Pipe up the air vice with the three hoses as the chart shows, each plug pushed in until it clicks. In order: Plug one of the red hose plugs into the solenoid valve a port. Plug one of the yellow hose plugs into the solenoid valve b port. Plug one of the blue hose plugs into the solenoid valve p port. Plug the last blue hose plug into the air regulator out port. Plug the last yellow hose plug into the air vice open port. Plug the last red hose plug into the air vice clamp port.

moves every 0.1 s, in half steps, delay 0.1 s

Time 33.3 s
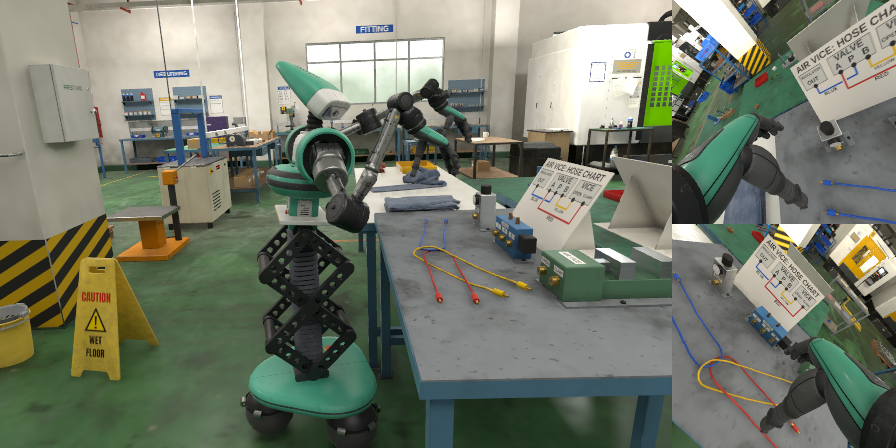C515 R568545559500600501598500520096t515488623i521606624m504606625r487607622l472604602e505567538 L615531673500600500402500480096t515512623i521394624m504394625r487393622l472396602e535512728

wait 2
Li501500500r500511501l500502501
Li502500500m501500500r500542494l502524507
Li502500500m502500500r502563467l506554496
Lr503551448l507561468
Ll505539455
Ll501511465
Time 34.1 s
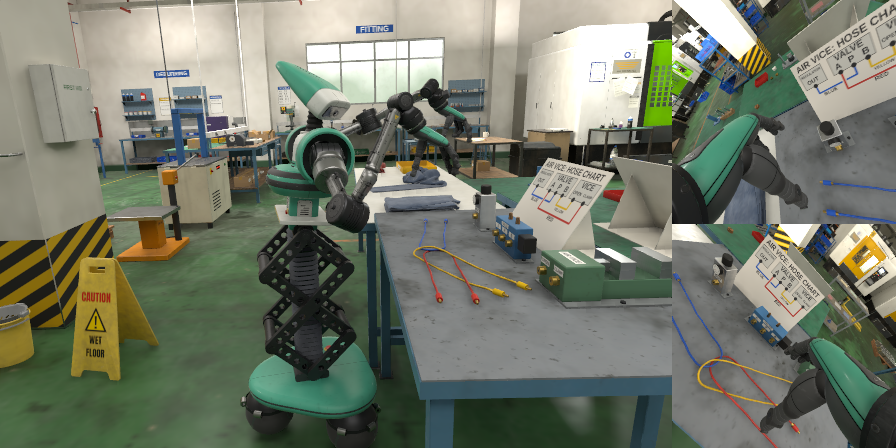C515 R568545559500600501598500520096t515488623i521606624m504606625r487607622l472604602e505567538 L615531673500600500402500480096t515512623i523394624m506394625r489457591l477450598e535512728

Ll500499484
Lr500500495l500499493
hold
Ri501500500r500489501l500498501
Ri502500500m501500500r500458494l502476507
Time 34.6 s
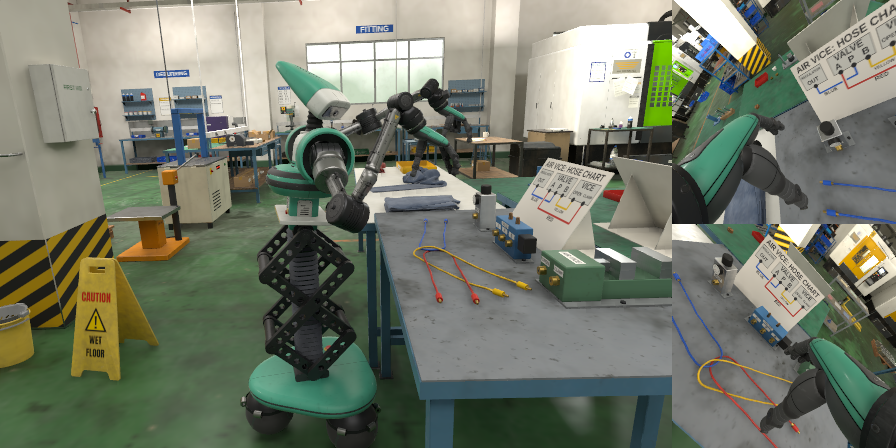C515 R568545559500600501598500520096t515488623i521606624m504606625r487607622l472604602e505567538 L615531673500600500402500480096t515512623i523394624m506394625r490460567l478461560e535512728

Rm502500500r502437467l506446496
Rr503449447l507439468
Ri501500500r502476456l505461455
Rl501489465
Rr500500496l500501484
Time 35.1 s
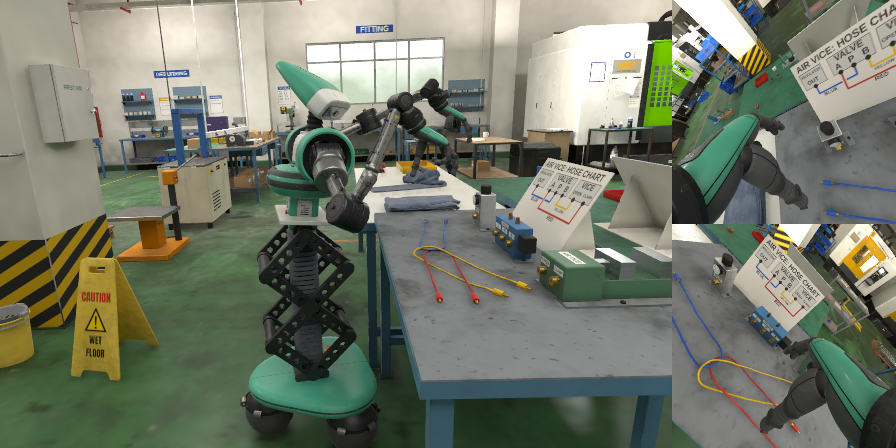C515 R568545559500600501598500520096t515488623i523605624m506606625r490540574l479538577e505567538 L615531673500600500402500480096t515512623i523394624m506394625r490460566l478461559e535512728

Rr500500498l500501494
Rr500501496l501500497 B500497498
B499490492
Rr500500498 B497480484
Rr500500499 B495471476
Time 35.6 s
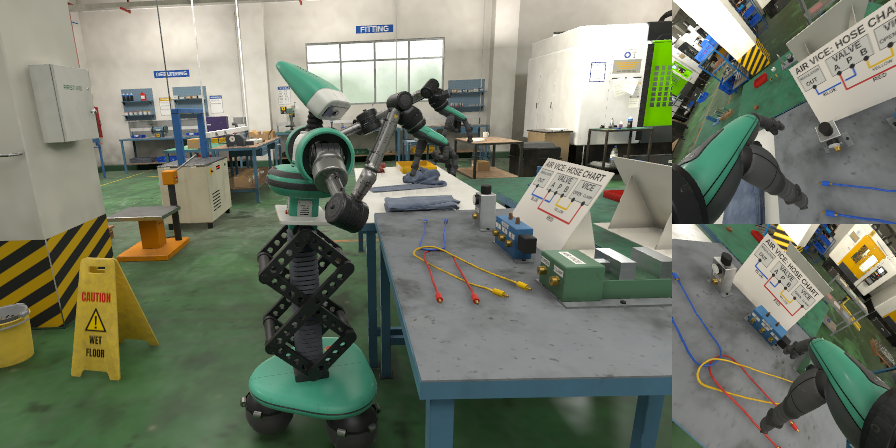C515 R567544558500600500598500519096t515488623i524605624m506606625r490540567l479539560e504567536 L615531671500600499402500481096t515512623i523394624m506394625r490460566l478461559e536512725

B494464470
B494459466
R499500498 B494456464
B493456463
B493458465
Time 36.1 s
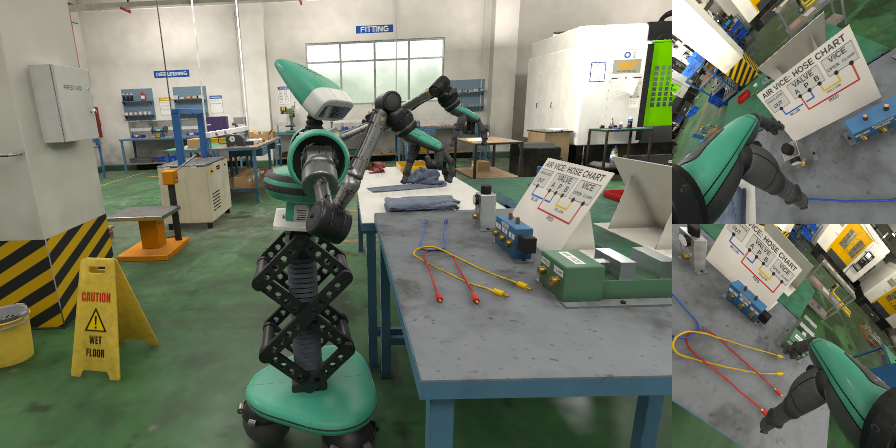C515 R557545529500600501600500509096t515488623i524605624m506606625r490540566l479539560e490567513 L616531637500600500400500491096t515512623i523394624m506394625r490460566l478461559e544512697

B494462468
B495468473
B496476480
B498486489
B500493495
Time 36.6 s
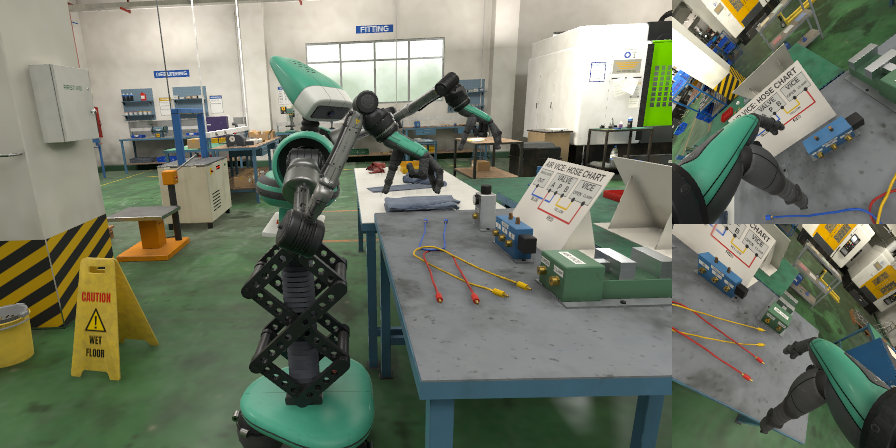C515 R541545497500600501600500497096t515488623i524605624m506606625r490540566l479539560e475567492 L613531597500600500400500504096t515512623i523394624m506394625r490460566l478461559e548512670

B501491492
B502481484
B503469475
B504460468
B504454463
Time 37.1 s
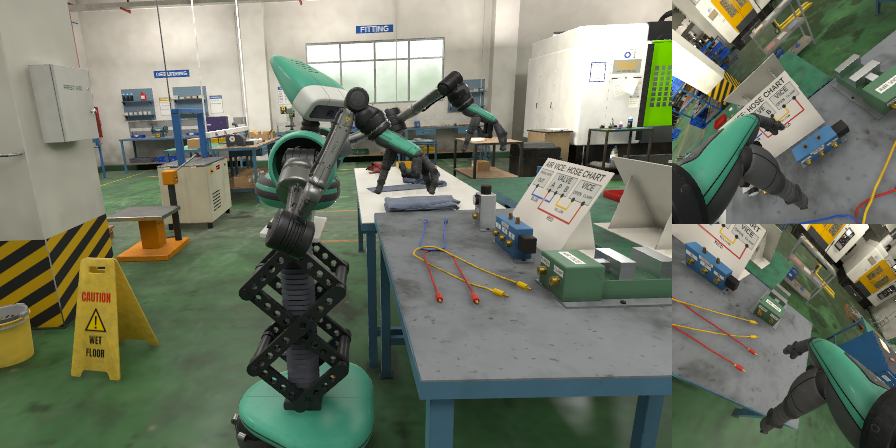C515 R535544487500600500600500491096t515488623i524605624m506606625r490540566l479539560e469567483 L613531583500600499400500509096t515512623i523394624m506394625r490460566l478461559e552512656

B503452461
B503453461
B503456463
B503462469
B503471476
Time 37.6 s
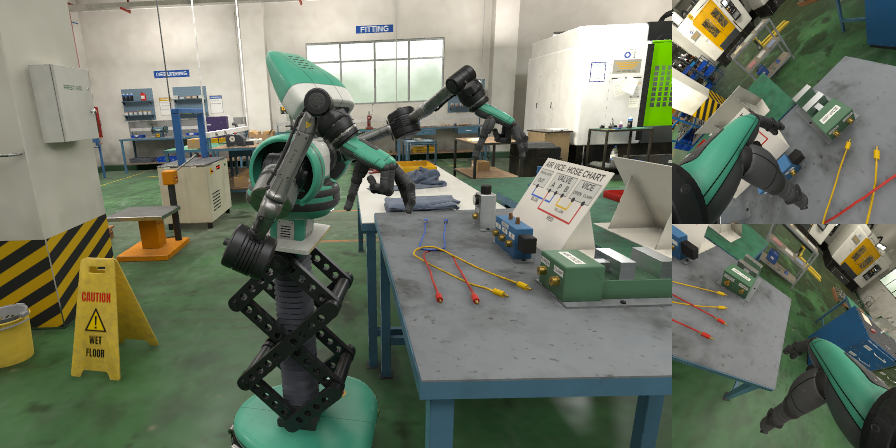C515 R516545451500600501597500477096t515488623i524605624m506606625r490540566l479539560e450567459 L606531535500600500403500523096t515512623i523394624m506394625r490460566l478461559e557512618

B502482485
hold
hold
hold
hold
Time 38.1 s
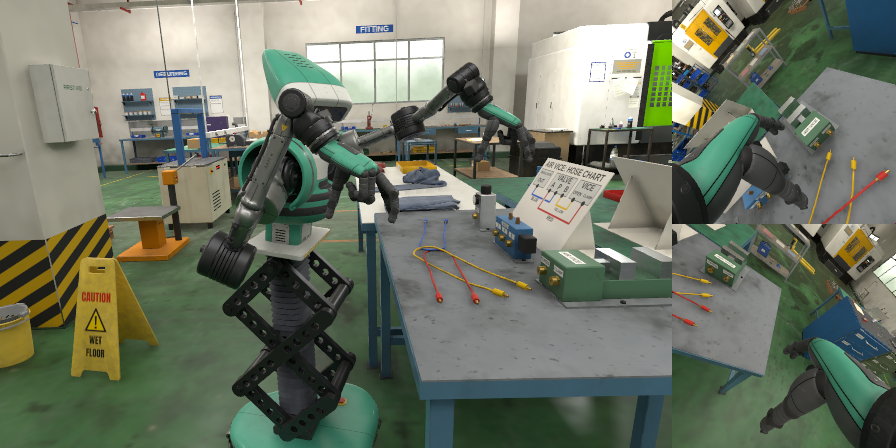C515 R509545440500600501596500473096t515488623i524605624m506606625r490540566l479539560e443567451 L603531519500600500404500528096t515512623i523394624m506394625r490460566l478461559e557512605

hold
hold
hold
hold
L500498504
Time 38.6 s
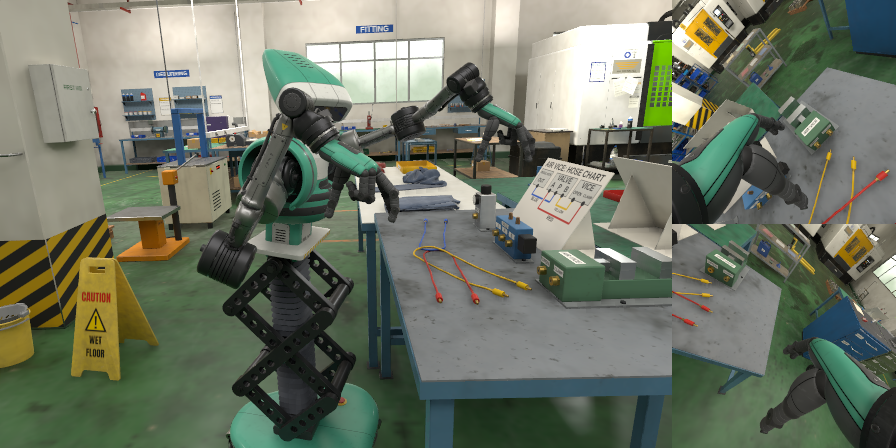C515 R509545440500600501596500473096t515488623i524605624m506606625r490540566l479539560e443567451 L603531520500600500404500528096t515512623i523394624m506394625r490460566l478461559e557512605

hold
L498506496t500496501i500507501m500504500
L491526491500498500500t500491501i500512501m500509500
L485546488500496500500t500489501i501514501m500512500
L481560485500496500500t500487500i501512500m500512500
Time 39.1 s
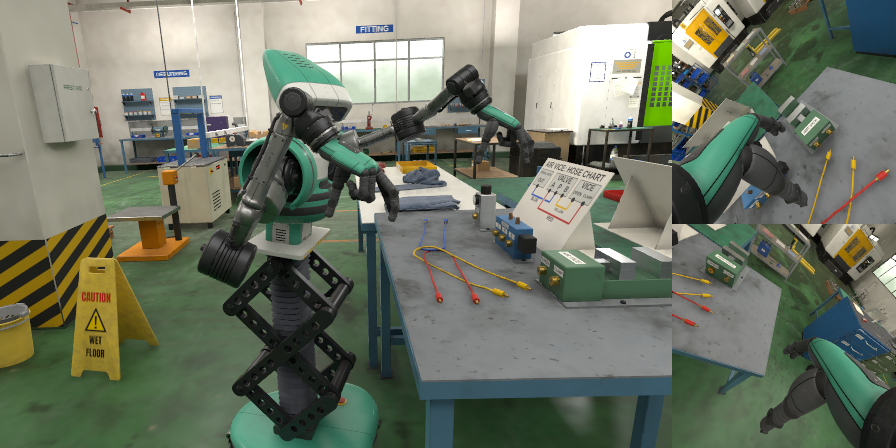C515 R509545441500600501596500473096t515488623i524605624m506606625r490540566l479539560e443567451 L602534519500600500404500527093t515508624i523402625m506398625r490460566l478461559e558513606

L480570483500496500500t500488500i500511500m500512500
L479572482500494500500t500487500i500511500m500512500
L476572481t500486500i500512500m500512500
L476572481500496500500t500488500i500512500m500512500
L479572482500494500500t500490500i500511500m501512500
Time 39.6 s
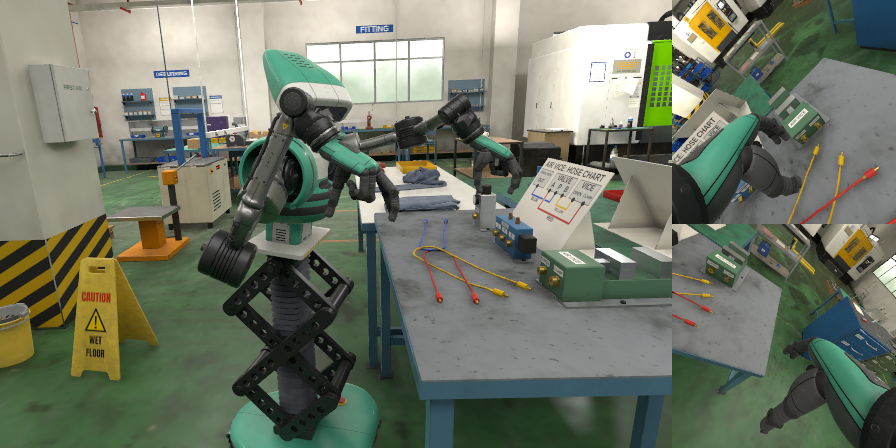C515 R509545441500600501596500473096t515488623i524605624m506606625r490540566l479539560e443567451 L597552515500600500403500523054t515488624i524421626m506417625r490460566l478461559e560520605

L480570483t500491500i500506500m501507500
L480568483500496500500t500498500i500503500m500505500
L480566483500494500500t500497500m500503500
L480566483t500498499i500502499m500502499
L483566484500496500500t500501500i500501500m500501500
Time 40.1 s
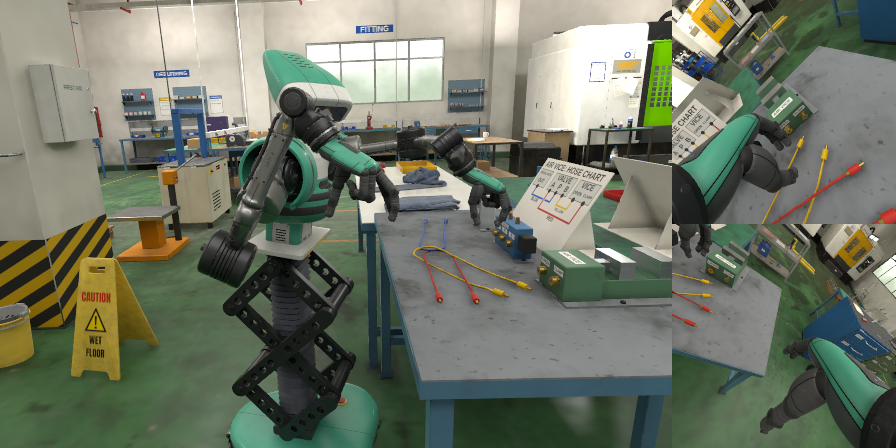C515 R509545441500600501596500473096t515488623i524605624m506606625r490540566l479539560e443567451 L591571510500600500402500518033t515478624i524431626m506430625r490460566l478461559e560527601

L484564486500496500500t500498500i500501500m500501500
L482562487500496500500t500492498i499504499m500504499r500499498l501500499
L485562488500496500500t500500501i500499500m500501500r500500499l501500500
L484564486500496500500t500501500e493536481
L484564486500496500500t500503501m500498501r500500501l500500501e492542480
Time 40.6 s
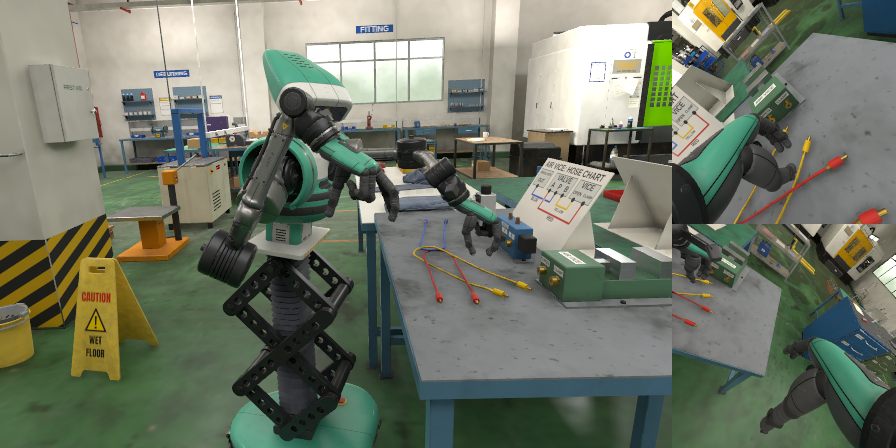C515 R509545441500600501596500473096t515488623i524605624m506606625r490540566l479539560e443567451 L586589506500600500401500515024t515472623i523434625m506433624r490460565l479461559e559535596

L482562487500496500500e489552479
L485560488500496500500e487550480
L485552488500496500500
L489542492
L493520495
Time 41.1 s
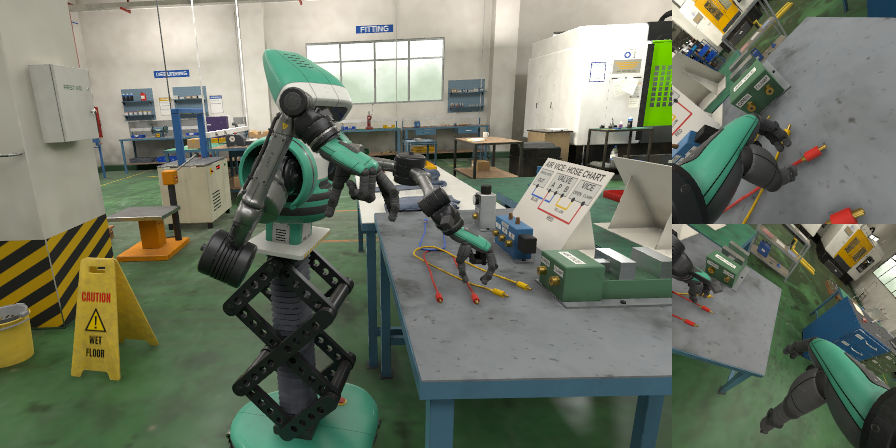C515 R509545441500600501596500473096t515488623i524605624m506606625r490540566l479539560e443567451 L582606502500600500401500511029t515475624i524431625m506431625r490460566l479461560e556546591

L500506500
hold
hold
hold
L499498498
L500500496
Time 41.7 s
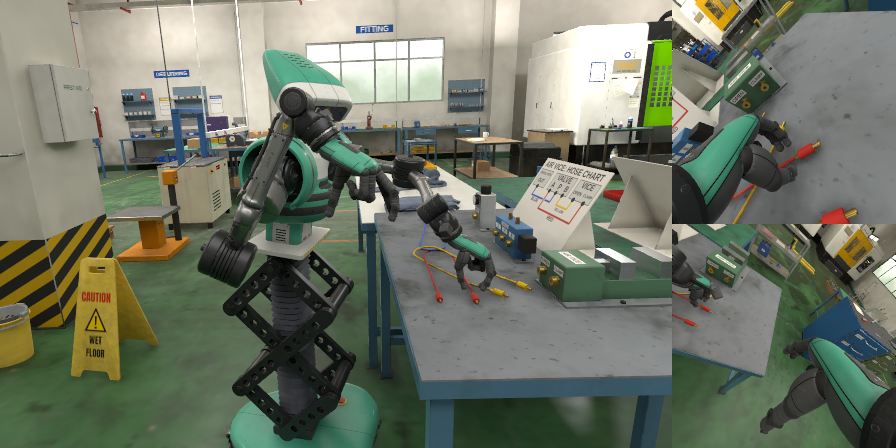C515 R509545441500600501596500473096t515488623i524605624m506606625r490540566l479539560e443567451 L581608501500600500401500510029t515475624i524431625m506431625r490460566l479461560e555548590

L500500491
L499502489
L499500489
L500500491
L500502491499502498500
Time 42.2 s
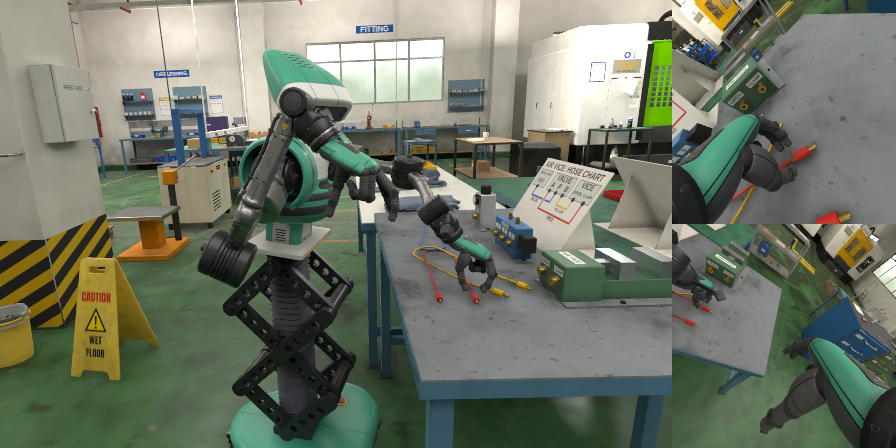C515 R509545441500600501596500473096t515488623i524605624m506606625r490540566l479539560e443567451 L581609499500600500401500510029t515475624i524431625m506431625r490460566l479461560e554548587

L500504491
L500504491
L499504494
L500506496
L501508497
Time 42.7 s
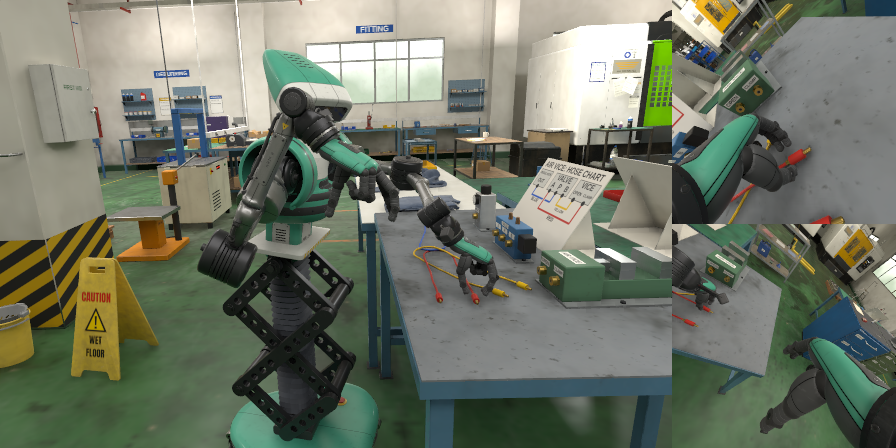C515 R509545441500600501596500473096t515488623i524605624m506606625r490540566l479539560e443567451 L581610497500600500401500511029t515475624i524431625m506431625r490460566l479461560e553548585

L500510500
L498510501e498514501
L498510501e496518502
L501508502e496518502
L501506502e496514502
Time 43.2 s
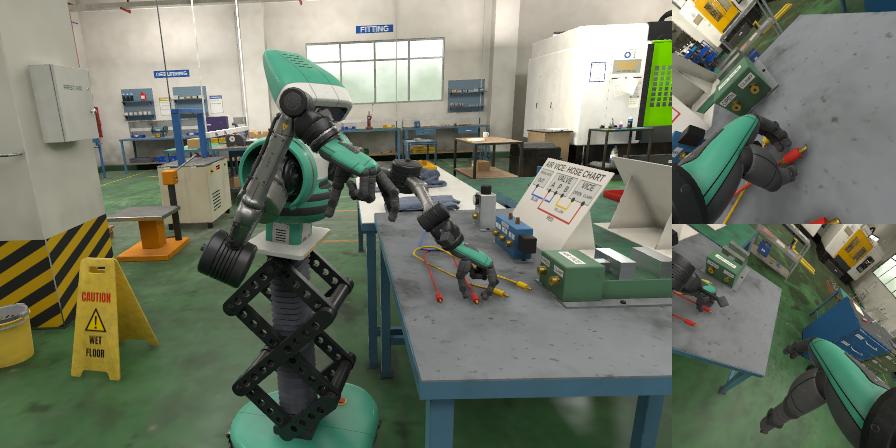C515 R509545441500600501596500473096t515488623i524605624m506606625r490540566l479539560e443567451 L581612497500600500401500511029t515475624i524431625m506431625r490460566l479461560e552551585

L500506500
L500506500
L500508500
L500500500
hold
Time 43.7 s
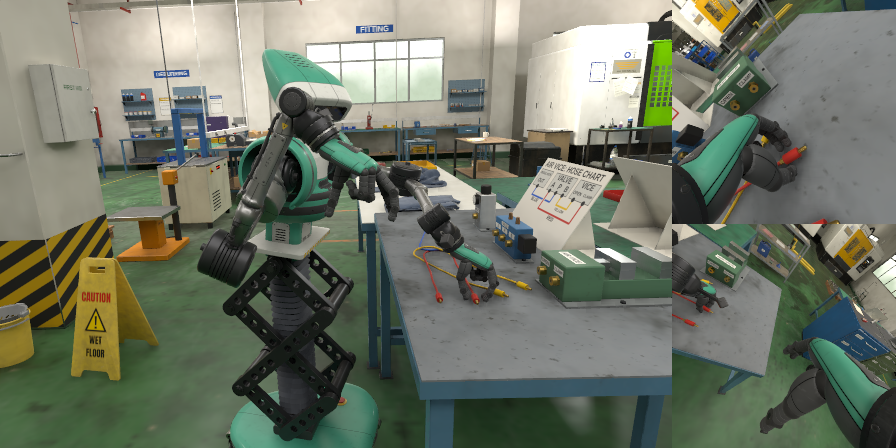C515 R509545441500600501596500473096t515488623i524605624m506606625r490540566l479539560e443567451 L581613497500600500401500511029t515475624i524431625m506431625r490460566l479461560e551553585

hold
hold
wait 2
Lt500495500i500504500m500505500
Li500505500
Lt500494500i500505500m500505500
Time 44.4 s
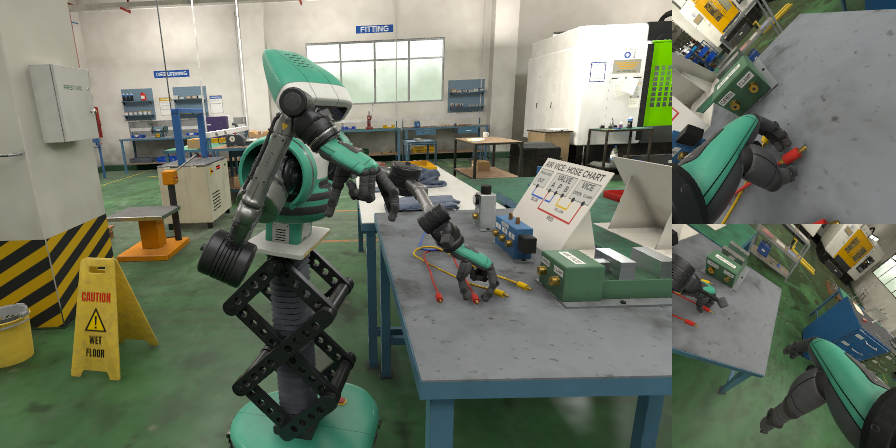C515 R509545441500600501596500473096t515488623i524605624m506606625r490540566l479539560e443567451 L581613497500600500401500511028t515475624i524432625m506432625r490460566l479461560e551553585

L500500500t500495500i500505500m500505500
Lt500496500i500505500m500505500
Lt500495500i500505500m500506500
Lt500495500i500505500m500506500
L500500500t500499500i500502500m500501500
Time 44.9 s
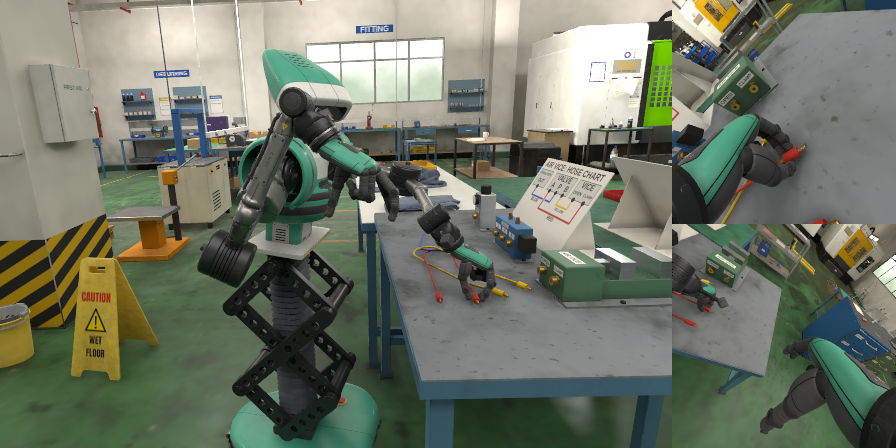C515 R509545441500600501596500473096t515488623i524605624m506606625r490540566l479539560e443567451 L581613497500600500401500511014t515469625i524440626m507440626r490460566l479461560e551553585

Lt501491497i499504498m499504497r500500499l500500499
Lt502482493i498508496m499508495r500500497l500500497
Lt503474490i498511496m499511494
Lt502476491i498511496r500500497l501500497
Li498512496r500500497l501499498
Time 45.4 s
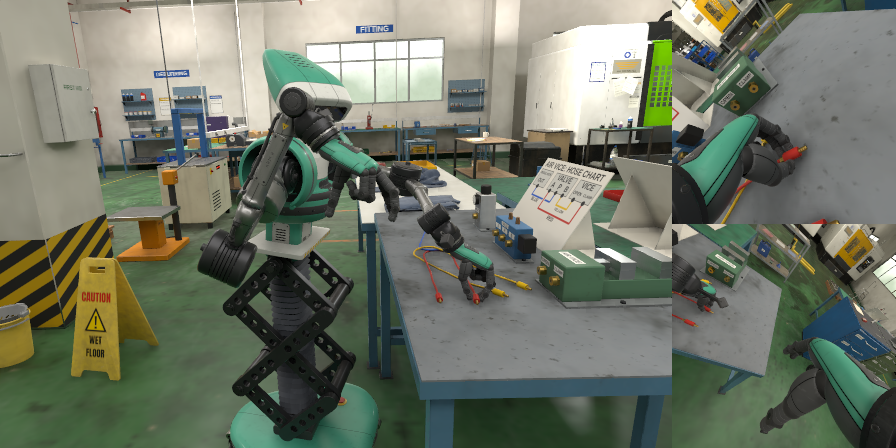C515 R509545441500600501596500473096t515488623i524605624m506606625r490540566l479539560e443567451 L581613497500600500401500511009t515466624i524441625m506442625r490460564l479461557e551553585

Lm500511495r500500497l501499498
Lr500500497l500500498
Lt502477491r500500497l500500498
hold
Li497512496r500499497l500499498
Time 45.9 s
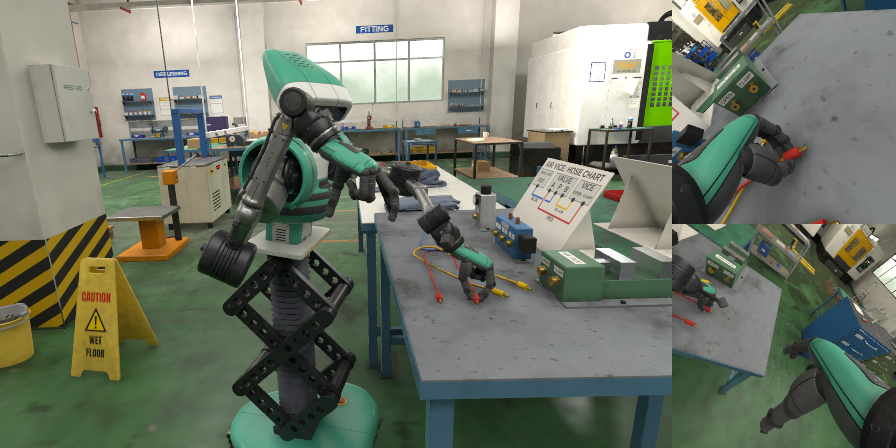C515 R509545441500600501596500473096t515488623i524605624m506606625r490540566l479539560e443567451 L581613496500600500401500511009t515466624i524441625m507442625r491460559l479460554e551553585

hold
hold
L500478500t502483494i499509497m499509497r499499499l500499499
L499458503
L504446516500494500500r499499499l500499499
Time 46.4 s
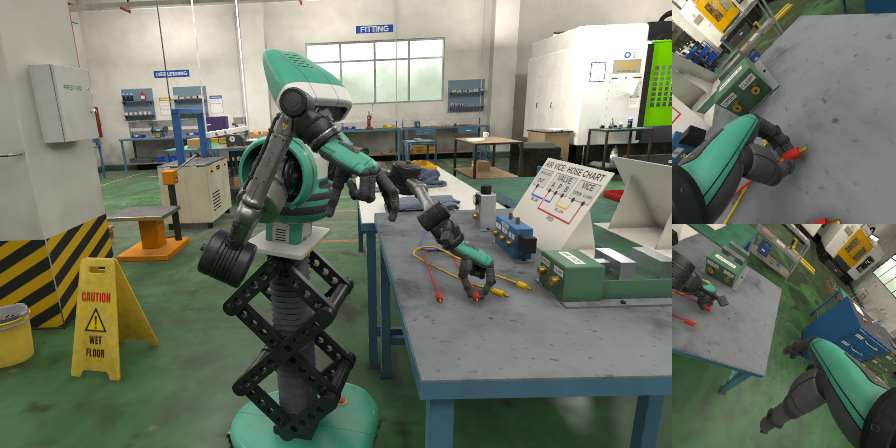C515 R509545441500600501596500473096t515488623i524605624m506606625r490540566l479539560e443567451 L581610496500600500401500511009t515466624i524441626m506442625r490459557l478459552e552552585

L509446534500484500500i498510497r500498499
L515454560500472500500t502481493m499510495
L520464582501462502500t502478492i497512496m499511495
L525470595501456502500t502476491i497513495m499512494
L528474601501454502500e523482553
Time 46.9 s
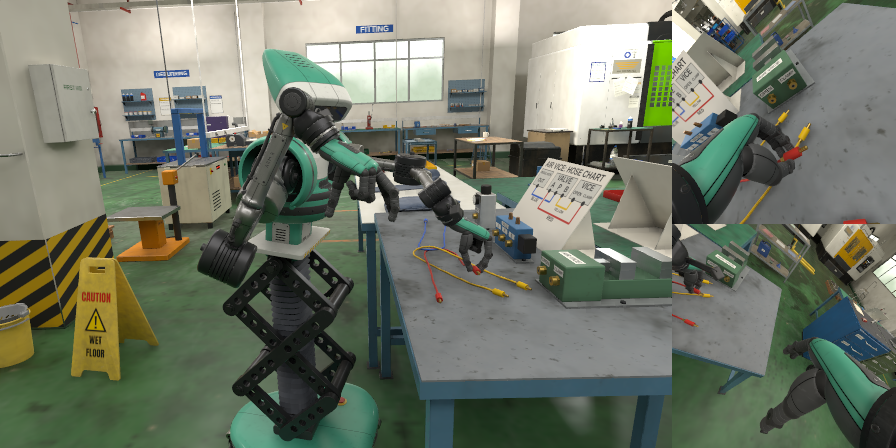C515 R509545441500600501596500473096t515488623i524605624m506606625r490540566l479539560e443567451 L585598511500600499401500488009t515466624i524441626m506443625r490457556l478458551e557547593

L526478602503452501500e521468554
L526482602503452501500t503475490i498513495e519462553
L527486603503452501500e515458555
L528488605501452502500e511448555
L528492605501450502500e506444555
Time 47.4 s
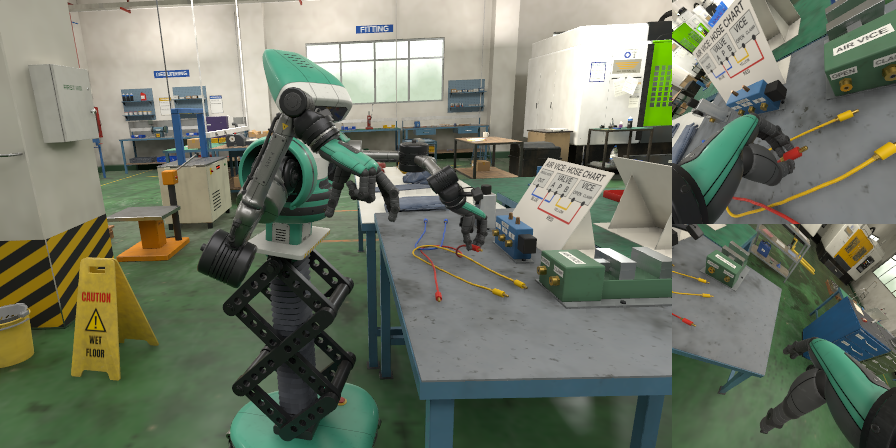C515 R509545441500600501596500473096t515488623i524605624m506606625r490540566l479539560e443567451 L592593538500600500415500447008t515466624i524442626m506443625r490457556l478458551e562538609

L525494604501450502500e503446548
L525498604503452501500e498448548
L527500603503452501500e494450546
L528502605501452502500e494460544
L527504603501452502500e493472547
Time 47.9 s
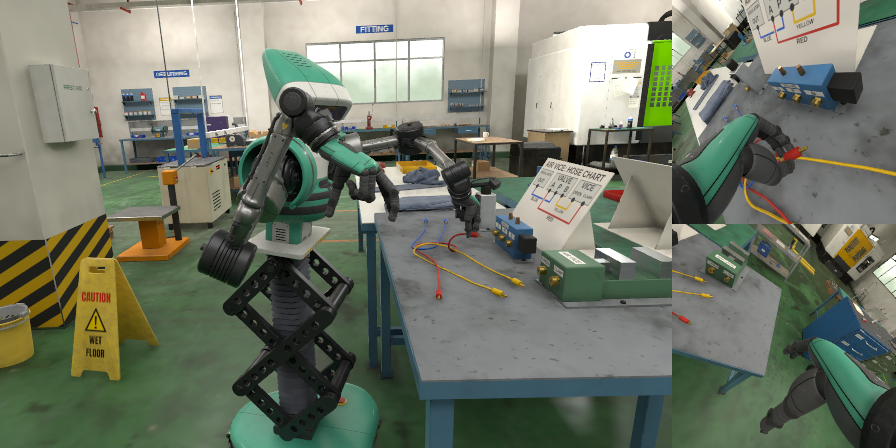C515 R509545441500600501596500473096t515488623i524605624m506606625r490540566l479539560e443567451 L599593566500600500447500415008t515466624i524442626m506443625r490457556l478458551e562524623

L527504603500452500500
L527506603503454501500
L528506601503454501500
L527510592500458500500
L530522570500468500500
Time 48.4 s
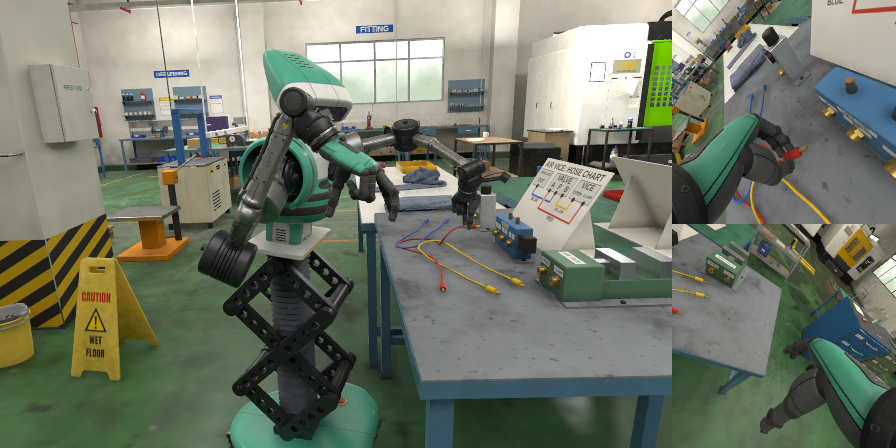C515 R509545441500600501596500473096t515488623i524605624m506606625r490540566l479539560e443567451 L606594594500600500488500401008t515466624i524442626m506443625r490457556l478458551e561522637

L535534545503480501500
L533538521503490501500
L525534505
L512520498
L504504500
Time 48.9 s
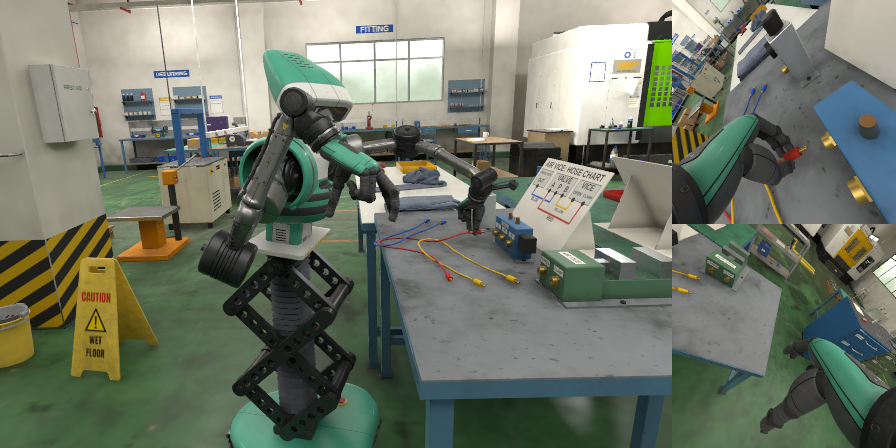C515 R509545441500600501596500473096t515488623i524605624m506606625r490540566l479539560e443567451 L614603603499600500502500400008t515466624i524442626m506443625r490457556l478458551e561528638

L500498500
hold
hold
L506498495499498498500
L511498492499494498500
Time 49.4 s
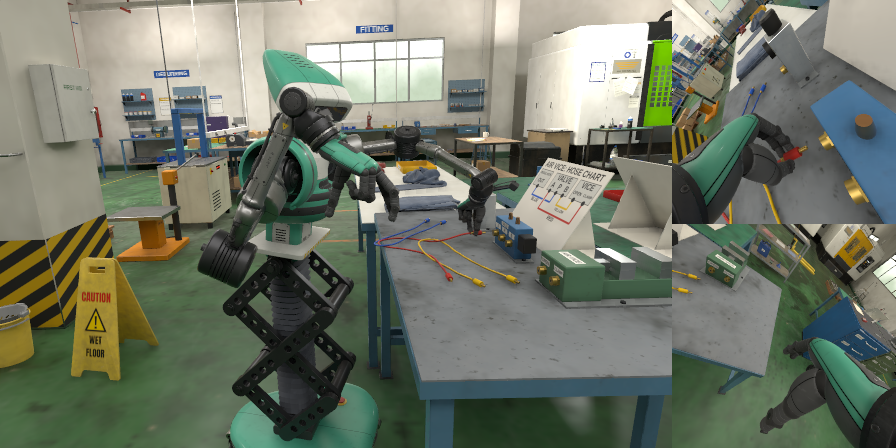C515 R509545441500600501596500473096t515488623i524605624m506606625r490540566l479539560e443567451 L614603602500600500502500400008t515466624i524442626m506443625r490457556l478458551e561528637

L512500489500492500500
L513500491500494500500
L512498494
L512498498
L512500501
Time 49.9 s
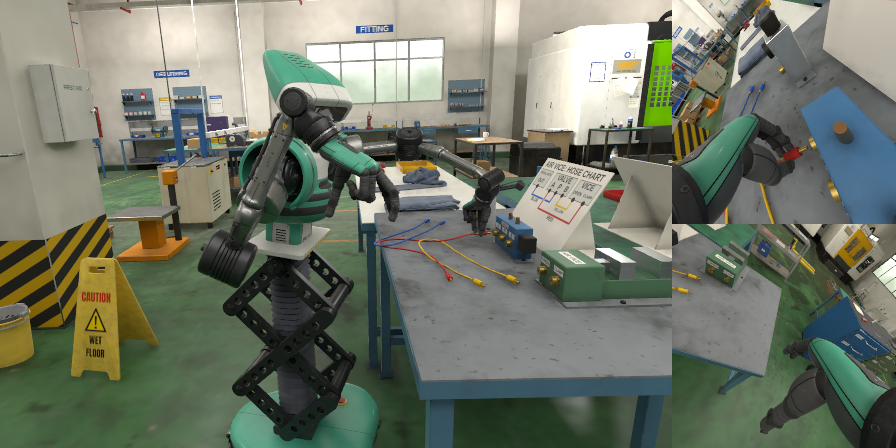C515 R509545441500600501596500473096t515488623i524605624m506606625r490540566l479539560e443567451 L618603600500600500506500400008t515466624i524442626m506443625r490457556l478458551e562530633

L510500502
L509498500
L509498500
L509500500
L509500500
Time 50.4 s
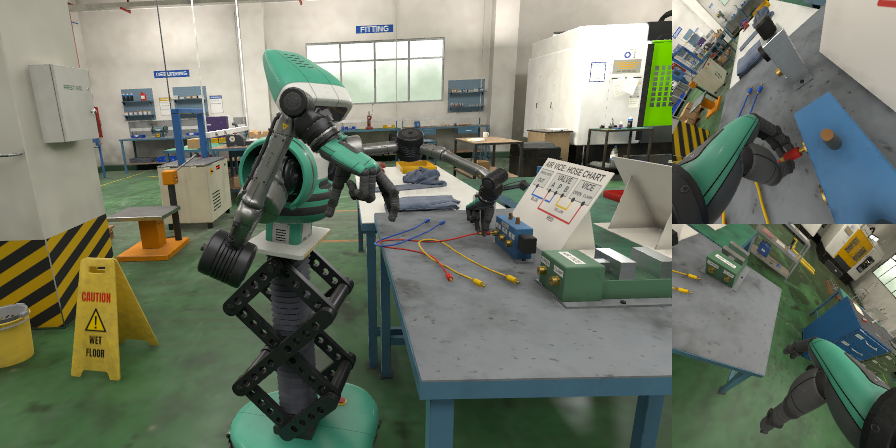C515 R509545441500600501596500473096t515488623i524605624m506606625r490540566l479539560e443567451 L621603600500600500506500400008t515466624i524442626m506443625r490457556l478458551e563530630

hold
L504498500
hold
hold
L511496499500494500500t504471488i497515494m499514493
L519496497500490500500t504470487
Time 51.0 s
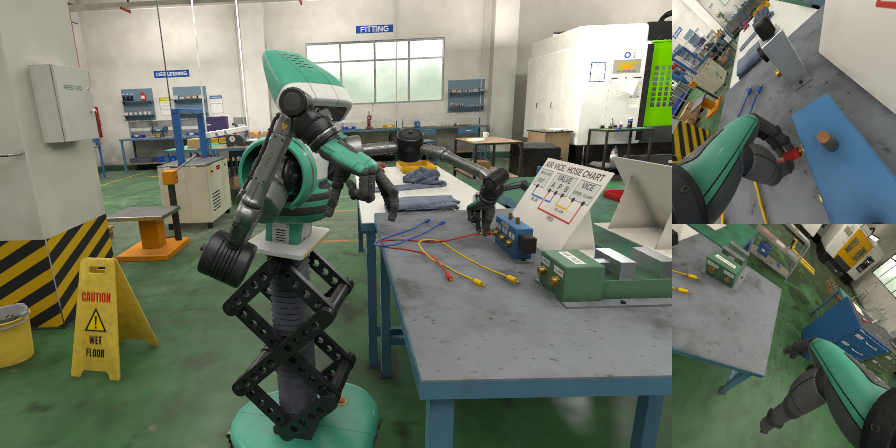C515 R509545441500600501596500473096t515488623i524605624m506606625r490540566l479539560e443567451 L621603600500600500506500400008t514466624i524442626m506443625r490457556l478458551e563531630

L523498497499488498500i497516493m500515492
L525498496499486498500
L525498496499486498500
L521498493499486498500
L520498494500492496500
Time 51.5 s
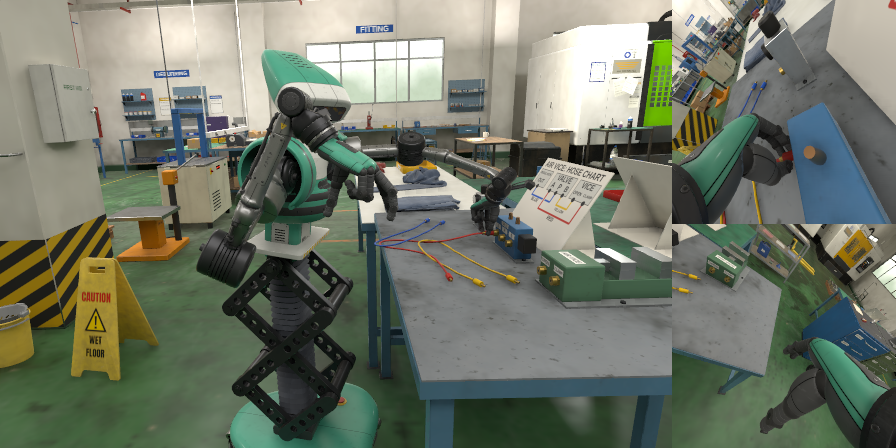C515 R508544441500600501596500473096t515488623i524605624m506606625r490540566l479539560e443567451 L624603600499600500518500402008t511465624i525443625m507441626r490457556l478458551e563534623

L518498495500500496500
L511498499498510496500
L503498501498520496500
L496498502499520498500
L494498501499514498500
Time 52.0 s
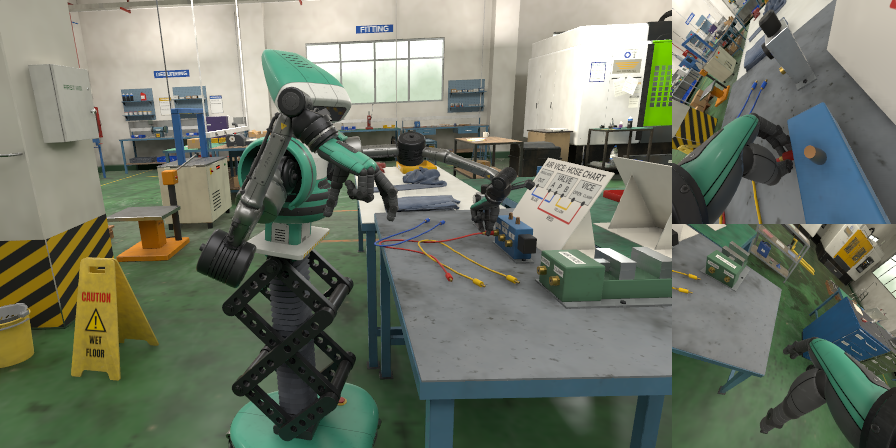C515 R508544441500600501596500473096t515488623i524605624m506606625r490540566l479539560e443567451 L624603600500600500515500401008t513464624i526442626m507441626r490457556l478458551e563533625

L494498501499508498500
hold
hold
L497498499i495516494
L500498500t503479492i496510496m498509495r500501502l500501501
Lt501497498i498500499m499498499r500501504l501501503
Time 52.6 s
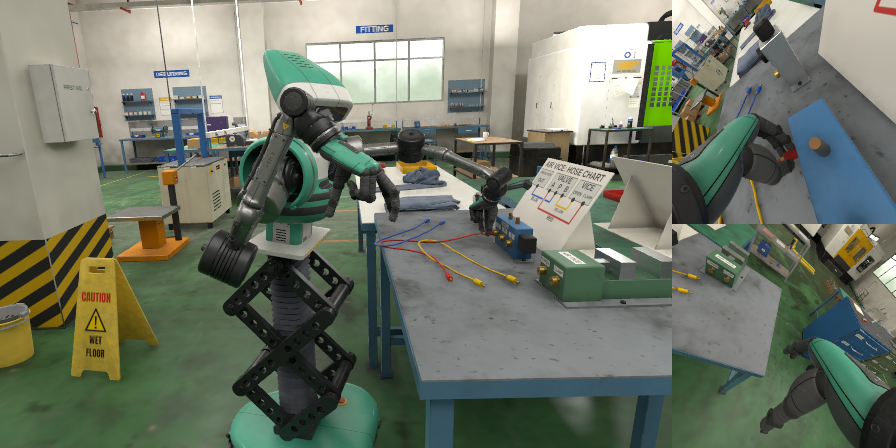C515 R509545441500600501596500473096t515488623i524605624m506606625r490540566l479539560e443567451 L623603600501600500509499400008t515465624i526442626m508442626r490457556l478458551e563531628

L496494500t500509500i499491500m499490500r500502508l501503506
L488480502t501511500i499490500m500489500r500501505l501502507
L478462500t500511500i499490499m500490500
L471450492500506500500t500505501i499496500m500497500r500500502
L467448479501514502500t500501500l500500501
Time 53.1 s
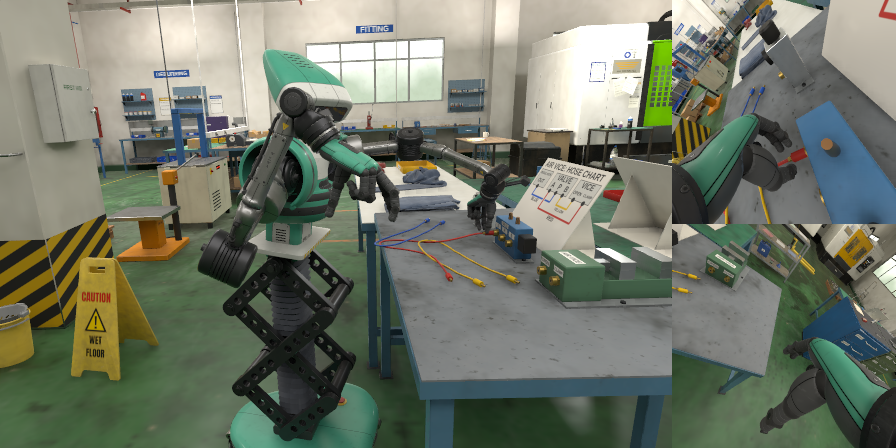C515 R509545441500600501596500473096t515488623i524605624m506606625r490540566l479539560e443567451 L621599600501600500509500400029t515475624i524431625m507431625r490459563l479461558e563529631

L462458452501530502500t500499500i500501500r500500502l500500501e492464506
L458470427501544502500i500501500e494466492
L457480409501554502500r500501501
L463486402500558500500r500501501
L472494399498560501500
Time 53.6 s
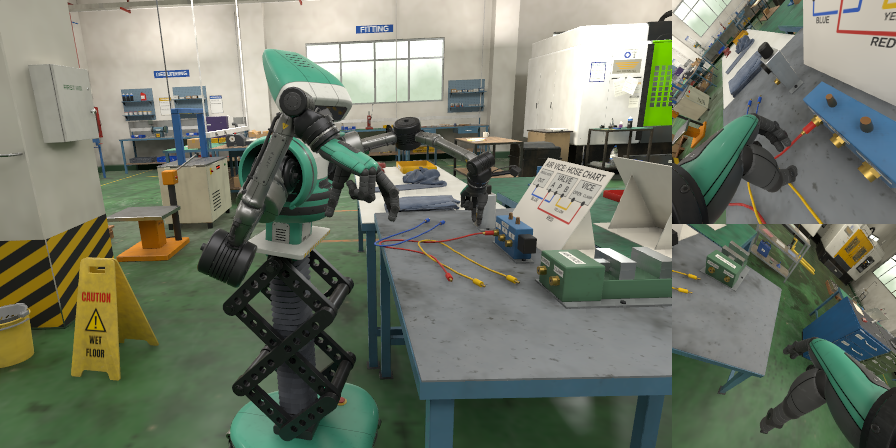C515 R509545441500600501596500473096t515488623i524605624m506606625r490540566l479539560e443567451 L611589585500600500476500403030t515476624i524431625m507431625r490459565l479461560e561520631

L483500398498562501500
L496508396500562500500
L504514394500560500500
L512520397498558501500
L517526399498556501500
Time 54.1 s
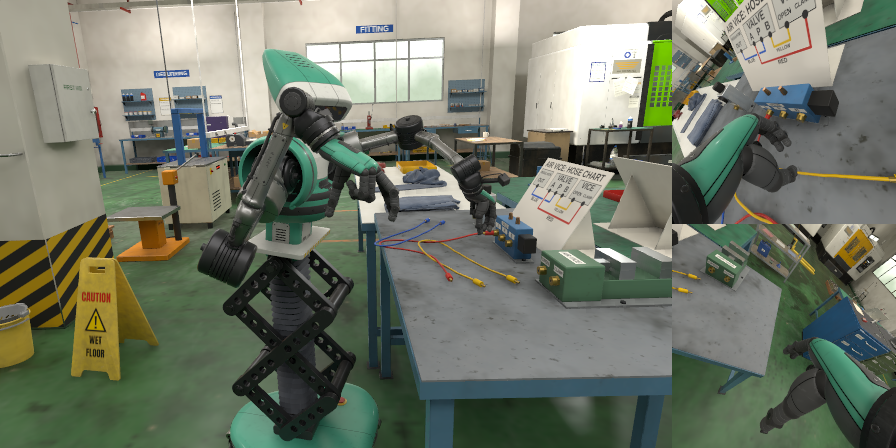C515 R509545441500600501596500473096t515488623i524605624m506606625r490540566l479539560e443567451 L607589560500600501431500428030t515476624i524431625m506431625r490460566l479461560e561519618

L517532408499550498500
L517538419499542498500
L513548439497526499500
L511554456497514499500
L507552469
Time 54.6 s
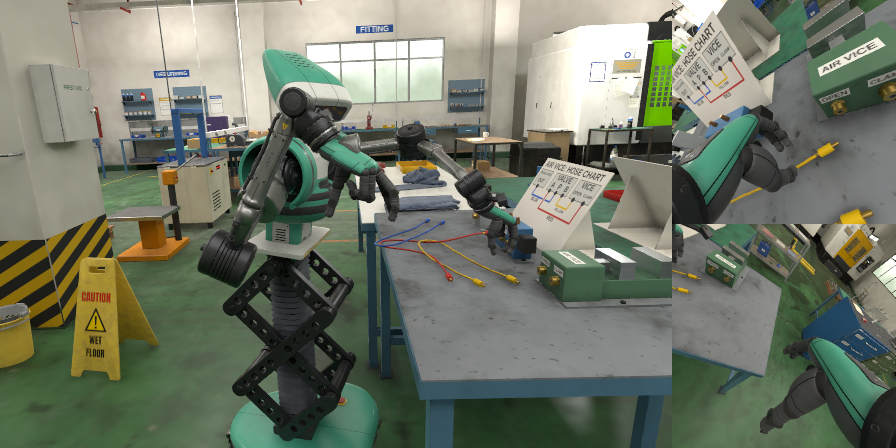C515 R509545441500600501596500473096t515488623i524605624m506606625r490540566l479539560e443567451 L611599533499600501406500467030t515476624i524431625m506431625r490460566l479461560e560527603

L505544479
L503526492
L502508499
hold
hold
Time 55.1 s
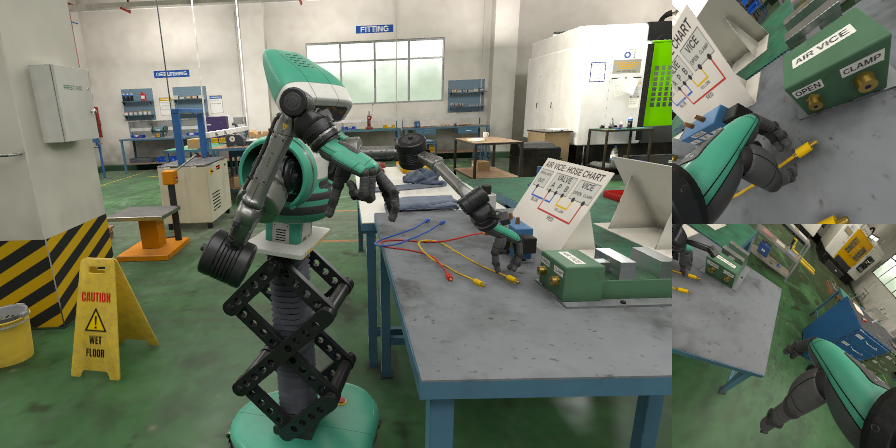C515 R509545441500600501596500473096t515488623i524605624m506606625r490540566l479539560e443567451 L612608528499600500405500469030t515476624i524431625m506431625r490460566l479461560e559533597

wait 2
L503500496
L505500493
L507502492
L507502492
L507502492
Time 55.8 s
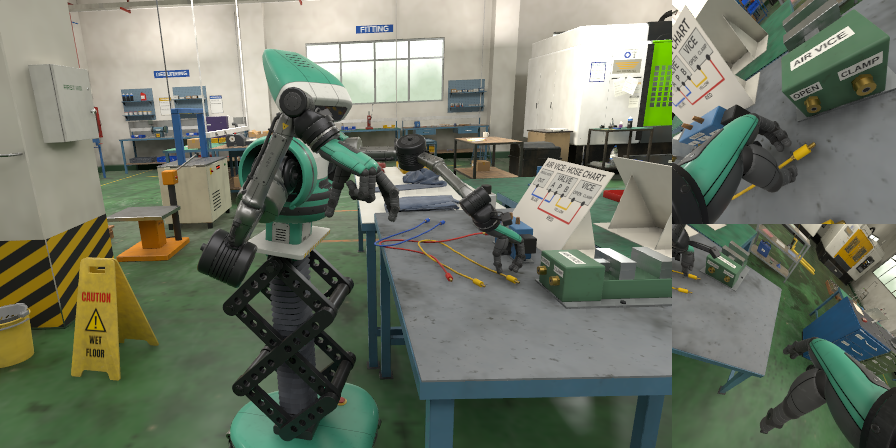C515 R509545441500600501596500473096t515488623i524605624m506606625r490540566l479539560e443567451 L613608527500600500405500469030t515476624i524431625m506431625r490460566l479461560e559534596

L505502493499498498500
L505504493
L503508494
L503510496e498516496
L502510499e501518502
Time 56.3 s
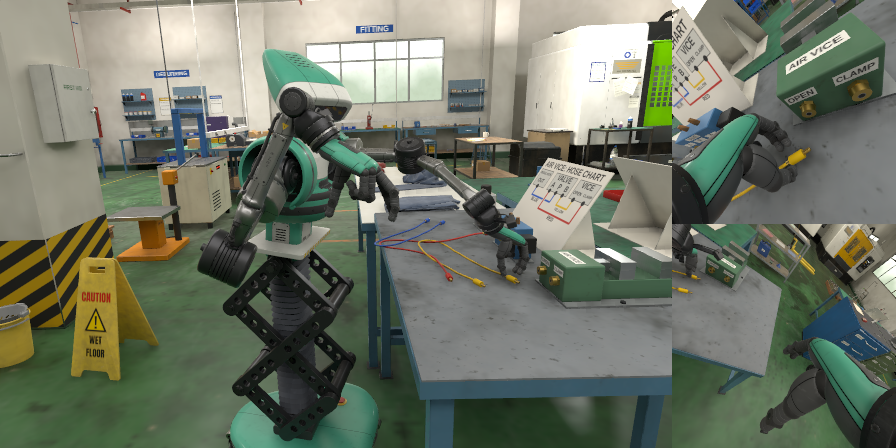C515 R509545441500600501596500473096t515488623i524605624m506606625r490540566l479539560e443567451 L614610525500600500405500468030t515476624i524431625m506431625r490460566l479461560e557536593

L500510500e501516502
L500510500e499516503
L500508500e499514503
L498508501e499514503
L500506500e500512500
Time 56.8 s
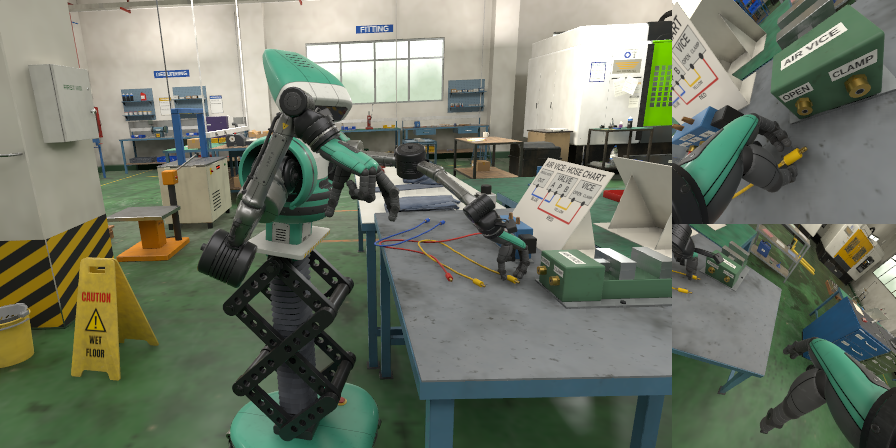C515 R509545441500600501596500473096t515488623i524605624m506606625r490540566l479539560e443567451 L615613525500600500405500468030t515476624i524431625m506431625r490460566l479461560e557540593

L500506500e500512500
L500508500e499514503
L500500500e500498500
hold
hold
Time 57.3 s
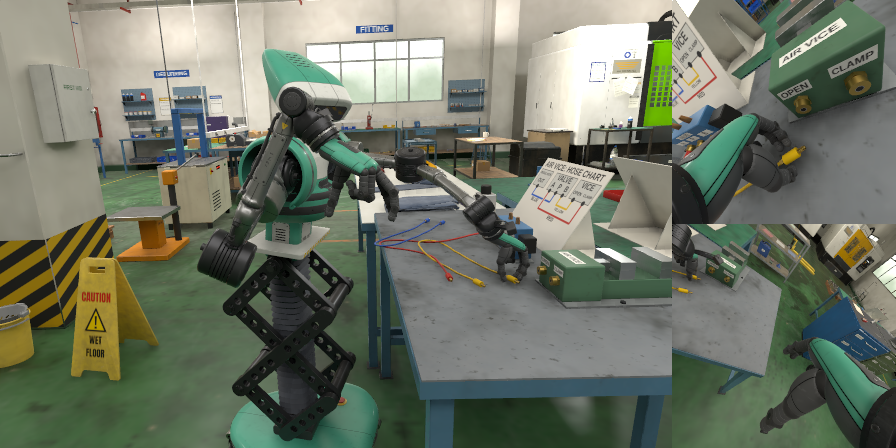C515 R509545441500600501596500473096t515488623i524605624m506606625r490540566l479539560e443567451 L615614525500600500405500468030t515476624i524431625m506431625r490460566l479461560e557542593

hold
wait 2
Lt500498500i500503500m500503500
L498500501t500496500i500505500m500505500
Li500505500m500505500
Lt500496500i500505500m500505500
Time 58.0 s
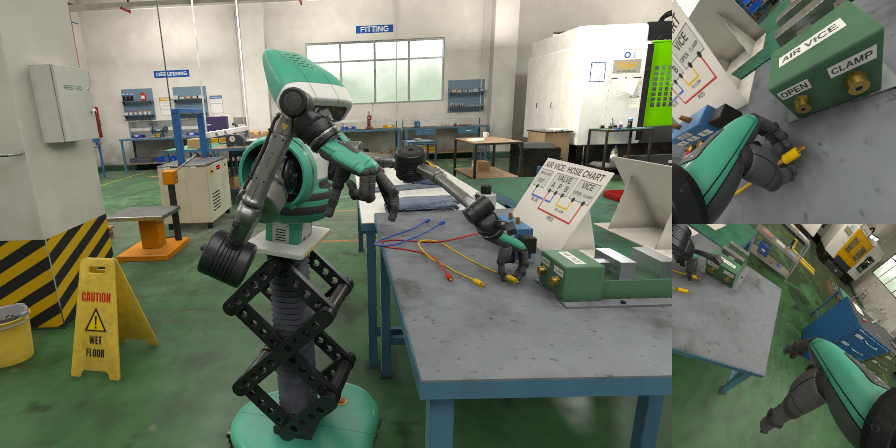C515 R509545441500600501596500473096t515488623i524605624m506606625r490540566l479539560e443567451 L615614525500600500405500468026t515474624i524433625m506434625r490460566l479461560e557542593

Lt500496500i500505500m500505500
Li500506500m500505500
Lt500496500i500506500m500505500
L500500500t500496500i500506500m500505500
L500500500t500499500i500502500m500501500
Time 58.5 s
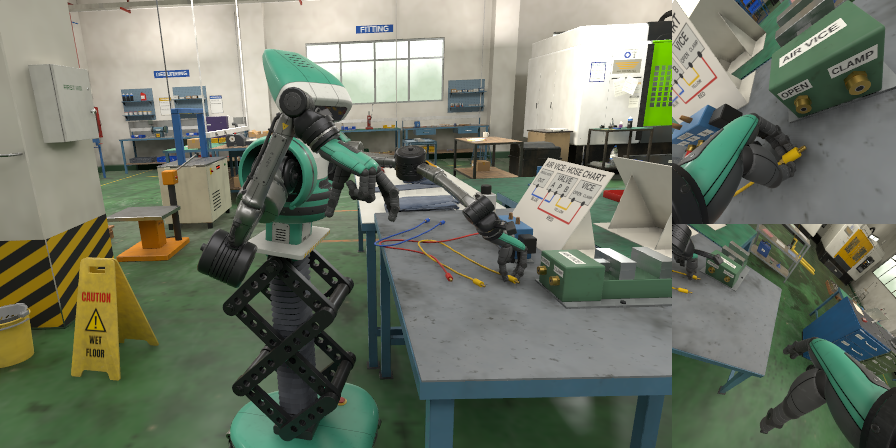C515 R509545441500600501596500473096t515488623i524605624m506606625r490540566l479539560e443567451 L615613525500600500405500468013t515469624i524441626m507441626r490460566l479461560e557542593

Lt501490497i499505498m499504497r500500499l500500499
Lt502481493i498508496m499508495r500500497l501500497
L500498500t503476491i498511495m499511494
L500480500t502481493i498510496m500508496r500500497
L499460503500498500500t501485495i498509497m500507497r500500497l501500497
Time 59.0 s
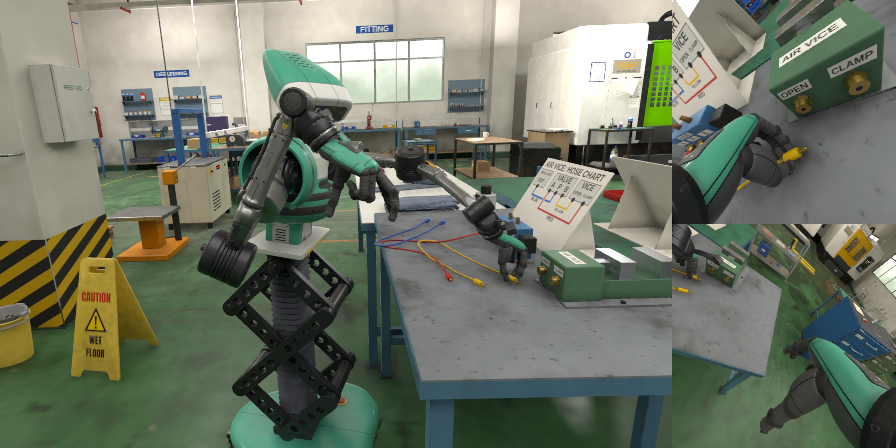C515 R509545441500600501596500473096t515488623i524605624m506606625r490540566l479539560e443567451 L615613525500600500405500468009t515467624i524442625m506443624r490460563l479461557e557542593

L494446510500492500500
L489442522499482503500m499508497r500500497
L478444541497464504500t502483495i498510497r500500497l500500498
L469452557497450506500t502481493i498511496m500510496l500500498
L467460567497444506500t502478492i498513495m500511495r500499498
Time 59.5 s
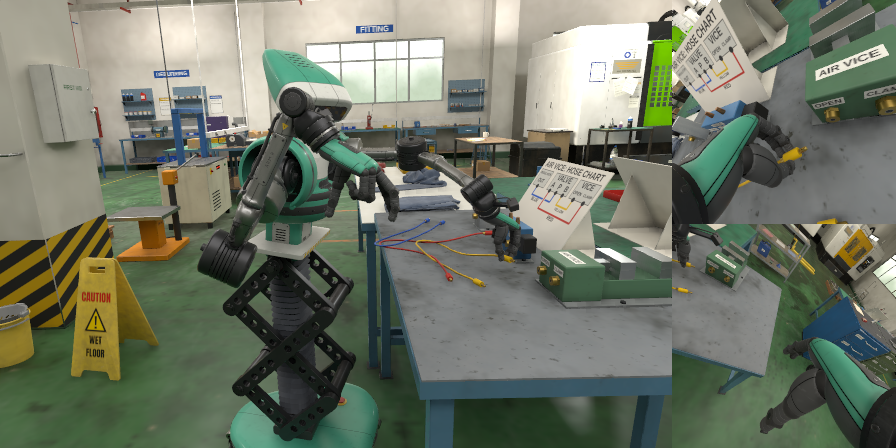C515 R509545441500600501596500473096t515488623i524605624m506606625r490540566l479539560e443567451 L611599531499600498413498450009t515467624i524442626m506443625r491460559l479461554e559535598

L472470571497442506500t502477491i498514495m500512495l500499499
L478478575497440506500i497513495r499499499l500499499
L484486578497440506500t503476491r499499499
L492496581494440505500e507488548
L499504584494440505500i497513495m498512494r500499499l500499499e503470546
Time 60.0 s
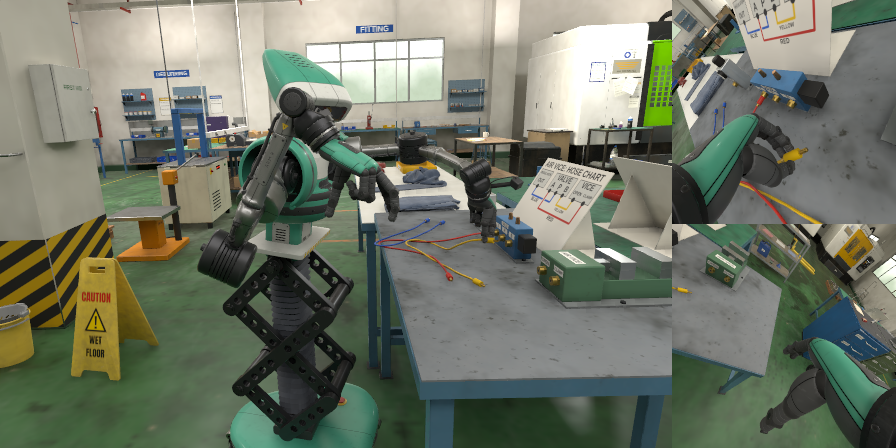C515 R509545441500600501596500473096t515488623i524605624m506606625r490540566l479539560e443567451 L605593551497600491452491413009t515467624i524443626m507444625r490459557l479460552e562531610

L503508584496442505500e501470545
L508514581496444505500e502486542
L517528563496456505500i498514495r500498499l500499500
L527536543496470502500
L527540522500484500500t502482494i498510496m500508496
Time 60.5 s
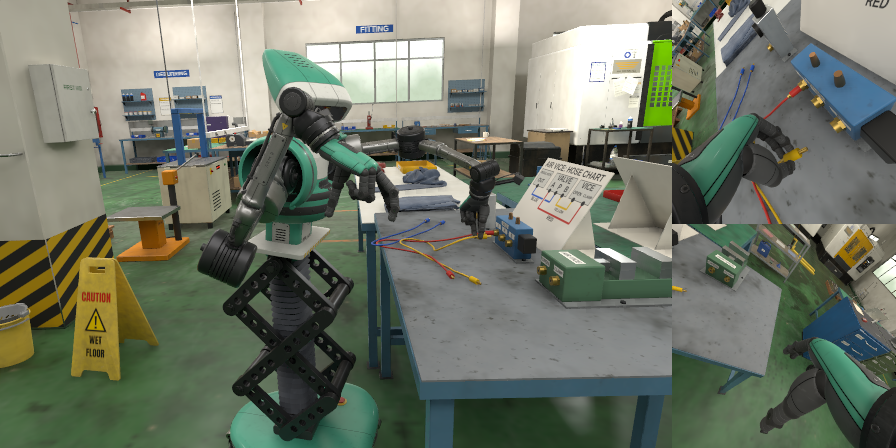C515 R509545441500600501596500473096t515488623i524605624m506606625r490540566l479539560e443567451 L608597570500599485498485401009t515467624i524443626m506444625r490457556l478458551e563527621

L523534506t502481494i497511496m500509496
L513518500t502478492i497512495m500510495
Lt502477492m500511495
L500500500t502479493i498511496m499510496
Lt502481494i498510496m499509496
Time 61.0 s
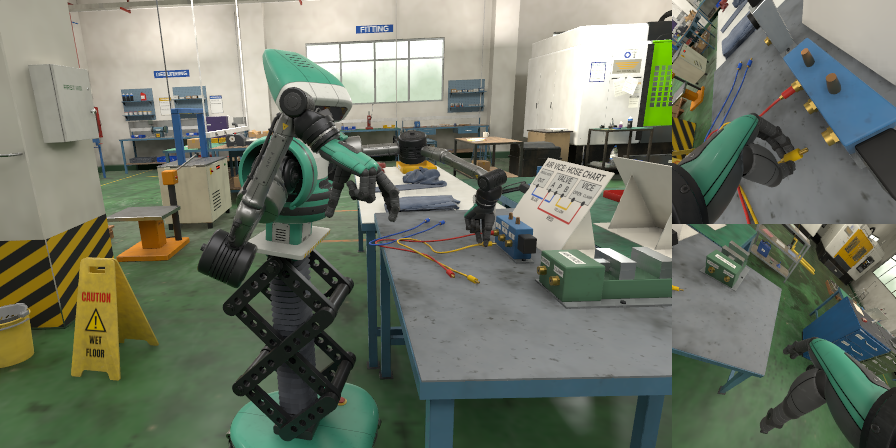C515 R509545441500600501596500473096t515488623i524605624m506606625r490540566l479539560e443567451 L612603572500599485502485401009t515468624i524444626m507444625r490457556l478458551e563532620

hold
hold
L509498500500496500500
L517498498498492501500
L521500496499490503500
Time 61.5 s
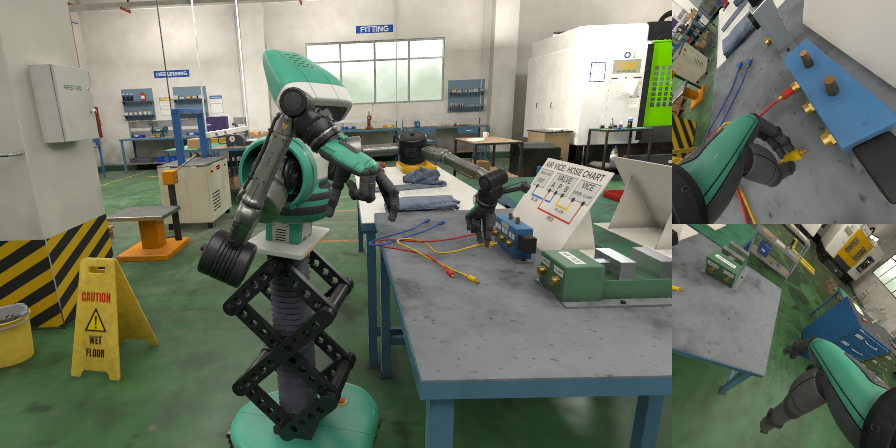C515 R509545441500600501596500473096t515488623i524605624m506606625r490540566l479539560e443567451 L613603572501599485504485401009t515468625i524444625m506445626r490457556l478458551e563532619

L521500496501490502500
L517500498t502479493i497510496
L513498500t502480494i497510497
L512498501
L509500500
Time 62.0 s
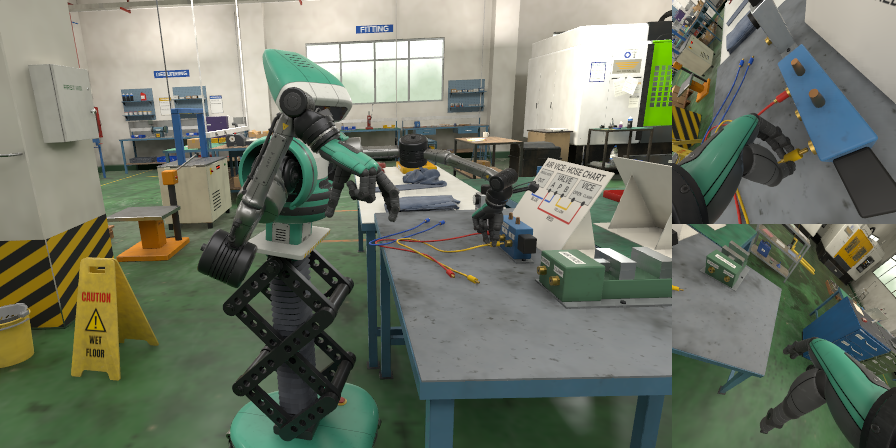C515 R509545441500600501596500473096t515488623i524605624m506606625r490540566l479539560e443567451 L618603571500599485510486402009t515468625i524444626m506445626r490457556l478458551e563534613

L509500500
R500500500 L509500500
L509500500
L509500500
L507498501499500498500
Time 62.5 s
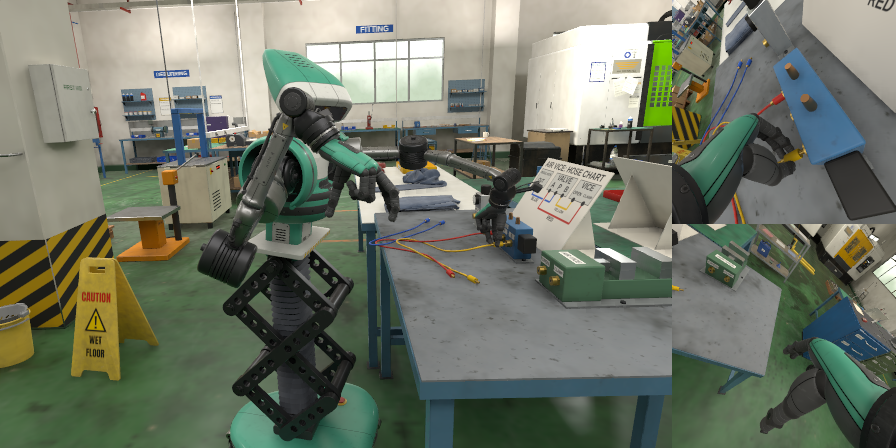C515 R509545441500600501596500473096t515488623i524605624m506606625r490540566l479539560e443567451 L620603571500599486510486402009t515468625i524444626m506445626r490457556l478458551e562535610

Lt502478492i498512495m499511495
Lt503475491i498514495m499512494
Lt503473489i497515494m500513493
Lt504470488i496516494m500514493
L511498499500496500500t504468487i496517493m499515492
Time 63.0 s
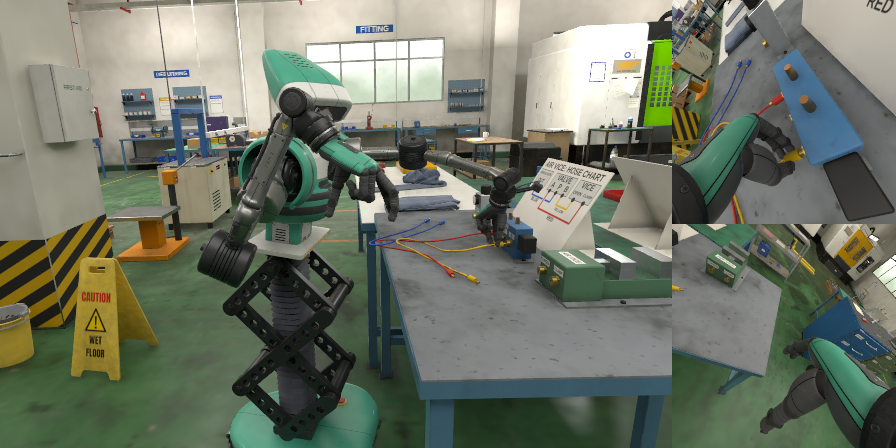C515 R509545441500600501596500473096t515488623i524605624m506606625r490540566l479539560e443567451 L620603571501599485510485402008t515467625i524444626m507445626r490457556l478458551e562535610

L521496496500492500500t504468486
L522498495500488500500m499516492
L525498496500486500500t506468486
L527498495500486500500
L521498493500486500500i493517493
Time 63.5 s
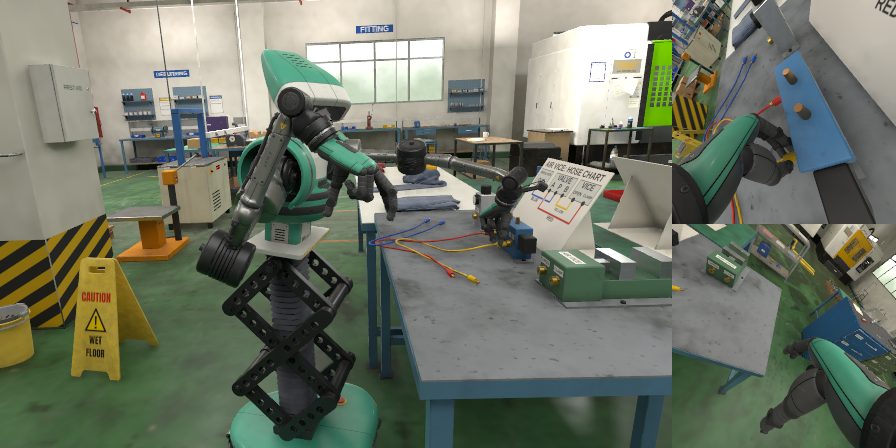C515 R508544441500600501596500473096t515488623i524605624m506606625r490540566l479539560e443567451 L623603571500599486519486403007t512466624i527445626m507443627r490457556l478458551e560538602

L518498495498490496500e475522439
L518500495500498496500e491504482
L515506499500508496500t507475489e519482542
L499514498499514498500t507486495i498509496m496516492e533474576
L488512495496516497500t504497499i499504498m496511494r500501501
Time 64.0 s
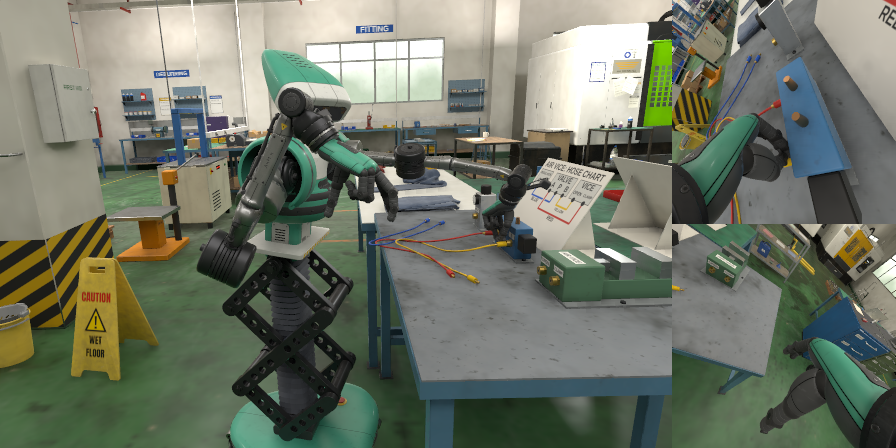C515 R509545441500600501596500473096t515488623i524605624m506606625r490540566l479539560e443567451 L625601571501599487522487403000t512450619i523452624m509445626r490457556l478458551e558540594

L484512495497516499500t504502502i500501500m497509496r500501502l501501502
L481510494498514501500t503507503i500499501m498506497r500501503
L485508492r500501504l501502503
L492508493498504501500t502506503i499502499m499507497l500501503
Lm500507497r500501503
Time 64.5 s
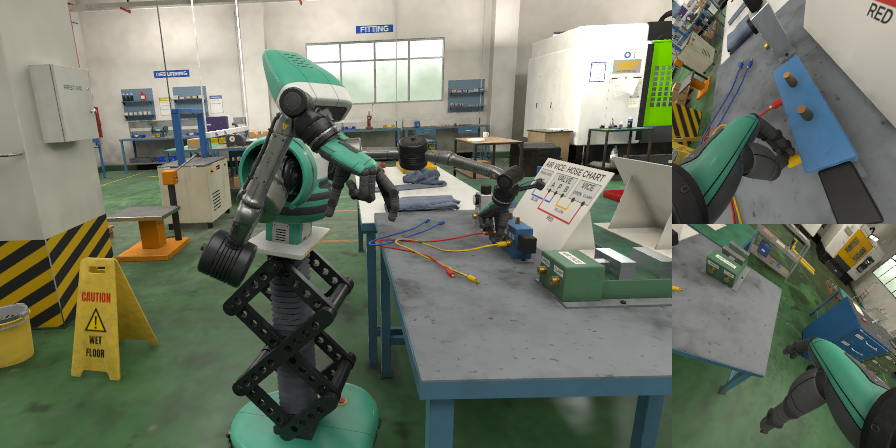C515 R509545441500600501596500473096t515488623i524605624m506606625r490540566l479539560e443567451 L623602572502599486512486402000t514451620i524449625m506444626r490458559l479459553e562535608

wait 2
Lt502507503i499501500m500505498r500500501l501500501
L498506492t501514504i501494501m500497499r500500502l500500502
Lt501522504i501488501m500489499r500501503l501501503
L498504492t501525504i502484500m500487499r500501503l500501503
L491490491t501528505i499487499
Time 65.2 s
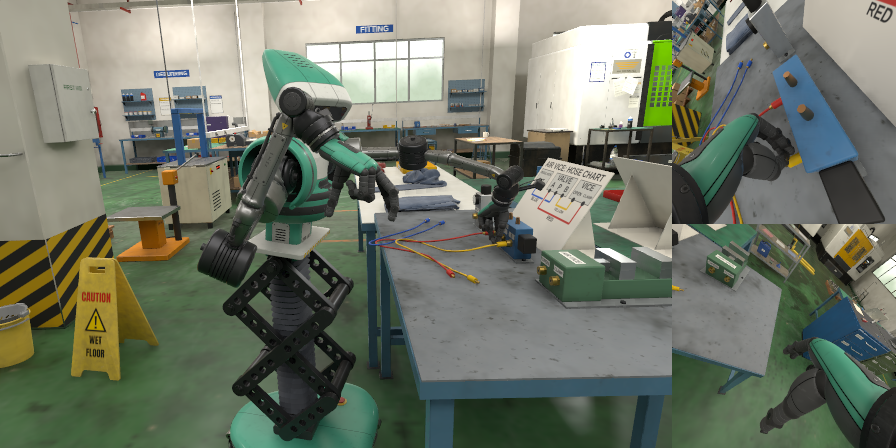C515 R509545441500600501596500473096t515488623i524605624m506606625r490540566l479539560e443567451 L622602572501599485512485402000t514451619i524444626m507441626r490459564l479460557e562535608

L482476491t501531506r500500502
L476466492t500529505
L473456500503500501500t500504501
L462454501507500501500t499494500
L451454501510500502500e496454513
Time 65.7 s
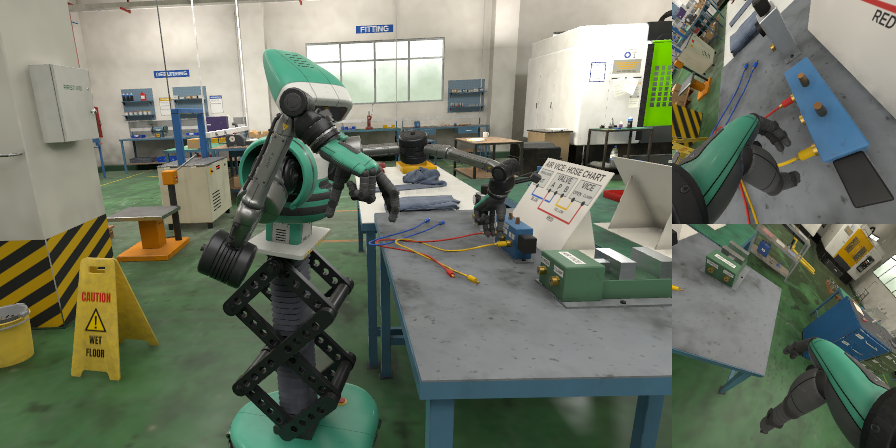C515 R509545441500600501596500473096t515488623i524605624m506606625r490540566l479539560e443567451 L618595571501599486511486402039t516485625i523431625m507431626r491460566l479461559e563530613

L444460500513500502500t500495500e493444504
L444468500515500503500e490446494
L453478500515500503500e490460489
L464482501511500503500e495472494
L480490501505500502500
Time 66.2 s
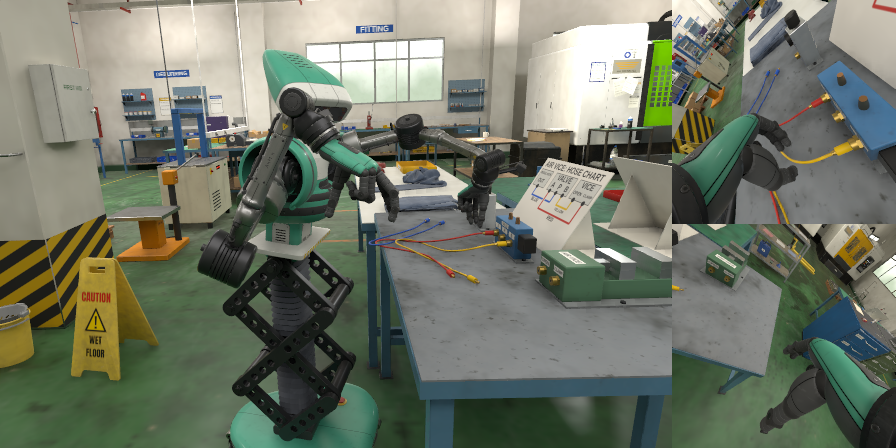C515 R509545441500600501596500473096t515488623i524605624m506606625r490540566l479539560e443567451 L604586571500600497511497401030t515476625i523431625m507431626r491460566l479461559e561518615

hold
hold
hold
B500499501
B504493507
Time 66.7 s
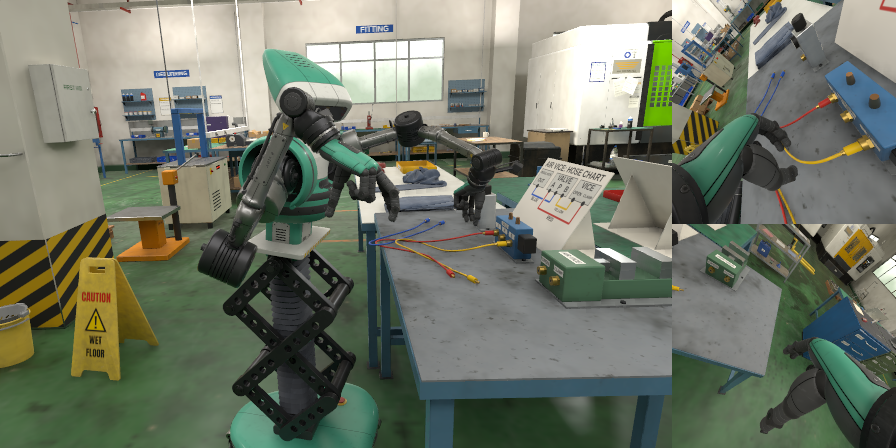C515 R509545441500600501596500473096t515488623i524605624m506606625r490540566l479539560e443567451 L602584571500600500511500401030t515476625i523431625m507431626r491460566l479461559e560516614

B511481519
B518468532
B524459542
B528454547
B529453548
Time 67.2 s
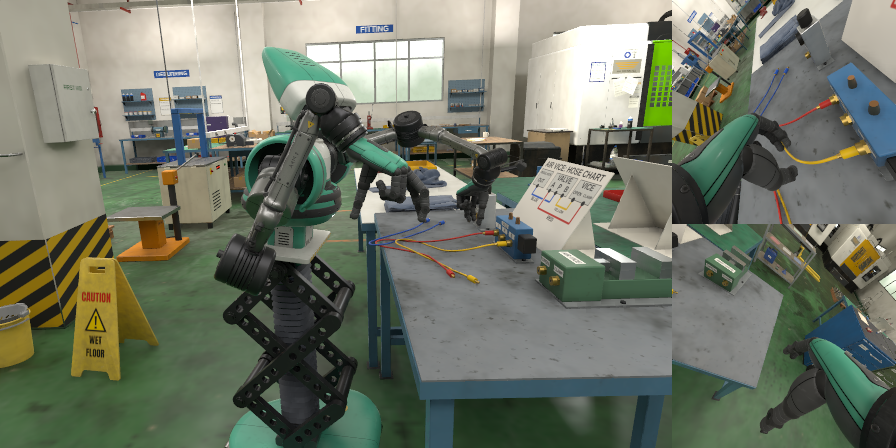C515 R524544432500600500598500481096t515488623i524605624m506606625r490540566l479539560e458567436 L605584570500600500520500402030t515476625i523431625m507431626r490460566l479461559e560516609

B526456546
B522464538
B515475527
B507487513
hold
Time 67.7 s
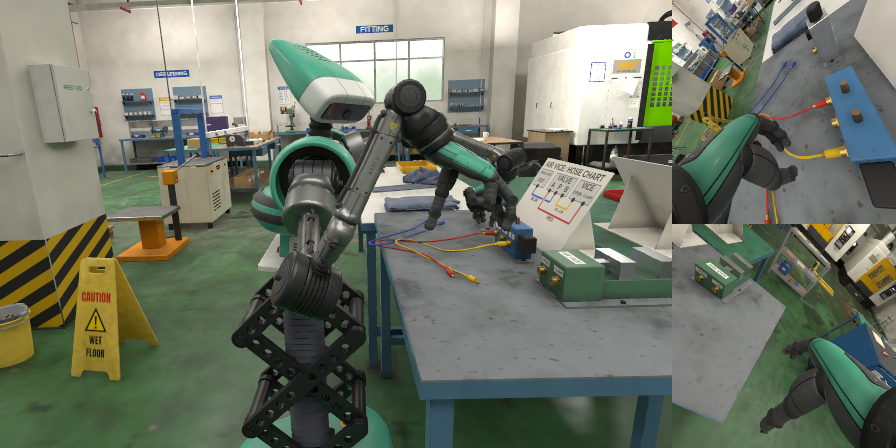C515 R553545418499600501600501496096t515488623i524605624m506606625r490540566l479539560e485567413 L611585567499600500534500406030t515476625i523431625m507431626r491460566l479461559e560516599

hold
hold
hold
hold
hold
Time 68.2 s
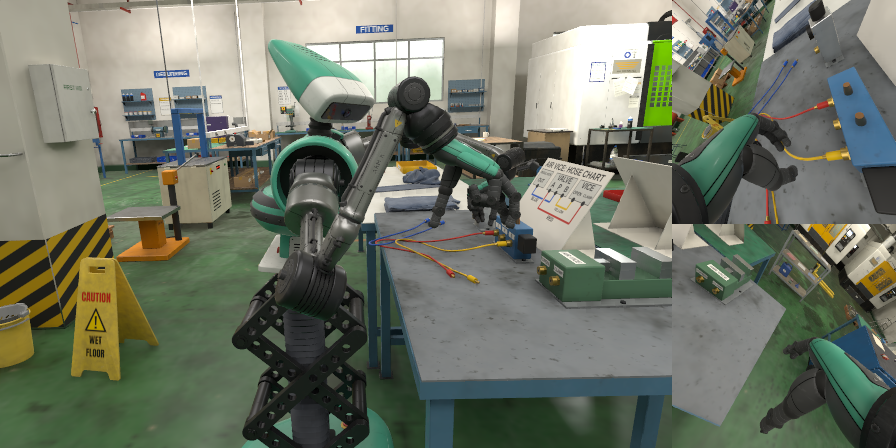C515 R553544418500600501600500497096t515488623i524605624m506606625r490540566l479539560e487567412 L611584567500600500535500406030t515476625i523431625m507431626r491460566l479461559e560516599

hold
hold
hold
L498502522500498500500
L495506547500494500500
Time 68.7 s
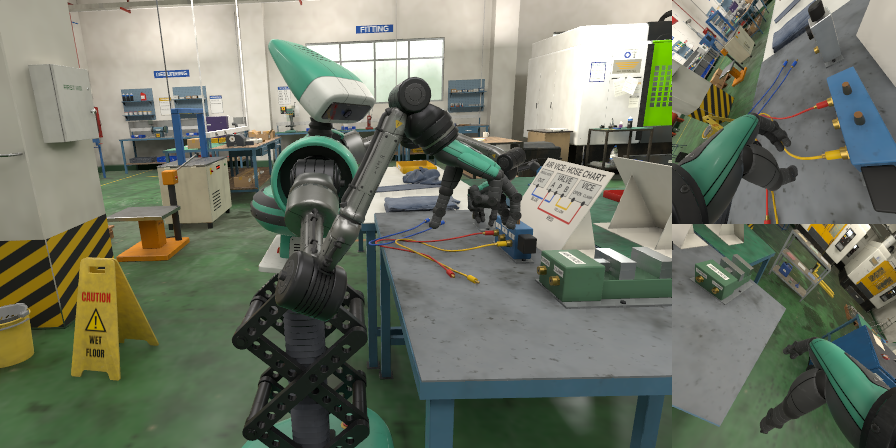C515 R553545418500600501600500497096t515488623i524605624m506606625r490540566l479539560e486567412 L611584567500600500535500406030t515476625i523431625m507431626r491460566l479461559e560516599

L494508575500490500500
L492508592500490500500
L490510602500488500500
L490510607500488500500
L489512609500488500500
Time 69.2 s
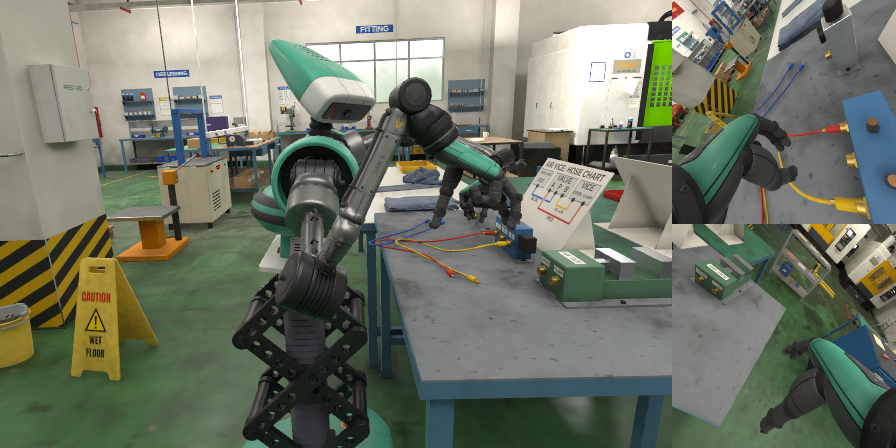C515 R553545418500600501600500497096t515488623i524605624m506606625r490540566l479539560e486567412 L609587588500600499543500410030t515476625i523431625m507431626r491460566l479461559e556515614

L488512608500486500500e471500558
L490510607501486502500
L490510607501488502500
L490512607502488499500
L490512607502486499500
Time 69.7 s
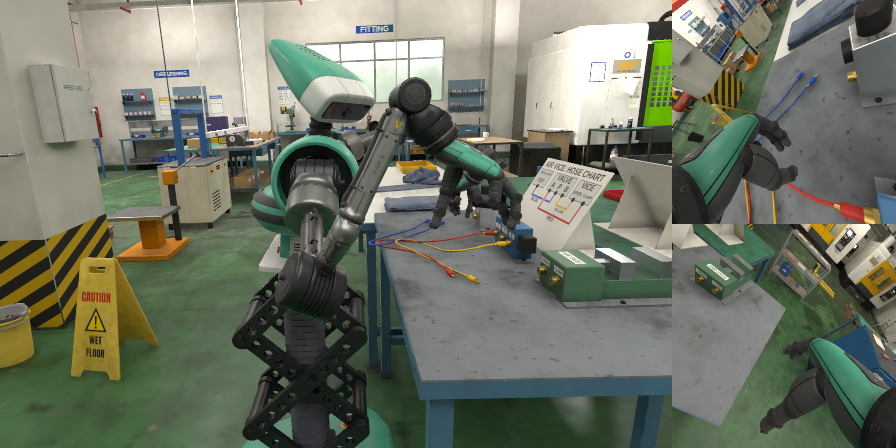C515 R553545418500600501600500497096t515488623i524605624m506606625r490540566l479539560e486567412 L606590617499600499553500415030t515476625i523431625m507431626r491460566l479461559e547517631

L489510609502486499500
L491510608500488500500
L490510607500488500500
L489514605502488499500
L491520599502488499500
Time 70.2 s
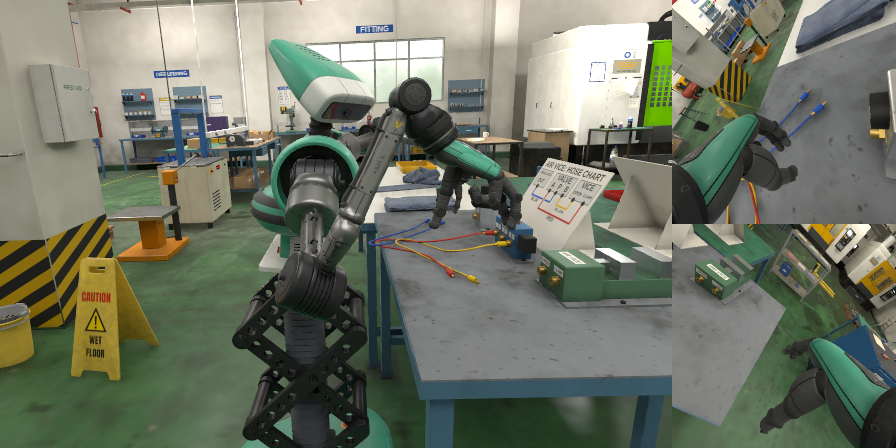C515 R553545418500600501600500497096t515488623i524605624m506606625r490540566l479539560e486567412 L603593647500600499563499422030t515476625i523431625m507431626r491460566l479461559e540521641

L492528590502490499500e492536515
L494540571502494499500e497538511
L495552550e502532504
L499548532e508526498
L498542522
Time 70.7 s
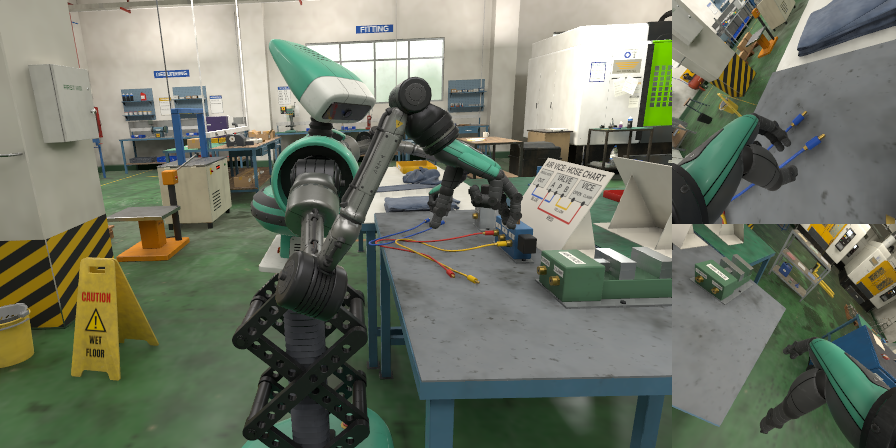C515 R553544418500600501600500497096t515488623i524605624m506606625r490540566l479539560e486567412 L601602669500600500569500427030t515476625i523431625m507431626r490460566l479461559e538529645

L498524510
hold
hold
hold
L500500500500498500500
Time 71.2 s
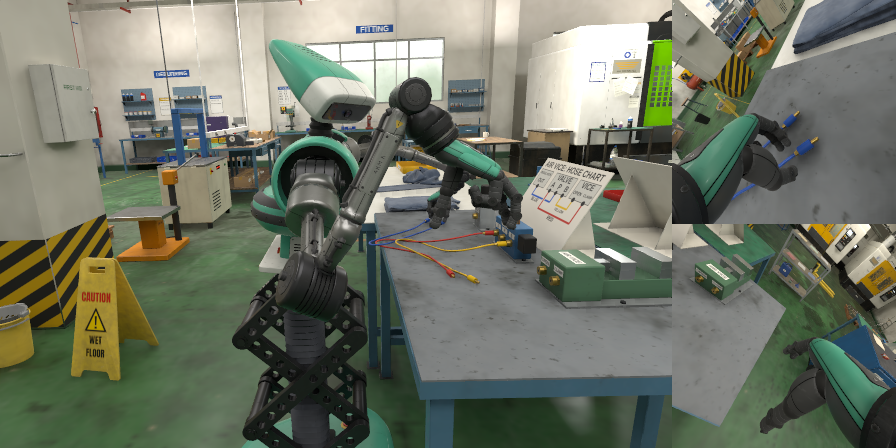C515 R553545418500600501600500497096t515488623i524605624m506606625r490540566l479539560e487567412 L601608672500600500568500427030t515476625i523431625m507431626r491460566l479461559e538532644

hold
hold
L500498500
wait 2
L501500502
L503500505
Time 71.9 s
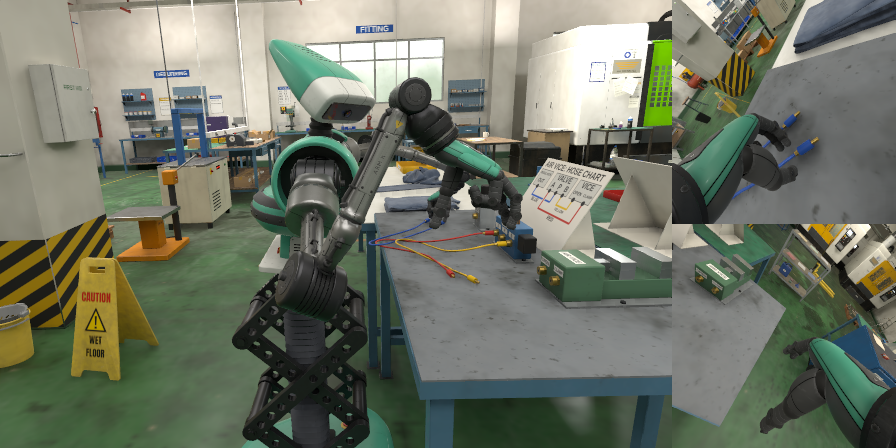C515 R553545418500600501600500497096t515488623i524605624m506606625r490540566l479539560e486567412 L601608672500600500569500428030t515476625i523431625m507431626r490460566l479461559e539532644

L505502509
L504502512500498500500
L503500510
L505500509e505512497
L505502509500498500500e503514496
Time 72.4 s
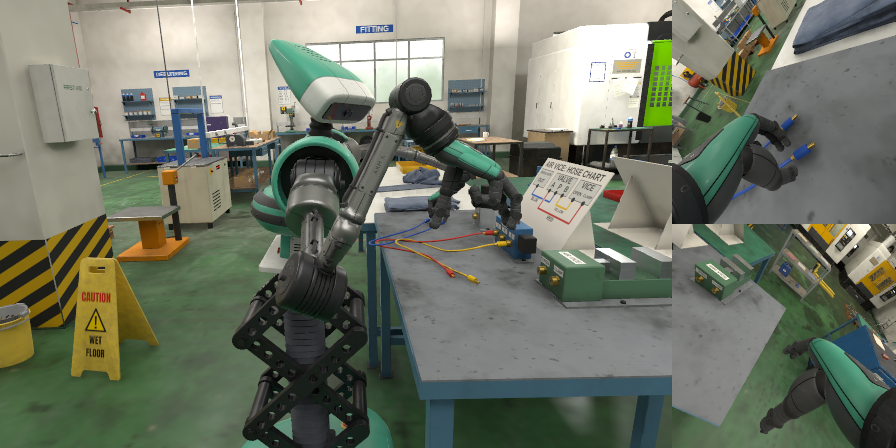C515 R553545418500600501600500497096t515488623i524605624m506606625r490540566l479539560e486567412 L602608674500600500570500428030t515476625i523431625m507431626r491460566l479461559e540533643

L503502510
L505504509
L505506506
L503508505
L501508502
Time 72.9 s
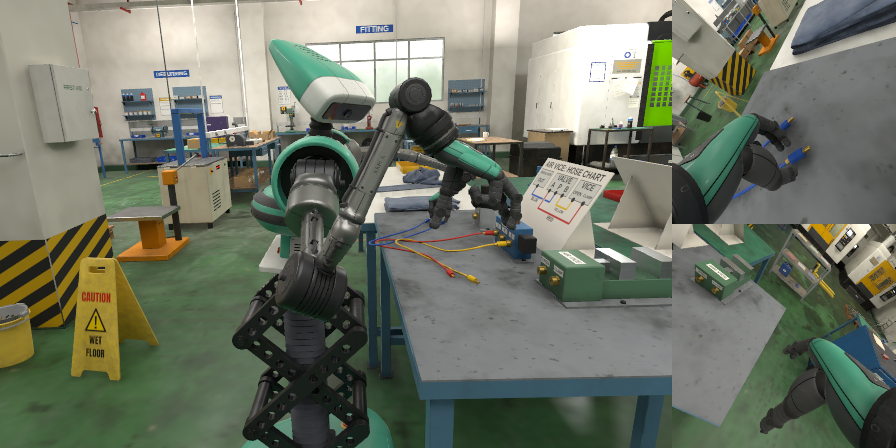C515 R553545418500600501600500497096t515488623i524605624m506606625r490540566l479539560e486567412 L603610676500600500570500429030t515476625i523431625m507431626r490460566l479461559e541535642

L500508500
L500510500
L500510500
L500508500
L500506500
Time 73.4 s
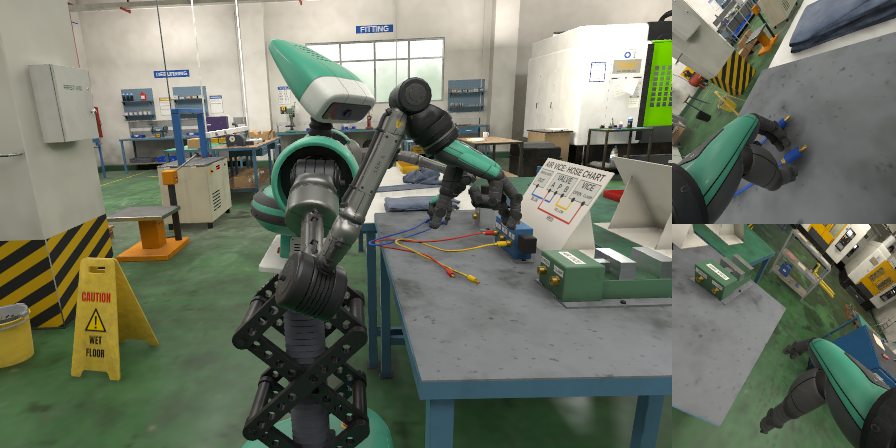C515 R553545418500600501600500497096t515488623i524605624m506606625r490540566l479539560e486567412 L603612676500600500570500429030t515476625i523431625m507431626r491460566l479461559e542537641

L498506501
L498506501
L498506501m499500500
L500500500
hold
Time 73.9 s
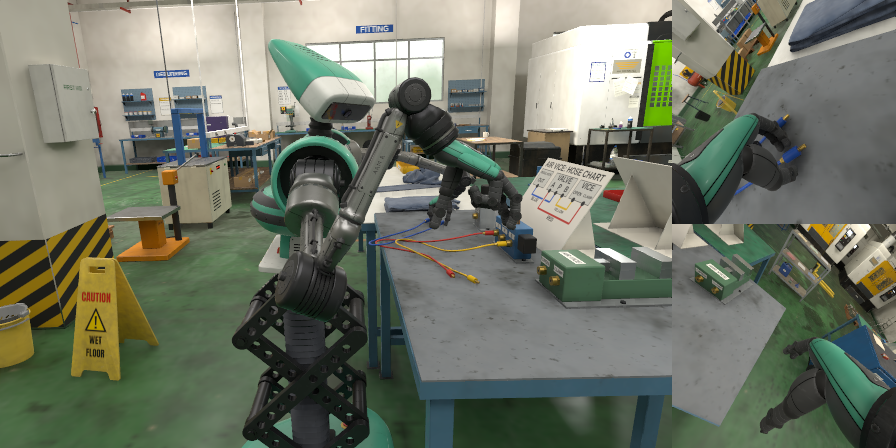C515 R553545418500600501600500497096t515488623i524605624m506606625r490540566l479539560e486567412 L603613676500600500570500429030t516476625i523431625m506431626r490460566l479461559e542537641

hold
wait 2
Lt499499499
Lt500493500i500503501m500506500
Lt500494500
L500498500i500504500m500506500
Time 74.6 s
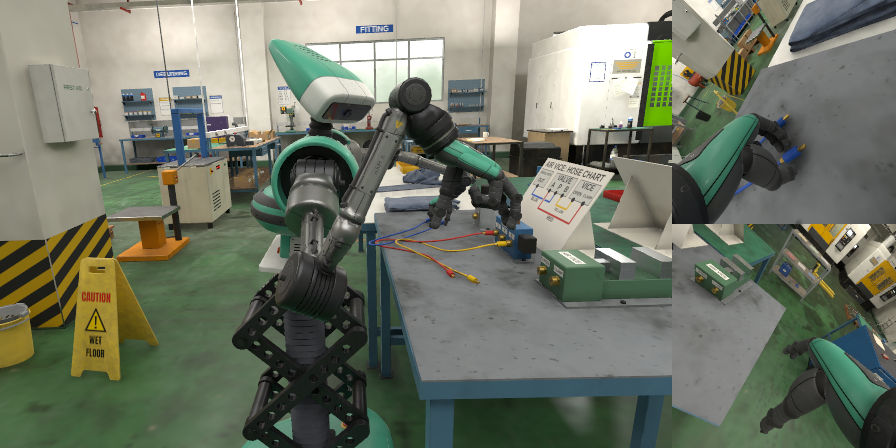C515 R553545418500600501600500497096t515488623i524605624m506606625r490540566l479539560e486567412 L603613676500600500570500429025t515473625i523432626m506434626r491460566l479461559e542537641

Lt500495500i500506500m500506500
Lt500495500i500506500m500506500
Lt500495500i500505500m500506500
Lt500500499i500506499m500501499
Lt500497499i500502499m500502499
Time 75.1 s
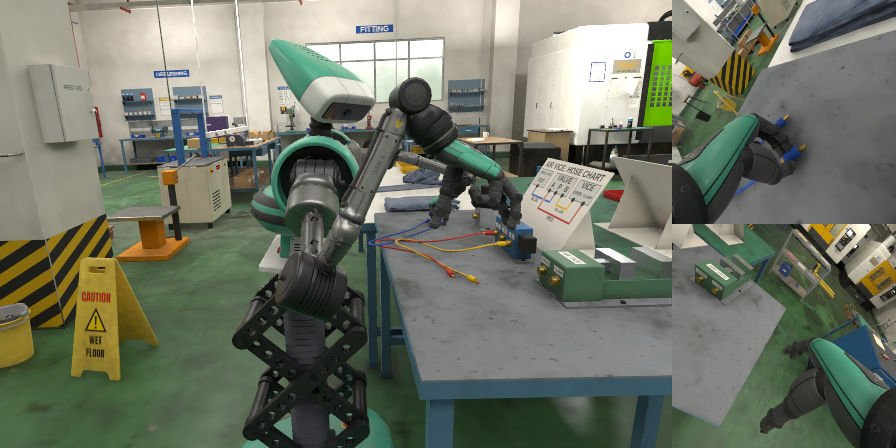C515 R553545418500600501600500497096t515488623i524605624m506606625r490540566l479539560e486567412 L603613676500600500570500429013t515468625i523439626m506441626r491460566l479461559e542537641

Lt501488496i499505498m500506497r500500498l500500499
Lt502478493i499507497m500510496r500500497l501500497
Lt503473490i498511496m499512494
Lt502475490i498512496m499512494r500500497l501499497
Lr500500497l501500497
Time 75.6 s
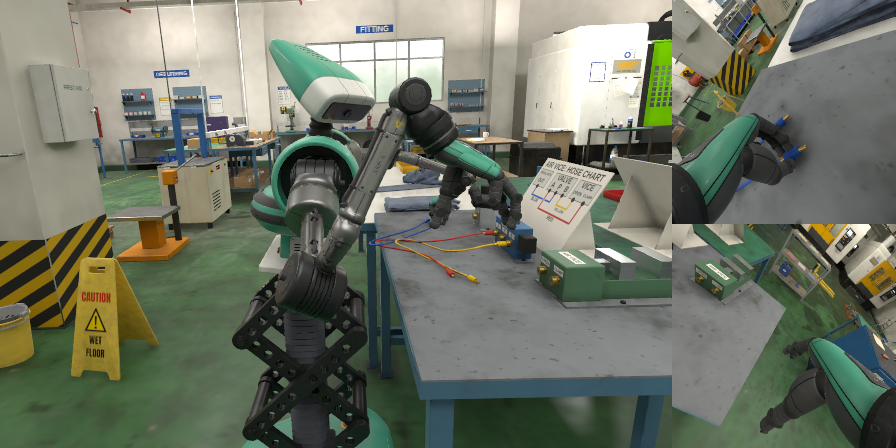C515 R553545418500600501600500497096t515488623i524605624m506606625r490540566l479539560e486567412 L603613676500600500570500429009t516465624i524440625m506442625r491460564l479461557e542537641

L500488500t502480492i498510496m500510495l500500498
L500468500t501483494i499509497m500509496r499500497l500500498
L500452491l500500498
L500444475500506500500r500500497l500499498
L499446451500512500500r500499497l500499498
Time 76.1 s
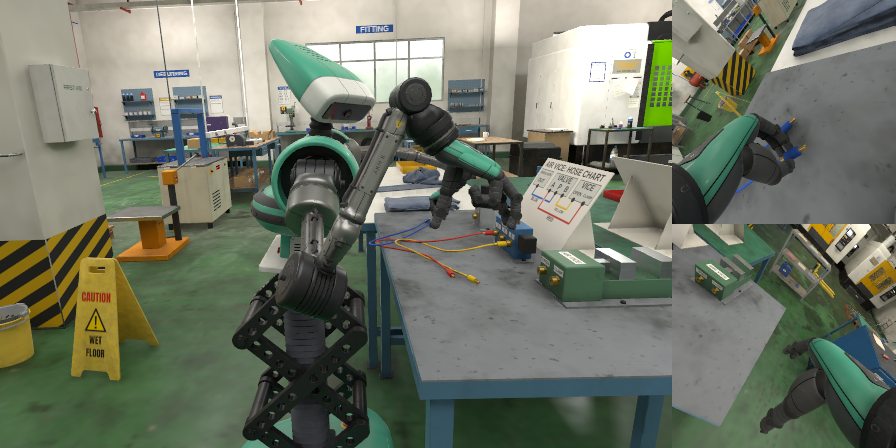C515 R553545418500600501600500497096t515488623i524605624m506606625r490540566l479539560e486567412 L604606675500600500570500429009t515465624i524440625m506442625r490460559l479460553e541534642

L501456423501518502500t502482494
L503464406501524502500t502479492i498510496m500511495l500499499
L503470397498526501500t502477491i498512496m500512494r500499499
L502476395498526501500t502476490r500498499l500499499
L501480394498526501500
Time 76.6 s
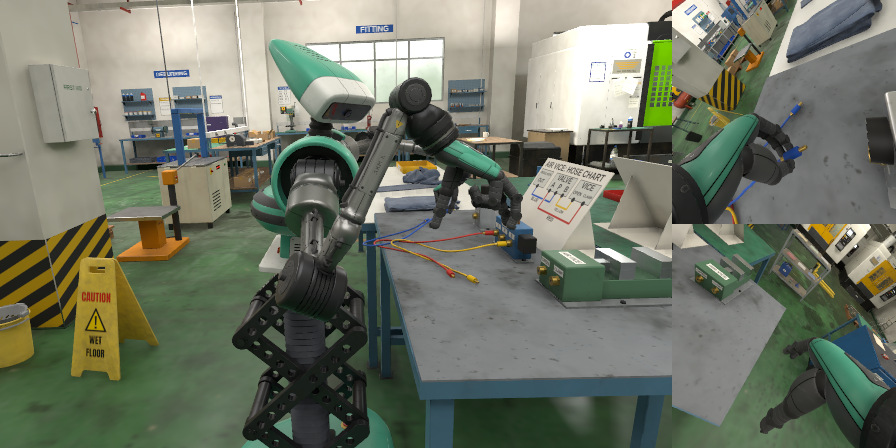C515 R553545418500600501600500497096t515488623i524605624m506606625r490540566l479539560e486567412 L604595652500600501554500416009t515465624i524441625m507442625r490459557l478459551e537527645

L503486393498526501500e518482482
L503492393498526501500e524484476
L502496391500526500500e529486469
L502500391500526500500
L503500393498526501500
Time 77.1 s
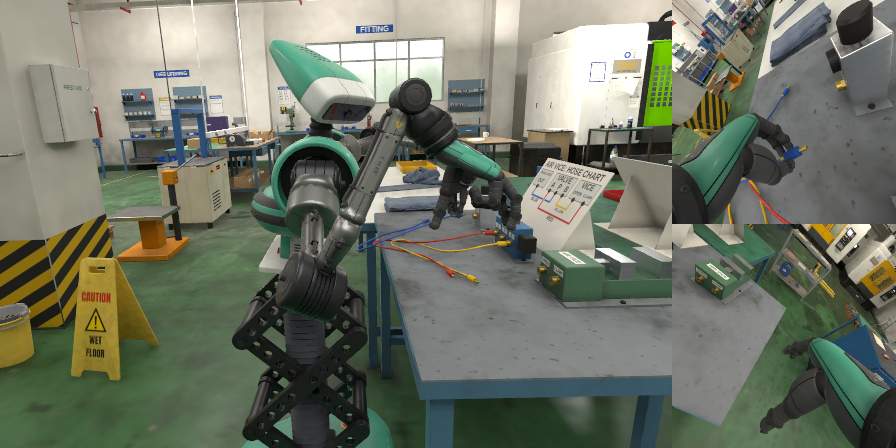C515 R553545418500600501600500497096t515488623i524605624m506606625r490540566l479539560e487567412 L605592622500600501532501405009t515465624i525441625m507442625r490458556l478458551e541524640

L501506394499526503500
L504506394498524501500
L506508395498524501500t502479492i497510496m499511495r499499500
L511516409500522500500t501483494i498509497m499509496
L520528433500516500500
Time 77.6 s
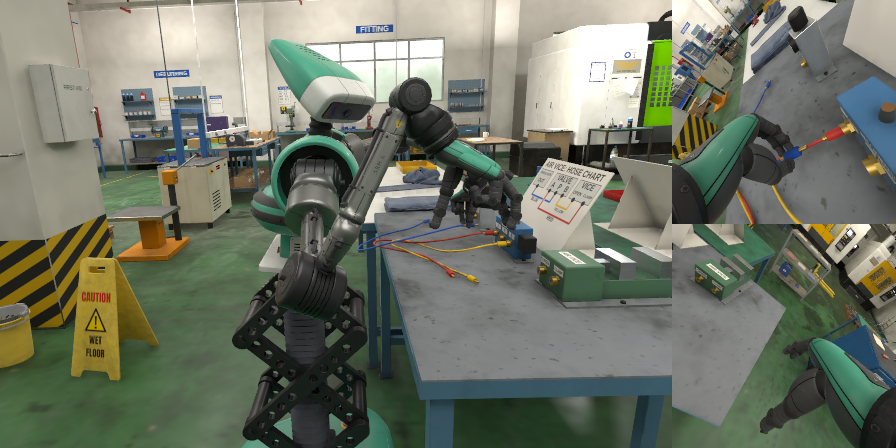C515 R553545418500600501600500497096t515488623i524605624m506606625r490540566l479539560e486567412 L606594596499600501511501401009t515465624i524440625m507442625r490457556l478458551e551523628

L527536461497510499500
L527538486t502481494m499510496
L520528499t502479492i498510496m499511495
L510512502t502476491i497512496m499512494
Lt502478492i497511497m499512495
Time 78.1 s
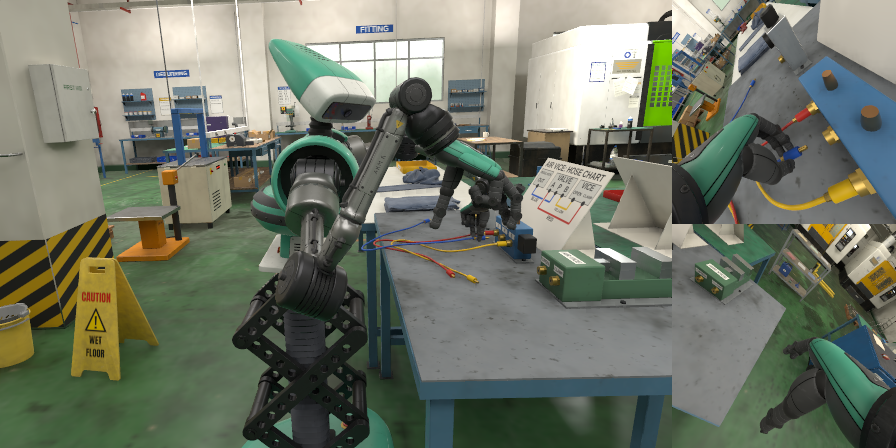C515 R553545418500600501600500497096t515488623i524605624m506606625r490540566l479539560e486567412 L612603586499600500503500400009t515465624i524441625m506442626r490457556l478458551e557527619

Lt502482494i498509497m499510496
hold
hold
L508498498502498499500
L518498495502496499500
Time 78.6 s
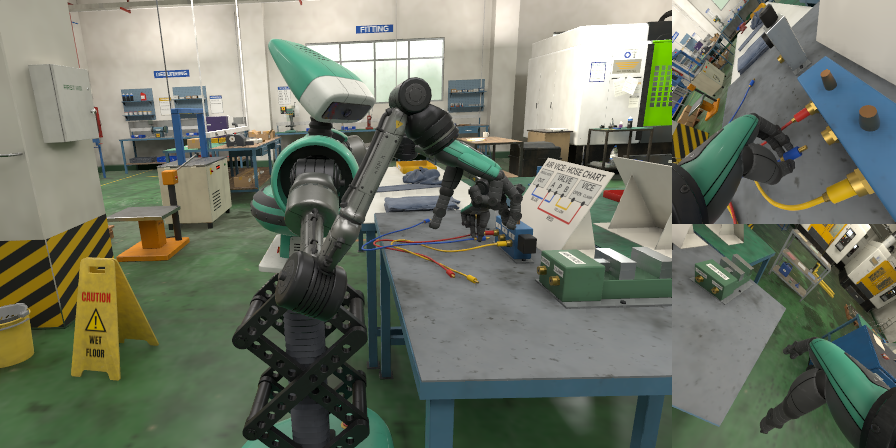C515 R553545418500600501600500497096t515488623i524605624m506606625r490540566l479539560e486567412 L613603586500600500503500400009t515465625i524441626m506442626r490457556l478458551e557527618

L521498493500496500500
L520498494499496498500
L516498496
L513500500
L512500501
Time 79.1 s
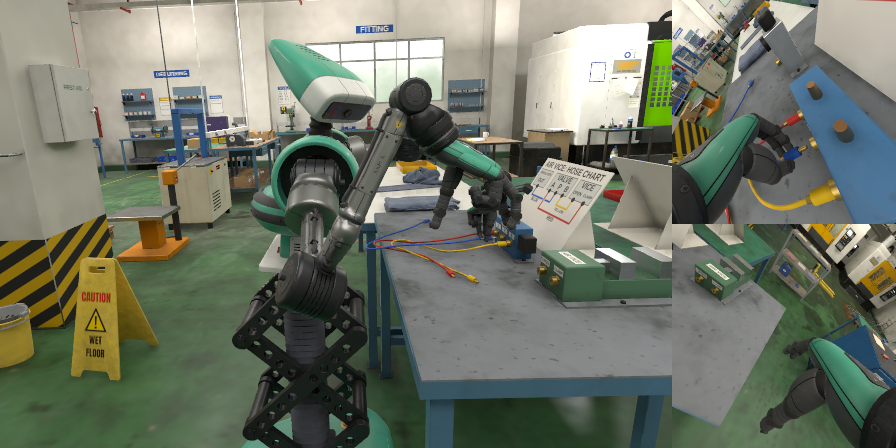C515 R553545418500600501600500497096t515488623i524605624m506606625r490540566l479539560e486567412 L618603585500600500506500400009t515465625i524441626m506442626r490457556l478458551e559528614

L509500500
L509500500
L509498500
L509498500
L509498500
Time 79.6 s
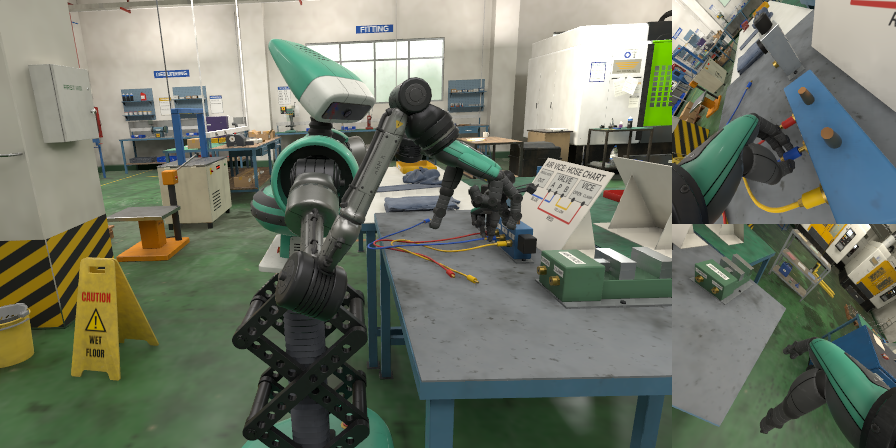C515 R553545418500600501600500497096t515488623i524605624m506606625r490540566l479539560e486567412 L620603585500600500506500400009t515465625i524441626m506442626r490457556l478458551e560529612

hold
Lt502479492i498511496m500511494
Lt503477491i498512496m500512494
Lt503474489i498513495m499513493
L504498500500498500500t503472488i497514495m499514493
L511498499500496500500t504470487i497515494m499515492
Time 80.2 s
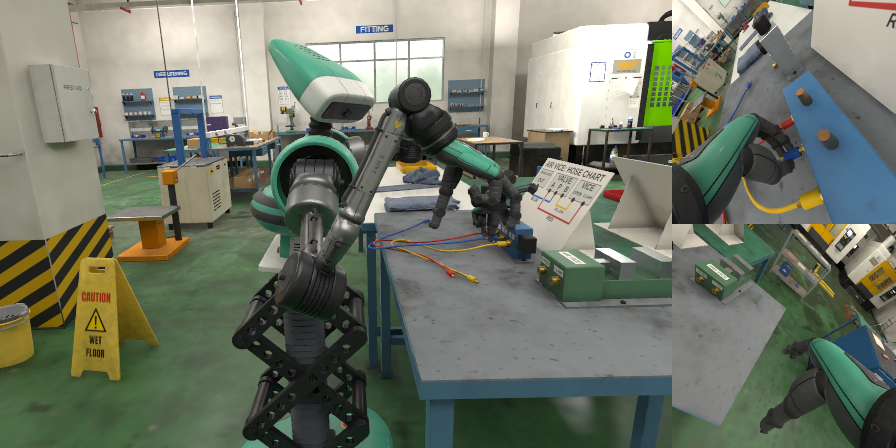C515 R553545418500600501600500497096t515488623i524605624m506606625r490540566l479539560e486567412 L621603585500600500506500400009t515465624i524441626m506442626r490457556l478458551e560529611

L517498498499492498500
L523498497499488498500m499516492
L525498496499486498500
L525498496501486497500
L521498493501486497500t505470487i497515494
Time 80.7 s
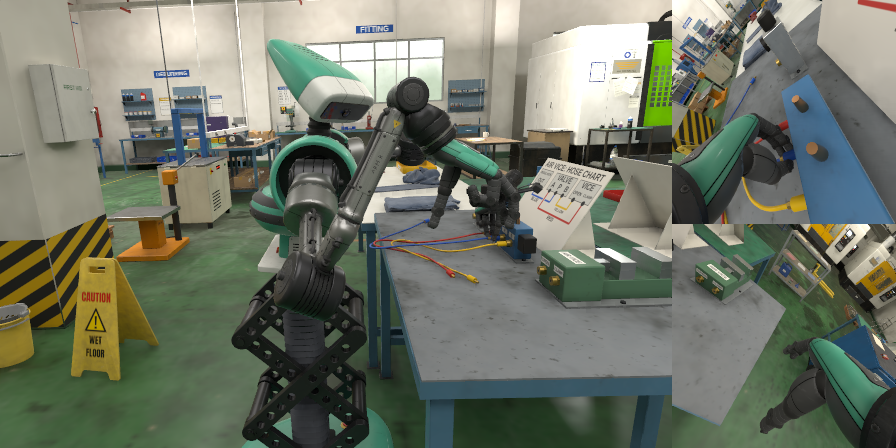C515 R552544418500600501600500497096t515488623i524605624m506606625r490540566l479539560e486567412 L624603585499600500516500401008t513465624i524441625m507441626r490457556l478458551e561531607

L520498494
L518498495
L511498499498510496500
L501498502499520498500
L496498502499520498500
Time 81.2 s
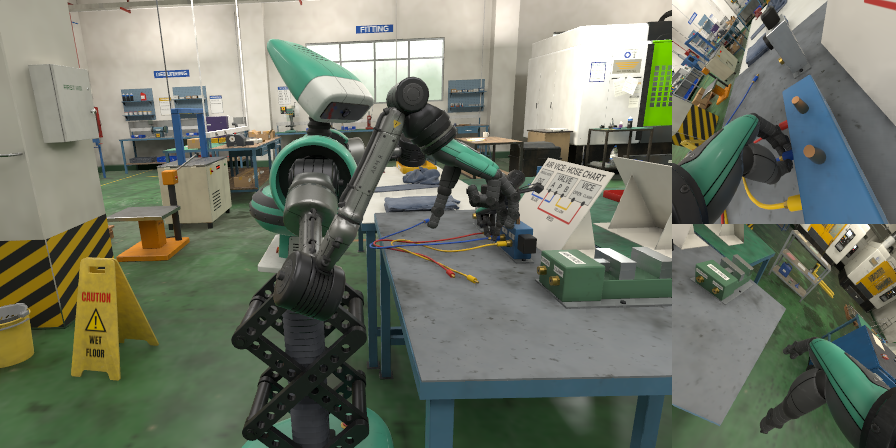C515 R552544418500600501600500497096t515488623i524605624m506606625r490540566l479539560e486567412 L624603585500600500516501401008t512464624i523441626m507441626r490457556l478458551e562532605

L492498502499514498500
hold
L496498500
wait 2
Lt503473488i498514494m498514492l500500501
L498498501t501487494i499505497m499505496r500502504l500500503
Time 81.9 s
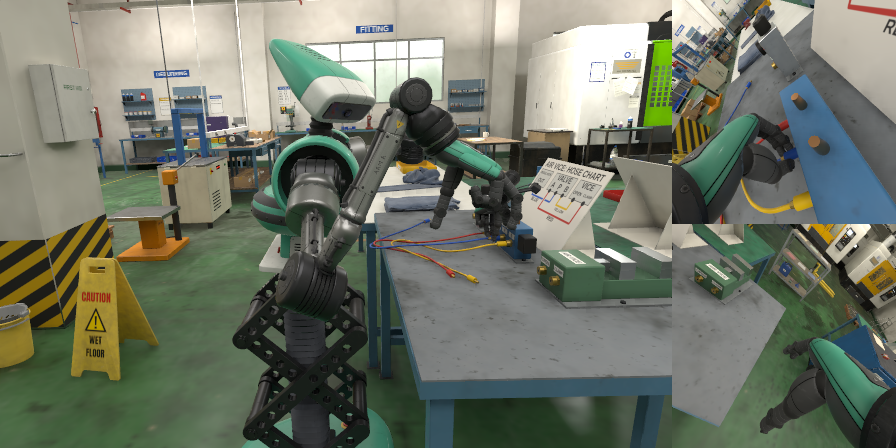C515 R553545418500600501600500497096t515488623i524605624m506606625r490540566l479539560e486567412 L623603585501600500508500400008t515464625i524441626m508442626r490457556l478458551e561530610

Lt500504499i500494499m499493499r501504506l501502507
L496494500t500510500i500491500m500489500r500502505l501502505
L488480502t500511500i500490500m499489500l500501503
L481464503t500509501i500494501m499494501r500500502l500500502
L475454508t500503500i500499500m499499500r500500502
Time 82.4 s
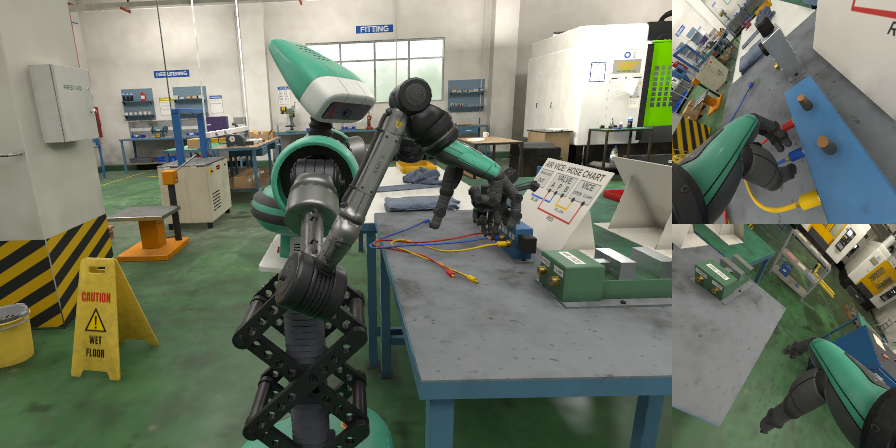C515 R553545418500600501600500497096t515488623i524605624m506606625r490540566l479539560e486567412 L622601585501600500508500400025t515473624i524432625m507432625r490460562l478460557e560529611

L472452519500498500500r500500502e484466533
L469460545500490500500t500499500r500500502l500500501
L468472573500484500500r500500502
L470480590500482500500
L470486594500482500500l501501501
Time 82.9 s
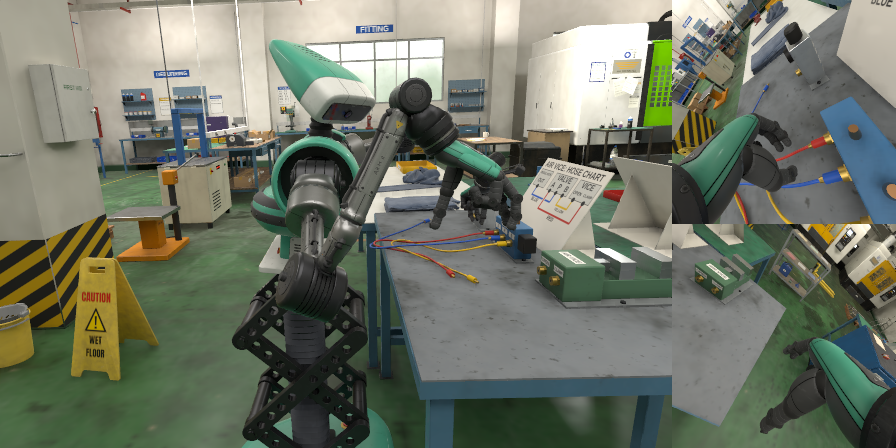C515 R553545418500600501600500497096t515488623i524605624m506606625r490540566l479539560e487567412 L614590597502600500516500401029t515476624i524431625m506431625r490460565l478460559e554522622

L469490597500480500500
L469492597502480499500
L471496596502480499500
L471500596502480499500
L471504596502480499500e455506544
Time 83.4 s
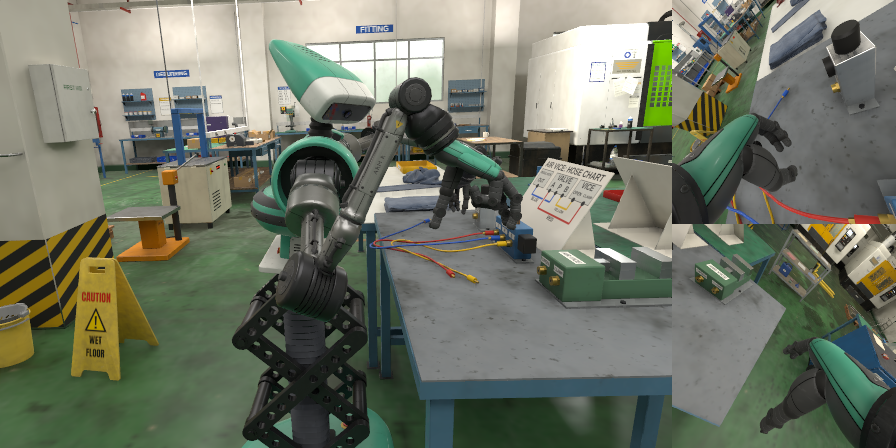C515 R553545418500600501600500497096t515488623i524605624m506606625r490540566l479539560e487567412 L605588624503600501534500406029t515475624i524431625m506431625r490460566l479461560e542522639

L471506596502480499500e456506541
L470510594502480499500e459510537
L470514594502480499500e459516535
L471514596502482499500e459514530
L471514596502482499500e464514526
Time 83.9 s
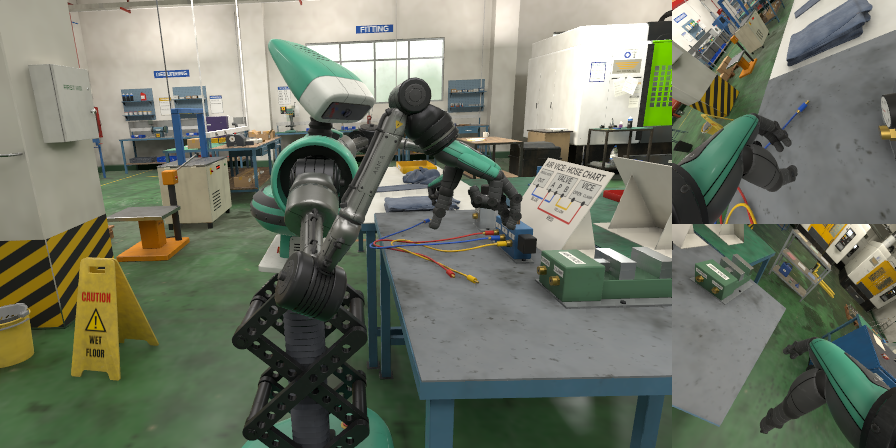C515 R553545418500600501600500497096t515488623i524605624m506606625r490540566l479539560e486567412 L598590647504600502549500413029t515475624i524431625m506431625r490460566l479461560e530525650

L472514593501480497500e465512520
L471518592501480497500
L475526585502484499500
L477536573502488499500
L484544556502492499500
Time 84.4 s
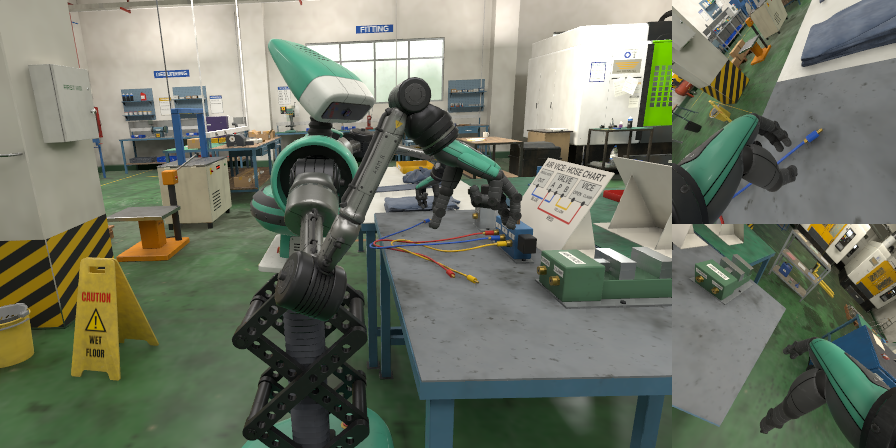C515 R553545418500600501600500497096t515488623i524605624m506606625r490540566l479539560e486567412 L590596675504600503564500423029t515475624i524431625m506431625r490460566l479461560e521529655

L487548540502496499500
L491546527
L494538519
L497520508
L499506503
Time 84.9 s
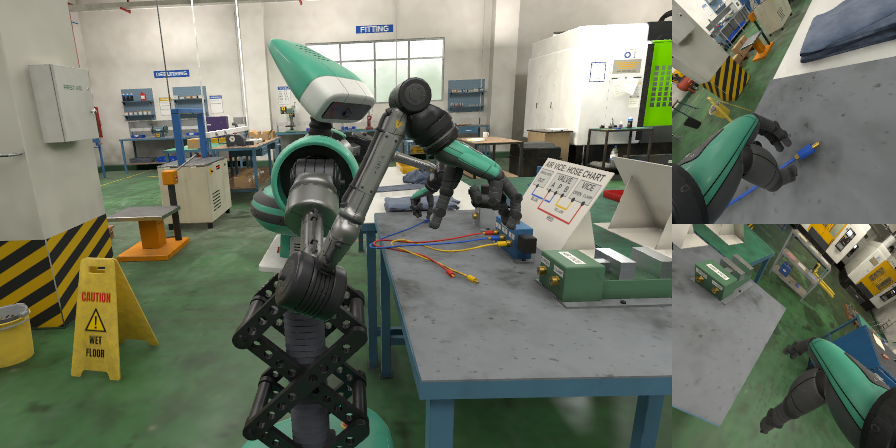C515 R553545418500600501600500497096t515488623i524605624m506606625r490540566l479539560e486567412 L587608684505600504566500425029t515475624i524431625m506431625r490460566l479461560e521533656

hold
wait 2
L501498502
L505500504500498500500
L506502508
L506502508
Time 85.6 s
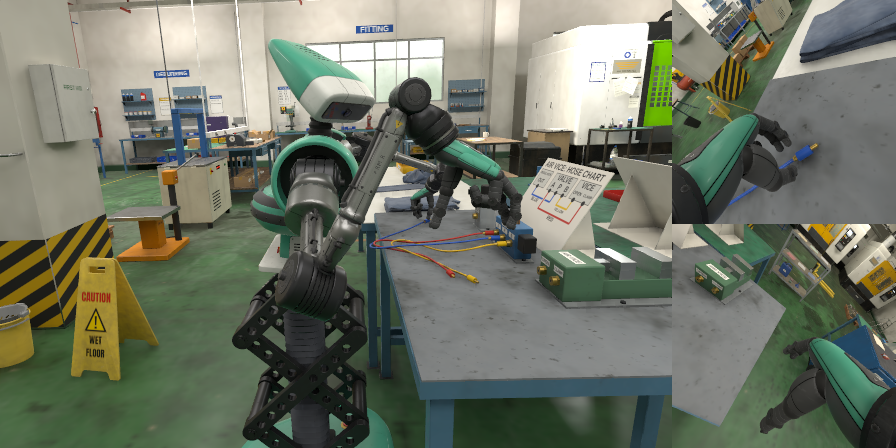C515 R553545418500600501600500497096t515488623i524605624m506606625r490540566l479539560e486567412 L588608684505600504567500426029t515475624i524431625m506431625r490460566l479461560e522533655

L506500508502498499500
L506500508
L506504508
L505506506
L505508504500498500500
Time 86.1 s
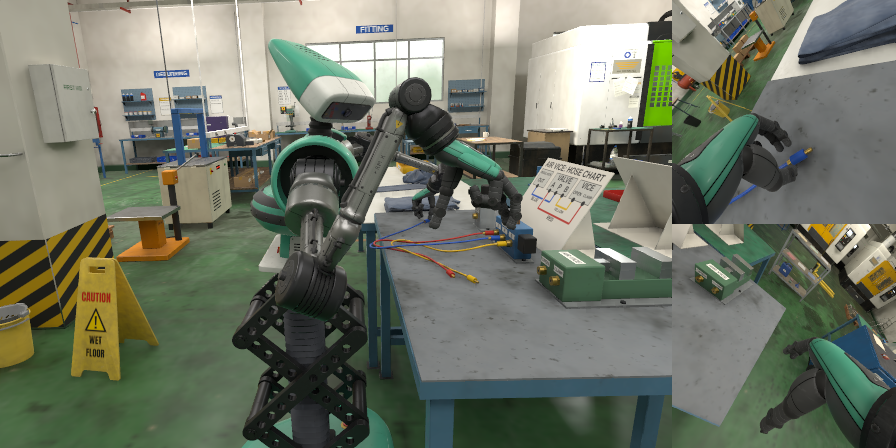C515 R553545418500600501600500497096t515488623i524605624m506606625r490540566l479539560e486567412 L589609687505600505568500426029t515475624i524431625m506431625r490460566l479461560e524533654

L502510504
L501510502
L500510500
L500508500
L498508501
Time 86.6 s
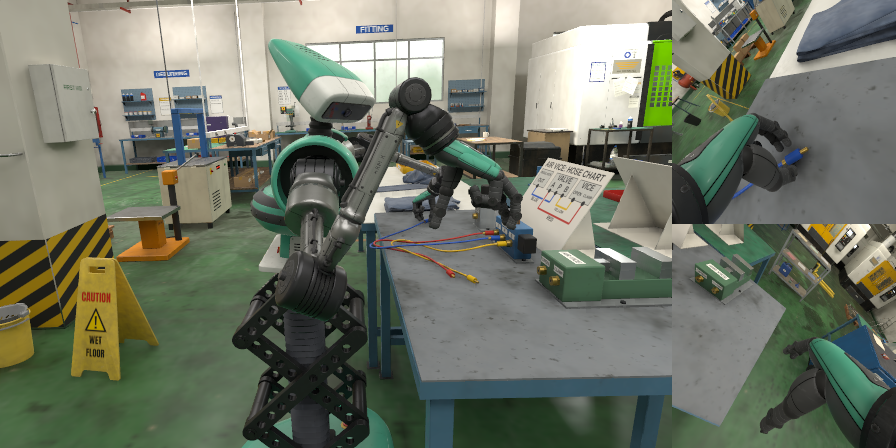C515 R553545418500600501600500497096t515488623i524605624m506606625r490540566l479539560e486567412 L590612687505600505568500427029t515475624i524431625m506431625r490460566l479461560e526534653

L498506501
L500506500
L500506500
L500506500
L500498500m501500500
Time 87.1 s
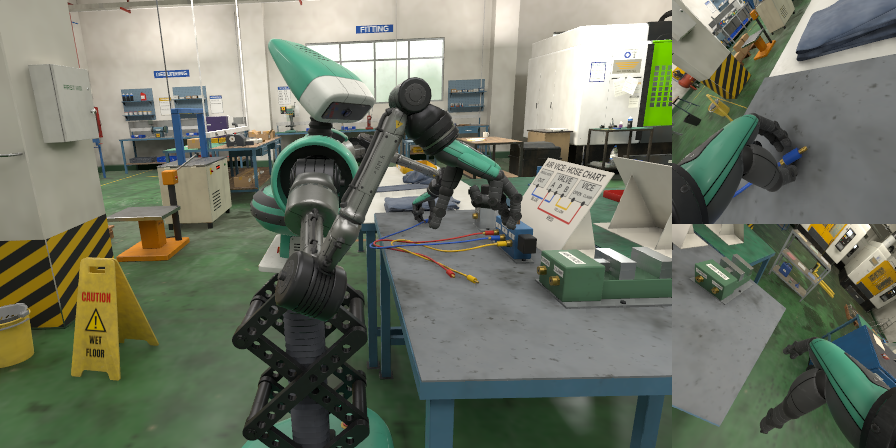C515 R553545418500600501600500497096t515488623i524605624m506606625r490540566l479539560e486567412 L590613687505600505568500427029t515475624i524431625m506431625r490460566l479461560e526534653

hold
hold
L500500500
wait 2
Lt500495500i500504500m499505500
hold
Lt500495500i500504500
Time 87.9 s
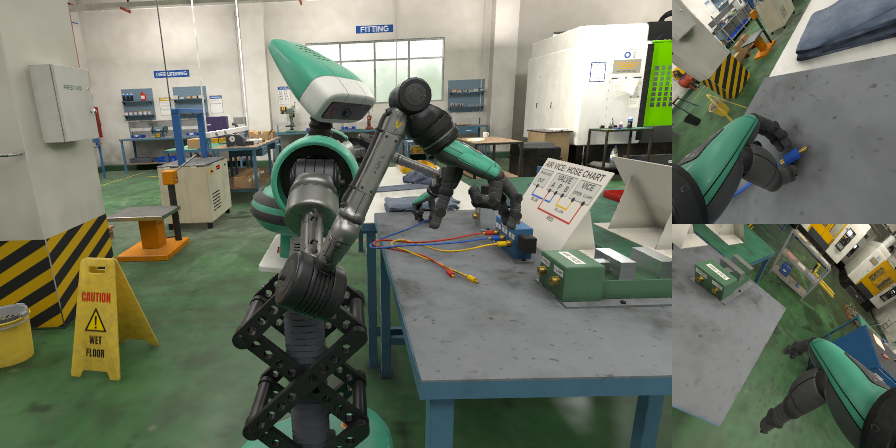C515 R553545418500600501600500497096t515488623i524605624m506606625r490540566l479539560e486567412 L590613687505600505568500427027t515475624i524432625m507432625r490460566l479461560e526534653

Lt500496500i500504500m500504500
Lt500496500i500504500m500504500
Lt500496500i500504500m500504500
Lt500496500i500504500m500505500
Lt500501500i500502500m500505500
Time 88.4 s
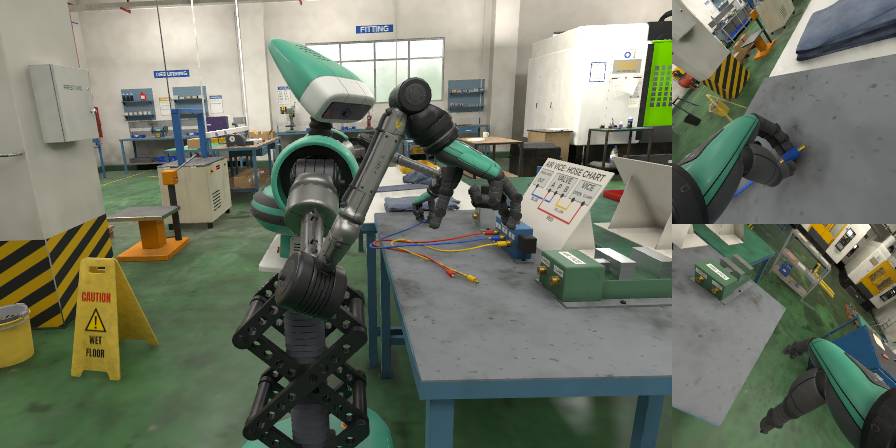C515 R553545418500600501600500497096t515488623i524605624m506606625r490540566l479539560e486567412 L590613687505600505568500427014t515468625i524438625m506439625r490460566l479461560e526534653

Lt500495498i499502499m500501499
Lt501485495i498505498m500504497r500499498l500500498
Lt502476491i498509496m500507495r500500497
Lt502476491i498511496m500510495l501500497
Lt503478492r500500497l501499497
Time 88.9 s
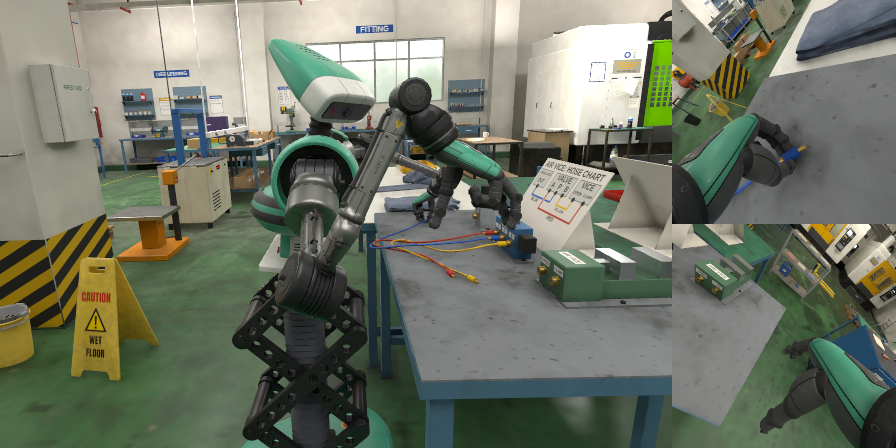C515 R553545418500600501600500497096t515488623i524605624m506606625r490540566l479539560e486567412 L590613687505600505568500427010t515465624i523440625m506440625r490460564l479461558e526534653

Lt503479492m499511495r500500497
Lr500500497l500500498
Lr500500497l500500498
hold
Lt502478491r500499497l500499498
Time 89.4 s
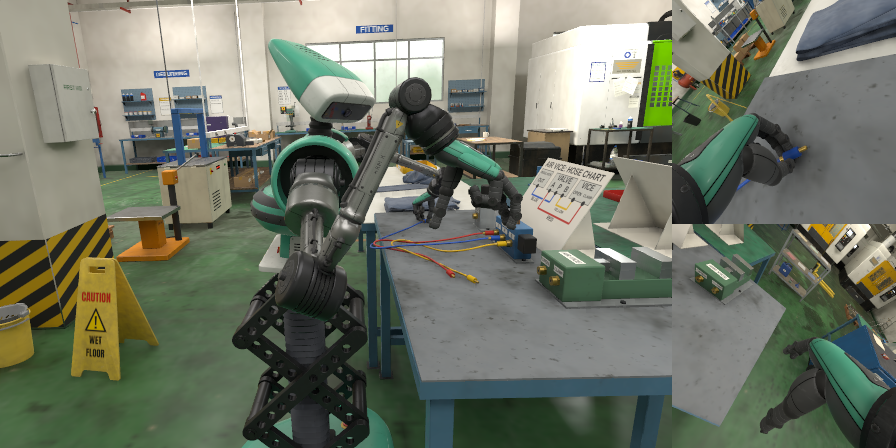C515 R553545418500600501600500497096t515488623i524605624m506606625r490540566l479539560e486567412 L590613687505600505568500427009t515464624i524440625m506441624r490460560l479460555e526534653

L500490500
L500472500
L501456497500504500500r500499499l500499498
L504444491500508500500
L513438477500520500500
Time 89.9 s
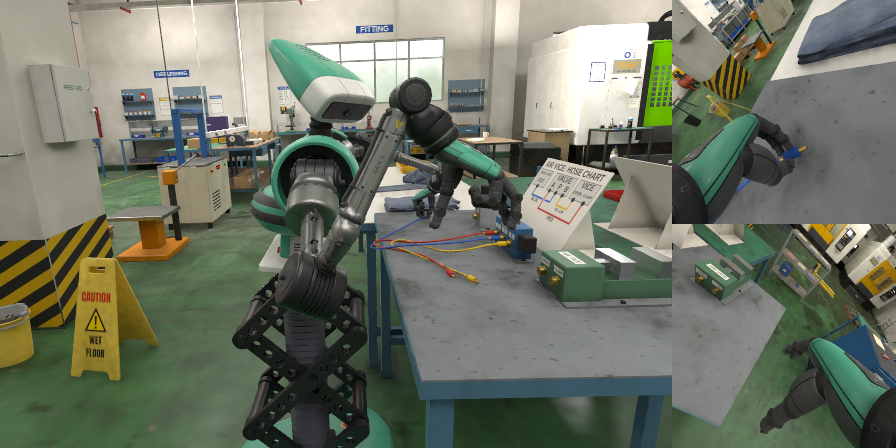C515 R553545418500600501600500497096t515488623i524605624m506606625r490540566l479539560e486567412 L590608687505600505567500426009t515464624i524440625m506441624r490459557l478459552e524533654

L522438459500536500500r499499499
L532446445500548500500
L538462435500554500500
L542484429498556501500
L545504427498556501500
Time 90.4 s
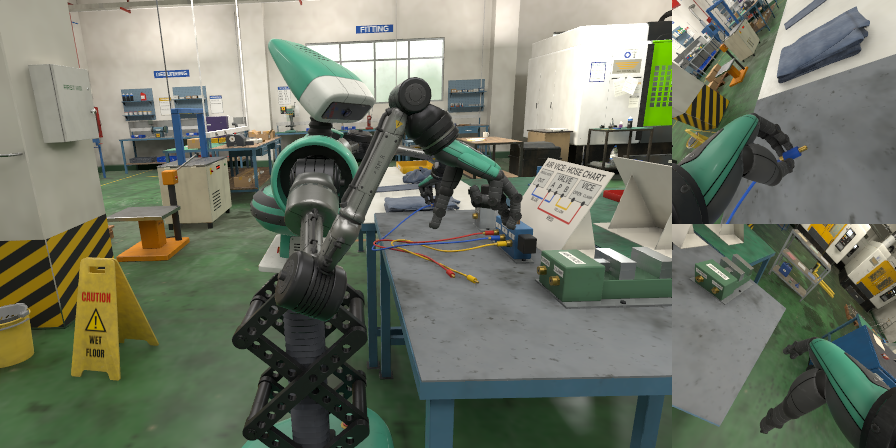C515 R553545418500600501600500497096t515488623i524605624m506606625r490540566l479539560e486567412 L597593675507600503538500407009t515464624i524440625m506441624r490458556l478459551e519530656

L546520438500546500500
L543532457500530500500e527494486
L539538475499516498500e532496483
L531536491499506498500
L520528499
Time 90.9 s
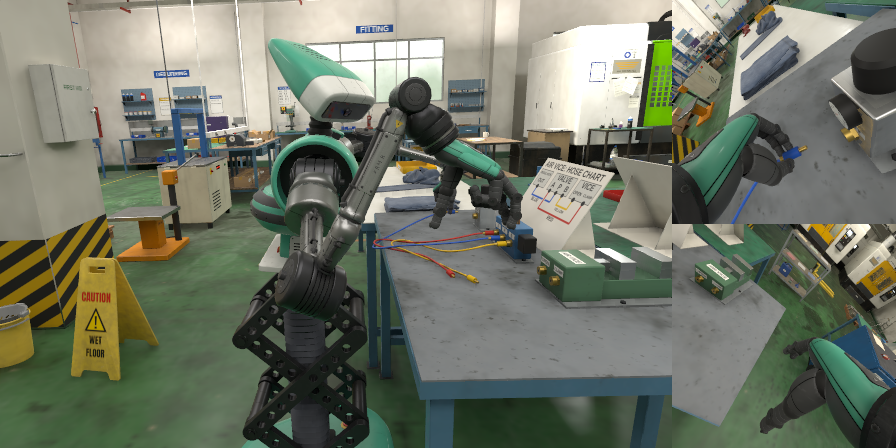C515 R553545418500600501600500497096t515488623i524605624m506606625r490540566l479539560e486567412 L609599661507600500503500400009t515464624i524440625m506441624r490458556l478459551e525529653

L509512500
hold
hold
hold
hold
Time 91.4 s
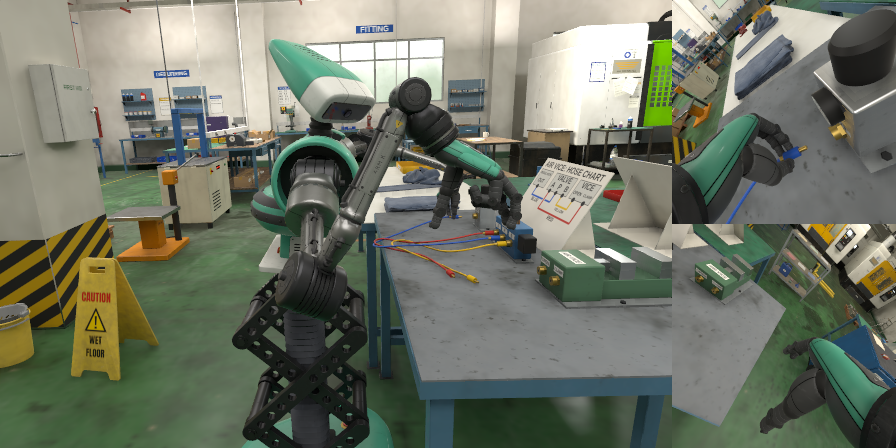C515 R553545418500600501600500497096t515488623i524605624m506606625r490540566l479539560e486567412 L611603661507600500502500400009t515464624i524440625m506441624r490458556l478459551e528530652

L509498500
L515498499
L518498500
L518500500500498500500
L518500500
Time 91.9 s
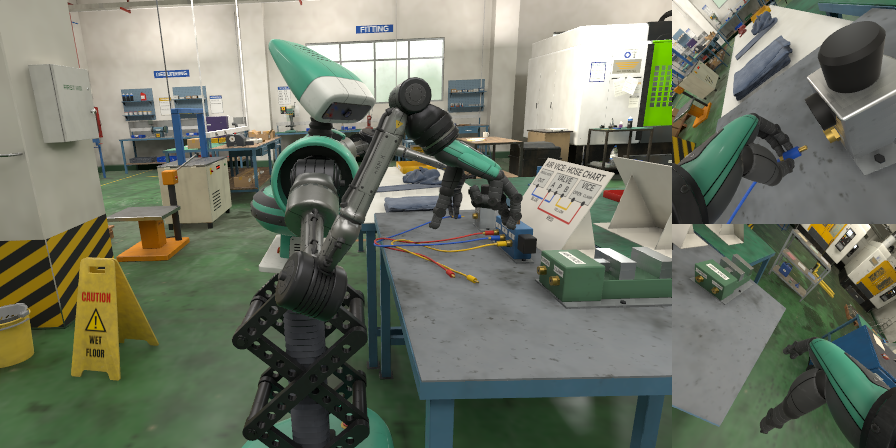C515 R553545418500600501600500497096t515488623i524605624m506606625r490540566l479539560e486567412 L614603661507600500502500400009t515464624i524440625m506441624r490458556l478459551e530529650

L517498498500498500500
L517498498500498500500
L518498500
L516498501
L513500500
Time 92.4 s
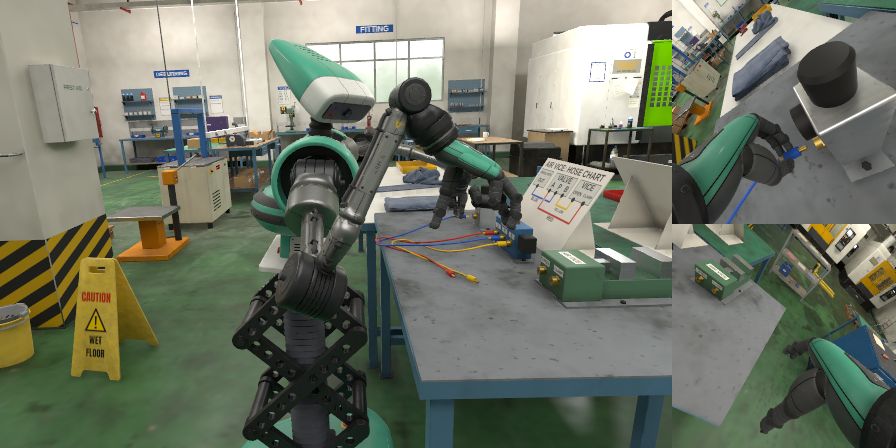C515 R553545418500600501600500497096t515488623i524605624m506606625r490540566l479539560e486567412 L619603661507600500504500400009t515464624i524440625m506441624r490458556l478459551e535530647

L511500499
L511498499
L511498499
L509500500
L509500500
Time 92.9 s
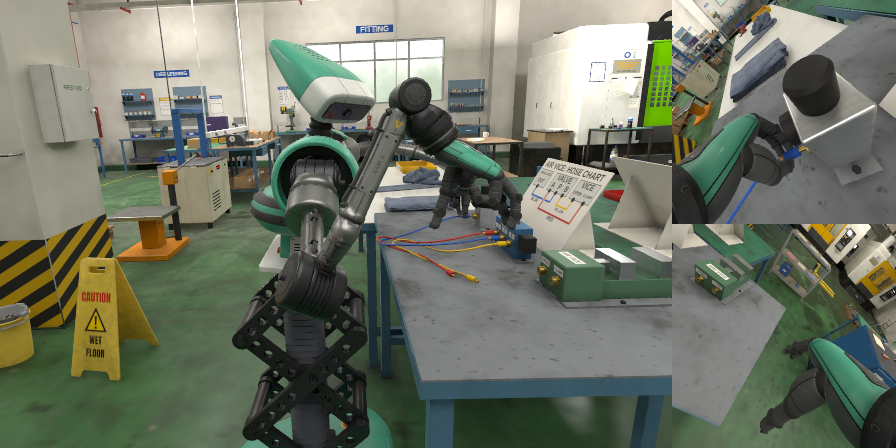C515 R553545418500600501600500497096t515488623i524605624m506606625r490540566l479539560e486567412 L622603660507600500504500400009t515464624i524440625m506441624r490458556l478459551e538530645

L509500500
hold
L504498500
hold
hold
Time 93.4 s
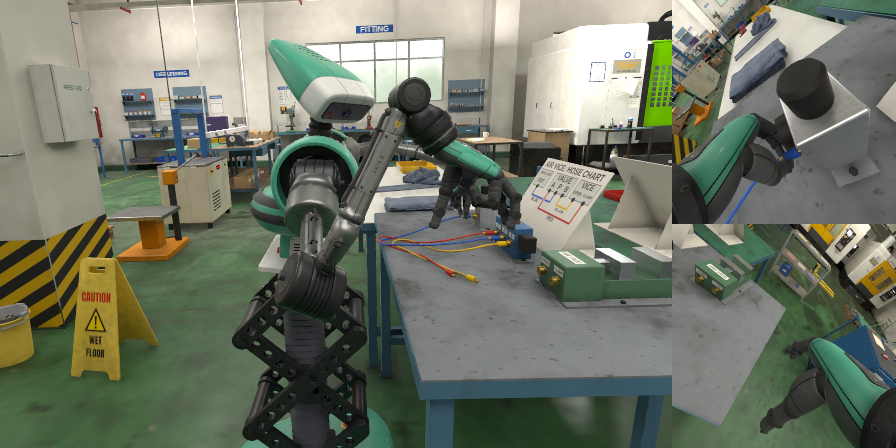C515 R553545418500600501600500497096t515488623i524605624m506606625r490540566l479539560e486567412 L623603660507600500504500400009t514464623i523440625m506441625r490458556l478459551e539530643

hold
hold
L511498499500496500500t504476490i498512496m500512495r500499500
L519496497500490500500t504474489i498513495m500513494
L525496496500488500500i498514495
L527498495501488497500t505473488m499514493
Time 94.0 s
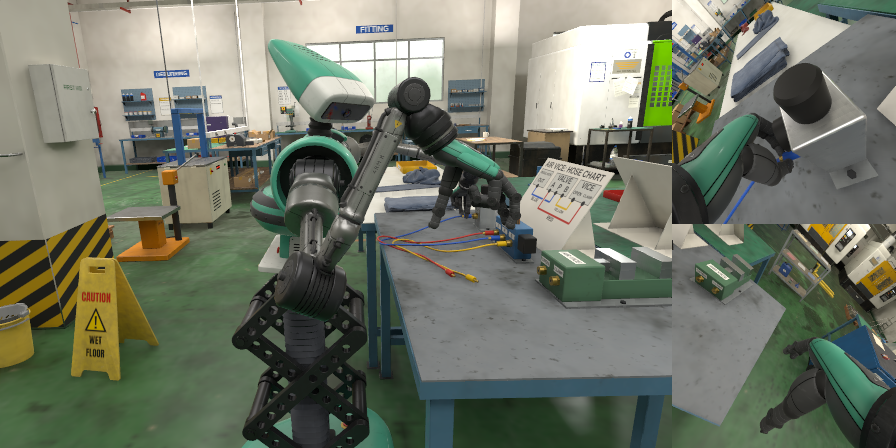C515 R552545418500600501600500497096t515488623i524605624m506606625r490540566l479539560e486567412 L624603661506600500507500400009t514464623i523440625m506441625r490457556l478459551e541531642

L528498492501486497500
L529498491501488497500
L527498491498494496500
L523498492498500496500
L515500494500512496500
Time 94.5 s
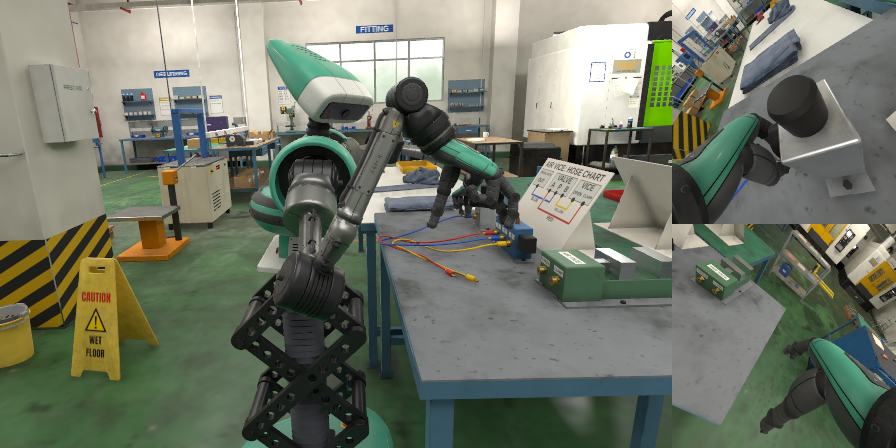C515 R552544418500600501600500497096t515488623i524605624m506606625r490540566l479539560e487567412 L626602661505600502520501402007t508462623i524442625m504438626r490457556l478459551e546532636

L507500496500522496500
L501500497499520498500
L499500498499516498500
L501500497499510498500
hold
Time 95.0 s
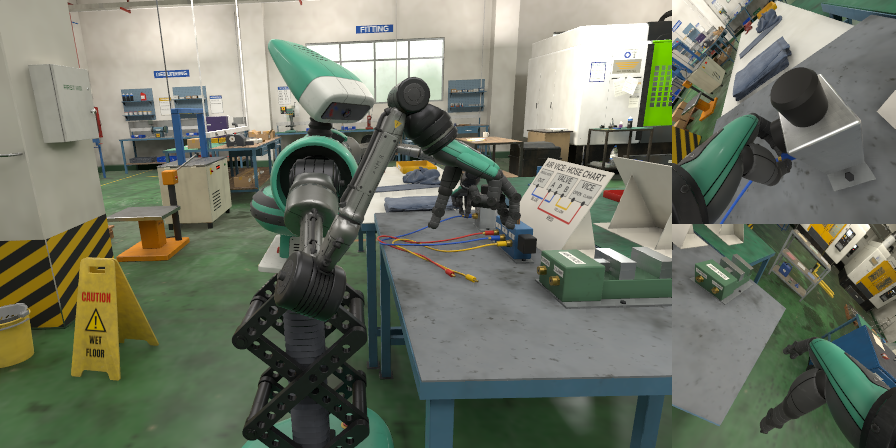C515 R553545418500600501600500497096t515488623i524605624m506606625r490540566l479539560e486567412 L625602660506600501508501400008t511463623i524441625m505439625r490457556l478459551e542531641

Lt505474489i497514495m500514494
hold
Lt506473489m500515493
hold
L502500499
L496500500
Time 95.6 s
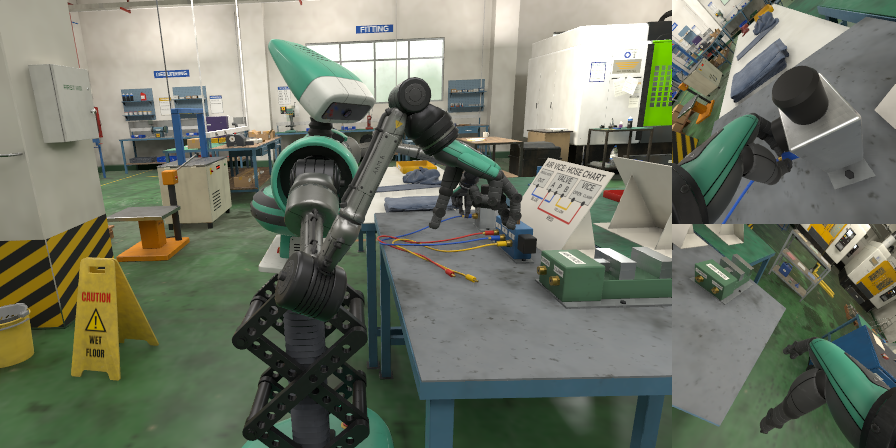C515 R553545418500600501600500497096t515488623i524605624m506606625r490540566l479539560e486567412 L625602660507600501506500400008t512463624i524440625m504440626r490457556l478459551e541531642

L487500500t506473487i497515494m501516492
L480500501
L476500501
L467500501
L462500501
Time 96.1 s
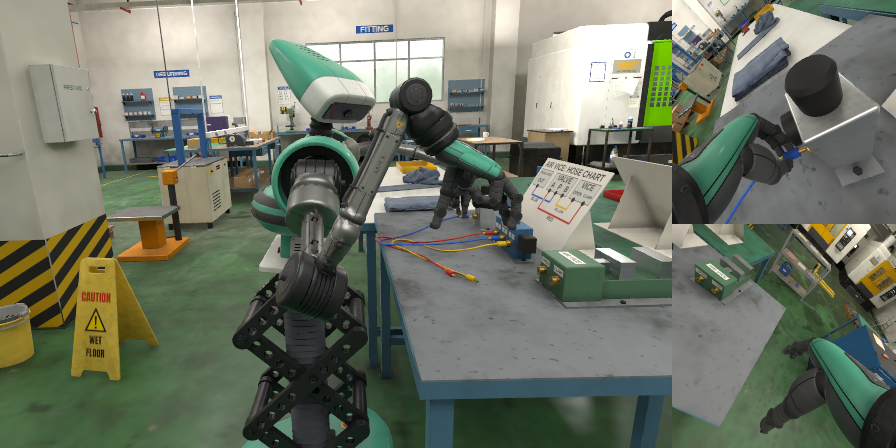C515 R553545418500600501600500497096t515488623i524605624m506606625r490540566l479539560e486567412 L621602660507600501506500400007t514463624i524440625m505441625r490457556l478459551e538530645

L461502502
L466502500e472494519
L479502499
L493498499
L498500501
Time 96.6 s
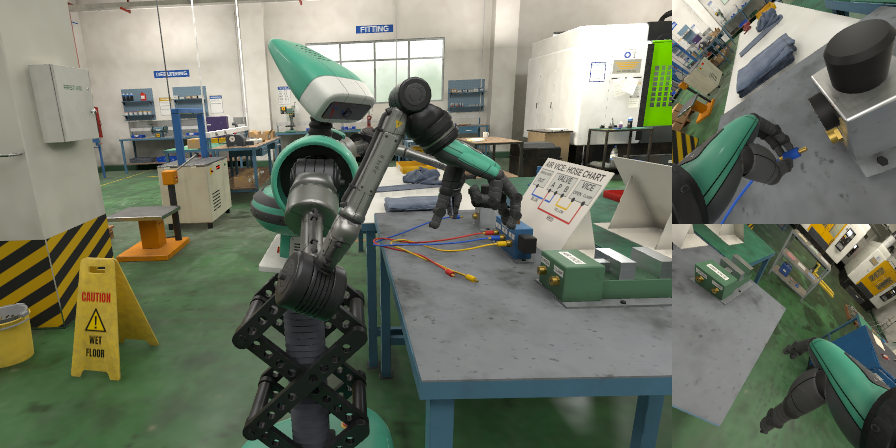C515 R553545418500600501600500497096t515488623i524605624m506606625r490540566l479539560e486567412 L613603660507600501506500400007t514463623i524440625m505441625r490457556l478459551e530529650

hold
hold
hold
L509498500
L518498500498498501500
L521500498
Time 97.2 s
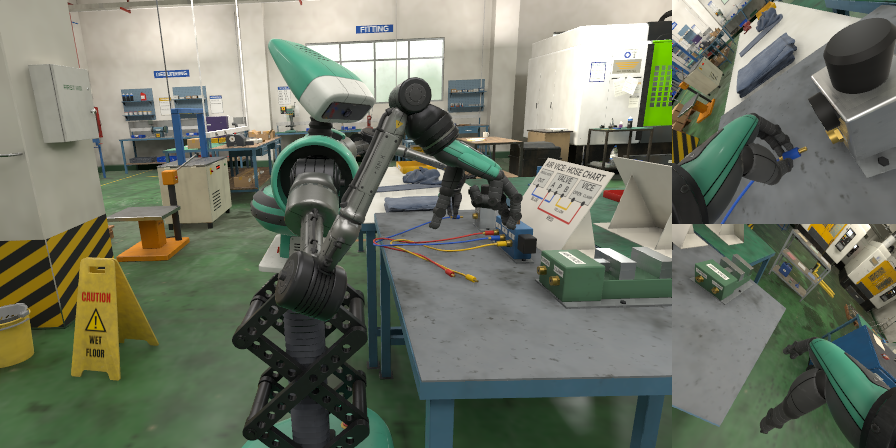C515 R553545418500600501600500497096t515488623i524605624m506606625r490540566l479539560e486567412 L613603661507600501506500400007t514463623i524440625m505441625r490457556l478459551e531529650

L521500498500498500500
L522498500502496499500
L521498501
L516498501
L513498500
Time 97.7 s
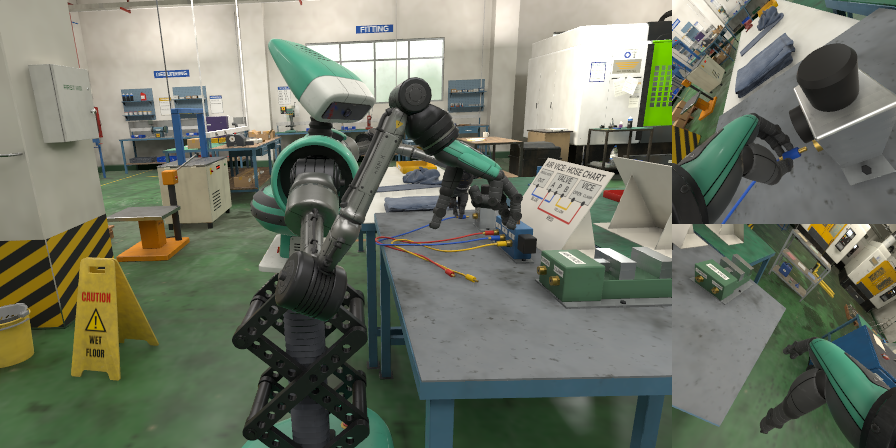C515 R553545418500600501600500497096t515488623i524605624m506606625r490540566l479539560e486567412 L619603660507600501509500400007t514463623i524440625m505441625r490457556l478459551e537530646

L512500501
L510500502
L509498500
L509498500
L509500500
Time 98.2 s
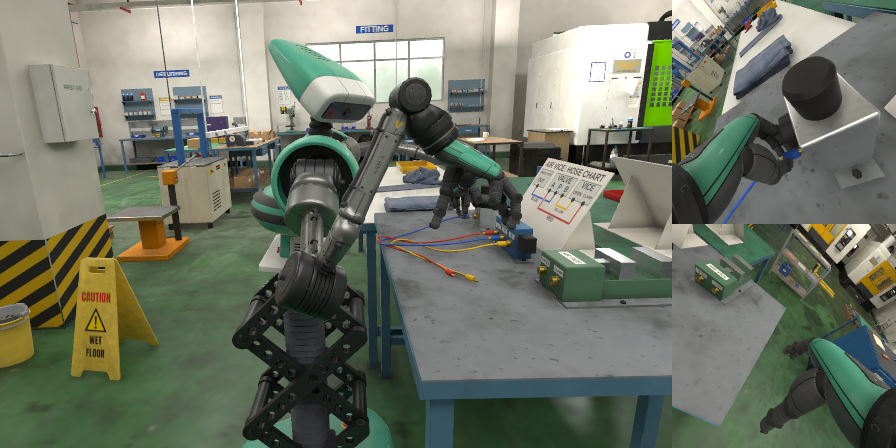C515 R553545418500600501600500497096t515488623i524605624m506606625r490540566l479539560e486567412 L622603661507600501509500400007t514463623i524440625m505441625r490457556l478459551e539530643

L511498499
hold
L510500497
hold
hold
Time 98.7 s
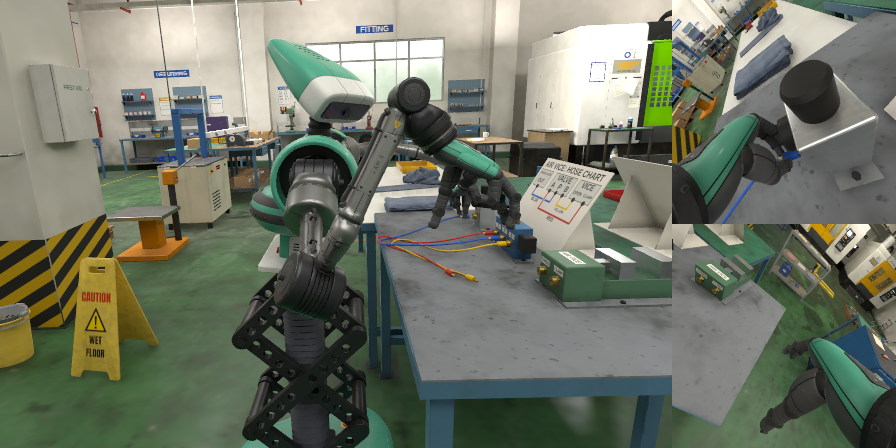C515 R552545418500600501600500497096t515488623i524605624m506606625r490540566l479539560e486567412 L623603661506600501509500400007t512463623i524441625m505440625r490457556l478459551e540530642

L501498497
L492498497
L478500498
L466500500
L462498500
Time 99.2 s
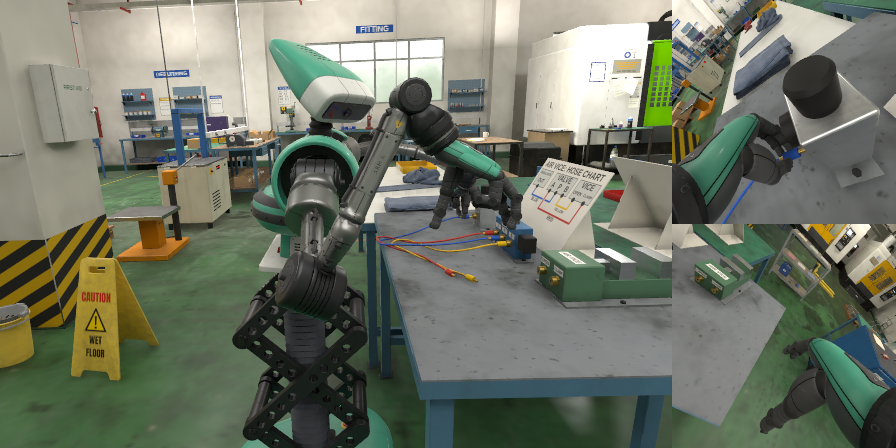C515 R553545418500600501600500497096t515488623i524605624m506606625r490540566l479539560e486567412 L621603660507600501509500400007t513463623i524440625m505440625r490457556l478459551e538530645

L466498500
L479498499
hold
hold
hold
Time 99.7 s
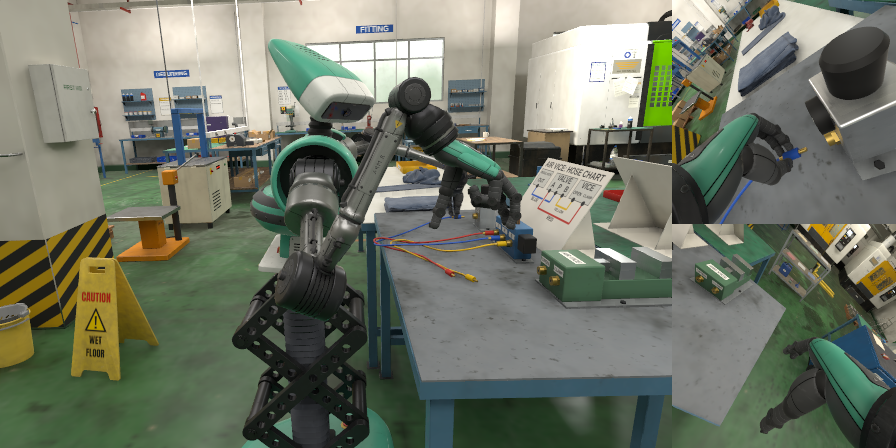C515 R553545418500600501600500497096t515488623i524605624m506606625r490540566l479539560e486567412 L614603660507600501509500400007t513463623i524440625m505440625r490457556l478459551e532530649

hold
hold
L506500499500498500500
L513500500
L518498500500498500500
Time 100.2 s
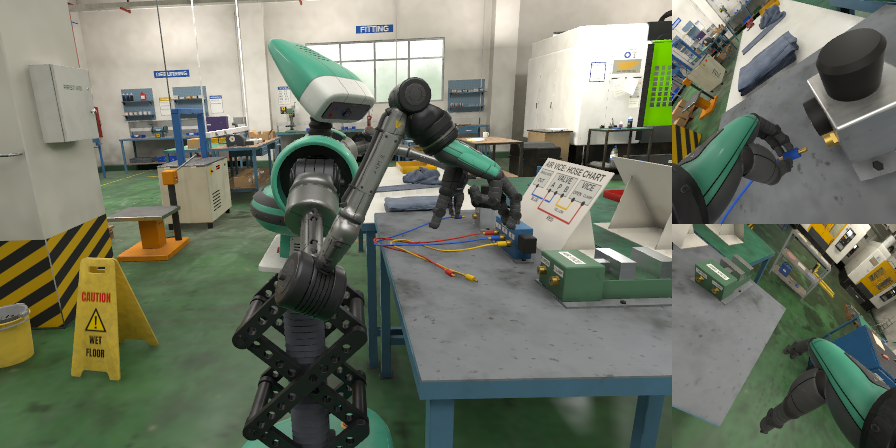C515 R553545418500600501600500497096t515488623i524605624m506606625r490540566l479539560e486567412 L615603660507600501510500400007t513463623i524440625m505440625r490457556l478459551e533530649

L517498502500498500500
L516496501500498500500
L516498501500498500500
L515498499
L513498500
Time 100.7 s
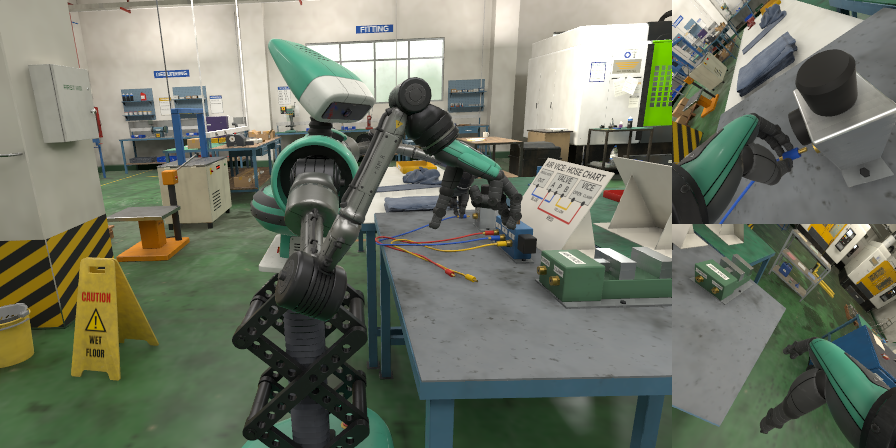C515 R553545418500600501600500497096t515488623i524605624m506606625r490540566l479539560e486567412 L620602660507600501512500401007t513463623i524440625m505440625r490457556l478459551e537530645

L512498501
L511500499
L509500500
L509500500
L509498500
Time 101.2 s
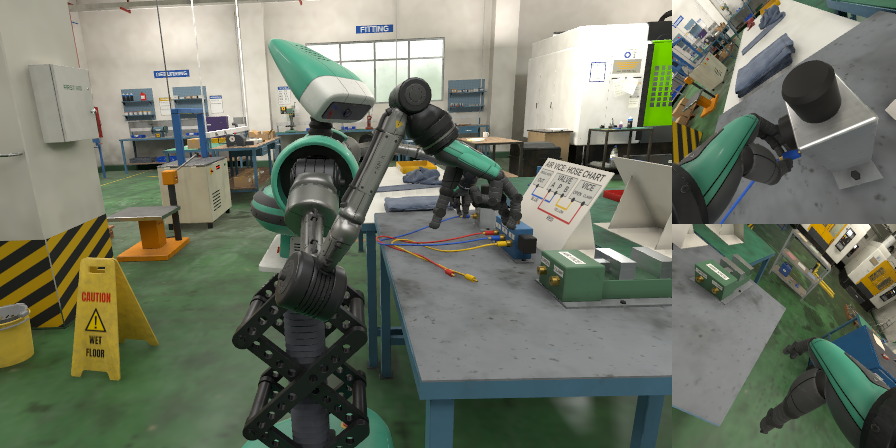C515 R553545418500600501600500497096t515488623i524605624m506606625r490540566l479539560e486567412 L623602660507600501512500401007t513463623i524440625m505440625r490457556l478459551e540530643

L509498500
L507500501
hold
hold
L511498499500496500500
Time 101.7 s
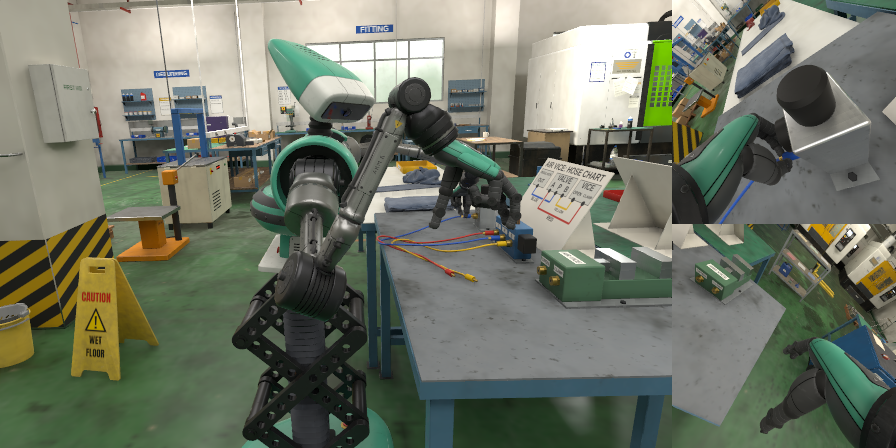C515 R553545418500600501600500497096t515488623i524605624m506606625r490540566l479539560e486567412 L624602660506600501512500401007t512463623i524441625m505440625r490457556l478459551e541531642

L520498499500490500500
L525498496502488499500
L527498495501488497500
L529498494499486498500
L529498491498488496500
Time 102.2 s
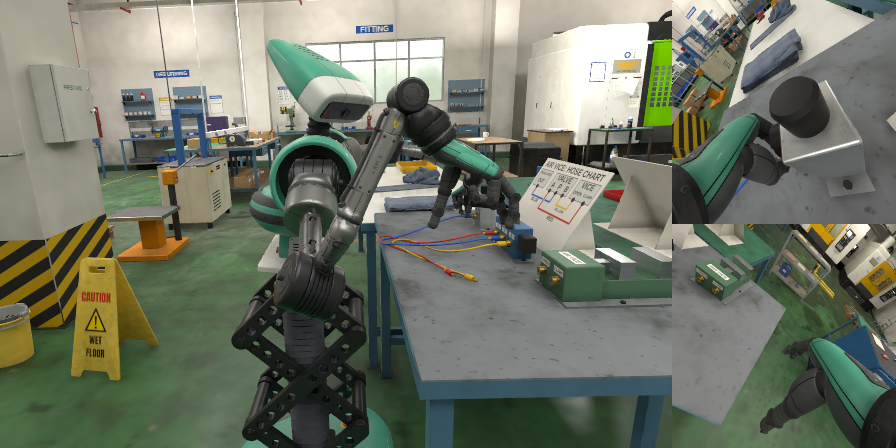C515 R552544418500600501600500497096t515488623i524605624m506606625r490540566l479539560e486567412 L626602661505600502522501402006t508462623i523443625m504438626r490457556l478459551e546532637

L527500491500494496500
L523500492
L504508498500510500500t509484494i499507498m500516493
L493512499498520501500t505496500i500502500m500511496
L487512500498520501500t504501502i500499501m501509497r500500501l501500501
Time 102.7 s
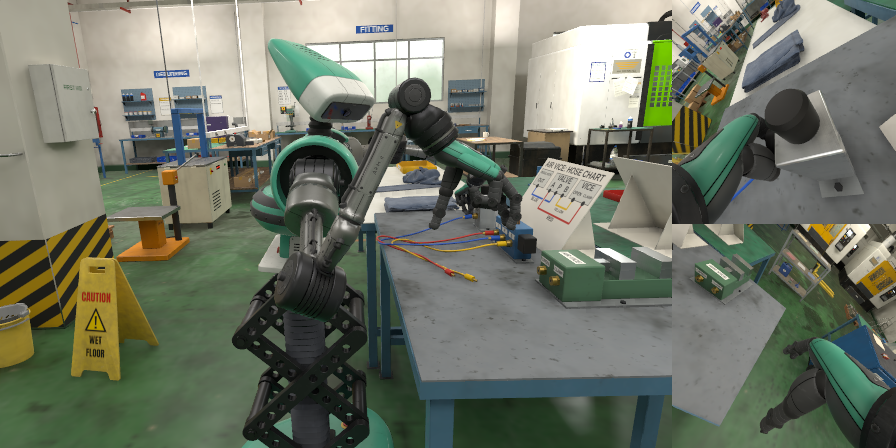C515 R553545418500600501600500497096t515488623i524605624m506606625r490540566l479539560e486567412 L628601660507600503522501402000t512448618i522450622m505442625r490457556l478459551e548532635

L484510499498514501500t504506503i500497501m501505498r500501502l501501502
L487508498t503508504i500498501m500505499r500501503l501501503
L494506497498502501500r500501503l500501503e497496504
Lr500501503l500501503e502496499
Lt502506503i500501500
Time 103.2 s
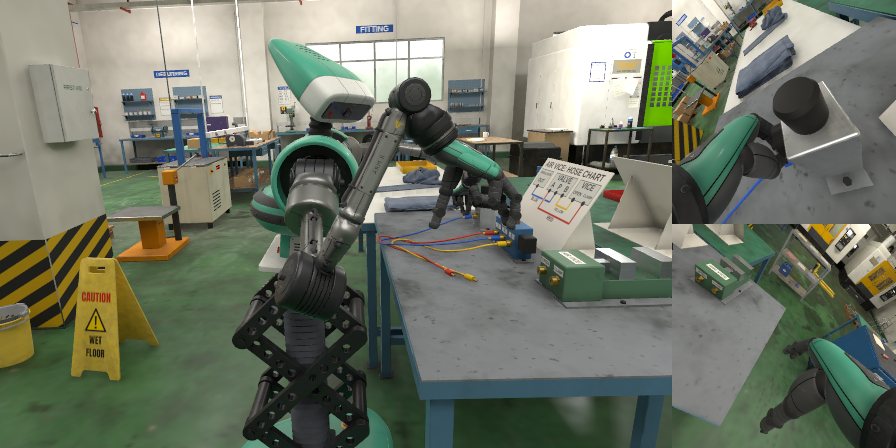C515 R553545418500600501600500497096t515488623i524605624m506606625r490540566l479539560e486567412 L626601661507600502514501401000t514449619i523446624m506442626r490458560l478460554e543531640

Lt502505502i500502499m500506497
Lt502504502i500503499m500507497
L497508499
L489512508497506504500t502509503i500498500m500503498r500500501l501500501
L480518522498512505500t501519504i500490501m500494499r500501503l501500502
L475526534497514508500t501525505i501487501m500489499r500502503l500500504
L472532537498516510500t501525505i501487501m500489500r500501503l500500502
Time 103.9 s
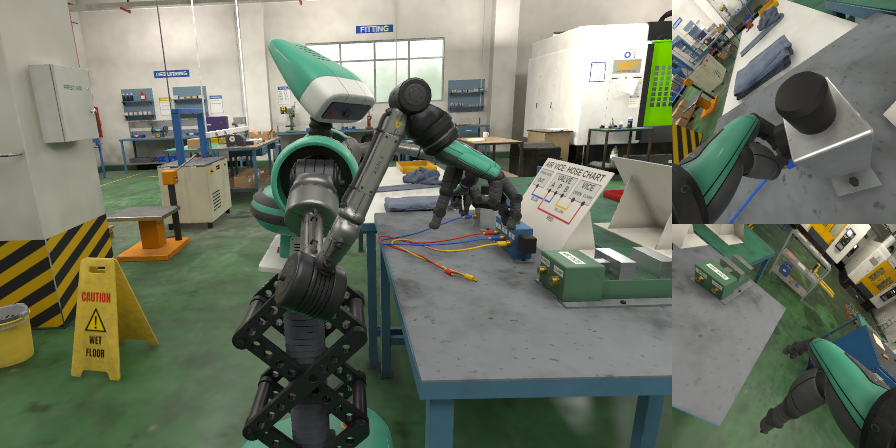C515 R553545418500600501600500497096t515488623i524605624m506606625r490540566l479539560e486567412 L624603663505600501509500400000t514452620i524444624m506442625r490459562l479461556e541530642

L475532529499516507500t499523503i500492500r500500502l500500502
L482524521500512504500t500517501i499496500
L489514510500506504500t500513500
Lt499508500
hold
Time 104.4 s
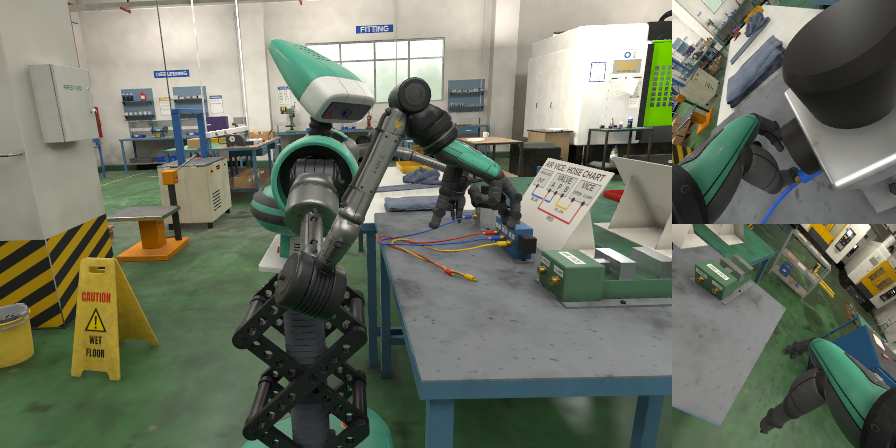C515 R553545418500600501600500497096t515488623i524605624m506606625r490540566l479539560e486567412 L618609670500600499498499400034t517480624i524431625m506431625r490460566l479461560e536532646

Lt497503501
Lt497501501
Lt497499501
Lt497498500
Lt498497500
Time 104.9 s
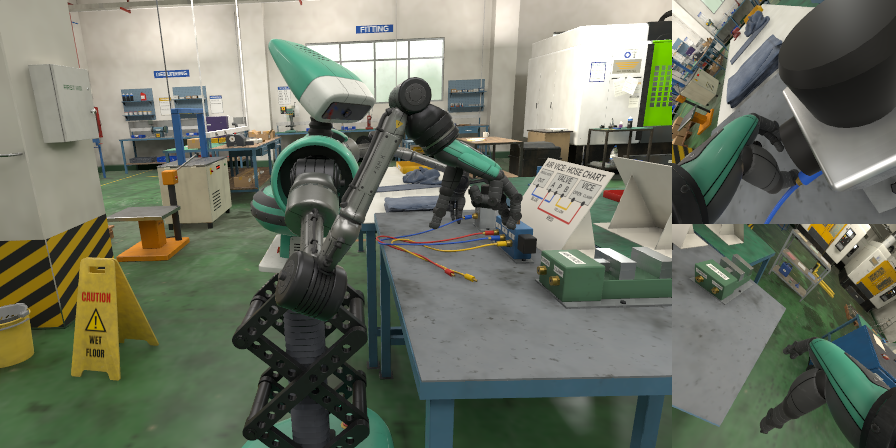C515 R553545418500600501600500497096t515488623i524605624m506606625r490540566l479539560e486567412 L618609670499600499498499400035t516481625i523431625m506431625r490460566l479461560e536532646

Lt498497500
Lt499497500
Lt499497499
hold
Lt500498499
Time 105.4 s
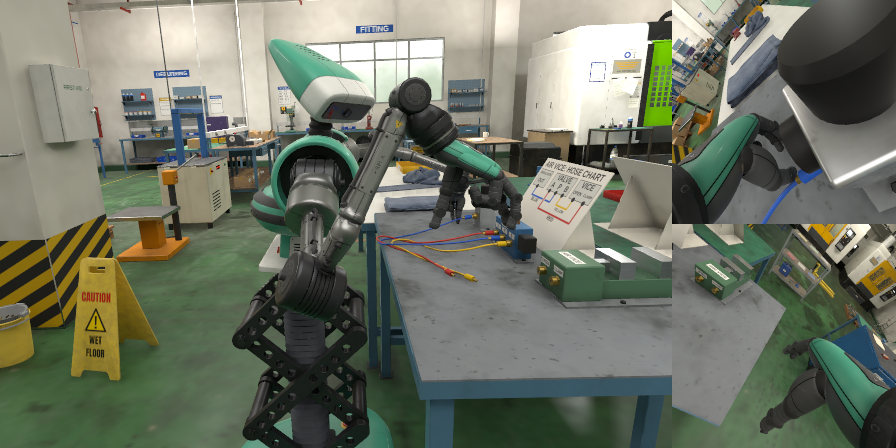C515 R553545418500600501600500497096t515488623i524605624m506606625r490540566l479539560e486567412 L618609670499600499498499400030t514476625i523431625m506431625r490460566l479461560e536532646

Lt501499500
hold
L505500502
L510500502t501500500
L512500501499500498500
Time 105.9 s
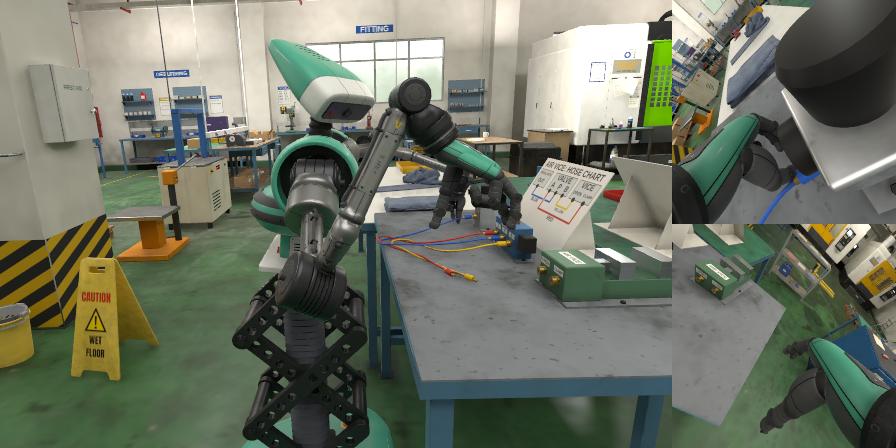C515 R553545418500600501600500497096t515488623i524605624m506606625r490540566l479539560e486567412 L619609670499600500498500400028t514475624i523431625m506431625r490460566l479461560e537532646

L511500499501500497500t501501500
L511500499
L500500500500500500500
hold
Lt501503501
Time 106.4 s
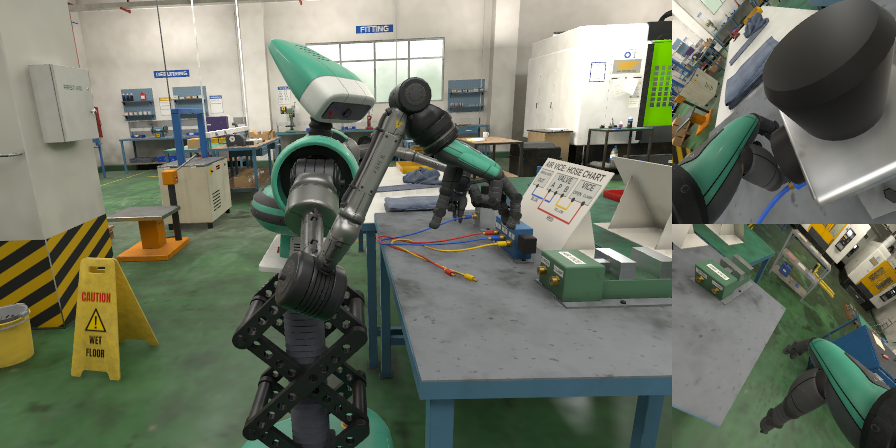C515 R553545418500600501600500497096t515488623i524605624m506606625r490540566l479539560e486567412 L620609671500600499498499400028t515474624i523431625m506431625r490460566l479461560e538533645

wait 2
Lt501503500
Lt500499500m500502500
Lt500494500i500503501m500505500
L499498498t500495500m500505500
Lt500495500i500504500m500505500
Lt500495500i500506500m500505500
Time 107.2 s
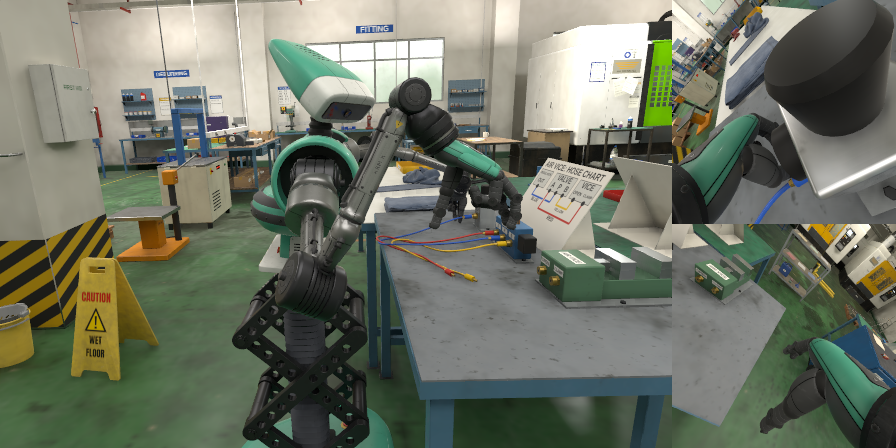C515 R553545418500600501600500497096t515488623i524605624m506606625r490540566l479539560e486567412 L620609670500600499498499400020t515470625i523433626m506436625r490460566l479461560e538533645

Li500506500m500505500
Lt500495500i500506500m500505500
Lt500495500i500506500m500505500
Lt499495500i500506500m500505500
Lt499495500i500506500m500505500
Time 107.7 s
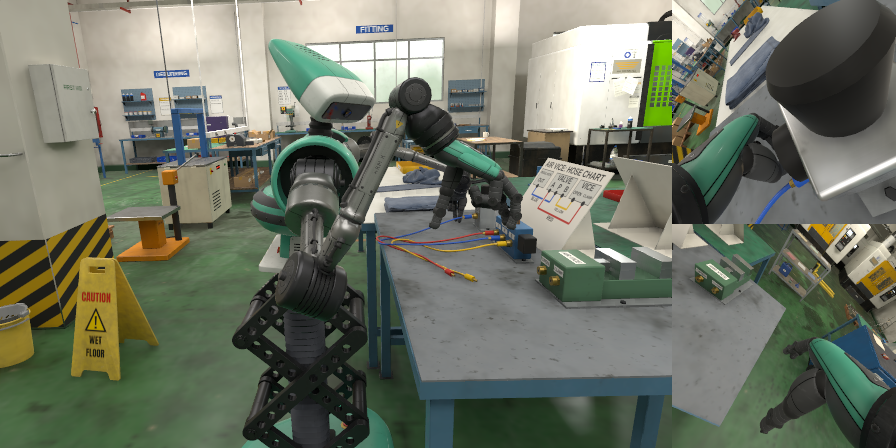C515 R553545418500600501600500497096t515488623i524605624m506606625r490540566l479539560e486567412 L620609670500600500498500400005t516463625i524442626m506443626r490460566l479461560e538533645

Lt500495500i500507500m500505500
Lt501494498i500504499m500503499
Lt501486495i498508497m499507497r500500498l500500498
Lt502479491i497511495m499510494r500500497l501500497
Lt503477490i497512495m499512494r500500497
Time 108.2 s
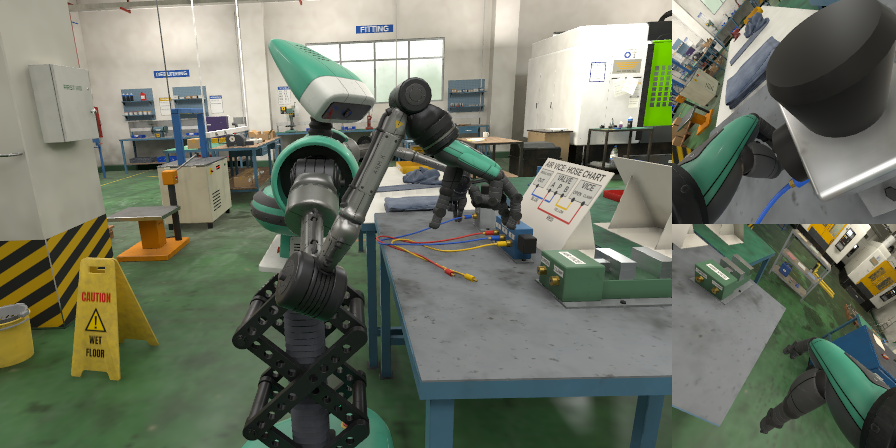C515 R553545418500600501600500497096t515488623i524605624m506606625r490540566l479539560e486567412 L620609670500600500498500400000t515456624i523449625m506449625r490460565l478461559e538533645

Lt503478490r500500497l501499497
Lr500500497
Lt501482492i497509496m497509495r500500497l500500498
Lt501483493m497508496r500500497l500500498
Lt501482492i497510496r500499498l500500498
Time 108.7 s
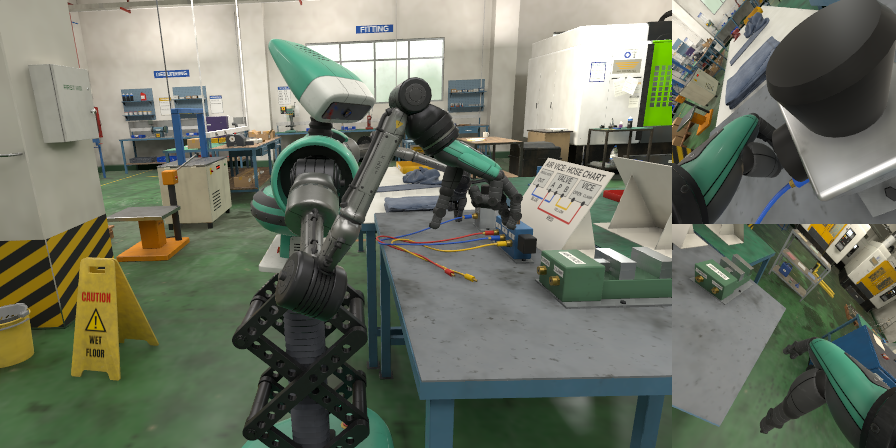C515 R553545418500600501600500497096t515488623i524605624m506606625r490540566l479539560e486567412 L620609670500600500498500400000t516455624i524450625m507450625r490460560l479460555e538533645

Lt502479490i496511495m499510494r500499498l500499498
Ll500499498
Lt502483492i497508496m498507495l500500499
Lt500497497i500497499m498499498r500500502l501501502
L500498500t499514500i500493499m499485501r500501506l500501504
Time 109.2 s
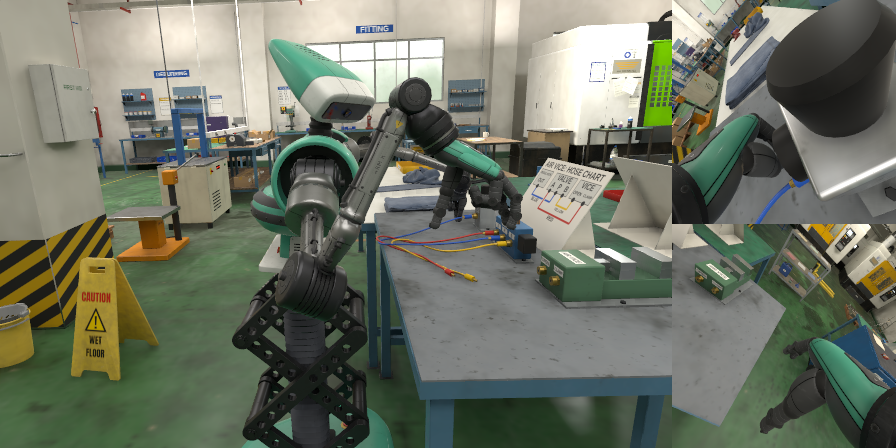C515 R553545418500600501600500497096t515488623i524605624m506606625r490540566l479539560e486567412 L620609670500600500498500400000t516455623i523448625m507450624r490459558l478459552e538533645

Lt499521502i502484500m500485501l500500505
Lt499519502i501486500m500485501l500501505
Li500490501m500492501r500500502
Lr500500502
hold
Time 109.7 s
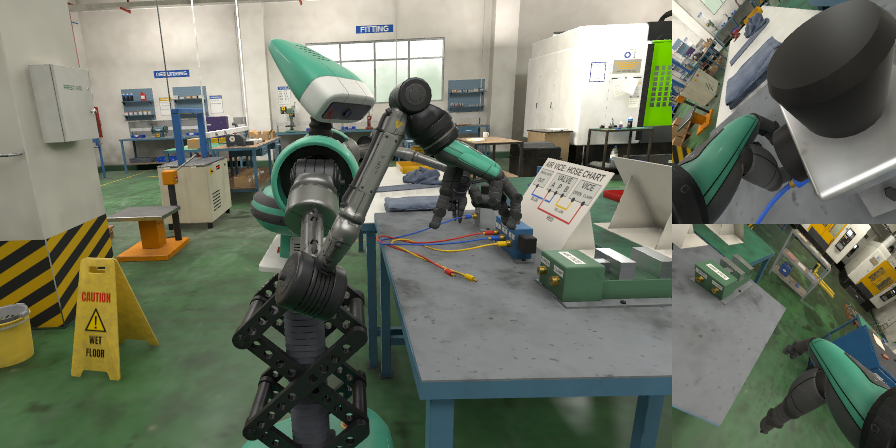C515 R553545418500600501600500497096t515488623i524605624m506606625r490540566l479539560e486567412 L620609670500600500498500400027t515474624i524432625m507432625r490460564l479461559e538533645

Lt500502500r500499502
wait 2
Lt500503501
L500492500
L500476500t500503501
L509476500
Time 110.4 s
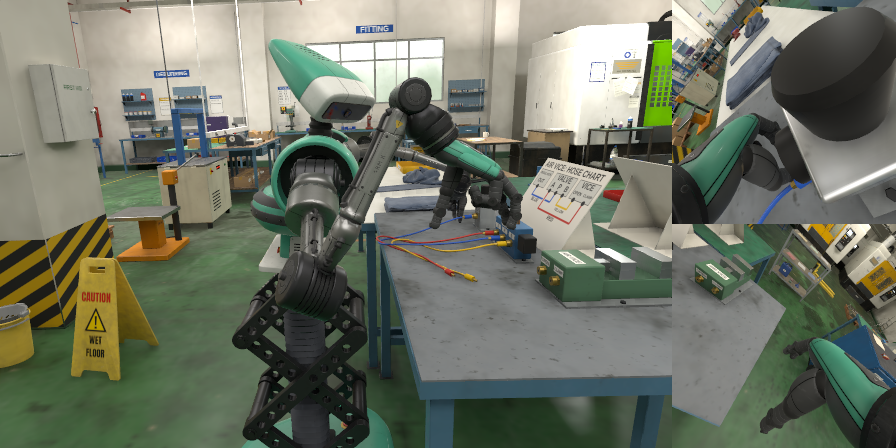C515 R553545418500600501600500497096t515488623i524605624m506606625r490540566l479539560e486567412 L620608671500600499498499400029t515476625i523431626m507431626r490459566l479461559e538533645

L521492501
L530510500t500499500
L531516500
L523516497
Lt501502500
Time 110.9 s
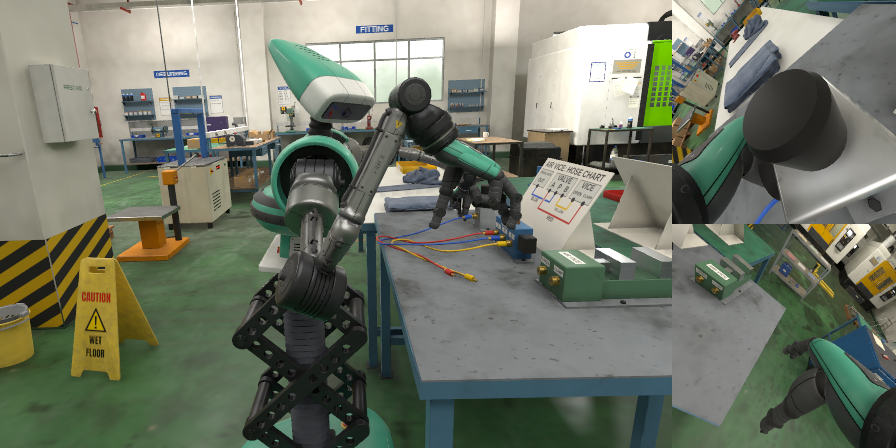C515 R553545418500600501600500497096t515488623i524605624m506606625r490540566l479539560e486567412 L626608671500600499498499400026t514473625i523431626m507431626r490459566l479461559e543534640

hold
L503500496t502505500
hold
Lt502505500
Lt502506501
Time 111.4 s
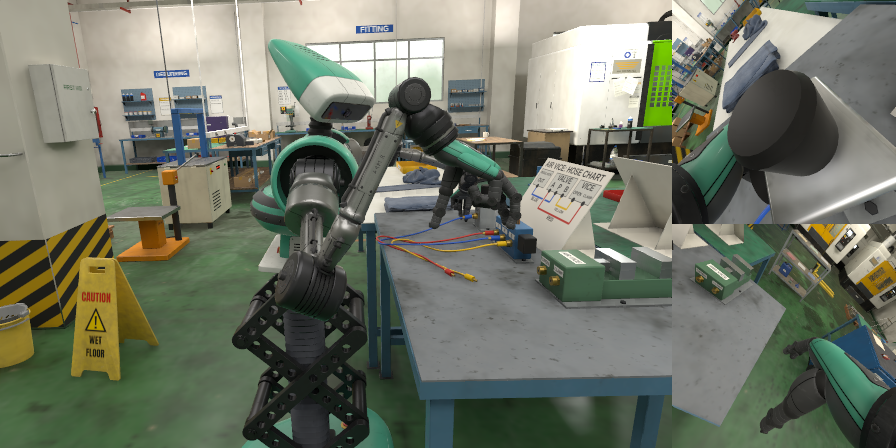C515 R553545418500600501600500497096t515488623i524605624m506606625r490540566l479539560e486567412 L626608671500600499498499400026t514473624i523431626m507431626r490459566l479461559e544535639

L501496497
L501486502t502507501
L498474501500500500500
L493464499500498496500
L487460493500496491500
L485458488501494488500t499498500
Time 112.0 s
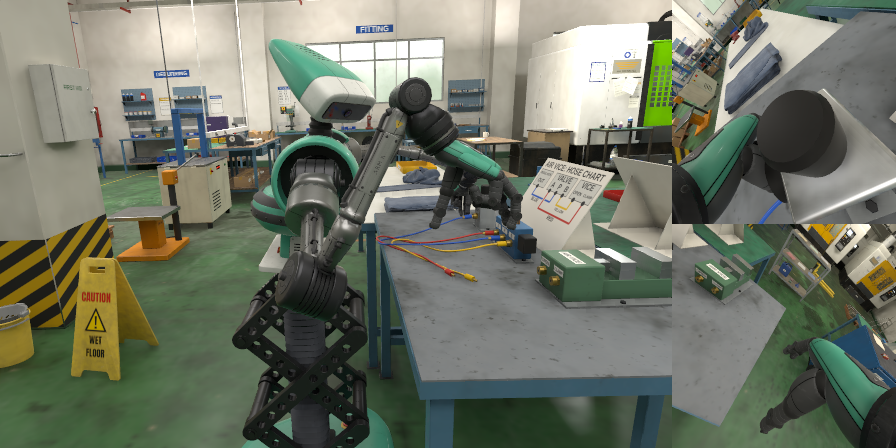C515 R553545418500600501600500497096t515488623i524605624m506606625r490540566l479539560e486567412 L626604671502600499498499400033t516479625i523431626m507431626r490459566l479461559e542532641

L484466477501494488500t499497500
L485484463501494488500t499496500
L489496456502494490500
L491502462500494491500
L494502471499496494500
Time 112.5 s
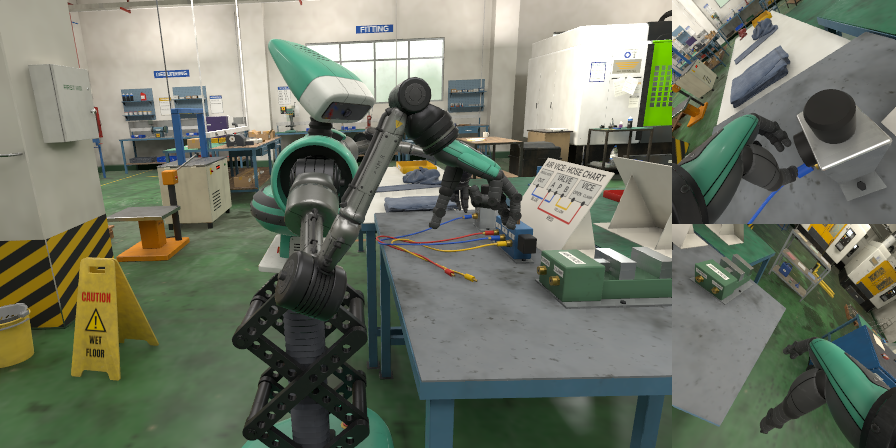C515 R553545418500600501600500497096t515488623i524605624m506606625r490540566l479539560e486567412 L623597664513599501504501400030t515476625i523431626m507431626r490459566l479461559e534529647

hold
hold
hold
hold
hold
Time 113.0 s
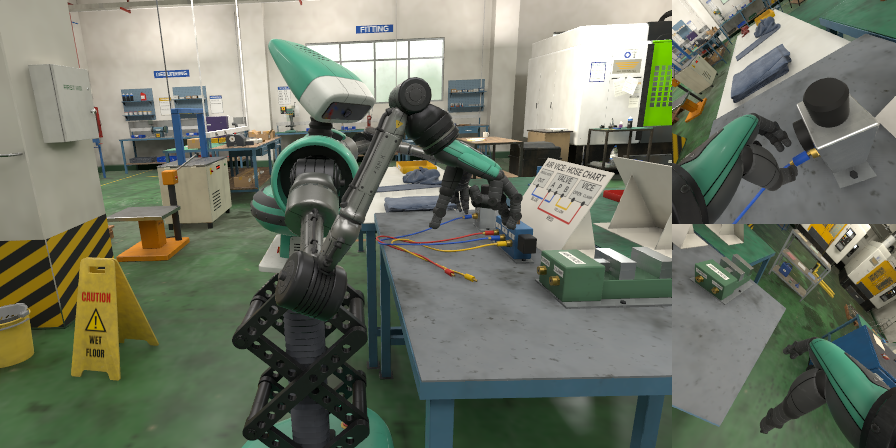C515 R553545418500600501600500497096t515488623i524605624m506606625r490540566l479539560e486567412 L622597660516599501506500400029t515475625i523431626m507431626r490459566l479461559e533529648

L500506500500498496500t500499500i500501500m500501500
L502514499502496490500
L503518501501494488500
L501518502500496491500
L503516501500498496500
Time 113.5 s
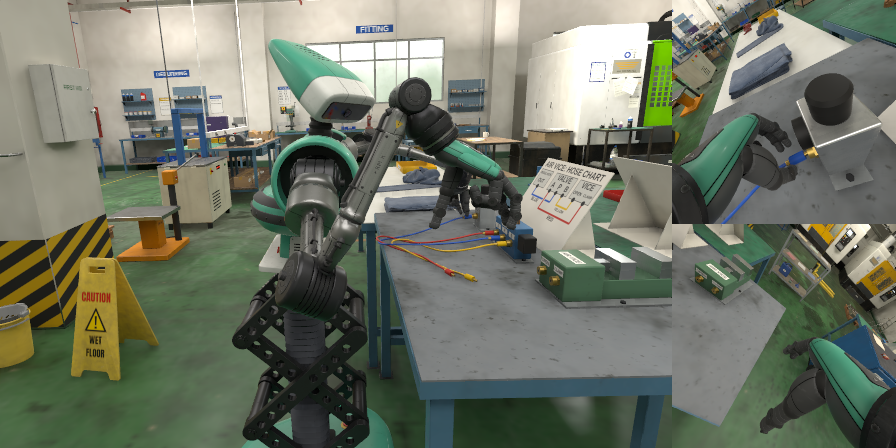C515 R553545418500600501600500497096t515488623i524605624m506606625r490540566l479539560e486567412 L623600660522598502509500400028t515475625i523432626m507432626r490459566l479461559e533530648

L503514501
L503512501
L502512499
L502508499
hold
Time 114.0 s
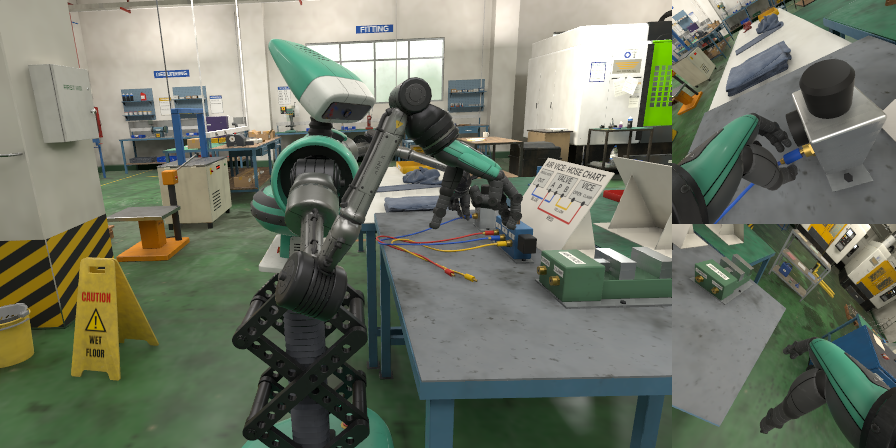C515 R553545418500600501600500497096t515488623i524605624m506606625r490540566l479539560e486567412 L624604660523597502509500400027t515475625i523432626m507432626r490459566l479461559e534531648

hold
Lt500496500i500504500m500504500
Lt500494500i500506500m500506500
Lt499494500i500506500m500506500
Lt499495500i500506500m500506500
L498500501t500500499i500506500m500506500
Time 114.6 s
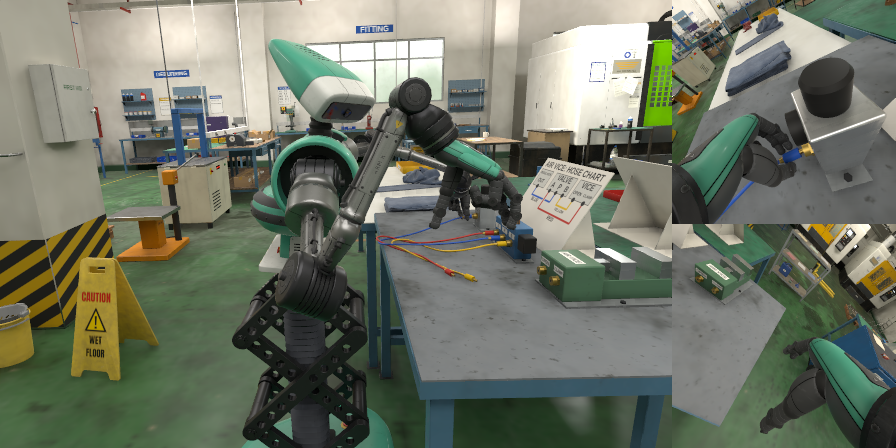C515 R553545418500600501600500497096t515488623i524605624m506606625r490540566l479539560e486567412 L624604660523597502509500400017t515470625i523438626m507438626r490459566l479461559e534531648

Li500506500m500506500
Lm500506499
Li500501499
Lt501490498i499505498m499504498r500500499
Lt501480494i498509496m499507496r500500497l501499498
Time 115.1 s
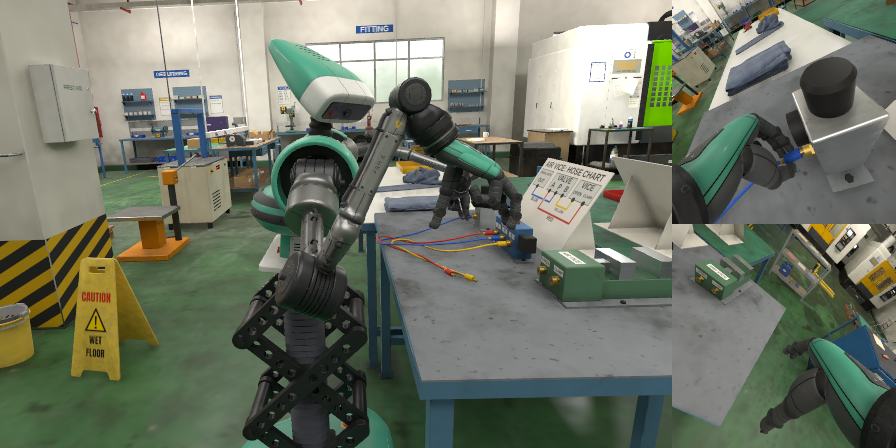C515 R553545418500600501600500497096t515488623i524605624m506606625r490540566l479539560e486567412 L623604661523597502509500400012t515471624i524443626m507445626r490459566l479461559e534531648

Lt502474491i498513495m499510494
Lt502476491r500500497l501500497
Li498513495m499511494r500500497l500500498
Ll500500498
Li497514495r500500497l500500498
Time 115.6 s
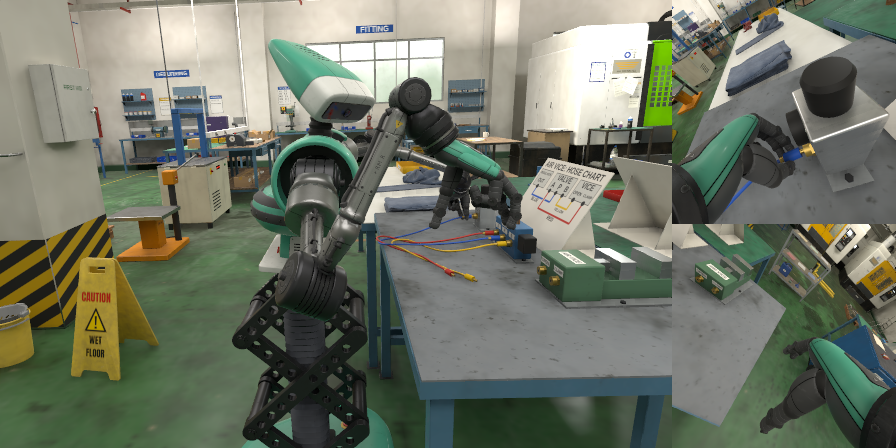C515 R553545418500600501600500497096t515488623i524605624m506606625r490540566l479539560e486567412 L623604660523597502509500400008t515468624i525443625m506445625r491459562l479460556e534531648

hold
Lt502480493i497512496m500510495r499500497l500499498
Lt502477492i496513495m500511495l500499498
Lt502476491i496514494m499512494r500499497l500499498
Lr500499498l500499498
L504498498500500504500
L506496499501500511500
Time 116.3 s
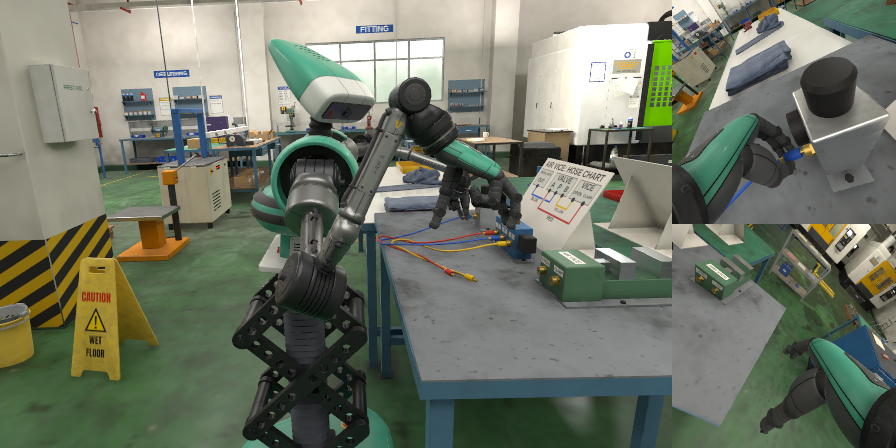C515 R553545418500600501600500497096t515488623i524605624m506606625r490540566l479539560e486567412 L623604661523597502510500400008t515468624i525444626m506446625r490459557l478459552e534531648

L506494499501500515500i496514495r500499499
L506494499501502515500
L508496498501502515500
L508496498500500513500
hold
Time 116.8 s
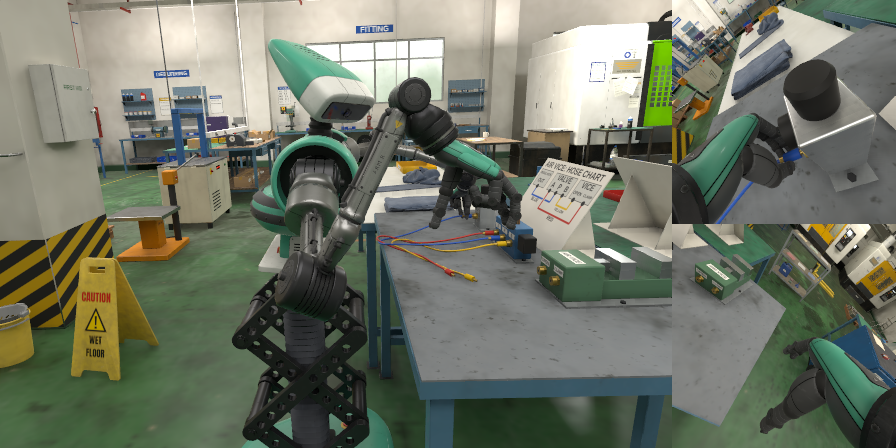C515 R553545418500600501600500497096t515488623i524605624m506606625r490540566l479539560e486567412 L624603661511599503509502400008t514468624i524444626m506446625r490458556l478459551e539531644

L504500498499500503500
L504500498
hold
hold
L512498496500498500500t504471489i496517493m499514493r499499499
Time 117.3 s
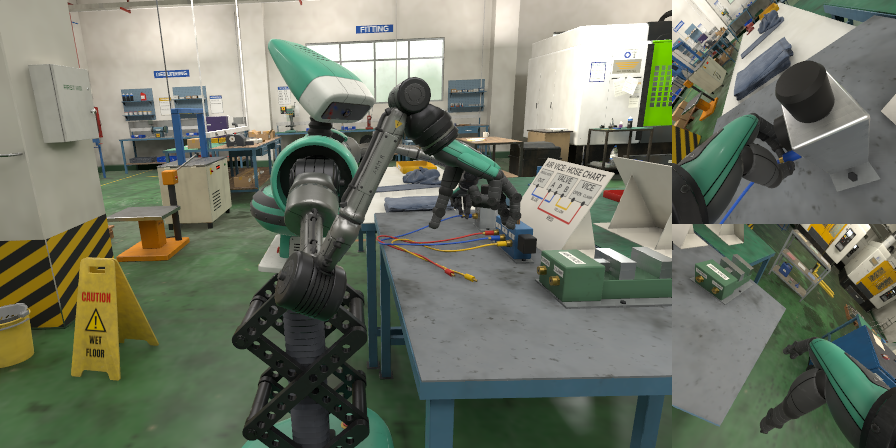C515 R553545418500600501600500497096t515488623i524605624m506606625r490540566l479539560e486567412 L624603661507600503510502400008t514468624i524444626m506446625r490458556l478459551e541531642

L519498497500494500500t504470488m499515492
L522498495500490500500
L524498494499490498500
L526498493501488497500
L523498492501488497500
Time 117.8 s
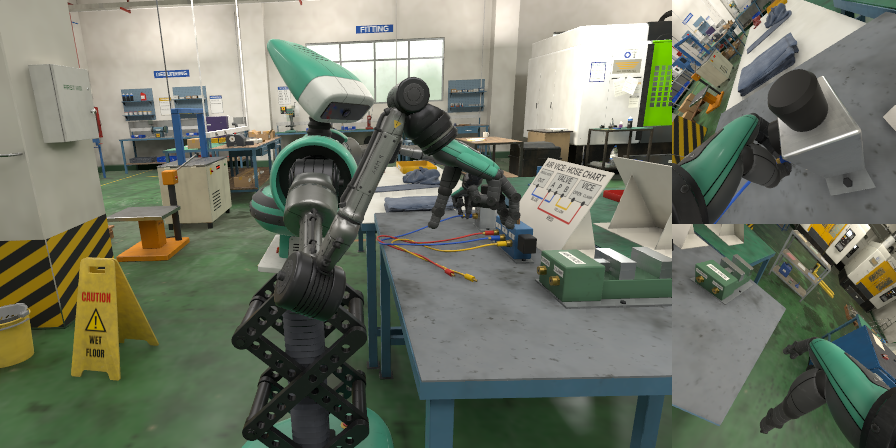C515 R552544418500600501600500497096t515488623i524605624m506606625r490540566l479539560e486567412 L626603661506600503518502402007t508467623i524444626m500444626r489457556l478459551e544532638

L520498492
hold
hold
hold
L506496495499510498500
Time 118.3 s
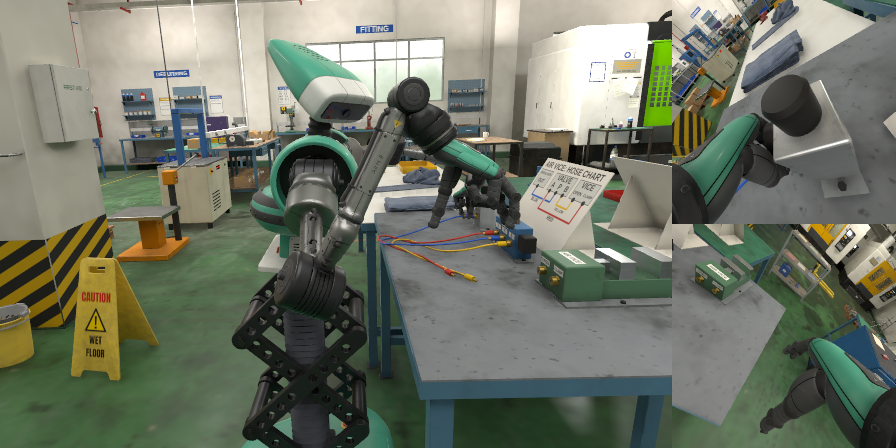C515 R552544418500600501600500497096t515488623i524605624m506606625r490540566l479539560e486567412 L627603660507600504522502403007t507466623i524444626m500443627r489457556l478459551e547533636

L498498496500518500500e482486521
L494498497500516500500
L491498496500512500500
L491498496
hold
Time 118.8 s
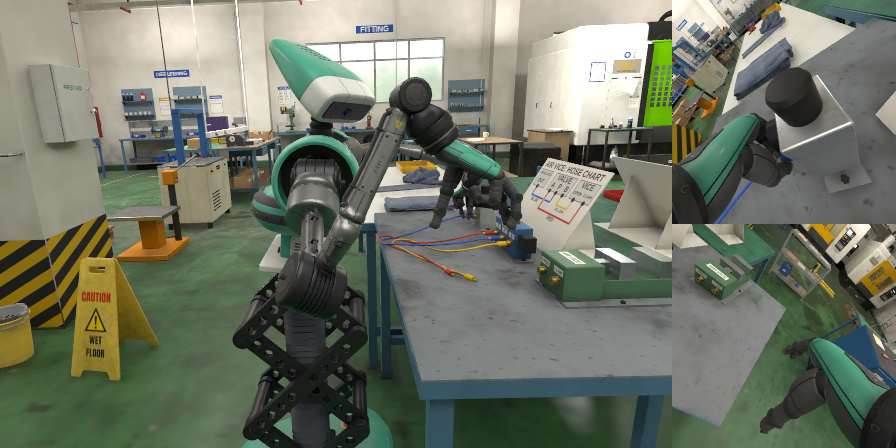C515 R553545418500600501600500497096t515488623i524605624m506606625r490540566l479539560e486567412 L626603660508600503511503401007t511466624i524443627m500445626r489457556l478459551e543531640

hold
L496498497i496519492
Lt505480493i497512495m505510494r500501502l500500501
Lt504496498i498499498m505496498r501502507l501501503
L496494497t503508500i499490499m503488499r501502506l501502507
L488478499t502510501i500488500m501487499r500501504
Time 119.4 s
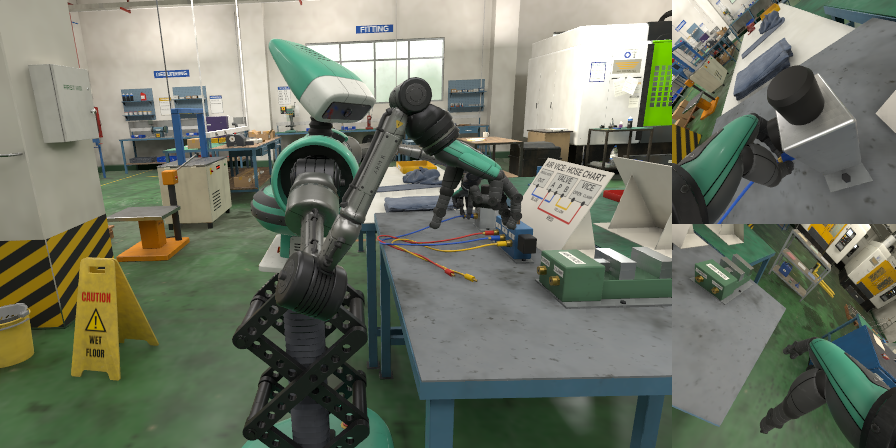C515 R553545418500600501600500497096t515488623i524605624m506606625r490540566l479539560e486567412 L626603660507600503511502401009t513466624i525441626m505443626r490459558l478459552e542531640

L479462499t501511501i500490499m501489500r500500502
L471454492498504501500t500505501i499496500m501496501r500500502l500500502
L469452480498508501500t500501500m501500500r500500502
L468462451499514503500t500499500i499501500r500500502l500500501
L468474422499522503500r500500502
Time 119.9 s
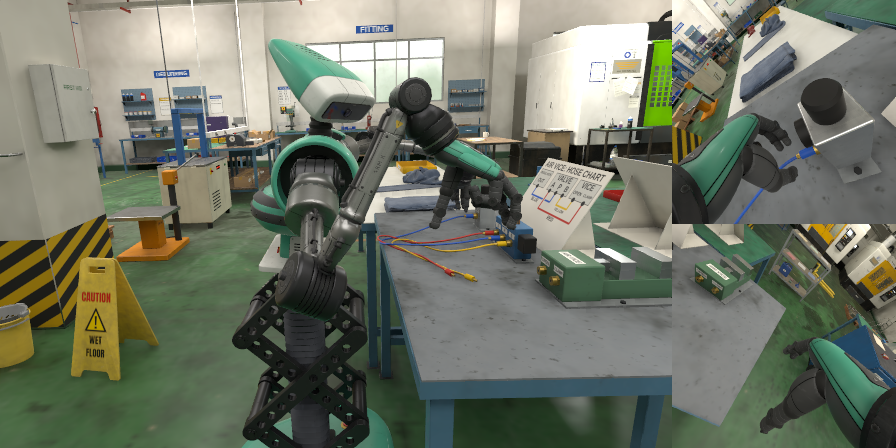C515 R553545418500600501600500497096t515488623i524605624m506606625r490540566l479539560e486567412 L620593658508600502508502400031t515477625i524430625m506430626r490459564l479461559e536527646

L470482407499528503500e481484512
L469488401499530503500
L468490399499530503500
L469492401499528503500
L472492399499528503500
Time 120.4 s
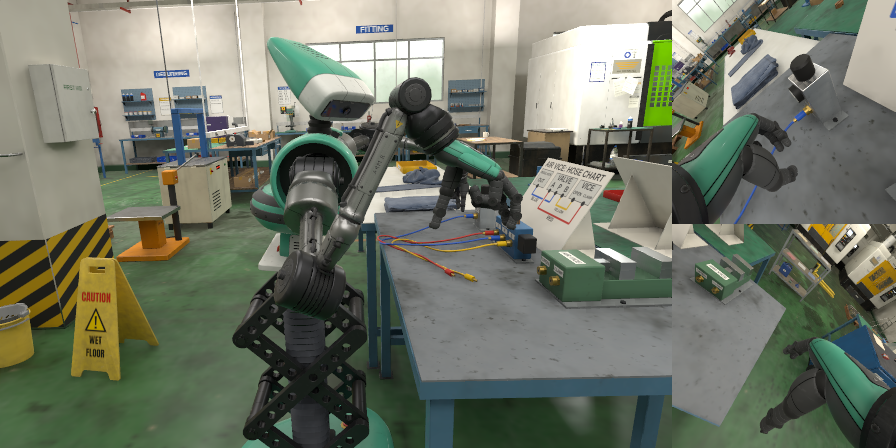C515 R553545418500600501600500497096t515488623i524605624m506606625r490540566l479539560e486567413 L612588633506600501483502401030t515476624i523431625m507431625r490460566l479461559e531523649

L472496399500530504500
L472498398500530504500e519484481
L471500400497530504500e522480477
L471502400499530503500e526488475
L472502399499530503500e530488471
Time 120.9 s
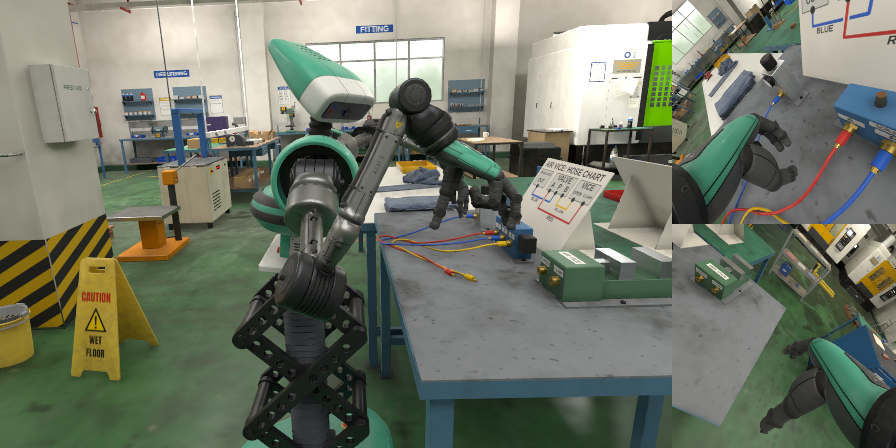C515 R553545418500600501600500497096t515488623i524605624m506606625r490540566l479539560e486567412 L604588606504600500457502410030t515476624i523431625m507431625r490460566l479461559e535520645

L472508399499528503500
L475508400499528503500
L473512401499530503500
L473510401499530503500
L473510401501530502500
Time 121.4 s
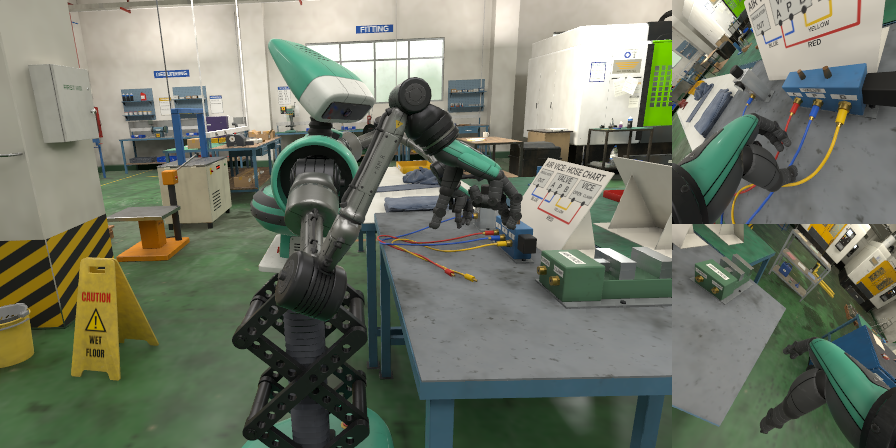C515 R553545418500600501600500497096t515488623i524605624m506606625r490540566l479539560e486567412 L597590578502600499434501425030t515476624i523431625m507431625r490460566l479461559e545518635

L474512398501530502500
L475512400498528501500e536496434
L474512403498528501500
L476520411499526503500
L479530421499520503500
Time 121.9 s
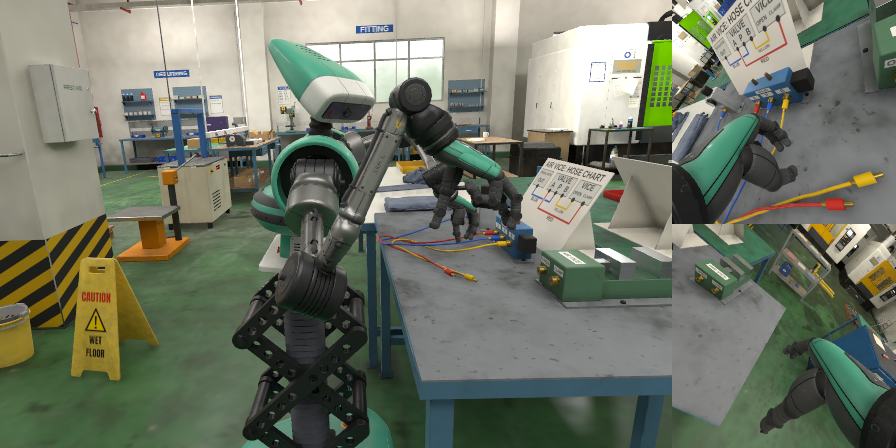C515 R553545418500600501600500497096t515488623i524605624m506606625r490540566l479539560e486567412 L589593551500600500416500446030t515476624i523431625m507431625r490460566l479461559e555517618

L484542439500512500500
L488550455500508500500
L491548471
L495540482
L495522491
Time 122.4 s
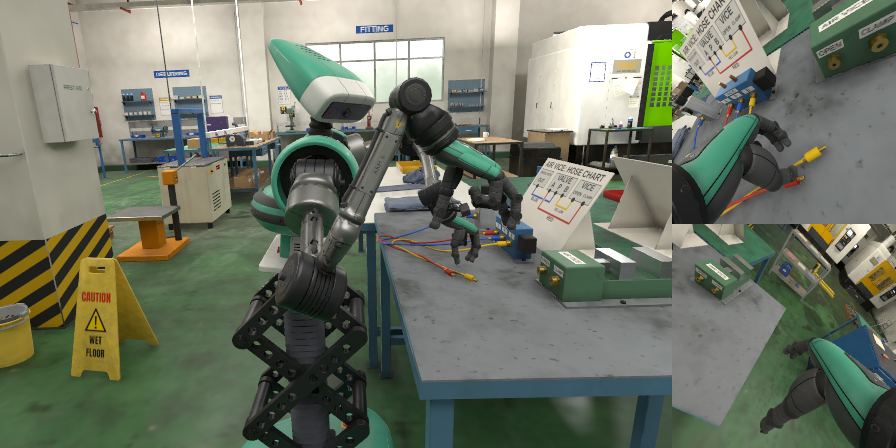C515 R553545418500600501600500497096t515488623i524605624m506606625r490540566l479539560e486567412 L585604535499600500410499456030t515476624i523431625m507431625r490460566l479461559e561523603

L498506496
hold
hold
hold
L502500499
L504502495499500498500
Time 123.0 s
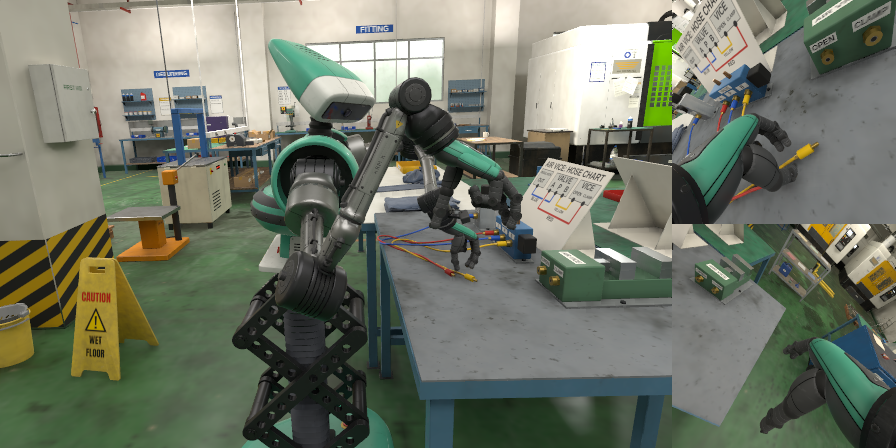C515 R553545418500600501600500497096t515488623i524605624m506606625r490540566l479539560e486567412 L585607534499600500410499456030t515476624i523431625m507431625r490460566l479461559e562525602

L505504493
L505504493
L505504493
L505506493
L505506493
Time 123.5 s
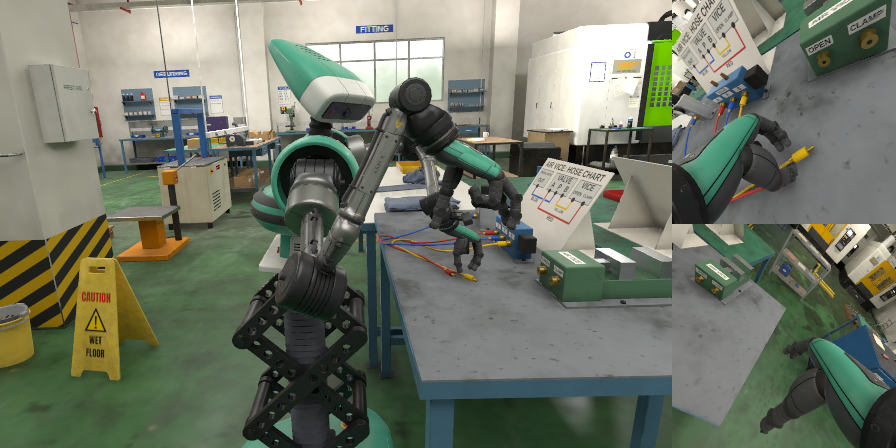C515 R553545418500600501600500497096t515488623i524605624m506606625r490540566l479539560e486567412 L586608532499600500410499456030t515476624i523431625m507431625r490460566l479461559e562526600

L506506495501498497500
L505508497
L502510499500500500500
L500510500
L498510501
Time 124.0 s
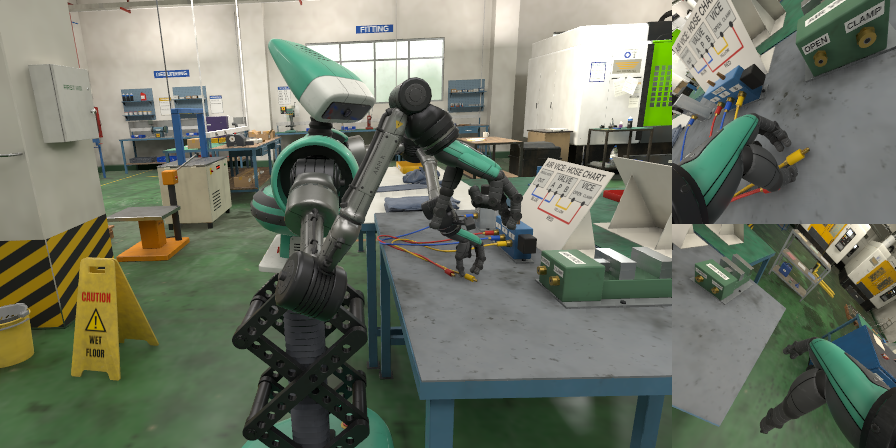C515 R553545418500600501600500497096t515488623i524605624m506606625r490540566l479539560e486567412 L588611531500600500410500455030t515476624i523431625m507431625r490460566l479461559e563527598

L498510501
L500508500
L500508500
L500506500
L500506500
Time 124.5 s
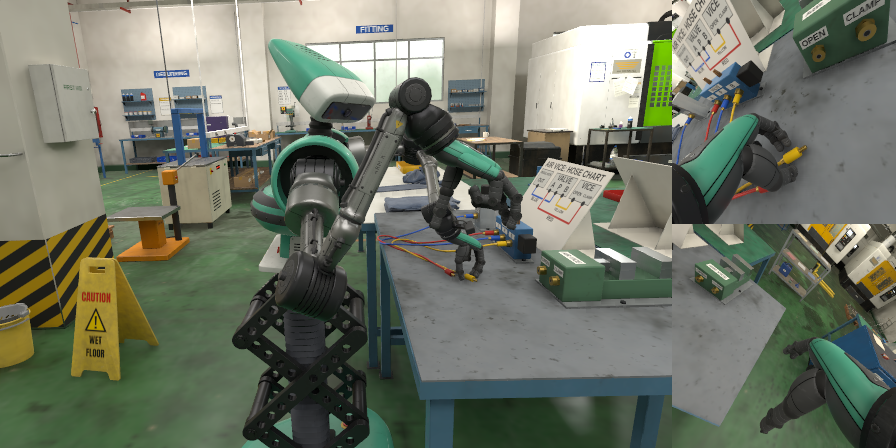C515 R553545418500600501600500497096t515488623i524605624m506606625r490540566l479539560e486567412 L587613531500600500410500456030t515476624i523431625m507431625r490460566l479461559e563529597

L500506500
L500500500
hold
hold
hold
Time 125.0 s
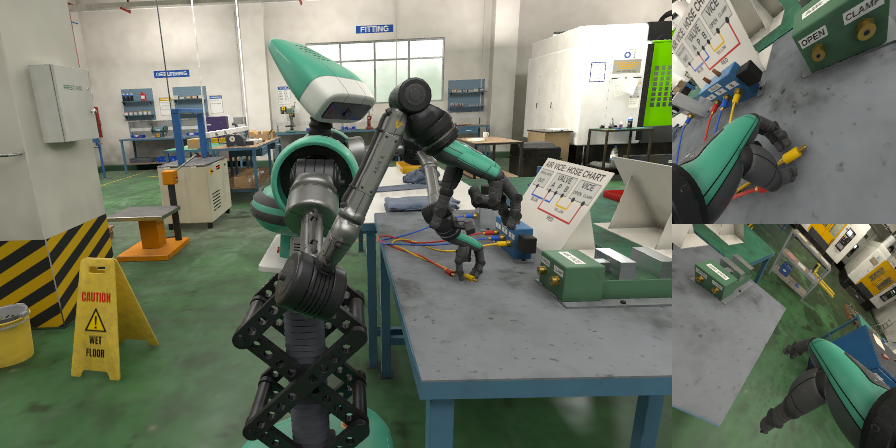C515 R553545418500600501600500497096t515488623i524605624m506606625r490540566l479539560e486567412 L587614531500600500410500456030t515475624i523431625m507431625r490460566l479461559e563529597

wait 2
Lt500497500i500502500m500502500
Lt500495500i500504500m500505500
Li500504500
Lt500495500i500504500m500505500
Lt500495500i500504500m500505500
Li500504500m500505500
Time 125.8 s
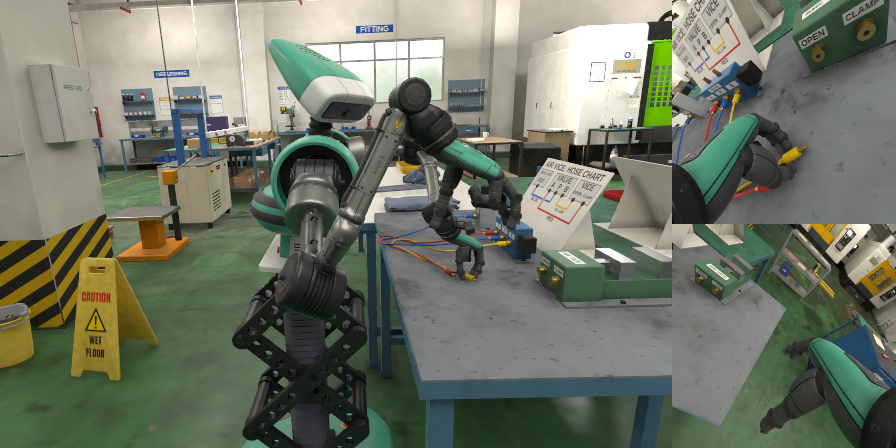C515 R553545418500600501600500497096t515488623i524605624m506606625r490540566l479539560e486567412 L587613530500600500410500456021t515471624i523435625m507436625r490460566l479461559e563529597

Lt500495500i500504500m500505500
Lt500495500i500504500m500505500
Lt500499500i500505500m499500500
Li500503500
Lt501488497i499503499m499505498r500500499
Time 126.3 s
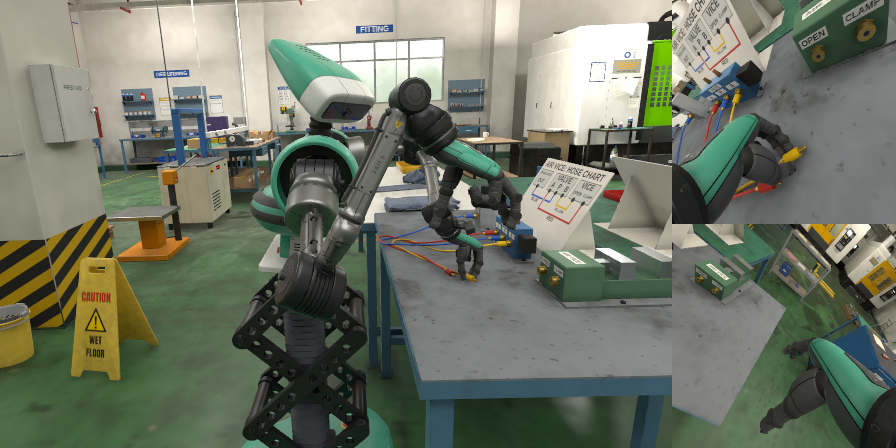C515 R553545418500600501600500497096t515488623i524605624m506606625r490540566l479539560e486567412 L587613530500600500410500456013t515469625i524440626m507441626r490460566l479461559e563529597

L500500500t502479493i499507497m500510496r500500497l500500498
Lt503472489i498511495m500512494l501500497
Lt503475490r500500497
L500500500i498512495m499512494r500500497l501499498
Ll500500498
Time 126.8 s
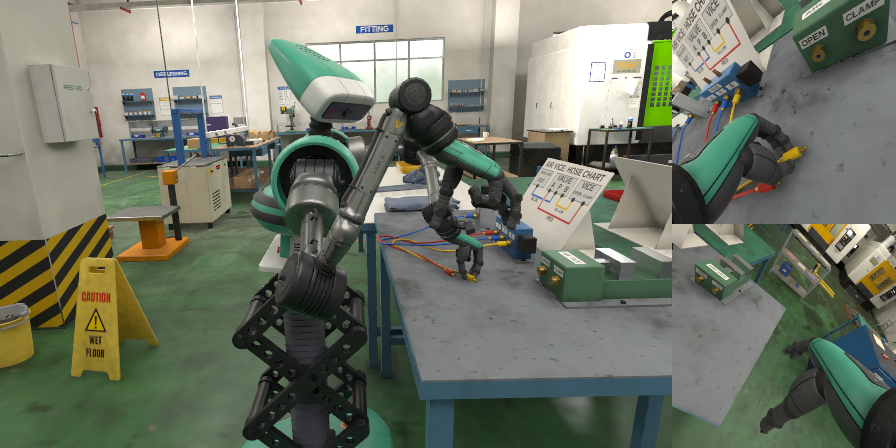C515 R553545418500600501600500497096t515488623i524605624m506606625r490540566l479539560e486567412 L587613531500600500410500456009t515465624i524441625m507442625r490460563l479461557e563529597

Lr500500497l500500498
L500496500
L500484500t503475490i497511496r500499497l500499498
L500468500
L498454501
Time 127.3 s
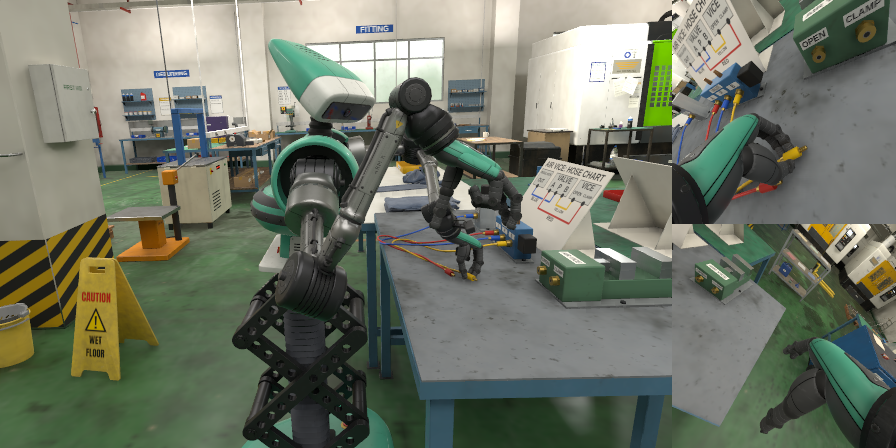C515 R553545418500600501600500497096t515488623i524605624m506606625r490540566l479539560e486567412 L587612531500600500410500456009t515465624i524441625m506442625r490459559l479460554e563528597

L498446501r499499498l500499498
L500442500
L500440500
L500448500
L500462500
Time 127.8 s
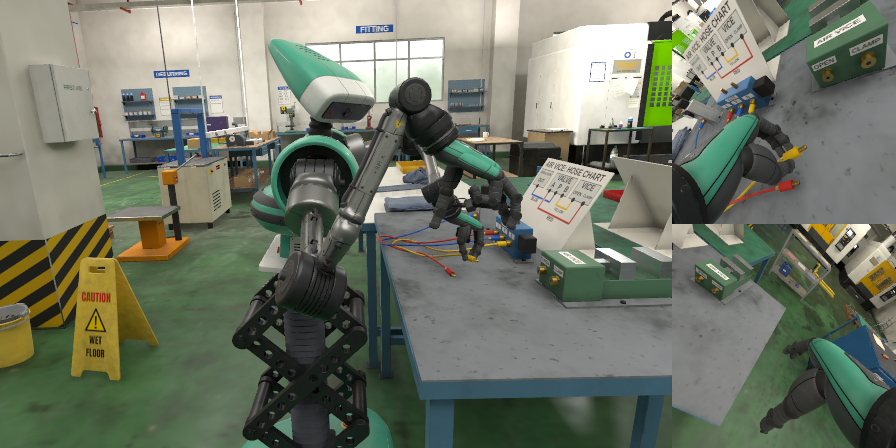C515 R553545418500600501600500497096t515488623i524605624m506606625r490540566l479539560e486567412 L587598531500600500410500456009t515465624i524441625m506442625r490458556l478458551e561521601

L500480500
L500492500
hold
hold
hold
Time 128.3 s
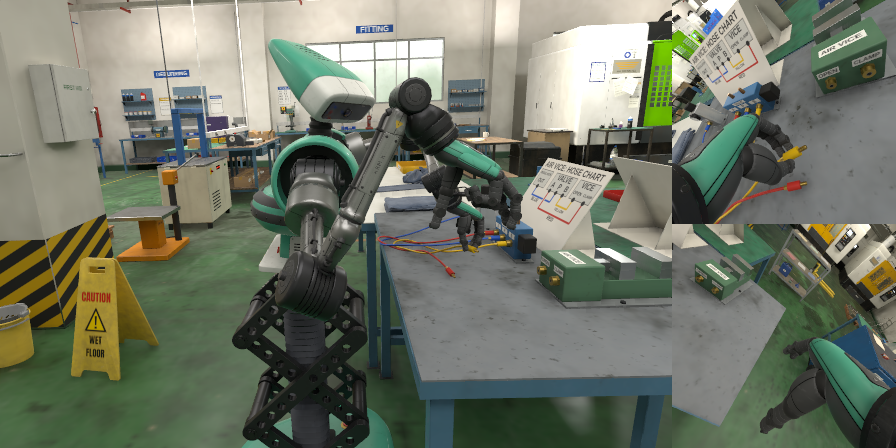C515 R553545418500600501600500497096t515488623i524605624m506606625r490540566l479539560e486567412 L587592531500600500410500456009t515465624i524441625m506442625r490458556l478458551e561518601

B499495496
B496487488
B493479480
B491471474
B489465469
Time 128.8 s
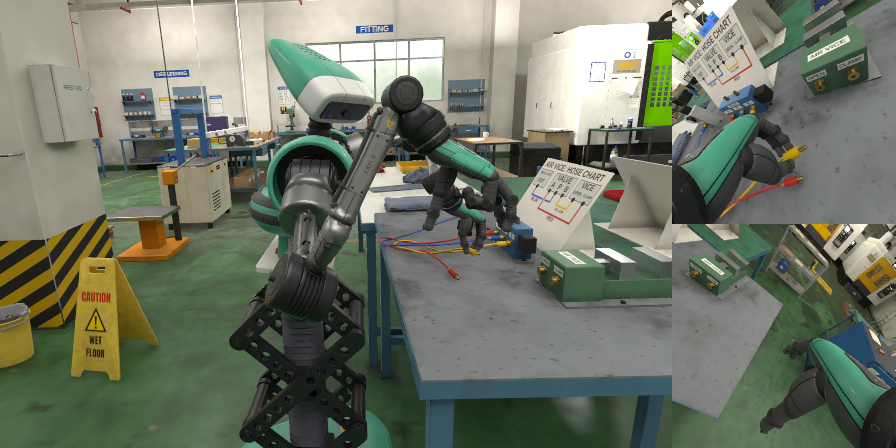C515 R548544412500600500600500493096t515488623i524605624m506606625r490540566l479539560e480567407 L586593523500600499409500459009t515465624i524441625m506442625r490458556l478458551e561519594

B487461465
B487459462
B487459462
B487462465
B489466469
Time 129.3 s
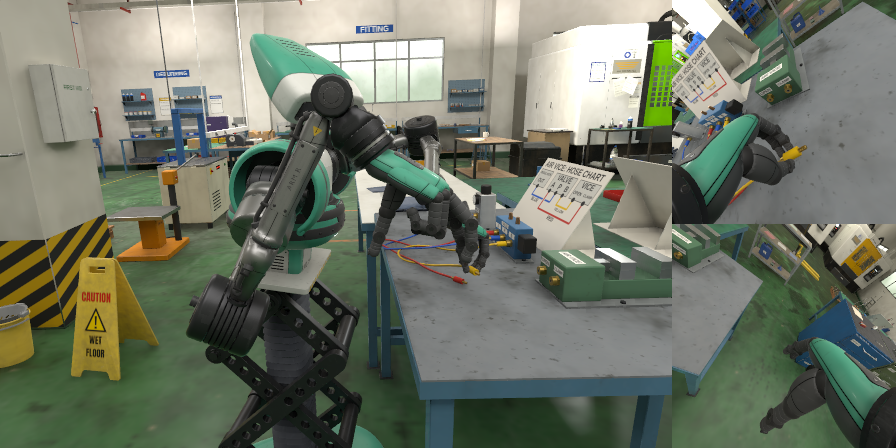C515 R522545382500600501598500480096t515488623i524605624m506606625r490540566l479539560e456567387 L575593487500600500404500471009t515465624i524441625m506442625r490458556l478458551e560519562

B491473475
B494481482
B497489490
B499494495
B499490492
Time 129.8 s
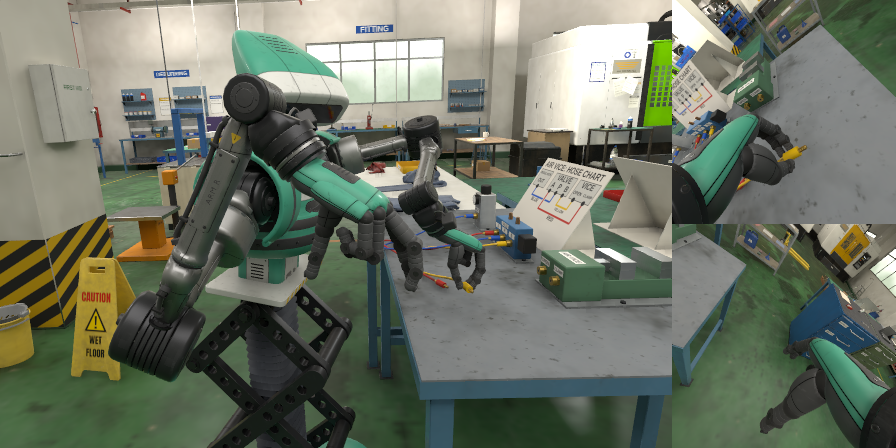C515 R504545366500600501596500472096t515488623i524605624m506606625r490540566l479539560e439567377 L566592467500600500402500479009t515465624i524441625m506442625r490458556l478458551e557519542

B499481484
B499471475
B498463468
B497458464
B497455462
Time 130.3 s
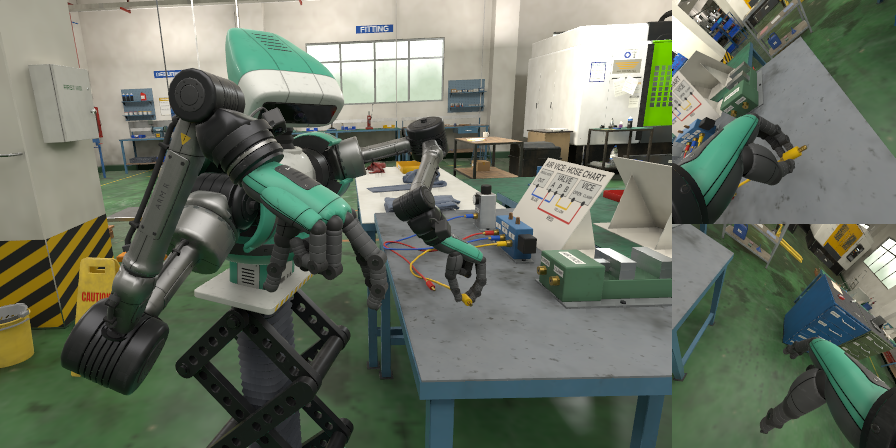C515 R491545352500600500594500465096t515488623i524605624m506606625r490540566l479539560e426567367 L559593448500600499401500486009t515465624i524441625m506442625r490458556l478458551e556519523

B497455461
B497457463
B498462467
B498468473
B499477480
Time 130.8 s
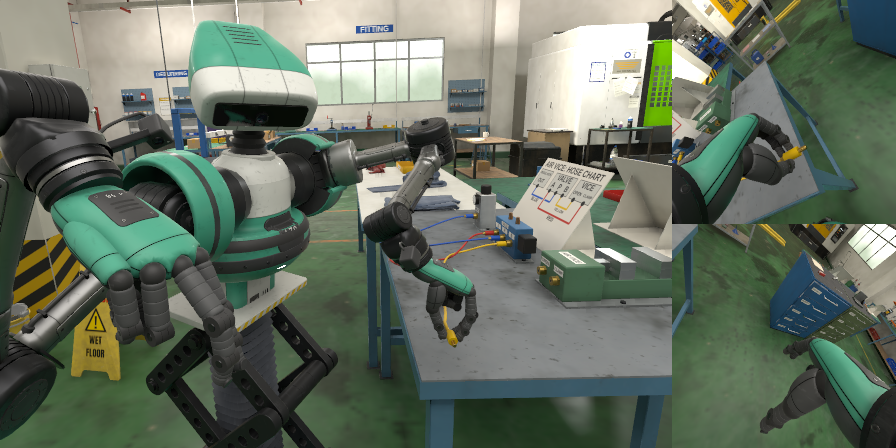C515 R461545327500600501588500453096t515488623i524605624m506606625r490540566l479539560e400567352 L543592413500600500400500500009t515465624i524441625m506442625r490458556l478458551e550519488

B500488489
hold
hold
hold
hold
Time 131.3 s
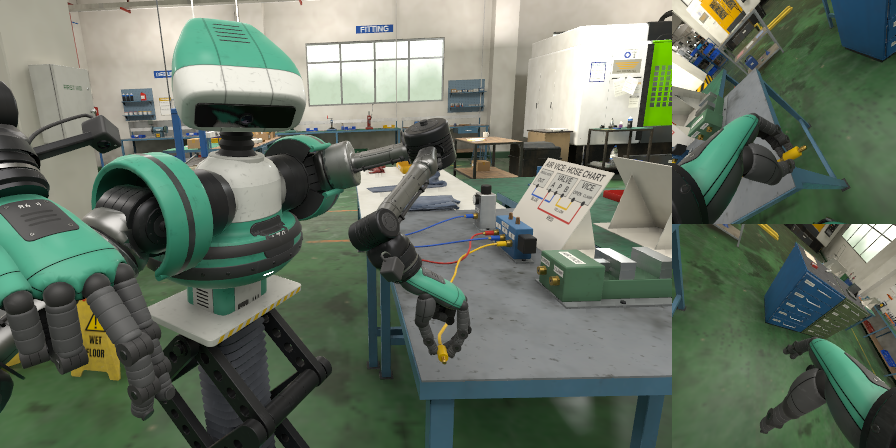C515 R454545322500600501586500449096t515488623i524605624m506606625r490540566l479539560e392567348 L538593404500600500400500504009t515465624i524441625m506442625r490458556l478458551e548519479

hold
hold
hold
hold
L513498520500492500500
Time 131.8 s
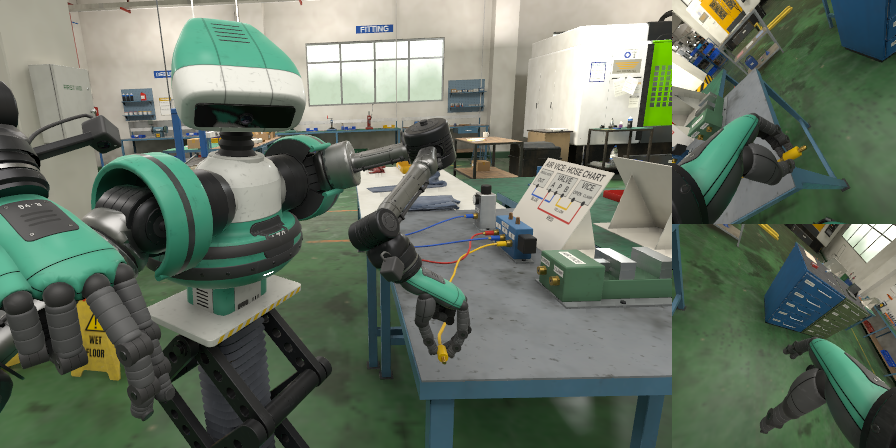C515 R453545321500600501586500449096t515488623i524605624m506606625r490540566l479539560e392567348 L538593404500600500400500504009t515465624i524441625m506442625r490458556l478458551e548519479

L524498542500482500500
L537498562500472500500
L547496577500466500500
L552496588500462500500
L555496593502460499500
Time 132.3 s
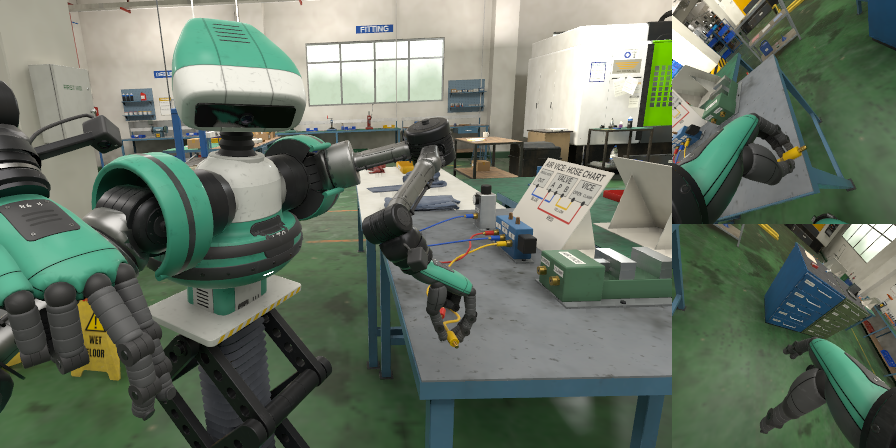C515 R453545322500600501586500449096t515488623i524605624m506606625r490540566l479539560e392567348 L545592416500600499401500485009t515465624i524441625m506442625r490458556l478458551e551518489

L555498593502460499500
L554498591501460502500
L556498590501460502500
L556500590502460499500
L555500593502460499500
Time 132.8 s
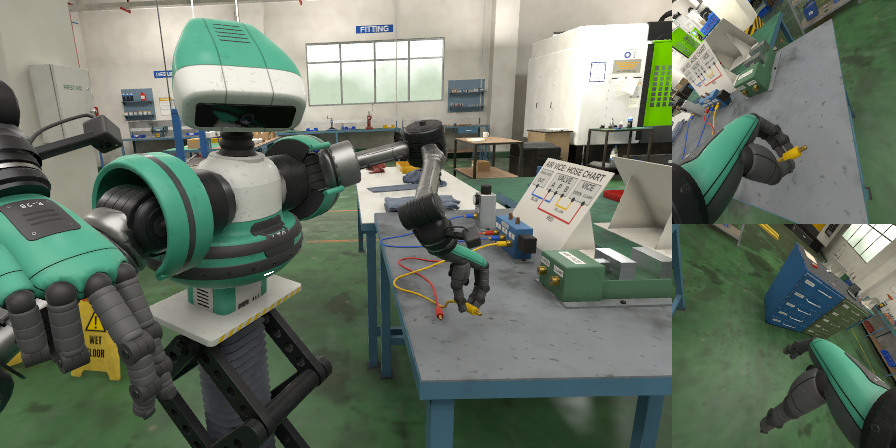C515 R453545322500600501586500449096t515488623i524605624m506606625r490540566l479539560e392567348 L560591442500600499414499450009t515465624i524441625m506442625r490458556l478458551e551520510

L555500593502460499500e487508566
L557502592502460499500e485508562
L556502590500460500500e483510558
L554504591501460502500e483514554
L554502591502460499500e481512546
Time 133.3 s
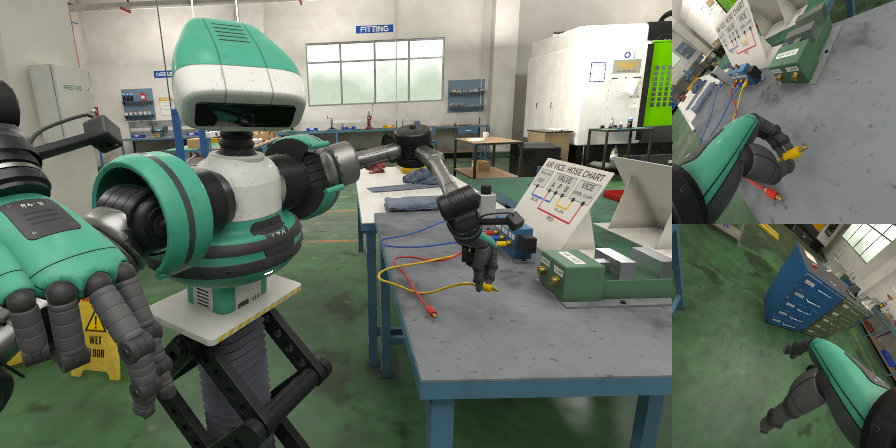C515 R453545322500600501586500449096t515488623i524605624m506606625r490540566l479539560e392567349 L576592467500600499439499421009t515465624i524441625m506442625r490458556l478458551e547523529

L556504590502460499500e483512541
L556504590502460499500e484510533
L555504593502460499500
L557502592500460500500
L555506589500460500500
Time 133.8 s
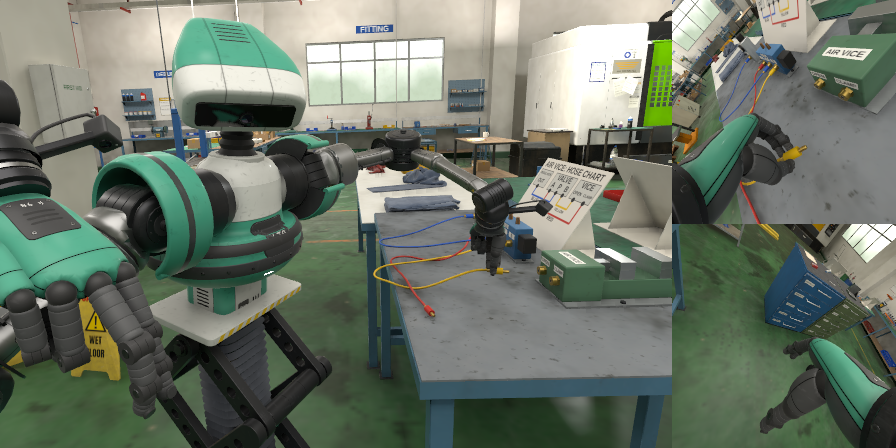C515 R453545322500600501586500449096t515488623i524605624m506606625r490540566l479539560e392567349 L591593492500600500473500404009t515465624i524441625m506442625r490458556l478458551e542526540

L554510582502464499500
L553520563502474499500
L547532539502482499500
L538536516
L529534503
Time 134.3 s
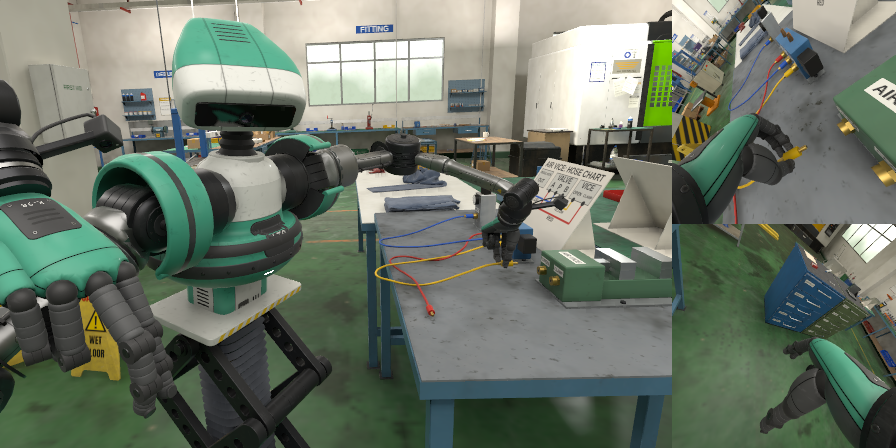C515 R453545322500600501586500449096t515488623i524605624m506606625r490540566l479539560e392567349 L605598512499600500502500400009t515465624i524441625m506442625r490458556l478458551e543529540

L517520498
hold
hold
hold
hold
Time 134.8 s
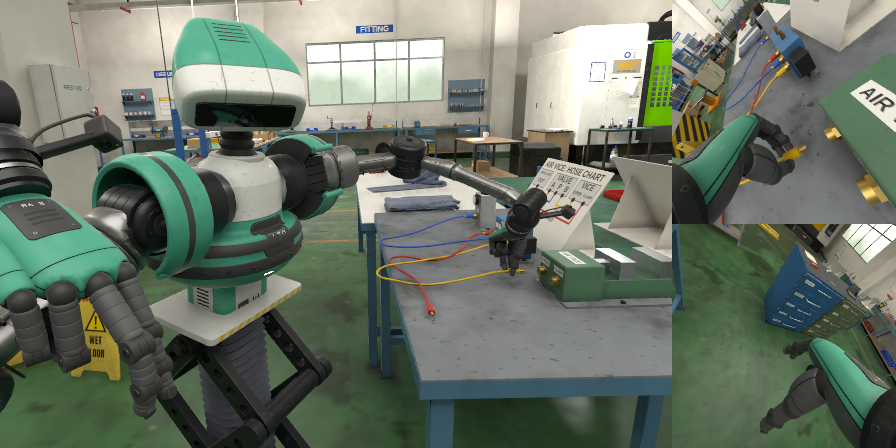C515 R453545322500600501586500449096t515488623i524605624m506606625r490540566l479539560e392567349 L609603512500600500502500400009t515465624i524441625m506442625r490458556l478458551e545530536

L508500498500498500500
L514500497
L517500498500498500500
L518498500499498498500
L519498497499498498500
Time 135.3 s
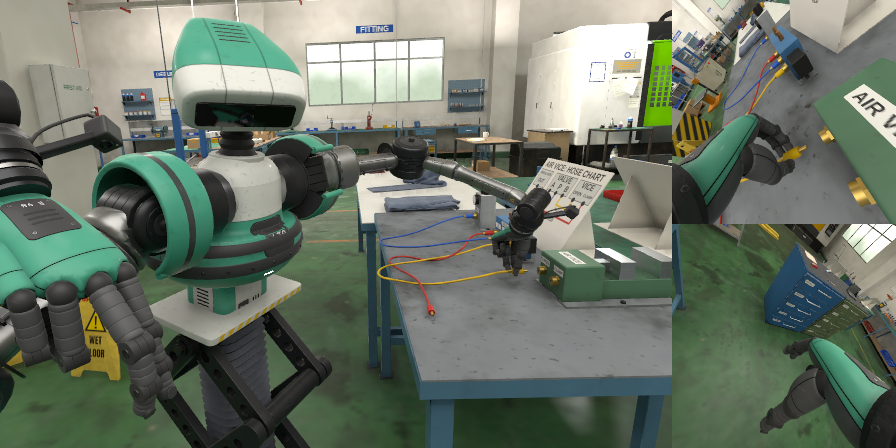C515 R453545322500600501586500449096t515488623i524605624m506606625r490540566l479539560e392567349 L612603512500600500503500400009t515465624i524441625m506442625r490458556l478458551e546531534

L519498497
L515500499
L513500500
L512500501
L509498500
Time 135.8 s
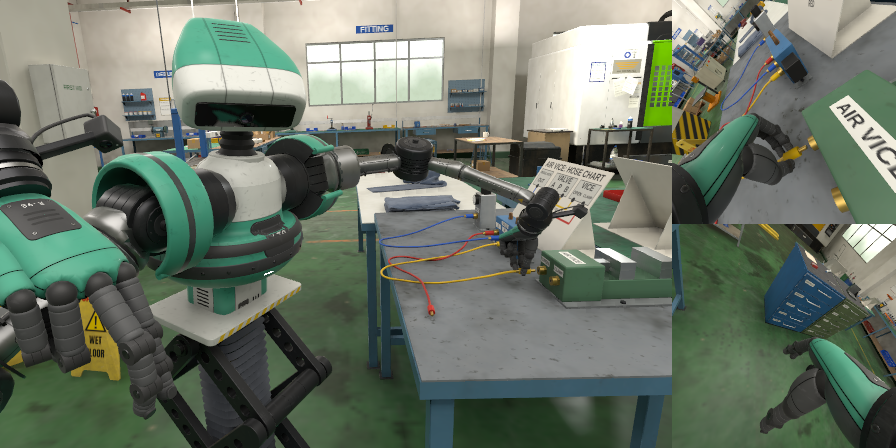C515 R453545322500600501586500449096t515488623i524605624m506606625r490540566l479539560e392567349 L617603512500600500504500400009t515465624i524441625m506442625r490458556l478458551e548531530

L509498500
L509500500
L509500500
L509498500
L506498499
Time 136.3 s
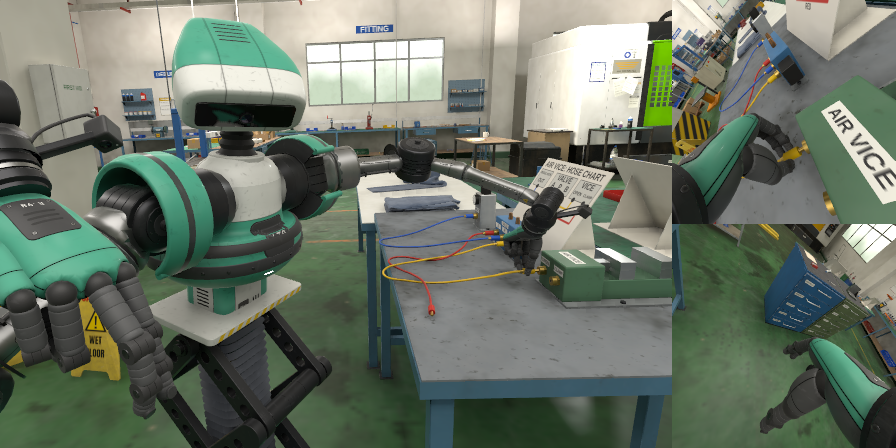C515 R453545322500600501586500449096t515488623i524605624m506606625r490540566l479539560e392567349 L619603511500600500504500400009t515465624i524441625m506442625r490458556l478458551e549531527

hold
hold
L511498499502496499500t504473489i498513495m499513494r500499500
L519496497502490499500t504471487i498514494m499514493
L523498497500488500500
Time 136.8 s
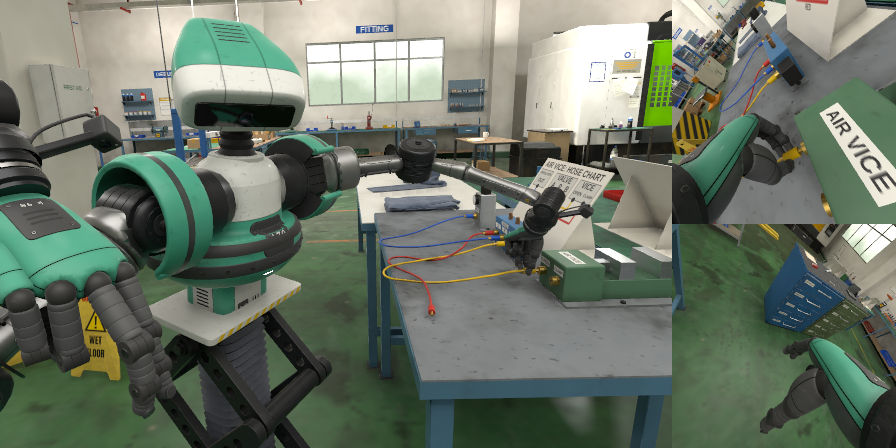C515 R453545322500600501586500449096t515488623i524605624m506606625r490540566l479539560e392567349 L620603512500600500505500400008t514465624i524441625m506442625r490458556l478458551e549532526

L525498496499488498500t505471487m500515493
L524498494499486498500
L521500493499486498500
hold
hold
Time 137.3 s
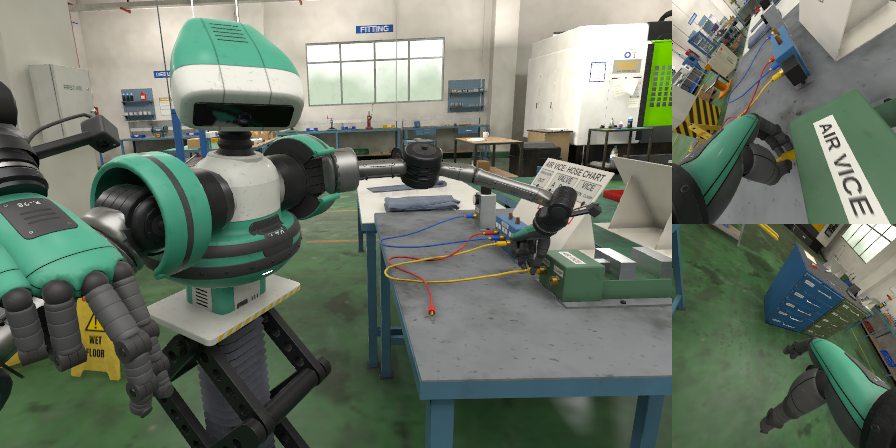C515 R453545322500600501586500449096t515488623i524605624m506606625r490540566l479539560e392567349 L623603511499600500518501402008t510464624i524442625m504440626r490457556l478458551e552534517

L508498498500510496500
L498498501500518496500
L494498501499518498500e488482538
L489498501500514500500
L491498500500508500500
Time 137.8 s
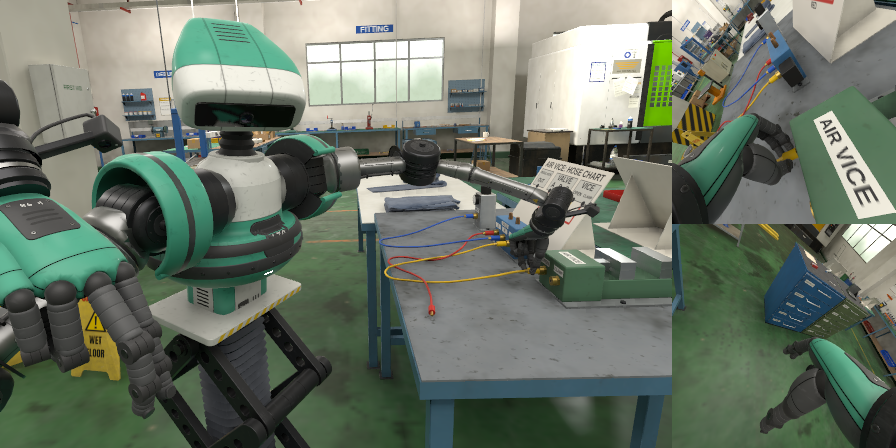C515 R453545322500600501586500449096t515488623i524605624m506606625r490540566l479539560e392567349 L622603511500600500510500400008t513464624i525441625m505441626r490457556l478458551e551532522

hold
hold
Li496514495
L496498500t503480492i497509497m500509495r500500502l500501501
Lt501497498i499499499m501498498r500501504l501501503
L494496501t501510500i500492500m501490499r500501506l501502507
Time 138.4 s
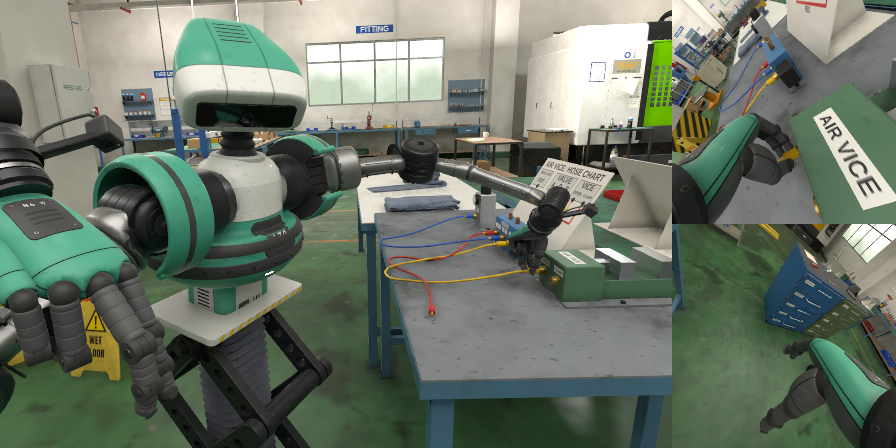C515 R454545322500600501586500449096t515488623i524605624m506606625r490540566l479539560e392567348 L622602511501600500506500400008t514464624i524440625m505442626r490458557l478459552e550531524

L488484502t500512500i500491500m501489499r500501504
L481470503t500512501i500492501m501491501
L478460500t500505501i500497501m500497501r500500502l500500502
L471456501l500500502
L461454502t500499500i500501500r500500502
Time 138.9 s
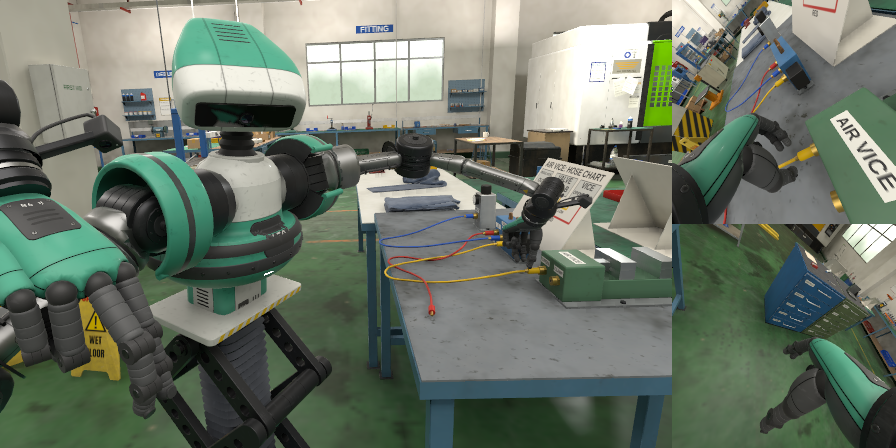C515 R453545322500600501586500449096t515488623i524605624m506606625r490540566l479539560e392567348 L617596511501600500506500400031t515477625i524430626m506430625r490459563l479461559e548529529

L449456502499500503500r500500502
L440462502
L438468503r500501501
L450476503r500501501
L465484502
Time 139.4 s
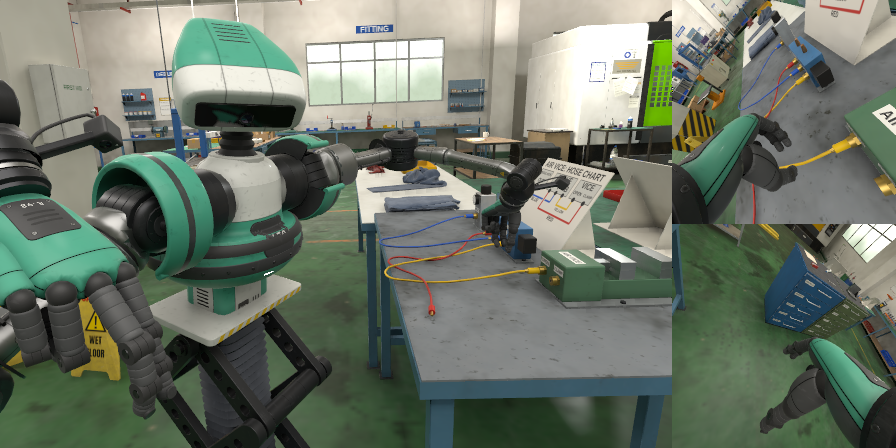C515 R453545322500600501586500449096t515488623i524605624m506606625r490540566l479539560e392567348 L603585512501600500506500400029t515475624i524431626m506431626r490459565l479461560e542526541

L482492500
hold
L499498498
hold
B500501501
B497506510
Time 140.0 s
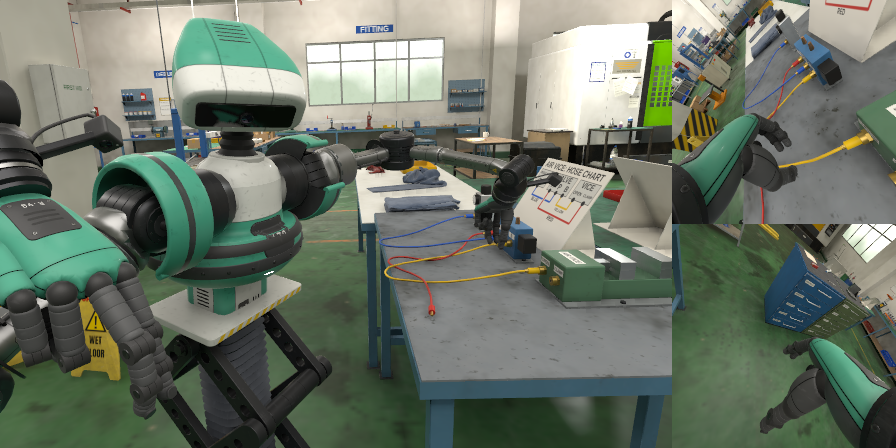C515 R453545322500600501586500449096t515488623i524605624m506606625r490540566l479539560e392567348 L600583512500600500506500400029t515475624i524431626m506431626r490460566l479461560e540527544

B493515527
B489524544
B486530555
L501504511 B485531559
B486529555
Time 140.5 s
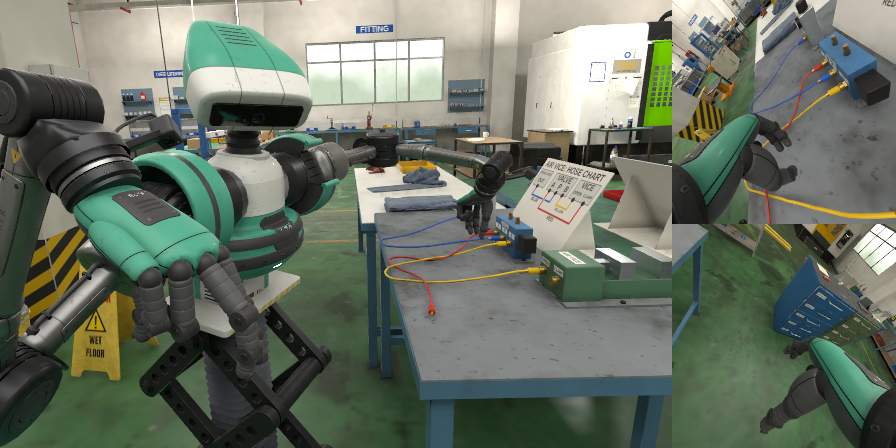C515 R471545334500600501592500460096t515488623i524605624m506606625r490540566l479539560e407567354 L593583540500600500519500402029t515475624i524431626m506431626r490460566l479461560e530526565

B489523543
B493514526
hold
hold
hold
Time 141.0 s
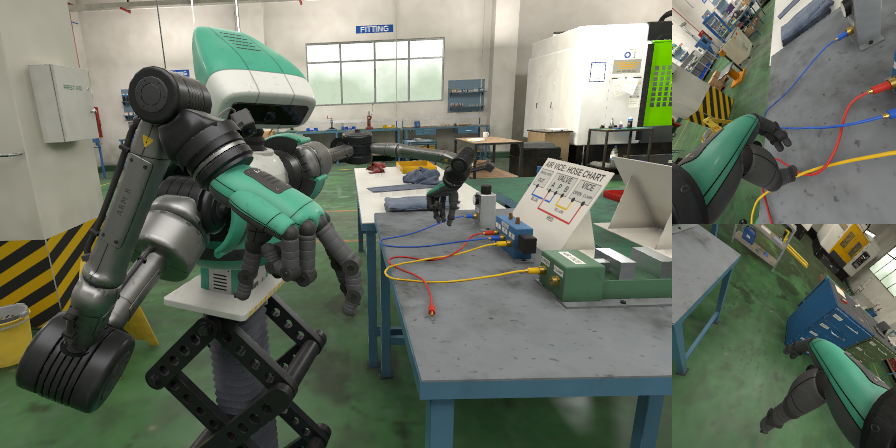C515 R487544351500600500596500473096t515488623i524605624m506606625r490540566l479539560e421567361 L581584572500600499531499405029t515475624i524431626m506431626r490460566l479461560e515527587

hold
hold
hold
hold
hold
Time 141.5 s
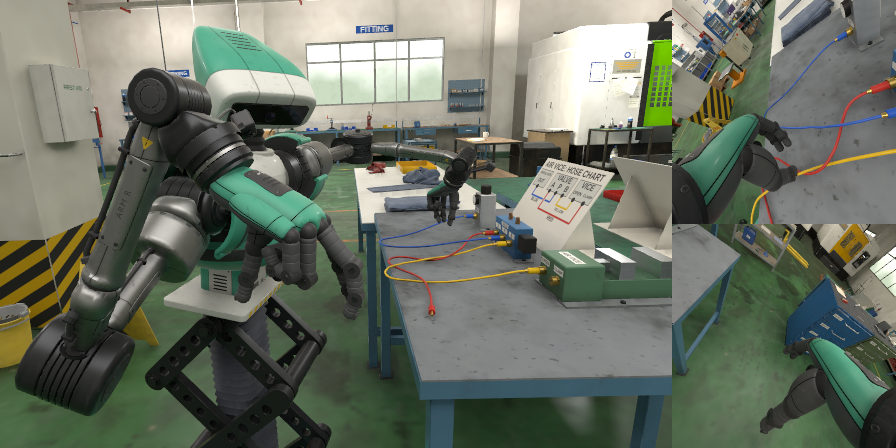C515 R487544351500600501596500473096t515488623i524605624m506606625r490540566l479539560e422567361 L581584571500600500531500405029t515475624i524431626m506431626r490460566l479461560e515527587

hold
hold
L493502486500512500500
L487504466500526500500
L480506449500538500500
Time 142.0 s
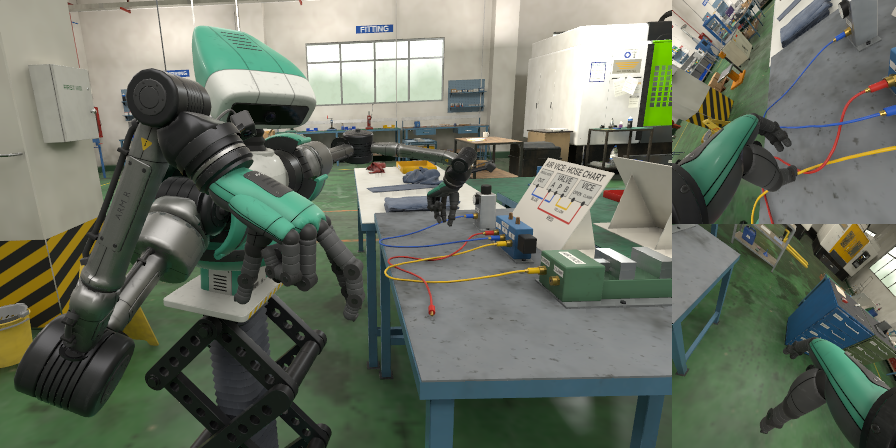C515 R487545350500600501596500472096t515488623i524605624m506606625r490540566l479539560e421567361 L581584570500600500530500405029t515475624i524431626m506431626r490460566l479461560e515527587

L477508438500548500500
L473510431500554500500
L471510427498558501500
L472510424498558501500
L472510424499558498500
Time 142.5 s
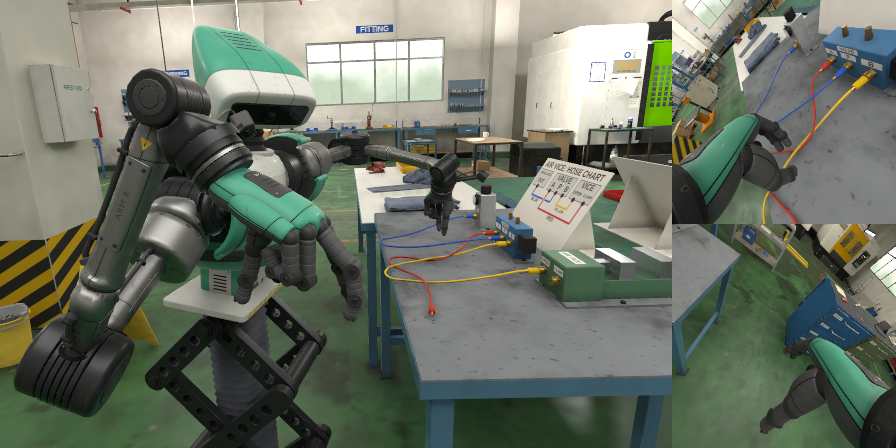C515 R487545350500600501596500472096t515488623i524605624m506606625r490540566l479539560e421567361 L576586554500600501488501401029t515475624i524431626m506431626r490460566l479461560e513528589

L472512424499558498500
L470512425498558501500e503496501
L472510424498560501500e504494498
L472510424498560501500e505496497
L470512425498558501500e508498494
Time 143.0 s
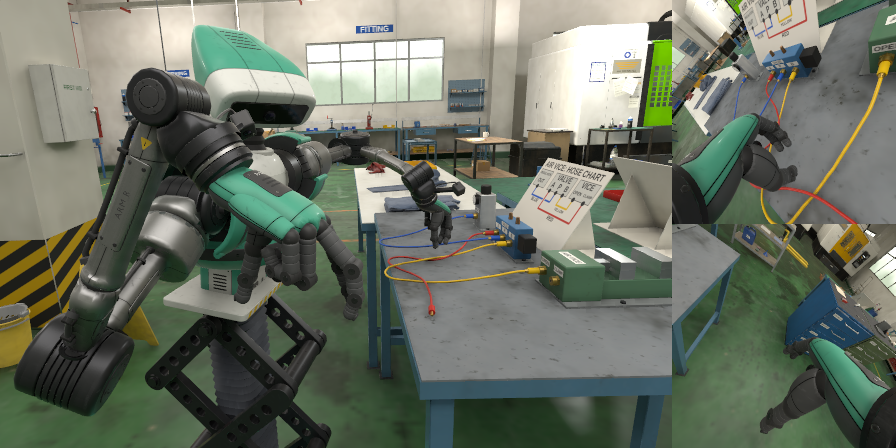C515 R487545350500600501596500472096t515488623i524605624m506606625r490540566l479539560e421567361 L567589531500600500433500426029t515475624i524431626m506431626r490460566l479461560e513527589

L472510424500558500500e509496491
L472510424499558498500e511496490
L472510424497558499500e512498489
L472510424498560501500e513496486
L472514424498558501500
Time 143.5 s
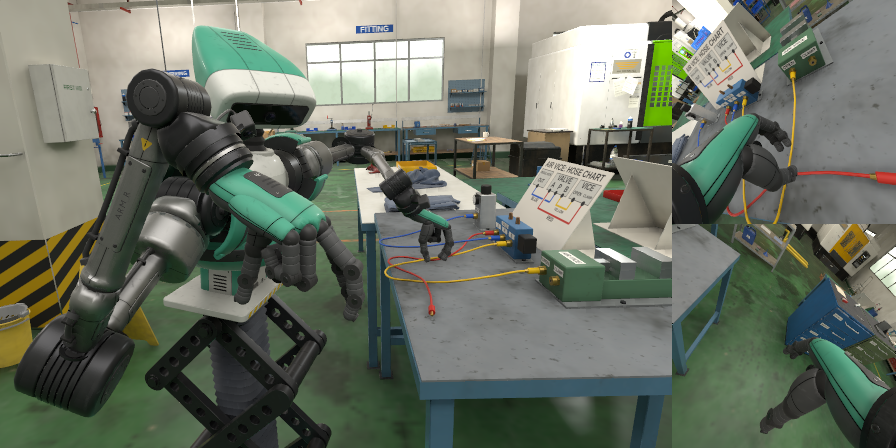C515 R487545350500600501596500472096t515488623i524605624m506606625r490540566l479539560e421567361 L559592510500600501404501473029t515475624i524431626m506431626r490460566l479461560e517526586

L473522426498554501500
L475532430498546501500
L480544445498530501500
L486550460497516499500
L492548472
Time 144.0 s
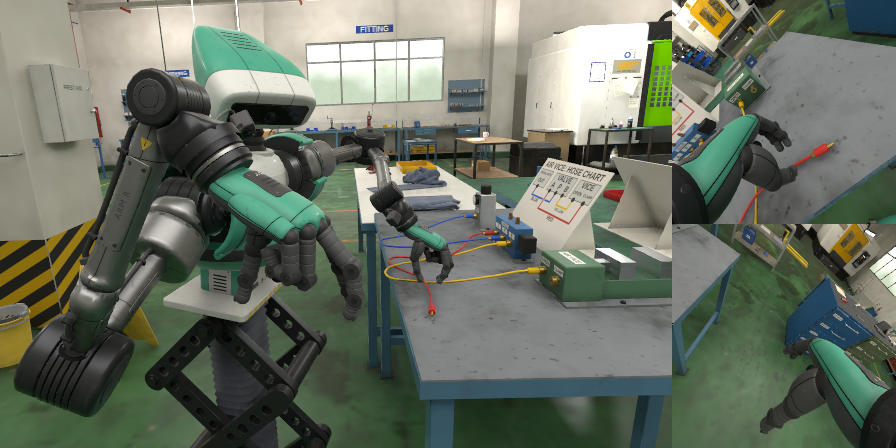C515 R487545350500600501596500472096t515488623i524605624m506606625r490540566l479539560e421567361 L552600491500600501402500518029t515475624i524431626m506431626r490460566l479461560e524526578

L495538482e522510468
L498522492
hold
L498500501
hold
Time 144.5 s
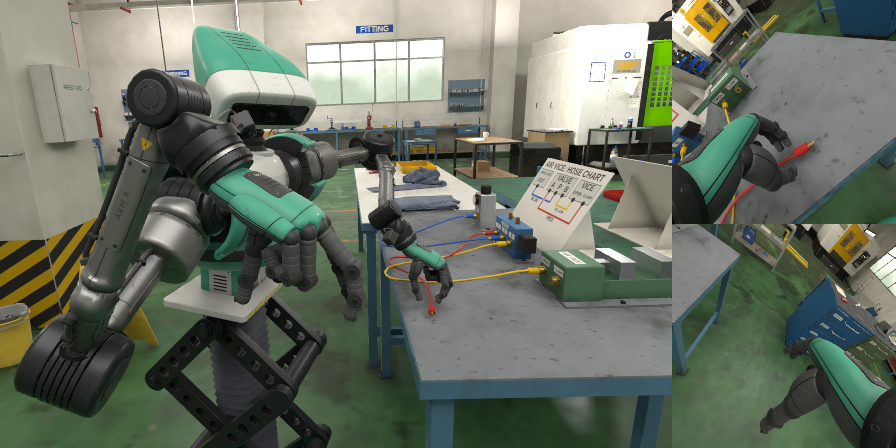C515 R487545350500600501596500472096t515488623i524605624m506606625r490540566l479539560e421567361 L551608487500600500402500520029t515475624i524431626m506431626r490460566l479461560e529529573

L500500500
hold
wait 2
L501500497
L502500495
L505500493502502499500
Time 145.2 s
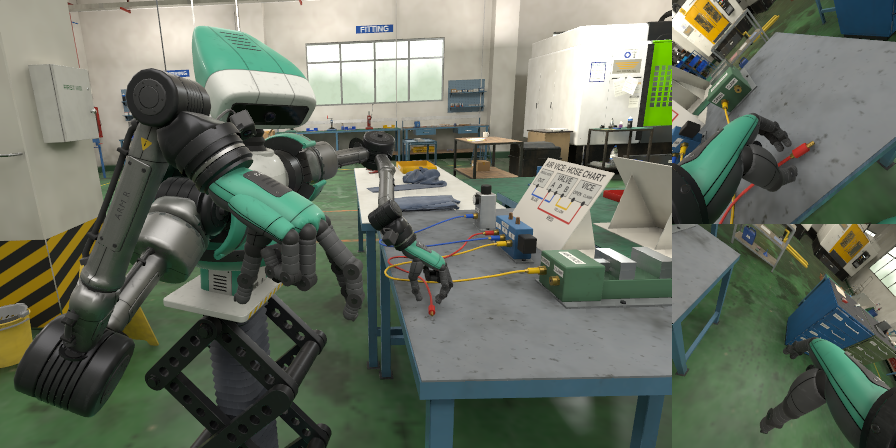C515 R487545350500600501596500472096t515488623i524605624m506606625r490540566l479539560e421567361 L551608486500600499402500520029t515475624i524431626m506431626r490460566l479461560e529529572

L504500491
L504502491
L504504491
L503504492
L502506495500502500500
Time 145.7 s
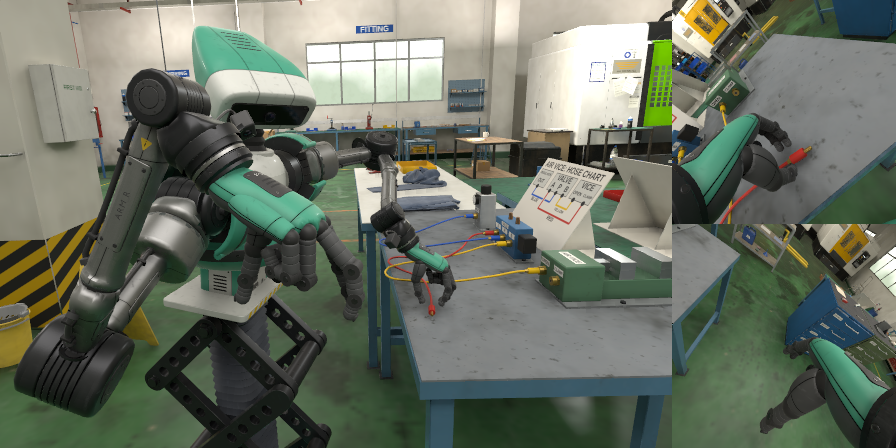C515 R487545350500600501596500472096t515488623i524605624m506606625r490540566l479539560e421567361 L552609484500600500402500521029t515475624i524431626m506431626r490460566l479461560e531529570

L501508497
L500510500
L500510500
L500510500
L500508500
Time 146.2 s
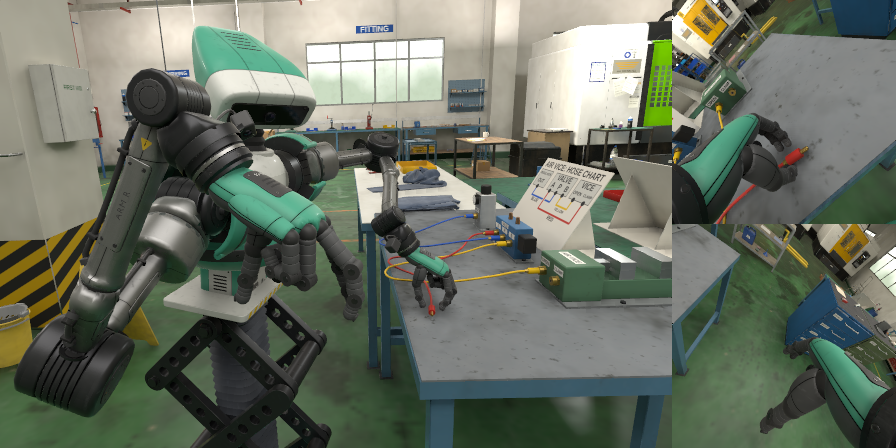C515 R487545350500600501596500472096t515488623i524605624m506606625r490540566l479539560e421567361 L552611483500600500402500522029t515475624i524431626m506431626r490460566l479461560e531530568

L500506500
L500506500
L500506500
L501506502
L499506503
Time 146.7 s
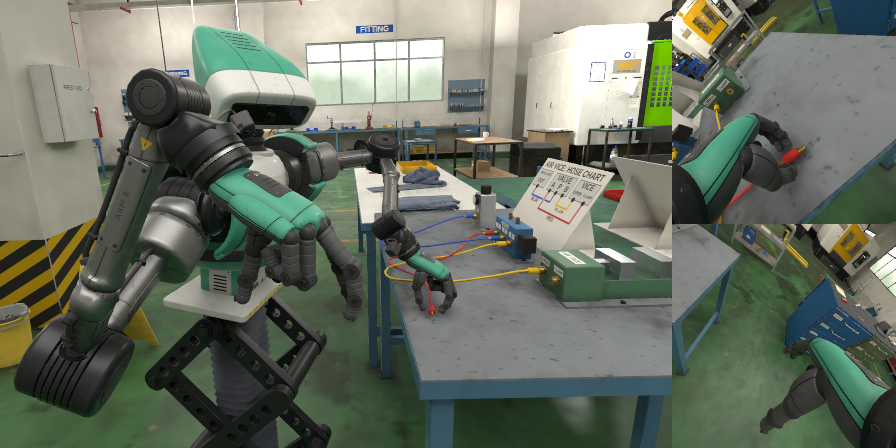C515 R487545350500600501596500472096t515488623i524605624m506606625r490540566l479539560e421567361 L552613483501600500402500522029t515476624i524431626m506431626r490460566l479461560e532531568

L500500500
hold
L500500500
hold
hold
hold
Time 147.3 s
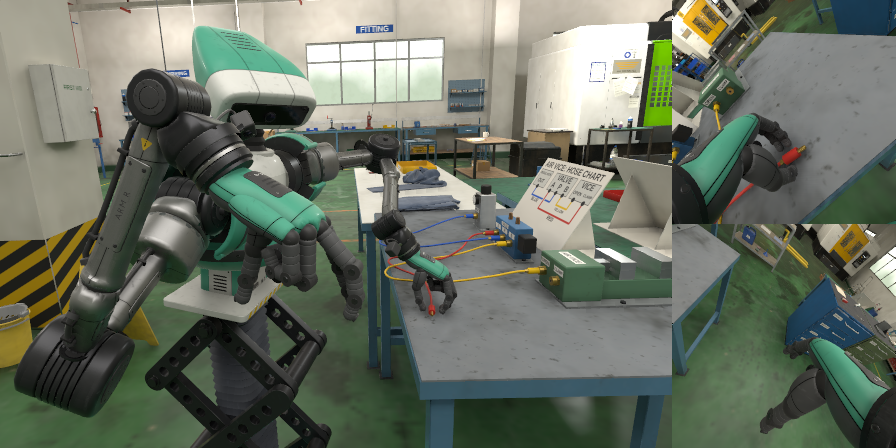C515 R487545350500600501596500472096t515488623i524605624m506606625r490540566l479539560e421567361 L552613483500600500402500522029t515475624i524431626m506431626r490460566l479461560e532531568

L501500502t500496500i500505500m500504500
Lt500495500i500506500m500505500
Li500506500m500506500
Lt500495500i500506500m500506500
Li500506500m500506500
Lt500496500i500506500m500506500
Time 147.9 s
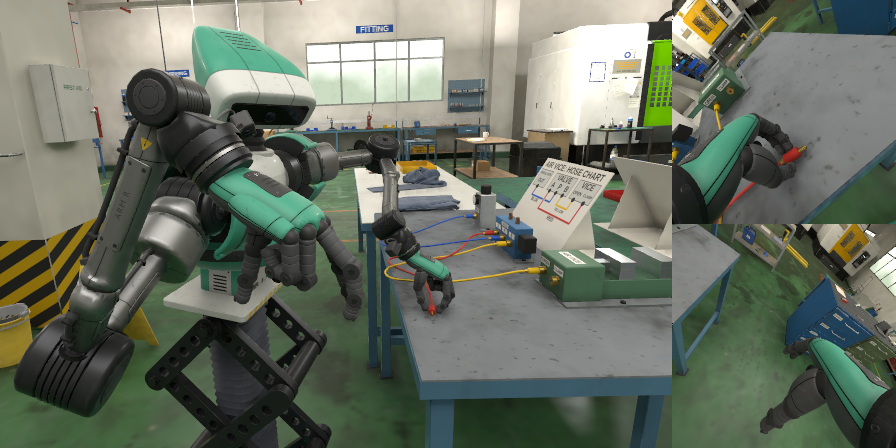C515 R487545350500600501596500472096t515488623i524605624m506606625r490540566l479539560e421567361 L552613484500600500402500522018t515470624i524438626m506437626r490460566l479461560e532531568

L498500501i500503500m500506500
L498500501t500500499i500501499m500506499
Lt500492498i499506498m500503498l500500499
Lt501482494i498510496m500506496r500500497l500500497
Lt502480494l501500497
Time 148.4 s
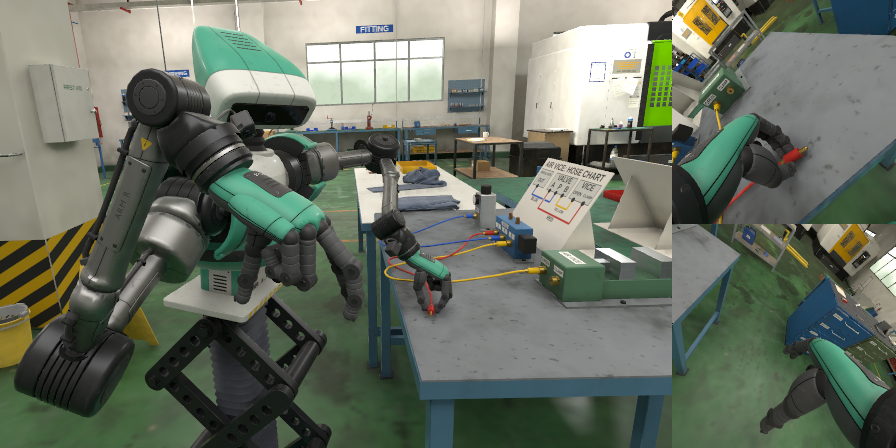C515 R487545350500600501596500472096t515488623i524605624m506606625r490540566l479539560e421567361 L552613484500600500402500522012t515470624i524442626m506444626r490460566l479461560e532531568

Li498509497m499507497r500500497
Lr500500497l501499498
L500494500l501500498
L500480500t502482494i498511496m500508496r500500497l500500498
L500464500t502481494r500500497l500500498
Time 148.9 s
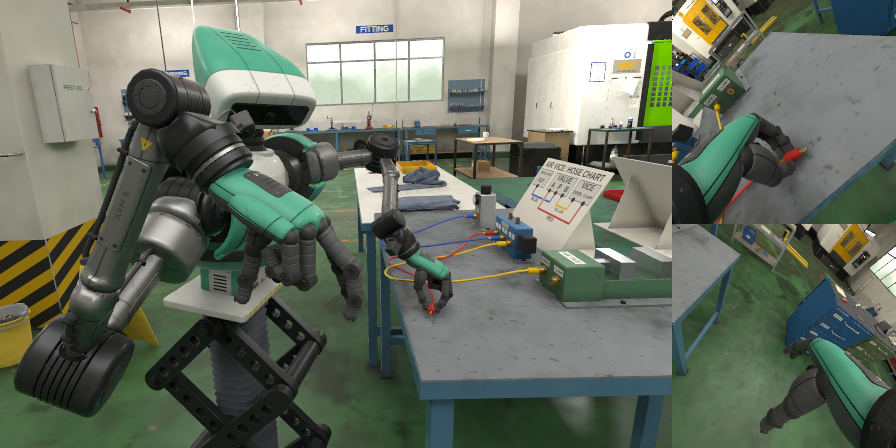C515 R487545350500600501596500472096t515488623i524605624m506606625r490540566l479539560e421567361 L552612484500600500402500522009t515467624i524442626m506444625r490460561l479460555e532531568

L500452500l500500498
L499446498t502480493i497511496m500509496r500499497l500499498
L499440498t502479493i497512496l500499498
L500442500
L500450500m499510495r500499499l500499499
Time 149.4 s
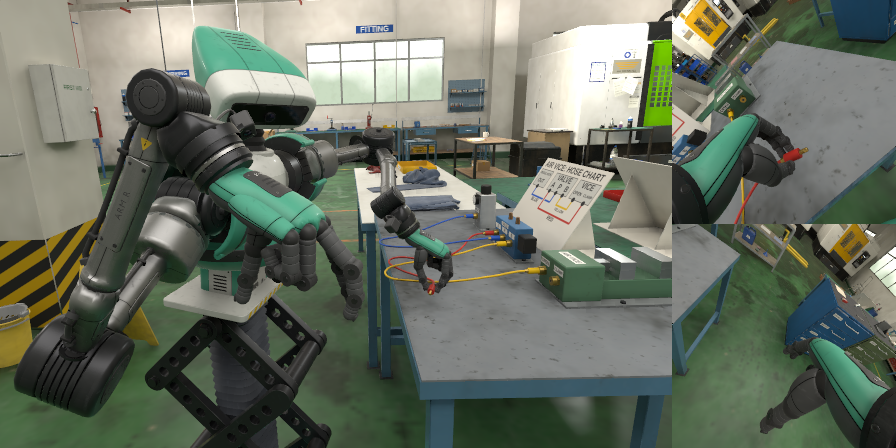C515 R487545350500600501596500472096t515488623i524605624m506606625r490540566l479539560e421567361 L552598483501600500402501522009t515467624i524443626m507443625r490459557l479459552e529526571

L500464500
Lt503478492i497512495r499499499l500499499
L500496500
Lr499499499
Li498513495
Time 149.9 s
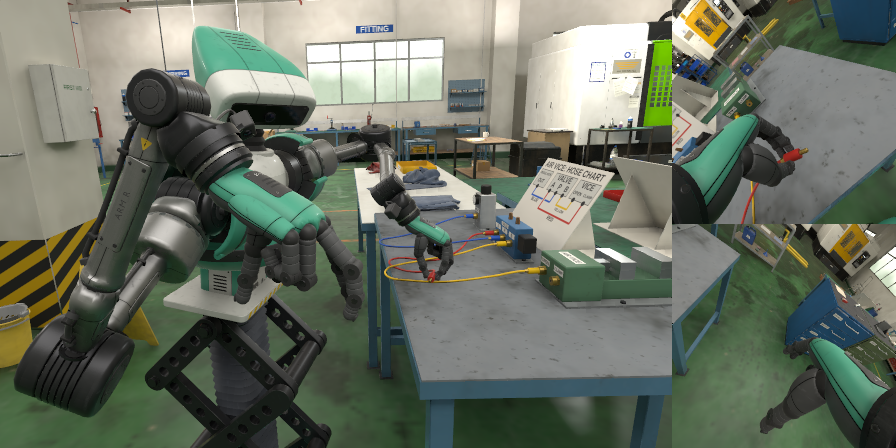C515 R487545350500600501596500472096t515488623i524605624m506606625r490540566l479539560e421567361 L552592484501600500402500522009t514467624i524443626m507444625r490458556l478458551e528523573

Lr500499500
Lt503477492
Lm499511495 B500501499
B502507491
Lt503476491i496513495 B506519475
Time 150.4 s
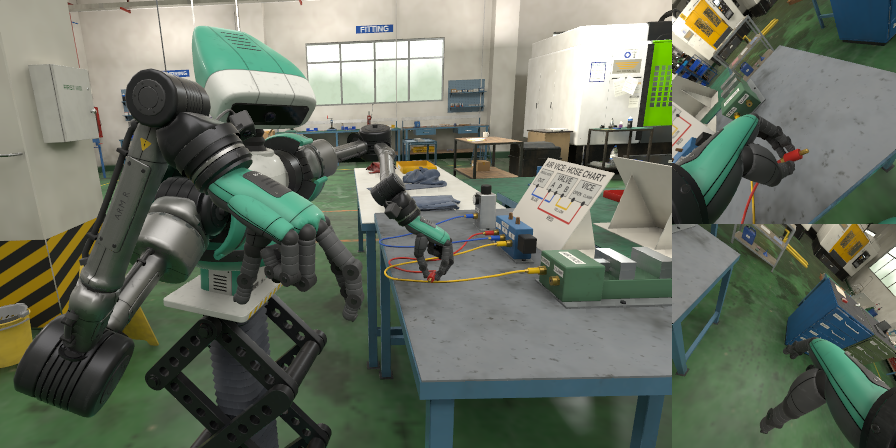C515 R487545350500600501596500472096t515488623i524605624m506606625r490540566l479539560e421567361 L552592483501600500402500522009t514467624i525444626m507444625r490457556l478458551e528523573

Lt503475491m498512494 B511531458
B514539446
Lt504474490i496514495 B516543442
B515541445
B511532455
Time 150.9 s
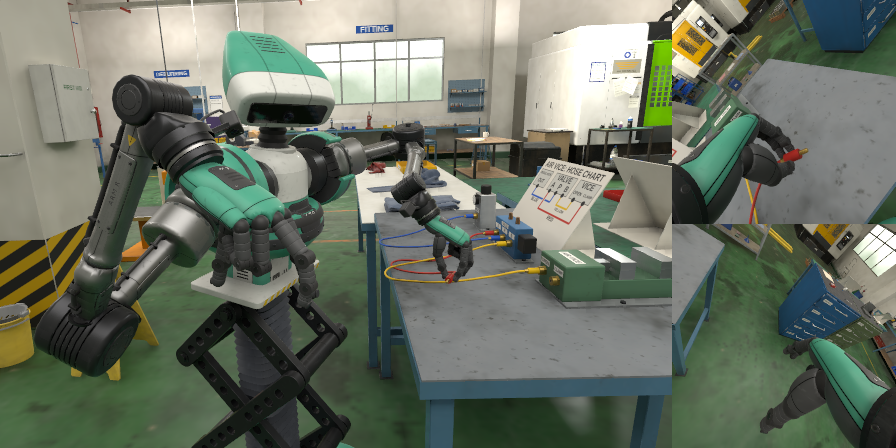C515 R476544361500600500590500456096t515488623i524605624m506606625r490540566l479539560e414567380 L564592481501600500408500539008t514467624i524443626m506444625r490457556l478458551e552523572

B507520472
hold
hold
hold
hold
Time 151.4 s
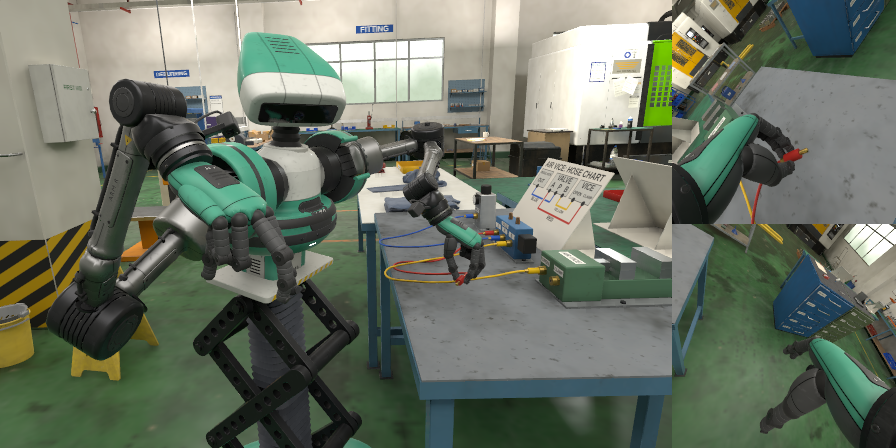C515 R471545364500600501586500449096t515488623i524605624m506606625r490540566l479539560e410567391 L567592478501600500411500545008t514467624i524443626m506444625r490457556l478458551e566523570

hold
hold
hold
hold
hold
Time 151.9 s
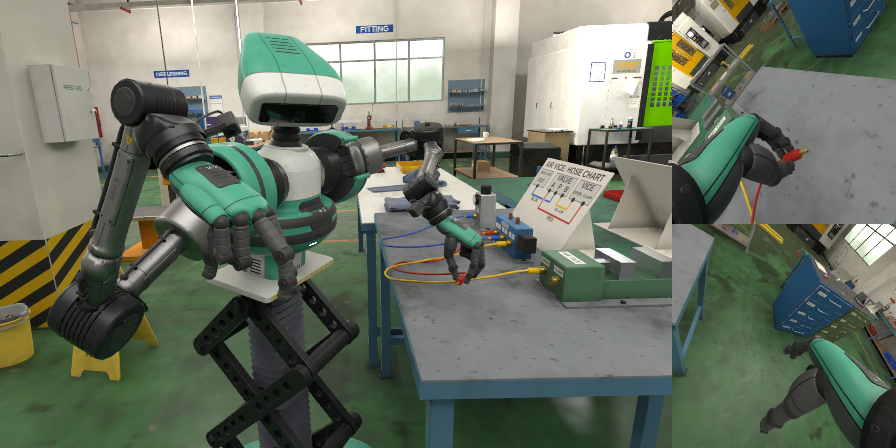C515 R472545365500600501586500450096t515488623i524605624m506606625r490540566l479539560e411567391 L568592478501600500411500545008t514467624i524443626m506444625r490457556l478458551e566523571

hold
L509498504500488500500
L518498509501474502500
L524498512500460504500
L530498514500450504500
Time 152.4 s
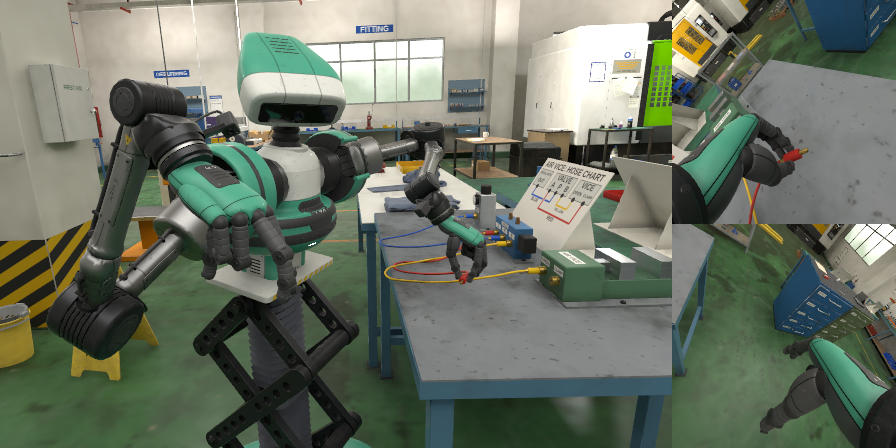C515 R472545365500600501586500450096t515488623i524605624m506606625r490540566l479539560e411567391 L570592479499600500406499533008t514467624i524443626m506444625r490457556l478458551e566523569

L533496516502442504500
L537496519502440504500
L537498519500440504500
L537500519500440504500e506494477
L537500519499438503500
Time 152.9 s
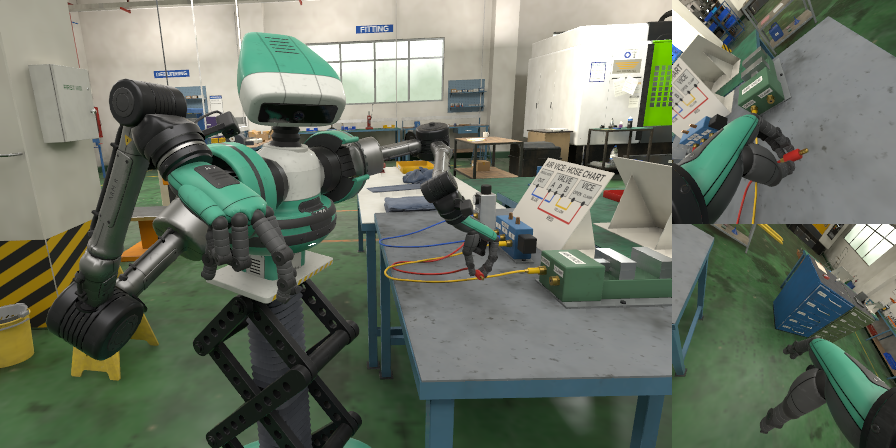C515 R472545365500600501586500450096t515488623i524605624m506606625r490540566l479539560e411567391 L580592484495600498402495479008t514467624i524444626m506444625r490457556l478458551e568523563

L536500517499438503500
L536502517497440504500
L537502519497440504500
L537502519497440504500
L535504520496440502500
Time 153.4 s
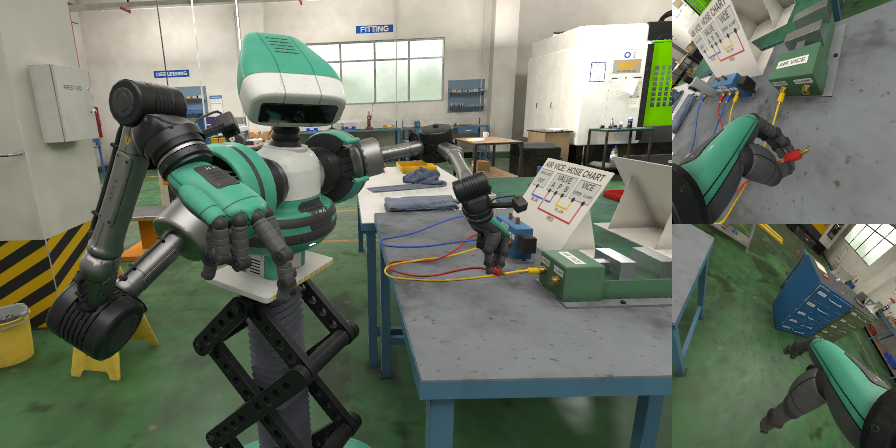C515 R472545365500600501586500450096t515488623i524605624m506606625r490540566l479539560e411567391 L590592489494600492431490429008t514467624i524444626m506444625r490457556l478458551e570524558

L535506520496440502500
L536506517496440502500e502500483
L539510518497440504500e501492481
L541512517496442502500e502500483
L541522515498452501500e503514485
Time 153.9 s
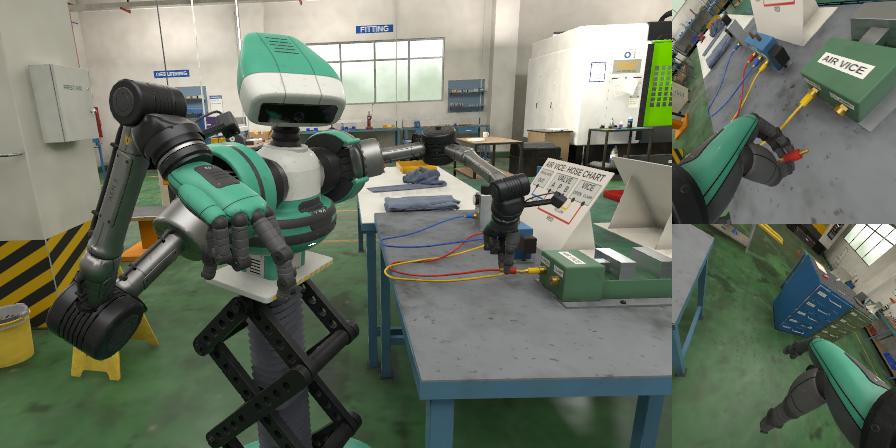C515 R472545365500600501586500450096t515488623i524605624m506606625r490540566l479539560e411567391 L600595494498599487481486403008t514467624i524444626m506444625r490457556l478458551e570525554

L541530510498466501500e504520482
L537536506498482501500e502518483
L528532501
L513518500
L503508501
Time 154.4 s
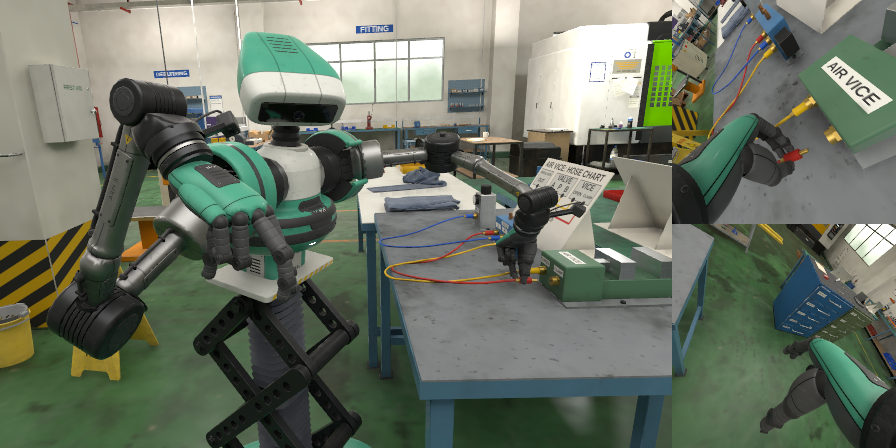C515 R472545365500600501586500450096t515488623i524605624m506606625r490540566l479539560e411567391 L609603495500599485502485401008t514467624i524444626m506444625r490457556l478458551e571529549

hold
hold
hold
L506498499500496500500
L512498498500492500500
L515498499500490500500
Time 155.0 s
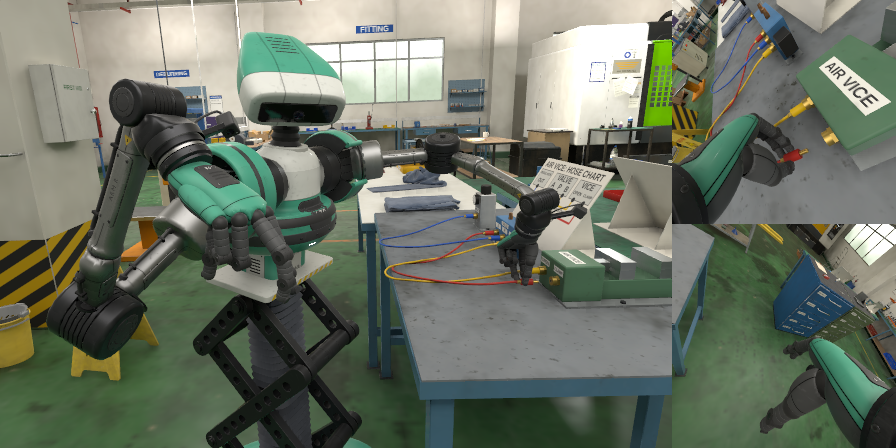C515 R472545365500600501586500450096t515488623i524605624m506606625r490540566l479539560e411567391 L610603495500599485504485401008t514467624i524444626m506444625r490457556l478458551e571530548

L515500499499490498500
L515500499499490498500
L515498499500492500500
L515498499500496500500
L513500500
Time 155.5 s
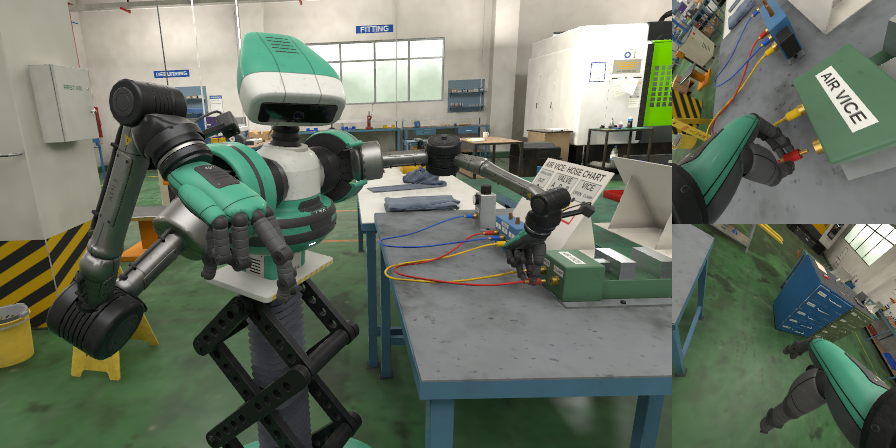C515 R472545365500600501586500450096t515488623i524605624m506606625r490540566l479539560e411567391 L615603495502599485512485402008t514467624i524444626m506444625r490457556l478458551e572531545

L511500499
L509498500
L509498500
L509498500
L509500500
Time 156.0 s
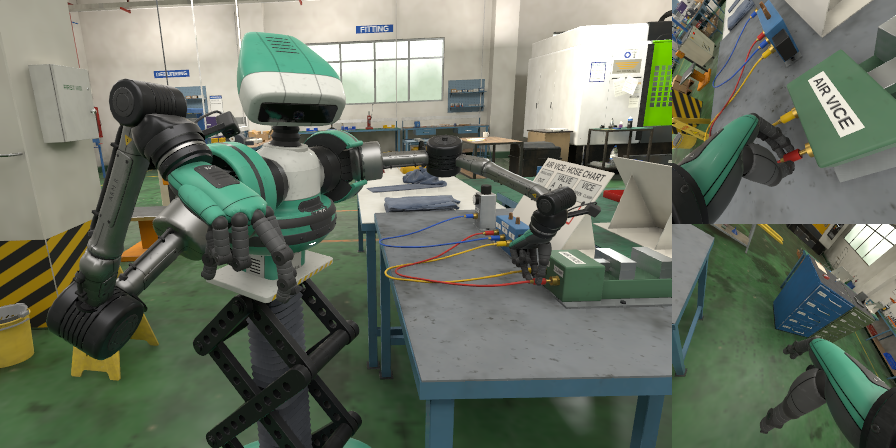C515 R472545365500600501586500450096t515488623i524605624m506606625r490540566l479539560e411567391 L618603495502599485512485402008t514467624i524444626m506444625r490457556l478458551e572531543

L509500500
hold
hold
hold
L511498499500494500500t505470488i497517493m500515493
L520496499500490500500t505469487
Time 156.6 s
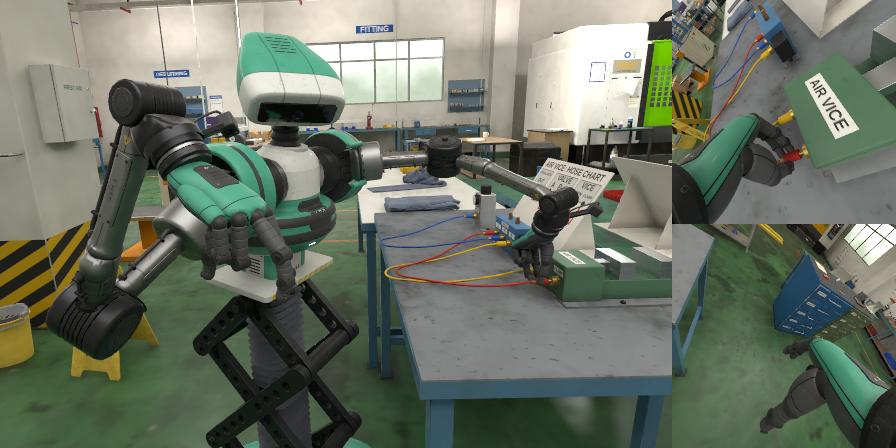C515 R472545365500600501586500450096t515488623i524605624m506606625r490540566l479539560e411567391 L619603495502599485512485402008t513467624i524444626m506444625r490457556l478458551e571532542

L523496497500488500500m499515492
L526496493500486500500t505468487i494517493m496517492
L529498494498486501500
L524500494498486501500
hold
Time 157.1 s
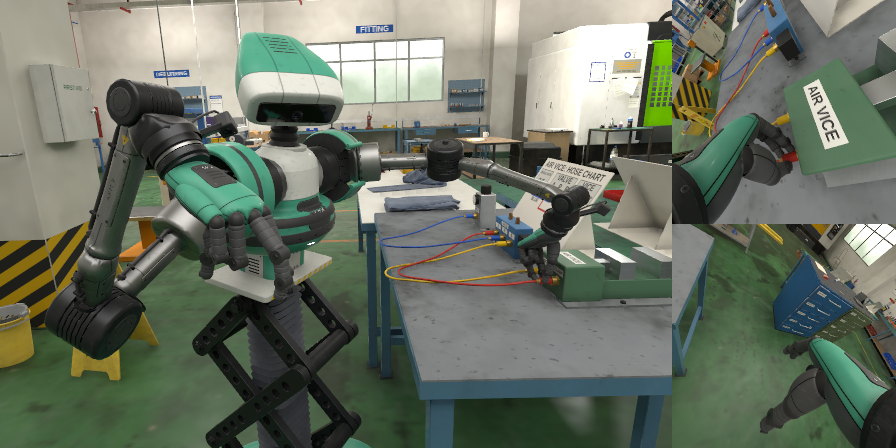C515 R471545365500600501586500450096t515488623i524605624m506606625r490540566l479539560e410567391 L622603494501599485523486404007t509465624i524444626m501443627r490457556l478458551e571534536

L510500497
L502500499500508496500
L494500501500518496500
L488502504498518496500
L486502503499512498500t510469486i497519492
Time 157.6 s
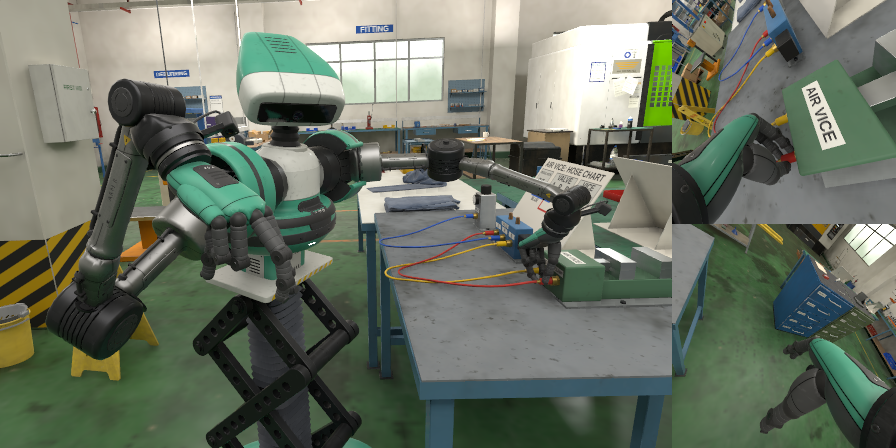C515 R472545365500600501586500450096t515488623i524605624m506606625r490540566l479539560e411567391 L622602494502599486520485403007t509465624i523444626m500443627r490457556l478458551e571533538

L486500503500506500500
L489500501
Lt505467486i490515494
Lt504472489i491512495m504511494
Lt503478492i493510496m505508496r500500501l501501501
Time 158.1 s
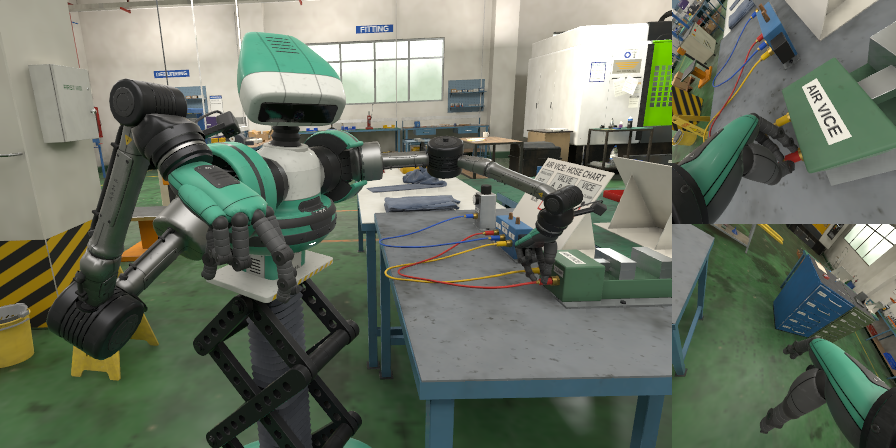C515 R472545365500600501586500450096t515488623i524605624m506606625r490540566l479539560e411567391 L621602495503599485514485402005t514467625i529446626m501447625r490457556l478458551e572532541

Lt503484495i497509497m504506497r500501502l501501502
Lt502487496i498508497m501505497
L500506500t502493498i499503499m500500499r500500502
Lt501503500i500493500m500491500r500500504l501502503
L500506500t501509500i500492499m501486500r500501503l500501504
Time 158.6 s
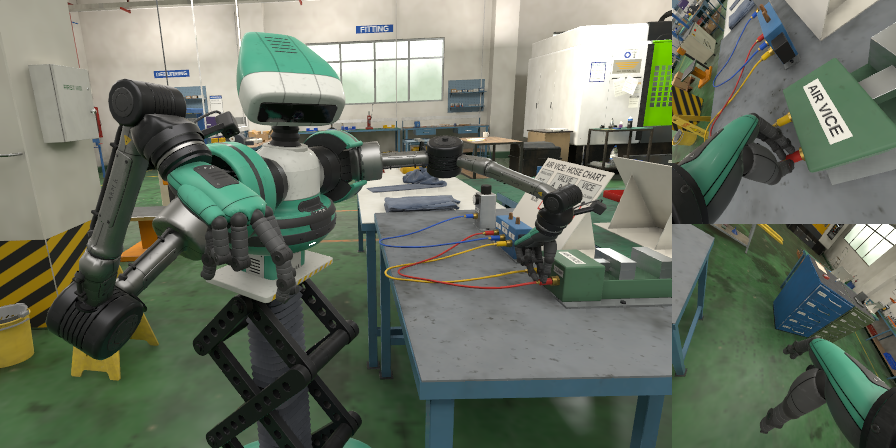C515 R472545365500600501586500450096t515488623i524605624m506606625r490540566l479539560e410567391 L621602495503599485514484402005t514465624i524445626m506446625r490458558l479459553e571532541

L498502501t501510500i499487499m500486501r500503504
L492486502t501509500r500502504l500500502
L482468500t500504500m500497500l500500502
L476456501t500501500i500498500
L471450501503500501500i500499500m500499500r500499501l500500502
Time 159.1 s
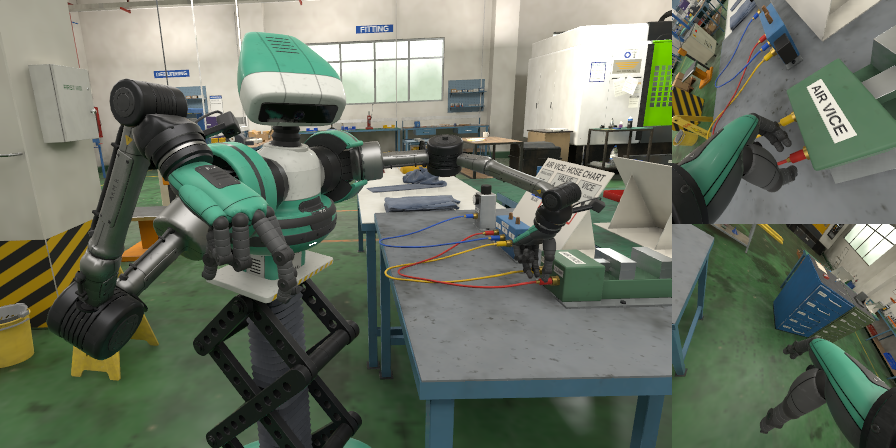C515 R472545365500600501586500450096t515488623i524605624m506606625r490540566l479539560e411567391 L619599495502599485514485402030t515476624i524431625m506431626r490461564l478460557e571530543

L460446501508500503500t500506500i500494500m500493500r500499501e494458510
L450446499513500502500t500511500i500488500m500488500e491444500
L445448499515500503500t500515500i500485500m500485500r500500501e490444494
L444452500516500505500e488454490
L454460499513500504500e489460488
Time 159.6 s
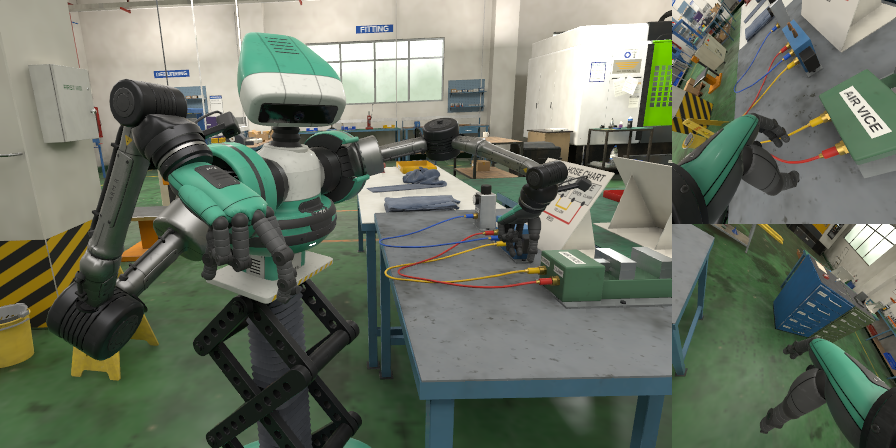C515 R472545365500600501586500450096t515488623i524605624m506606625r490540566l479539560e411567391 L607585495501600493514492401051t515486625i524420626m506420625r490460566l478460559e570519545

L466474500511500503500e493476490
L482484500e495486496
hold
hold
hold
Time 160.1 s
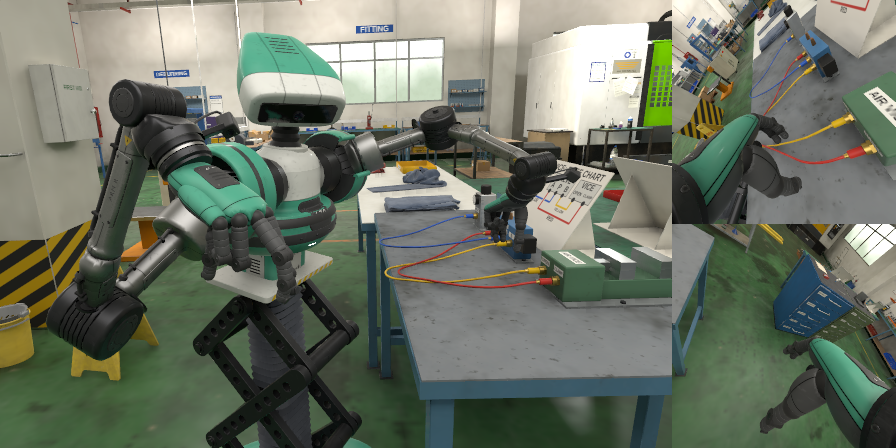C515 R472545365500600501586500450096t515488623i524605624m506606625r490540566l479539560e411567391 L600579495500600500514500401062t515492624i524415625m506414625r490460566l478460559e568513543

hold
hold
hold
hold
hold
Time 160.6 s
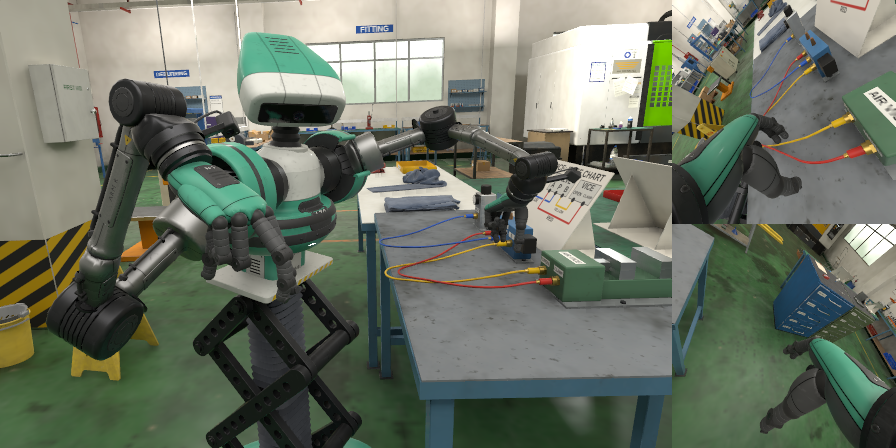C515 R472545365500600501586500450096t515488623i524605624m506606625r490540566l479539560e411567391 L600579495499600500514500401062t515492624i524415625m506414625r490460566l478460559e568513543

hold
hold
hold
hold
hold
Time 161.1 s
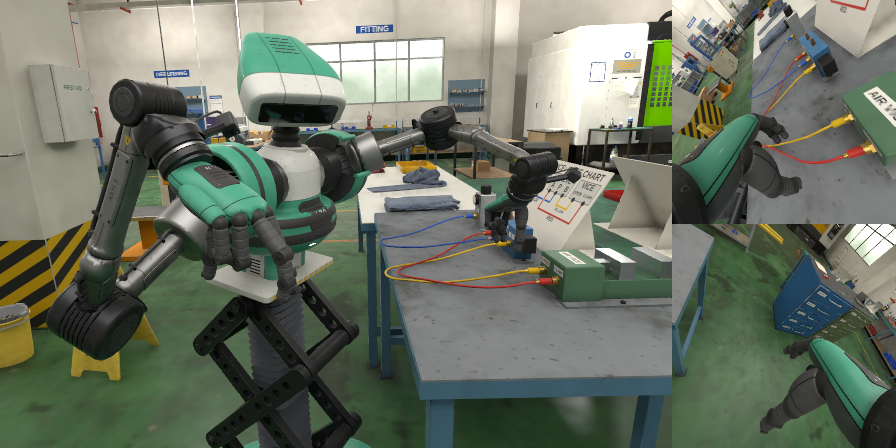C515 R472545365500600501586500450096t515488623i524605624m506606625r490540566l479539560e411567391 L600579495499600500514500401062t515492624i524415625m506414625r490460566l478460559e568513543

done
